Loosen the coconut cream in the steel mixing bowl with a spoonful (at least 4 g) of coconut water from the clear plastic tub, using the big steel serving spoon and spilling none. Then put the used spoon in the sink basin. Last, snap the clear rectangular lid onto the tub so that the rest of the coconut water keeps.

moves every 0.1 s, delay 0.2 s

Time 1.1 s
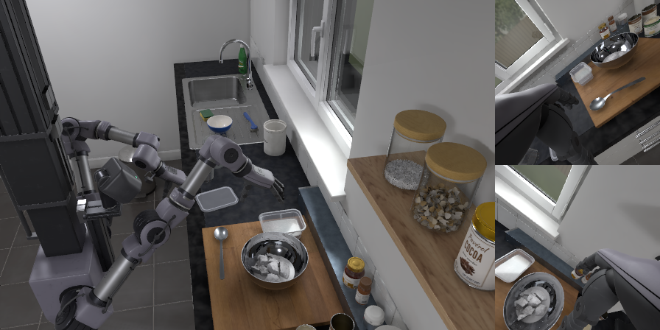C536 R510715508500600500598500518096t515488623i526605624m505606625r484606622l460602603e429717475 L430768570500600500402500482096t515512623i526395624m505394625r484394622l460398603e332707597

hold
R500499500 L500499500
R500496500e500496500 L500496500e500496500
R500491500e500490500 L500491500e500490500
R500485500e500485500 L500485500e500485500
R501482500e500482500 L500482500e500481500
R501478500e500479500 L500478500e500478500
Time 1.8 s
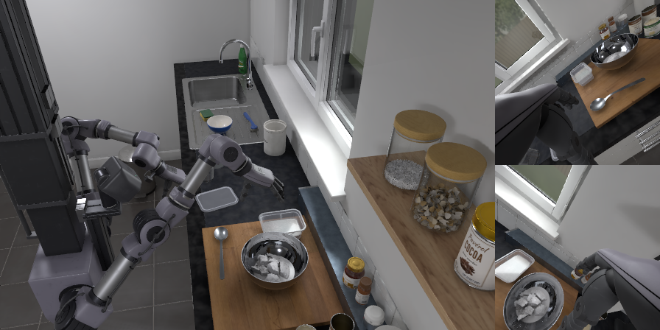C536 R509713508500600500598500518096t515488623i526605624m505606625r484606622l460602603e429714475 L430765570500600500402500482096t515512623i526395624m505394625r484394622l460398603e332704597

R501474501e499476500 L500475500e499476499
R500469501e498474499 L500470500e498474497
R500471501e498475499 L500472500e499475498
R501476500e500477500 L500476500e500477500
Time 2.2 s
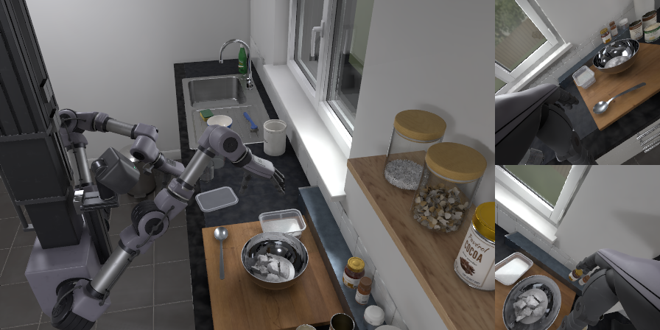C536 R509703508501600500598499518096t515488623i526605624m505606625r484606622l460602603e428704475 L430755570500600500402500482096t515512623i526395624m505394625r484394622l460398603e332694597

R501476500e500477500 L500477500e500477500
R501476501e500476500 L500477500e500477500
R501476501e499476500 L500477500e500477500
R501476501e500476500 L500476500e500477500
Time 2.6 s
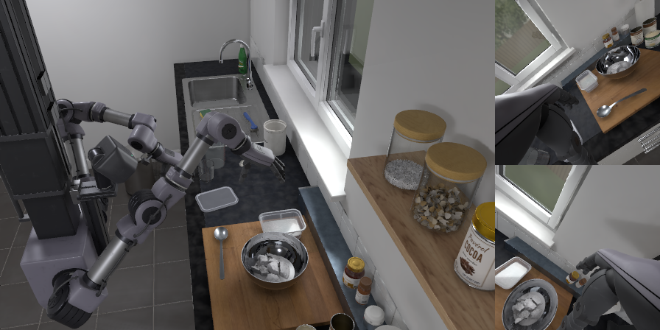C536 R509692508501600501598499518096t515488623i526605624m505606625r484606622l460602603e428694475 L430745570500600500402500482096t515512623i526395624m505394625r484394622l460398603e332684596

R501476500e500477500 L500477500e500477500
R501475500e500477500 L500476500e500476500
R501475500e500476500 L500476500e500476500
R501475501e500476500 L500476500e500476500
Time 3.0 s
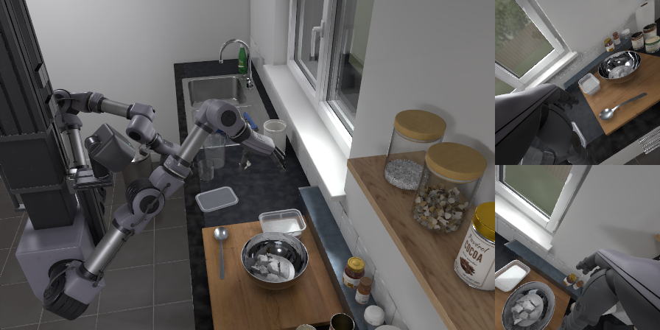C536 R509683508501600500598499518096t515488623i526605624m505606625r484606622l460602603e429684475 L430735570500600500402500482096t515512623i526395624m505394625r484394622l460398603e332674597

R501476501e500476500 L500477500e500477500
R501474501e499476500 L500475500e500476499
R501475501e500477500 L500476500e500477499
R501475500e499476500 L500476500e500476499
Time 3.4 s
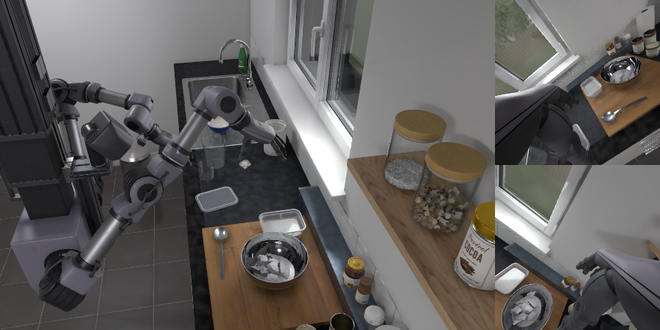C536 R509673508501600501598499518096t515488623i526605624m505606625r484606622l460602603e428674475 L430725570500600500402500482096t515512623i526395624m505394625r484394622l460398603e332664597

R501475500e499476500 L500475500e500476499
R501475501e500476500 L500476500e500477500
R501475501e500477500 L500477500e500477500
R501475501e500476500 L500476500e500476500
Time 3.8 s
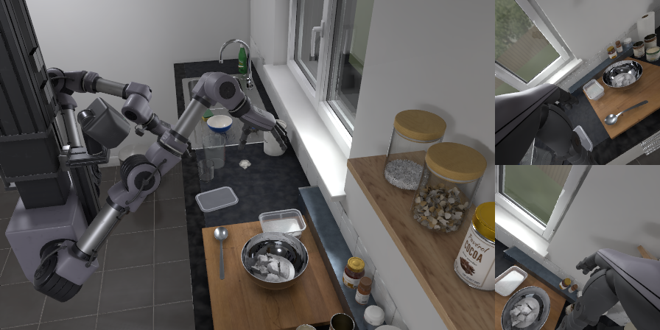C536 R509663508501600501598499518096t515488623i526605624m505606625r484606622l460602603e428664475 L430715570500600500402500482096t515512623i526395624m505394625r484394622l460398603e331654596

R501475500e500476500 L500476500e500476499
R501477500e500477500 L500478500e501477500
R501480500e501478501 L500481500e502478502
R501486501e501483501 L501486500e502483502
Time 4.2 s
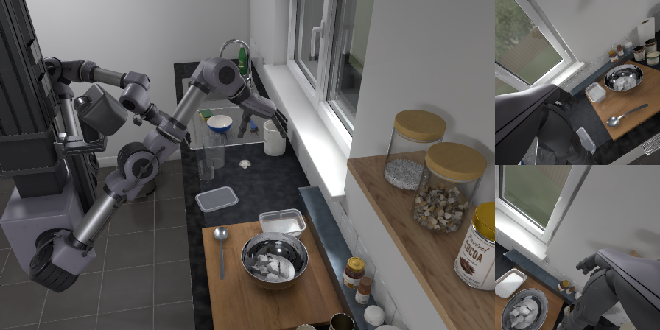C536 R509653508501600501598499518096t515488623i526605624m505606625r484606622l460602603e429654475 L430705570500600500402500482096t515512623i526395624m505394625r484394622l460398603e332644597

R500491501e500489501 L500491500e501489501
R499495500 L500495500
L500498500
hold
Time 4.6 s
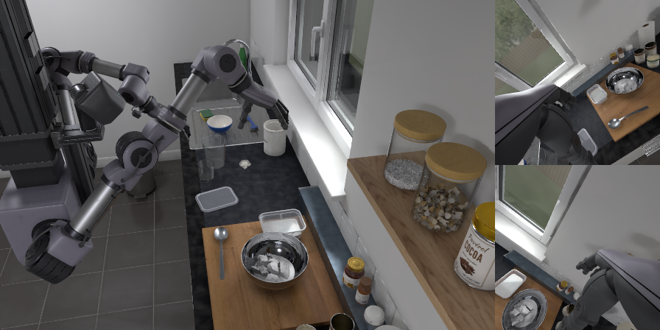C536 R510647508500600500598500518096t515488623i526605624m505606625r484606622l460602603e429649475 L430700570500600500402500482096t515512623i526395624m505394625r484394622l460398603e332639597

hold
hold
B500504503
B500512509
R500500501 B499522517
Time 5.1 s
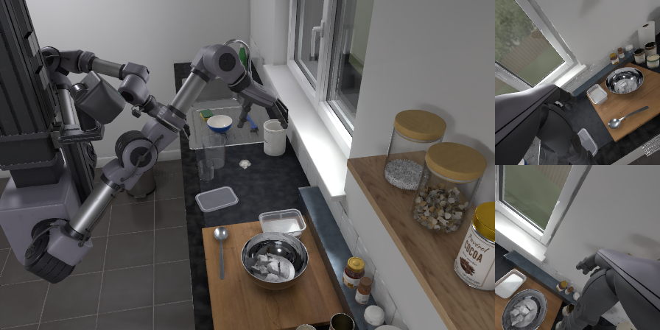C536 R509647508500600500598500518096t515488623i526605624m505606625r484606622l460602603e429649476 L430700570500600500402500482096t515512623i526395624m505394625r484394622l460398603e332639597

B498533526
B497542533
B497550539
B496558545
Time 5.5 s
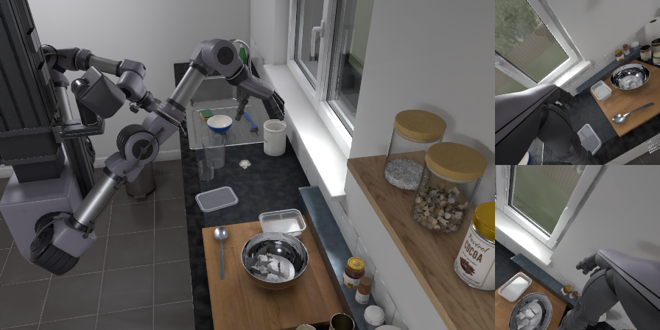C536 R506647526500600500597500523096t515488623i526605624m505606625r484606622l460602603e426649492 L423700584500600500403500477096t515512623i526395624m505394625r484394622l460398603e322639607

B495564551
B494568554
B494570555
B494573557
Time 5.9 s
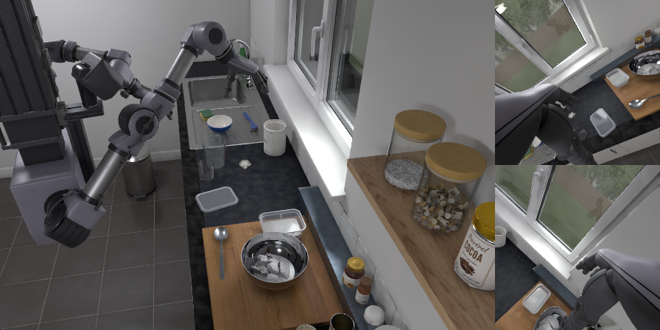C536 R492647569500600500593500536096t515488623i526605624m505606625r484606622l460602603e418649527 L403700616500600500407500464096t515512623i526395624m505394625r484394622l460398603e298639626

B494572557
B494569554
B495567552
B496561548
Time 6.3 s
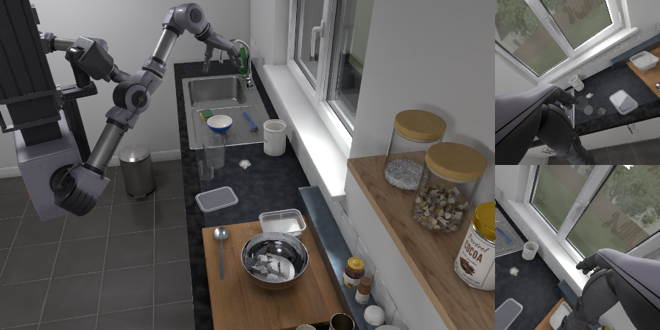C536 R469647619500600500586500550096t515488623i526605624m505606625r484606622l460602603e402649565 L373700650500600500414500450096t515512623i526395624m505394625r484394622l460398603e268639644

B496555544
B496548538
B497540531
B498530523
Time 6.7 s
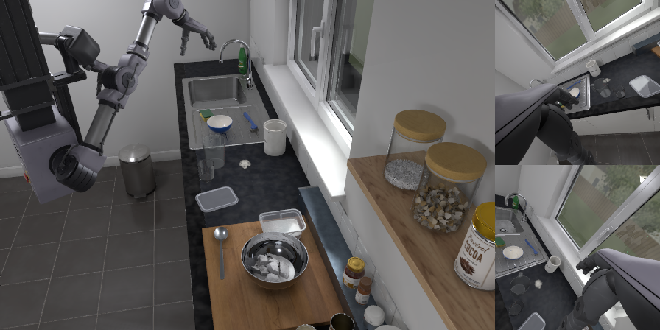C536 R443647657500600500579500561096t515488623i526605624m505606625r484606622l460602603e385649593 L344700675500600500421500439096t515512623i526395624m505394625r484394622l460398603e242639654

B499519515
B500509508
hold
hold
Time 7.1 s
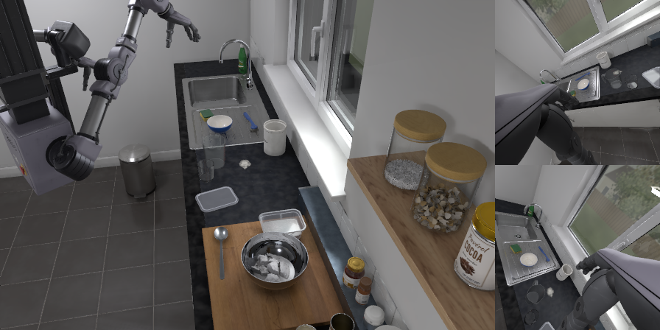C536 R430647673500600500575500566096t515488623i526605624m505606625r484606622l460602603e378649603 L330700685500600500425500434096t515512623i526395624m505394625r484394622l460398603e232639657

hold
hold
R505505499501501500500e516523513
R511511496501503501500e523539518
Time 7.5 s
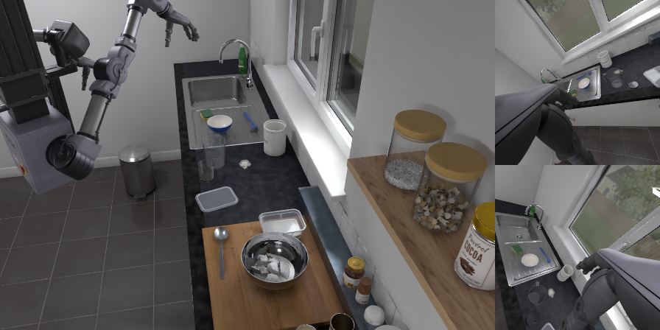C536 R430647673500600500575500566096t515488623i526605624m505606625r484606622l460602603e378649602 L330700684500600500425500434096t515512623i526395624m505394625r484394622l460398603e232639656

R522524492502505502500
R530530488504507503500
R537539486505509504500
R539540485505510504500
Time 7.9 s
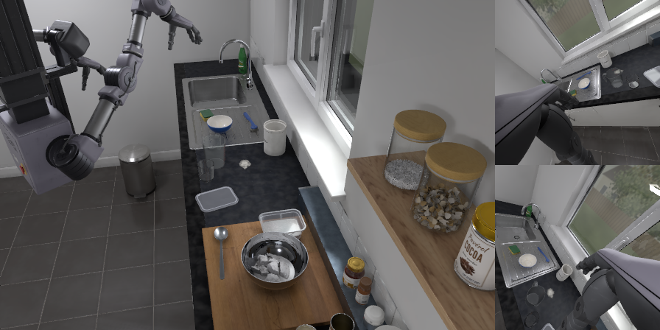C536 R436653671499600503578499563096t515488623i526605624m505606625r484606622l460602603e389668610 L330700685500600500425500434096t515512623i526395624m505394625r484394622l460398603e232639656

R538542484504510503500
R535541482503510502500
R533542480503510502500
R531543477503510501500
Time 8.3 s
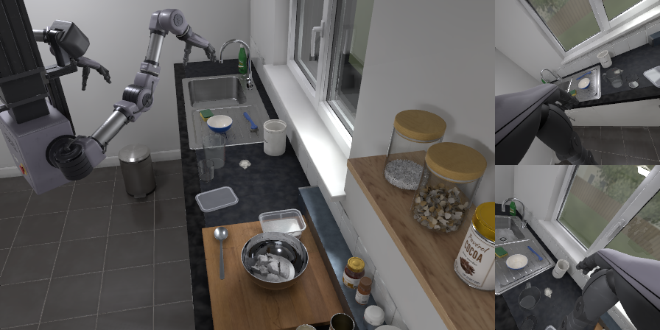C536 R451669665495599511586499551096t515488623i526605624m505606625r484606622l460602603e399687611 L330700685500600500425500434096t515512623i526395624m505394625r484394622l460398603e232639656

R529543476503509501500
R529544475502509501500
R529543474502510501500
R526541473502510500500
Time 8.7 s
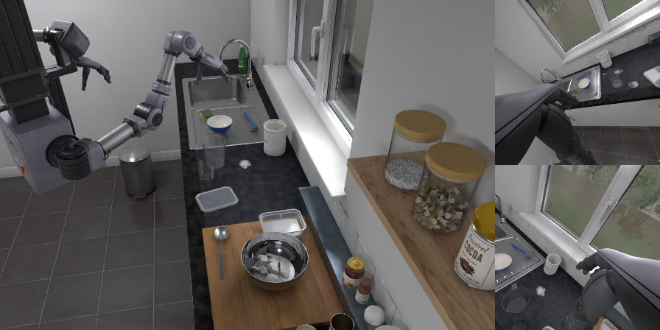C536 R464687656495599516592499539096t515488623i526605624m505606625r484606622l460602603e405706608 L330700685500600500425500434096t515512623i526395624m505394625r484394622l460398603e232639656

R524543470501510499500
R521542468501510499500
R519541466501509498500
R518541465500509498500
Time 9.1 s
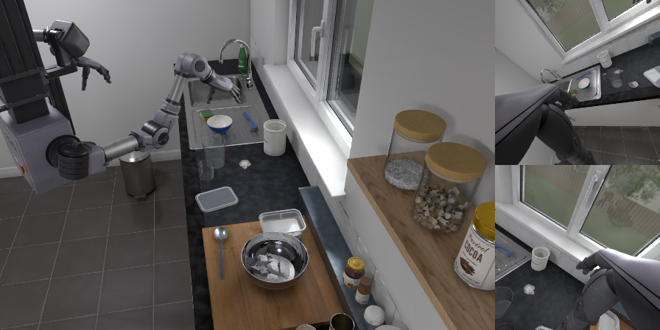C536 R476707643498598519597497524096t515488623i526605624m505606625r484606622l460602603e409723602 L330700685500600500425500434096t515512623i526395624m505394625r484394622l460398603e232639656

R518542464500509498500
R517540464500509498500
R515540461500509497500
R512538459499509496500
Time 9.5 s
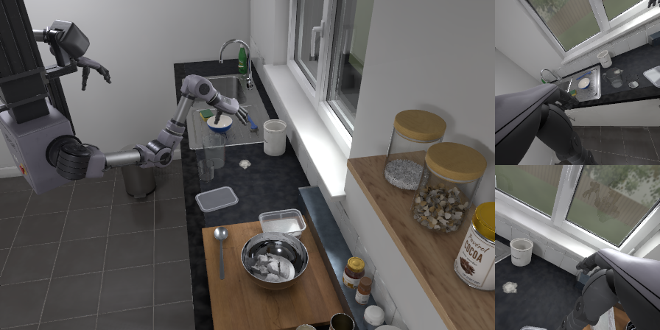C536 R483721630503598520599495513096t515488623i526605624m505606625r484606622l460602603e411739592 L330700685500600500425500434096t515512623i526395624m505394625r484394622l460398603e232639656

R509537458499509496500
R508537457499508496500
R507535457498508495500
R507535455498508494500
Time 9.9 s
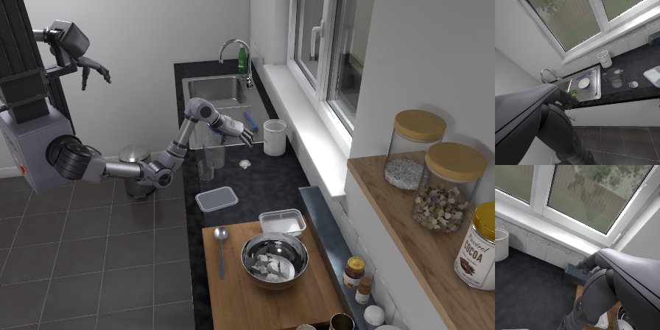C536 R488737613510598519599489500096t515488623i526605624m505606625r484606622l460602603e410755577 L330700685500600500425500434096t515512623i526395624m505394625r484394622l460398603e232639656

R504533454498507494500
R502531453498506494500
R500529452497506493500
R498529451497505492500
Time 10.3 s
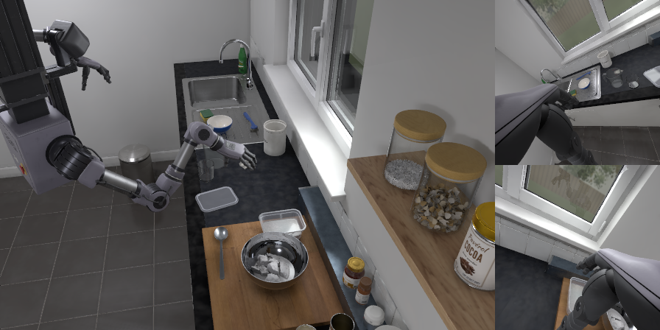C536 R491751594520597515598481490096t515488623i526605624m505606625r484606622l460602603e407768556 L330700685500600500425500434096t515512623i526395624m505394625r484394622l460398603e232639657

R496529450497504491500
R494528449497503491500
R490526451496501491500
R486527452496499490500
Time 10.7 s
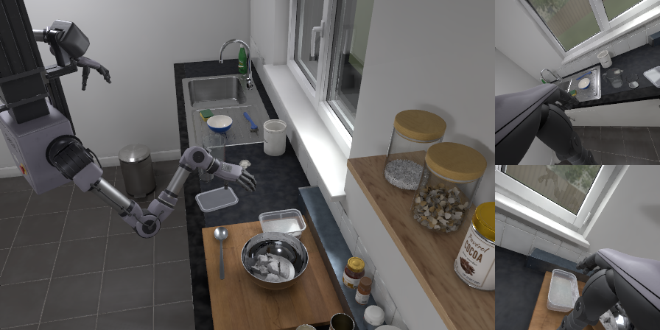C536 R490764571534594509593468484096t515488623i526605624m505606625r484606622l460602603e400774527 L330700684500600500425500434096t515512623i526395624m505394625r484394622l460398603e232639657

R479529458496496491500
R473531465497492492500
R467532475498489495500
R465532484499488498500
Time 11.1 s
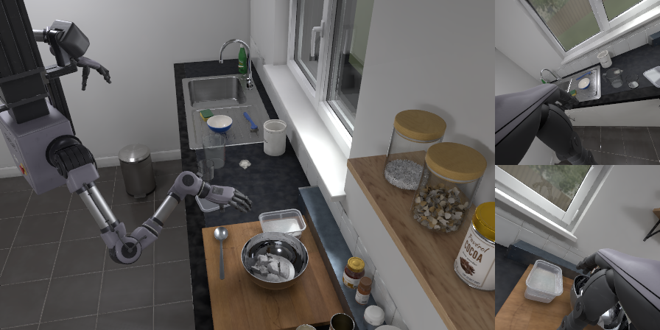C536 R484774555545589505589456490096t515488623i526605624m505606625r484606622l460602603e389763489 L330700684500600500425500434096t515512623i526395624m505394625r484394622l460398603e232639657

R471526492500491500500
R479519496501493501500
R490509499
R497504499
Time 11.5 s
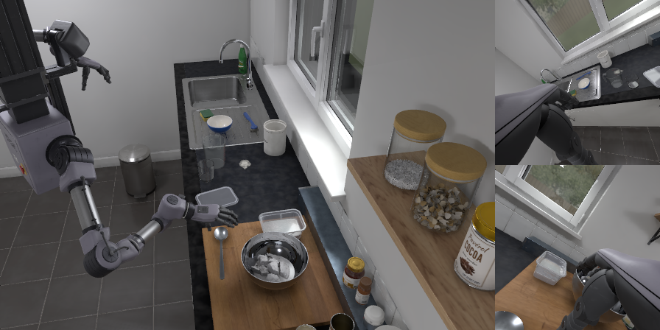C536 R471785549547588511588452503096t515488623i526605624m505606625r484606622l460602603e386746471 L330700684500600500425500434096t515512623i526395624m505394625r484394622l460398603e232639656

R500501500500500501500
hold
hold
hold
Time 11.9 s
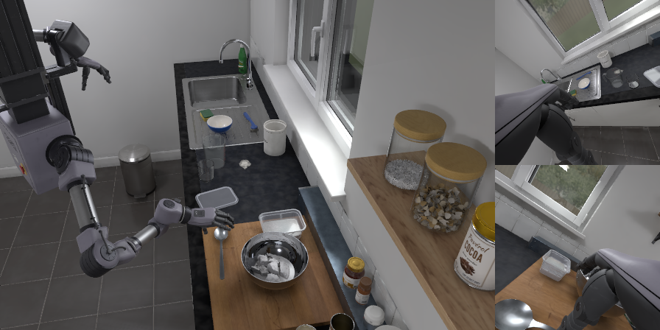C536 R470787549546588513588453505096t515488623i526605624m505606625r484606622l460602603e387744470 L330700685500600500425500434096t515512623i526395624m505394625r484394622l460398603e232639656

hold
hold
R500500499
hold
hold
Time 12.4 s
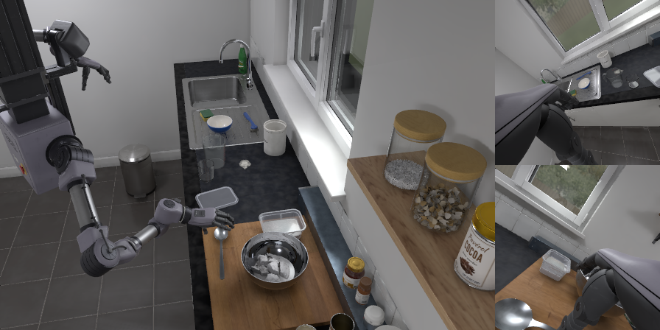C536 R470787549546588512588453505096t515488623i526605624m505606625r484606622l460602603e387743470 L330700685500600500425500434096t515512623i526395624m505394625r484394622l460398603e232639656

hold
Rt500505501i500497501m500495500r500495500l501497502
Rt500519502i500496501m500481501r501486502l503486506
Rt499530502i498482504m500478500r502479503l503486506
Rt500534500i498478504m500481501r502479501l502489504
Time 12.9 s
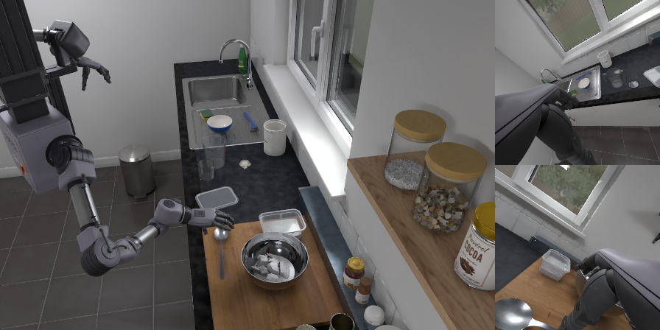C536 R470787549546588512588453505096t515491624i526604625m505603625r484603622l461600604e387743470 L330700685500600500425500434096t515512623i526395624m505394625r484394622l460398603e232639656

Ri498480502m500484500r502479499l501494501
Rm500485500r502483497
Ri499494499m500487499r501489498l501496500
Ri499494499m500493499l501494500
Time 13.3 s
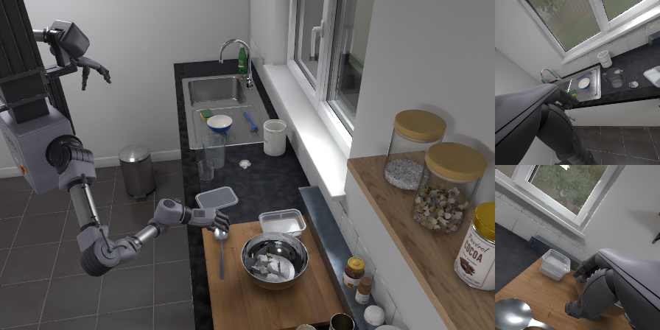C536 R470787549546588512588453505037t515527625i523580629m505577626r487576623l464585610e387743470 L330700685500600500425500434096t515512623i526395624m505394625r484394622l460398603e232639656

Ri499493499l501493500
Ri499493498l501493500
Ri500495498
Ri500497498
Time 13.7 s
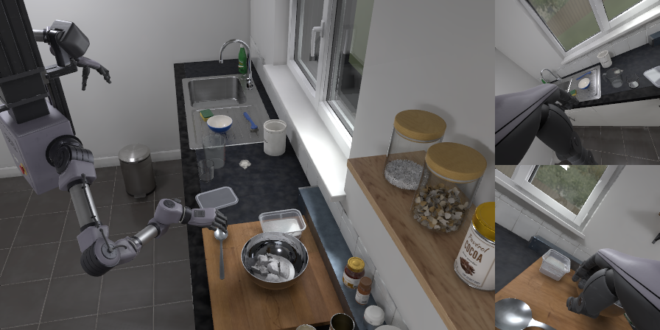C536 R470787549546588512588453505026t515529625i523572628m505568625r487568622l465578610e387743470 L330700685500600500425500434096t515512623i526395624m505394625r484394622l460398603e232639656

R500501499
R501506495i500499500
R501513489
R502523480
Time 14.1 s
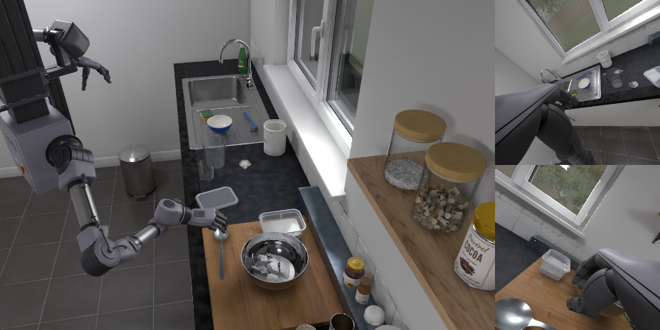C536 R470788548546588512588453505024t515529625i522568625m505568625r487568622l466575610e387742470 L330700685500600500425500434096t515512623i526395624m505394625r484394622l460398603e232639656

R502531474
R503535471
R502534473
R502529478500501500500
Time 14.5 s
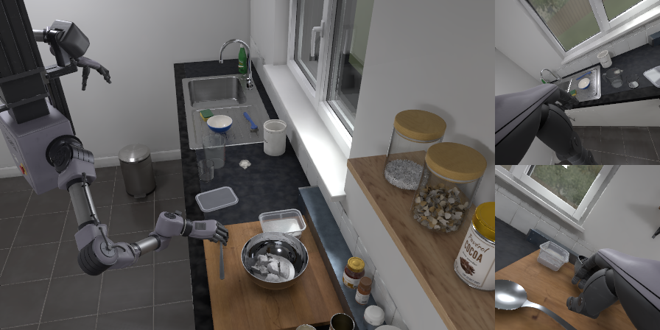C536 R471799538546588512588453505023t515529625i522567626m505568625r487568622l466575610e386739467 L330700684500600500425500434096t515512623i526395624m505394625r484394622l460398603e232639656

R501524485
R500518493
R500515498
R500513500
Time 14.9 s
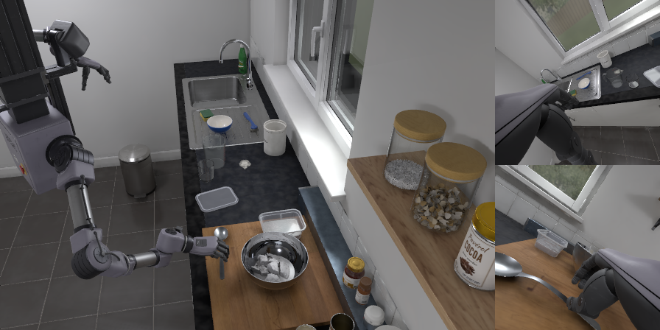C536 R472810532546588512588453504023t515529625i522567626m505568625r487568622l466575610e379745468 L330700685500600500425500434096t515512623i526395624m505394625r484394622l460398603e232639656

R500511501
R500507500
hold
R500502499t499497500
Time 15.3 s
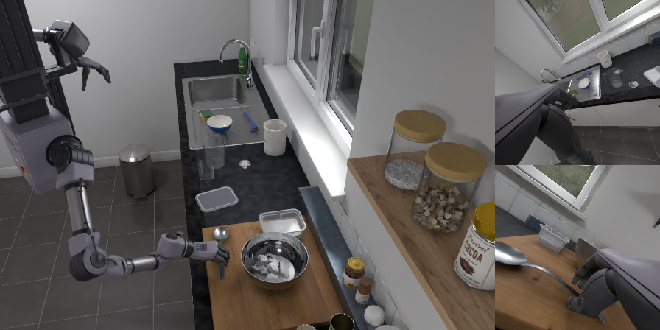C536 R471814532546588512588453504022t515531624i522567626m505568625r487568622l466575610e376751471 L330700685500600500425500434096t515512623i526395624m505394625r484394622l460398603e232639656

Rt499495500
Rt498493501
Rt498491501
Rt497490502
R503501500t497489502
R505501499t497489502
R508501499
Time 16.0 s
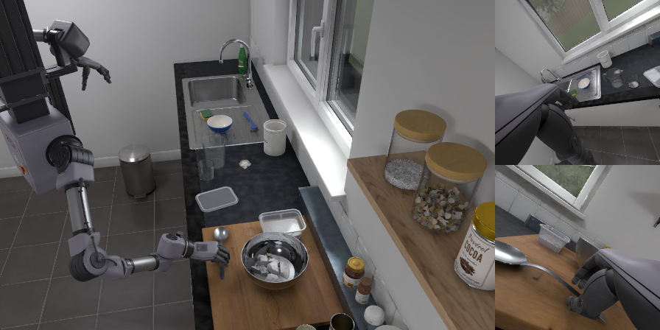C536 R472814532546588512588453504023t515529624i522567626m505568625r487568622l466575610e376751471 L330700685500600500425500434096t515512623i526395624m505394625r484394622l460398603e232639656

R509502499t498494502
R507502499t498499501
R504503499t499503500
Rt500506499
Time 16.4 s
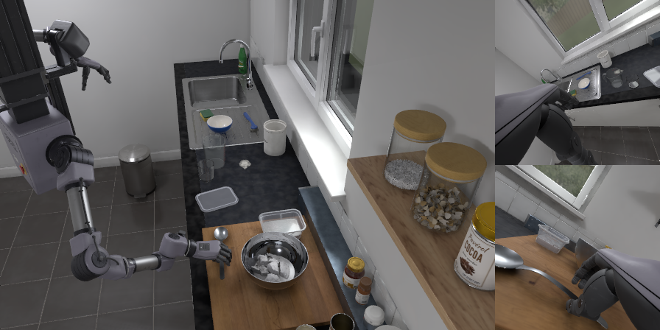C536 R474813532545588512589454504027t514525625i522567626m505568625r487568622l466575610e378751472 L330700684500600500425500434096t515512623i526395624m505394625r484394622l460398603e232639656

R501502499500500499500t501507498
Rt501505497
Rt501502498
Rt500497500
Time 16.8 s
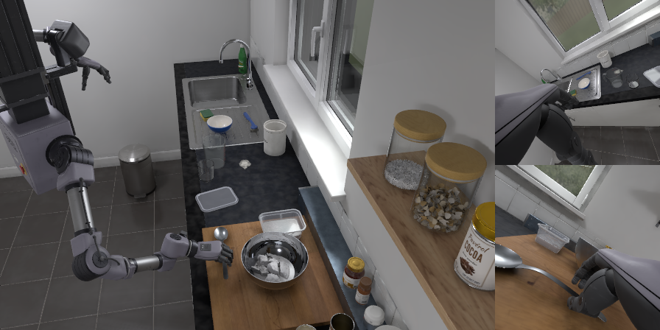C536 R475814532546588512588453504020t515532624i522567626m505568625r487568622l466575610e378752472 L330700685500600500425500434096t515512623i526395624m505394625r484394622l460398603e232639656

Rt500496502i499494500m500493500r501493500
Rt500496502i498480493m500481491r502481493
Rt500498501i498480493m500481491r502481492
Ri499482491m500482489r501482491
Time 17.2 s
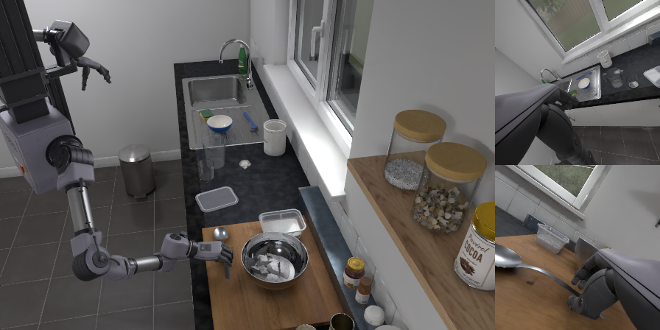C536 R475814532546588512588453504015t515530624i522559624m505559623r488560620l466575610e378752472 L330700685500600500425500434096t515512623i526395624m505394625r484394622l460398603e232639656

Ri499483489m500489491
Ri499483489
Rt500502499i499484487
Rt500503499i499487488
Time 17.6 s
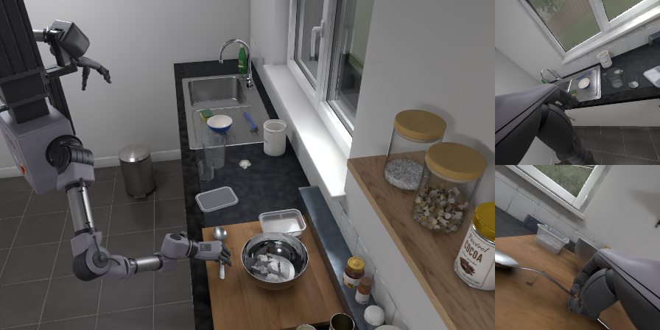C536 R475813532546588512588453504000t515528625i520539614m505541610r489542611l466575610e378752472 L330700685500600500425500434096t515512623i526395624m505394625r484394622l460398603e232639656

Rt500505499i499491490r500500499
Rt501507499i500495494
Rt501509499i500498498
Rt501510499i500501501
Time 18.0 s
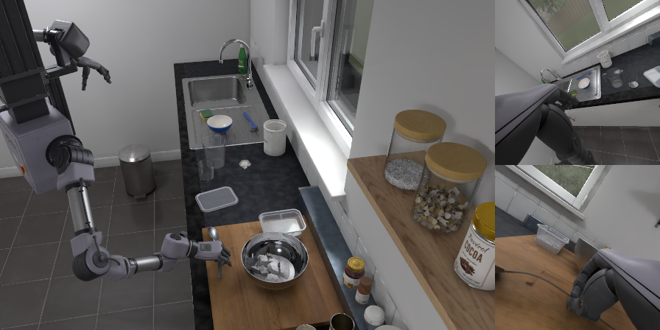C536 R475813532546588512588453504000t515527624i520536610m505540610r489542610l466575610e378752472 L330700685500600500425500434096t515512623i526395624m505394625r484394622l460398603e232639656

R500501500t501510499i500503503
Rt501508500i500505505
R500498500t500505500i500505505m500499500
R500495500
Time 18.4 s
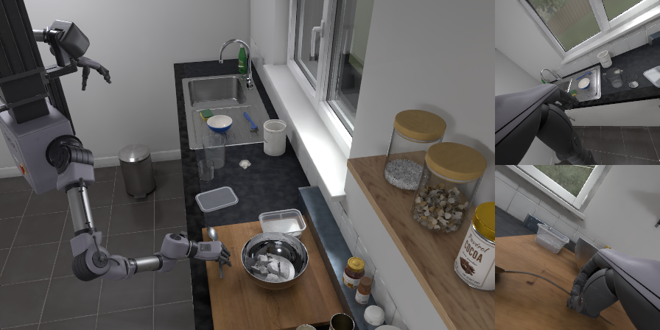C536 R475813532546588512588453504000t515530625i520542615m505542610r489542610l466575610e378752472 L330700684500600500425500434096t515512623i526395624m505394625r484394622l460398603e232639656

Rt500498498i500495496m500497499
Rt500496497i500495496m500495497
Rt500493496i500497497m500494496
Ri500499499
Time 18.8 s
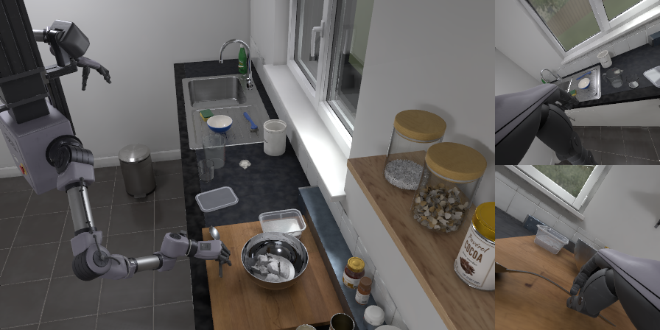C536 R475812531546588512588453504000t515527624i520540614m505539609r489542610l466575610e378750471 L330700684500600500425500434096t515512623i526395624m505394625r484394622l460398603e232639656

Rt500502500m500499499
Rt499514502i500501500m500504502
Rt498514502m500507505
Rt497512500m500509505
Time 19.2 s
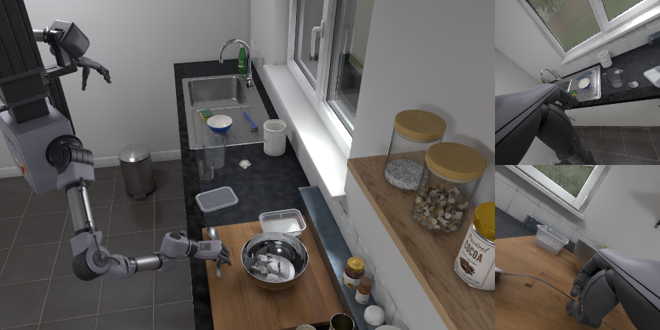C536 R475812532546588512588453504000t514528624i520540613m505540609r489542610l466575610e378750471 L330700685500600500425500434096t515512623i526395624m505394625r484394622l460398603e232639656

Rt497508499i500499501
Rt499507499i500497500m500501501
Rt501506499i500495499m500496498r500498500
Rt504505499i500498498m500494497r500499500
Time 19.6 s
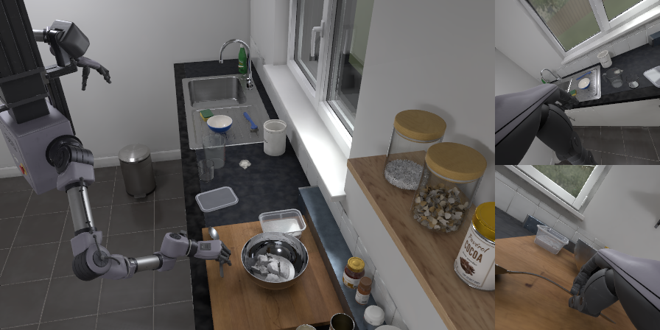C536 R475812532546588512588453504000t511531625i520542615m505546613r489542611l466575610e378750471 L330700685500600500425500434096t515512623i526395624m505394625r484394622l460398603e232639656

Rt506506499i500497496
Rt507506499i500497495m500497498r500499499
Ri500495495m500495497
Rt503506499m500494495
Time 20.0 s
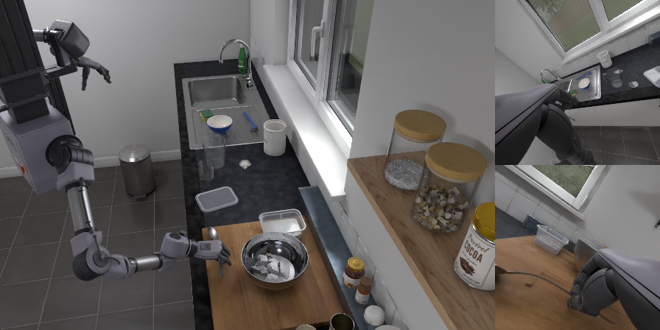C536 R475812532546588512588453504000t517530626i520540612m505541611r490541610l466575610e378750471 L330700685500600500425500434096t515512623i526395624m505394625r484394622l460398603e232639656

Rt499507499i500495499m500494495r500501500
Rt495508498i500496500m500494494
R500498501498500498500
R499497501497500495500
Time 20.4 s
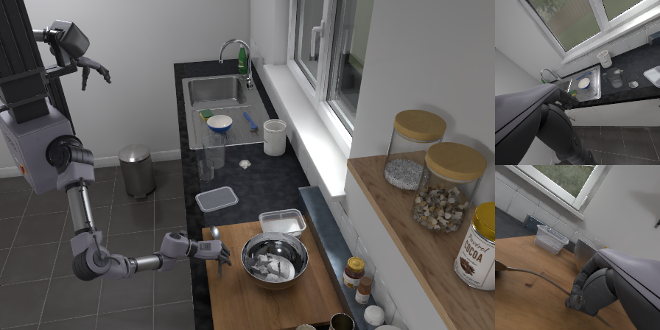C536 R475812532546588512588453504000t516528626i520538613m505538608r489542610l466575610e378750471 L330700685500600500425500434096t515512623i526395624m505394625r484394622l460398603e232639656

R497495502496499491500
R496494502495499488500
R496493502494499485500
R496493502495499483500
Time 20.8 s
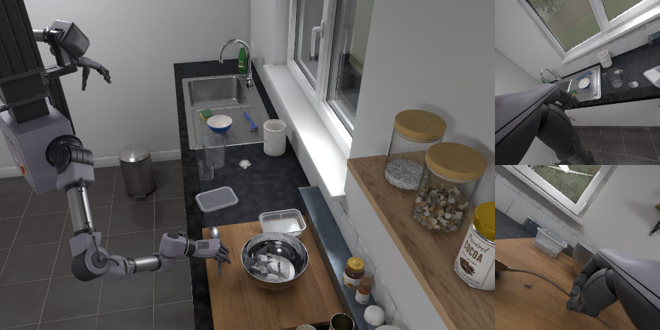C536 R475810532556582508582443508000t514527626i520537613m505538607r489542610l466575610e376753472 L330700684500600500425500434096t515512623i526395624m505394625r484394622l460398603e232639656

R496492502495498482500
R496493502496497482500
R496493503496497482500
R496494503496497483500
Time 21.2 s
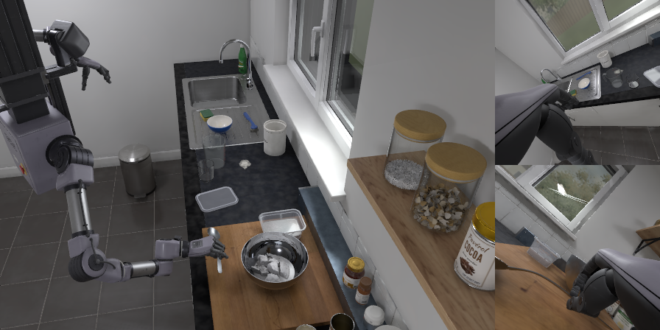C536 R474806533575566504565426514000t514527626i520537613m505538607r489542610l466575610e373756474 L330700685500600500425500434096t515512623i526395624m505394625r484394622l460398603e232639656

R496493503496496483500
R496492502497497484500t503510499i500503501m500504505
R497489502500498487500t503510498i500505501m500507507
R498485502503500491500t504509498i501506501m500508508
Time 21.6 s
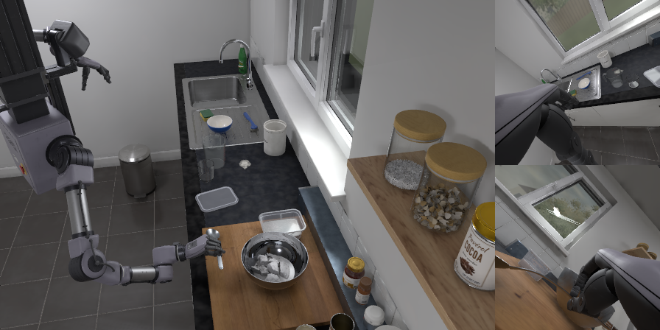C536 R472803534588547505545413521000t513527626i520539614m505538608r489542610l466575610e371760477 L330700684500600500425500434096t515512623i526395624m505394625r484394622l460398603e232639656

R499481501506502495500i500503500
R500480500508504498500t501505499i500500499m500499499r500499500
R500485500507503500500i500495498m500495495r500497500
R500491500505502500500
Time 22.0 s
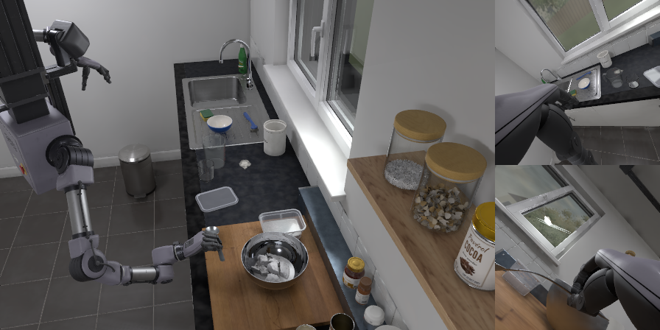C536 R472795534592538506537408513000t516532625i520544614m505545615r489543611l466575610e371760477 L330700685500600500425500434096t515512623i526395624m505394625r484394622l460398603e232639656

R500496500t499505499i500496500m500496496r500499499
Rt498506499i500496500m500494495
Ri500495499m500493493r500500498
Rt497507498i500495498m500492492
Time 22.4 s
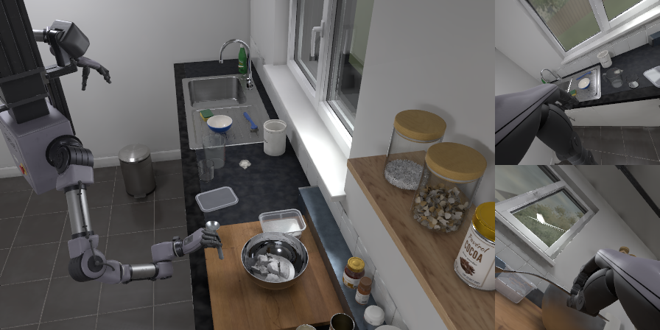C536 R472793534592538506538408509000t514530626i520540615m505542611r490542610l466575610e371759477 L330700685500600500425500434096t515512623i526395624m505394625r484394622l460398603e232639656

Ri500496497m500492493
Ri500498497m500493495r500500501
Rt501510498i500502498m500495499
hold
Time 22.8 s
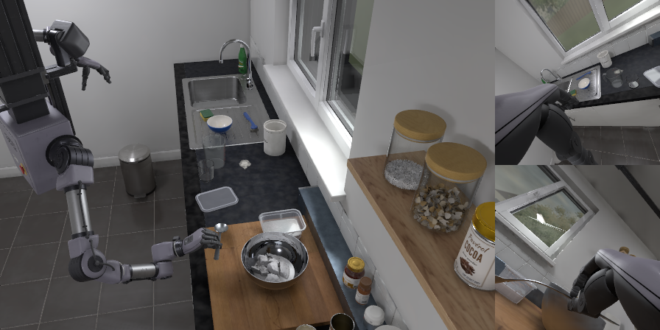C536 R472793534592538506538408509000t511526626i520537612m505537606r490541610l466575610e371759477 L330700685500600500425500434096t515512623i526395624m505394625r484394622l460398603e232639656

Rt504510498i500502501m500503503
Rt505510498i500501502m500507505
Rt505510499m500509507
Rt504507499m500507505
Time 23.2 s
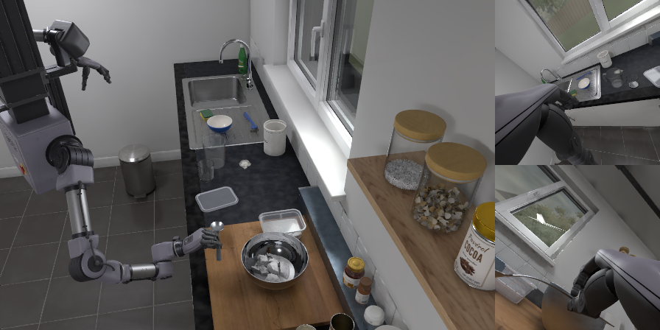C536 R472793534592538506538408509000t514528625i520540613m505541610r490541610l466575610e371759477 L330700685500600500425500434096t515512623i526395624m505394625r484394622l460398603e232639656

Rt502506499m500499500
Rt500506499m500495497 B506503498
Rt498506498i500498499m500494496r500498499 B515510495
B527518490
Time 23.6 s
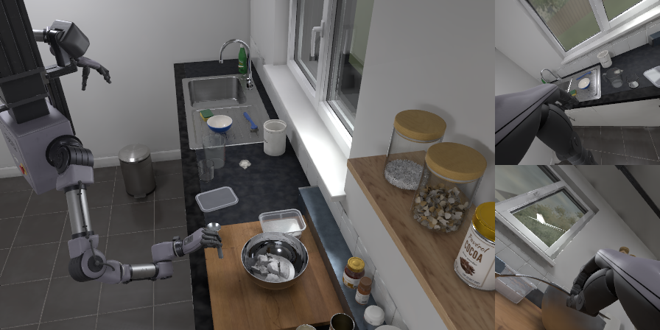C536 R472793534592538506538408509000t516530626i520540614m505543612r489542611l466575610e371759477 L330700685500600500425500434096t515512623i526395624m505394625r484394622l460398603e232639657

Ri500499499m500496496r500499500 B538526487
Rm500495495 B546531484
Rm500494494 B552535482
Rm500493494r500500499 B554536481
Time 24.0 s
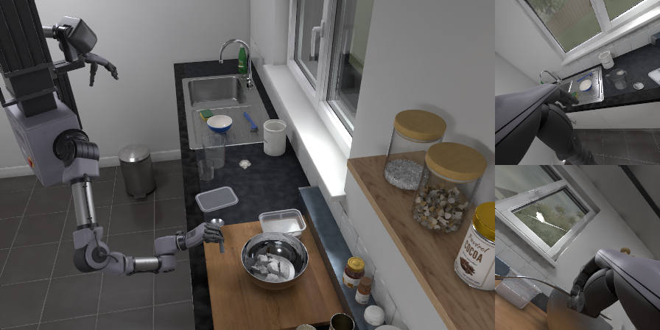C536 R475793545592538503538408508000t514529625i520540613m505541610r490542611l466575610e372759491 L338700700500600500423500436096t515512623i526395624m505394625r484394622l460398603e240639676

B555537481
Ri500500501m500495497 B554536482
B549532483
B542527485
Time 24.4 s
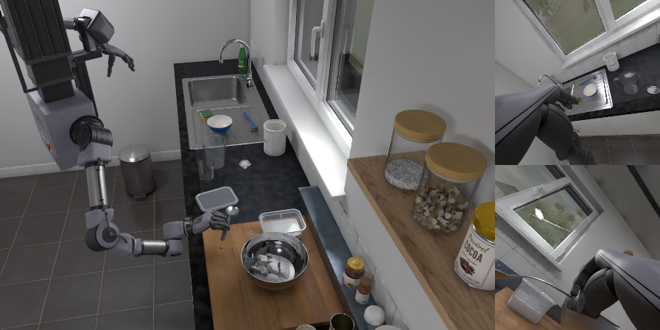C536 R481793565592538497538408505000t513527625i520540614m505539608r489542610l466575610e375759514 L354699728500600500419500441096t515512623i526395624m505394625r484394622l460398603e252639706

B533522488
B522515493
B510507497
hold
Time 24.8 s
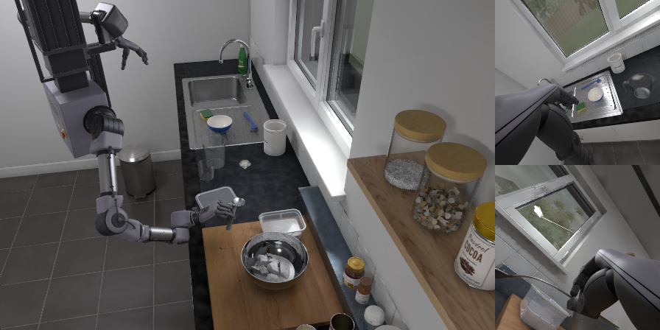C536 R485793574592538494538408504000t513527625i520540614m505539608r489542610l466575610e377759529 L362699741500600500417500444096t515512623i526395624m505394625r484394622l460398603e262639724

hold
hold
hold
hold
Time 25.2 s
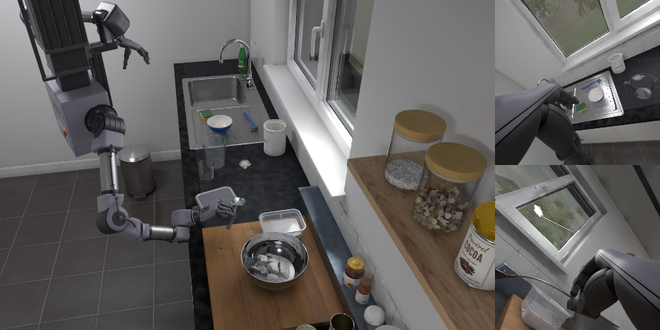C536 R485793574592538494538408504000t513527625i520540614m505539608r489542610l466575610e378759529 L362700740500600500417500444096t515512623i526395624m505394625r484394622l460398603e262639725

R501496497501502499500
R503491494501505498500
R505483490502509496500
R507478488503513495500
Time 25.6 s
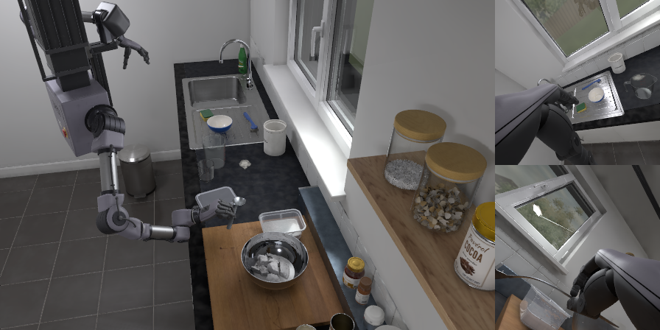C536 R485791572593537492537407502000t513527625i520540614m505539608r489542610l466575610e378759529 L362700740500600500417500444096t515512623i526395624m505394625r484394622l460398603e262639725

R509477488503515495500
R511479489502517496500
R514484492501518497500
R517488496501519499500
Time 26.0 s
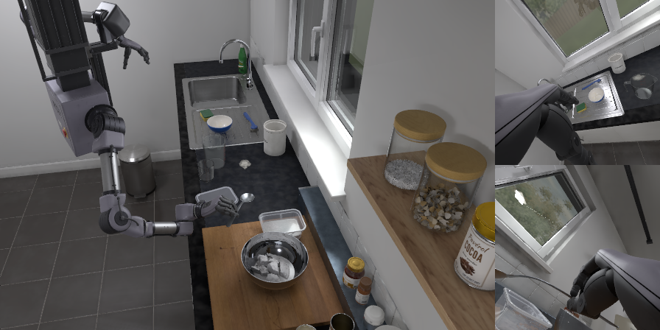C536 R489782567591532474531405492000t513527625i520540614m505538608r489542610l466575610e380762532 L362700740500600500417500444096t515512623i526395624m505394625r484394622l460398603e262639725

R518491499500519500500
R518492500499519500500
R518493499499520500500
R518495499499520500500
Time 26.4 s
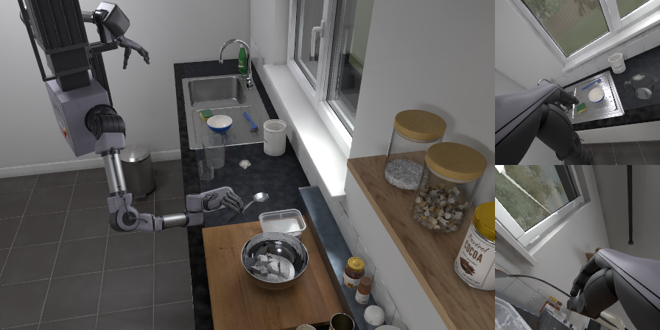C536 R495778565581531451527405485000t513527625i520540614m505538608r489542610l466575610e385772545 L362700740500600500417500444096t515512623i526395624m505394625r484394622l460398603e262639725

R516499496499519501500
R515502494499519502500
R514503492499518502500
R514504492498518502500
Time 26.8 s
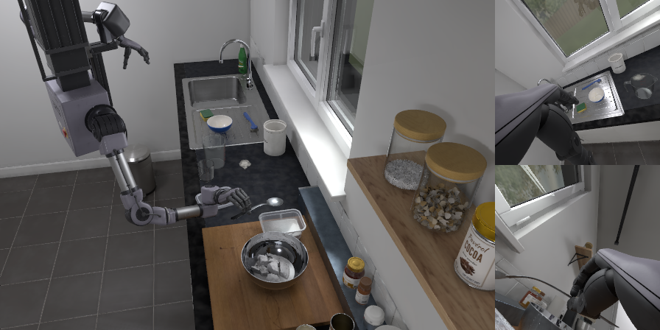C536 R502777562564531430523405479000t513527625i520540614m505538608r489542610l466575610e395777561 L362700740500600500417500444096t515512623i526395624m505394625r484394622l460398603e262639725

R514505492498518502500
R514505493499517502500
R511503496499512502500
R507502497499508501500
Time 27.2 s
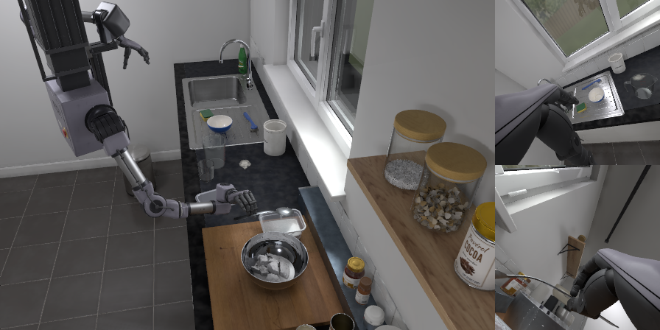C536 R507779558543531415520405476000t513527625i520540614m505538608r489542610l466575610e407777573 L362700740500600500417500444096t515512623i526395624m505394625r484394622l460398603e262639725

hold
hold
R500500500
hold
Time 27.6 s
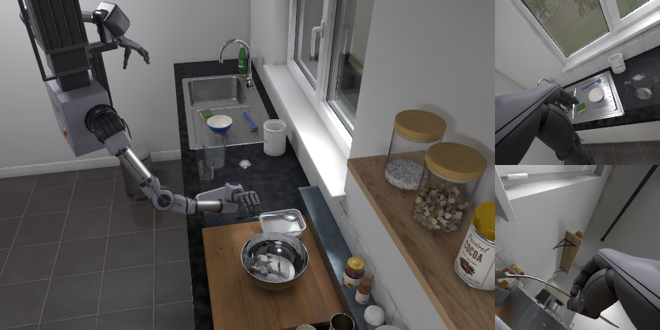C536 R508780558537530412519405476000t513527625i520540614m505538608r489542610l466575610e411775577 L362700740500600500417500444096t515512623i526395624m505394625r484394622l460398603e262639725

hold
R501502500500499501500
R501506500500497502500
R502511499500493504500
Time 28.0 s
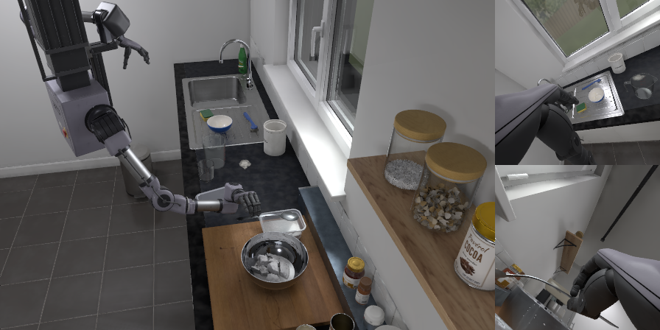C536 R508780558537530412520405476000t513527625i520540614m505538608r489542610l466575610e411775577 L362700740500600500417500444096t515512623i526395624m505394625r484394622l460398603e262639725

R503514498499491505500
R503517498499491506500
R504518500500493506500
R504518501500495505500
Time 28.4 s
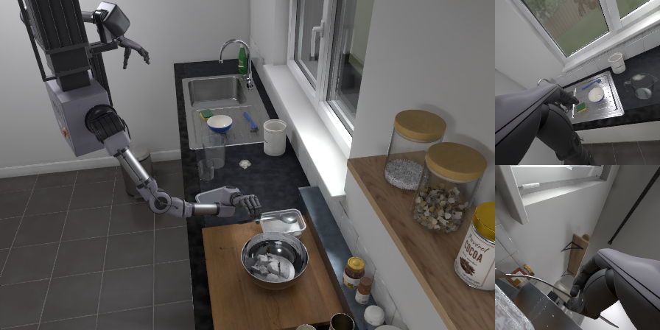C536 R510786557544532416529407479000t513527625i520540614m505538608r489542610l466575610e407777574 L362700740500600500417500444096t515512623i526395624m505394625r484394622l460398603e262639725

R504517501501498503500
R503515501501500502500
R502512501501500502500
R501507501
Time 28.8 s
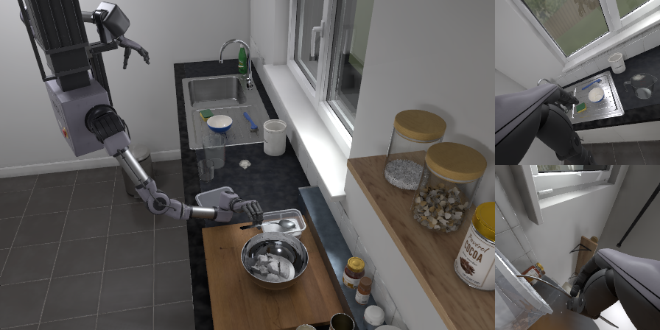C536 R511793558545535418535408480000t513527625i520540614m505538608r489542610l466575610e407777575 L362700740500600500417500444096t515512623i526395624m505394625r484394622l460398603e262639725

R501504500
hold
R500501500501501500500
R498501499503501498500
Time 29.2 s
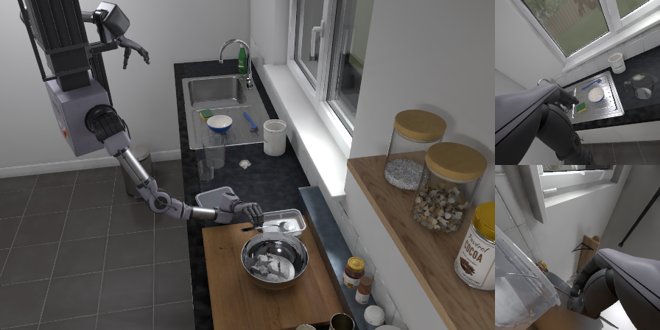C536 R512795558545536418536409480000t513527625i520540614m505538608r489542610l466575610e408777576 L362700740500600500417500444096t515512623i526395624m505394625r484394622l460398603e262639725

R497502499505501495500
R496502497507501491500
R495501497509501488500
R494497496509500486500
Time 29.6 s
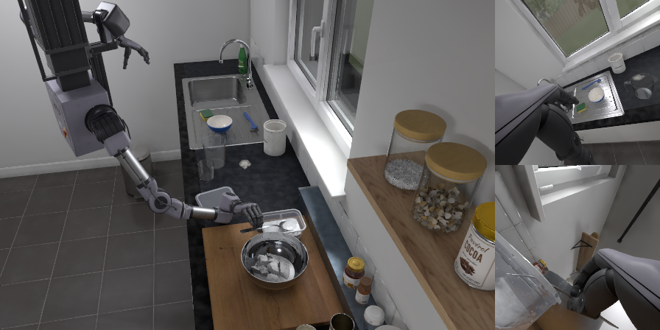C536 R511796557546538420530408473000t513527625i520540614m505538608r489542610l466575610e407777576 L362700740500600500417500444096t515512623i526395624m505394625r484394622l460398603e262639725

R494493496507500486500
R494487495504500487500
R495481494502501488500
R494476489500501491500
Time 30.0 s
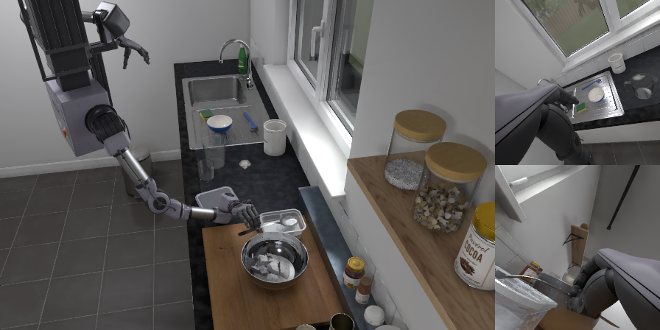C536 R508792556554536424510407464000t513527625i520540614m505538608r489542610l466575610e406777575 L362700740500600500417500444096t515512623i526395624m505394625r484394622l460398603e262639725

R493475485499501494500
R492478478498502496500
R490482473
R489487467499503499500
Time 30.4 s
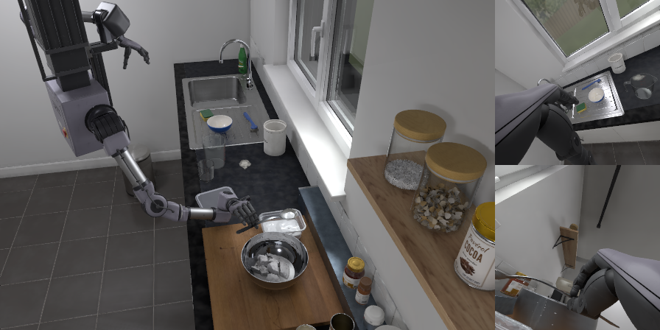C536 R506784550556531423503407464000t513527625i520540614m505538608r489542610l466575610e404776567 L362700740500600500417500444096t515512623i526395624m505394625r484394622l460398603e262639725

R487492462500503499500
R487496461500503499500
R486496460500503500500
R486497460500503500500
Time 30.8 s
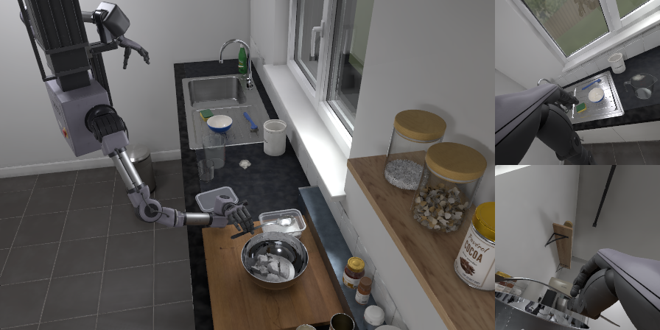C536 R501780535553530421500406465000t513527625i520540614m505538608r489542610l466575610e401772554 L362700740500600500417500444096t515512623i526395624m505394625r484394622l460398603e262639725

R487498463500504500500
R488499465500504500500
R489500467500504501500
R490500470499503501500
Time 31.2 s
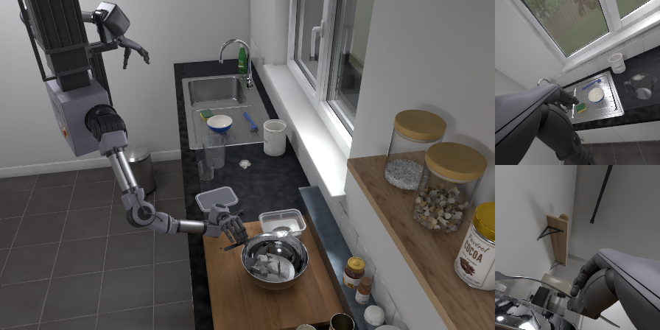C536 R496779519550530419499406465000t513527625i520540614m505538608r489542610l466575610e398766543 L362700740500600500417500444096t515512623i526395624m505394625r484394622l460398603e262639725

R491501475499503501500
R493500481
R495500488
R498500494
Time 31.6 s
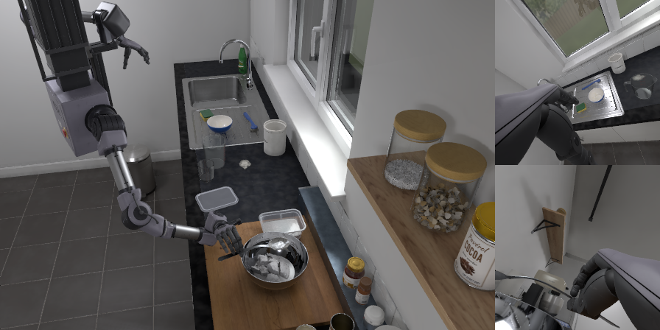C536 R492779509546530417499406466000t513527625i520540614m505538608r489542610l466575610e397761536 L362700740500600500417500444096t515512623i526395624m505394625r484394622l460398603e262639725

hold
hold
hold
hold
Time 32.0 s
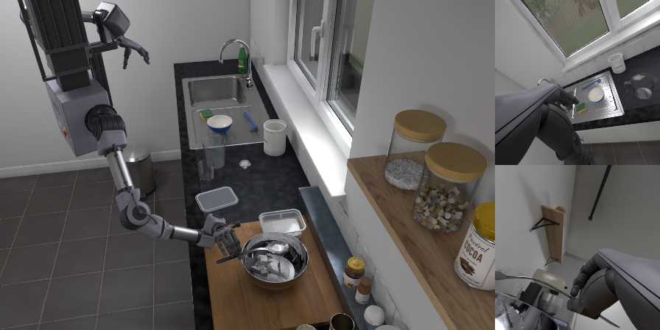C536 R491779507546530417499406466000t513527625i520540614m505538608r489542610l466575610e396760536 L362700740500600500417500444096t515512623i526395624m505394625r484394622l460398603e262639725

hold
hold
hold
R500498500500501502500
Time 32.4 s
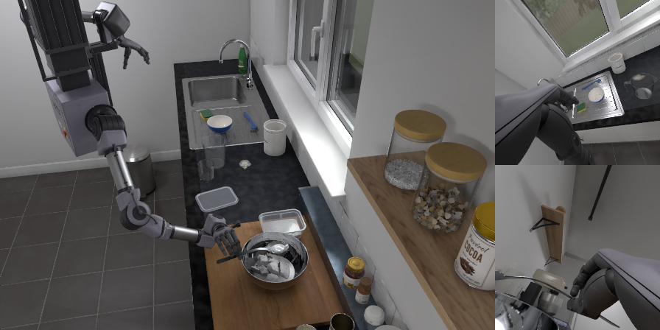C536 R491779507546530417499406466000t513527625i520540614m505538608r489542610l466575610e396760536 L362700740500600500417500444096t515512623i526395624m505394625r484394622l460398603e262639725

R501495499499501505500
R502491499498500509500
R503488498498500512500
R505486498497501515500
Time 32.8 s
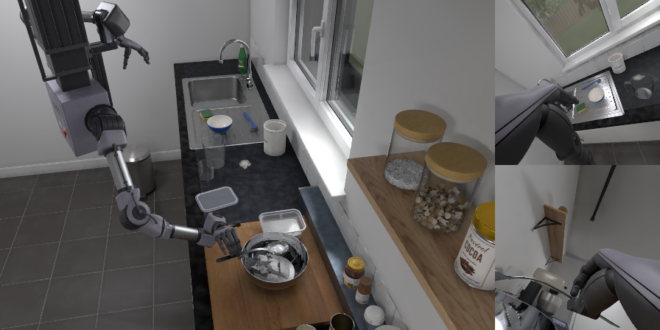C536 R492778507543532416506406467000t513527625i520540614m505538608r489542610l466575610e396758533 L362700740500600500417500444096t515512623i526395624m505394625r484394622l460398603e262639725

R507485498497501517500
R508484500496501519500
R510485501496501519500
R512485503496501519500
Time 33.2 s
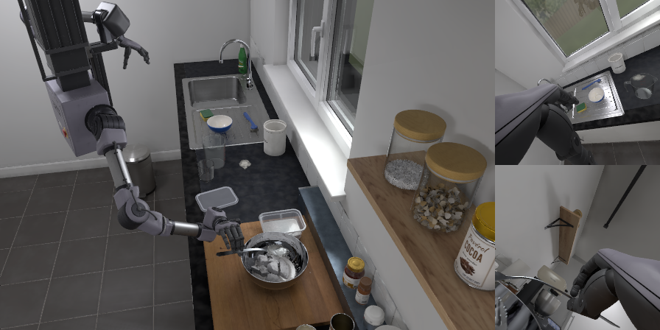C536 R494772506534537414528408471000t513527625i520540614m505538608r489542610l466575610e398750527 L362700740500600500417500444096t515512623i526395624m505394625r484394622l460398603e262639725

R513486504497501518500
R514486504497502518500
R516487505496502518500
R517489506496502518500
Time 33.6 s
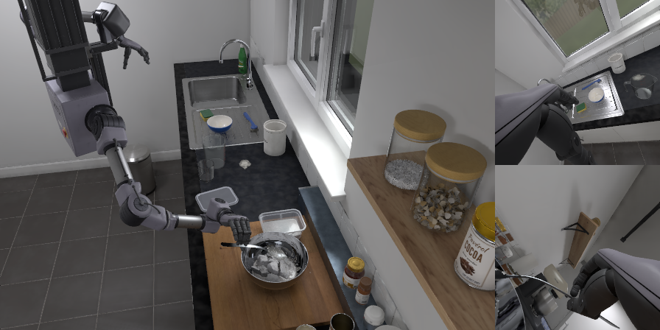C536 R498766507522540411551417475000t513527625i520540614m505538608r489542610l466575610e403743525 L362700740500600500417500444096t515512623i526395624m505394625r484394622l460398603e262639725

R517491506496502518500
R517492506497502516500
R515493505497501514500
R512496504497501511500
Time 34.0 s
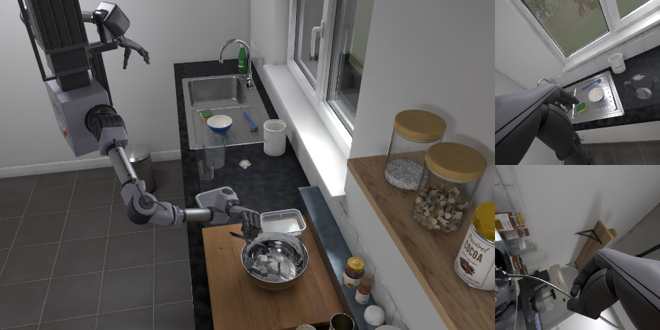C536 R505762510509539408569431478000t513527625i520540614m505538608r489542610l466575610e408746530 L362700740500600500417500444096t515512623i526395624m505394625r484394622l460398603e262639725

R507498502498501507500
hold
R501500500
hold
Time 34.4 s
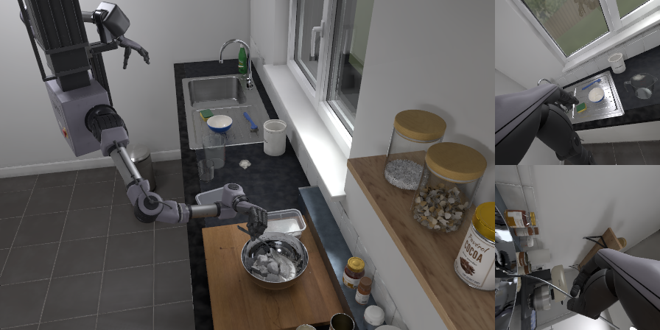C536 R508761511503537407576439478000t513527625i520540614m505538608r489542610l466575610e411749534 L362700740500600500417500444096t515512623i526395624m505394625r484394622l460398603e262639725

hold
hold
hold
hold
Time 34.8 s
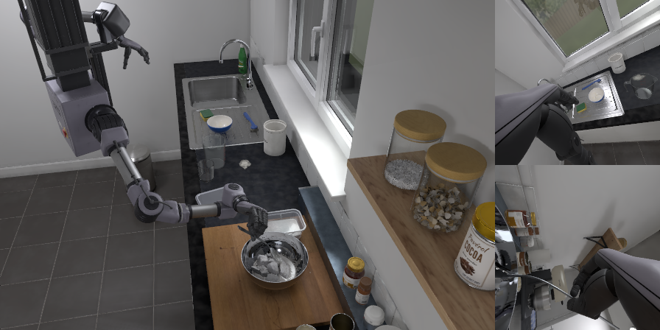C536 R508761511503537407576439478000t513527625i520540614m505538608r489542610l466575610e411749534 L362700740500600500417500444096t515512623i526395624m505394625r484394622l460398603e262639725

hold
hold
hold
hold
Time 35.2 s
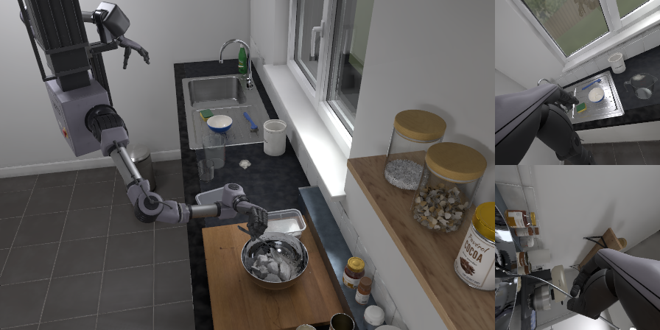C536 R508761511503537407576439479000t513527625i520540614m505538608r489542610l466575610e411749534 L362700740500600500417500444096t515512623i526395624m505394625r484394622l460398603e262639725

hold
hold
hold
hold
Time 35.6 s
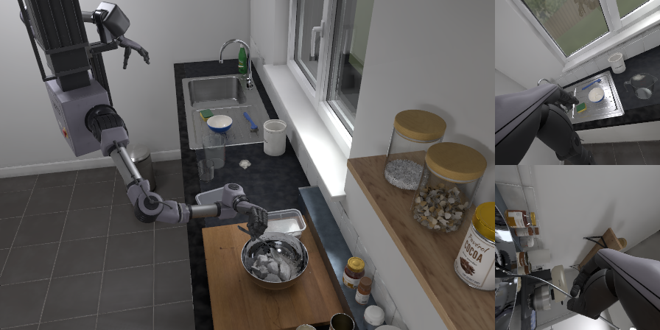C536 R508761511503537407576439479000t513527625i520540614m505538608r489542610l466575610e411749534 L362700740500600500417500444096t515512623i526395624m505394625r484394622l460398603e262639725

hold
hold
hold
hold
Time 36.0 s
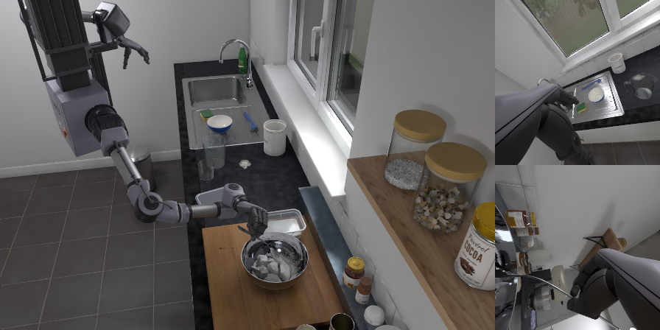C536 R508761511503537407576439479000t513527625i520540614m505538608r489542610l466575610e411749534 L362700740500600500417500444096t515512623i526395624m505394625r484394622l460398603e262639725

hold
hold
hold
hold
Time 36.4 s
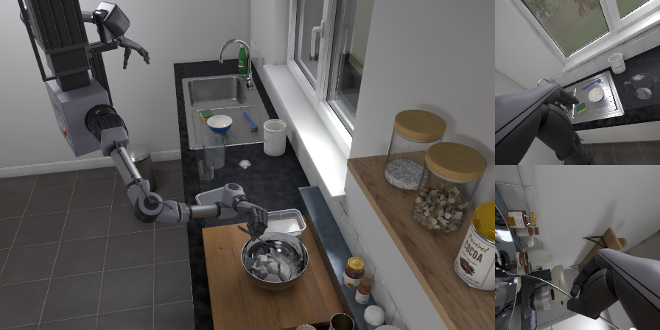C536 R508761511503537407576439479000t513527625i520540614m505538608r489542610l466575610e411749534 L362700740500600500417500444096t515512623i526395624m505394625r484394622l460398603e262639725

hold
hold
hold
hold
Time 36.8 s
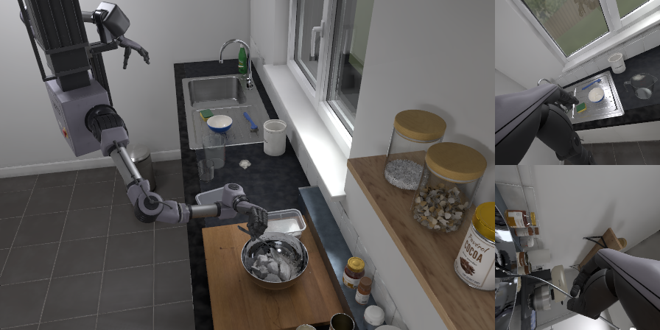C536 R508761511503537407576439479000t513527625i520540614m505538608r489542610l466575610e411749534 L362700740500600500417500444096t515512623i526395624m505394625r484394622l460398603e262639725

hold
hold
hold
hold
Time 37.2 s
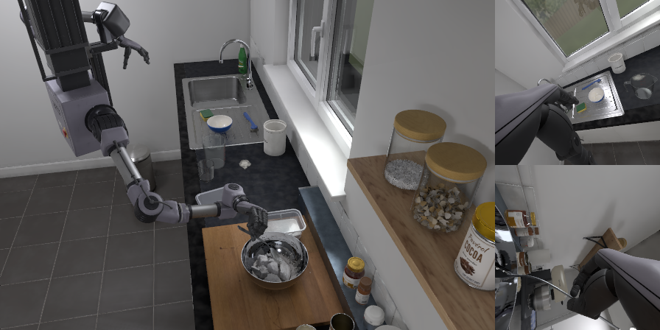C536 R508761511503537407576439479000t513527625i520540614m505538608r489542610l466575610e411749534 L362700740500600500417500444096t515512623i526395624m505394625r484394622l460398603e262639725

hold
hold
hold
hold
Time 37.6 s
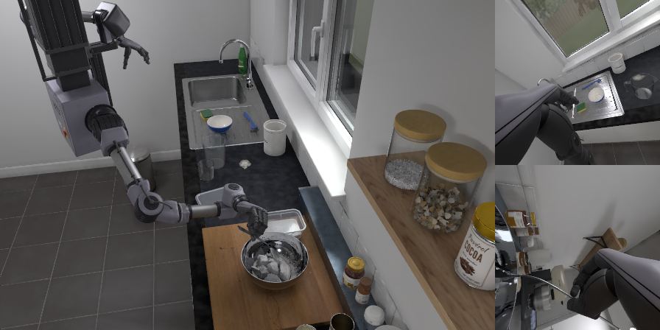C536 R508761511503537407576439479000t513527625i520540614m505538608r489542610l466575610e411749534 L362700740500600500417500444096t515512623i526395624m505394625r484394622l460398603e262639725

hold
hold
hold
hold
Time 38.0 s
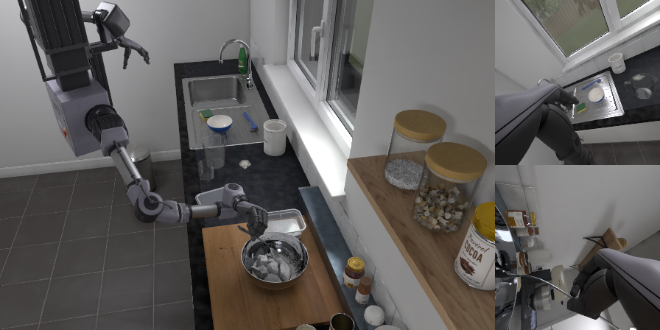C536 R508761511503537407576439479000t513527625i520540614m505538608r489542610l466575610e411749534 L362700740500600500417500444096t515512623i526395624m505394625r484394622l460398603e262639725

hold
hold
hold
hold
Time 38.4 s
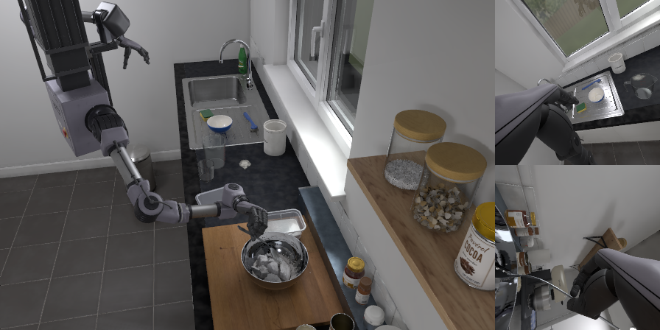C536 R508761511503537407576439479000t513527625i520540614m505538608r489542610l466575610e411749534 L362700740500600500417500444096t515512623i526395624m505394625r484394622l460398603e262639725

hold
hold
hold
hold
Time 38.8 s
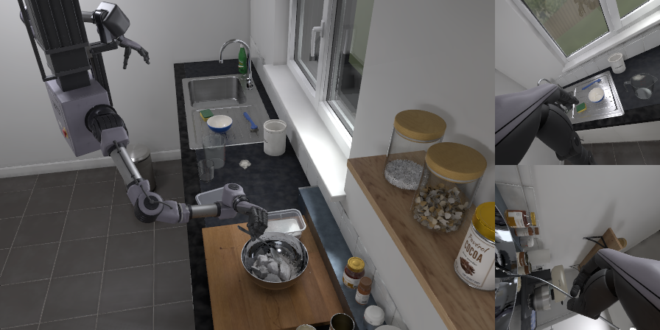C536 R508761511503537407576439479000t513527625i520540614m505538608r489542610l466575610e411749534 L362700740500600500417500444096t515512623i526395624m505394625r484394622l460398603e262639725

hold
hold
hold
hold
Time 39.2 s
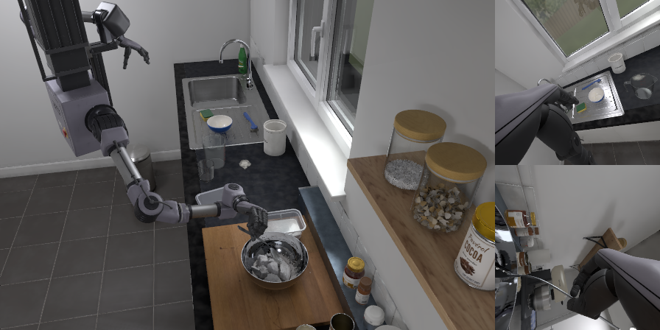C536 R508761511503537407576439479000t513527625i520540614m505538608r489542610l466575610e411749534 L362700740500600500417500444096t515512623i526395624m505394625r484394622l460398603e262639725

hold
hold
hold
hold
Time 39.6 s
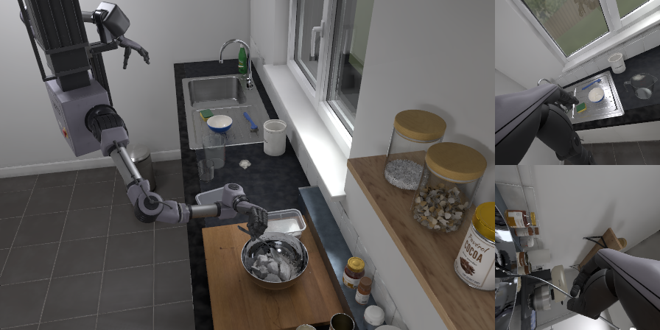C536 R508761511503537407576439479000t513527625i520540614m505538608r489542610l466575610e411749534 L362700740500600500417500444096t515512623i526395624m505394625r484394622l460398603e262639725

hold
hold
hold
hold
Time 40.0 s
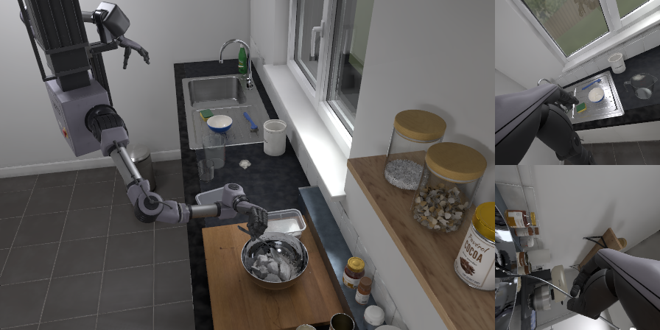C536 R508761511503537407576439479000t513527625i520540614m505538608r489542610l466575610e411749534 L362700740500600500417500444096t515512623i526395624m505394625r484394622l460398603e262639725

hold
hold
hold
hold
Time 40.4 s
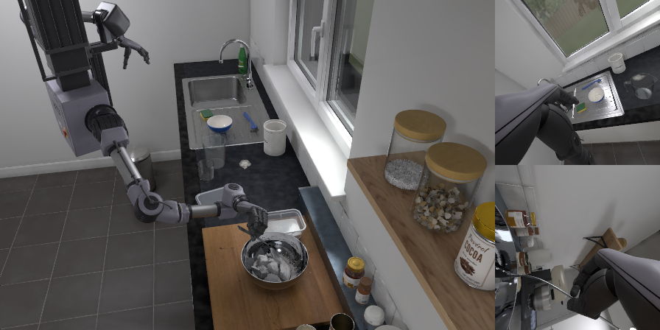C536 R508761511503537407576439479000t513527625i520540614m505538608r489542610l466575610e411749534 L362700740500600500417500444096t515512623i526395624m505394625r484394622l460398603e262639725

hold
hold
hold
hold
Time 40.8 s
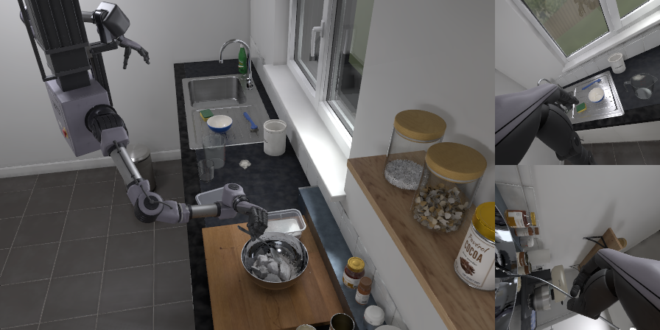C536 R508761511503537407576439479000t513527625i520540614m505538608r489542610l466575610e411749534 L362700740500600500417500444096t515512623i526395624m505394625r484394622l460398603e262639725

hold
hold
hold
hold
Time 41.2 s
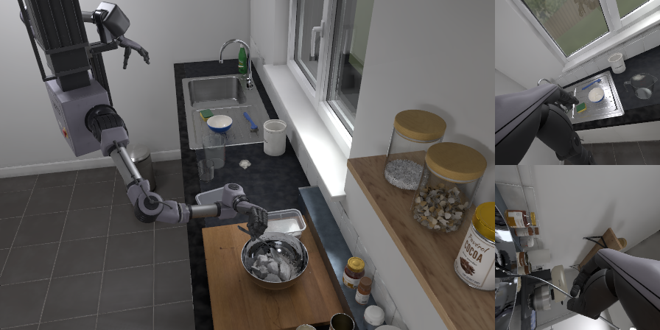C536 R508761511503537407576439479000t513527625i520540614m505538608r489542610l466575610e411749534 L362700740500600500417500444096t515512623i526395624m505394625r484394622l460398603e262639725

hold
hold
hold
hold
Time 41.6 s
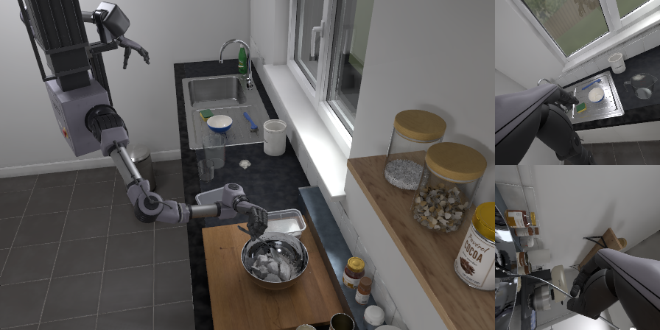C536 R508761511503537407576439479000t513527625i520540614m505538608r489542610l466575610e411749534 L362700740500600500417500444096t515512623i526395624m505394625r484394622l460398603e262639725

hold
R498499500501499498500
R496499500501499496500
R493499499503498492500
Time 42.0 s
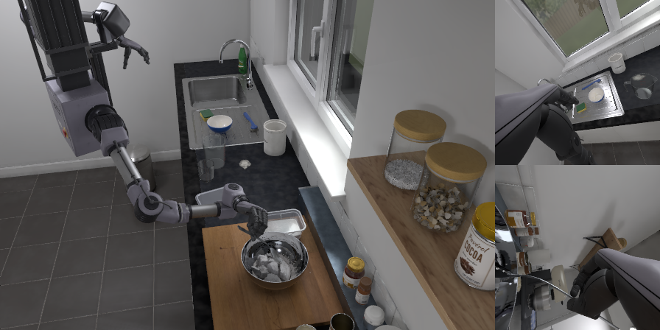C536 R508761511504537407576438479000t513527625i520540614m505538608r489542610l466575610e410749534 L362700740500600500417500444096t515512623i526395624m505394625r484394622l460398603e262639725

R490500498504497488500
R488500497505496485500
R487501497506496483500
R487502498507496482500
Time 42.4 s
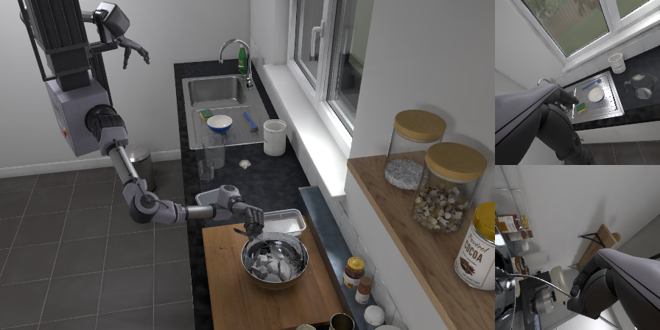C536 R504761510514541410567429478000t513527625i520540614m505538608r489542610l466575610e407742527 L362700740500600500417500444096t515512623i526395624m505394625r484394622l460398603e262639725

R488504498507496482500
R490505498506496482500
R491506498506496482500
R492506500507496482500
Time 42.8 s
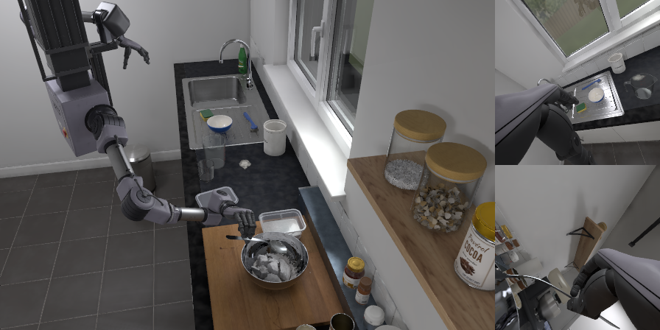C536 R500763509530543415548416475000t513527625i520540614m505538608r489542610l466575610e405734522 L362700740500600500417500444096t515512623i526395624m505394625r484394622l460398603e262639725

R493506503506495483500
R494505511506495486500
R494504519505494489500
R493500529504492492500
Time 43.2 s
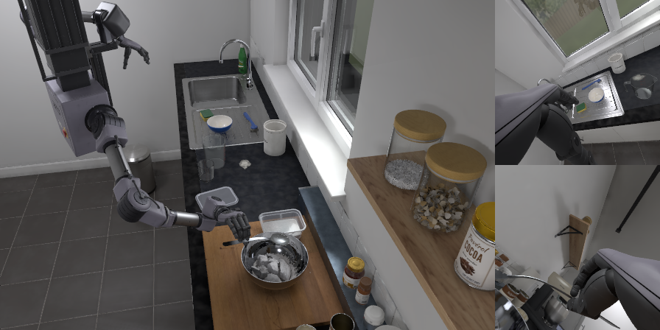C536 R498765511546542421530410469000t513527625i520540614m505538608r489542610l466575610e402736521 L362700740500600500417500444096t515512623i526395624m505394625r484394622l460398603e262639725

R492498536503491495500
R492496540502491497500
R492496543502491497500
R492495544501490497500
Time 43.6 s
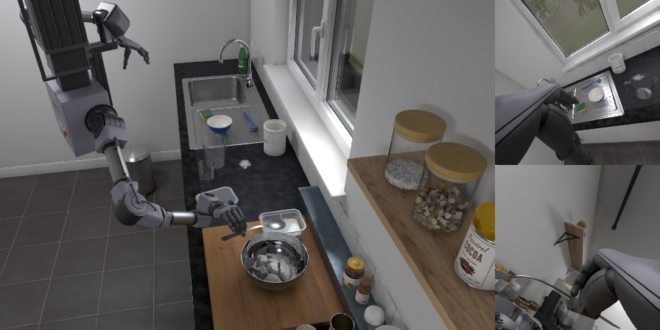C536 R495764525558541430526409468000t513527625i520540614m505538608r489542610l466575610e398741522 L362700740500600500417500444096t515512623i526395624m505394625r484394622l460398603e262639725

R493495544501490498500
R493495543502490498500
R492495544502490498500
R490493544502489498500
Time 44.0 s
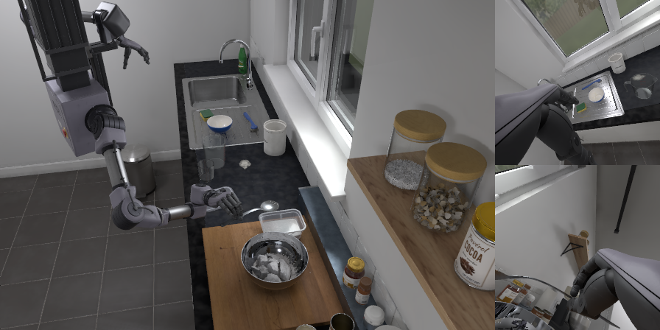C536 R492762544568540439527409470000t513527625i520540614m505538608r489542610l466575610e394751526 L362700740500600500417500444096t515512623i526395624m505394625r484394622l460398603e262639725

R489492541502489498500
R487490540502489498500
R485489539502489498500
R484488539502488499500
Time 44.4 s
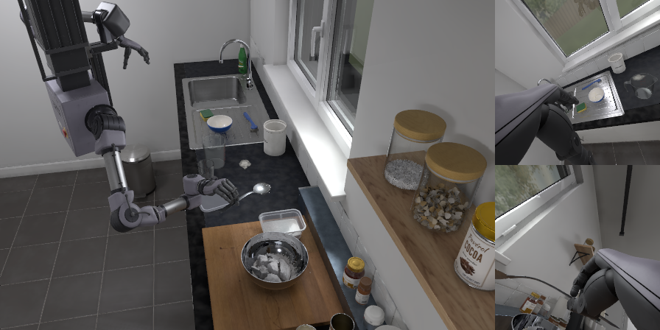C536 R488759562577540451529409472000t513527625i520540614m505538608r489542610l466575610e388761533 L362700740500600500417500444096t515512623i526395624m505394625r484394622l460398603e262639725

R484488538502487499500
R484488537502488499500
R484488539502488499500
R485488540502488499500
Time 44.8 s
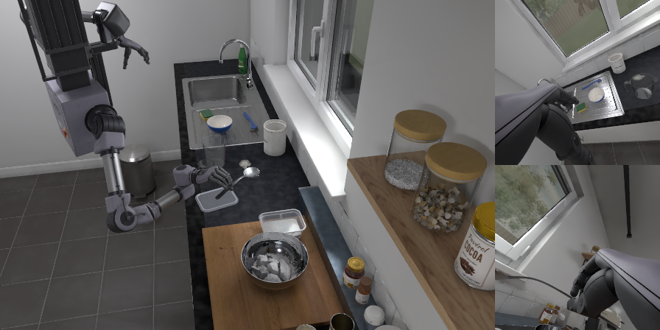C536 R481754578585540465532409474000t513527625i520540614m505538608r489542610l466575610e381768538 L362700740500600500417500444096t515512623i526395624m505394625r484394622l460398603e262639725

R485488539502488499500
R485488540502488499500
R486489540502488499500
R488489538502488499500
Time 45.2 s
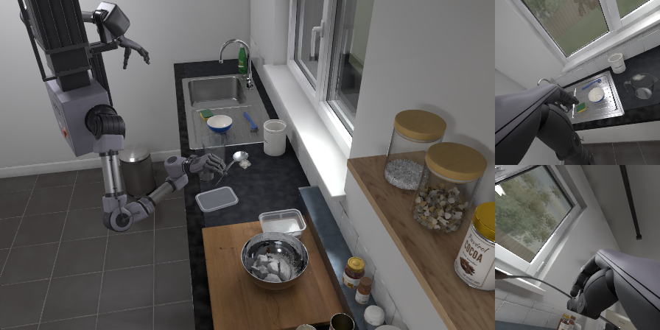C536 R475749595590539480535409478000t513527625i520540614m505538608r489542610l466575610e372778552 L362700740500600500417500444096t515512623i526395624m505394625r484394622l460398603e262639725

R490491532501490499500
R492493524501493499500
R495496515501495500500
R498498507501497500500
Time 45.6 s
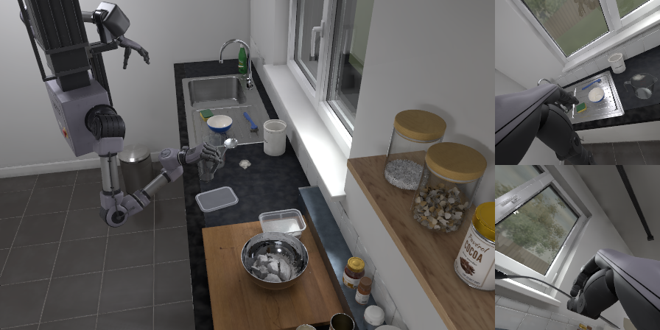C536 R470745609592538492536409481000t513527625i520540614m505538608r489542610l466575610e363784567 L362700740500600500417500444096t515512623i526395624m505394625r484394622l460398603e262639725

hold
hold
hold
hold
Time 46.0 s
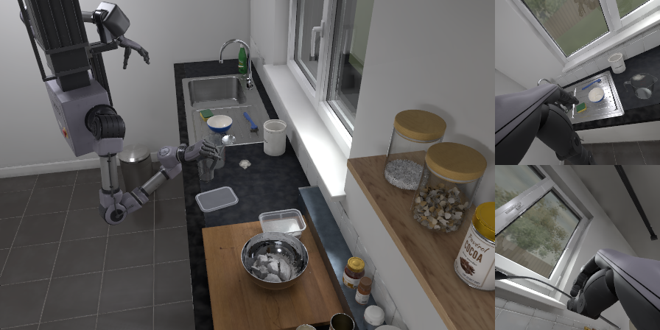C536 R470744611592538495537409481000t513527625i520540614m505538608r489542610l466575610e362785569 L362700740500600500417500444096t515512623i526395624m505394625r484394622l460398603e262639725

hold
R500501501
hold
hold
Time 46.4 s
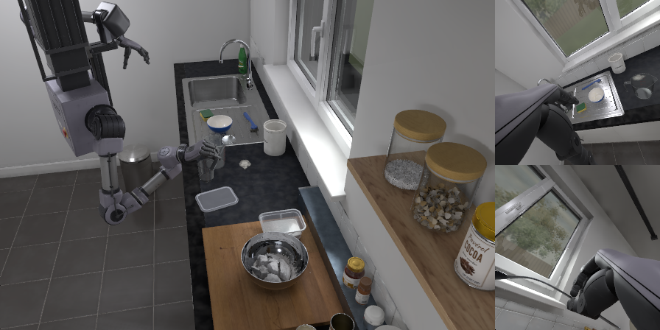C536 R470744611592539495537409481000t513527625i520540614m505538608r489542610l466575610e362785569 L362700740500600500417500444096t515512623i526395624m505394625r484394622l460398603e262639725

hold
hold
B501502501
B504506502
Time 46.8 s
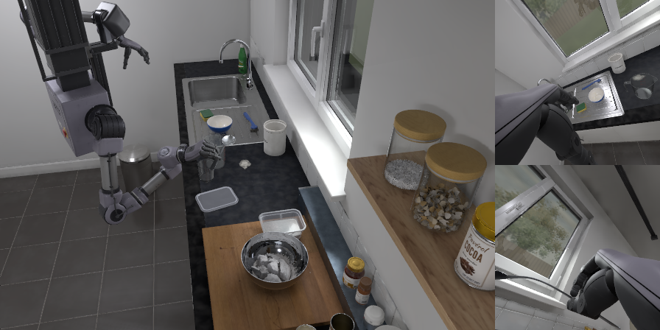C536 R470745611592539495537409481000t513527625i520540614m505538608r489542610l466575610e362785570 L362700740500600500417500444096t515512623i526395624m505394625r484394622l460398603e262639725

B507511503
B511516505
B514521506
B517526508
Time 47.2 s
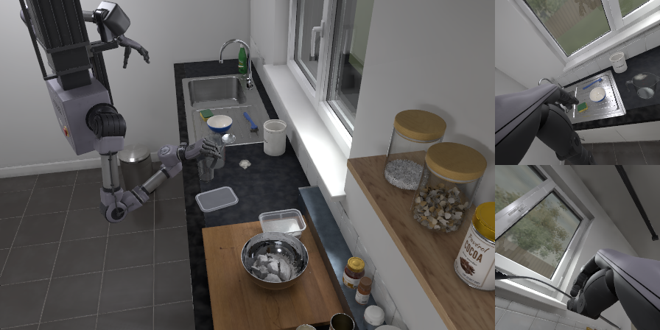C536 R470745617592539496537409482000t513527625i520540614m505538608r489542610l466575610e362785574 L361700745500600500418500443096t515512623i526395624m505394625r484394622l460398603e261639729

B520531509
B522534510
B525539511
B527543513
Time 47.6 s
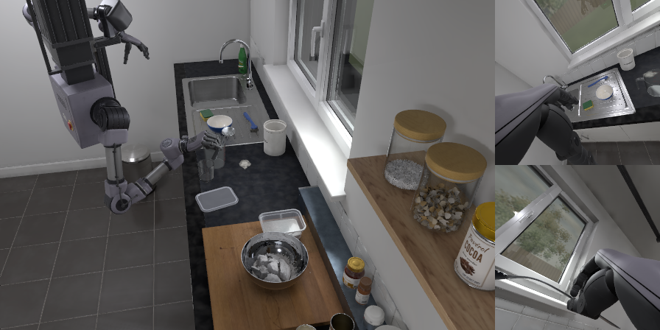C536 R470745634592539498538409482000t513527625i520540614m505538608r489542610l466575610e363785590 L358700760500600500419500441096t515512623i526395624m505394625r484394622l460398603e258639741

B529546514
B532550515
B534552515
B535555516
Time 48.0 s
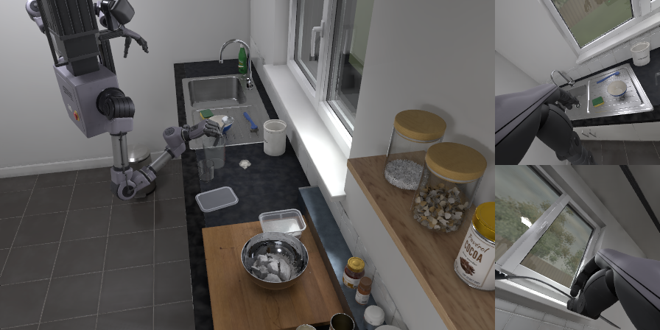C536 R469745662592539502538409484000t513527625i520540614m505538608r489542610l466575610e364785613 L352700784500600500422500438096t515512623i526395624m505394625r484394622l460398603e253639761

B536558517
B538561518
B540562518
R500500500 B541563518
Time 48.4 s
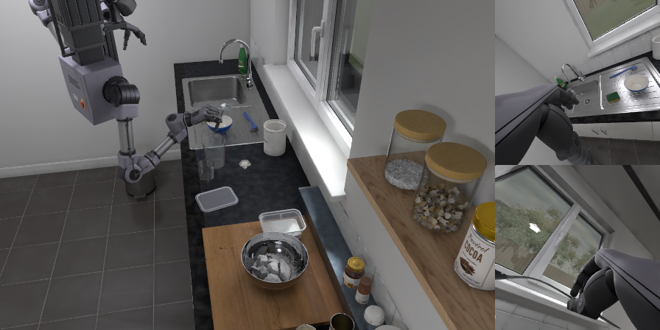C536 R466745697592539506539409486000t513527625i520540614m505538608r489542610l466575610e364785643 L343700813500600500425500434096t515512623i526395624m505394625r484394622l460398603e246639785

B541564519
B542566520
B542566520
B541565519
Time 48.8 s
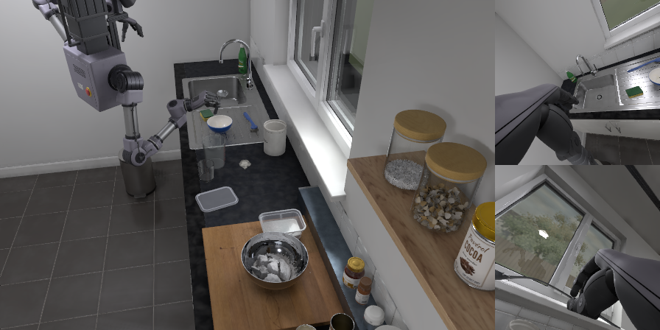C536 R461745737592539511540409488000t513527625i520540614m505538608r489542610l466575610e362785677 L332700845500600500429500430096t515512623i526395624m505394625r484394622l460398603e236639812

B541565519
B542566519
B541564519
B540564519
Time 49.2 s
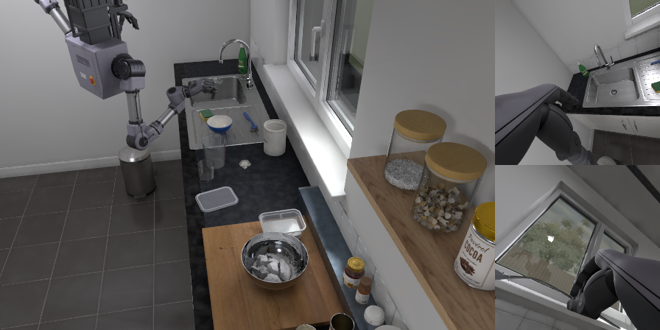C536 R453745776591539516540409490000t513527625i520540614m505538608r489542610l466575610e358785710 L319699877500600500433500426096t515512623i526395624m505394625r484394622l460398603e225639839

B539563518
B537559517
B536556516
B535553516
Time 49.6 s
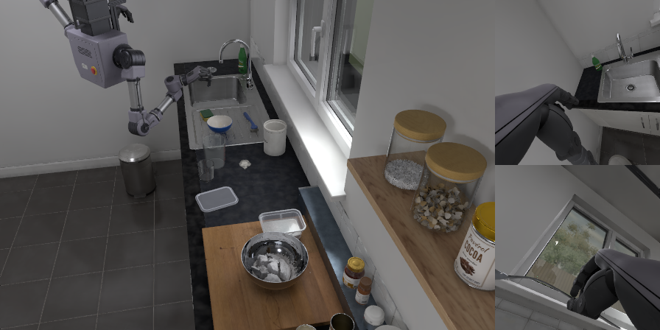C536 R444745812590539521541409492000t513527625i520540614m505538608r489542610l466575610e352785742 L305700907500600500437500423096t515512623i526395624m505394625r484394622l460398603e213639863

B532550515
B531548515
B528545513
B526541512
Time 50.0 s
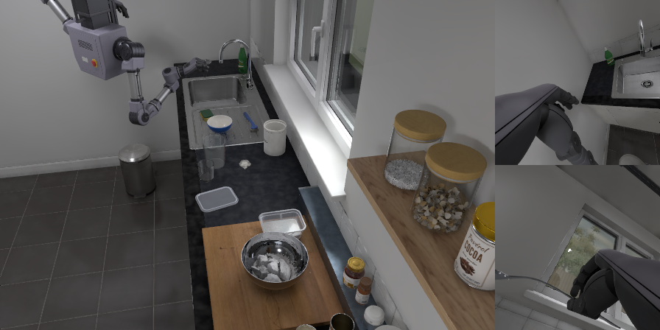C536 R435745842589539525541409494000t513527625i520540614m505538608r489542610l466575610e347785768 L292700930500600500440500420096t515512623i526395624m505394625r484394622l460398603e202639883

B523536510
R500500499 B521532510
B518527508
B515523507
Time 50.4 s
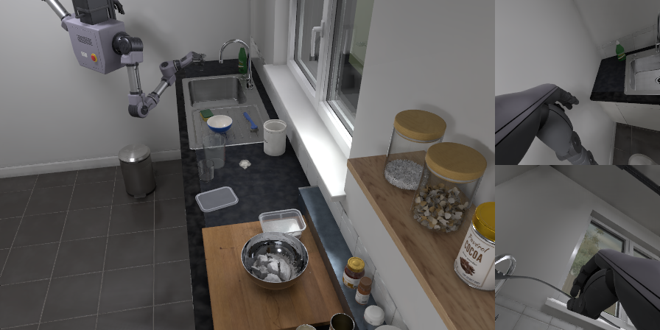C536 R428745864588539528541409495000t513527625i520540614m505538608r489542610l466575610e341785787 L282700948500600500443500418096t515512623i526395624m505394625r484394622l460398603e193639898

B512518505
B509514504
B506509503
hold
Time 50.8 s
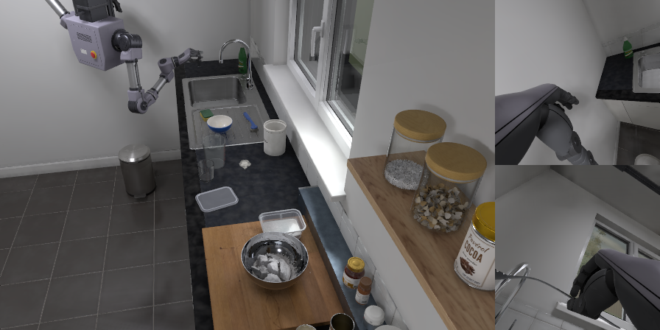C536 R424745875588539529541409496000t513527625i520540614m505538608r489542610l466575610e339785797 L277700956500600500444500417096t515512623i526395624m505394625r484394622l460398603e189639905

hold
hold
R502507502499499502500
R505516505498499505500
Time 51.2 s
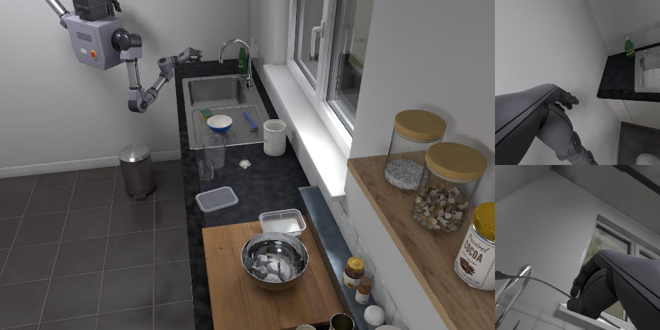C536 R424745876587539529541409496000t513527625i520540614m505538608r489542610l466575610e338785798 L276700957500600500444500417096t515512623i526395624m505394625r484394622l460398603e188639906

R510528509496498510500
R513539513495497513500
R516547516494497515500
R516549516493497516500
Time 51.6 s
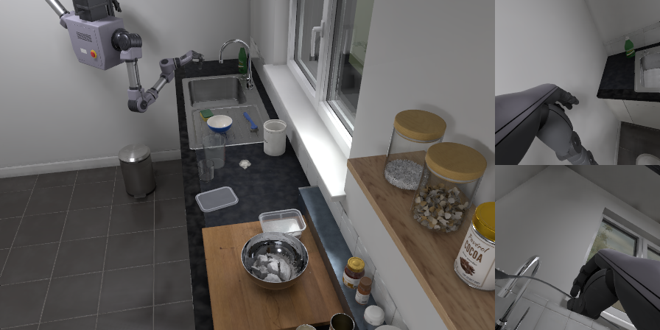C536 R427756880581550530552415502000t513527625i520540614m505538608r489542610l466575610e338785800 L276700957500600500444500417096t515512623i526395624m505394625r484394622l460398603e188639906

R517552518493496517500
R517553517493496517500
R517552517494496516500
R517550518494497516500
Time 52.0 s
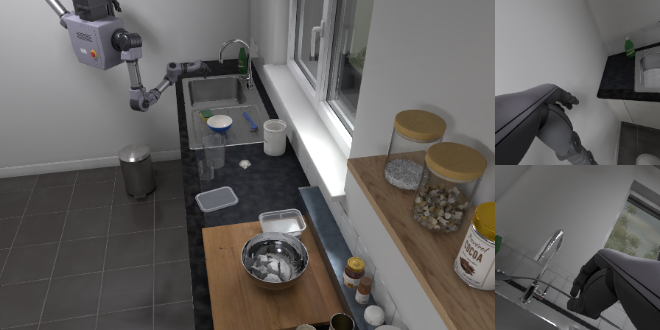C536 R433778887566570527570429513000t513527625i520540614m505538607r489542610l466575610e340787807 L276700957500600500444500417096t515512623i526395624m505394625r484394622l460398603e188639906

R516547520494497515500
R516546522494498514500
R516544523495498513500
R516543524495498513500
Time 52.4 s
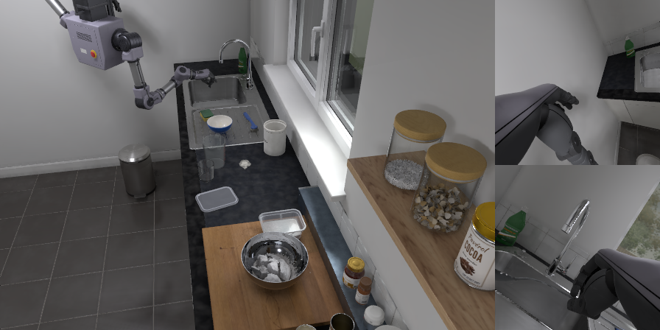C536 R439799895549584523582447522000t513527625i520540614m505538607r489542610l466575610e346788816 L276700957500600500444500417096t515512623i526395624m505394625r484394622l460398603e188639906

R515541524495498513500
R514542524495498513500
R514542523496498512500
R515542522496499512500
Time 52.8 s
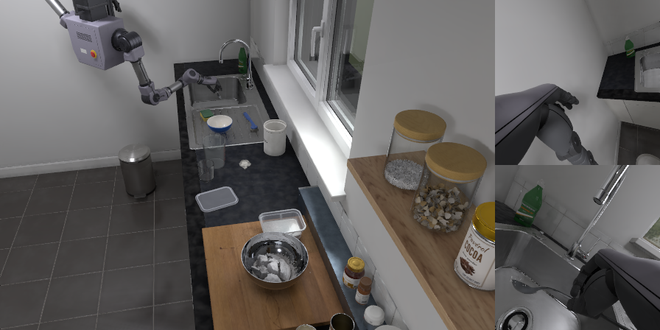C536 R445817905532593517589465528000t513527625i520540614m505538607r489542610l466575610e353786829 L276700957500600500444500417096t515512623i526395624m505394625r484394622l460398603e188639906

R513541520497499511500
R512539517498500510500
R509538512499500508500t501508498i500500499m500502502r500500501
R508536510499501507500m500506504
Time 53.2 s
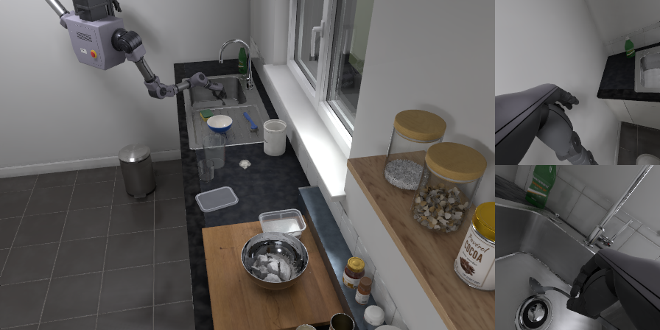C536 R450834913516598513593480530000t514528625i520540615m505537607r489542610l466575610e362782842 L276700957500600500444500417096t515512623i526395624m505394625r484394622l460398603e188639906

R507535509500501506500i500498497m500507505
R507532508501501505500i500498498m500502502
R505529504501500504500i500499499m500499499
R503525502502500503500i500499500m500498498
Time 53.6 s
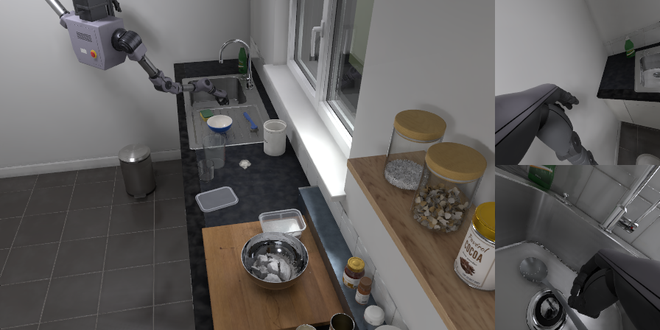C536 R453849917508599513595489529000t514532624i520541614m505542611r490542611l466575610e369776853 L276700957500600500444500417096t515512623i526395624m505394625r484394622l460398603e188639906

R501519500503500502500m500498499
R500514500503500502500
R500508499
R500504500
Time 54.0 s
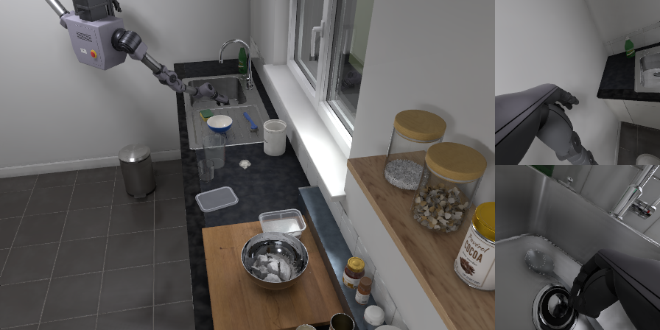C536 R453857918504599516595491529000t514532624i520541614m505540610r490542611l466575610e375770859 L276700957500600500444500417096t515512623i526395624m505394625r484394622l460398603e188639906

hold
hold
hold
R500500499
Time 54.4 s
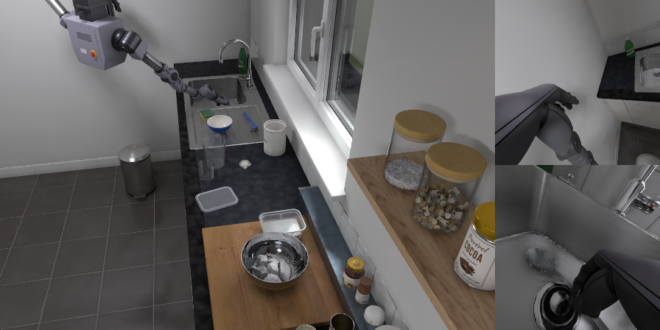C536 R453858918503599517595492529000t514532624i520541614m505540610r490542611l466575610e376768860 L276700957500600500444500417096t515512623i526395624m505394625r484394622l460398603e188639906

Rt501490500i500504504m500508508r499511508
Rt501481500i501518509m500517511r499517509
Ri502519509m500517511r499517507
Ri501517506m500516507r499515504
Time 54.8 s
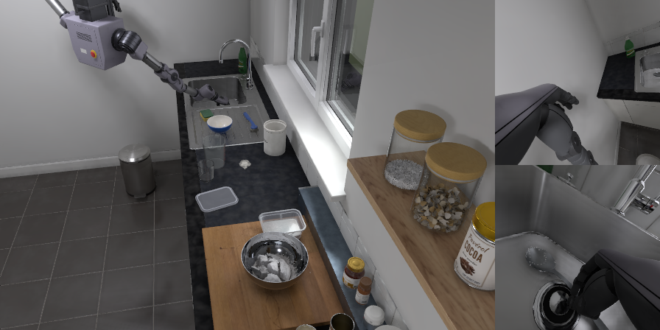C536 R453858917503599517595492529009t515524624i521547619m505548617r489551618l466575610e376768860 L276700957500600500444500417096t515512623i526395624m505394625r484394622l460398603e188639906

Ri501516503m500516504r499515502
Ri501516502m500515502r499515501
Ri501515501m500515501r499515500
Ri501513500m500511501
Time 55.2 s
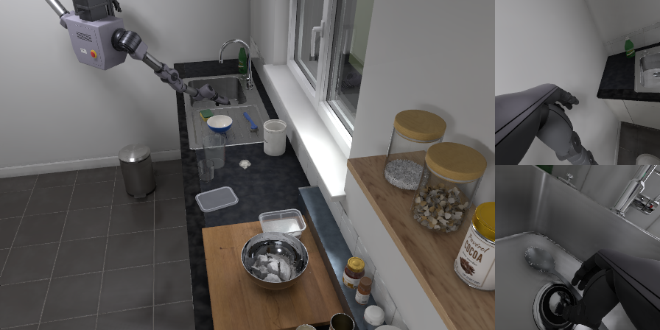C536 R453858917504599517595492529041t515513624i523570625m505569625r487571622l466575610e376768860 L276700957500600500444500417096t515512623i526395624m505394625r484394622l460398603e188639906

Ri501507500
Ri500502499r500501500
Ri500499500
hold
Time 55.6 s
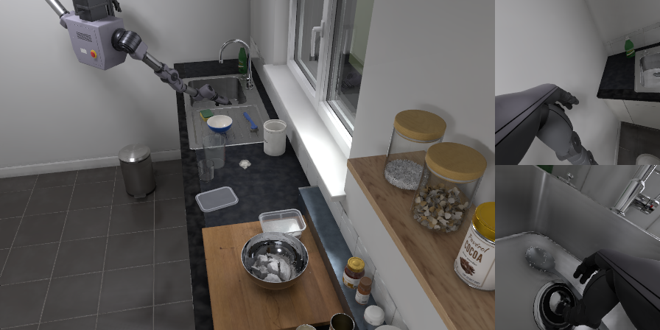C536 R453858917503599517595492529053t515513624i524581625m505580626r486581621l466575610e376768860 L276700957500600500444500417096t515512623i526395624m505394625r484394622l460398603e188639906

hold
hold
hold
R500499501
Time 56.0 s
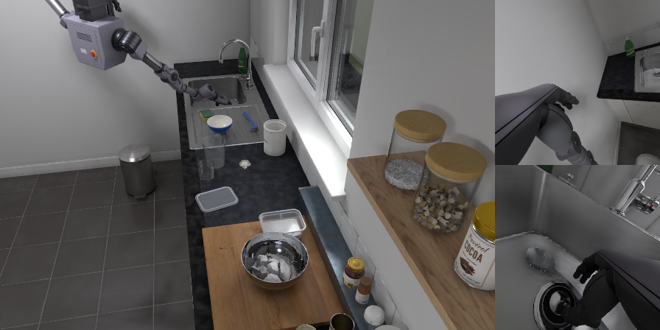C536 R453858917503599517595492529052t515513624i524580626m505580626r486580621l466575610e376768860 L276700957500600500444500417096t515512623i526395624m505394625r484394622l460398603e188639906

hold
hold
hold
R499497499t500499501i500501500m500502500r500502500l498507500
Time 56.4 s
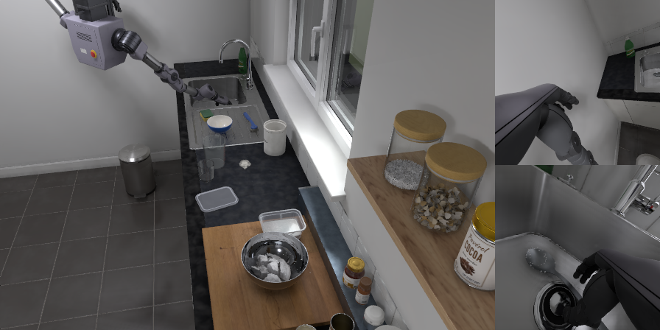C536 R453858918504599517595492529052t515513624i524580626m505580626r486580621l466575610e376768860 L276700957500600500444500417096t515512623i526395624m505394625r484394622l460398603e188639906

R496493499t500495501i500505500m500505500r500505500l498508500
R492485497500500499500t500492500i501508500m500508500r499508500l498512500
R490475496499500497500t500490500i501510500m500510500r499510500l498510499
R491464493499500495500t500489500i501511500m500511500r499511500l498509498
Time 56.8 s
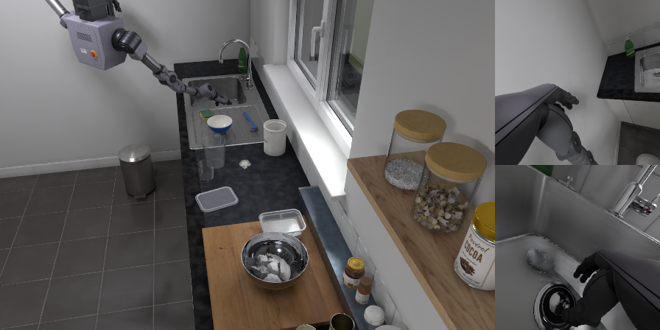C536 R452855917504598517595491529061t515509625i524585626m505585626r486585621l464584610e371774855 L276700957500600500444500417096t515512623i526395624m505394625r484394622l460398603e188639906

R493455493498499493500t500489500i501511500m500511500r499511500l498509497
R495449490498498492500t500489499i501510499m500511499r499510500l498509496
R496449489497496493500t500490498i501508499m500511499r499508500l498508496
R494449485497491495500i501506499r499507500l499507497
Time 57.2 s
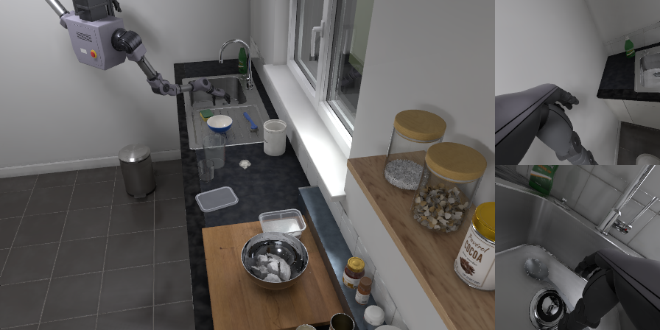C536 R449838914512598515594484530090t515494624i525599625m505599626r485599622l462596606e362781843 L276700957500600500444500417096t515512623i526395624m505394625r484394622l460398603e188639906

R492451482497487497500m500504500
R490455479498484498500
R489456478498482499500
R488455476497481500500
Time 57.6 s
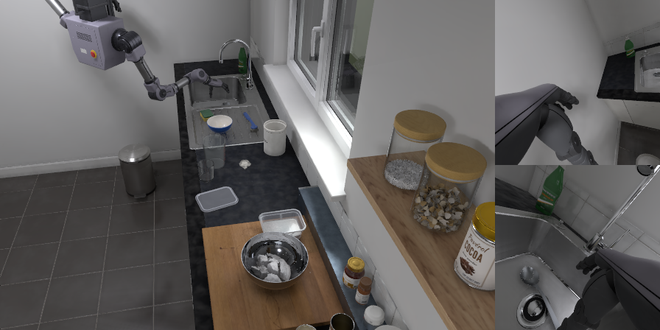C536 R446818906516598513587480545096t515488623i526606624m505607625r484606622l460602603e361784830 L276700957500600500444500417096t515512623i526395624m505394625r484394622l460398603e188639906

R488455477497481501500
R488457478497481501500
R487459479497481501500
R485465483497481501500
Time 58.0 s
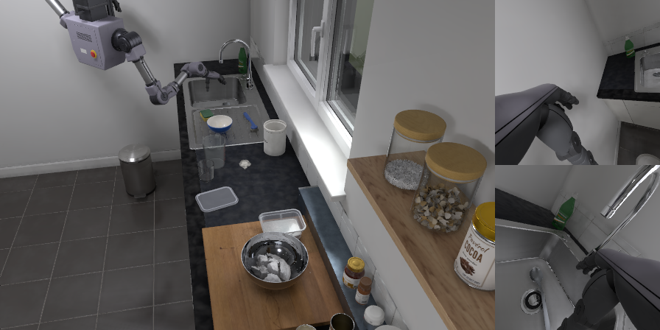C536 R439798896512598513569482570096t515488623i526605624m505607625r484606622l460602603e370781812 L276700957500600500444500417096t515512623i526395624m505394625r484394622l460398603e188639906

R483471489498480501500
R481480495498481501500
R479485498498481501500
R479489501497481501500
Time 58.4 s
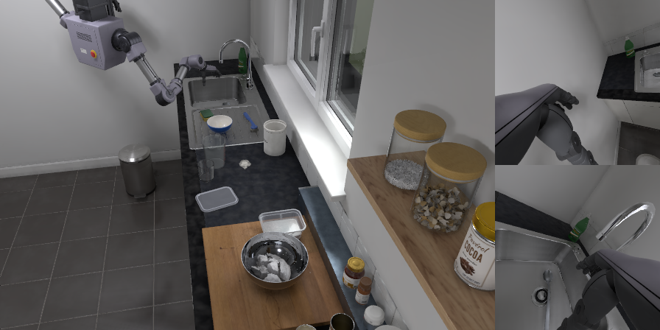C536 R433788892509599512550485585096t515488623i526605624m505607625r484606622l460602603e382771796 L276700957500600500444500417096t515512623i526395624m505394625r484394622l460398603e188639906

R479489501497481501500
R479488501498481501500
R479489500498481501500
R479489501498481501500
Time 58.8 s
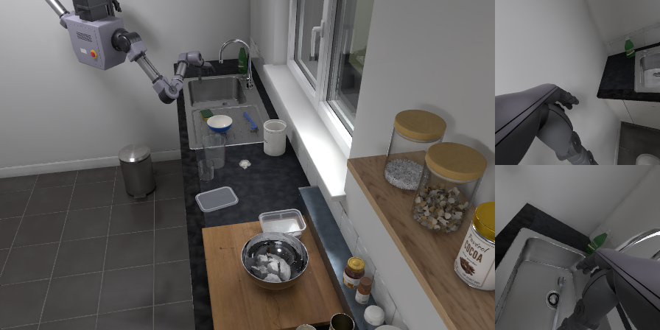C536 R423784892505599509525490596096t515488623i526605624m505607625r484606622l460602603e388764791 L276700957500600500444500417096t515512623i526395624m505394625r484394622l460398603e188639906

R478488502497481501500
R478489501497482501500
R478489501498482501500
R478489501498481501500
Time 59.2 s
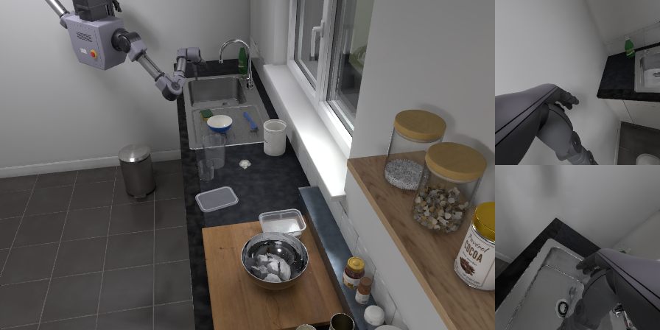C536 R414779892502600506499494600096t515488623i526605624m505607625r484606622l460602603e392759791 L276700957500600500444500417096t515512623i526395624m505394625r484394622l460398603e188639906

R478489501497481501500
R477489501497481501500
R478489501497482501500
R478489500497481501500
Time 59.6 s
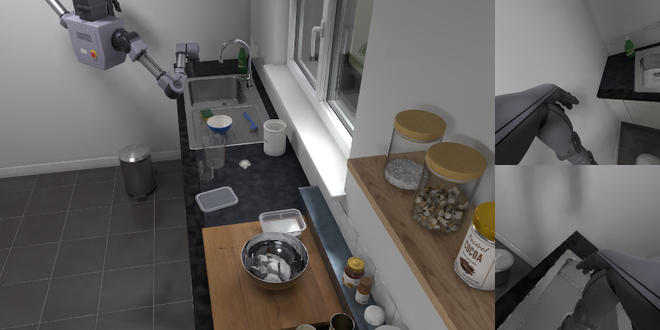C536 R404775892501600503472497596096t515488623i526605624m505607625r484606622l460602603e395759795 L276700957500600500444500417096t515512623i526395624m505394625r484394622l460398603e188639906

R477489501497481501500
R478490501497482501500
R480491501498484501500
R485492500498488500500
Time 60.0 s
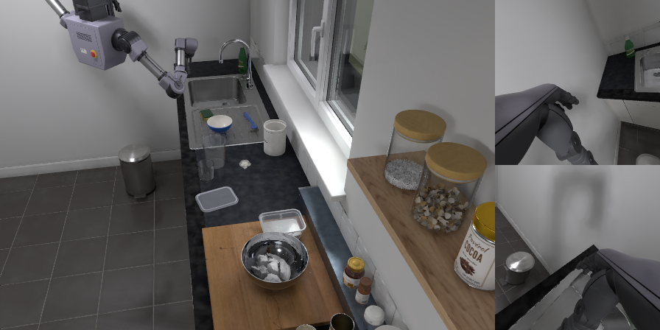C536 R394770892499600499445501584096t515488623i526605624m505607625r484606622l460602603e394764806 L276700957500600500444500417096t515512623i526395624m505394625r484394622l460398603e188639906

R491495500498492500500
R495498501499496501500
hold
R500500500500500500500
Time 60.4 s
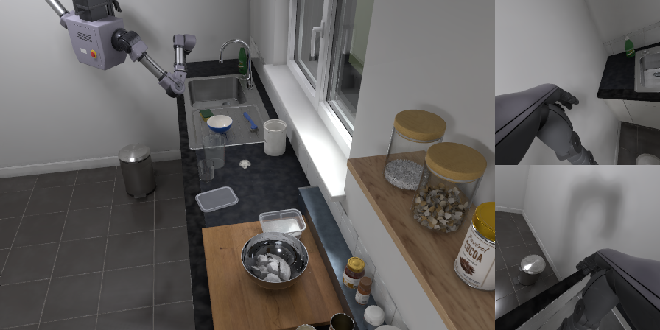C536 R390768892499600497437502578096t515488623i526605624m505607625r484606622l460602603e392767813 L276700957500600500444500417096t515512623i526395624m505394625r484394622l460398603e188639906

hold
hold
hold
hold
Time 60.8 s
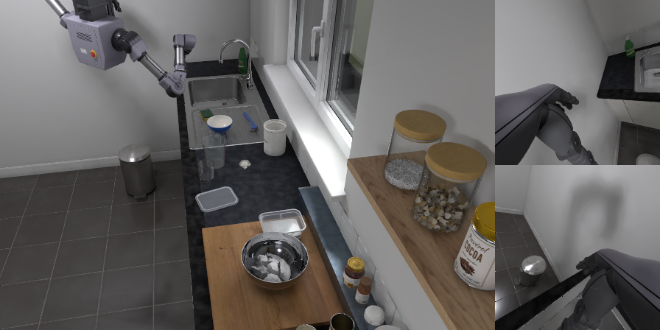C536 R390768892499600497437502578096t515488623i526605624m505607625r484606622l460602603e392767813 L276700957500600500444500417096t515512623i526395624m505394625r484394622l460398603e188639906

hold
hold
hold
hold
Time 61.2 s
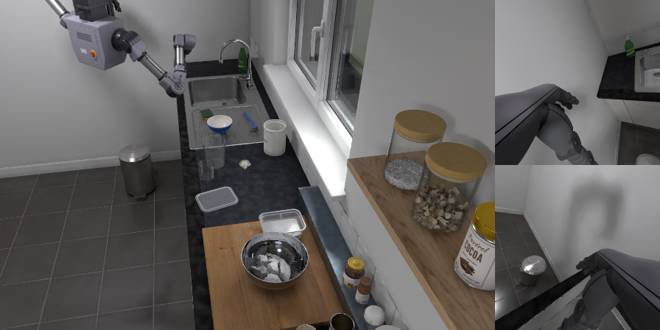C536 R390768892499600497437502578096t515488623i526605624m505607625r484606622l460602603e392767813 L276700957500600500444500417096t515512623i526395624m505394625r484394622l460398603e188639906

hold
hold
hold
hold
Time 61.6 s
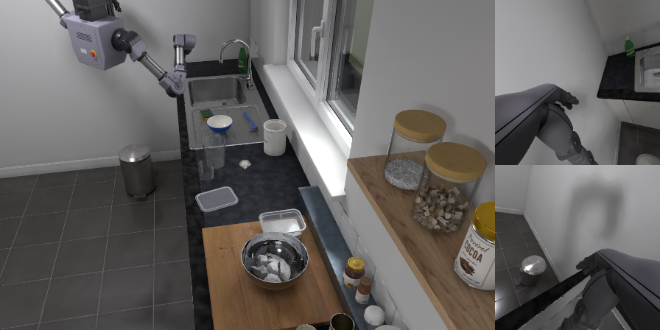C536 R390768892499600497437502578096t515488623i526605624m505607625r484606622l460602603e392767813 L276700957500600500444500417096t515512623i526395624m505394625r484394622l460398603e188639906

hold
hold
hold
hold
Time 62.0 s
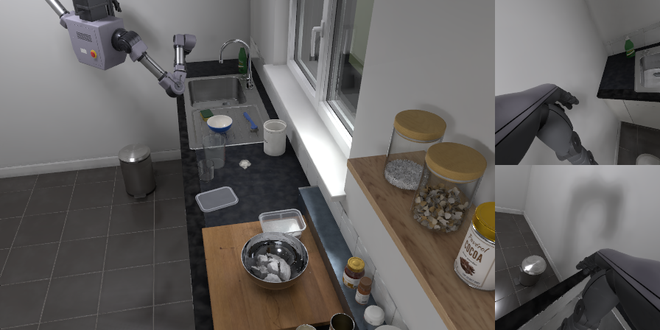C536 R390768892499600497437502578096t515488623i526605624m505607625r484606622l460602603e392767813 L276700957500600500444500417096t515512623i526395624m505394625r484394622l460398603e188639906

hold
hold
hold
hold
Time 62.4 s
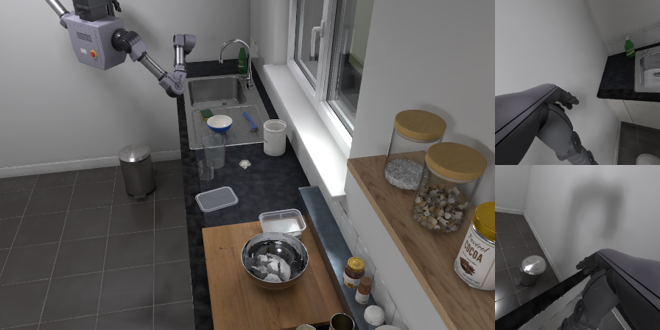C536 R390768892499600497437502578096t515488623i526605624m505607625r484606622l460602603e392767813 L276700957500600500444500417096t515512623i526395624m505394625r484394622l460398603e188639906

hold
hold
hold
hold
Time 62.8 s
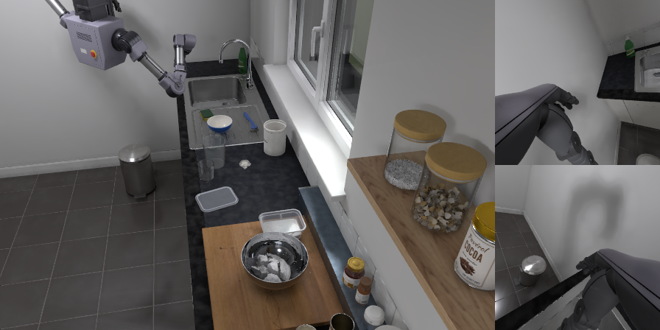C536 R390768892499600497437502578096t515488623i526605624m505607625r484606622l460602603e392767813 L276700957500600500444500417096t515512623i526395624m505394625r484394622l460398603e188639906

hold
hold
hold
B498497500
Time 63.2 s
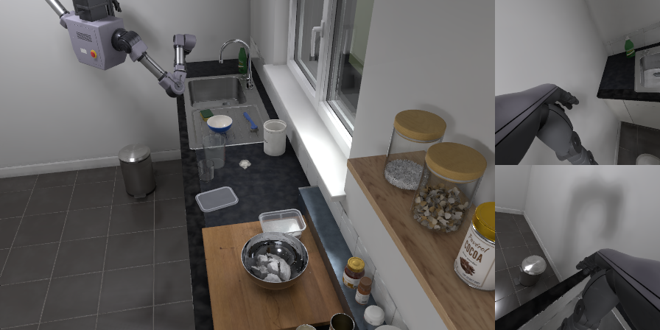C536 R390768892499600497437502578096t515488623i526605624m505607625r484606622l460602603e392767813 L276700957500600500444500417096t515512623i526395624m505394625r484394622l460398603e188639906

B495493499
B491487498
B489483497
B486479496
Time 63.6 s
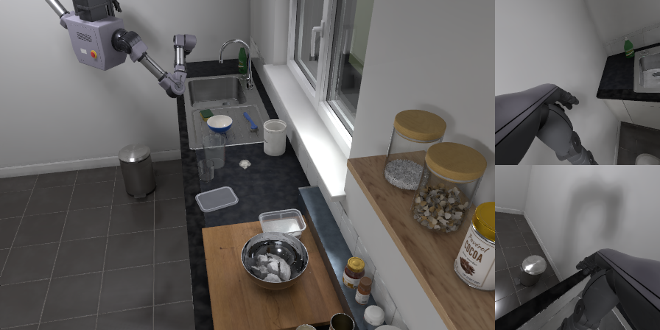C536 R392768889499600497437502578096t515488623i526605624m505607625r484606622l460602603e393767810 L277700954500600500444500417096t515512623i526395624m505394625r484394622l460398603e190639903

B483476495
B480472495
R500500499 B478468495
B476464494
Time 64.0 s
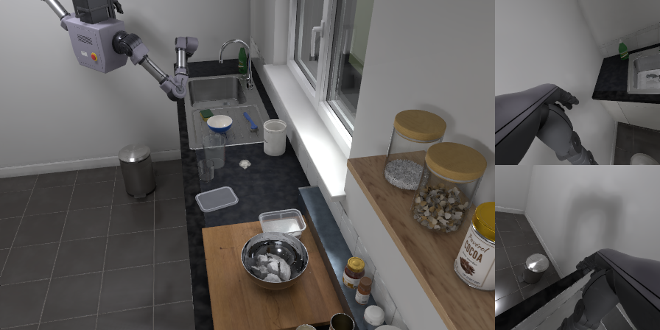C536 R396768876499600497438502579096t515488623i526605624m505607625r484606622l460602603e397767797 L283700944500600500443500418096t515512623i526395624m505394625r484394622l460398603e195639893

B473461493
B471457492
B468454492
B467451492
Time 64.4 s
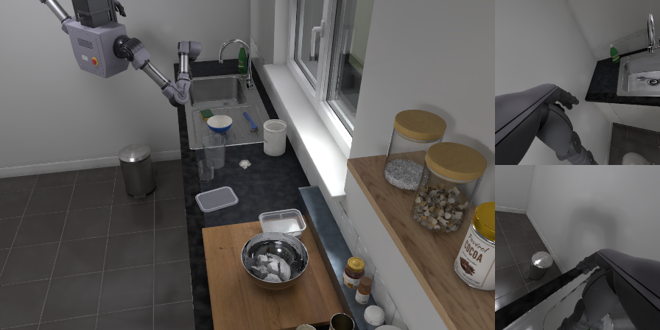C536 R404768856499600497440502580096t515488623i526605624m505607625r484606622l460602603e403767777 L292700926500600500441500419096t515512623i526395624m505394625r484394622l460398603e203639877

B465449491
B463446491
B461443490
B459441490
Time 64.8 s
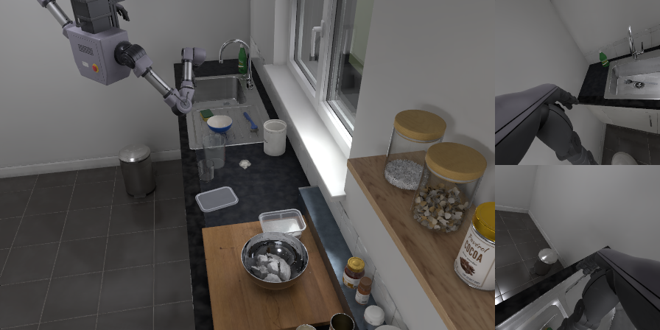C536 R414768830499600497442502581096t515488623i526605624m505607625r484606622l460602603e411767750 L303700902500600500439500421096t515512623i526395624m505394625r484394622l460398603e213639855

B458439489
B458439489
B457438489
B455436489
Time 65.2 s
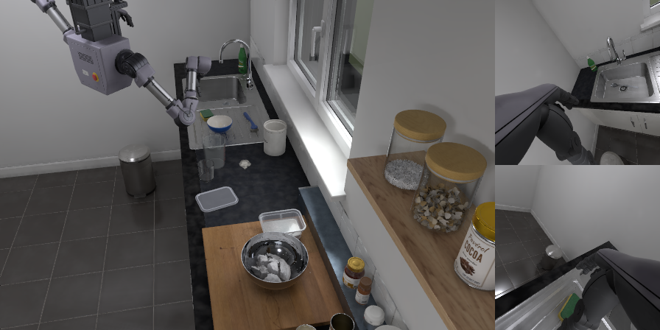C536 R424768798499600497444502583096t515488623i526605624m505607625r484606622l460602603e419767719 L316700873500600500437500422096t515512623i526395624m505394625r484394622l460398603e224639830

B455435489
B455435489
B456435489
B455435489
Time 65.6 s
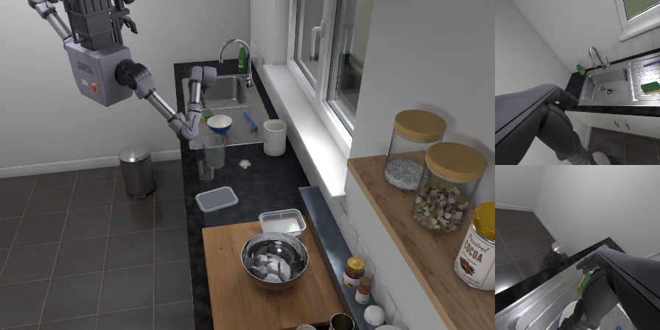C536 R434768763499600497447502585096t515488623i526605624m505607625r484606622l460602603e426767684 L328700842500600500434500424096t515512623i526395624m505394625r484394622l460398603e235639801

B455436489
B456437489
B457438489
B458439489
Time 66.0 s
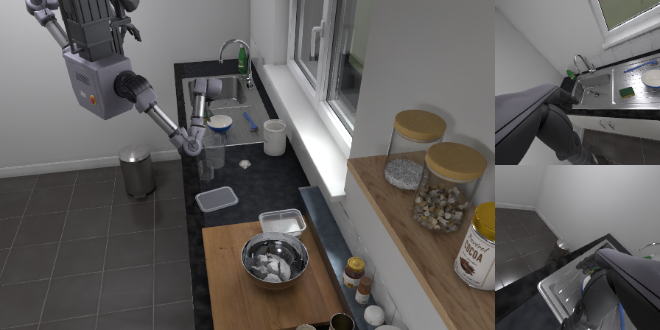C536 R443768727499600497450502586096t515488623i526605624m505607625r484606622l460602603e432767649 L340700810500600500432500427096t515512623i526395624m505394625r484394622l460398603e245639772

B459440489
B459440490
B461443490
B463447491
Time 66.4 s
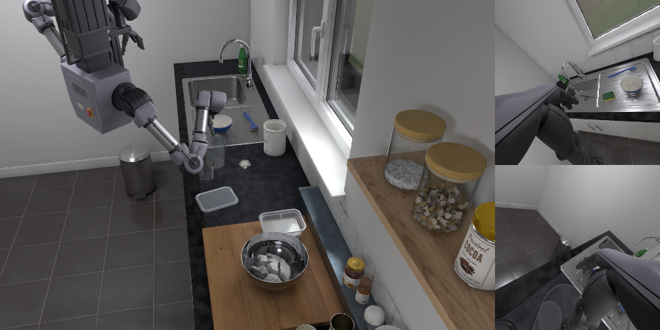C536 R450768694499600497452502588096t515488623i526605624m505607625r484606622l460602603e437767616 L350700780500600500430500429096t515512623i526395624m505394625r484394622l460398603e254639745

B464449491
B467451491
B468453492
B471457493
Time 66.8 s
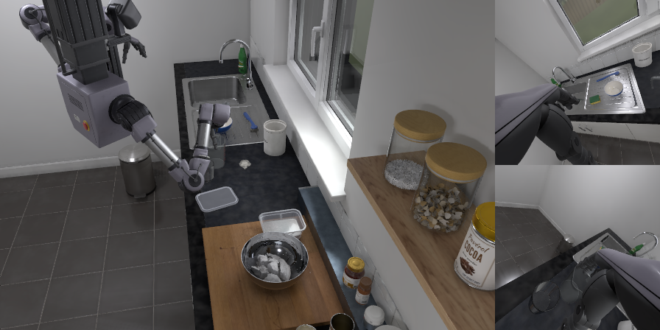C536 R455768665499600497455502589096t515488623i526605624m505607625r484606622l460602603e441767588 L357700754500600500428500431096t515512623i526395624m505394625r484394622l460398603e261639721

B473461493
B475464493
B477467494
B480471495
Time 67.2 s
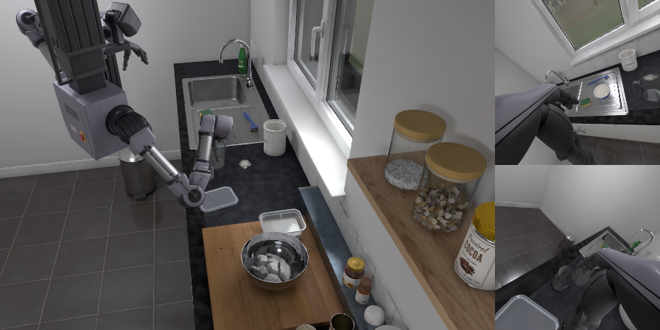C536 R459768643499600497456502590096t515488623i526605624m505607625r484606622l460602603e443767565 L363700733500600500427500432096t515512623i526395624m505394625r484394622l460398603e266639703

B483475496
B486479497
B489483497
B491487498
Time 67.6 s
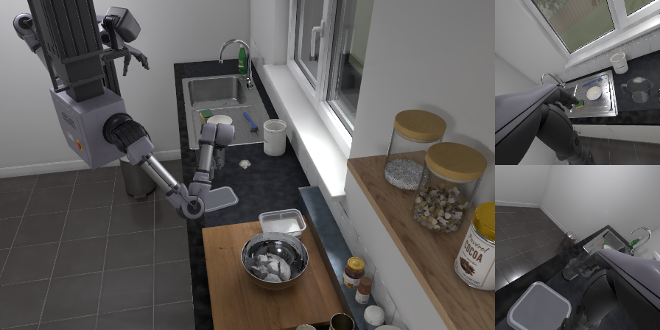C536 R461768629499600497458502591096t515488623i526605624m505607625r484606622l460602603e444767552 L366700720500600500426500433096t515512623i526395624m505394625r484394622l460398603e269639691

B494491498
hold
hold
hold
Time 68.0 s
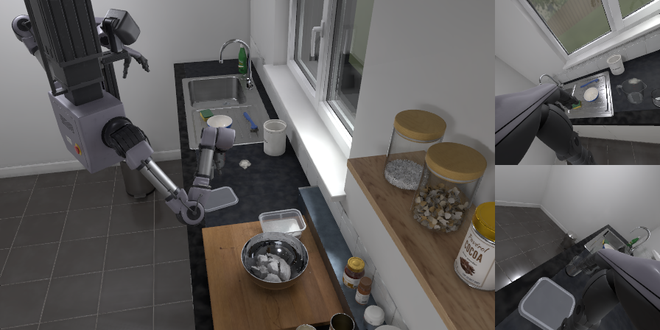C536 R462768623499600497458502591096t515488623i526605624m505607625r484606622l460602603e444767546 L368700715500600500425500433096t515512623i526395624m505394625r484394622l460398603e270639687

hold
hold
hold
hold
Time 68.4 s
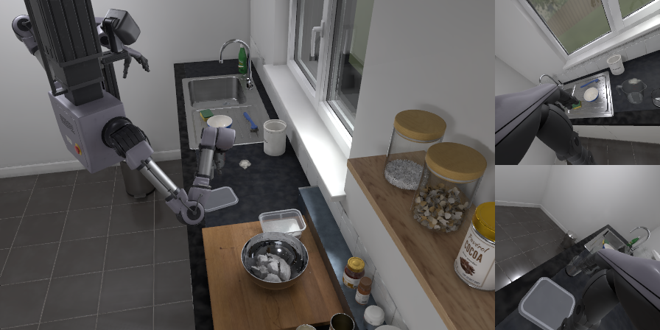C536 R462768624499600497458502591096t515488623i526605624m505607625r484606622l460602603e444767547 L367700716500600500425500433096t515512623i526395624m505394625r484394622l460398603e270639687

hold
hold
hold
Rt500496499i501505498m500502499
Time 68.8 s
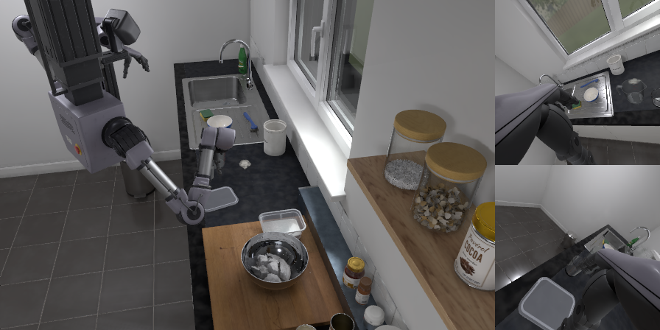C536 R462768624499600497458502591096t515488623i526605624m505607625r484606622l460602603e444767547 L367700715500600500425500433096t515512623i526395624m505394625r484394622l460398603e270639687

Rt500488495i502514492m500509495r499505497l500502499
Rt500481490i502519487m500517489r499513493l498509494
Rt500480486i502521483m500518487r498520486l497513490
Rt500486489i502515487m500517487r498520484l496518483
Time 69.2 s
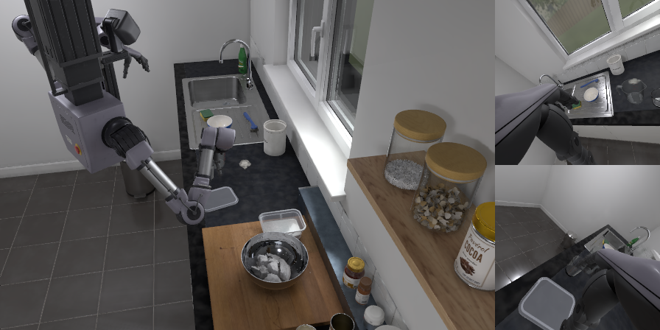C536 R462768624499600497458502591096t515476618i527618618m505615620r483612619l460605601e444767547 L367700715500600500425500433096t515512623i526395624m505394625r484394622l460398603e270639687

Rm500511490
Rr499507493
Rl499504495
R500501500
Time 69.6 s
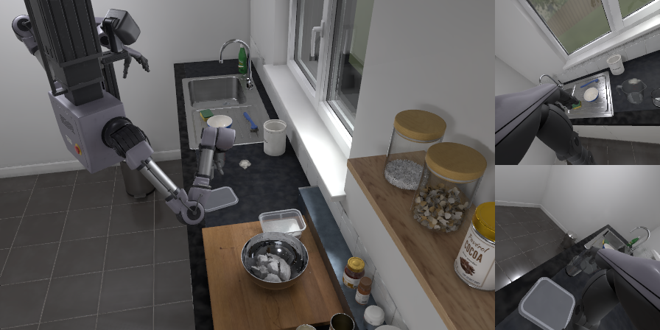C536 R462768624499600497458502591096t515463607i529632605m505632606r481632603l456623585e444767547 L367700715500600500425500433096t515512623i526395624m505394625r484394622l460398603e270639687

R500506501
R500514502
R500526505
R501536506500501500500
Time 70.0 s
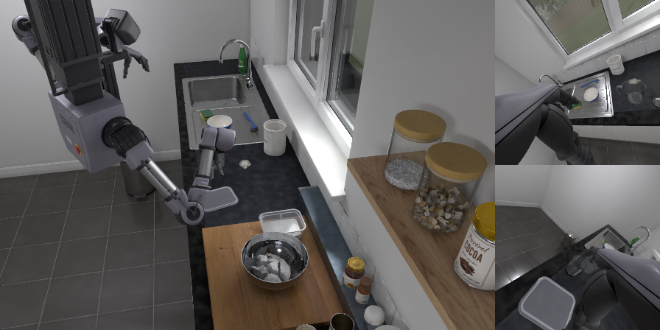C536 R462771624499600497458502591096t515463607i529633605m505633605r481633602l455625582e442769548 L368700715500600500425500433096t515512623i526395624m505394625r484394622l460398603e270639687

R501544508
R501548508
R499549509
R498545508500501499500
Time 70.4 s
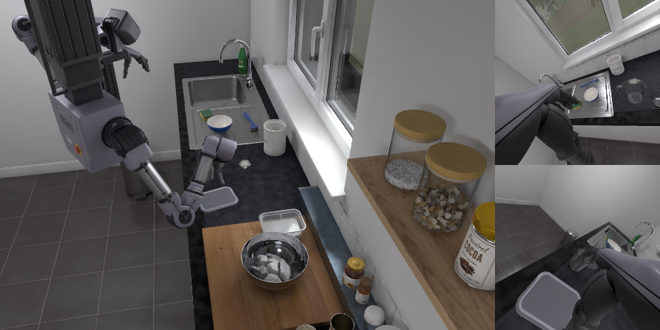C536 R463788627498600497459501591096t515463607i529633605m505633605r481633602l455625582e430779555 L368700715500600500425500433096t515512623i526395624m505394625r484394622l460398603e270639687

R497544508
R495542508
R495538508
R495534507
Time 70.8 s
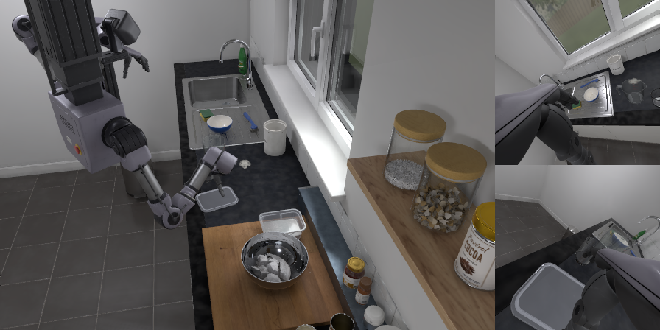C536 R461806630498600497460502592096t515463607i529633605m505633605r481633602l455625582e417784562 L367700715500600500425500433096t515512623i526395624m505394625r484394622l460398603e270639687

R496525505
R497516504
R499508502
hold
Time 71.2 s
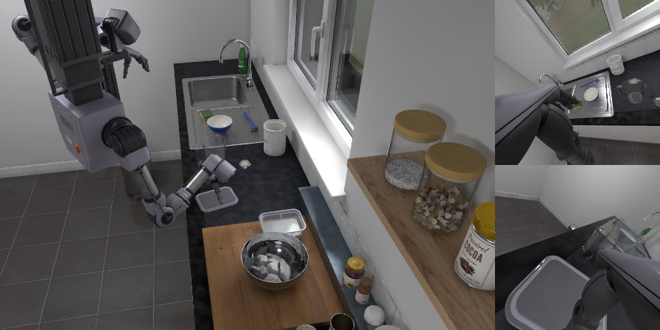C536 R460817633499600497460502591096t515463607i529633605m505633605r481633602l455625582e411786566 L367700715500600500425500433096t515512623i526395624m505394625r484394622l460398603e270639687

hold
hold
R501506501500499500500
R501511501
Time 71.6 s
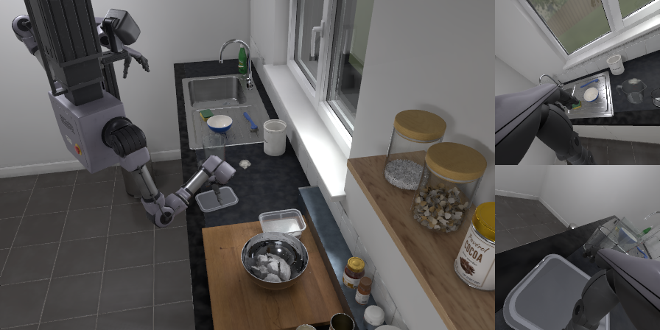C536 R460818633499600497460502591096t515463607i529633605m505633605r481633602l455625582e410786567 L367700715500600500425500433096t515512623i526395624m505394625r484394622l460398603e270639687

R500513501500499500500
R500511501
R500507501
hold
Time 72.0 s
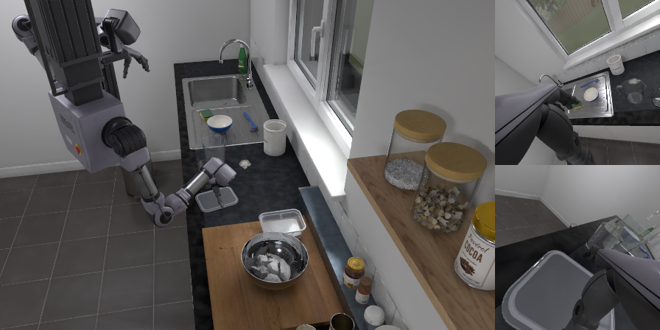C536 R460823633499600497458502591096t515463607i529633605m505633605r481633602l455625582e409787568 L367700715500600500425500433096t515512623i526395624m505394625r484394622l460398603e270639687

hold
hold
R500500500
Ri500497503m500499502r500499502l500498503
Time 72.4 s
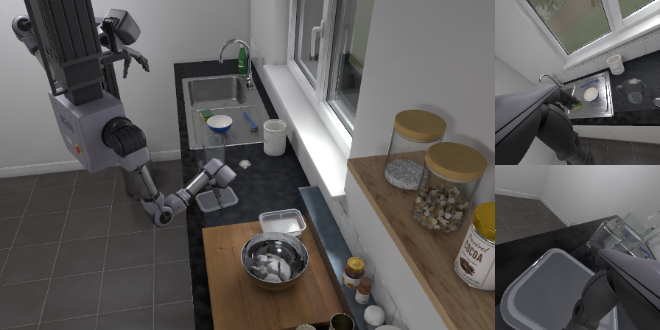C536 R460823633499600497458502591096t515463607i529633605m505633605r481633602l455625582e409787568 L367700715500600500425500433096t515512623i526395624m505394625r484394622l460398603e270639687

Rt500503502i499493506m500495505r501495505l501495506
Rt500507505i499490508m500492508r501492508l502493509
Rt500508508i499489509m500490509r501490509l502492509
Rt500511508i499489508m500489508r501489509l502491509
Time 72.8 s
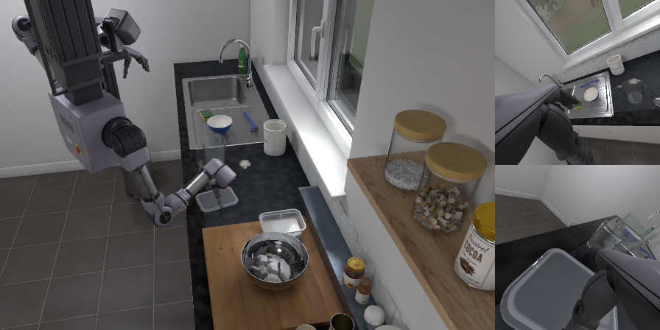C536 R460824633499600497458502591096t515466609i528626610m505629610r482628606l456620588e409787568 L367700715500600500425500433096t515512623i526395624m505394625r484394622l460398603e270639687

Rt500504503i499495504m500488508l501495504
Rt500496495i500499500m500493504r501494504l501495504
Rm500492504r500499500l501497502
Rt500504503i500496502m500496501r500498501l501498502
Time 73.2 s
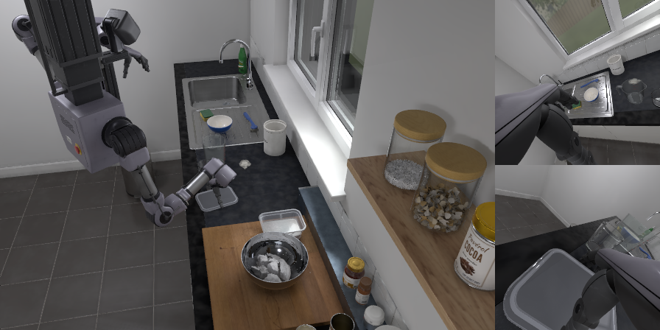C536 R460823634499600499458501591096t515469613i527619616m505623617r483618615l458610597e410787568 L367700716500600500425500433096t515512623i526395624m505394625r484394622l460398603e270639687

Rt500510507i500494503m500494501r500498501l500501499
Rt500510507r500499501
Rt500507504i500496502m500495502r500498501l500500499
Rt499503501i499493504m500497502r500495502
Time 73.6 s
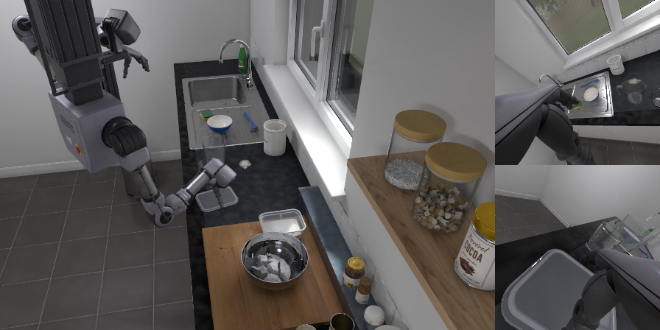C536 R460823634499600498458501591096t515471615i527619616m505621616r483619615l459608599e410787567 L368700715500600500425500433096t515512623i526395624m505394625r484394622l460398603e270639687

Rl500500501
Rt499501500i499491504
hold
hold
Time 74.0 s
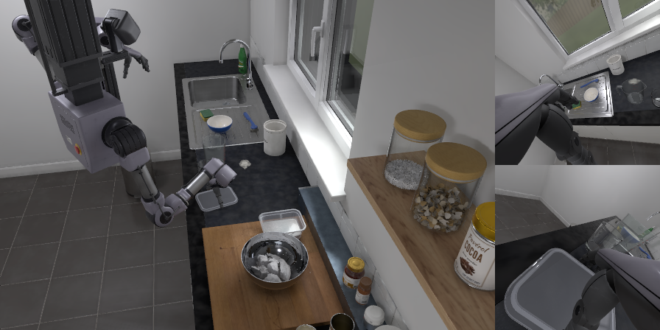C536 R460823633499600498458501591096t516473616i528620616m505621617r483619615l459609599e410787568 L368700715500600500425500433096t515512623i526395624m505394625r484394622l460398603e270639687

R499503499
R499500499
R500496499
R501489498500501501500
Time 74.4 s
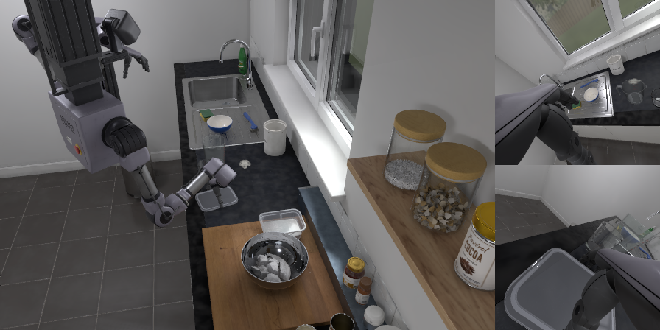C536 R460822633499600498458502591096t516473616i528620616m505621617r483619615l459608599e410787568 L368700716500600500425500433096t515512623i526395624m505394625r484394622l460398603e270639687

R505479496t499503502m500496502r500498501l500499500
R508470494t500505503i500497502m500496502r500500501l500501499
R512464493t500506503
R514464491t500501499i500503499
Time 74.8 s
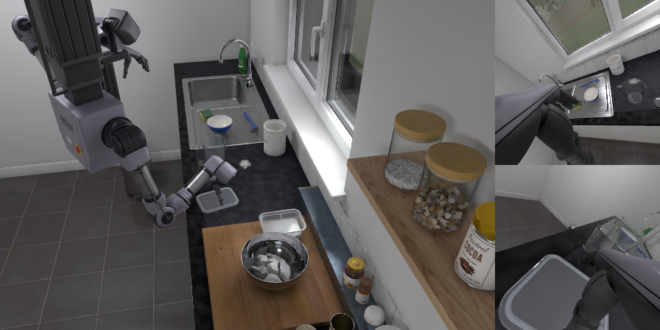C536 R462814632498600498459502591096t515477618i527611620m505616619r483615617l459607599e414786565 L367700715500600500425500433096t515512623i526395624m505394625r484394622l460398603e270639687

R521467486500501500500i500503499m500500501r500499500
R528473481500503500500t500500499
R537481475500504500500t500503502i500497502m500498501
R543486472500505500500t500512504i500493503m500495501
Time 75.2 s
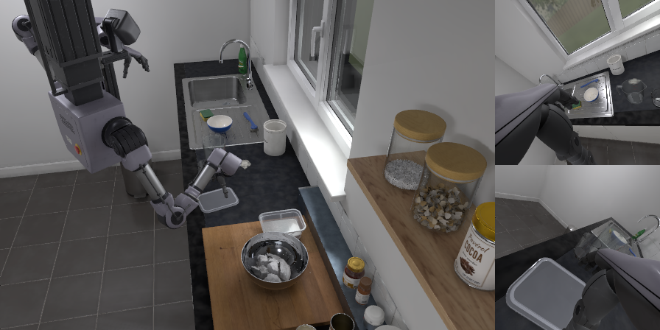C536 R470801627499600498461502592096t515479618i527614619m505615621r483614617l459609598e427780555 L367700715500600500425500433096t515512623i526395624m505394625r484394622l460398603e270639687

R532492480t500501500i500501500m500500499
R513497492t500497499m500502500
Rt500494498i500504498
Rm500501500
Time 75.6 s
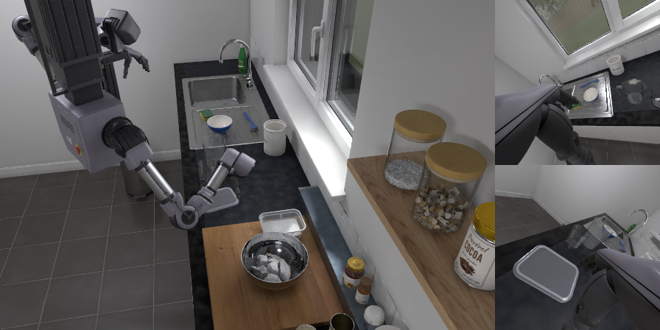C536 R482797619498600498465502594096t515481619i527613620m505614621r483614617l459609598e438771545 L367700716500600500425500433096t515512623i526395624m505394625r484394622l460398603e270639687

Ri500499500m500499500
R497502502t500497498i500503498m500503498r500503498l499503498
R492506505500499500500t500493497i501507495m500507495r499507496l499506495
R484511509500498500500t500490495i501510493m500510493r499509493l498508493
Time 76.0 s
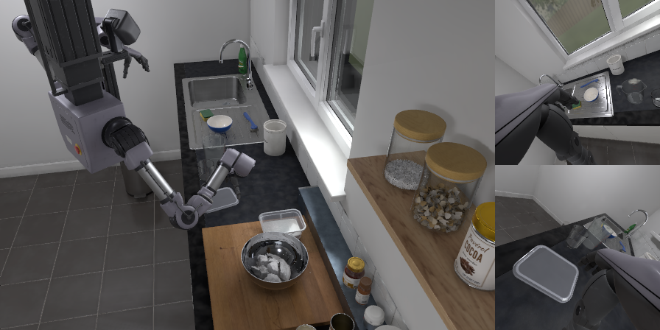C536 R482797619499600498465502594096t515479618i527613620m505615621r483615617l458610598e438771545 L368700715500600500425500433096t515512623i526395624m505394625r484394622l460398603e270639687

R477516513500498500500t500489493i501511492m500510492r499508493
R473519516500498500500t500489491i501511491m500511491r499508493l498508492
R472520516500497500500t501493493i501509492m500509492r499509492l498509489
R475519514m500506494r499508493
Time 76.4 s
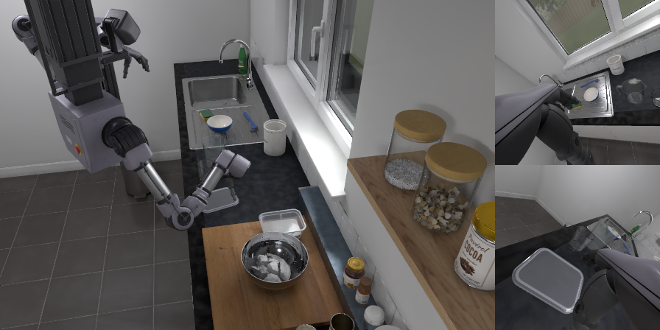C536 R474803624499600498462502593096t515466611i528627610m505627611r482625609l457618590e429778552 L367700715500600500425500433096t515512623i526395624m505394625r484394622l460398603e270639687

R480519512
R485518510500499500500t500499499i500501499
R489517508
R491518506
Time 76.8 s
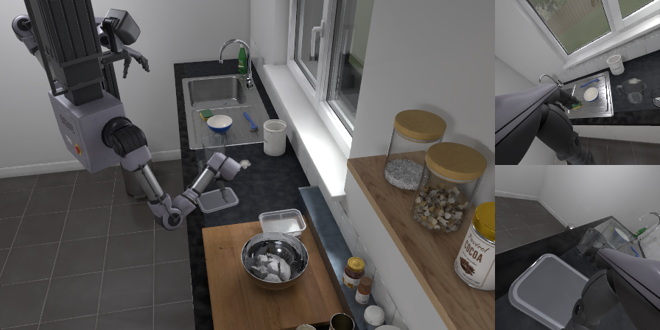C536 R465811629499600498460502592096t515463607i529632605m505633605r481633602l455624583e418784560 L367700715500600500425500433096t515512623i526395624m505394625r484394622l460398603e270639687

R491518506
R492515506
R494511504
R497508502
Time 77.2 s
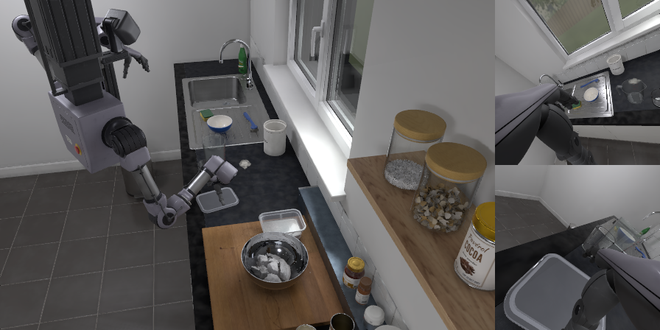C536 R461818632498600498460502592096t515462607i529632605m505633605r481633602l455624583e412786565 L367700715500600500425500433096t515512623i526395624m505394625r484394622l460398603e270639687

R499507501
R500507500
R500508500
R500509499
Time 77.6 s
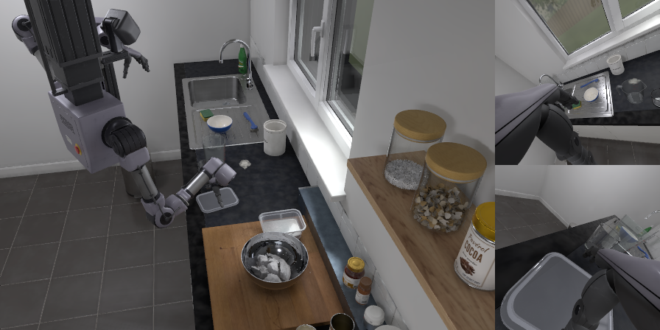C536 R460821632499600498460502592096t515462607i529632605m505633605r481633602l455624583e410786566 L368700715500600500425500433096t515512623i526395624m505394625r484394622l460398603e270639687

R500509500
R500509500
R500508500
R500506500
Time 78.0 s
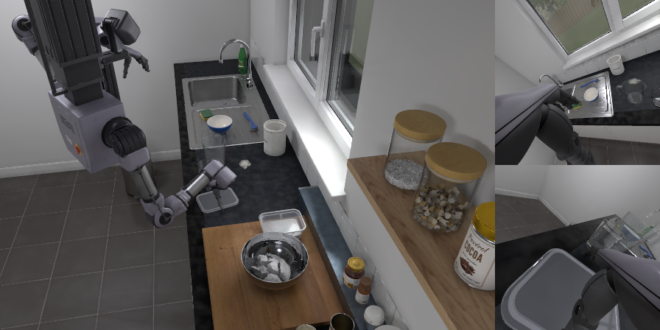C536 R460825632499600498460502592096t515462606i529632605m505633605r481633602l455624583e409787566 L368700715500600500425500433096t515512623i526395624m505394625r484394622l460398603e270639687

R500505500
R499505500500500501500
hold
Rt498500500m500499502
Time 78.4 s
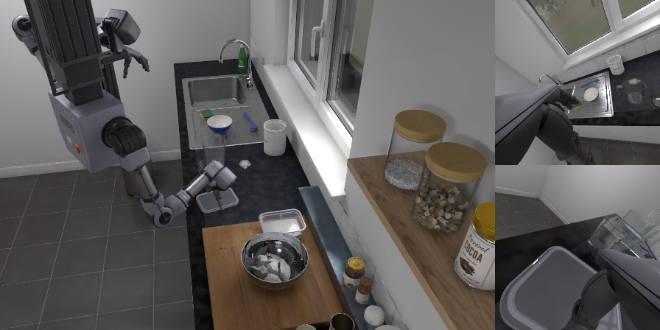C536 R461826632499600497460502592096t516462606i529632605m505634604r481633602l455624583e409787566 L368700715500600500425500433096t515512623i526395624m505394625r484394622l460398603e270639687

Rm500498502
Ri500499501m500498503l500499501
R499503499t499502501i499495504m500495505r500496504l501496505
R499500499500499501500t499506504i499492507m500491508r501493507l501494508
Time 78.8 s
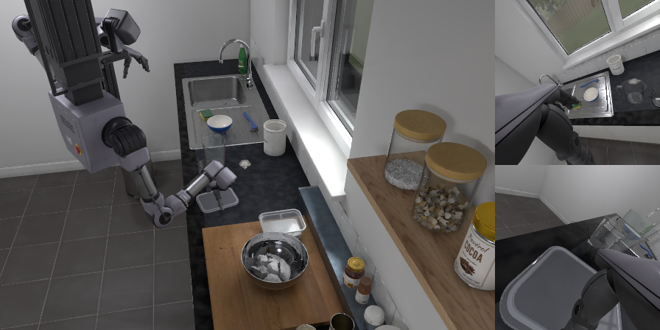C536 R461826632499600497460502592096t516462606i529632605m505635604r481633602l455624583e409787566 L368700715500600500425500433096t515512623i526395624m505394625r484394622l460398603e270639687

R500499499t499508508i499490509m500488510r501490509l502493508
R500498499t499510509i499489509m500486511r501489509l502492508
R500498498t499503503i499488509m500485510r501489508l501495504
R500499497t500496495i499492505m500485509r500499500l501495504
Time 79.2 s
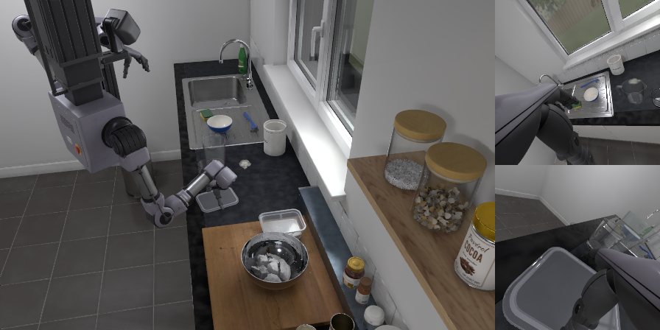C536 R461824633498600498459501591096t515468613i528624613m505630611r482623611l457615594e410786566 L368700716500600500425500433096t515512623i526395624m505394625r484394622l460398603e270639687

R500500497t500507504i500497501m500496500r500498501l500499501
Rt500510506i500496501m500496500r500499501
R500502498t500511508r500499500l500501499
Rt500508505i500495503r500499501
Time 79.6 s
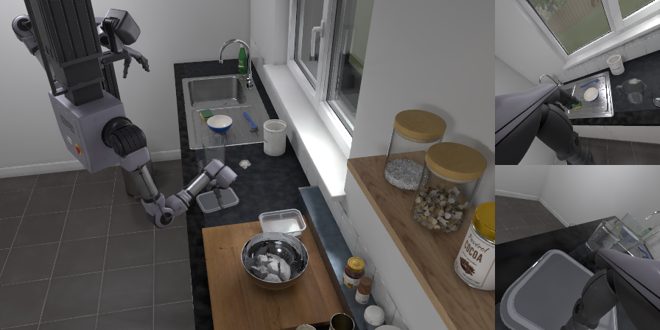C536 R461823632498600498459501591096t515470615i527619616m505623614r483620614l458611597e410786565 L368700715500600500425500433096t515512623i526395624m505394625r484394622l460398603e270639687

Rt499505502i499492503m500497501r500497501
Rt499504502i499492504r500497501
Rr500497501
hold
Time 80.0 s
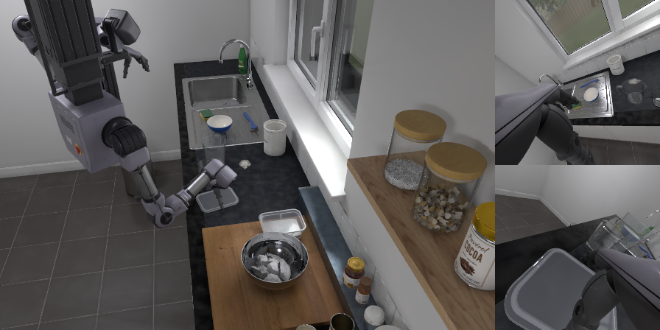C536 R461823632499600497459502591096t515472616i528620615m505622614r482621613l459610598e410786566 L368700715500600500425500433096t515512623i526395624m505394625r484394622l460398603e270639687

R500500499
R500498499
R500495500
R500492500i499491504m500499501
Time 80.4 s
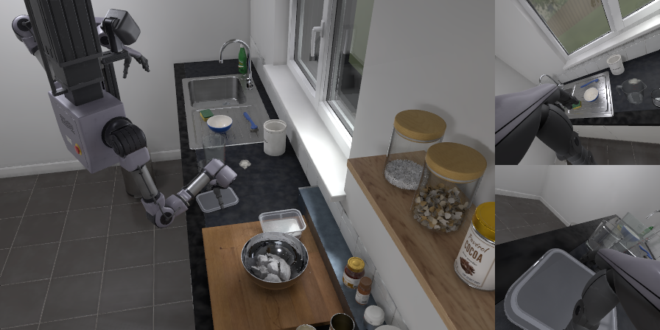C536 R461823632498600497459502591096t515471615i528620616m505621615r482620613l459610598e411786566 L367700715500600500425500433096t515512623i526395624m505394625r484394622l460398603e270639687

R500489500t500507504i500496502r500499500
R500489500t500507503i500499500
R500490500t500506503m500499501
R500494500t500501499i500500501m500494505r500496503
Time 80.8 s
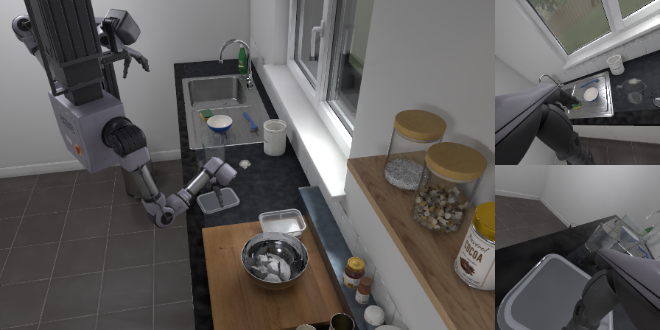C536 R461819632498600497459502591096t515478619i527613619m505620616r483618614l459610598e411786566 L368700715500600500425500433096t515512623i526395624m505394625r484394622l460398603e270639687

hold
hold
Rt501500499r500499501
hold
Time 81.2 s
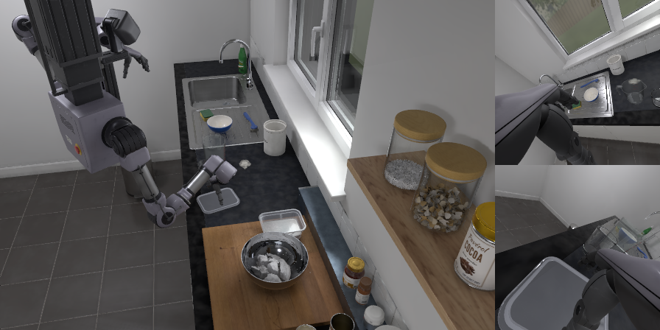C536 R461817632498600497459502591096t514479618i527613620m505615621r483614617l459610598e412786565 L367700715500600500425500433096t515512623i526395624m505394625r484394622l460398603e270639687

hold
hold
Rt500499500i500501499m500501499r500501500
R501500499499500500500t500495499i500504497m500504497r500504497l499503497
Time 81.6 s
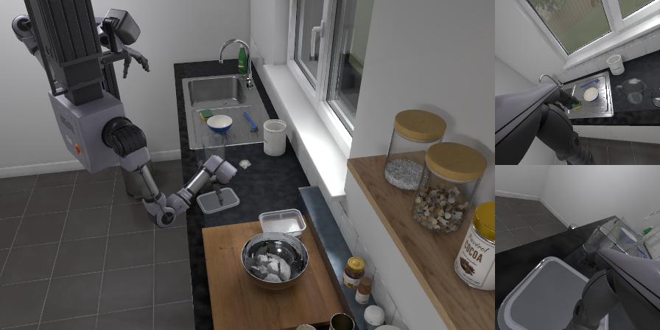C536 R461817632498600497459502591096t515480618i527613620m505614621r483614617l459610598e412786565 L367700715500600500425500433096t515512623i526395624m505394625r484394622l460398603e270639687

R501500498498499500500t500491497i501508494m500508494r499507495l499506495
R502499496496499500500t500490493i501510493m500510493r499509493l498509492
R503499495495499500500t500490492i501511492m500511492r499509493l498509491
R503499495495499500500t500489491i501511491m500511491r499509493l498509490
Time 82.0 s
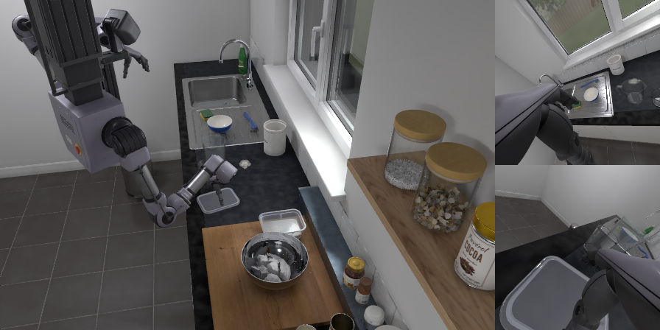C536 R461817631498600494458505591096t515473616i528621614m505622615r482621612l457616592e413786566 L367700715500600500425500433096t515512623i526395624m505394625r484394622l460398603e270639687

R502500495496499500500t500490491i501508492m500508492r499509492l499506492
R502500497l499504495
Rl499502497
R501500500499500500500
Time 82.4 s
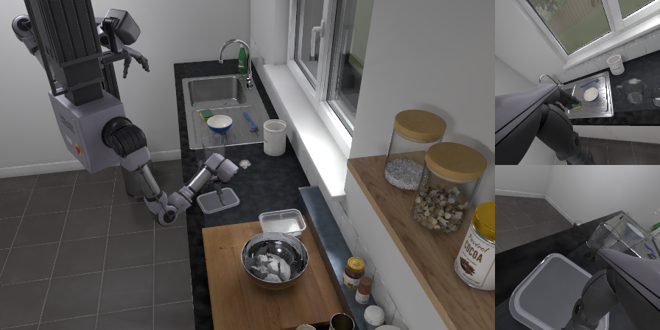C536 R462817629499599489457509590096t515463607i529632605m505633605r481632603l455623584e414786568 L367700715500600500425500433096t515512623i526395624m505394625r484394622l460398603e270639687

R500501500
R499504500
R500507499
R500511500
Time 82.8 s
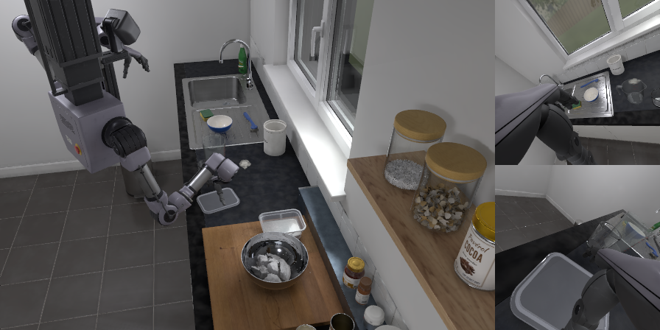C536 R462817629499599488457510590096t515463607i529632604m505633605r481633602l455624583e414786568 L368700715500600500425500433096t515512623i526395624m505394625r484394622l460398603e270639687

R500512500
R500512499
R501509497
R502505496
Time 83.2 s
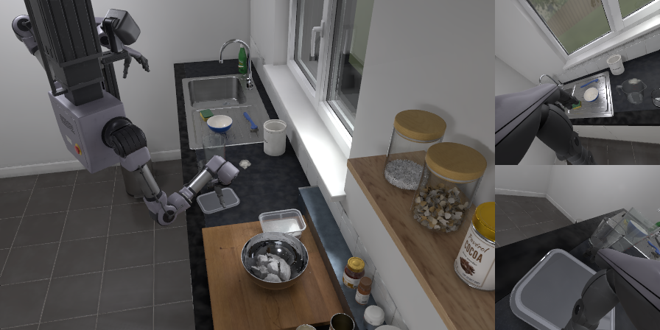C536 R462822629498599488457510590096t515463607i529632604m505633605r481633602l455624583e412786568 L367700715500600500425500433096t515512623i526395624m505394625r484394622l460398603e270639687

R502502495
R502500496
R501500498
hold
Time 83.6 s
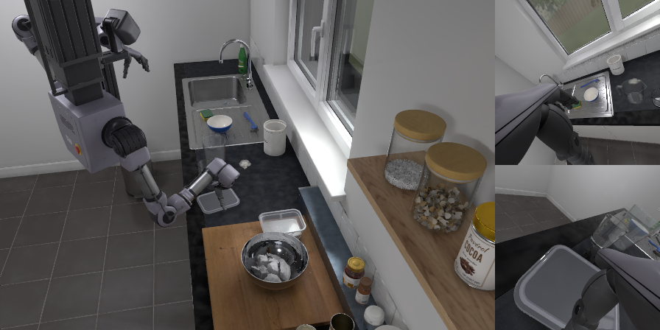C536 R463823627499599488457510590096t515463607i529632604m505634605r481633602l455624583e413786566 L367700715500600500425500433096t515512623i526395624m505394625r484394622l460398603e270639687

hold
hold
hold
hold
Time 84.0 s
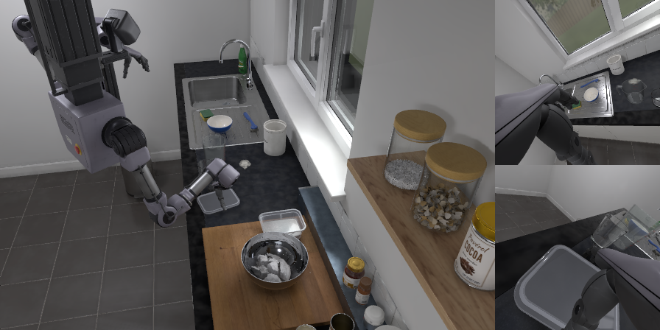C536 R463823627499599488457510590096t515463607i529632604m505634605r481633602l455624583e413786566 L368700715500600500425500433096t515512623i526395624m505394625r484394622l460398603e270639687

R500500499
hold
hold
hold
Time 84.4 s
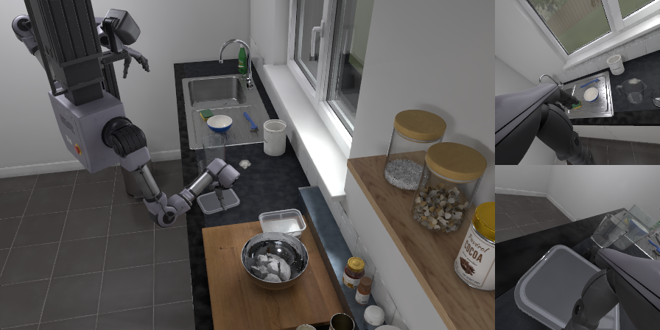C536 R463823627499599488457510590096t515463607i529632604m505634605r481633602l455624583e413786566 L367700715500600500425500433096t515512623i526395624m505394625r484394622l460398603e270639687

Rt500503503
Rt501507506
Rt501513509
Rt501507505
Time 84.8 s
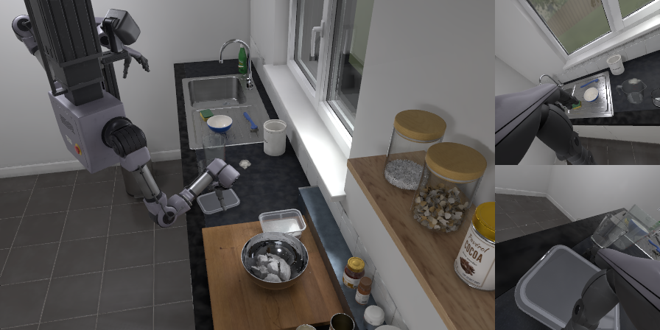C536 R463823627499599488457510590096t516467611i529632604m505634605r481633602l455624583e413786566 L367700715500600500425500433096t515512623i526395624m505394625r484394622l460398603e270639687

Rt500504504
Rt500502502
Rt500503502
Rt501505503
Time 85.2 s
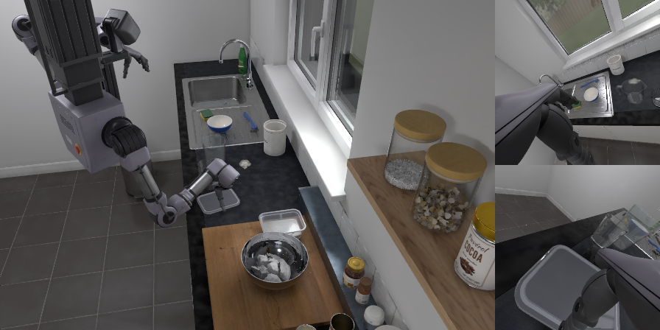C536 R463823627499599488457510590096t517474616i529632604m505634605r481633602l455624583e413786566 L367700715500600500425500433096t515512623i526395624m505394625r484394622l460398603e270639687

hold
Rt500503502
Rt500504502
Rt500504502
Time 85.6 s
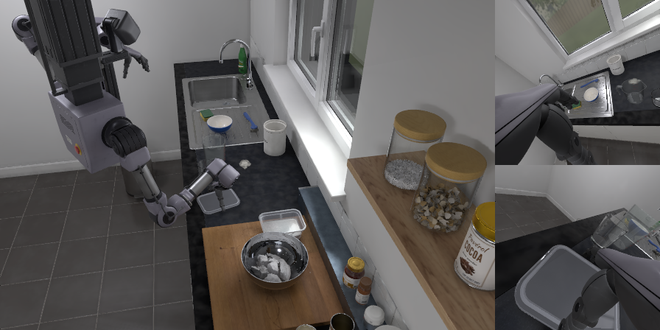C536 R463823627499599488457510590096t517479619i529632604m505634605r481633602l455624583e413786566 L367700715500600500425500433096t515512623i526395624m505394625r484394622l460398603e270639687

Rt499489493i500497504m500497504r500497503l500499502
R500501500t498480485i500500501m500500501r500499500l500501498
R500503500r500500499
R500505499t499492492i500501498m500500499
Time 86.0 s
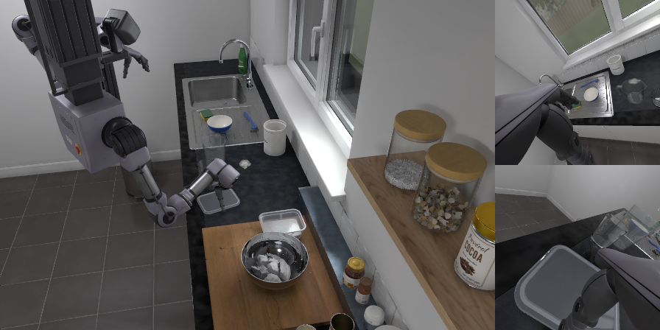C536 R463823627499599488457510590096t516470614i529631606m505633606r481631603l455623584e413786566 L368700715500600500425500433096t515512623i526395624m505394625r484394622l460398603e270639687

Rt500499498l500501500
R499504499
hold
Rt500499499m500499502
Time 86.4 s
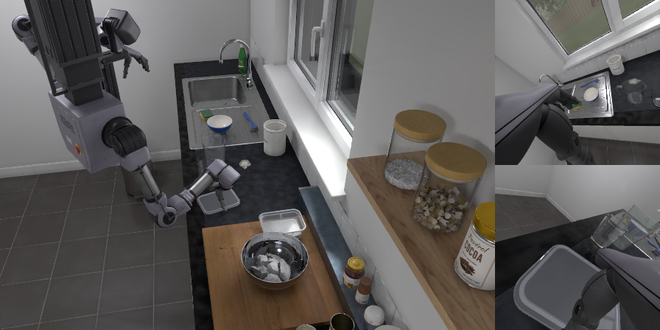C536 R463824627498599489457509590096t515463607i529632604m505634604r481633601l455625582e413786565 L368700715500600500425500433096t515512623i526395624m505394625r484394622l460398603e270639687

Rl500501498
hold
Rm500498502
Rt500502501i500498502m500497504r500499502l501498503
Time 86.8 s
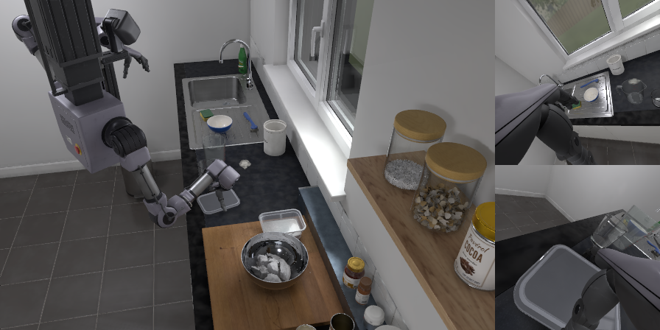C536 R463824627498599490457508590096t515463607i529632604m505634604r481633601l455623584e413786565 L368700715500600500425500433096t515512623i526395624m505394625r484394622l460398603e270639687

Rt500506504i499495505m500494506r501495505l501495506
Rt500507507i499492508m500490509r501492508l502492508
Rt500510509i499490509m500487511r501490509l502491509
Rt500512507i499489509m500487511r501489509l502491508
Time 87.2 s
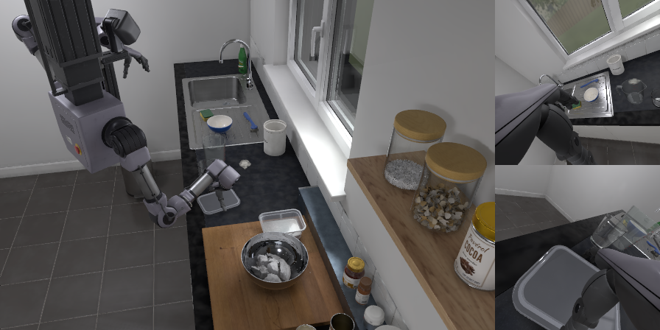C536 R463824627498600491457508590096t515468611i529628609m505633606r482628606l457618590e413786565 L368700715500600500425500433096t515512623i526395624m505394625r484394622l460398603e270639687

Rt500512506i499488509m500486511r501488509l502491507
Rt499501502i500498501m500484511r501486509l501495503
Rt500495497m500482510r500497500l501497502
Rt500498498i499491505m500493502r501493503l500501499
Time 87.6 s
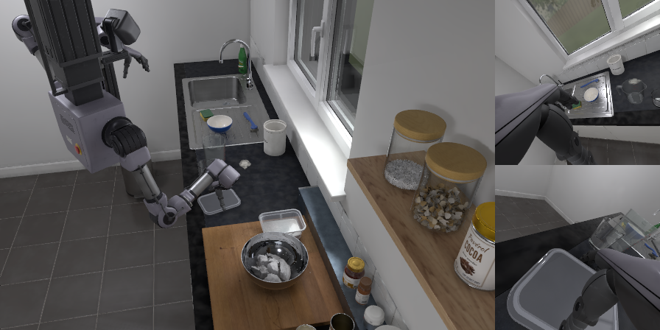C536 R463823628498600493457506590096t515474616i528622615m505629613r482622614l459607600e414785564 L368700716500600500425500433096t515512623i526395624m505394625r484394622l460398603e270639687

Rt499503500i499489506m500491501
R500508496i499490505m500491502r500498501
Rt500505503r500497501
Rt500505503
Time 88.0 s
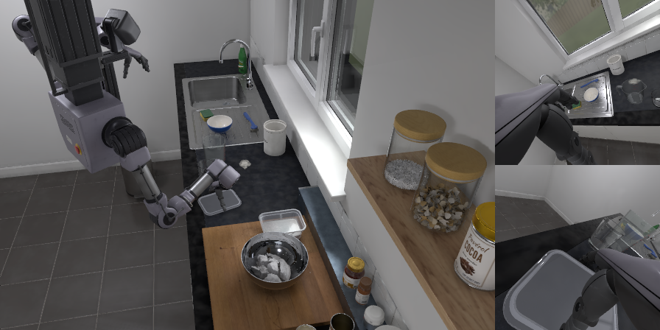C536 R463823628498600493457505590096t515472615i527619617m505626613r482621614l459608599e414785563 L368700716500600500425500433096t515512623i526395624m505394625r484394622l460398603e270639687

Rt500506503i499490505
Rm500494504r500498501l500500501
Rt500505503m500493504
R500508496496500499500t500502501i500494502m500496502r500500499l499503498
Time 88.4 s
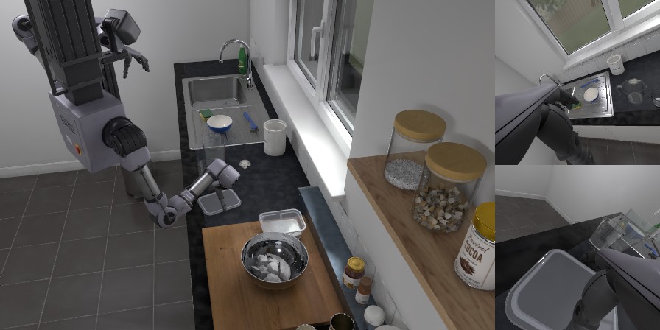C536 R463823628498600492457506590096t515474617i528620616m505626612r482621613l459608599e414785564 L368700716500600500425500433096t515512623i526395624m505394625r484394622l460398603e270639687

R500508496497500499500t500496496i500503496m500500499r500504496l498508493
R500507497499500499500t500492493i501508492m500503497l497512488
R500505498501499499500t500490491i501507493m500502498r499506495
R499503500503499500500t500489489i501506494m500501498r499506495
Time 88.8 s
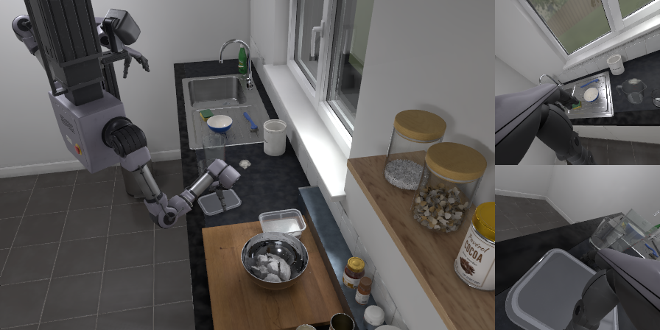C536 R464823627499600492456506590096t515474616i528624612m505629610r482624609l457615594e414785564 L368700715500600500425500433096t515512623i526395624m505394625r484394622l460398603e270639687

R500501500503499500500t500494492i500502498r500504497l499505494
R501499501502499500500t500498498l499503496
Ri500499501m500500501l499503496
R500500501501499500500m500500501
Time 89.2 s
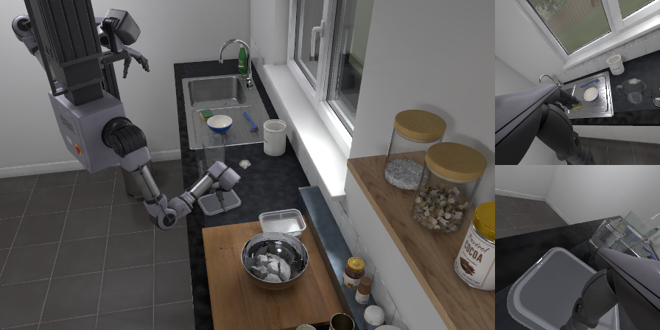C536 R464824627499600497455502589096t515466609i529629607m505630608r481630605l456619589e415785561 L367700715500600500425500433096t515512623i526395624m505394625r484394622l460398603e270639687

hold
R500500499500500500500
hold
hold
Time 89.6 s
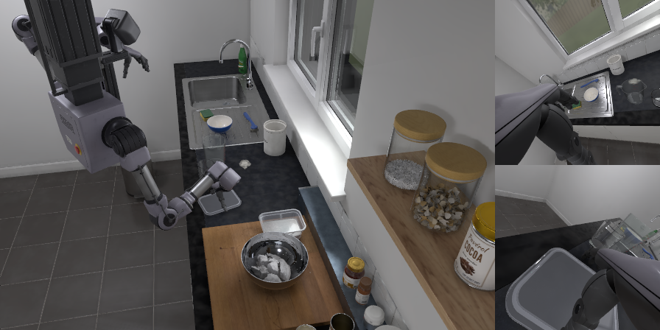C536 R464824627499600497454502589096t515464608i529628608m505630609r481629605l456619589e415785561 L367700715500600500425500433096t515512623i526395624m505394625r484394622l460398603e270639687

hold
Rt500504502i500497503m500496503r500496503l501496504
Rt500506506i499493506m500492506r501492506l501495505
Rt500510509i499490508m500490508r501490508l501495505
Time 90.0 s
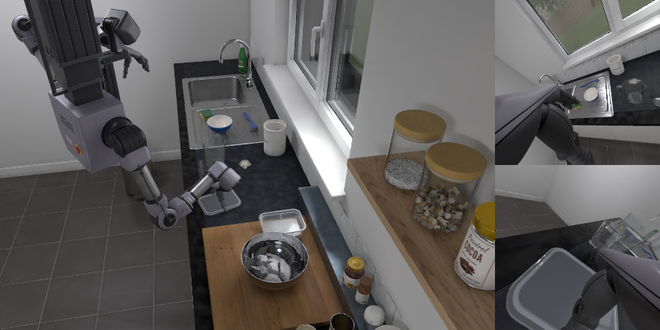C536 R464823627499600497454502589096t515465608i528628609m505629610r482629606l457618590e415785561 L367700715500600500425500433096t515512623i526395624m505394625r484394622l460398603e270639687

Rt500511507i499492506m500492506r501490508l501496503
Rt500507505i500498501m500497501r501495504l500499501
Rt500504500i500498500r500499500
R500503499t499505503i500496502m500497501r500497501l500499500
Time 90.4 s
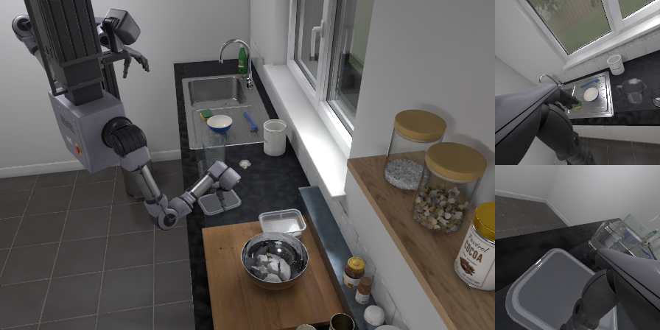C536 R464823628499600498454501589096t515471614i528621615m505623616r482620614l458611597e415785561 L368700716500600500425500433096t515512623i526395624m505394625r484394622l460398603e270639687

Rr500498501l500498501
Rt500506504r500499500
hold
hold
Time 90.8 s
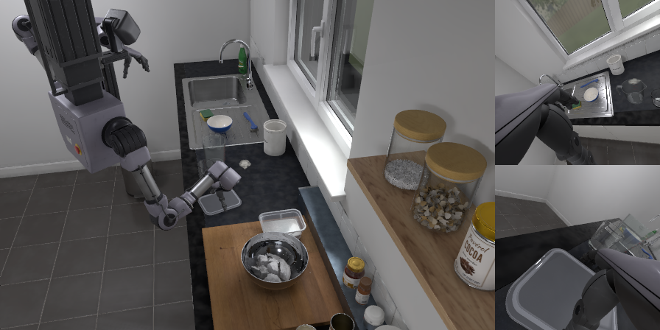C536 R464823628499600498454501589096t515472616i528622614m505623615r482621613l458610597e415785561 L368700715500600500425500433096t515512623i526395624m505394625r484394622l460398603e270639687

R498502499
R496502499499501500500
R493502499499502500500
R489501498499503500500
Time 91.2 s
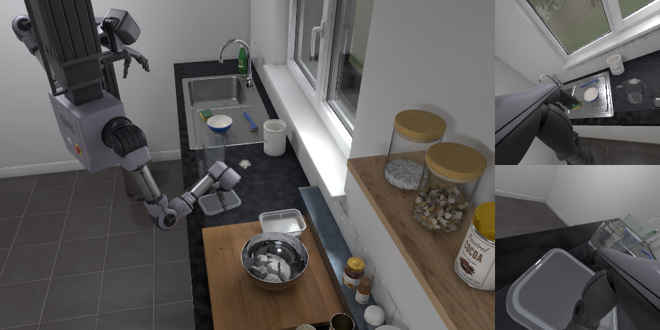C536 R463823628499600498455501589096t515472615i528621615m505622615r482621613l458610597e415785560 L368700715500600500425500433096t515512623i526395624m505394625r484394622l460398603e270639687

R484501497499504500500
R482502497499505500500
R481502497499506500500
R480502496499506500500
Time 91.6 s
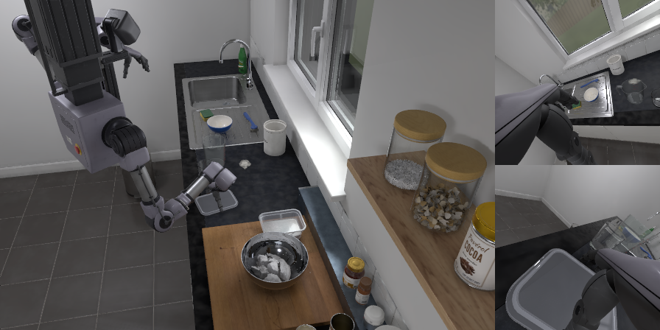C536 R458823627498600498460501591096t515472615i528621615m505622616r482621613l458610597e409786558 L368700715500600500425500433096t515512623i526395624m505394625r484394622l460398603e270639687

R479502496499505500500
R480502496499505500500
R480502497499505500500
R480502497499505500500
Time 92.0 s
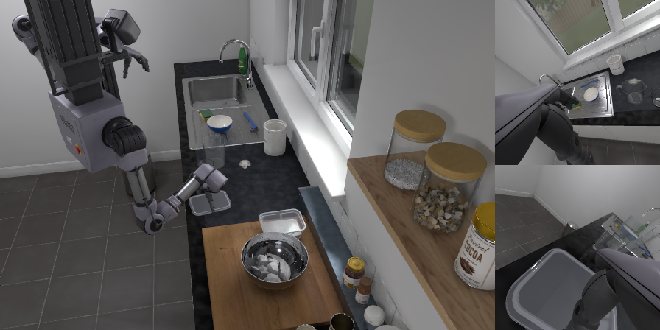C536 R451823626498600498467501594096t515472615i528621615m505622615r482621613l458610597e399787556 L368700715500600500425500433096t515512623i526395624m505394625r484394622l460398603e270639687

R479502497499505501500
R480502496499505501500
R482502496499505500500
R485502497499504500500t501504502i500495502r499499501l500499501
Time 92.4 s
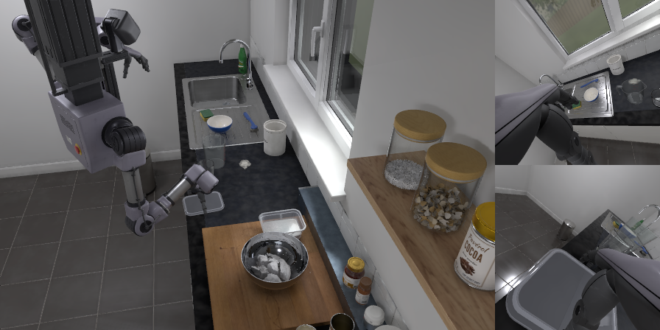C536 R442823624498600498475501597096t515472615i528621615m505622615r482621613l458610597e389787556 L368700715500600500425500433096t515512623i526395624m505394625r484394622l460398603e270639687

R489502498499503500500
R492502498
R495502499i500495503r499497501
hold
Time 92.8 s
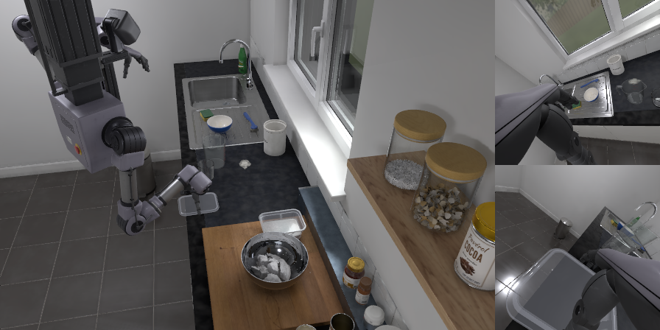C536 R438823624498600498479501598096t515472616i528621614m505622615r482621613l459609598e382787557 L368700715500600500425500433096t515512623i526395624m505394625r484394622l460398603e270639687

hold
hold
Rt500502501i500497501m500499501r500499501
Rt499500500i500500499m500501500r500501500
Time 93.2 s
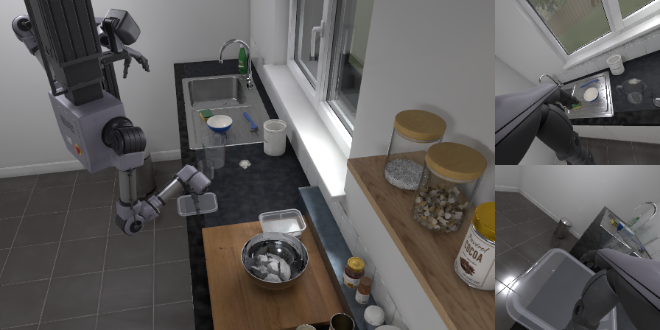C536 R438823624498600498479501598096t516472616i528621615m505622616r482620613l459609598e382787557 L368700715500600500425500433096t515512623i526395624m505394625r484394622l460398603e270639687

Rt500499500i500501500l500501500
Rt500498499i500501500m500501499r500501499l500501499
Ri500501500m500501499r500501499l500502499
Rt500498497i500501499m500501498r500501498l500502498
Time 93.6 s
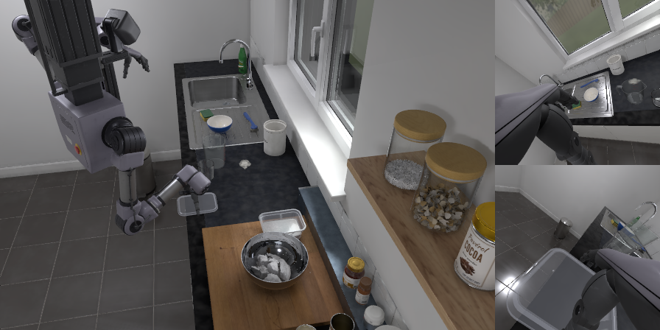C536 R438823623498600498479502598096t516472616i528623614m505624615r482622612l458610598e382787557 L368700715500600500425500433096t515512623i526395624m505394625r484394622l460398603e270639687

Rt500497494i501504495m500505495r499505496l499505496
Rt500494493i501507492m500509491r499508493l498507493
Rt500493494i501508492m500509492r499508492l498510490
Rm500505496r499506494
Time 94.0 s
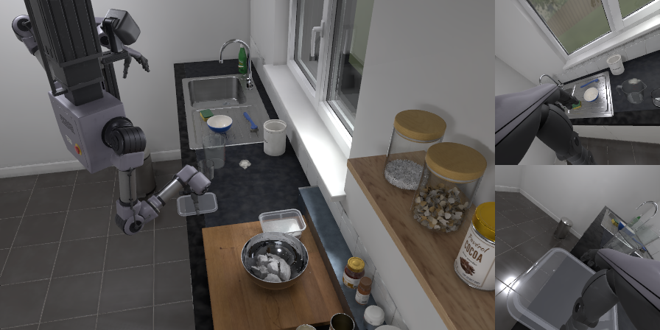C536 R438823623498600498479502598096t516468611i528627609m505629609r482627608l457616593e382787557 L367700715500600500425500433096t515512623i526395624m505394625r484394622l460398603e270639687

Rm500501499
Rt500499499l499504494
hold
hold
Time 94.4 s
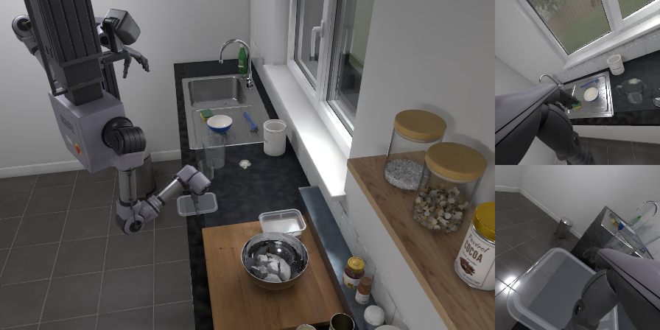C536 R438823623498600497479502598096t515462607i529632604m505634605r481633602l456623585e382787557 L367700715500600500425500433096t515512623i526395624m505394625r484394622l460398603e270639687

R500497500
R500492500
R500485500
R500478500
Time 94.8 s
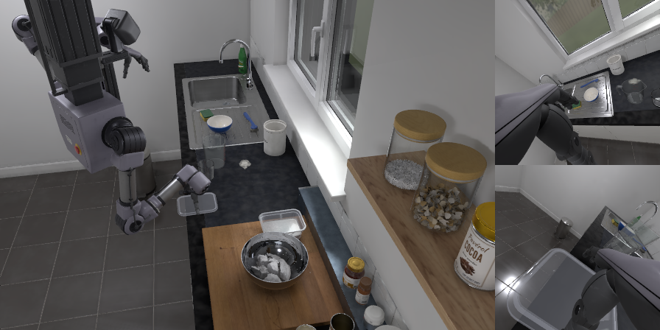C536 R438822623498600497479502598096t515462606i529632604m505633605r481633602l456623585e382787557 L367700715500600500425500433096t515512623i526395624m505394625r484394622l460398603e270639687

R500477500
R500481500
R500488500
hold
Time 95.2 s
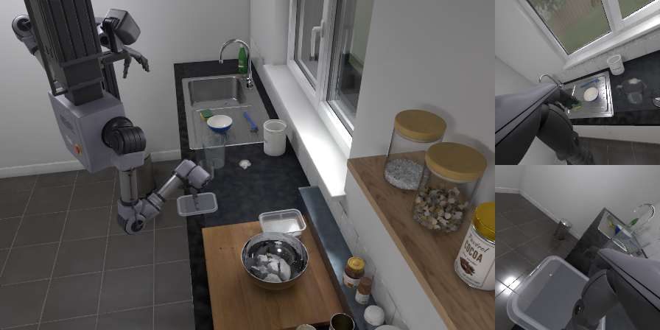C536 R438813623498600498478502598096t515462606i529632604m505633605r481633602l456623585e383787558 L368700715500600500425500433096t515512623i526395624m505394625r484394622l460398603e270639687

hold
R500500500
hold
B498502501
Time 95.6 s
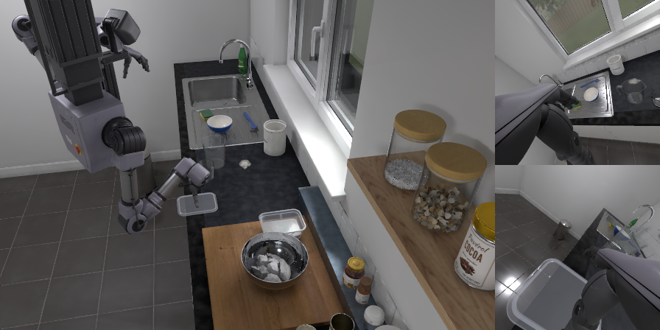C536 R438812623498600497479502598096t515462606i529632604m505633605r481633602l456623585e384787559 L367700715500600500425500433096t515512623i526395624m505394625r484394622l460398603e270639687

B494509503
B487518506
B479528509
B472536512
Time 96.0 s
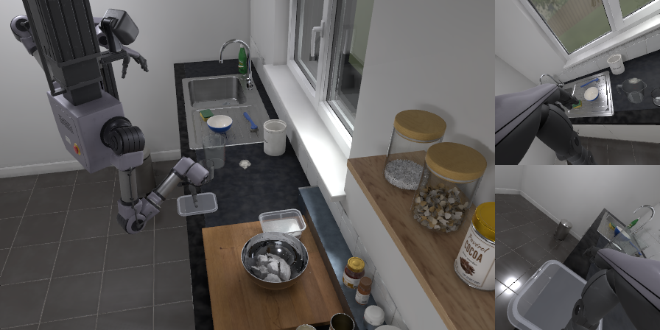C536 R434812625498600497478502597096t515462606i529632604m505633605r481633602l456623585e380787560 L363700717500600500426500433096t515512623i526395624m505394625r484394622l460398603e265639687

B466544515
B462550517
B459553518
B457555519
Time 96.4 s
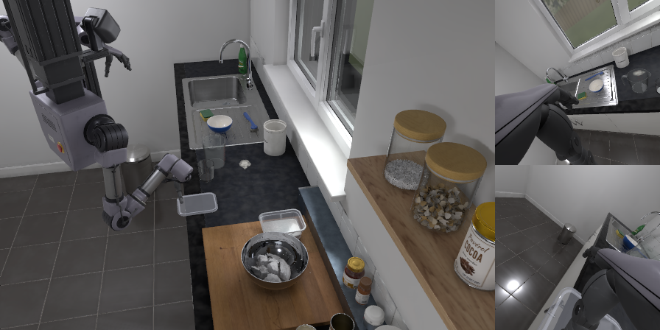C536 R412812632498600497474502596096t515462606i529632604m505633605r481633602l456623585e361787565 L337700721500600500429500430096t515512623i526395624m505394625r484394622l460398603e241639688

B457554519
B460552518
B463548516
B467544514
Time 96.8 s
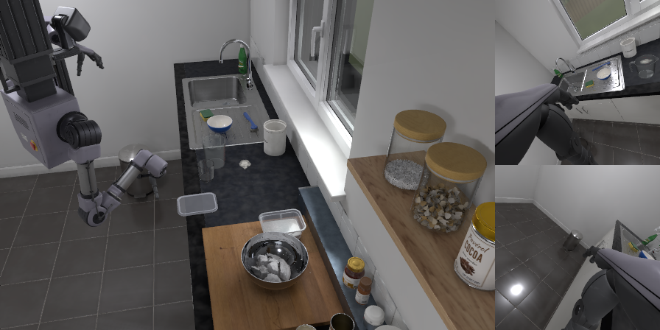C536 R382812640498600497469502595096t515462606i529632604m505633605r481633602l456623585e335787571 L303700725500600500433500426096t515512623i526395624m505394625r484394622l460398603e209639687

B473535512
B480526509
B487517506
B494508503
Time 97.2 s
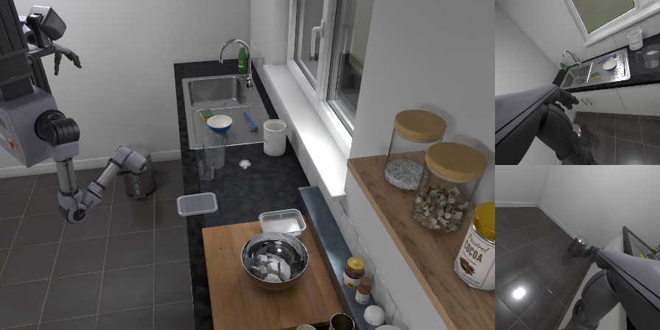C536 R360812645498600497465502594096t515462606i529632604m505633605r481633602l456623585e317787574 L278700727500600500435500424096t515512623i526395624m505394625r484394622l460398603e187639685

hold
hold
hold
hold
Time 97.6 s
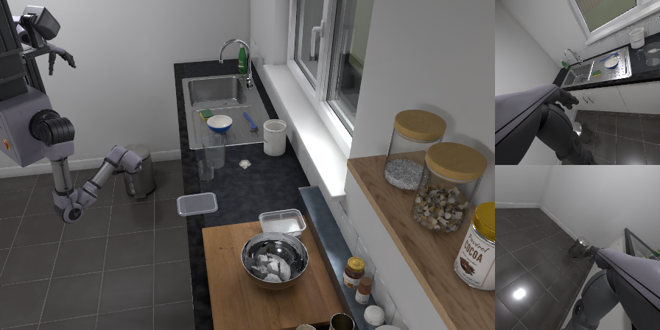C536 R359812646498600497465502594096t515462606i529632604m505633605r481633602l456623585e315787574 L277700727500600500436500423096t515512623i526395624m505394625r484394622l460398603e184639685

hold
hold
Rt500502502i500497503m500499501
Rt500508508i499490511m500493507r500497503l500501498
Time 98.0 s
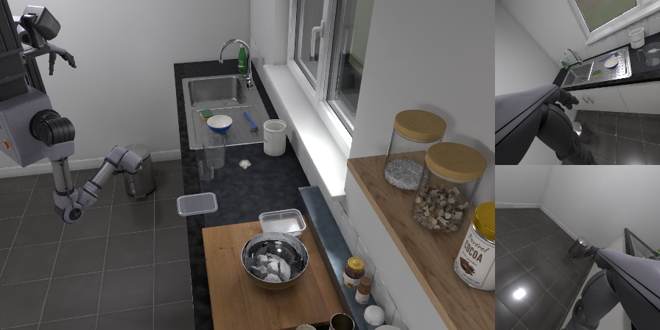C536 R359812646498600497465502594096t515462607i529632605m505633605r481633602l456623585e315787574 L277700727500600500436500423096t515512623i526395624m505394625r484394622l460398603e184639685

Rt500516512i498483515m500485513r501490509l501496504
Rt500521513i498479515m500478517r502482515l503488512
Rt500518509i498482510m500484512r502481514l503486513
Rm500487507l503487510
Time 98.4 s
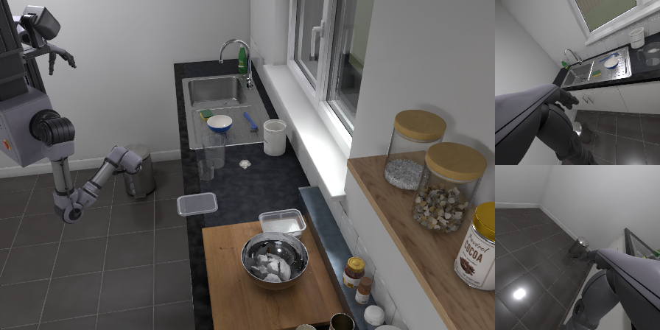C536 R359812646498600497465502594096t515477618i527617619m505619618r482623611l457616592e315787574 L277700727500600500436500423096t515512623i526395624m505394625r484394622l460398603e184639685

Rr501490505l502492505
hold
Rt499503501i500498500m500497500r501494502l500498501
R503501499499499498500t499506501i500495501m500495500r501493501l501497502
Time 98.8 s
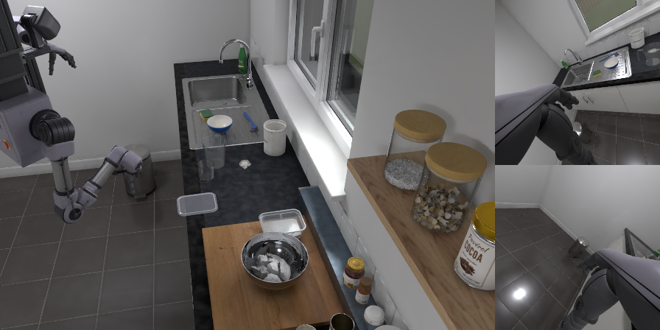C536 R359812646498600497465502594096t516488623i526606624m505607625r484607621l460602603e315787574 L277700727500600500436500423096t515512623i526395624m505394625r484394622l460398603e184639685

R506502497498497496500t500509501i499493501m500492500r501490500l501494503
R512503494496494493500t500511501i499491501m500490501r501489500l502492504
R517505490494492490500t500511500i499490500m500489500r501490500
R520506489493490487500t500511500i499490500m500489500r501490500l501496502
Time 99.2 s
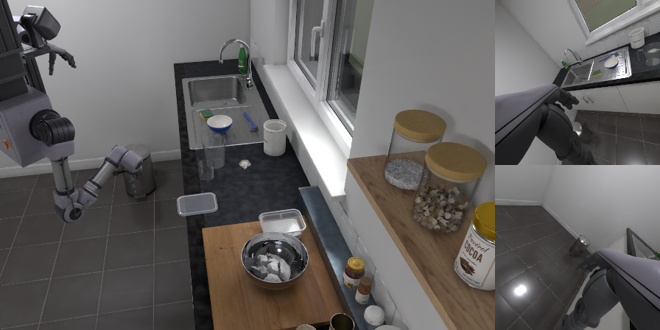C536 R362813644504600494461507592085t515498625i525598626m505598625r485596621l462596606e316787575 L277700727500600500436500423096t515512623i526395624m505394625r484394622l460398603e184639685

R521506488492489486500t500510500i499490500m500489500r501490500l501495502
R522507488492489485500t500510500i499490500m500489500r501489500l502492502
R523507487492489485500t500504500i499489500m500489500r500495500l502491501
R522507487492489486500t500503500i500496500m500495500r500495500l502491500
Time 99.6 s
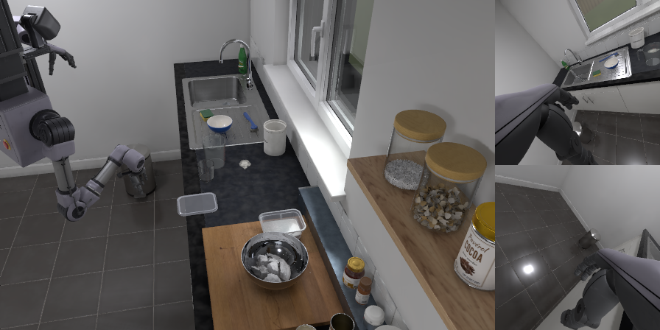C536 R371815639524596486451524584059t515511625i524584626m505584625r486583622l463589609e317788578 L277700727500600500436500423096t515512623i526395624m505394625r484394622l460398603e184639685

R522507487492489486500t500503500i500496500m500496500r500496500l501495500
R522507487493489486500l501495500
R522508487492489485500t500499500i500499500m500499500
R522508486492489485500t500506499i500496499m500498499
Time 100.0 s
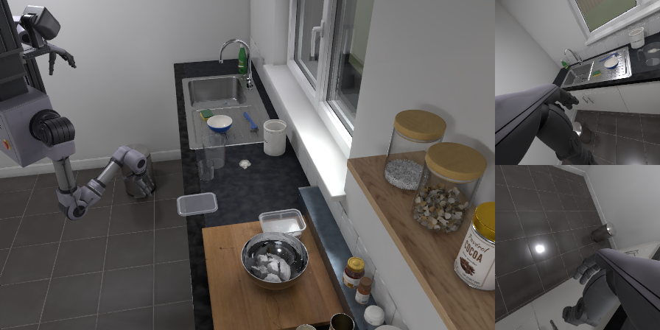C536 R381818634545587482445543572048t515515625i523578626m505577625r486578622l465580609e317788579 L277700727500600500436500423096t515512623i526395624m505394625r484394622l460398603e184639685

R521508487492489486500t500501500i500499500m500500499
R521507487492490486500t500503500i500498500m500499500
R520507488492489485500t500499500i500501500m500501500
R515505489493489485500i500501500m500501501
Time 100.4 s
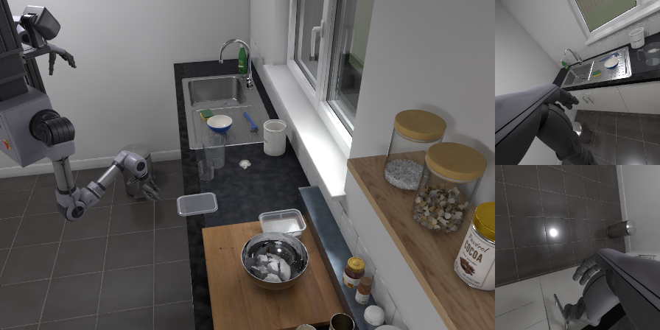C536 R391821628564574482446561558044t515517624i523576625m505576625r487577622l466578609e316788578 L277700727500600500436500423096t515512623i526395624m505394625r484394622l460398603e184639685

R510504490493489486500
R507503492492489485500
R505502494492489485500
R504502493492489485500
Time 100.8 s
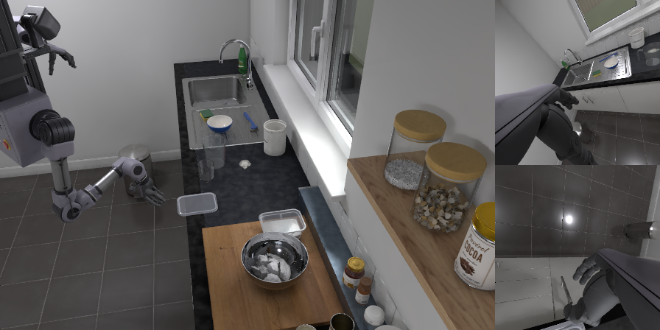C536 R397822625581557486452577542045t515516624i523577625m505577626r487577622l466578609e310787576 L277700727500600500436500423096t515512623i526395624m505394625r484394622l460398603e184639685

R505502492493489486500
R505502492493489486500
R505502493493489486500
R505503493492489486500
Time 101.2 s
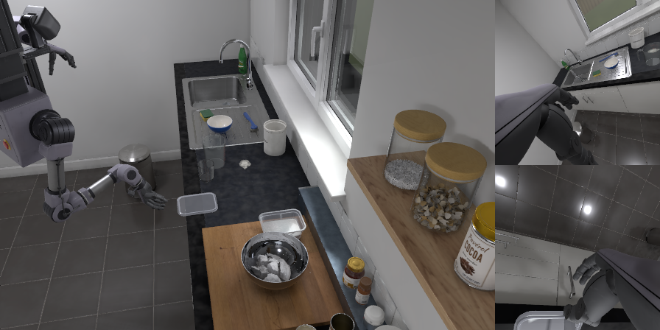C536 R400822622592538495464589527046t515516624i523577625m505577626r487577622l466578609e303785573 L277700727500600500436500423096t515512623i526395624m505394625r484394622l460398603e184639685

R506502492492489485500
R506502492492489485500
R505502492492489486500
R505502492493490486500
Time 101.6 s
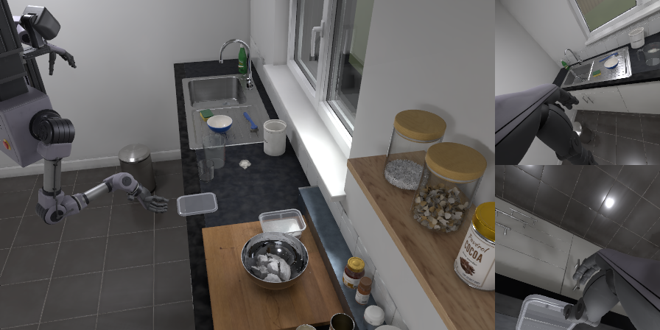C536 R403822619598519507481597512046t515516624i523577625m505577626r487577622l466578609e299783567 L277700727500600500436500423096t515512623i526395624m505394625r484394622l460398603e184639685

R506501493494490487500
R504501494495492490500
R503501496496495493500
R501501498498498497500
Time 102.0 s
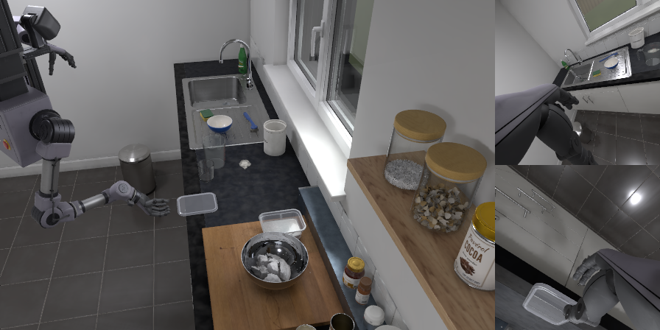C536 R405822617598501520499600501046t515516624i523577625m505577626r487577622l466578609e300781560 L277700727500600500436500423096t515512623i526395624m505394625r484394622l460398603e184639685

hold
hold
hold
R505500500t500503500i500497500m500496500r500497500l501496500
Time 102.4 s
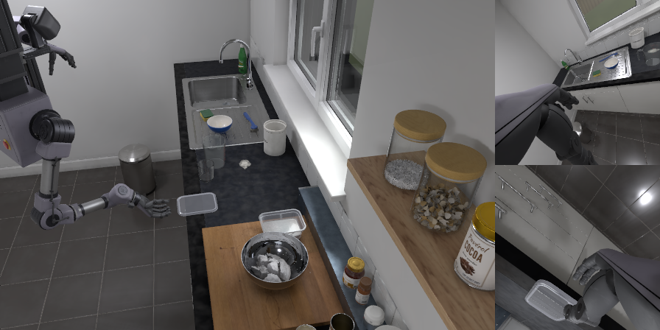C536 R405822617598500521500600500046t515516624i523577625m505577626r487577622l466578609e300781559 L277700727500600500436500423096t515512623i526395624m505394625r484394622l460398603e184639685

R510500501t500505500i500495500m500495500r500495500l501495500
R517499501m500494500l501495500
R520499501t500504500i500496500r500496500
R521499501500499500500t500504500
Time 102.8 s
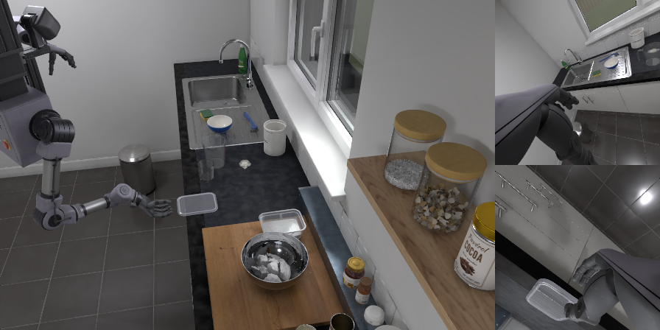C536 R409822617598500521500600500037t515520624i523572625m505572626r487573622l467573609e304782559 L277700727500600500436500423096t515512623i526395624m505394625r484394622l460398603e184639685

R519499501t501514498i499493499m500496499
R516499502t500501500i500499500m500500499
R512500502i500501500m500501500
R507501501
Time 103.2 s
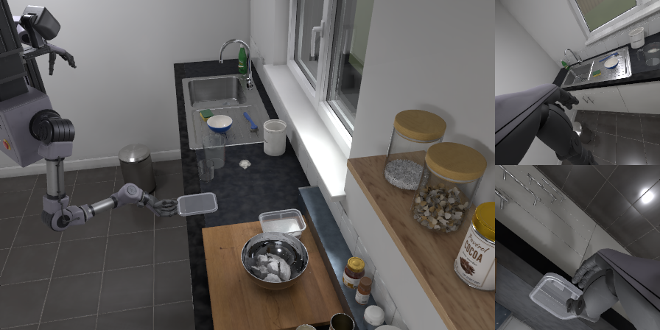C536 R417821618598500522500600500024t516529623i522567625m505569625r487571622l467572609e312783558 L277700727500600500436500423096t515512623i526395624m505394625r484394622l460398603e184639685

R505500501
hold
R501500500
hold
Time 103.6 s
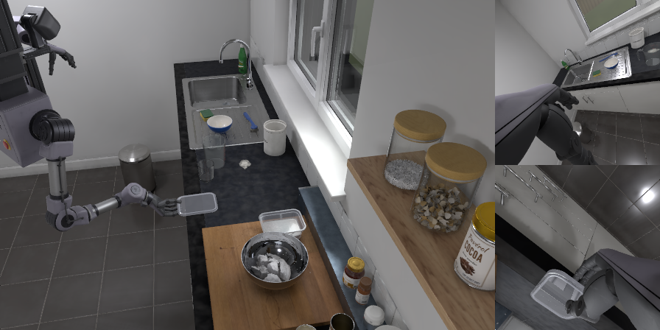C536 R419822618598500522500600500032t515524624i523570625m505571625r487571622l467572609e314783559 L277700727500600500436500423096t515512623i526395624m505394625r484394622l460398603e184639685

hold
Rt500501500i500499500m500498500r500498500l500498500
Rt500505500i500496500m500495500r500495500l501495500
Rm500495500
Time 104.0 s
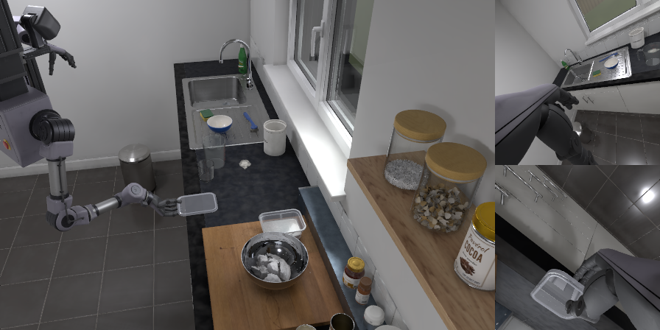C536 R419822618598500522500600500031t515524624i523570625m505570625r487570622l467571609e314783559 L277700727500600500436500423096t515512623i526395624m505394625r484394622l460398603e184639685

Rt500504500i500496500m500495500r500495500l501495500
Rt500504500i500496500m500495500r500495500l501495500
Rt500504500i500496500m500495500r500495500l501495500
Ri500496500m500495500r500495500l501495500
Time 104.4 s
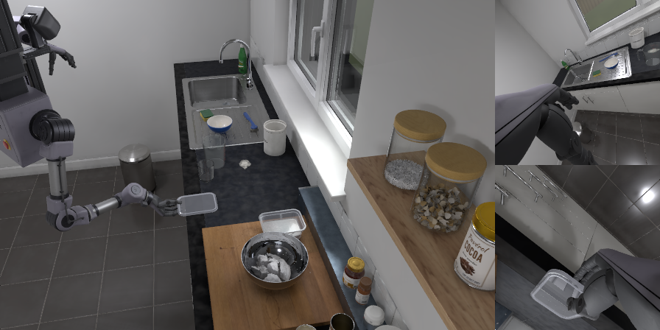C536 R419822618598500522500600500020t515529624i522565625m505564625r488564622l468565609e314783559 L277700727500600500436500423096t515512623i526395624m505394625r484394622l460398603e184639685

Rt500504500i500496500m500495500r500495500l501495500
Rt500504500i500496500m500495500r500495500l501495500
Rt500504500i500495500m500495500r500495500l501495500
Rt500504500i500495500m500495500r500495500l501495500
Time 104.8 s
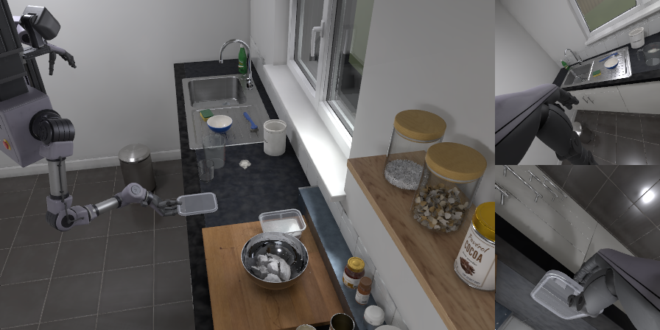C536 R419822618598500522500600500010t515534624i522560625m505557626r488558622l470559609e314783559 L277700727500600500436500423096t515512623i526395624m505394625r484394622l460398603e184639685

Rt500504500i500495500m500495500r500495500l501495500
Rt500504500i500495500
Rt500501500i500498500m500499500r500497500l501497500
Rt501513495i500495497m500497497r500496500
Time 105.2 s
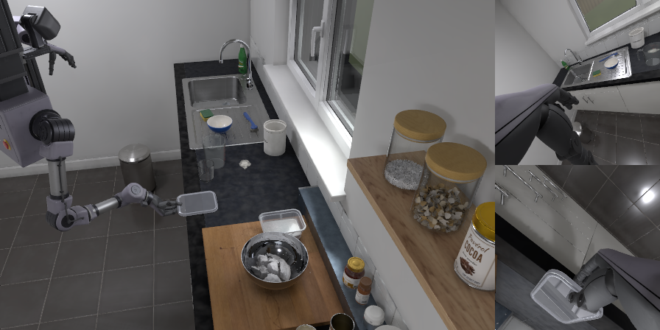C536 R419822618598500522500600500001t515537625i521554626m505552626r489552622l471553610e314783559 L277700727500600500436500423096t515512623i526395624m505394625r484394622l460398603e184639685

Rt503526488i499489494m500493496l500498499
Rt504534482i499484492m500491495l500497499
Rt504532483i499485493r500494497
Rr501493497l500497499
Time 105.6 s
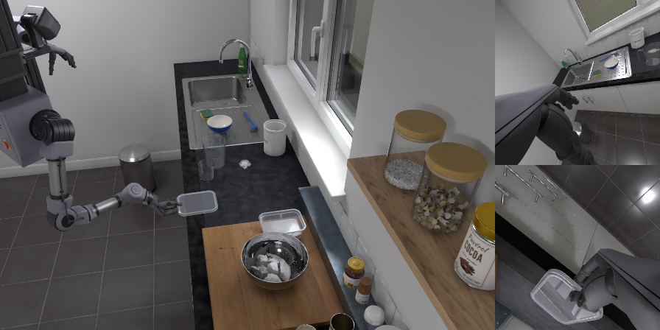C536 R419821618598500522500600500000t515540624i521552624m505551625r489550622l471553609e314783559 L277700727500600500436500423096t515512623i526395624m505394625r484394622l460398603e184639685

Rl500496499
Rl500497499
Rl500497499
R499499500
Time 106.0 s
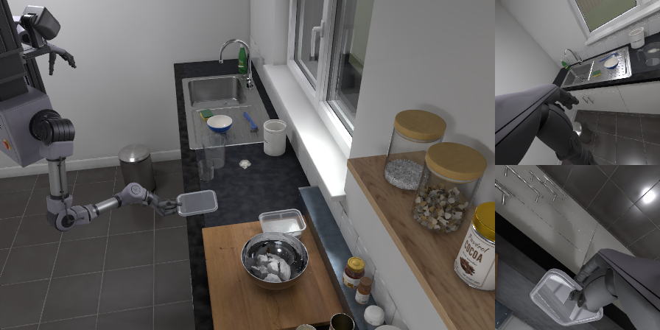C536 R419821618598500522500600499000t515540624i521552624m505551625r489549622l471552609e314783559 L277700727500600500436500423096t515512623i526395624m505394625r484394622l460398603e184639685

R500496500
R501492501
R502488501
R504483501i499483492l499500500
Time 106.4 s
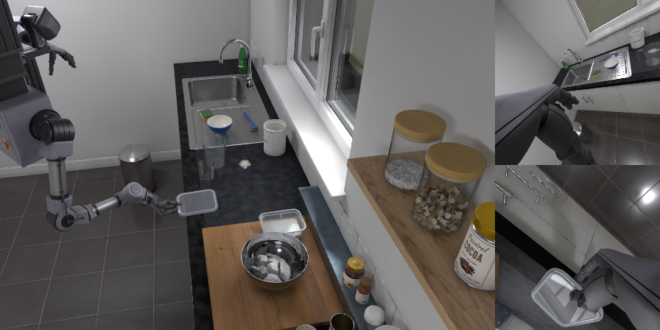C536 R419820618598500522500600500000t515540623i521553625m505551625r489548622l471551609e314783558 L277700727500600500436500423096t515512623i526395624m505394625r484394622l460398603e184639685

R505481501
R505484501
R504489501
R502494500
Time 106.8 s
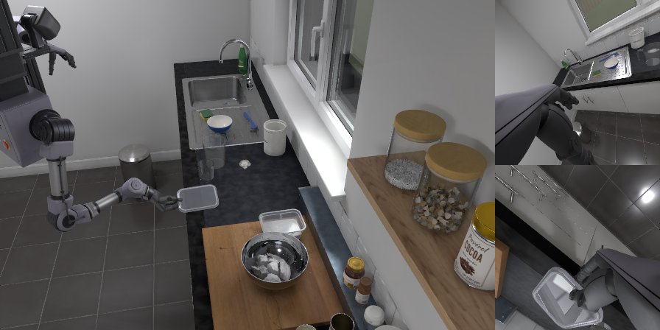C536 R421813619598500522500600500000t515540623i521553625m505551625r489548622l471551609e316783558 L277700727500600500436500423096t515512623i526395624m505394625r484394622l460398603e184639685

hold
hold
hold
R503496499
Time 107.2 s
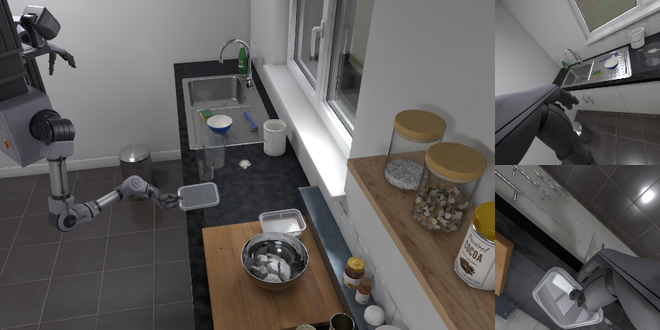C536 R421812619598500522500600500000t515540623i521553625m505551625r489548622l471551609e316783557 L277700727500600500436500423096t515512623i526395624m505394625r484394622l460398603e184639685

R506490498499500500500
R512481496498500500500
R517473494497500500500
R522466492496500500500
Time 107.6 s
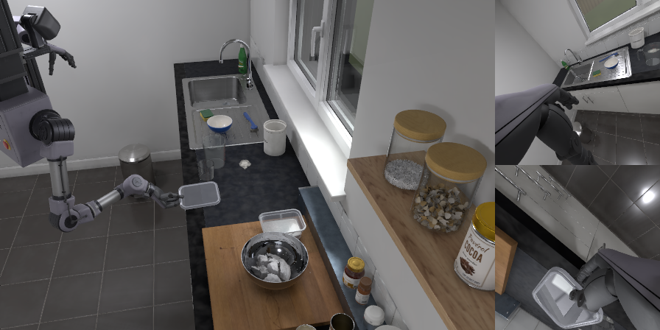C536 R424808618598501522500600499000t515540623i521553625m505551625r489548622l471551609e320783556 L277700727500600500436500423096t515512623i526395624m505394625r484394622l460398603e184639685

R525464489495500501500
R530467486495500501500
R535474481496500500500
R539483476496501500500
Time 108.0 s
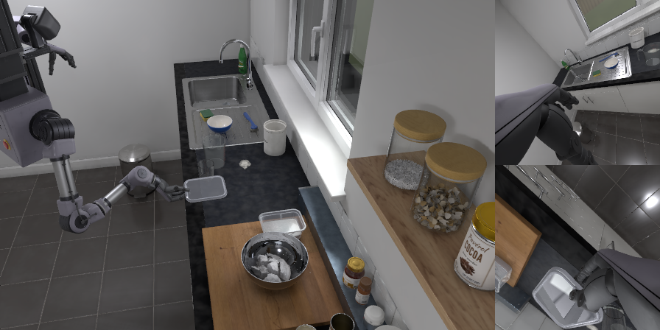C536 R434794613597503522499600492000t515540623i521553625m505551625r489548622l471551609e336778548 L277700727500600500436500423096t515512623i526395624m505394625r484394622l460398603e184639685

R542490471497501500500
R545495469497500500500
R546498467497500499500
R547499467497500499500
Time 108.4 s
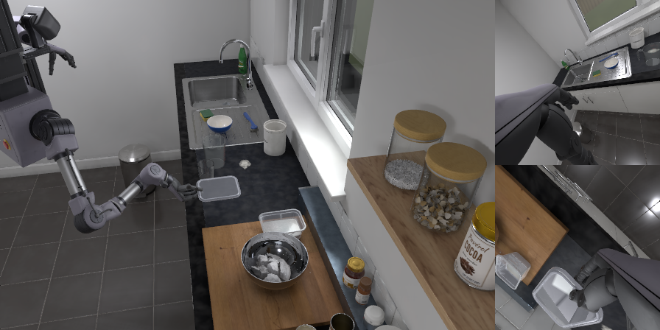C536 R453789601598503522499599487000t515540623i521553625m505551625r489548622l471551609e358760534 L277700727500600500436500424096t515512623i526395624m505394625r484394622l460398603e184639685

R547499467497500500500t504530485r500495497
R547499466497500500500
R546499467
R543500469498500500500
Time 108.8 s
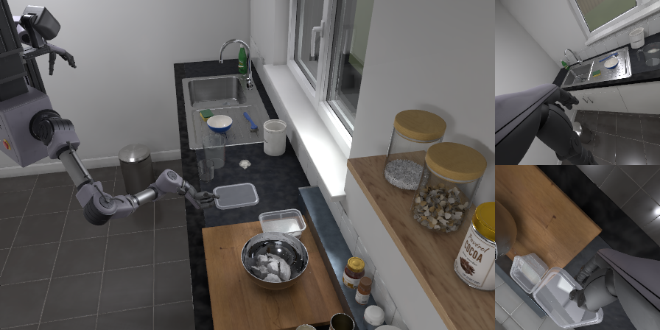C536 R471789589598503522500599483000t516540623i521553625m505551625r489547621l471551609e372743529 L277700727500600500436500423096t515512623i526395624m505394625r484394622l460398603e184639685

R541501471498500500500
R536503475498501500500
R531505479
R527507484499500500500m500493497r500495497
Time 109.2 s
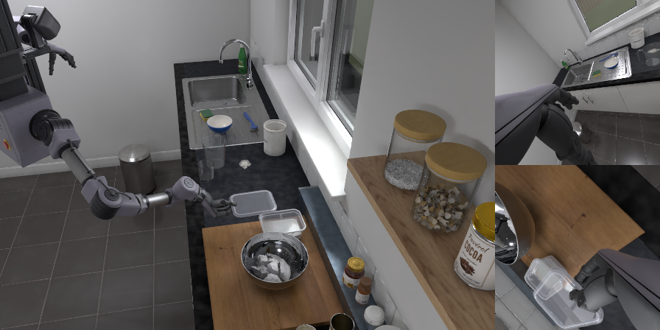C536 R489789576598504521500598481000t516540623i521553625m505551625r489547621l471551609e376742532 L277700727500600500436500423096t515512623i526395624m505394625r484394622l460398603e184639685

R525508486
R523509487
R522508487
R520507489
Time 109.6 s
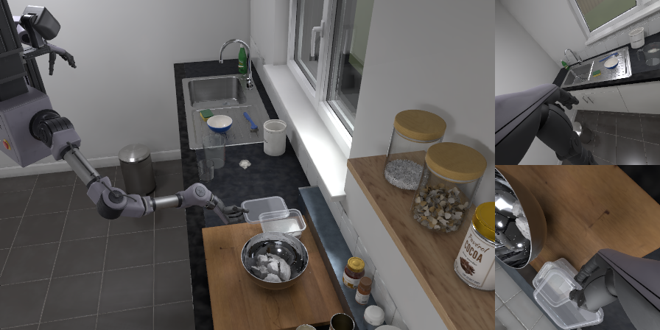C536 R499791571598504521501598480000t516540623i521553625m505550625r489547621l471551609e378749540 L277700727500600500436500423096t515512623i526395624m505394625r484394622l460398603e184639685

R517506491
R512505493
R508503495
R504501498
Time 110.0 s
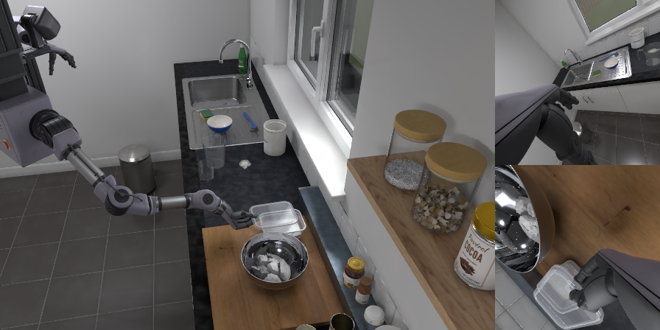C536 R506794566598504521501598480000t516540623i521553625m505550625r489547621l471551609e381752548 L277700727500600500436500423096t515512623i526395624m505394625r484394622l460398603e184639685

hold
hold
hold
R500502499
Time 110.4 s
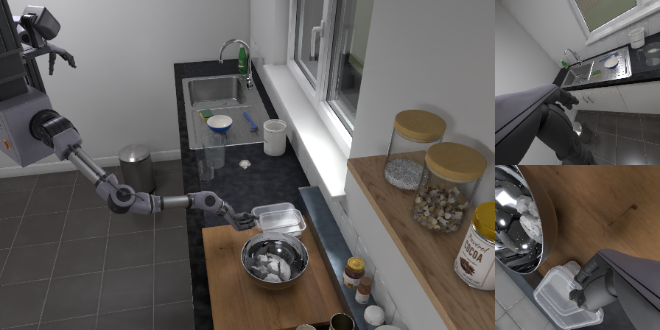C536 R507794566598504521501598480000t516540623i521553625m505550625r489547621l471551609e382753550 L277700727500600500436500423096t515512623i526395624m505394625r484394622l460398603e184639685

R500505499
R500508498
R500509498
R501509498
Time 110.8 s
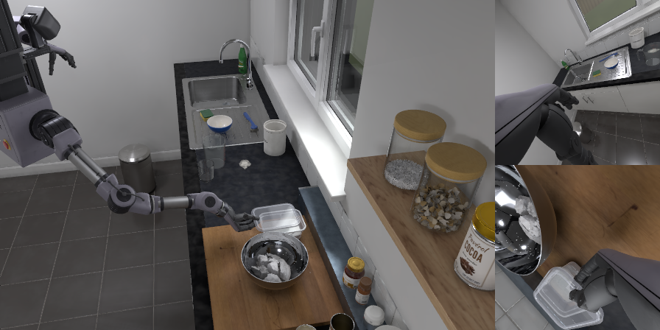C536 R507796565598504521501598480000t516540623i521553625m505550625r489547621l471551609e382753551 L277700727500600500436500423096t515512623i526395624m505394625r484394622l460398603e184639685

R501509499
R500508500
R500506499
R500504500
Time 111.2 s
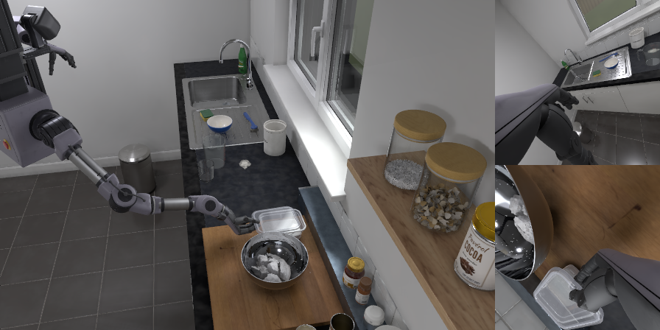C536 R507800565598504521501598480000t516540623i521553625m505550625r489547621l471551609e382755554 L277700727500600500436500423096t515512623i526395624m505394625r484394622l460398603e184639685

R500503500
hold
R500501500
hold
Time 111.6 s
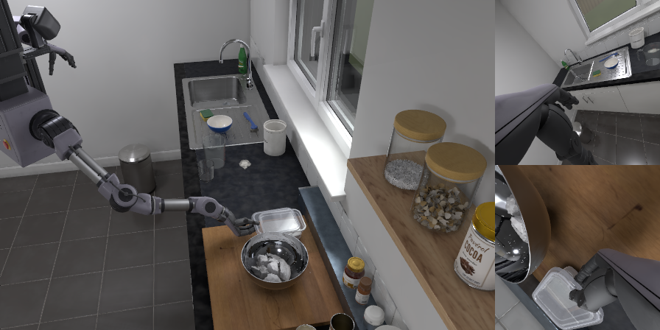C536 R507801565598504521501598480000t516540623i521553625m505550625r489547621l471551609e382756555 L277700727500600500436500423096t515512623i526395624m505394625r484394622l460398603e184639685

hold
R499501500500501500500
R499502501
R499503501500502500500
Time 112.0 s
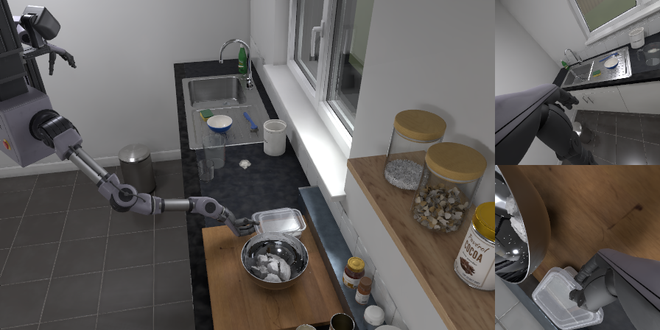C536 R507801565598504521501598480000t516540623i521553625m505550625r489547621l471551609e382756555 L277700727500600500436500423096t515512623i526395624m505394625r484394622l460398603e184639685

R499503501
hold
hold
hold
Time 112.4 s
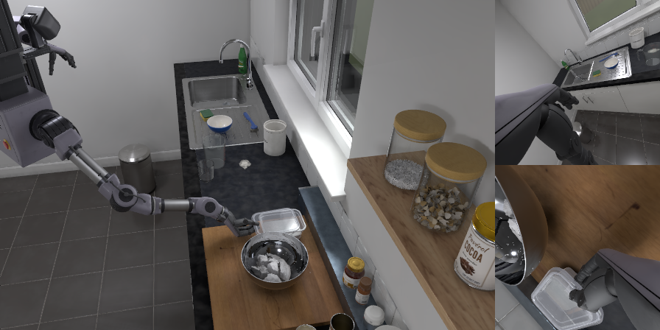C536 R507802565598503519500598480000t516540623i521553625m505551625r489547621l471551609e381757556 L277700727500600500436500423096t515512623i526395624m505394625r484394622l460398603e184639685

Rt502523489i499487494m500495497r500497498
Rt501508497i500495498m500498499r500499499
Rt500499500i500501500m500501500r500501500
Rl500501500
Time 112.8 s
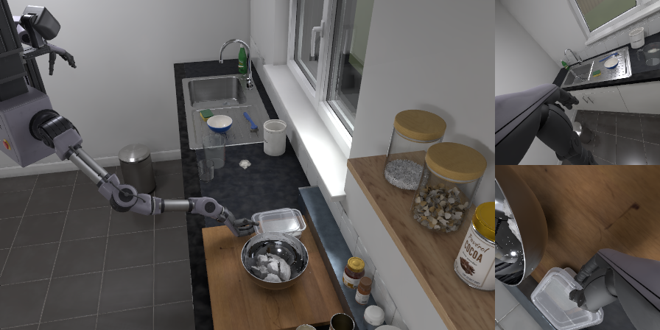C536 R507802565598503519500598480000t516540623i521554625m505551625r489548621l471551609e381757556 L277700727500600500436500423096t515512623i526395624m505394625r484394622l460398603e184639685

Ri500501500m500501500r500501500l500502500
Rt500500499i500501500m500501500r500501500
Rt500498500i500503500m500503500r500503500l499503500
Rt500493500i501507500m500509500r499508500l499506500
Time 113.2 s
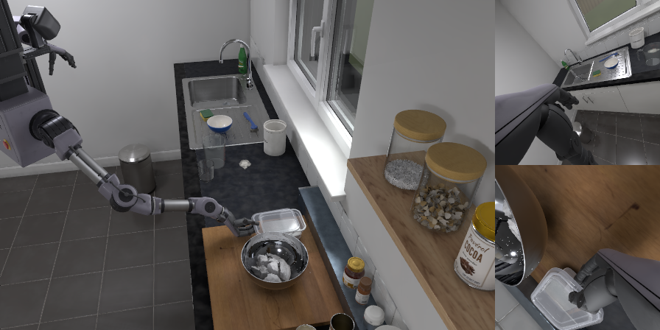C536 R507802565598504519500598480001t516538624i521555625m505552625r489549621l471552609e381757556 L277700727500600500436500423096t515512623i526395624m505394625r484394622l460398603e184639685

Rt499490500i501510500m500512500r499511500l498511500
Rt499489500i501511500m500513500r499514500l497514501
Rt500491500i501509500m500510500r499511500l498511501
Rr499510501l498508500
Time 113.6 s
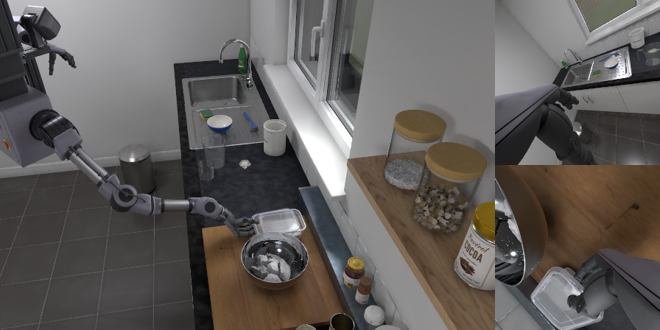C536 R507802565598504519500598480021t515528624i522565625m505564625r488561621l469563609e381757556 L277700727500600500436500423096t515512623i526395624m505394625r484394622l460398603e184639685

hold
hold
Rr500501500
hold
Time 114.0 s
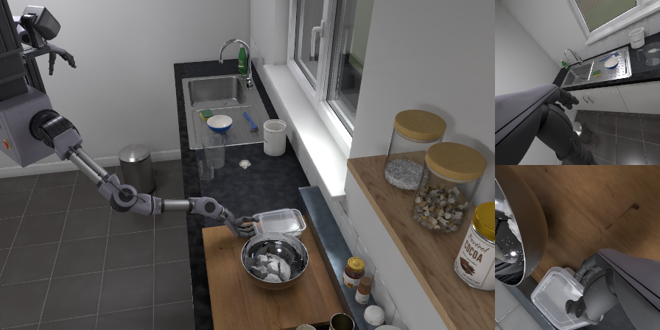C536 R507802565598504519500598480032t515523624i523571625m505570625r487571622l467571609e381757556 L277700727500600500436500423096t515512623i526395624m505394625r484394622l460398603e184639685

hold
R495500500
R490500499
R484500497
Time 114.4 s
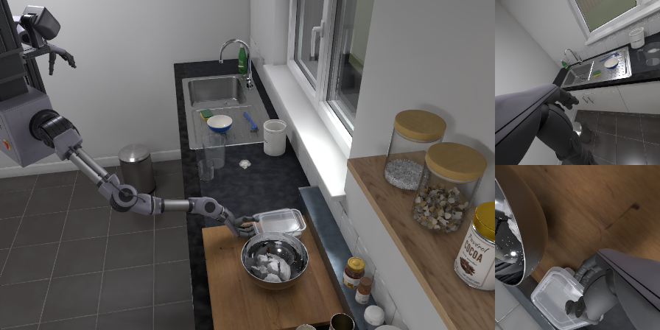C536 R506802565598503519500598480033t515523624i523571625m505570625r487571622l467571609e381757555 L277700727500600500436500423096t515512623i526395624m505394625r484394622l460398603e184639685

R481499498
R482496500
R486492502
R493488503
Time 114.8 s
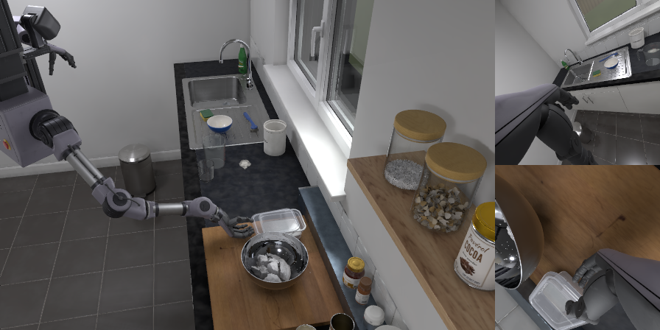C536 R499802564598504519500598480033t515523624i523571625m505570625r487571622l467571609e376755545 L277700727500600500436500423096t515512623i526395624m505394625r484394622l460398603e184639685

R498488504
R502492504
R506497503
R507499502
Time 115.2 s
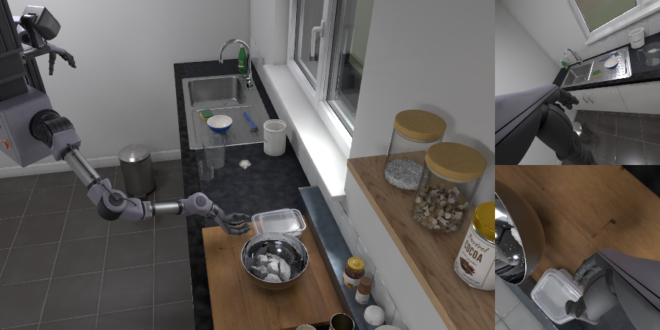C536 R498797566598504519500598480033t515523624i523571625m505570625r487571622l467571609e376752541 L277700727500600500436500423096t515512623i526395624m505394625r484394622l460398603e184639685

R507500502
R507500501
R507500501
R506500501
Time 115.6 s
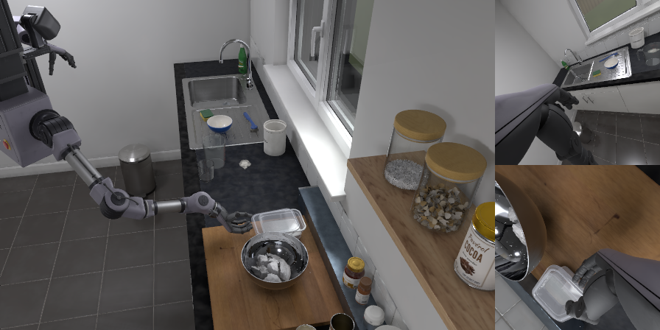C536 R501797567598504519500598480033t515523624i523571625m505570625r487571622l467571609e378753544 L277700727500600500436500423096t515512623i526395624m505394625r484394622l460398603e184639685

R506500501
R506500501
R506500501
R506500502
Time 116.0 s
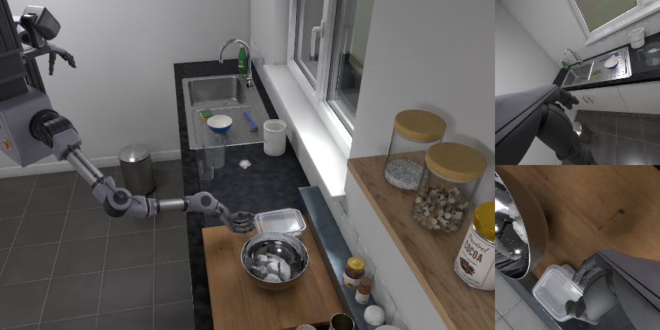C536 R503797567598503519500598480033t515523624i523571625m505570625r487571622l467571609e379754548 L277700727500600500436500423096t515512623i526395624m505394625r484394622l460398603e184639685

R506500502
R506500501
R506500501
R505500501
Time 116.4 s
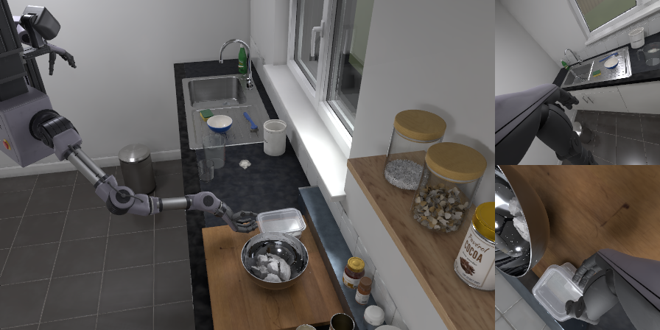C536 R506797568598504519500598480033t515523624i523571625m505570625r487571622l467571609e381755552 L277700727500600500436500423096t515512623i526395624m505394625r484394622l460398603e184639685

R505500501
R503500500
hold
hold
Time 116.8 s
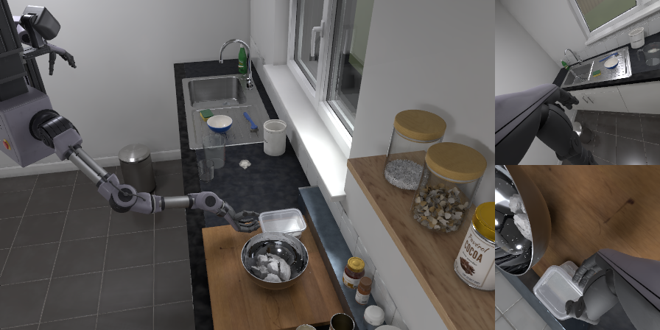C536 R508797568598503519500598480033t515523624i523571625m505570625r487571622l467571609e382755554 L277700727500600500436500423096t515512623i526395624m505394625r484394622l460398603e184639685

R497500499t500497501i500503501m500503501r500503500l499503500
R492499499t500494500i501506500m500507500r499507500l499506500
R486497500501502501500t500491500i501509500m500510500r499509500l498509500
R481495503502503503500t500489500i501510500m500511500r499510500l498507500
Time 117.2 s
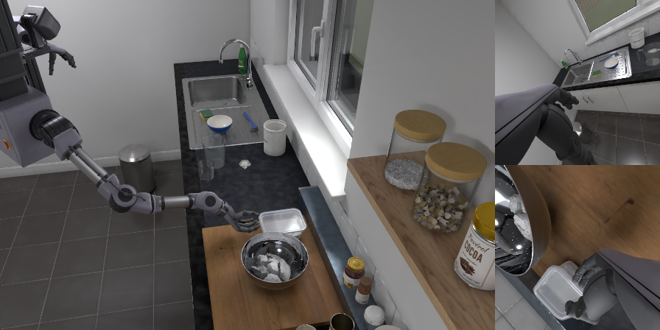C536 R506797568598504519500598480038t515520624i523574625m505573626r487574622l466574609e381755552 L277700727500600500436500423096t515512623i526395624m505394625r484394622l460398603e184639685

R479492508505506506500t500489500i501511500m500511500r499511500l498510500
R479491513507508509500t500488500i501511500m500511500r499511500l498510499
R480489518508510511500t500489500i501511500m500510500r499511500l498510498
R480488519508511513500m500507500
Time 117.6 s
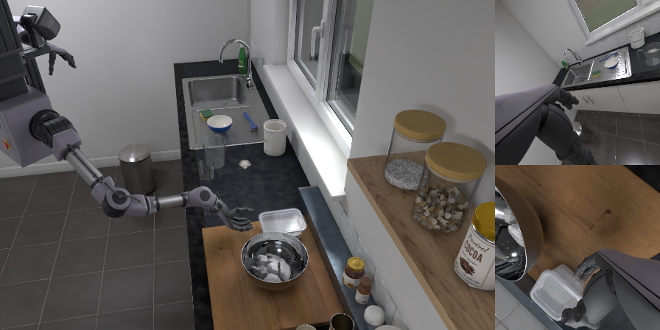C536 R498795570599510511491599486065t515507624i524587625m505587625r486588622l463587609e379751543 L277700727500600500436500423096t515512623i526395624m505394625r484394622l460398603e184639685

R480488519509512513500
R480488520509512513500
R480488520509512513500
R481488519509512514500
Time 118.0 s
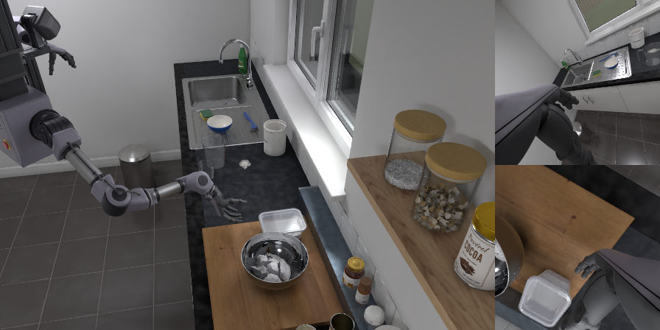C536 R489790577596527498473596501080t515499624i525594625m505594625r485595622l462593607e381746541 L277700727500600500436500423096t515512623i526395624m505394625r484394622l460398603e184639685

R483488518509512514500
R485490516509512513500
R488492514509512513500
R489492512509512513500
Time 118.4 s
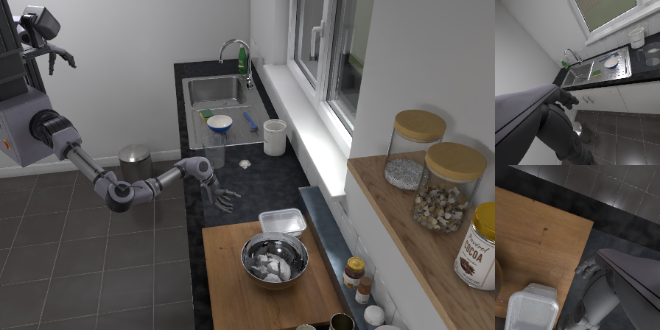C536 R481787584588545487457589518080t515499624i525594625m505594625r485595622l462593607e385744544 L277700727500600500436500423096t515512623i526395624m505394625r484394622l460398603e184639685

R490491512509512513500
R490492511508512513500
R490493511508511513500
R491493512509511513500
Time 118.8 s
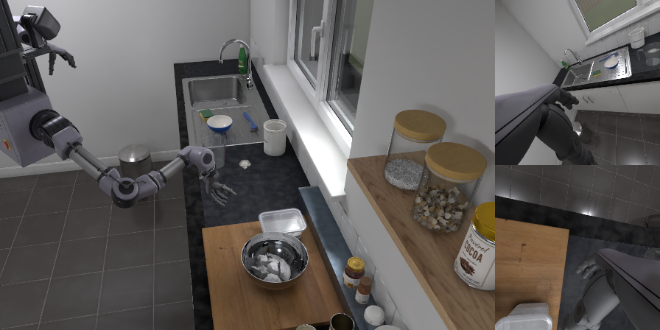C536 R476784589575563479447576537080t515499624i525594625m505594625r485595622l462593607e388744550 L277700727500600500436500423096t515512623i526395624m505394625r484394622l460398603e184639685

R491493511509512513500
R491493511508512512500
R490493510508512512500
R491493510509512513500
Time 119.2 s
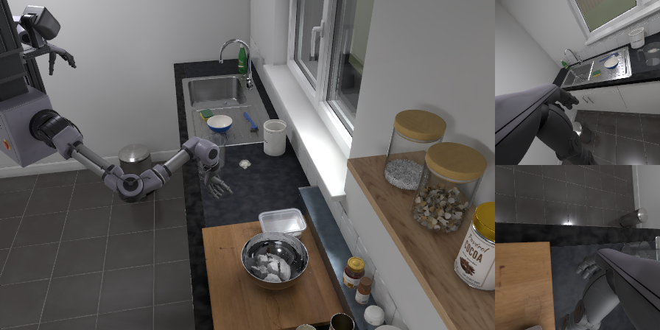C536 R472782593559577477442561554080t515499624i525594625m505594625r485595622l462593607e391743556 L277700727500600500436500423096t515512623i526395624m505394625r484394622l460398603e184639685

R491493510509512513500
R491493510509512513500
R490493509508511513500
R491493509508511513500
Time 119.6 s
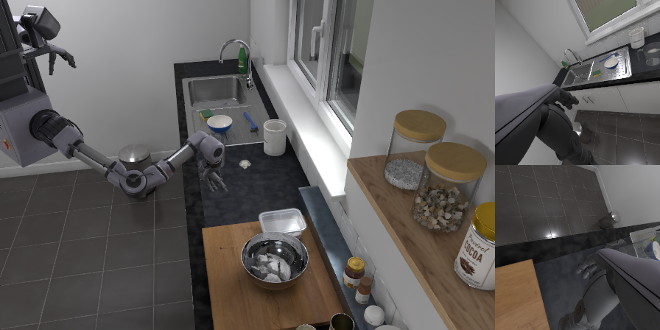C536 R467779598539589479443542571080t515499624i525594625m505594625r485595622l462593607e394741559 L277700727500600500436500423096t515512623i526395624m505394625r484394622l460398603e184639685

R491494510509512513500
R491494510509512512500
R491494509509512512500
R491494508508512513500
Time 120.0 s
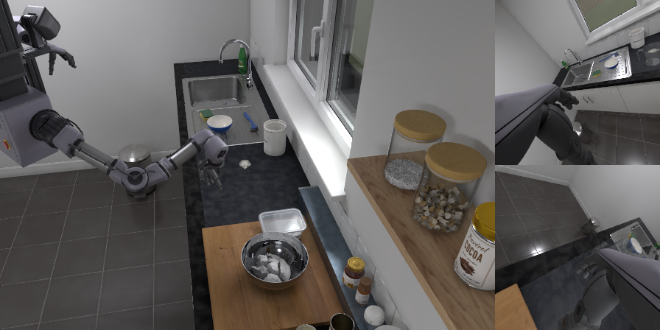C536 R462777602519597485450523583080t515499624i525594625m505594625r485595622l462593607e396738560 L277700727500600500436500423096t515512623i526395624m505394625r484394622l460398603e184639685

R491495508508511513500
R492495508508510511500
R494496506506508508500
R496498503504505505500
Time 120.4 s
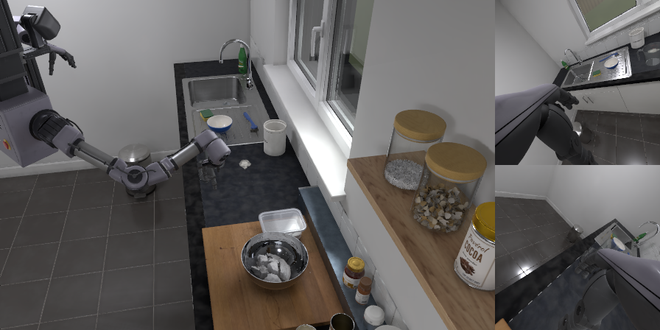C536 R458775606500600495461505592080t515499624i525594625m505594625r485595622l462593607e396736559 L277700727500600500436500423096t515512623i526395624m505394625r484394622l460398603e184639685

R498499502502503503500
hold
hold
hold
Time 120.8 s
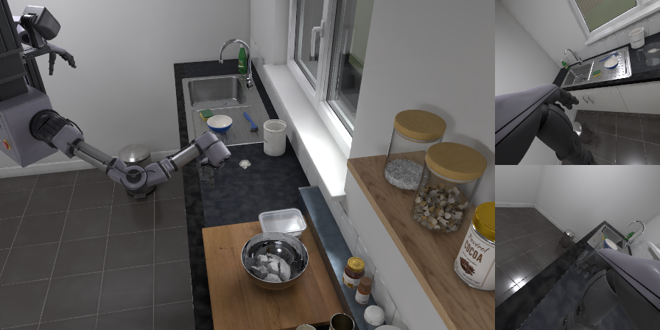C536 R457774607495600498466500594080t515499624i525594625m505594625r485595622l462593607e396735557 L277700727500600500436500423096t515512623i526395624m505394625r484394622l460398603e184639685

B501499500
B504495498
R500500500 B510487496
B517477493
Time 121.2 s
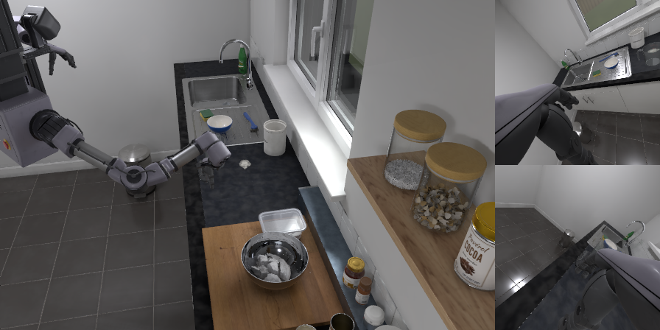C536 R457774606495600498466500594080t515499624i525594625m505594625r485595622l462593607e397735557 L277700727500600500436500424096t515512623i526395624m505394625r484394622l460398603e185639685

B524468490
B530460487
B535454485
B539448483
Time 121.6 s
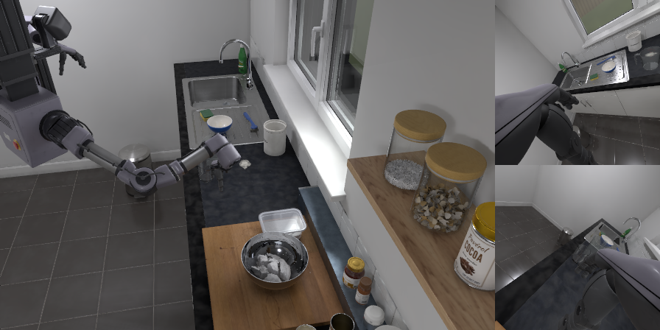C536 R472774601495600498469500595080t515499624i525594625m505594625r485595622l462593607e410735553 L295700726500600500433500425096t515512623i526395624m505394625r484394622l460398603e202639686

B540446483
B541445483
B541445483
B540446483
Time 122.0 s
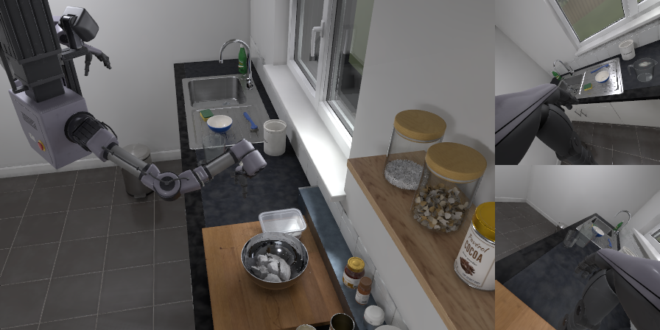C536 R498774589495600499473500596080t515499624i525594625m505594625r485595622l462593607e434735544 L328700723500600500430500429096t515512623i526395624m505394625r484394622l460398603e233639688

B537450484
B532458486
B528464488
B522472491
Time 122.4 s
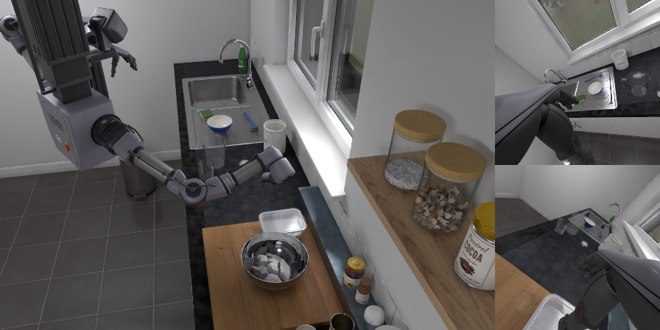C536 R525774576495600499478500598080t515499624i525594625m505594625r485595622l462593607e456735535 L362700718500600500426500432096t515512623i526395624m505394625r484394622l460398603e262639688

B514482494
B506491497
hold
hold
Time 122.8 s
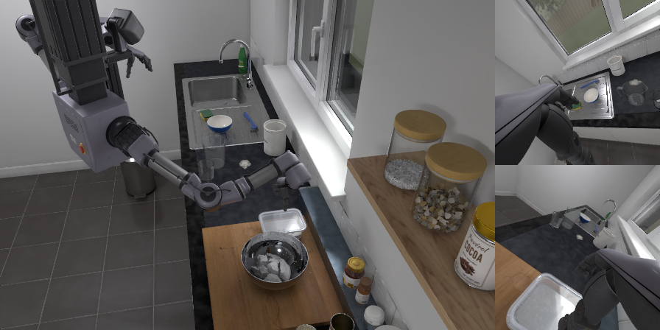C536 R533774572495600499480500598080t515499624i525594625m505594625r485595622l462593607e466735531 L372700716500600500425500433096t515512623i526395624m505394625r484394622l460398603e274639688

hold
hold
R500500500
hold
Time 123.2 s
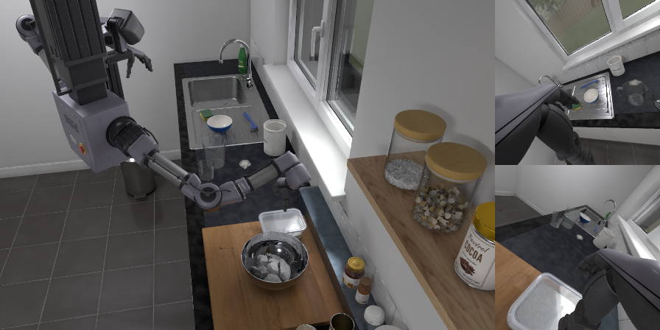C536 R532774572495600499480500598080t515499624i525594625m505594625r485595622l462593607e465735531 L371700716500600500425500433096t515512623i526395624m505394625r484394622l460398603e274639688

hold
R500509500
R500520500
R500531501
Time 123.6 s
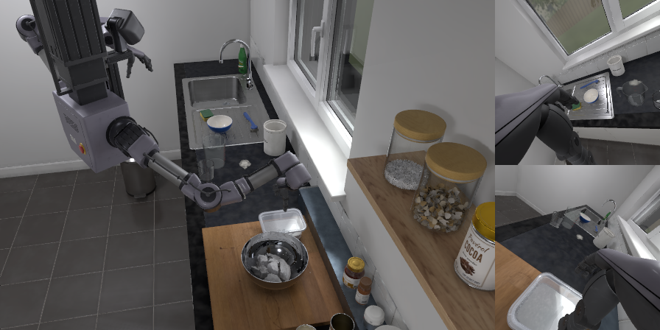C536 R533775572495600499480500598080t515499624i525594625m505594625r485595622l462593607e465736531 L371700716500600500425500433096t515512623i526395624m505394625r484394622l460398603e274639688

R501536501
R501538501
R501535501
R501525500
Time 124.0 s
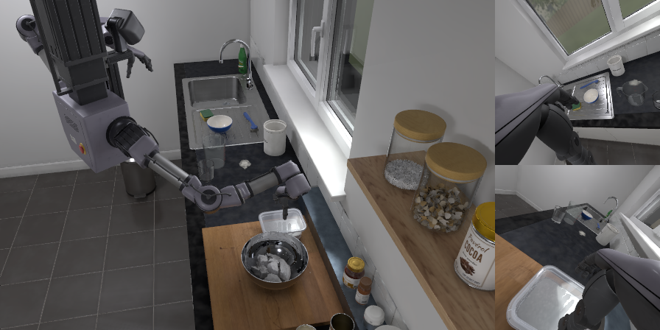C536 R533789572494600499480500598080t515499624i525594625m505594625r485595622l462593607e465742536 L371700716500600500425500433096t515512623i526395624m505394625r484394622l460398603e274639688

R500517500
R499510500
R499509500
R498508500
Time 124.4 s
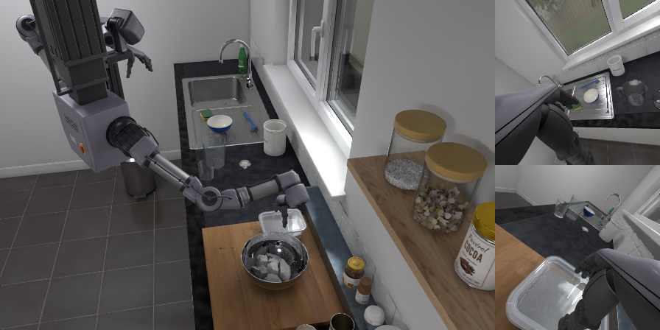C536 R533797572495600499480500598080t515499624i525594625m505594625r485595622l462593607e464745539 L371700716500600500425500433096t515512623i526395624m505394625r484394622l460398603e274639688

R497508499
R496510499
R495513499
R494515500499501501500
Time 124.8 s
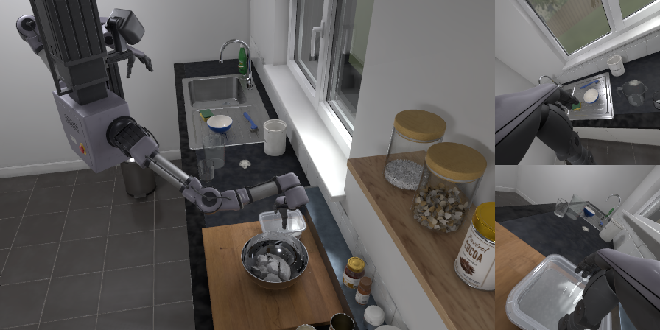C536 R533798572496600500480499598080t515499624i525594625m505594624r485595622l462593607e463745538 L372700716500600500425500433096t515512623i526395624m505394625r484394622l460398603e274639688

R493517499
R493517499t499501501
Rm500501503
hold
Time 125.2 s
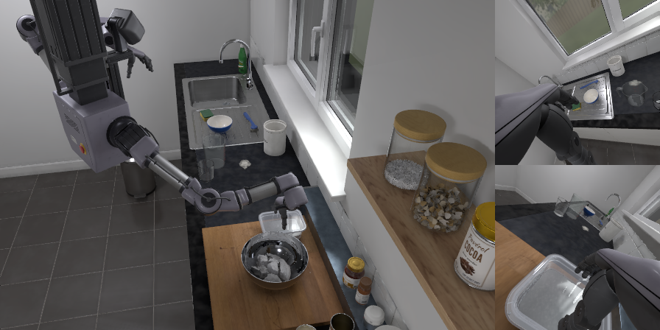C536 R532799572497600500480500598081t515498624i525594625m505594623r485595622l462593607e463746537 L372700716500600500425500433096t515512623i526395624m505394625r484394622l460398603e274639688

hold
Rt500502500m500502503
Rm500502503
Rt500503500m500503504
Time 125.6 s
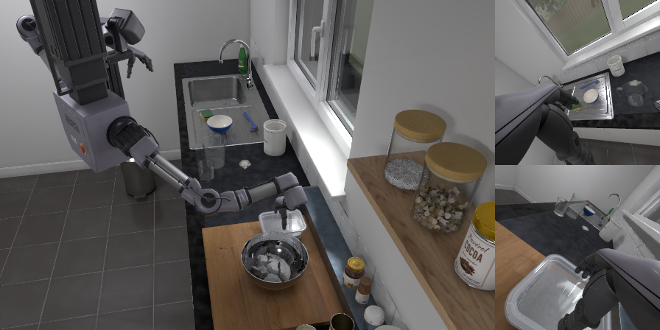C536 R532799572497600500480499598081t515498625i525594625m505593624r485595622l462593607e463746536 L372700716500600500425500433096t515512623i526395624m505394625r484394622l460398603e274639688

hold
hold
R493515500
R494512500m500503503
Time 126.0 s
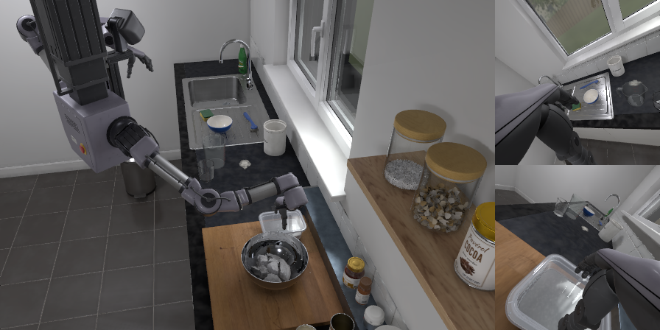C536 R533799572497600501480498598080t515499624i525594625m505594625r485595622l462593607e463745536 L372700716500600500425500433096t515512623i526395624m505394625r484394622l460398603e274639688

R497507500
R499500500
R500490500
R501480501t500499500m500502500
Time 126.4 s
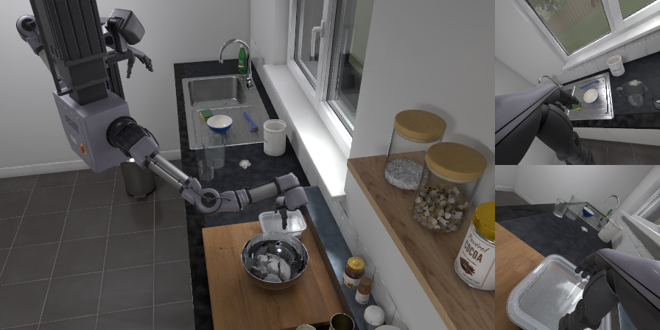C536 R533798572496600501480498598079t515501624i525594625m505595627r485595622l462593607e463745537 L371700716500600500425500433096t515512623i526395624m505394625r484394622l460398603e274639688

R502469500m500499498
R501464499m500498498
R499463499m500498498
R499463499
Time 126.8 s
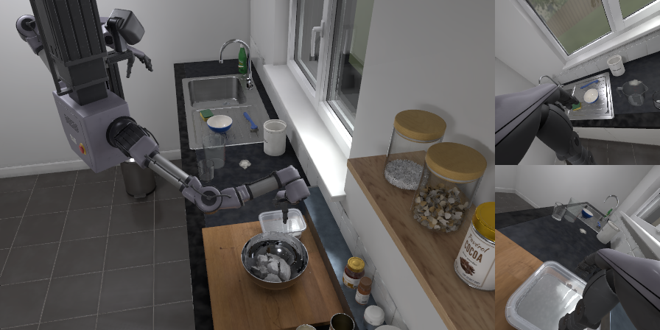C536 R533787572495600499480500598080t515500624i525594625m505595626r485595622l462593607e465741535 L371699716500600500425500433096t515512623i526395624m505394625r484394622l460398603e274639688

R499470499
R499480499500499500500
R499491500
R500497501
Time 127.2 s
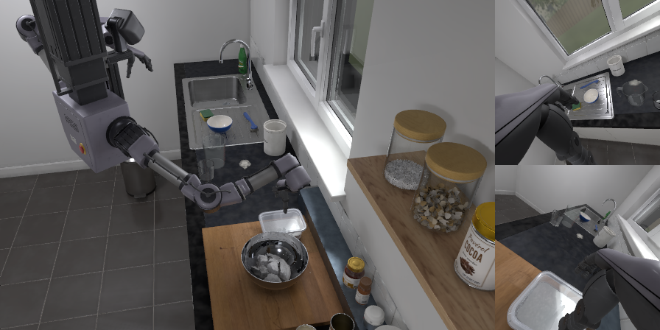C536 R533775571495600499480500598079t515500624i525594625m505594625r485595622l462593607e465736531 L371700716500600500425500433096t515512623i526395624m505394625r484394622l460398603e274639688

hold
hold
R500511500
R500522500
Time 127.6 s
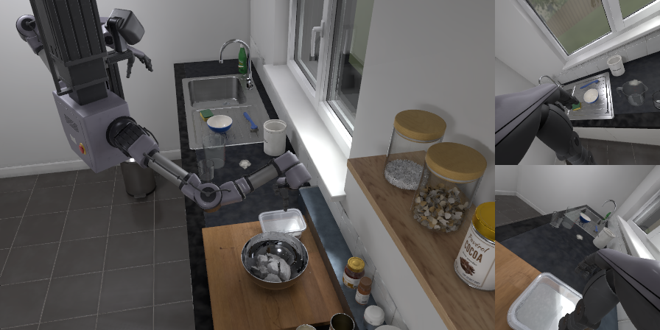C536 R533774572495600499480500598079t515500624i525594625m505594625r485595622l462593607e466735531 L371700716500600500425500433096t515512623i526395624m505394625r484394622l460398603e274639688

R500534501
R501538501500501500500
R500539501
R500536500
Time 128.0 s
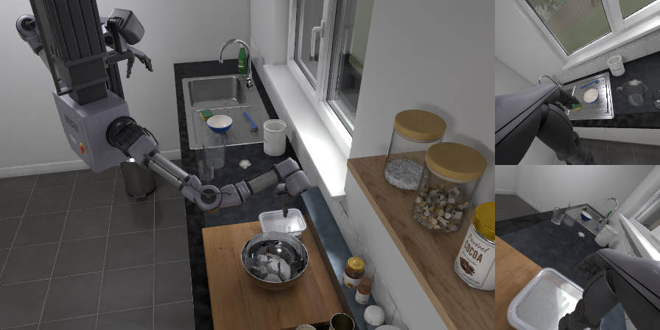C536 R533786572495600499480500598079t515500624i525594625m505594625r485595622l462593607e465740534 L371700716500600500425500433096t515512623i526395624m505394625r484394622l460398603e274639688

R501526500
R500517501
R500510500
R498509499
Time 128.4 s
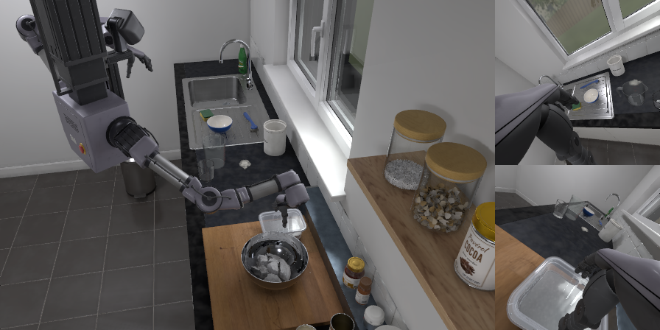C536 R533797572495600499480500598079t515500624i525594625m505594625r485595622l462593607e464745538 L371700716500600500425500433096t515512623i526395624m505394625r484394622l460398603e274639688

R497508499
R495511499
R494513499
R492517499m500500502
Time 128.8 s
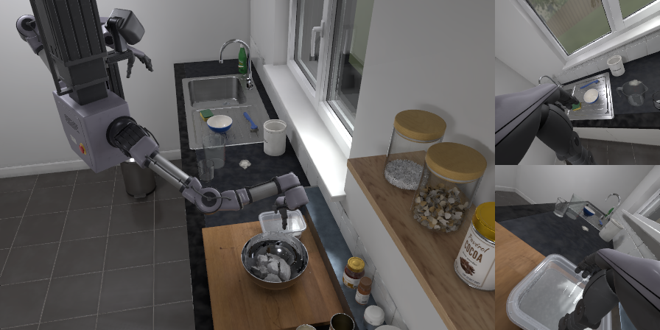C536 R533799572496600500480499598080t515500624i525594625m505594624r485595622l462593607e463745538 L372700716500600500425500433096t515512623i526395624m505394625r484394622l460398603e274639688

R491520498t501500500
R489523498
R489525498m500501503
R488527497
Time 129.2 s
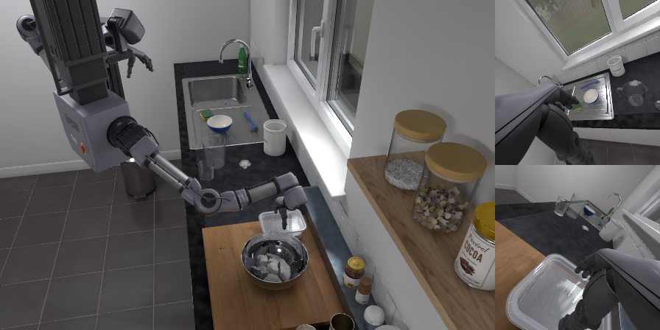C536 R533799572497600500480500598080t515499624i525594625m505594624r485595622l462593607e462746536 L372700716500600500425500433096t515512623i526395624m505394625r484394622l460398603e274639688

hold
Rm500502504
Rt501501501
hold
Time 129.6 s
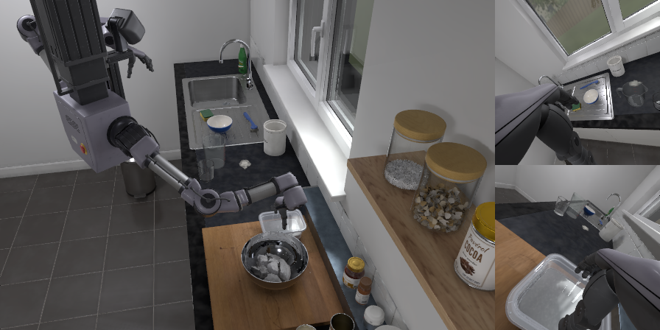C536 R532799572498600500480500598080t515499624i525594625m505594624r485595622l462593607e462746535 L372700716500600500425500433096t515512623i526395624m505394625r484394622l460398603e274639688

hold
Rm500503504
Rt501502501
R489525497m500504505
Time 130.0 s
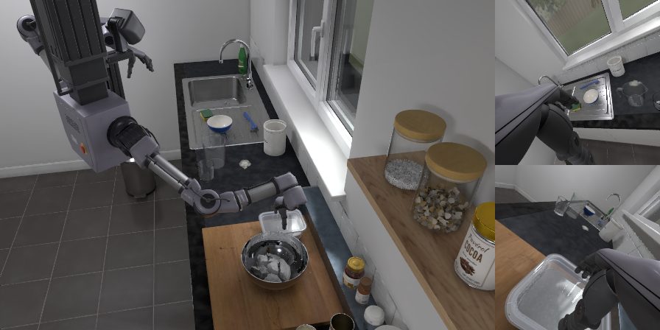C536 R532799572498600500480499598080t515498624i525594625m505593624r485595622l462593607e462746535 L372700716500600500425500433096t515512623i526395624m505394625r484394622l460398603e274639688

R490522498
R492517498m500505504
R495512498t501500500i500499500m500503502
R497504499t501504500i500497500m500499500
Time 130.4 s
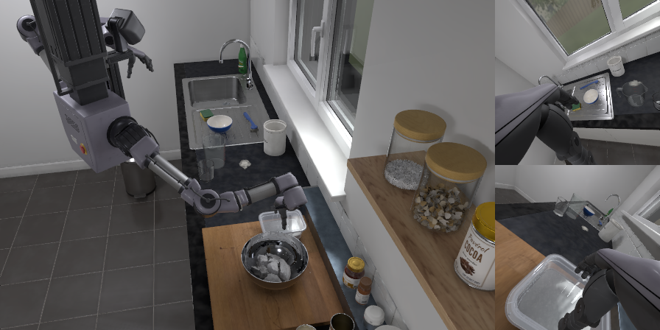C536 R532798572497600501480498598079t515499625i525594625m505593626r485595622l462593607e462745535 L372700716500600500425500433096t515512623i526395624m505394625r484394622l460398603e274639688

R500496500t501510501i500493501m500497500
R501485501t501516501i499491501m500495500
R503474501t500496499i500503500m500501499
R502468499
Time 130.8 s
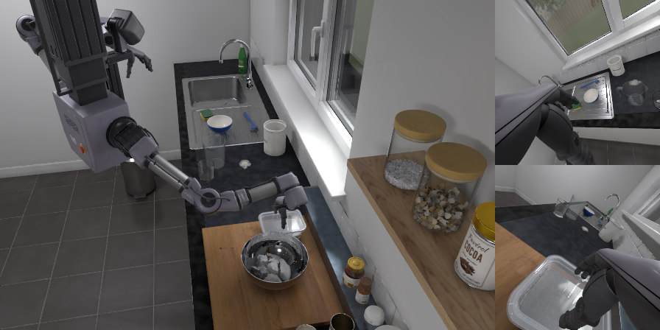C536 R532796572495600500480499598066t516509626i524588626m505591626r485595622l462593607e464744537 L371699716500600500425500433096t515512623i526395624m505394625r484394622l460398603e274639687

R500466499
R499465499
R499467499
R499475499
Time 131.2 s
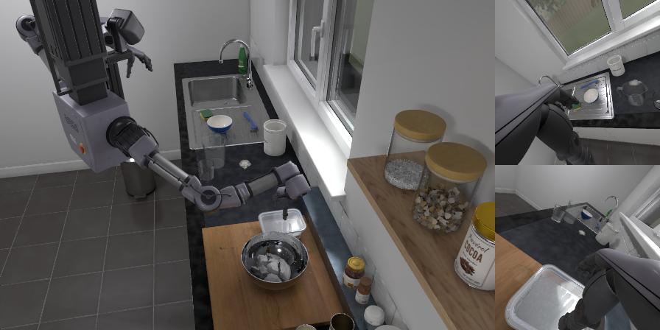C536 R533782572495600499480500598079t515500624i525594626m505594625r485595622l462593607e465739533 L371699716500600500425500433096t515512623i526395624m505394625r484394622l460398603e274639688

R499483500
R499492500
hold
hold
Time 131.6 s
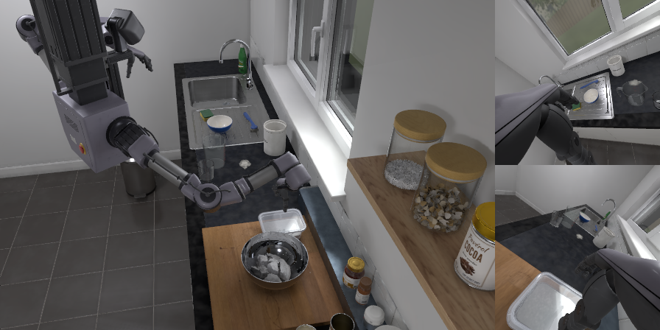C536 R532774572495600499480500598079t515500624i525594626m505594625r485595622l462593607e465735531 L371699716500600500425500433096t515512623i526395624m505394625r484394622l460398603e274639688

R501500500500499500500
hold
hold
hold
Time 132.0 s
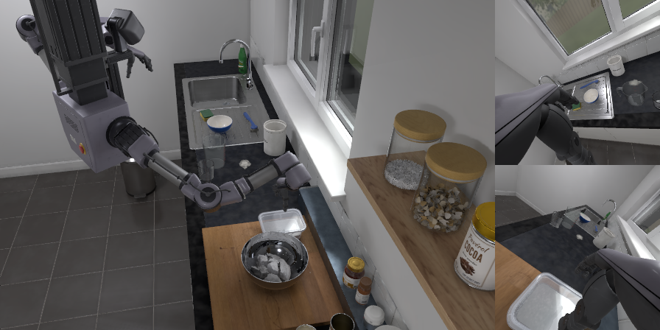C536 R533774572495600499479500598079t515500624i525594626m505594625r485595622l462593607e466735531 L371699716500600500425500433096t515512623i526395624m505394625r484394622l460398603e274639688

R499501500
hold
hold
hold
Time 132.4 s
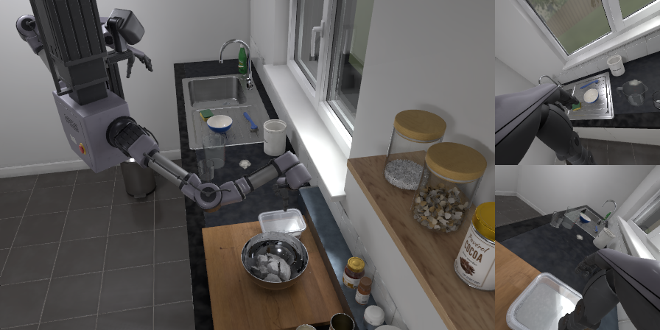C536 R532774572495600499479500598079t515500624i525594626m505594625r485595622l462593607e465735531 L371700716500600500425500433096t515512623i526395624m505394625r484394622l460398603e274639688

hold
hold
hold
hold
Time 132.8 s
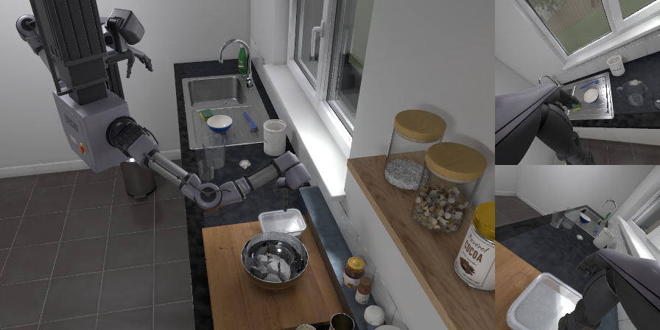C536 R532774572495600499479500598079t515500624i525594626m505594625r485595622l462593607e465735531 L371700716500600500425500433096t515512623i526395624m505394625r484394622l460398603e274639688

hold
hold
hold
hold
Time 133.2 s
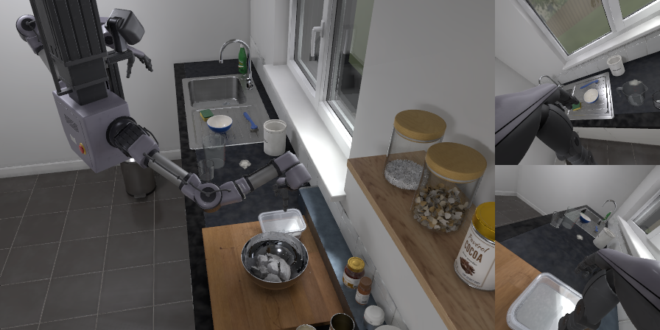C536 R532774572495600499479500598079t515500624i525594626m505594625r485595622l462593607e465735531 L371700716500600500425500433096t515512623i526395624m505394625r484394622l460398603e274639688

done
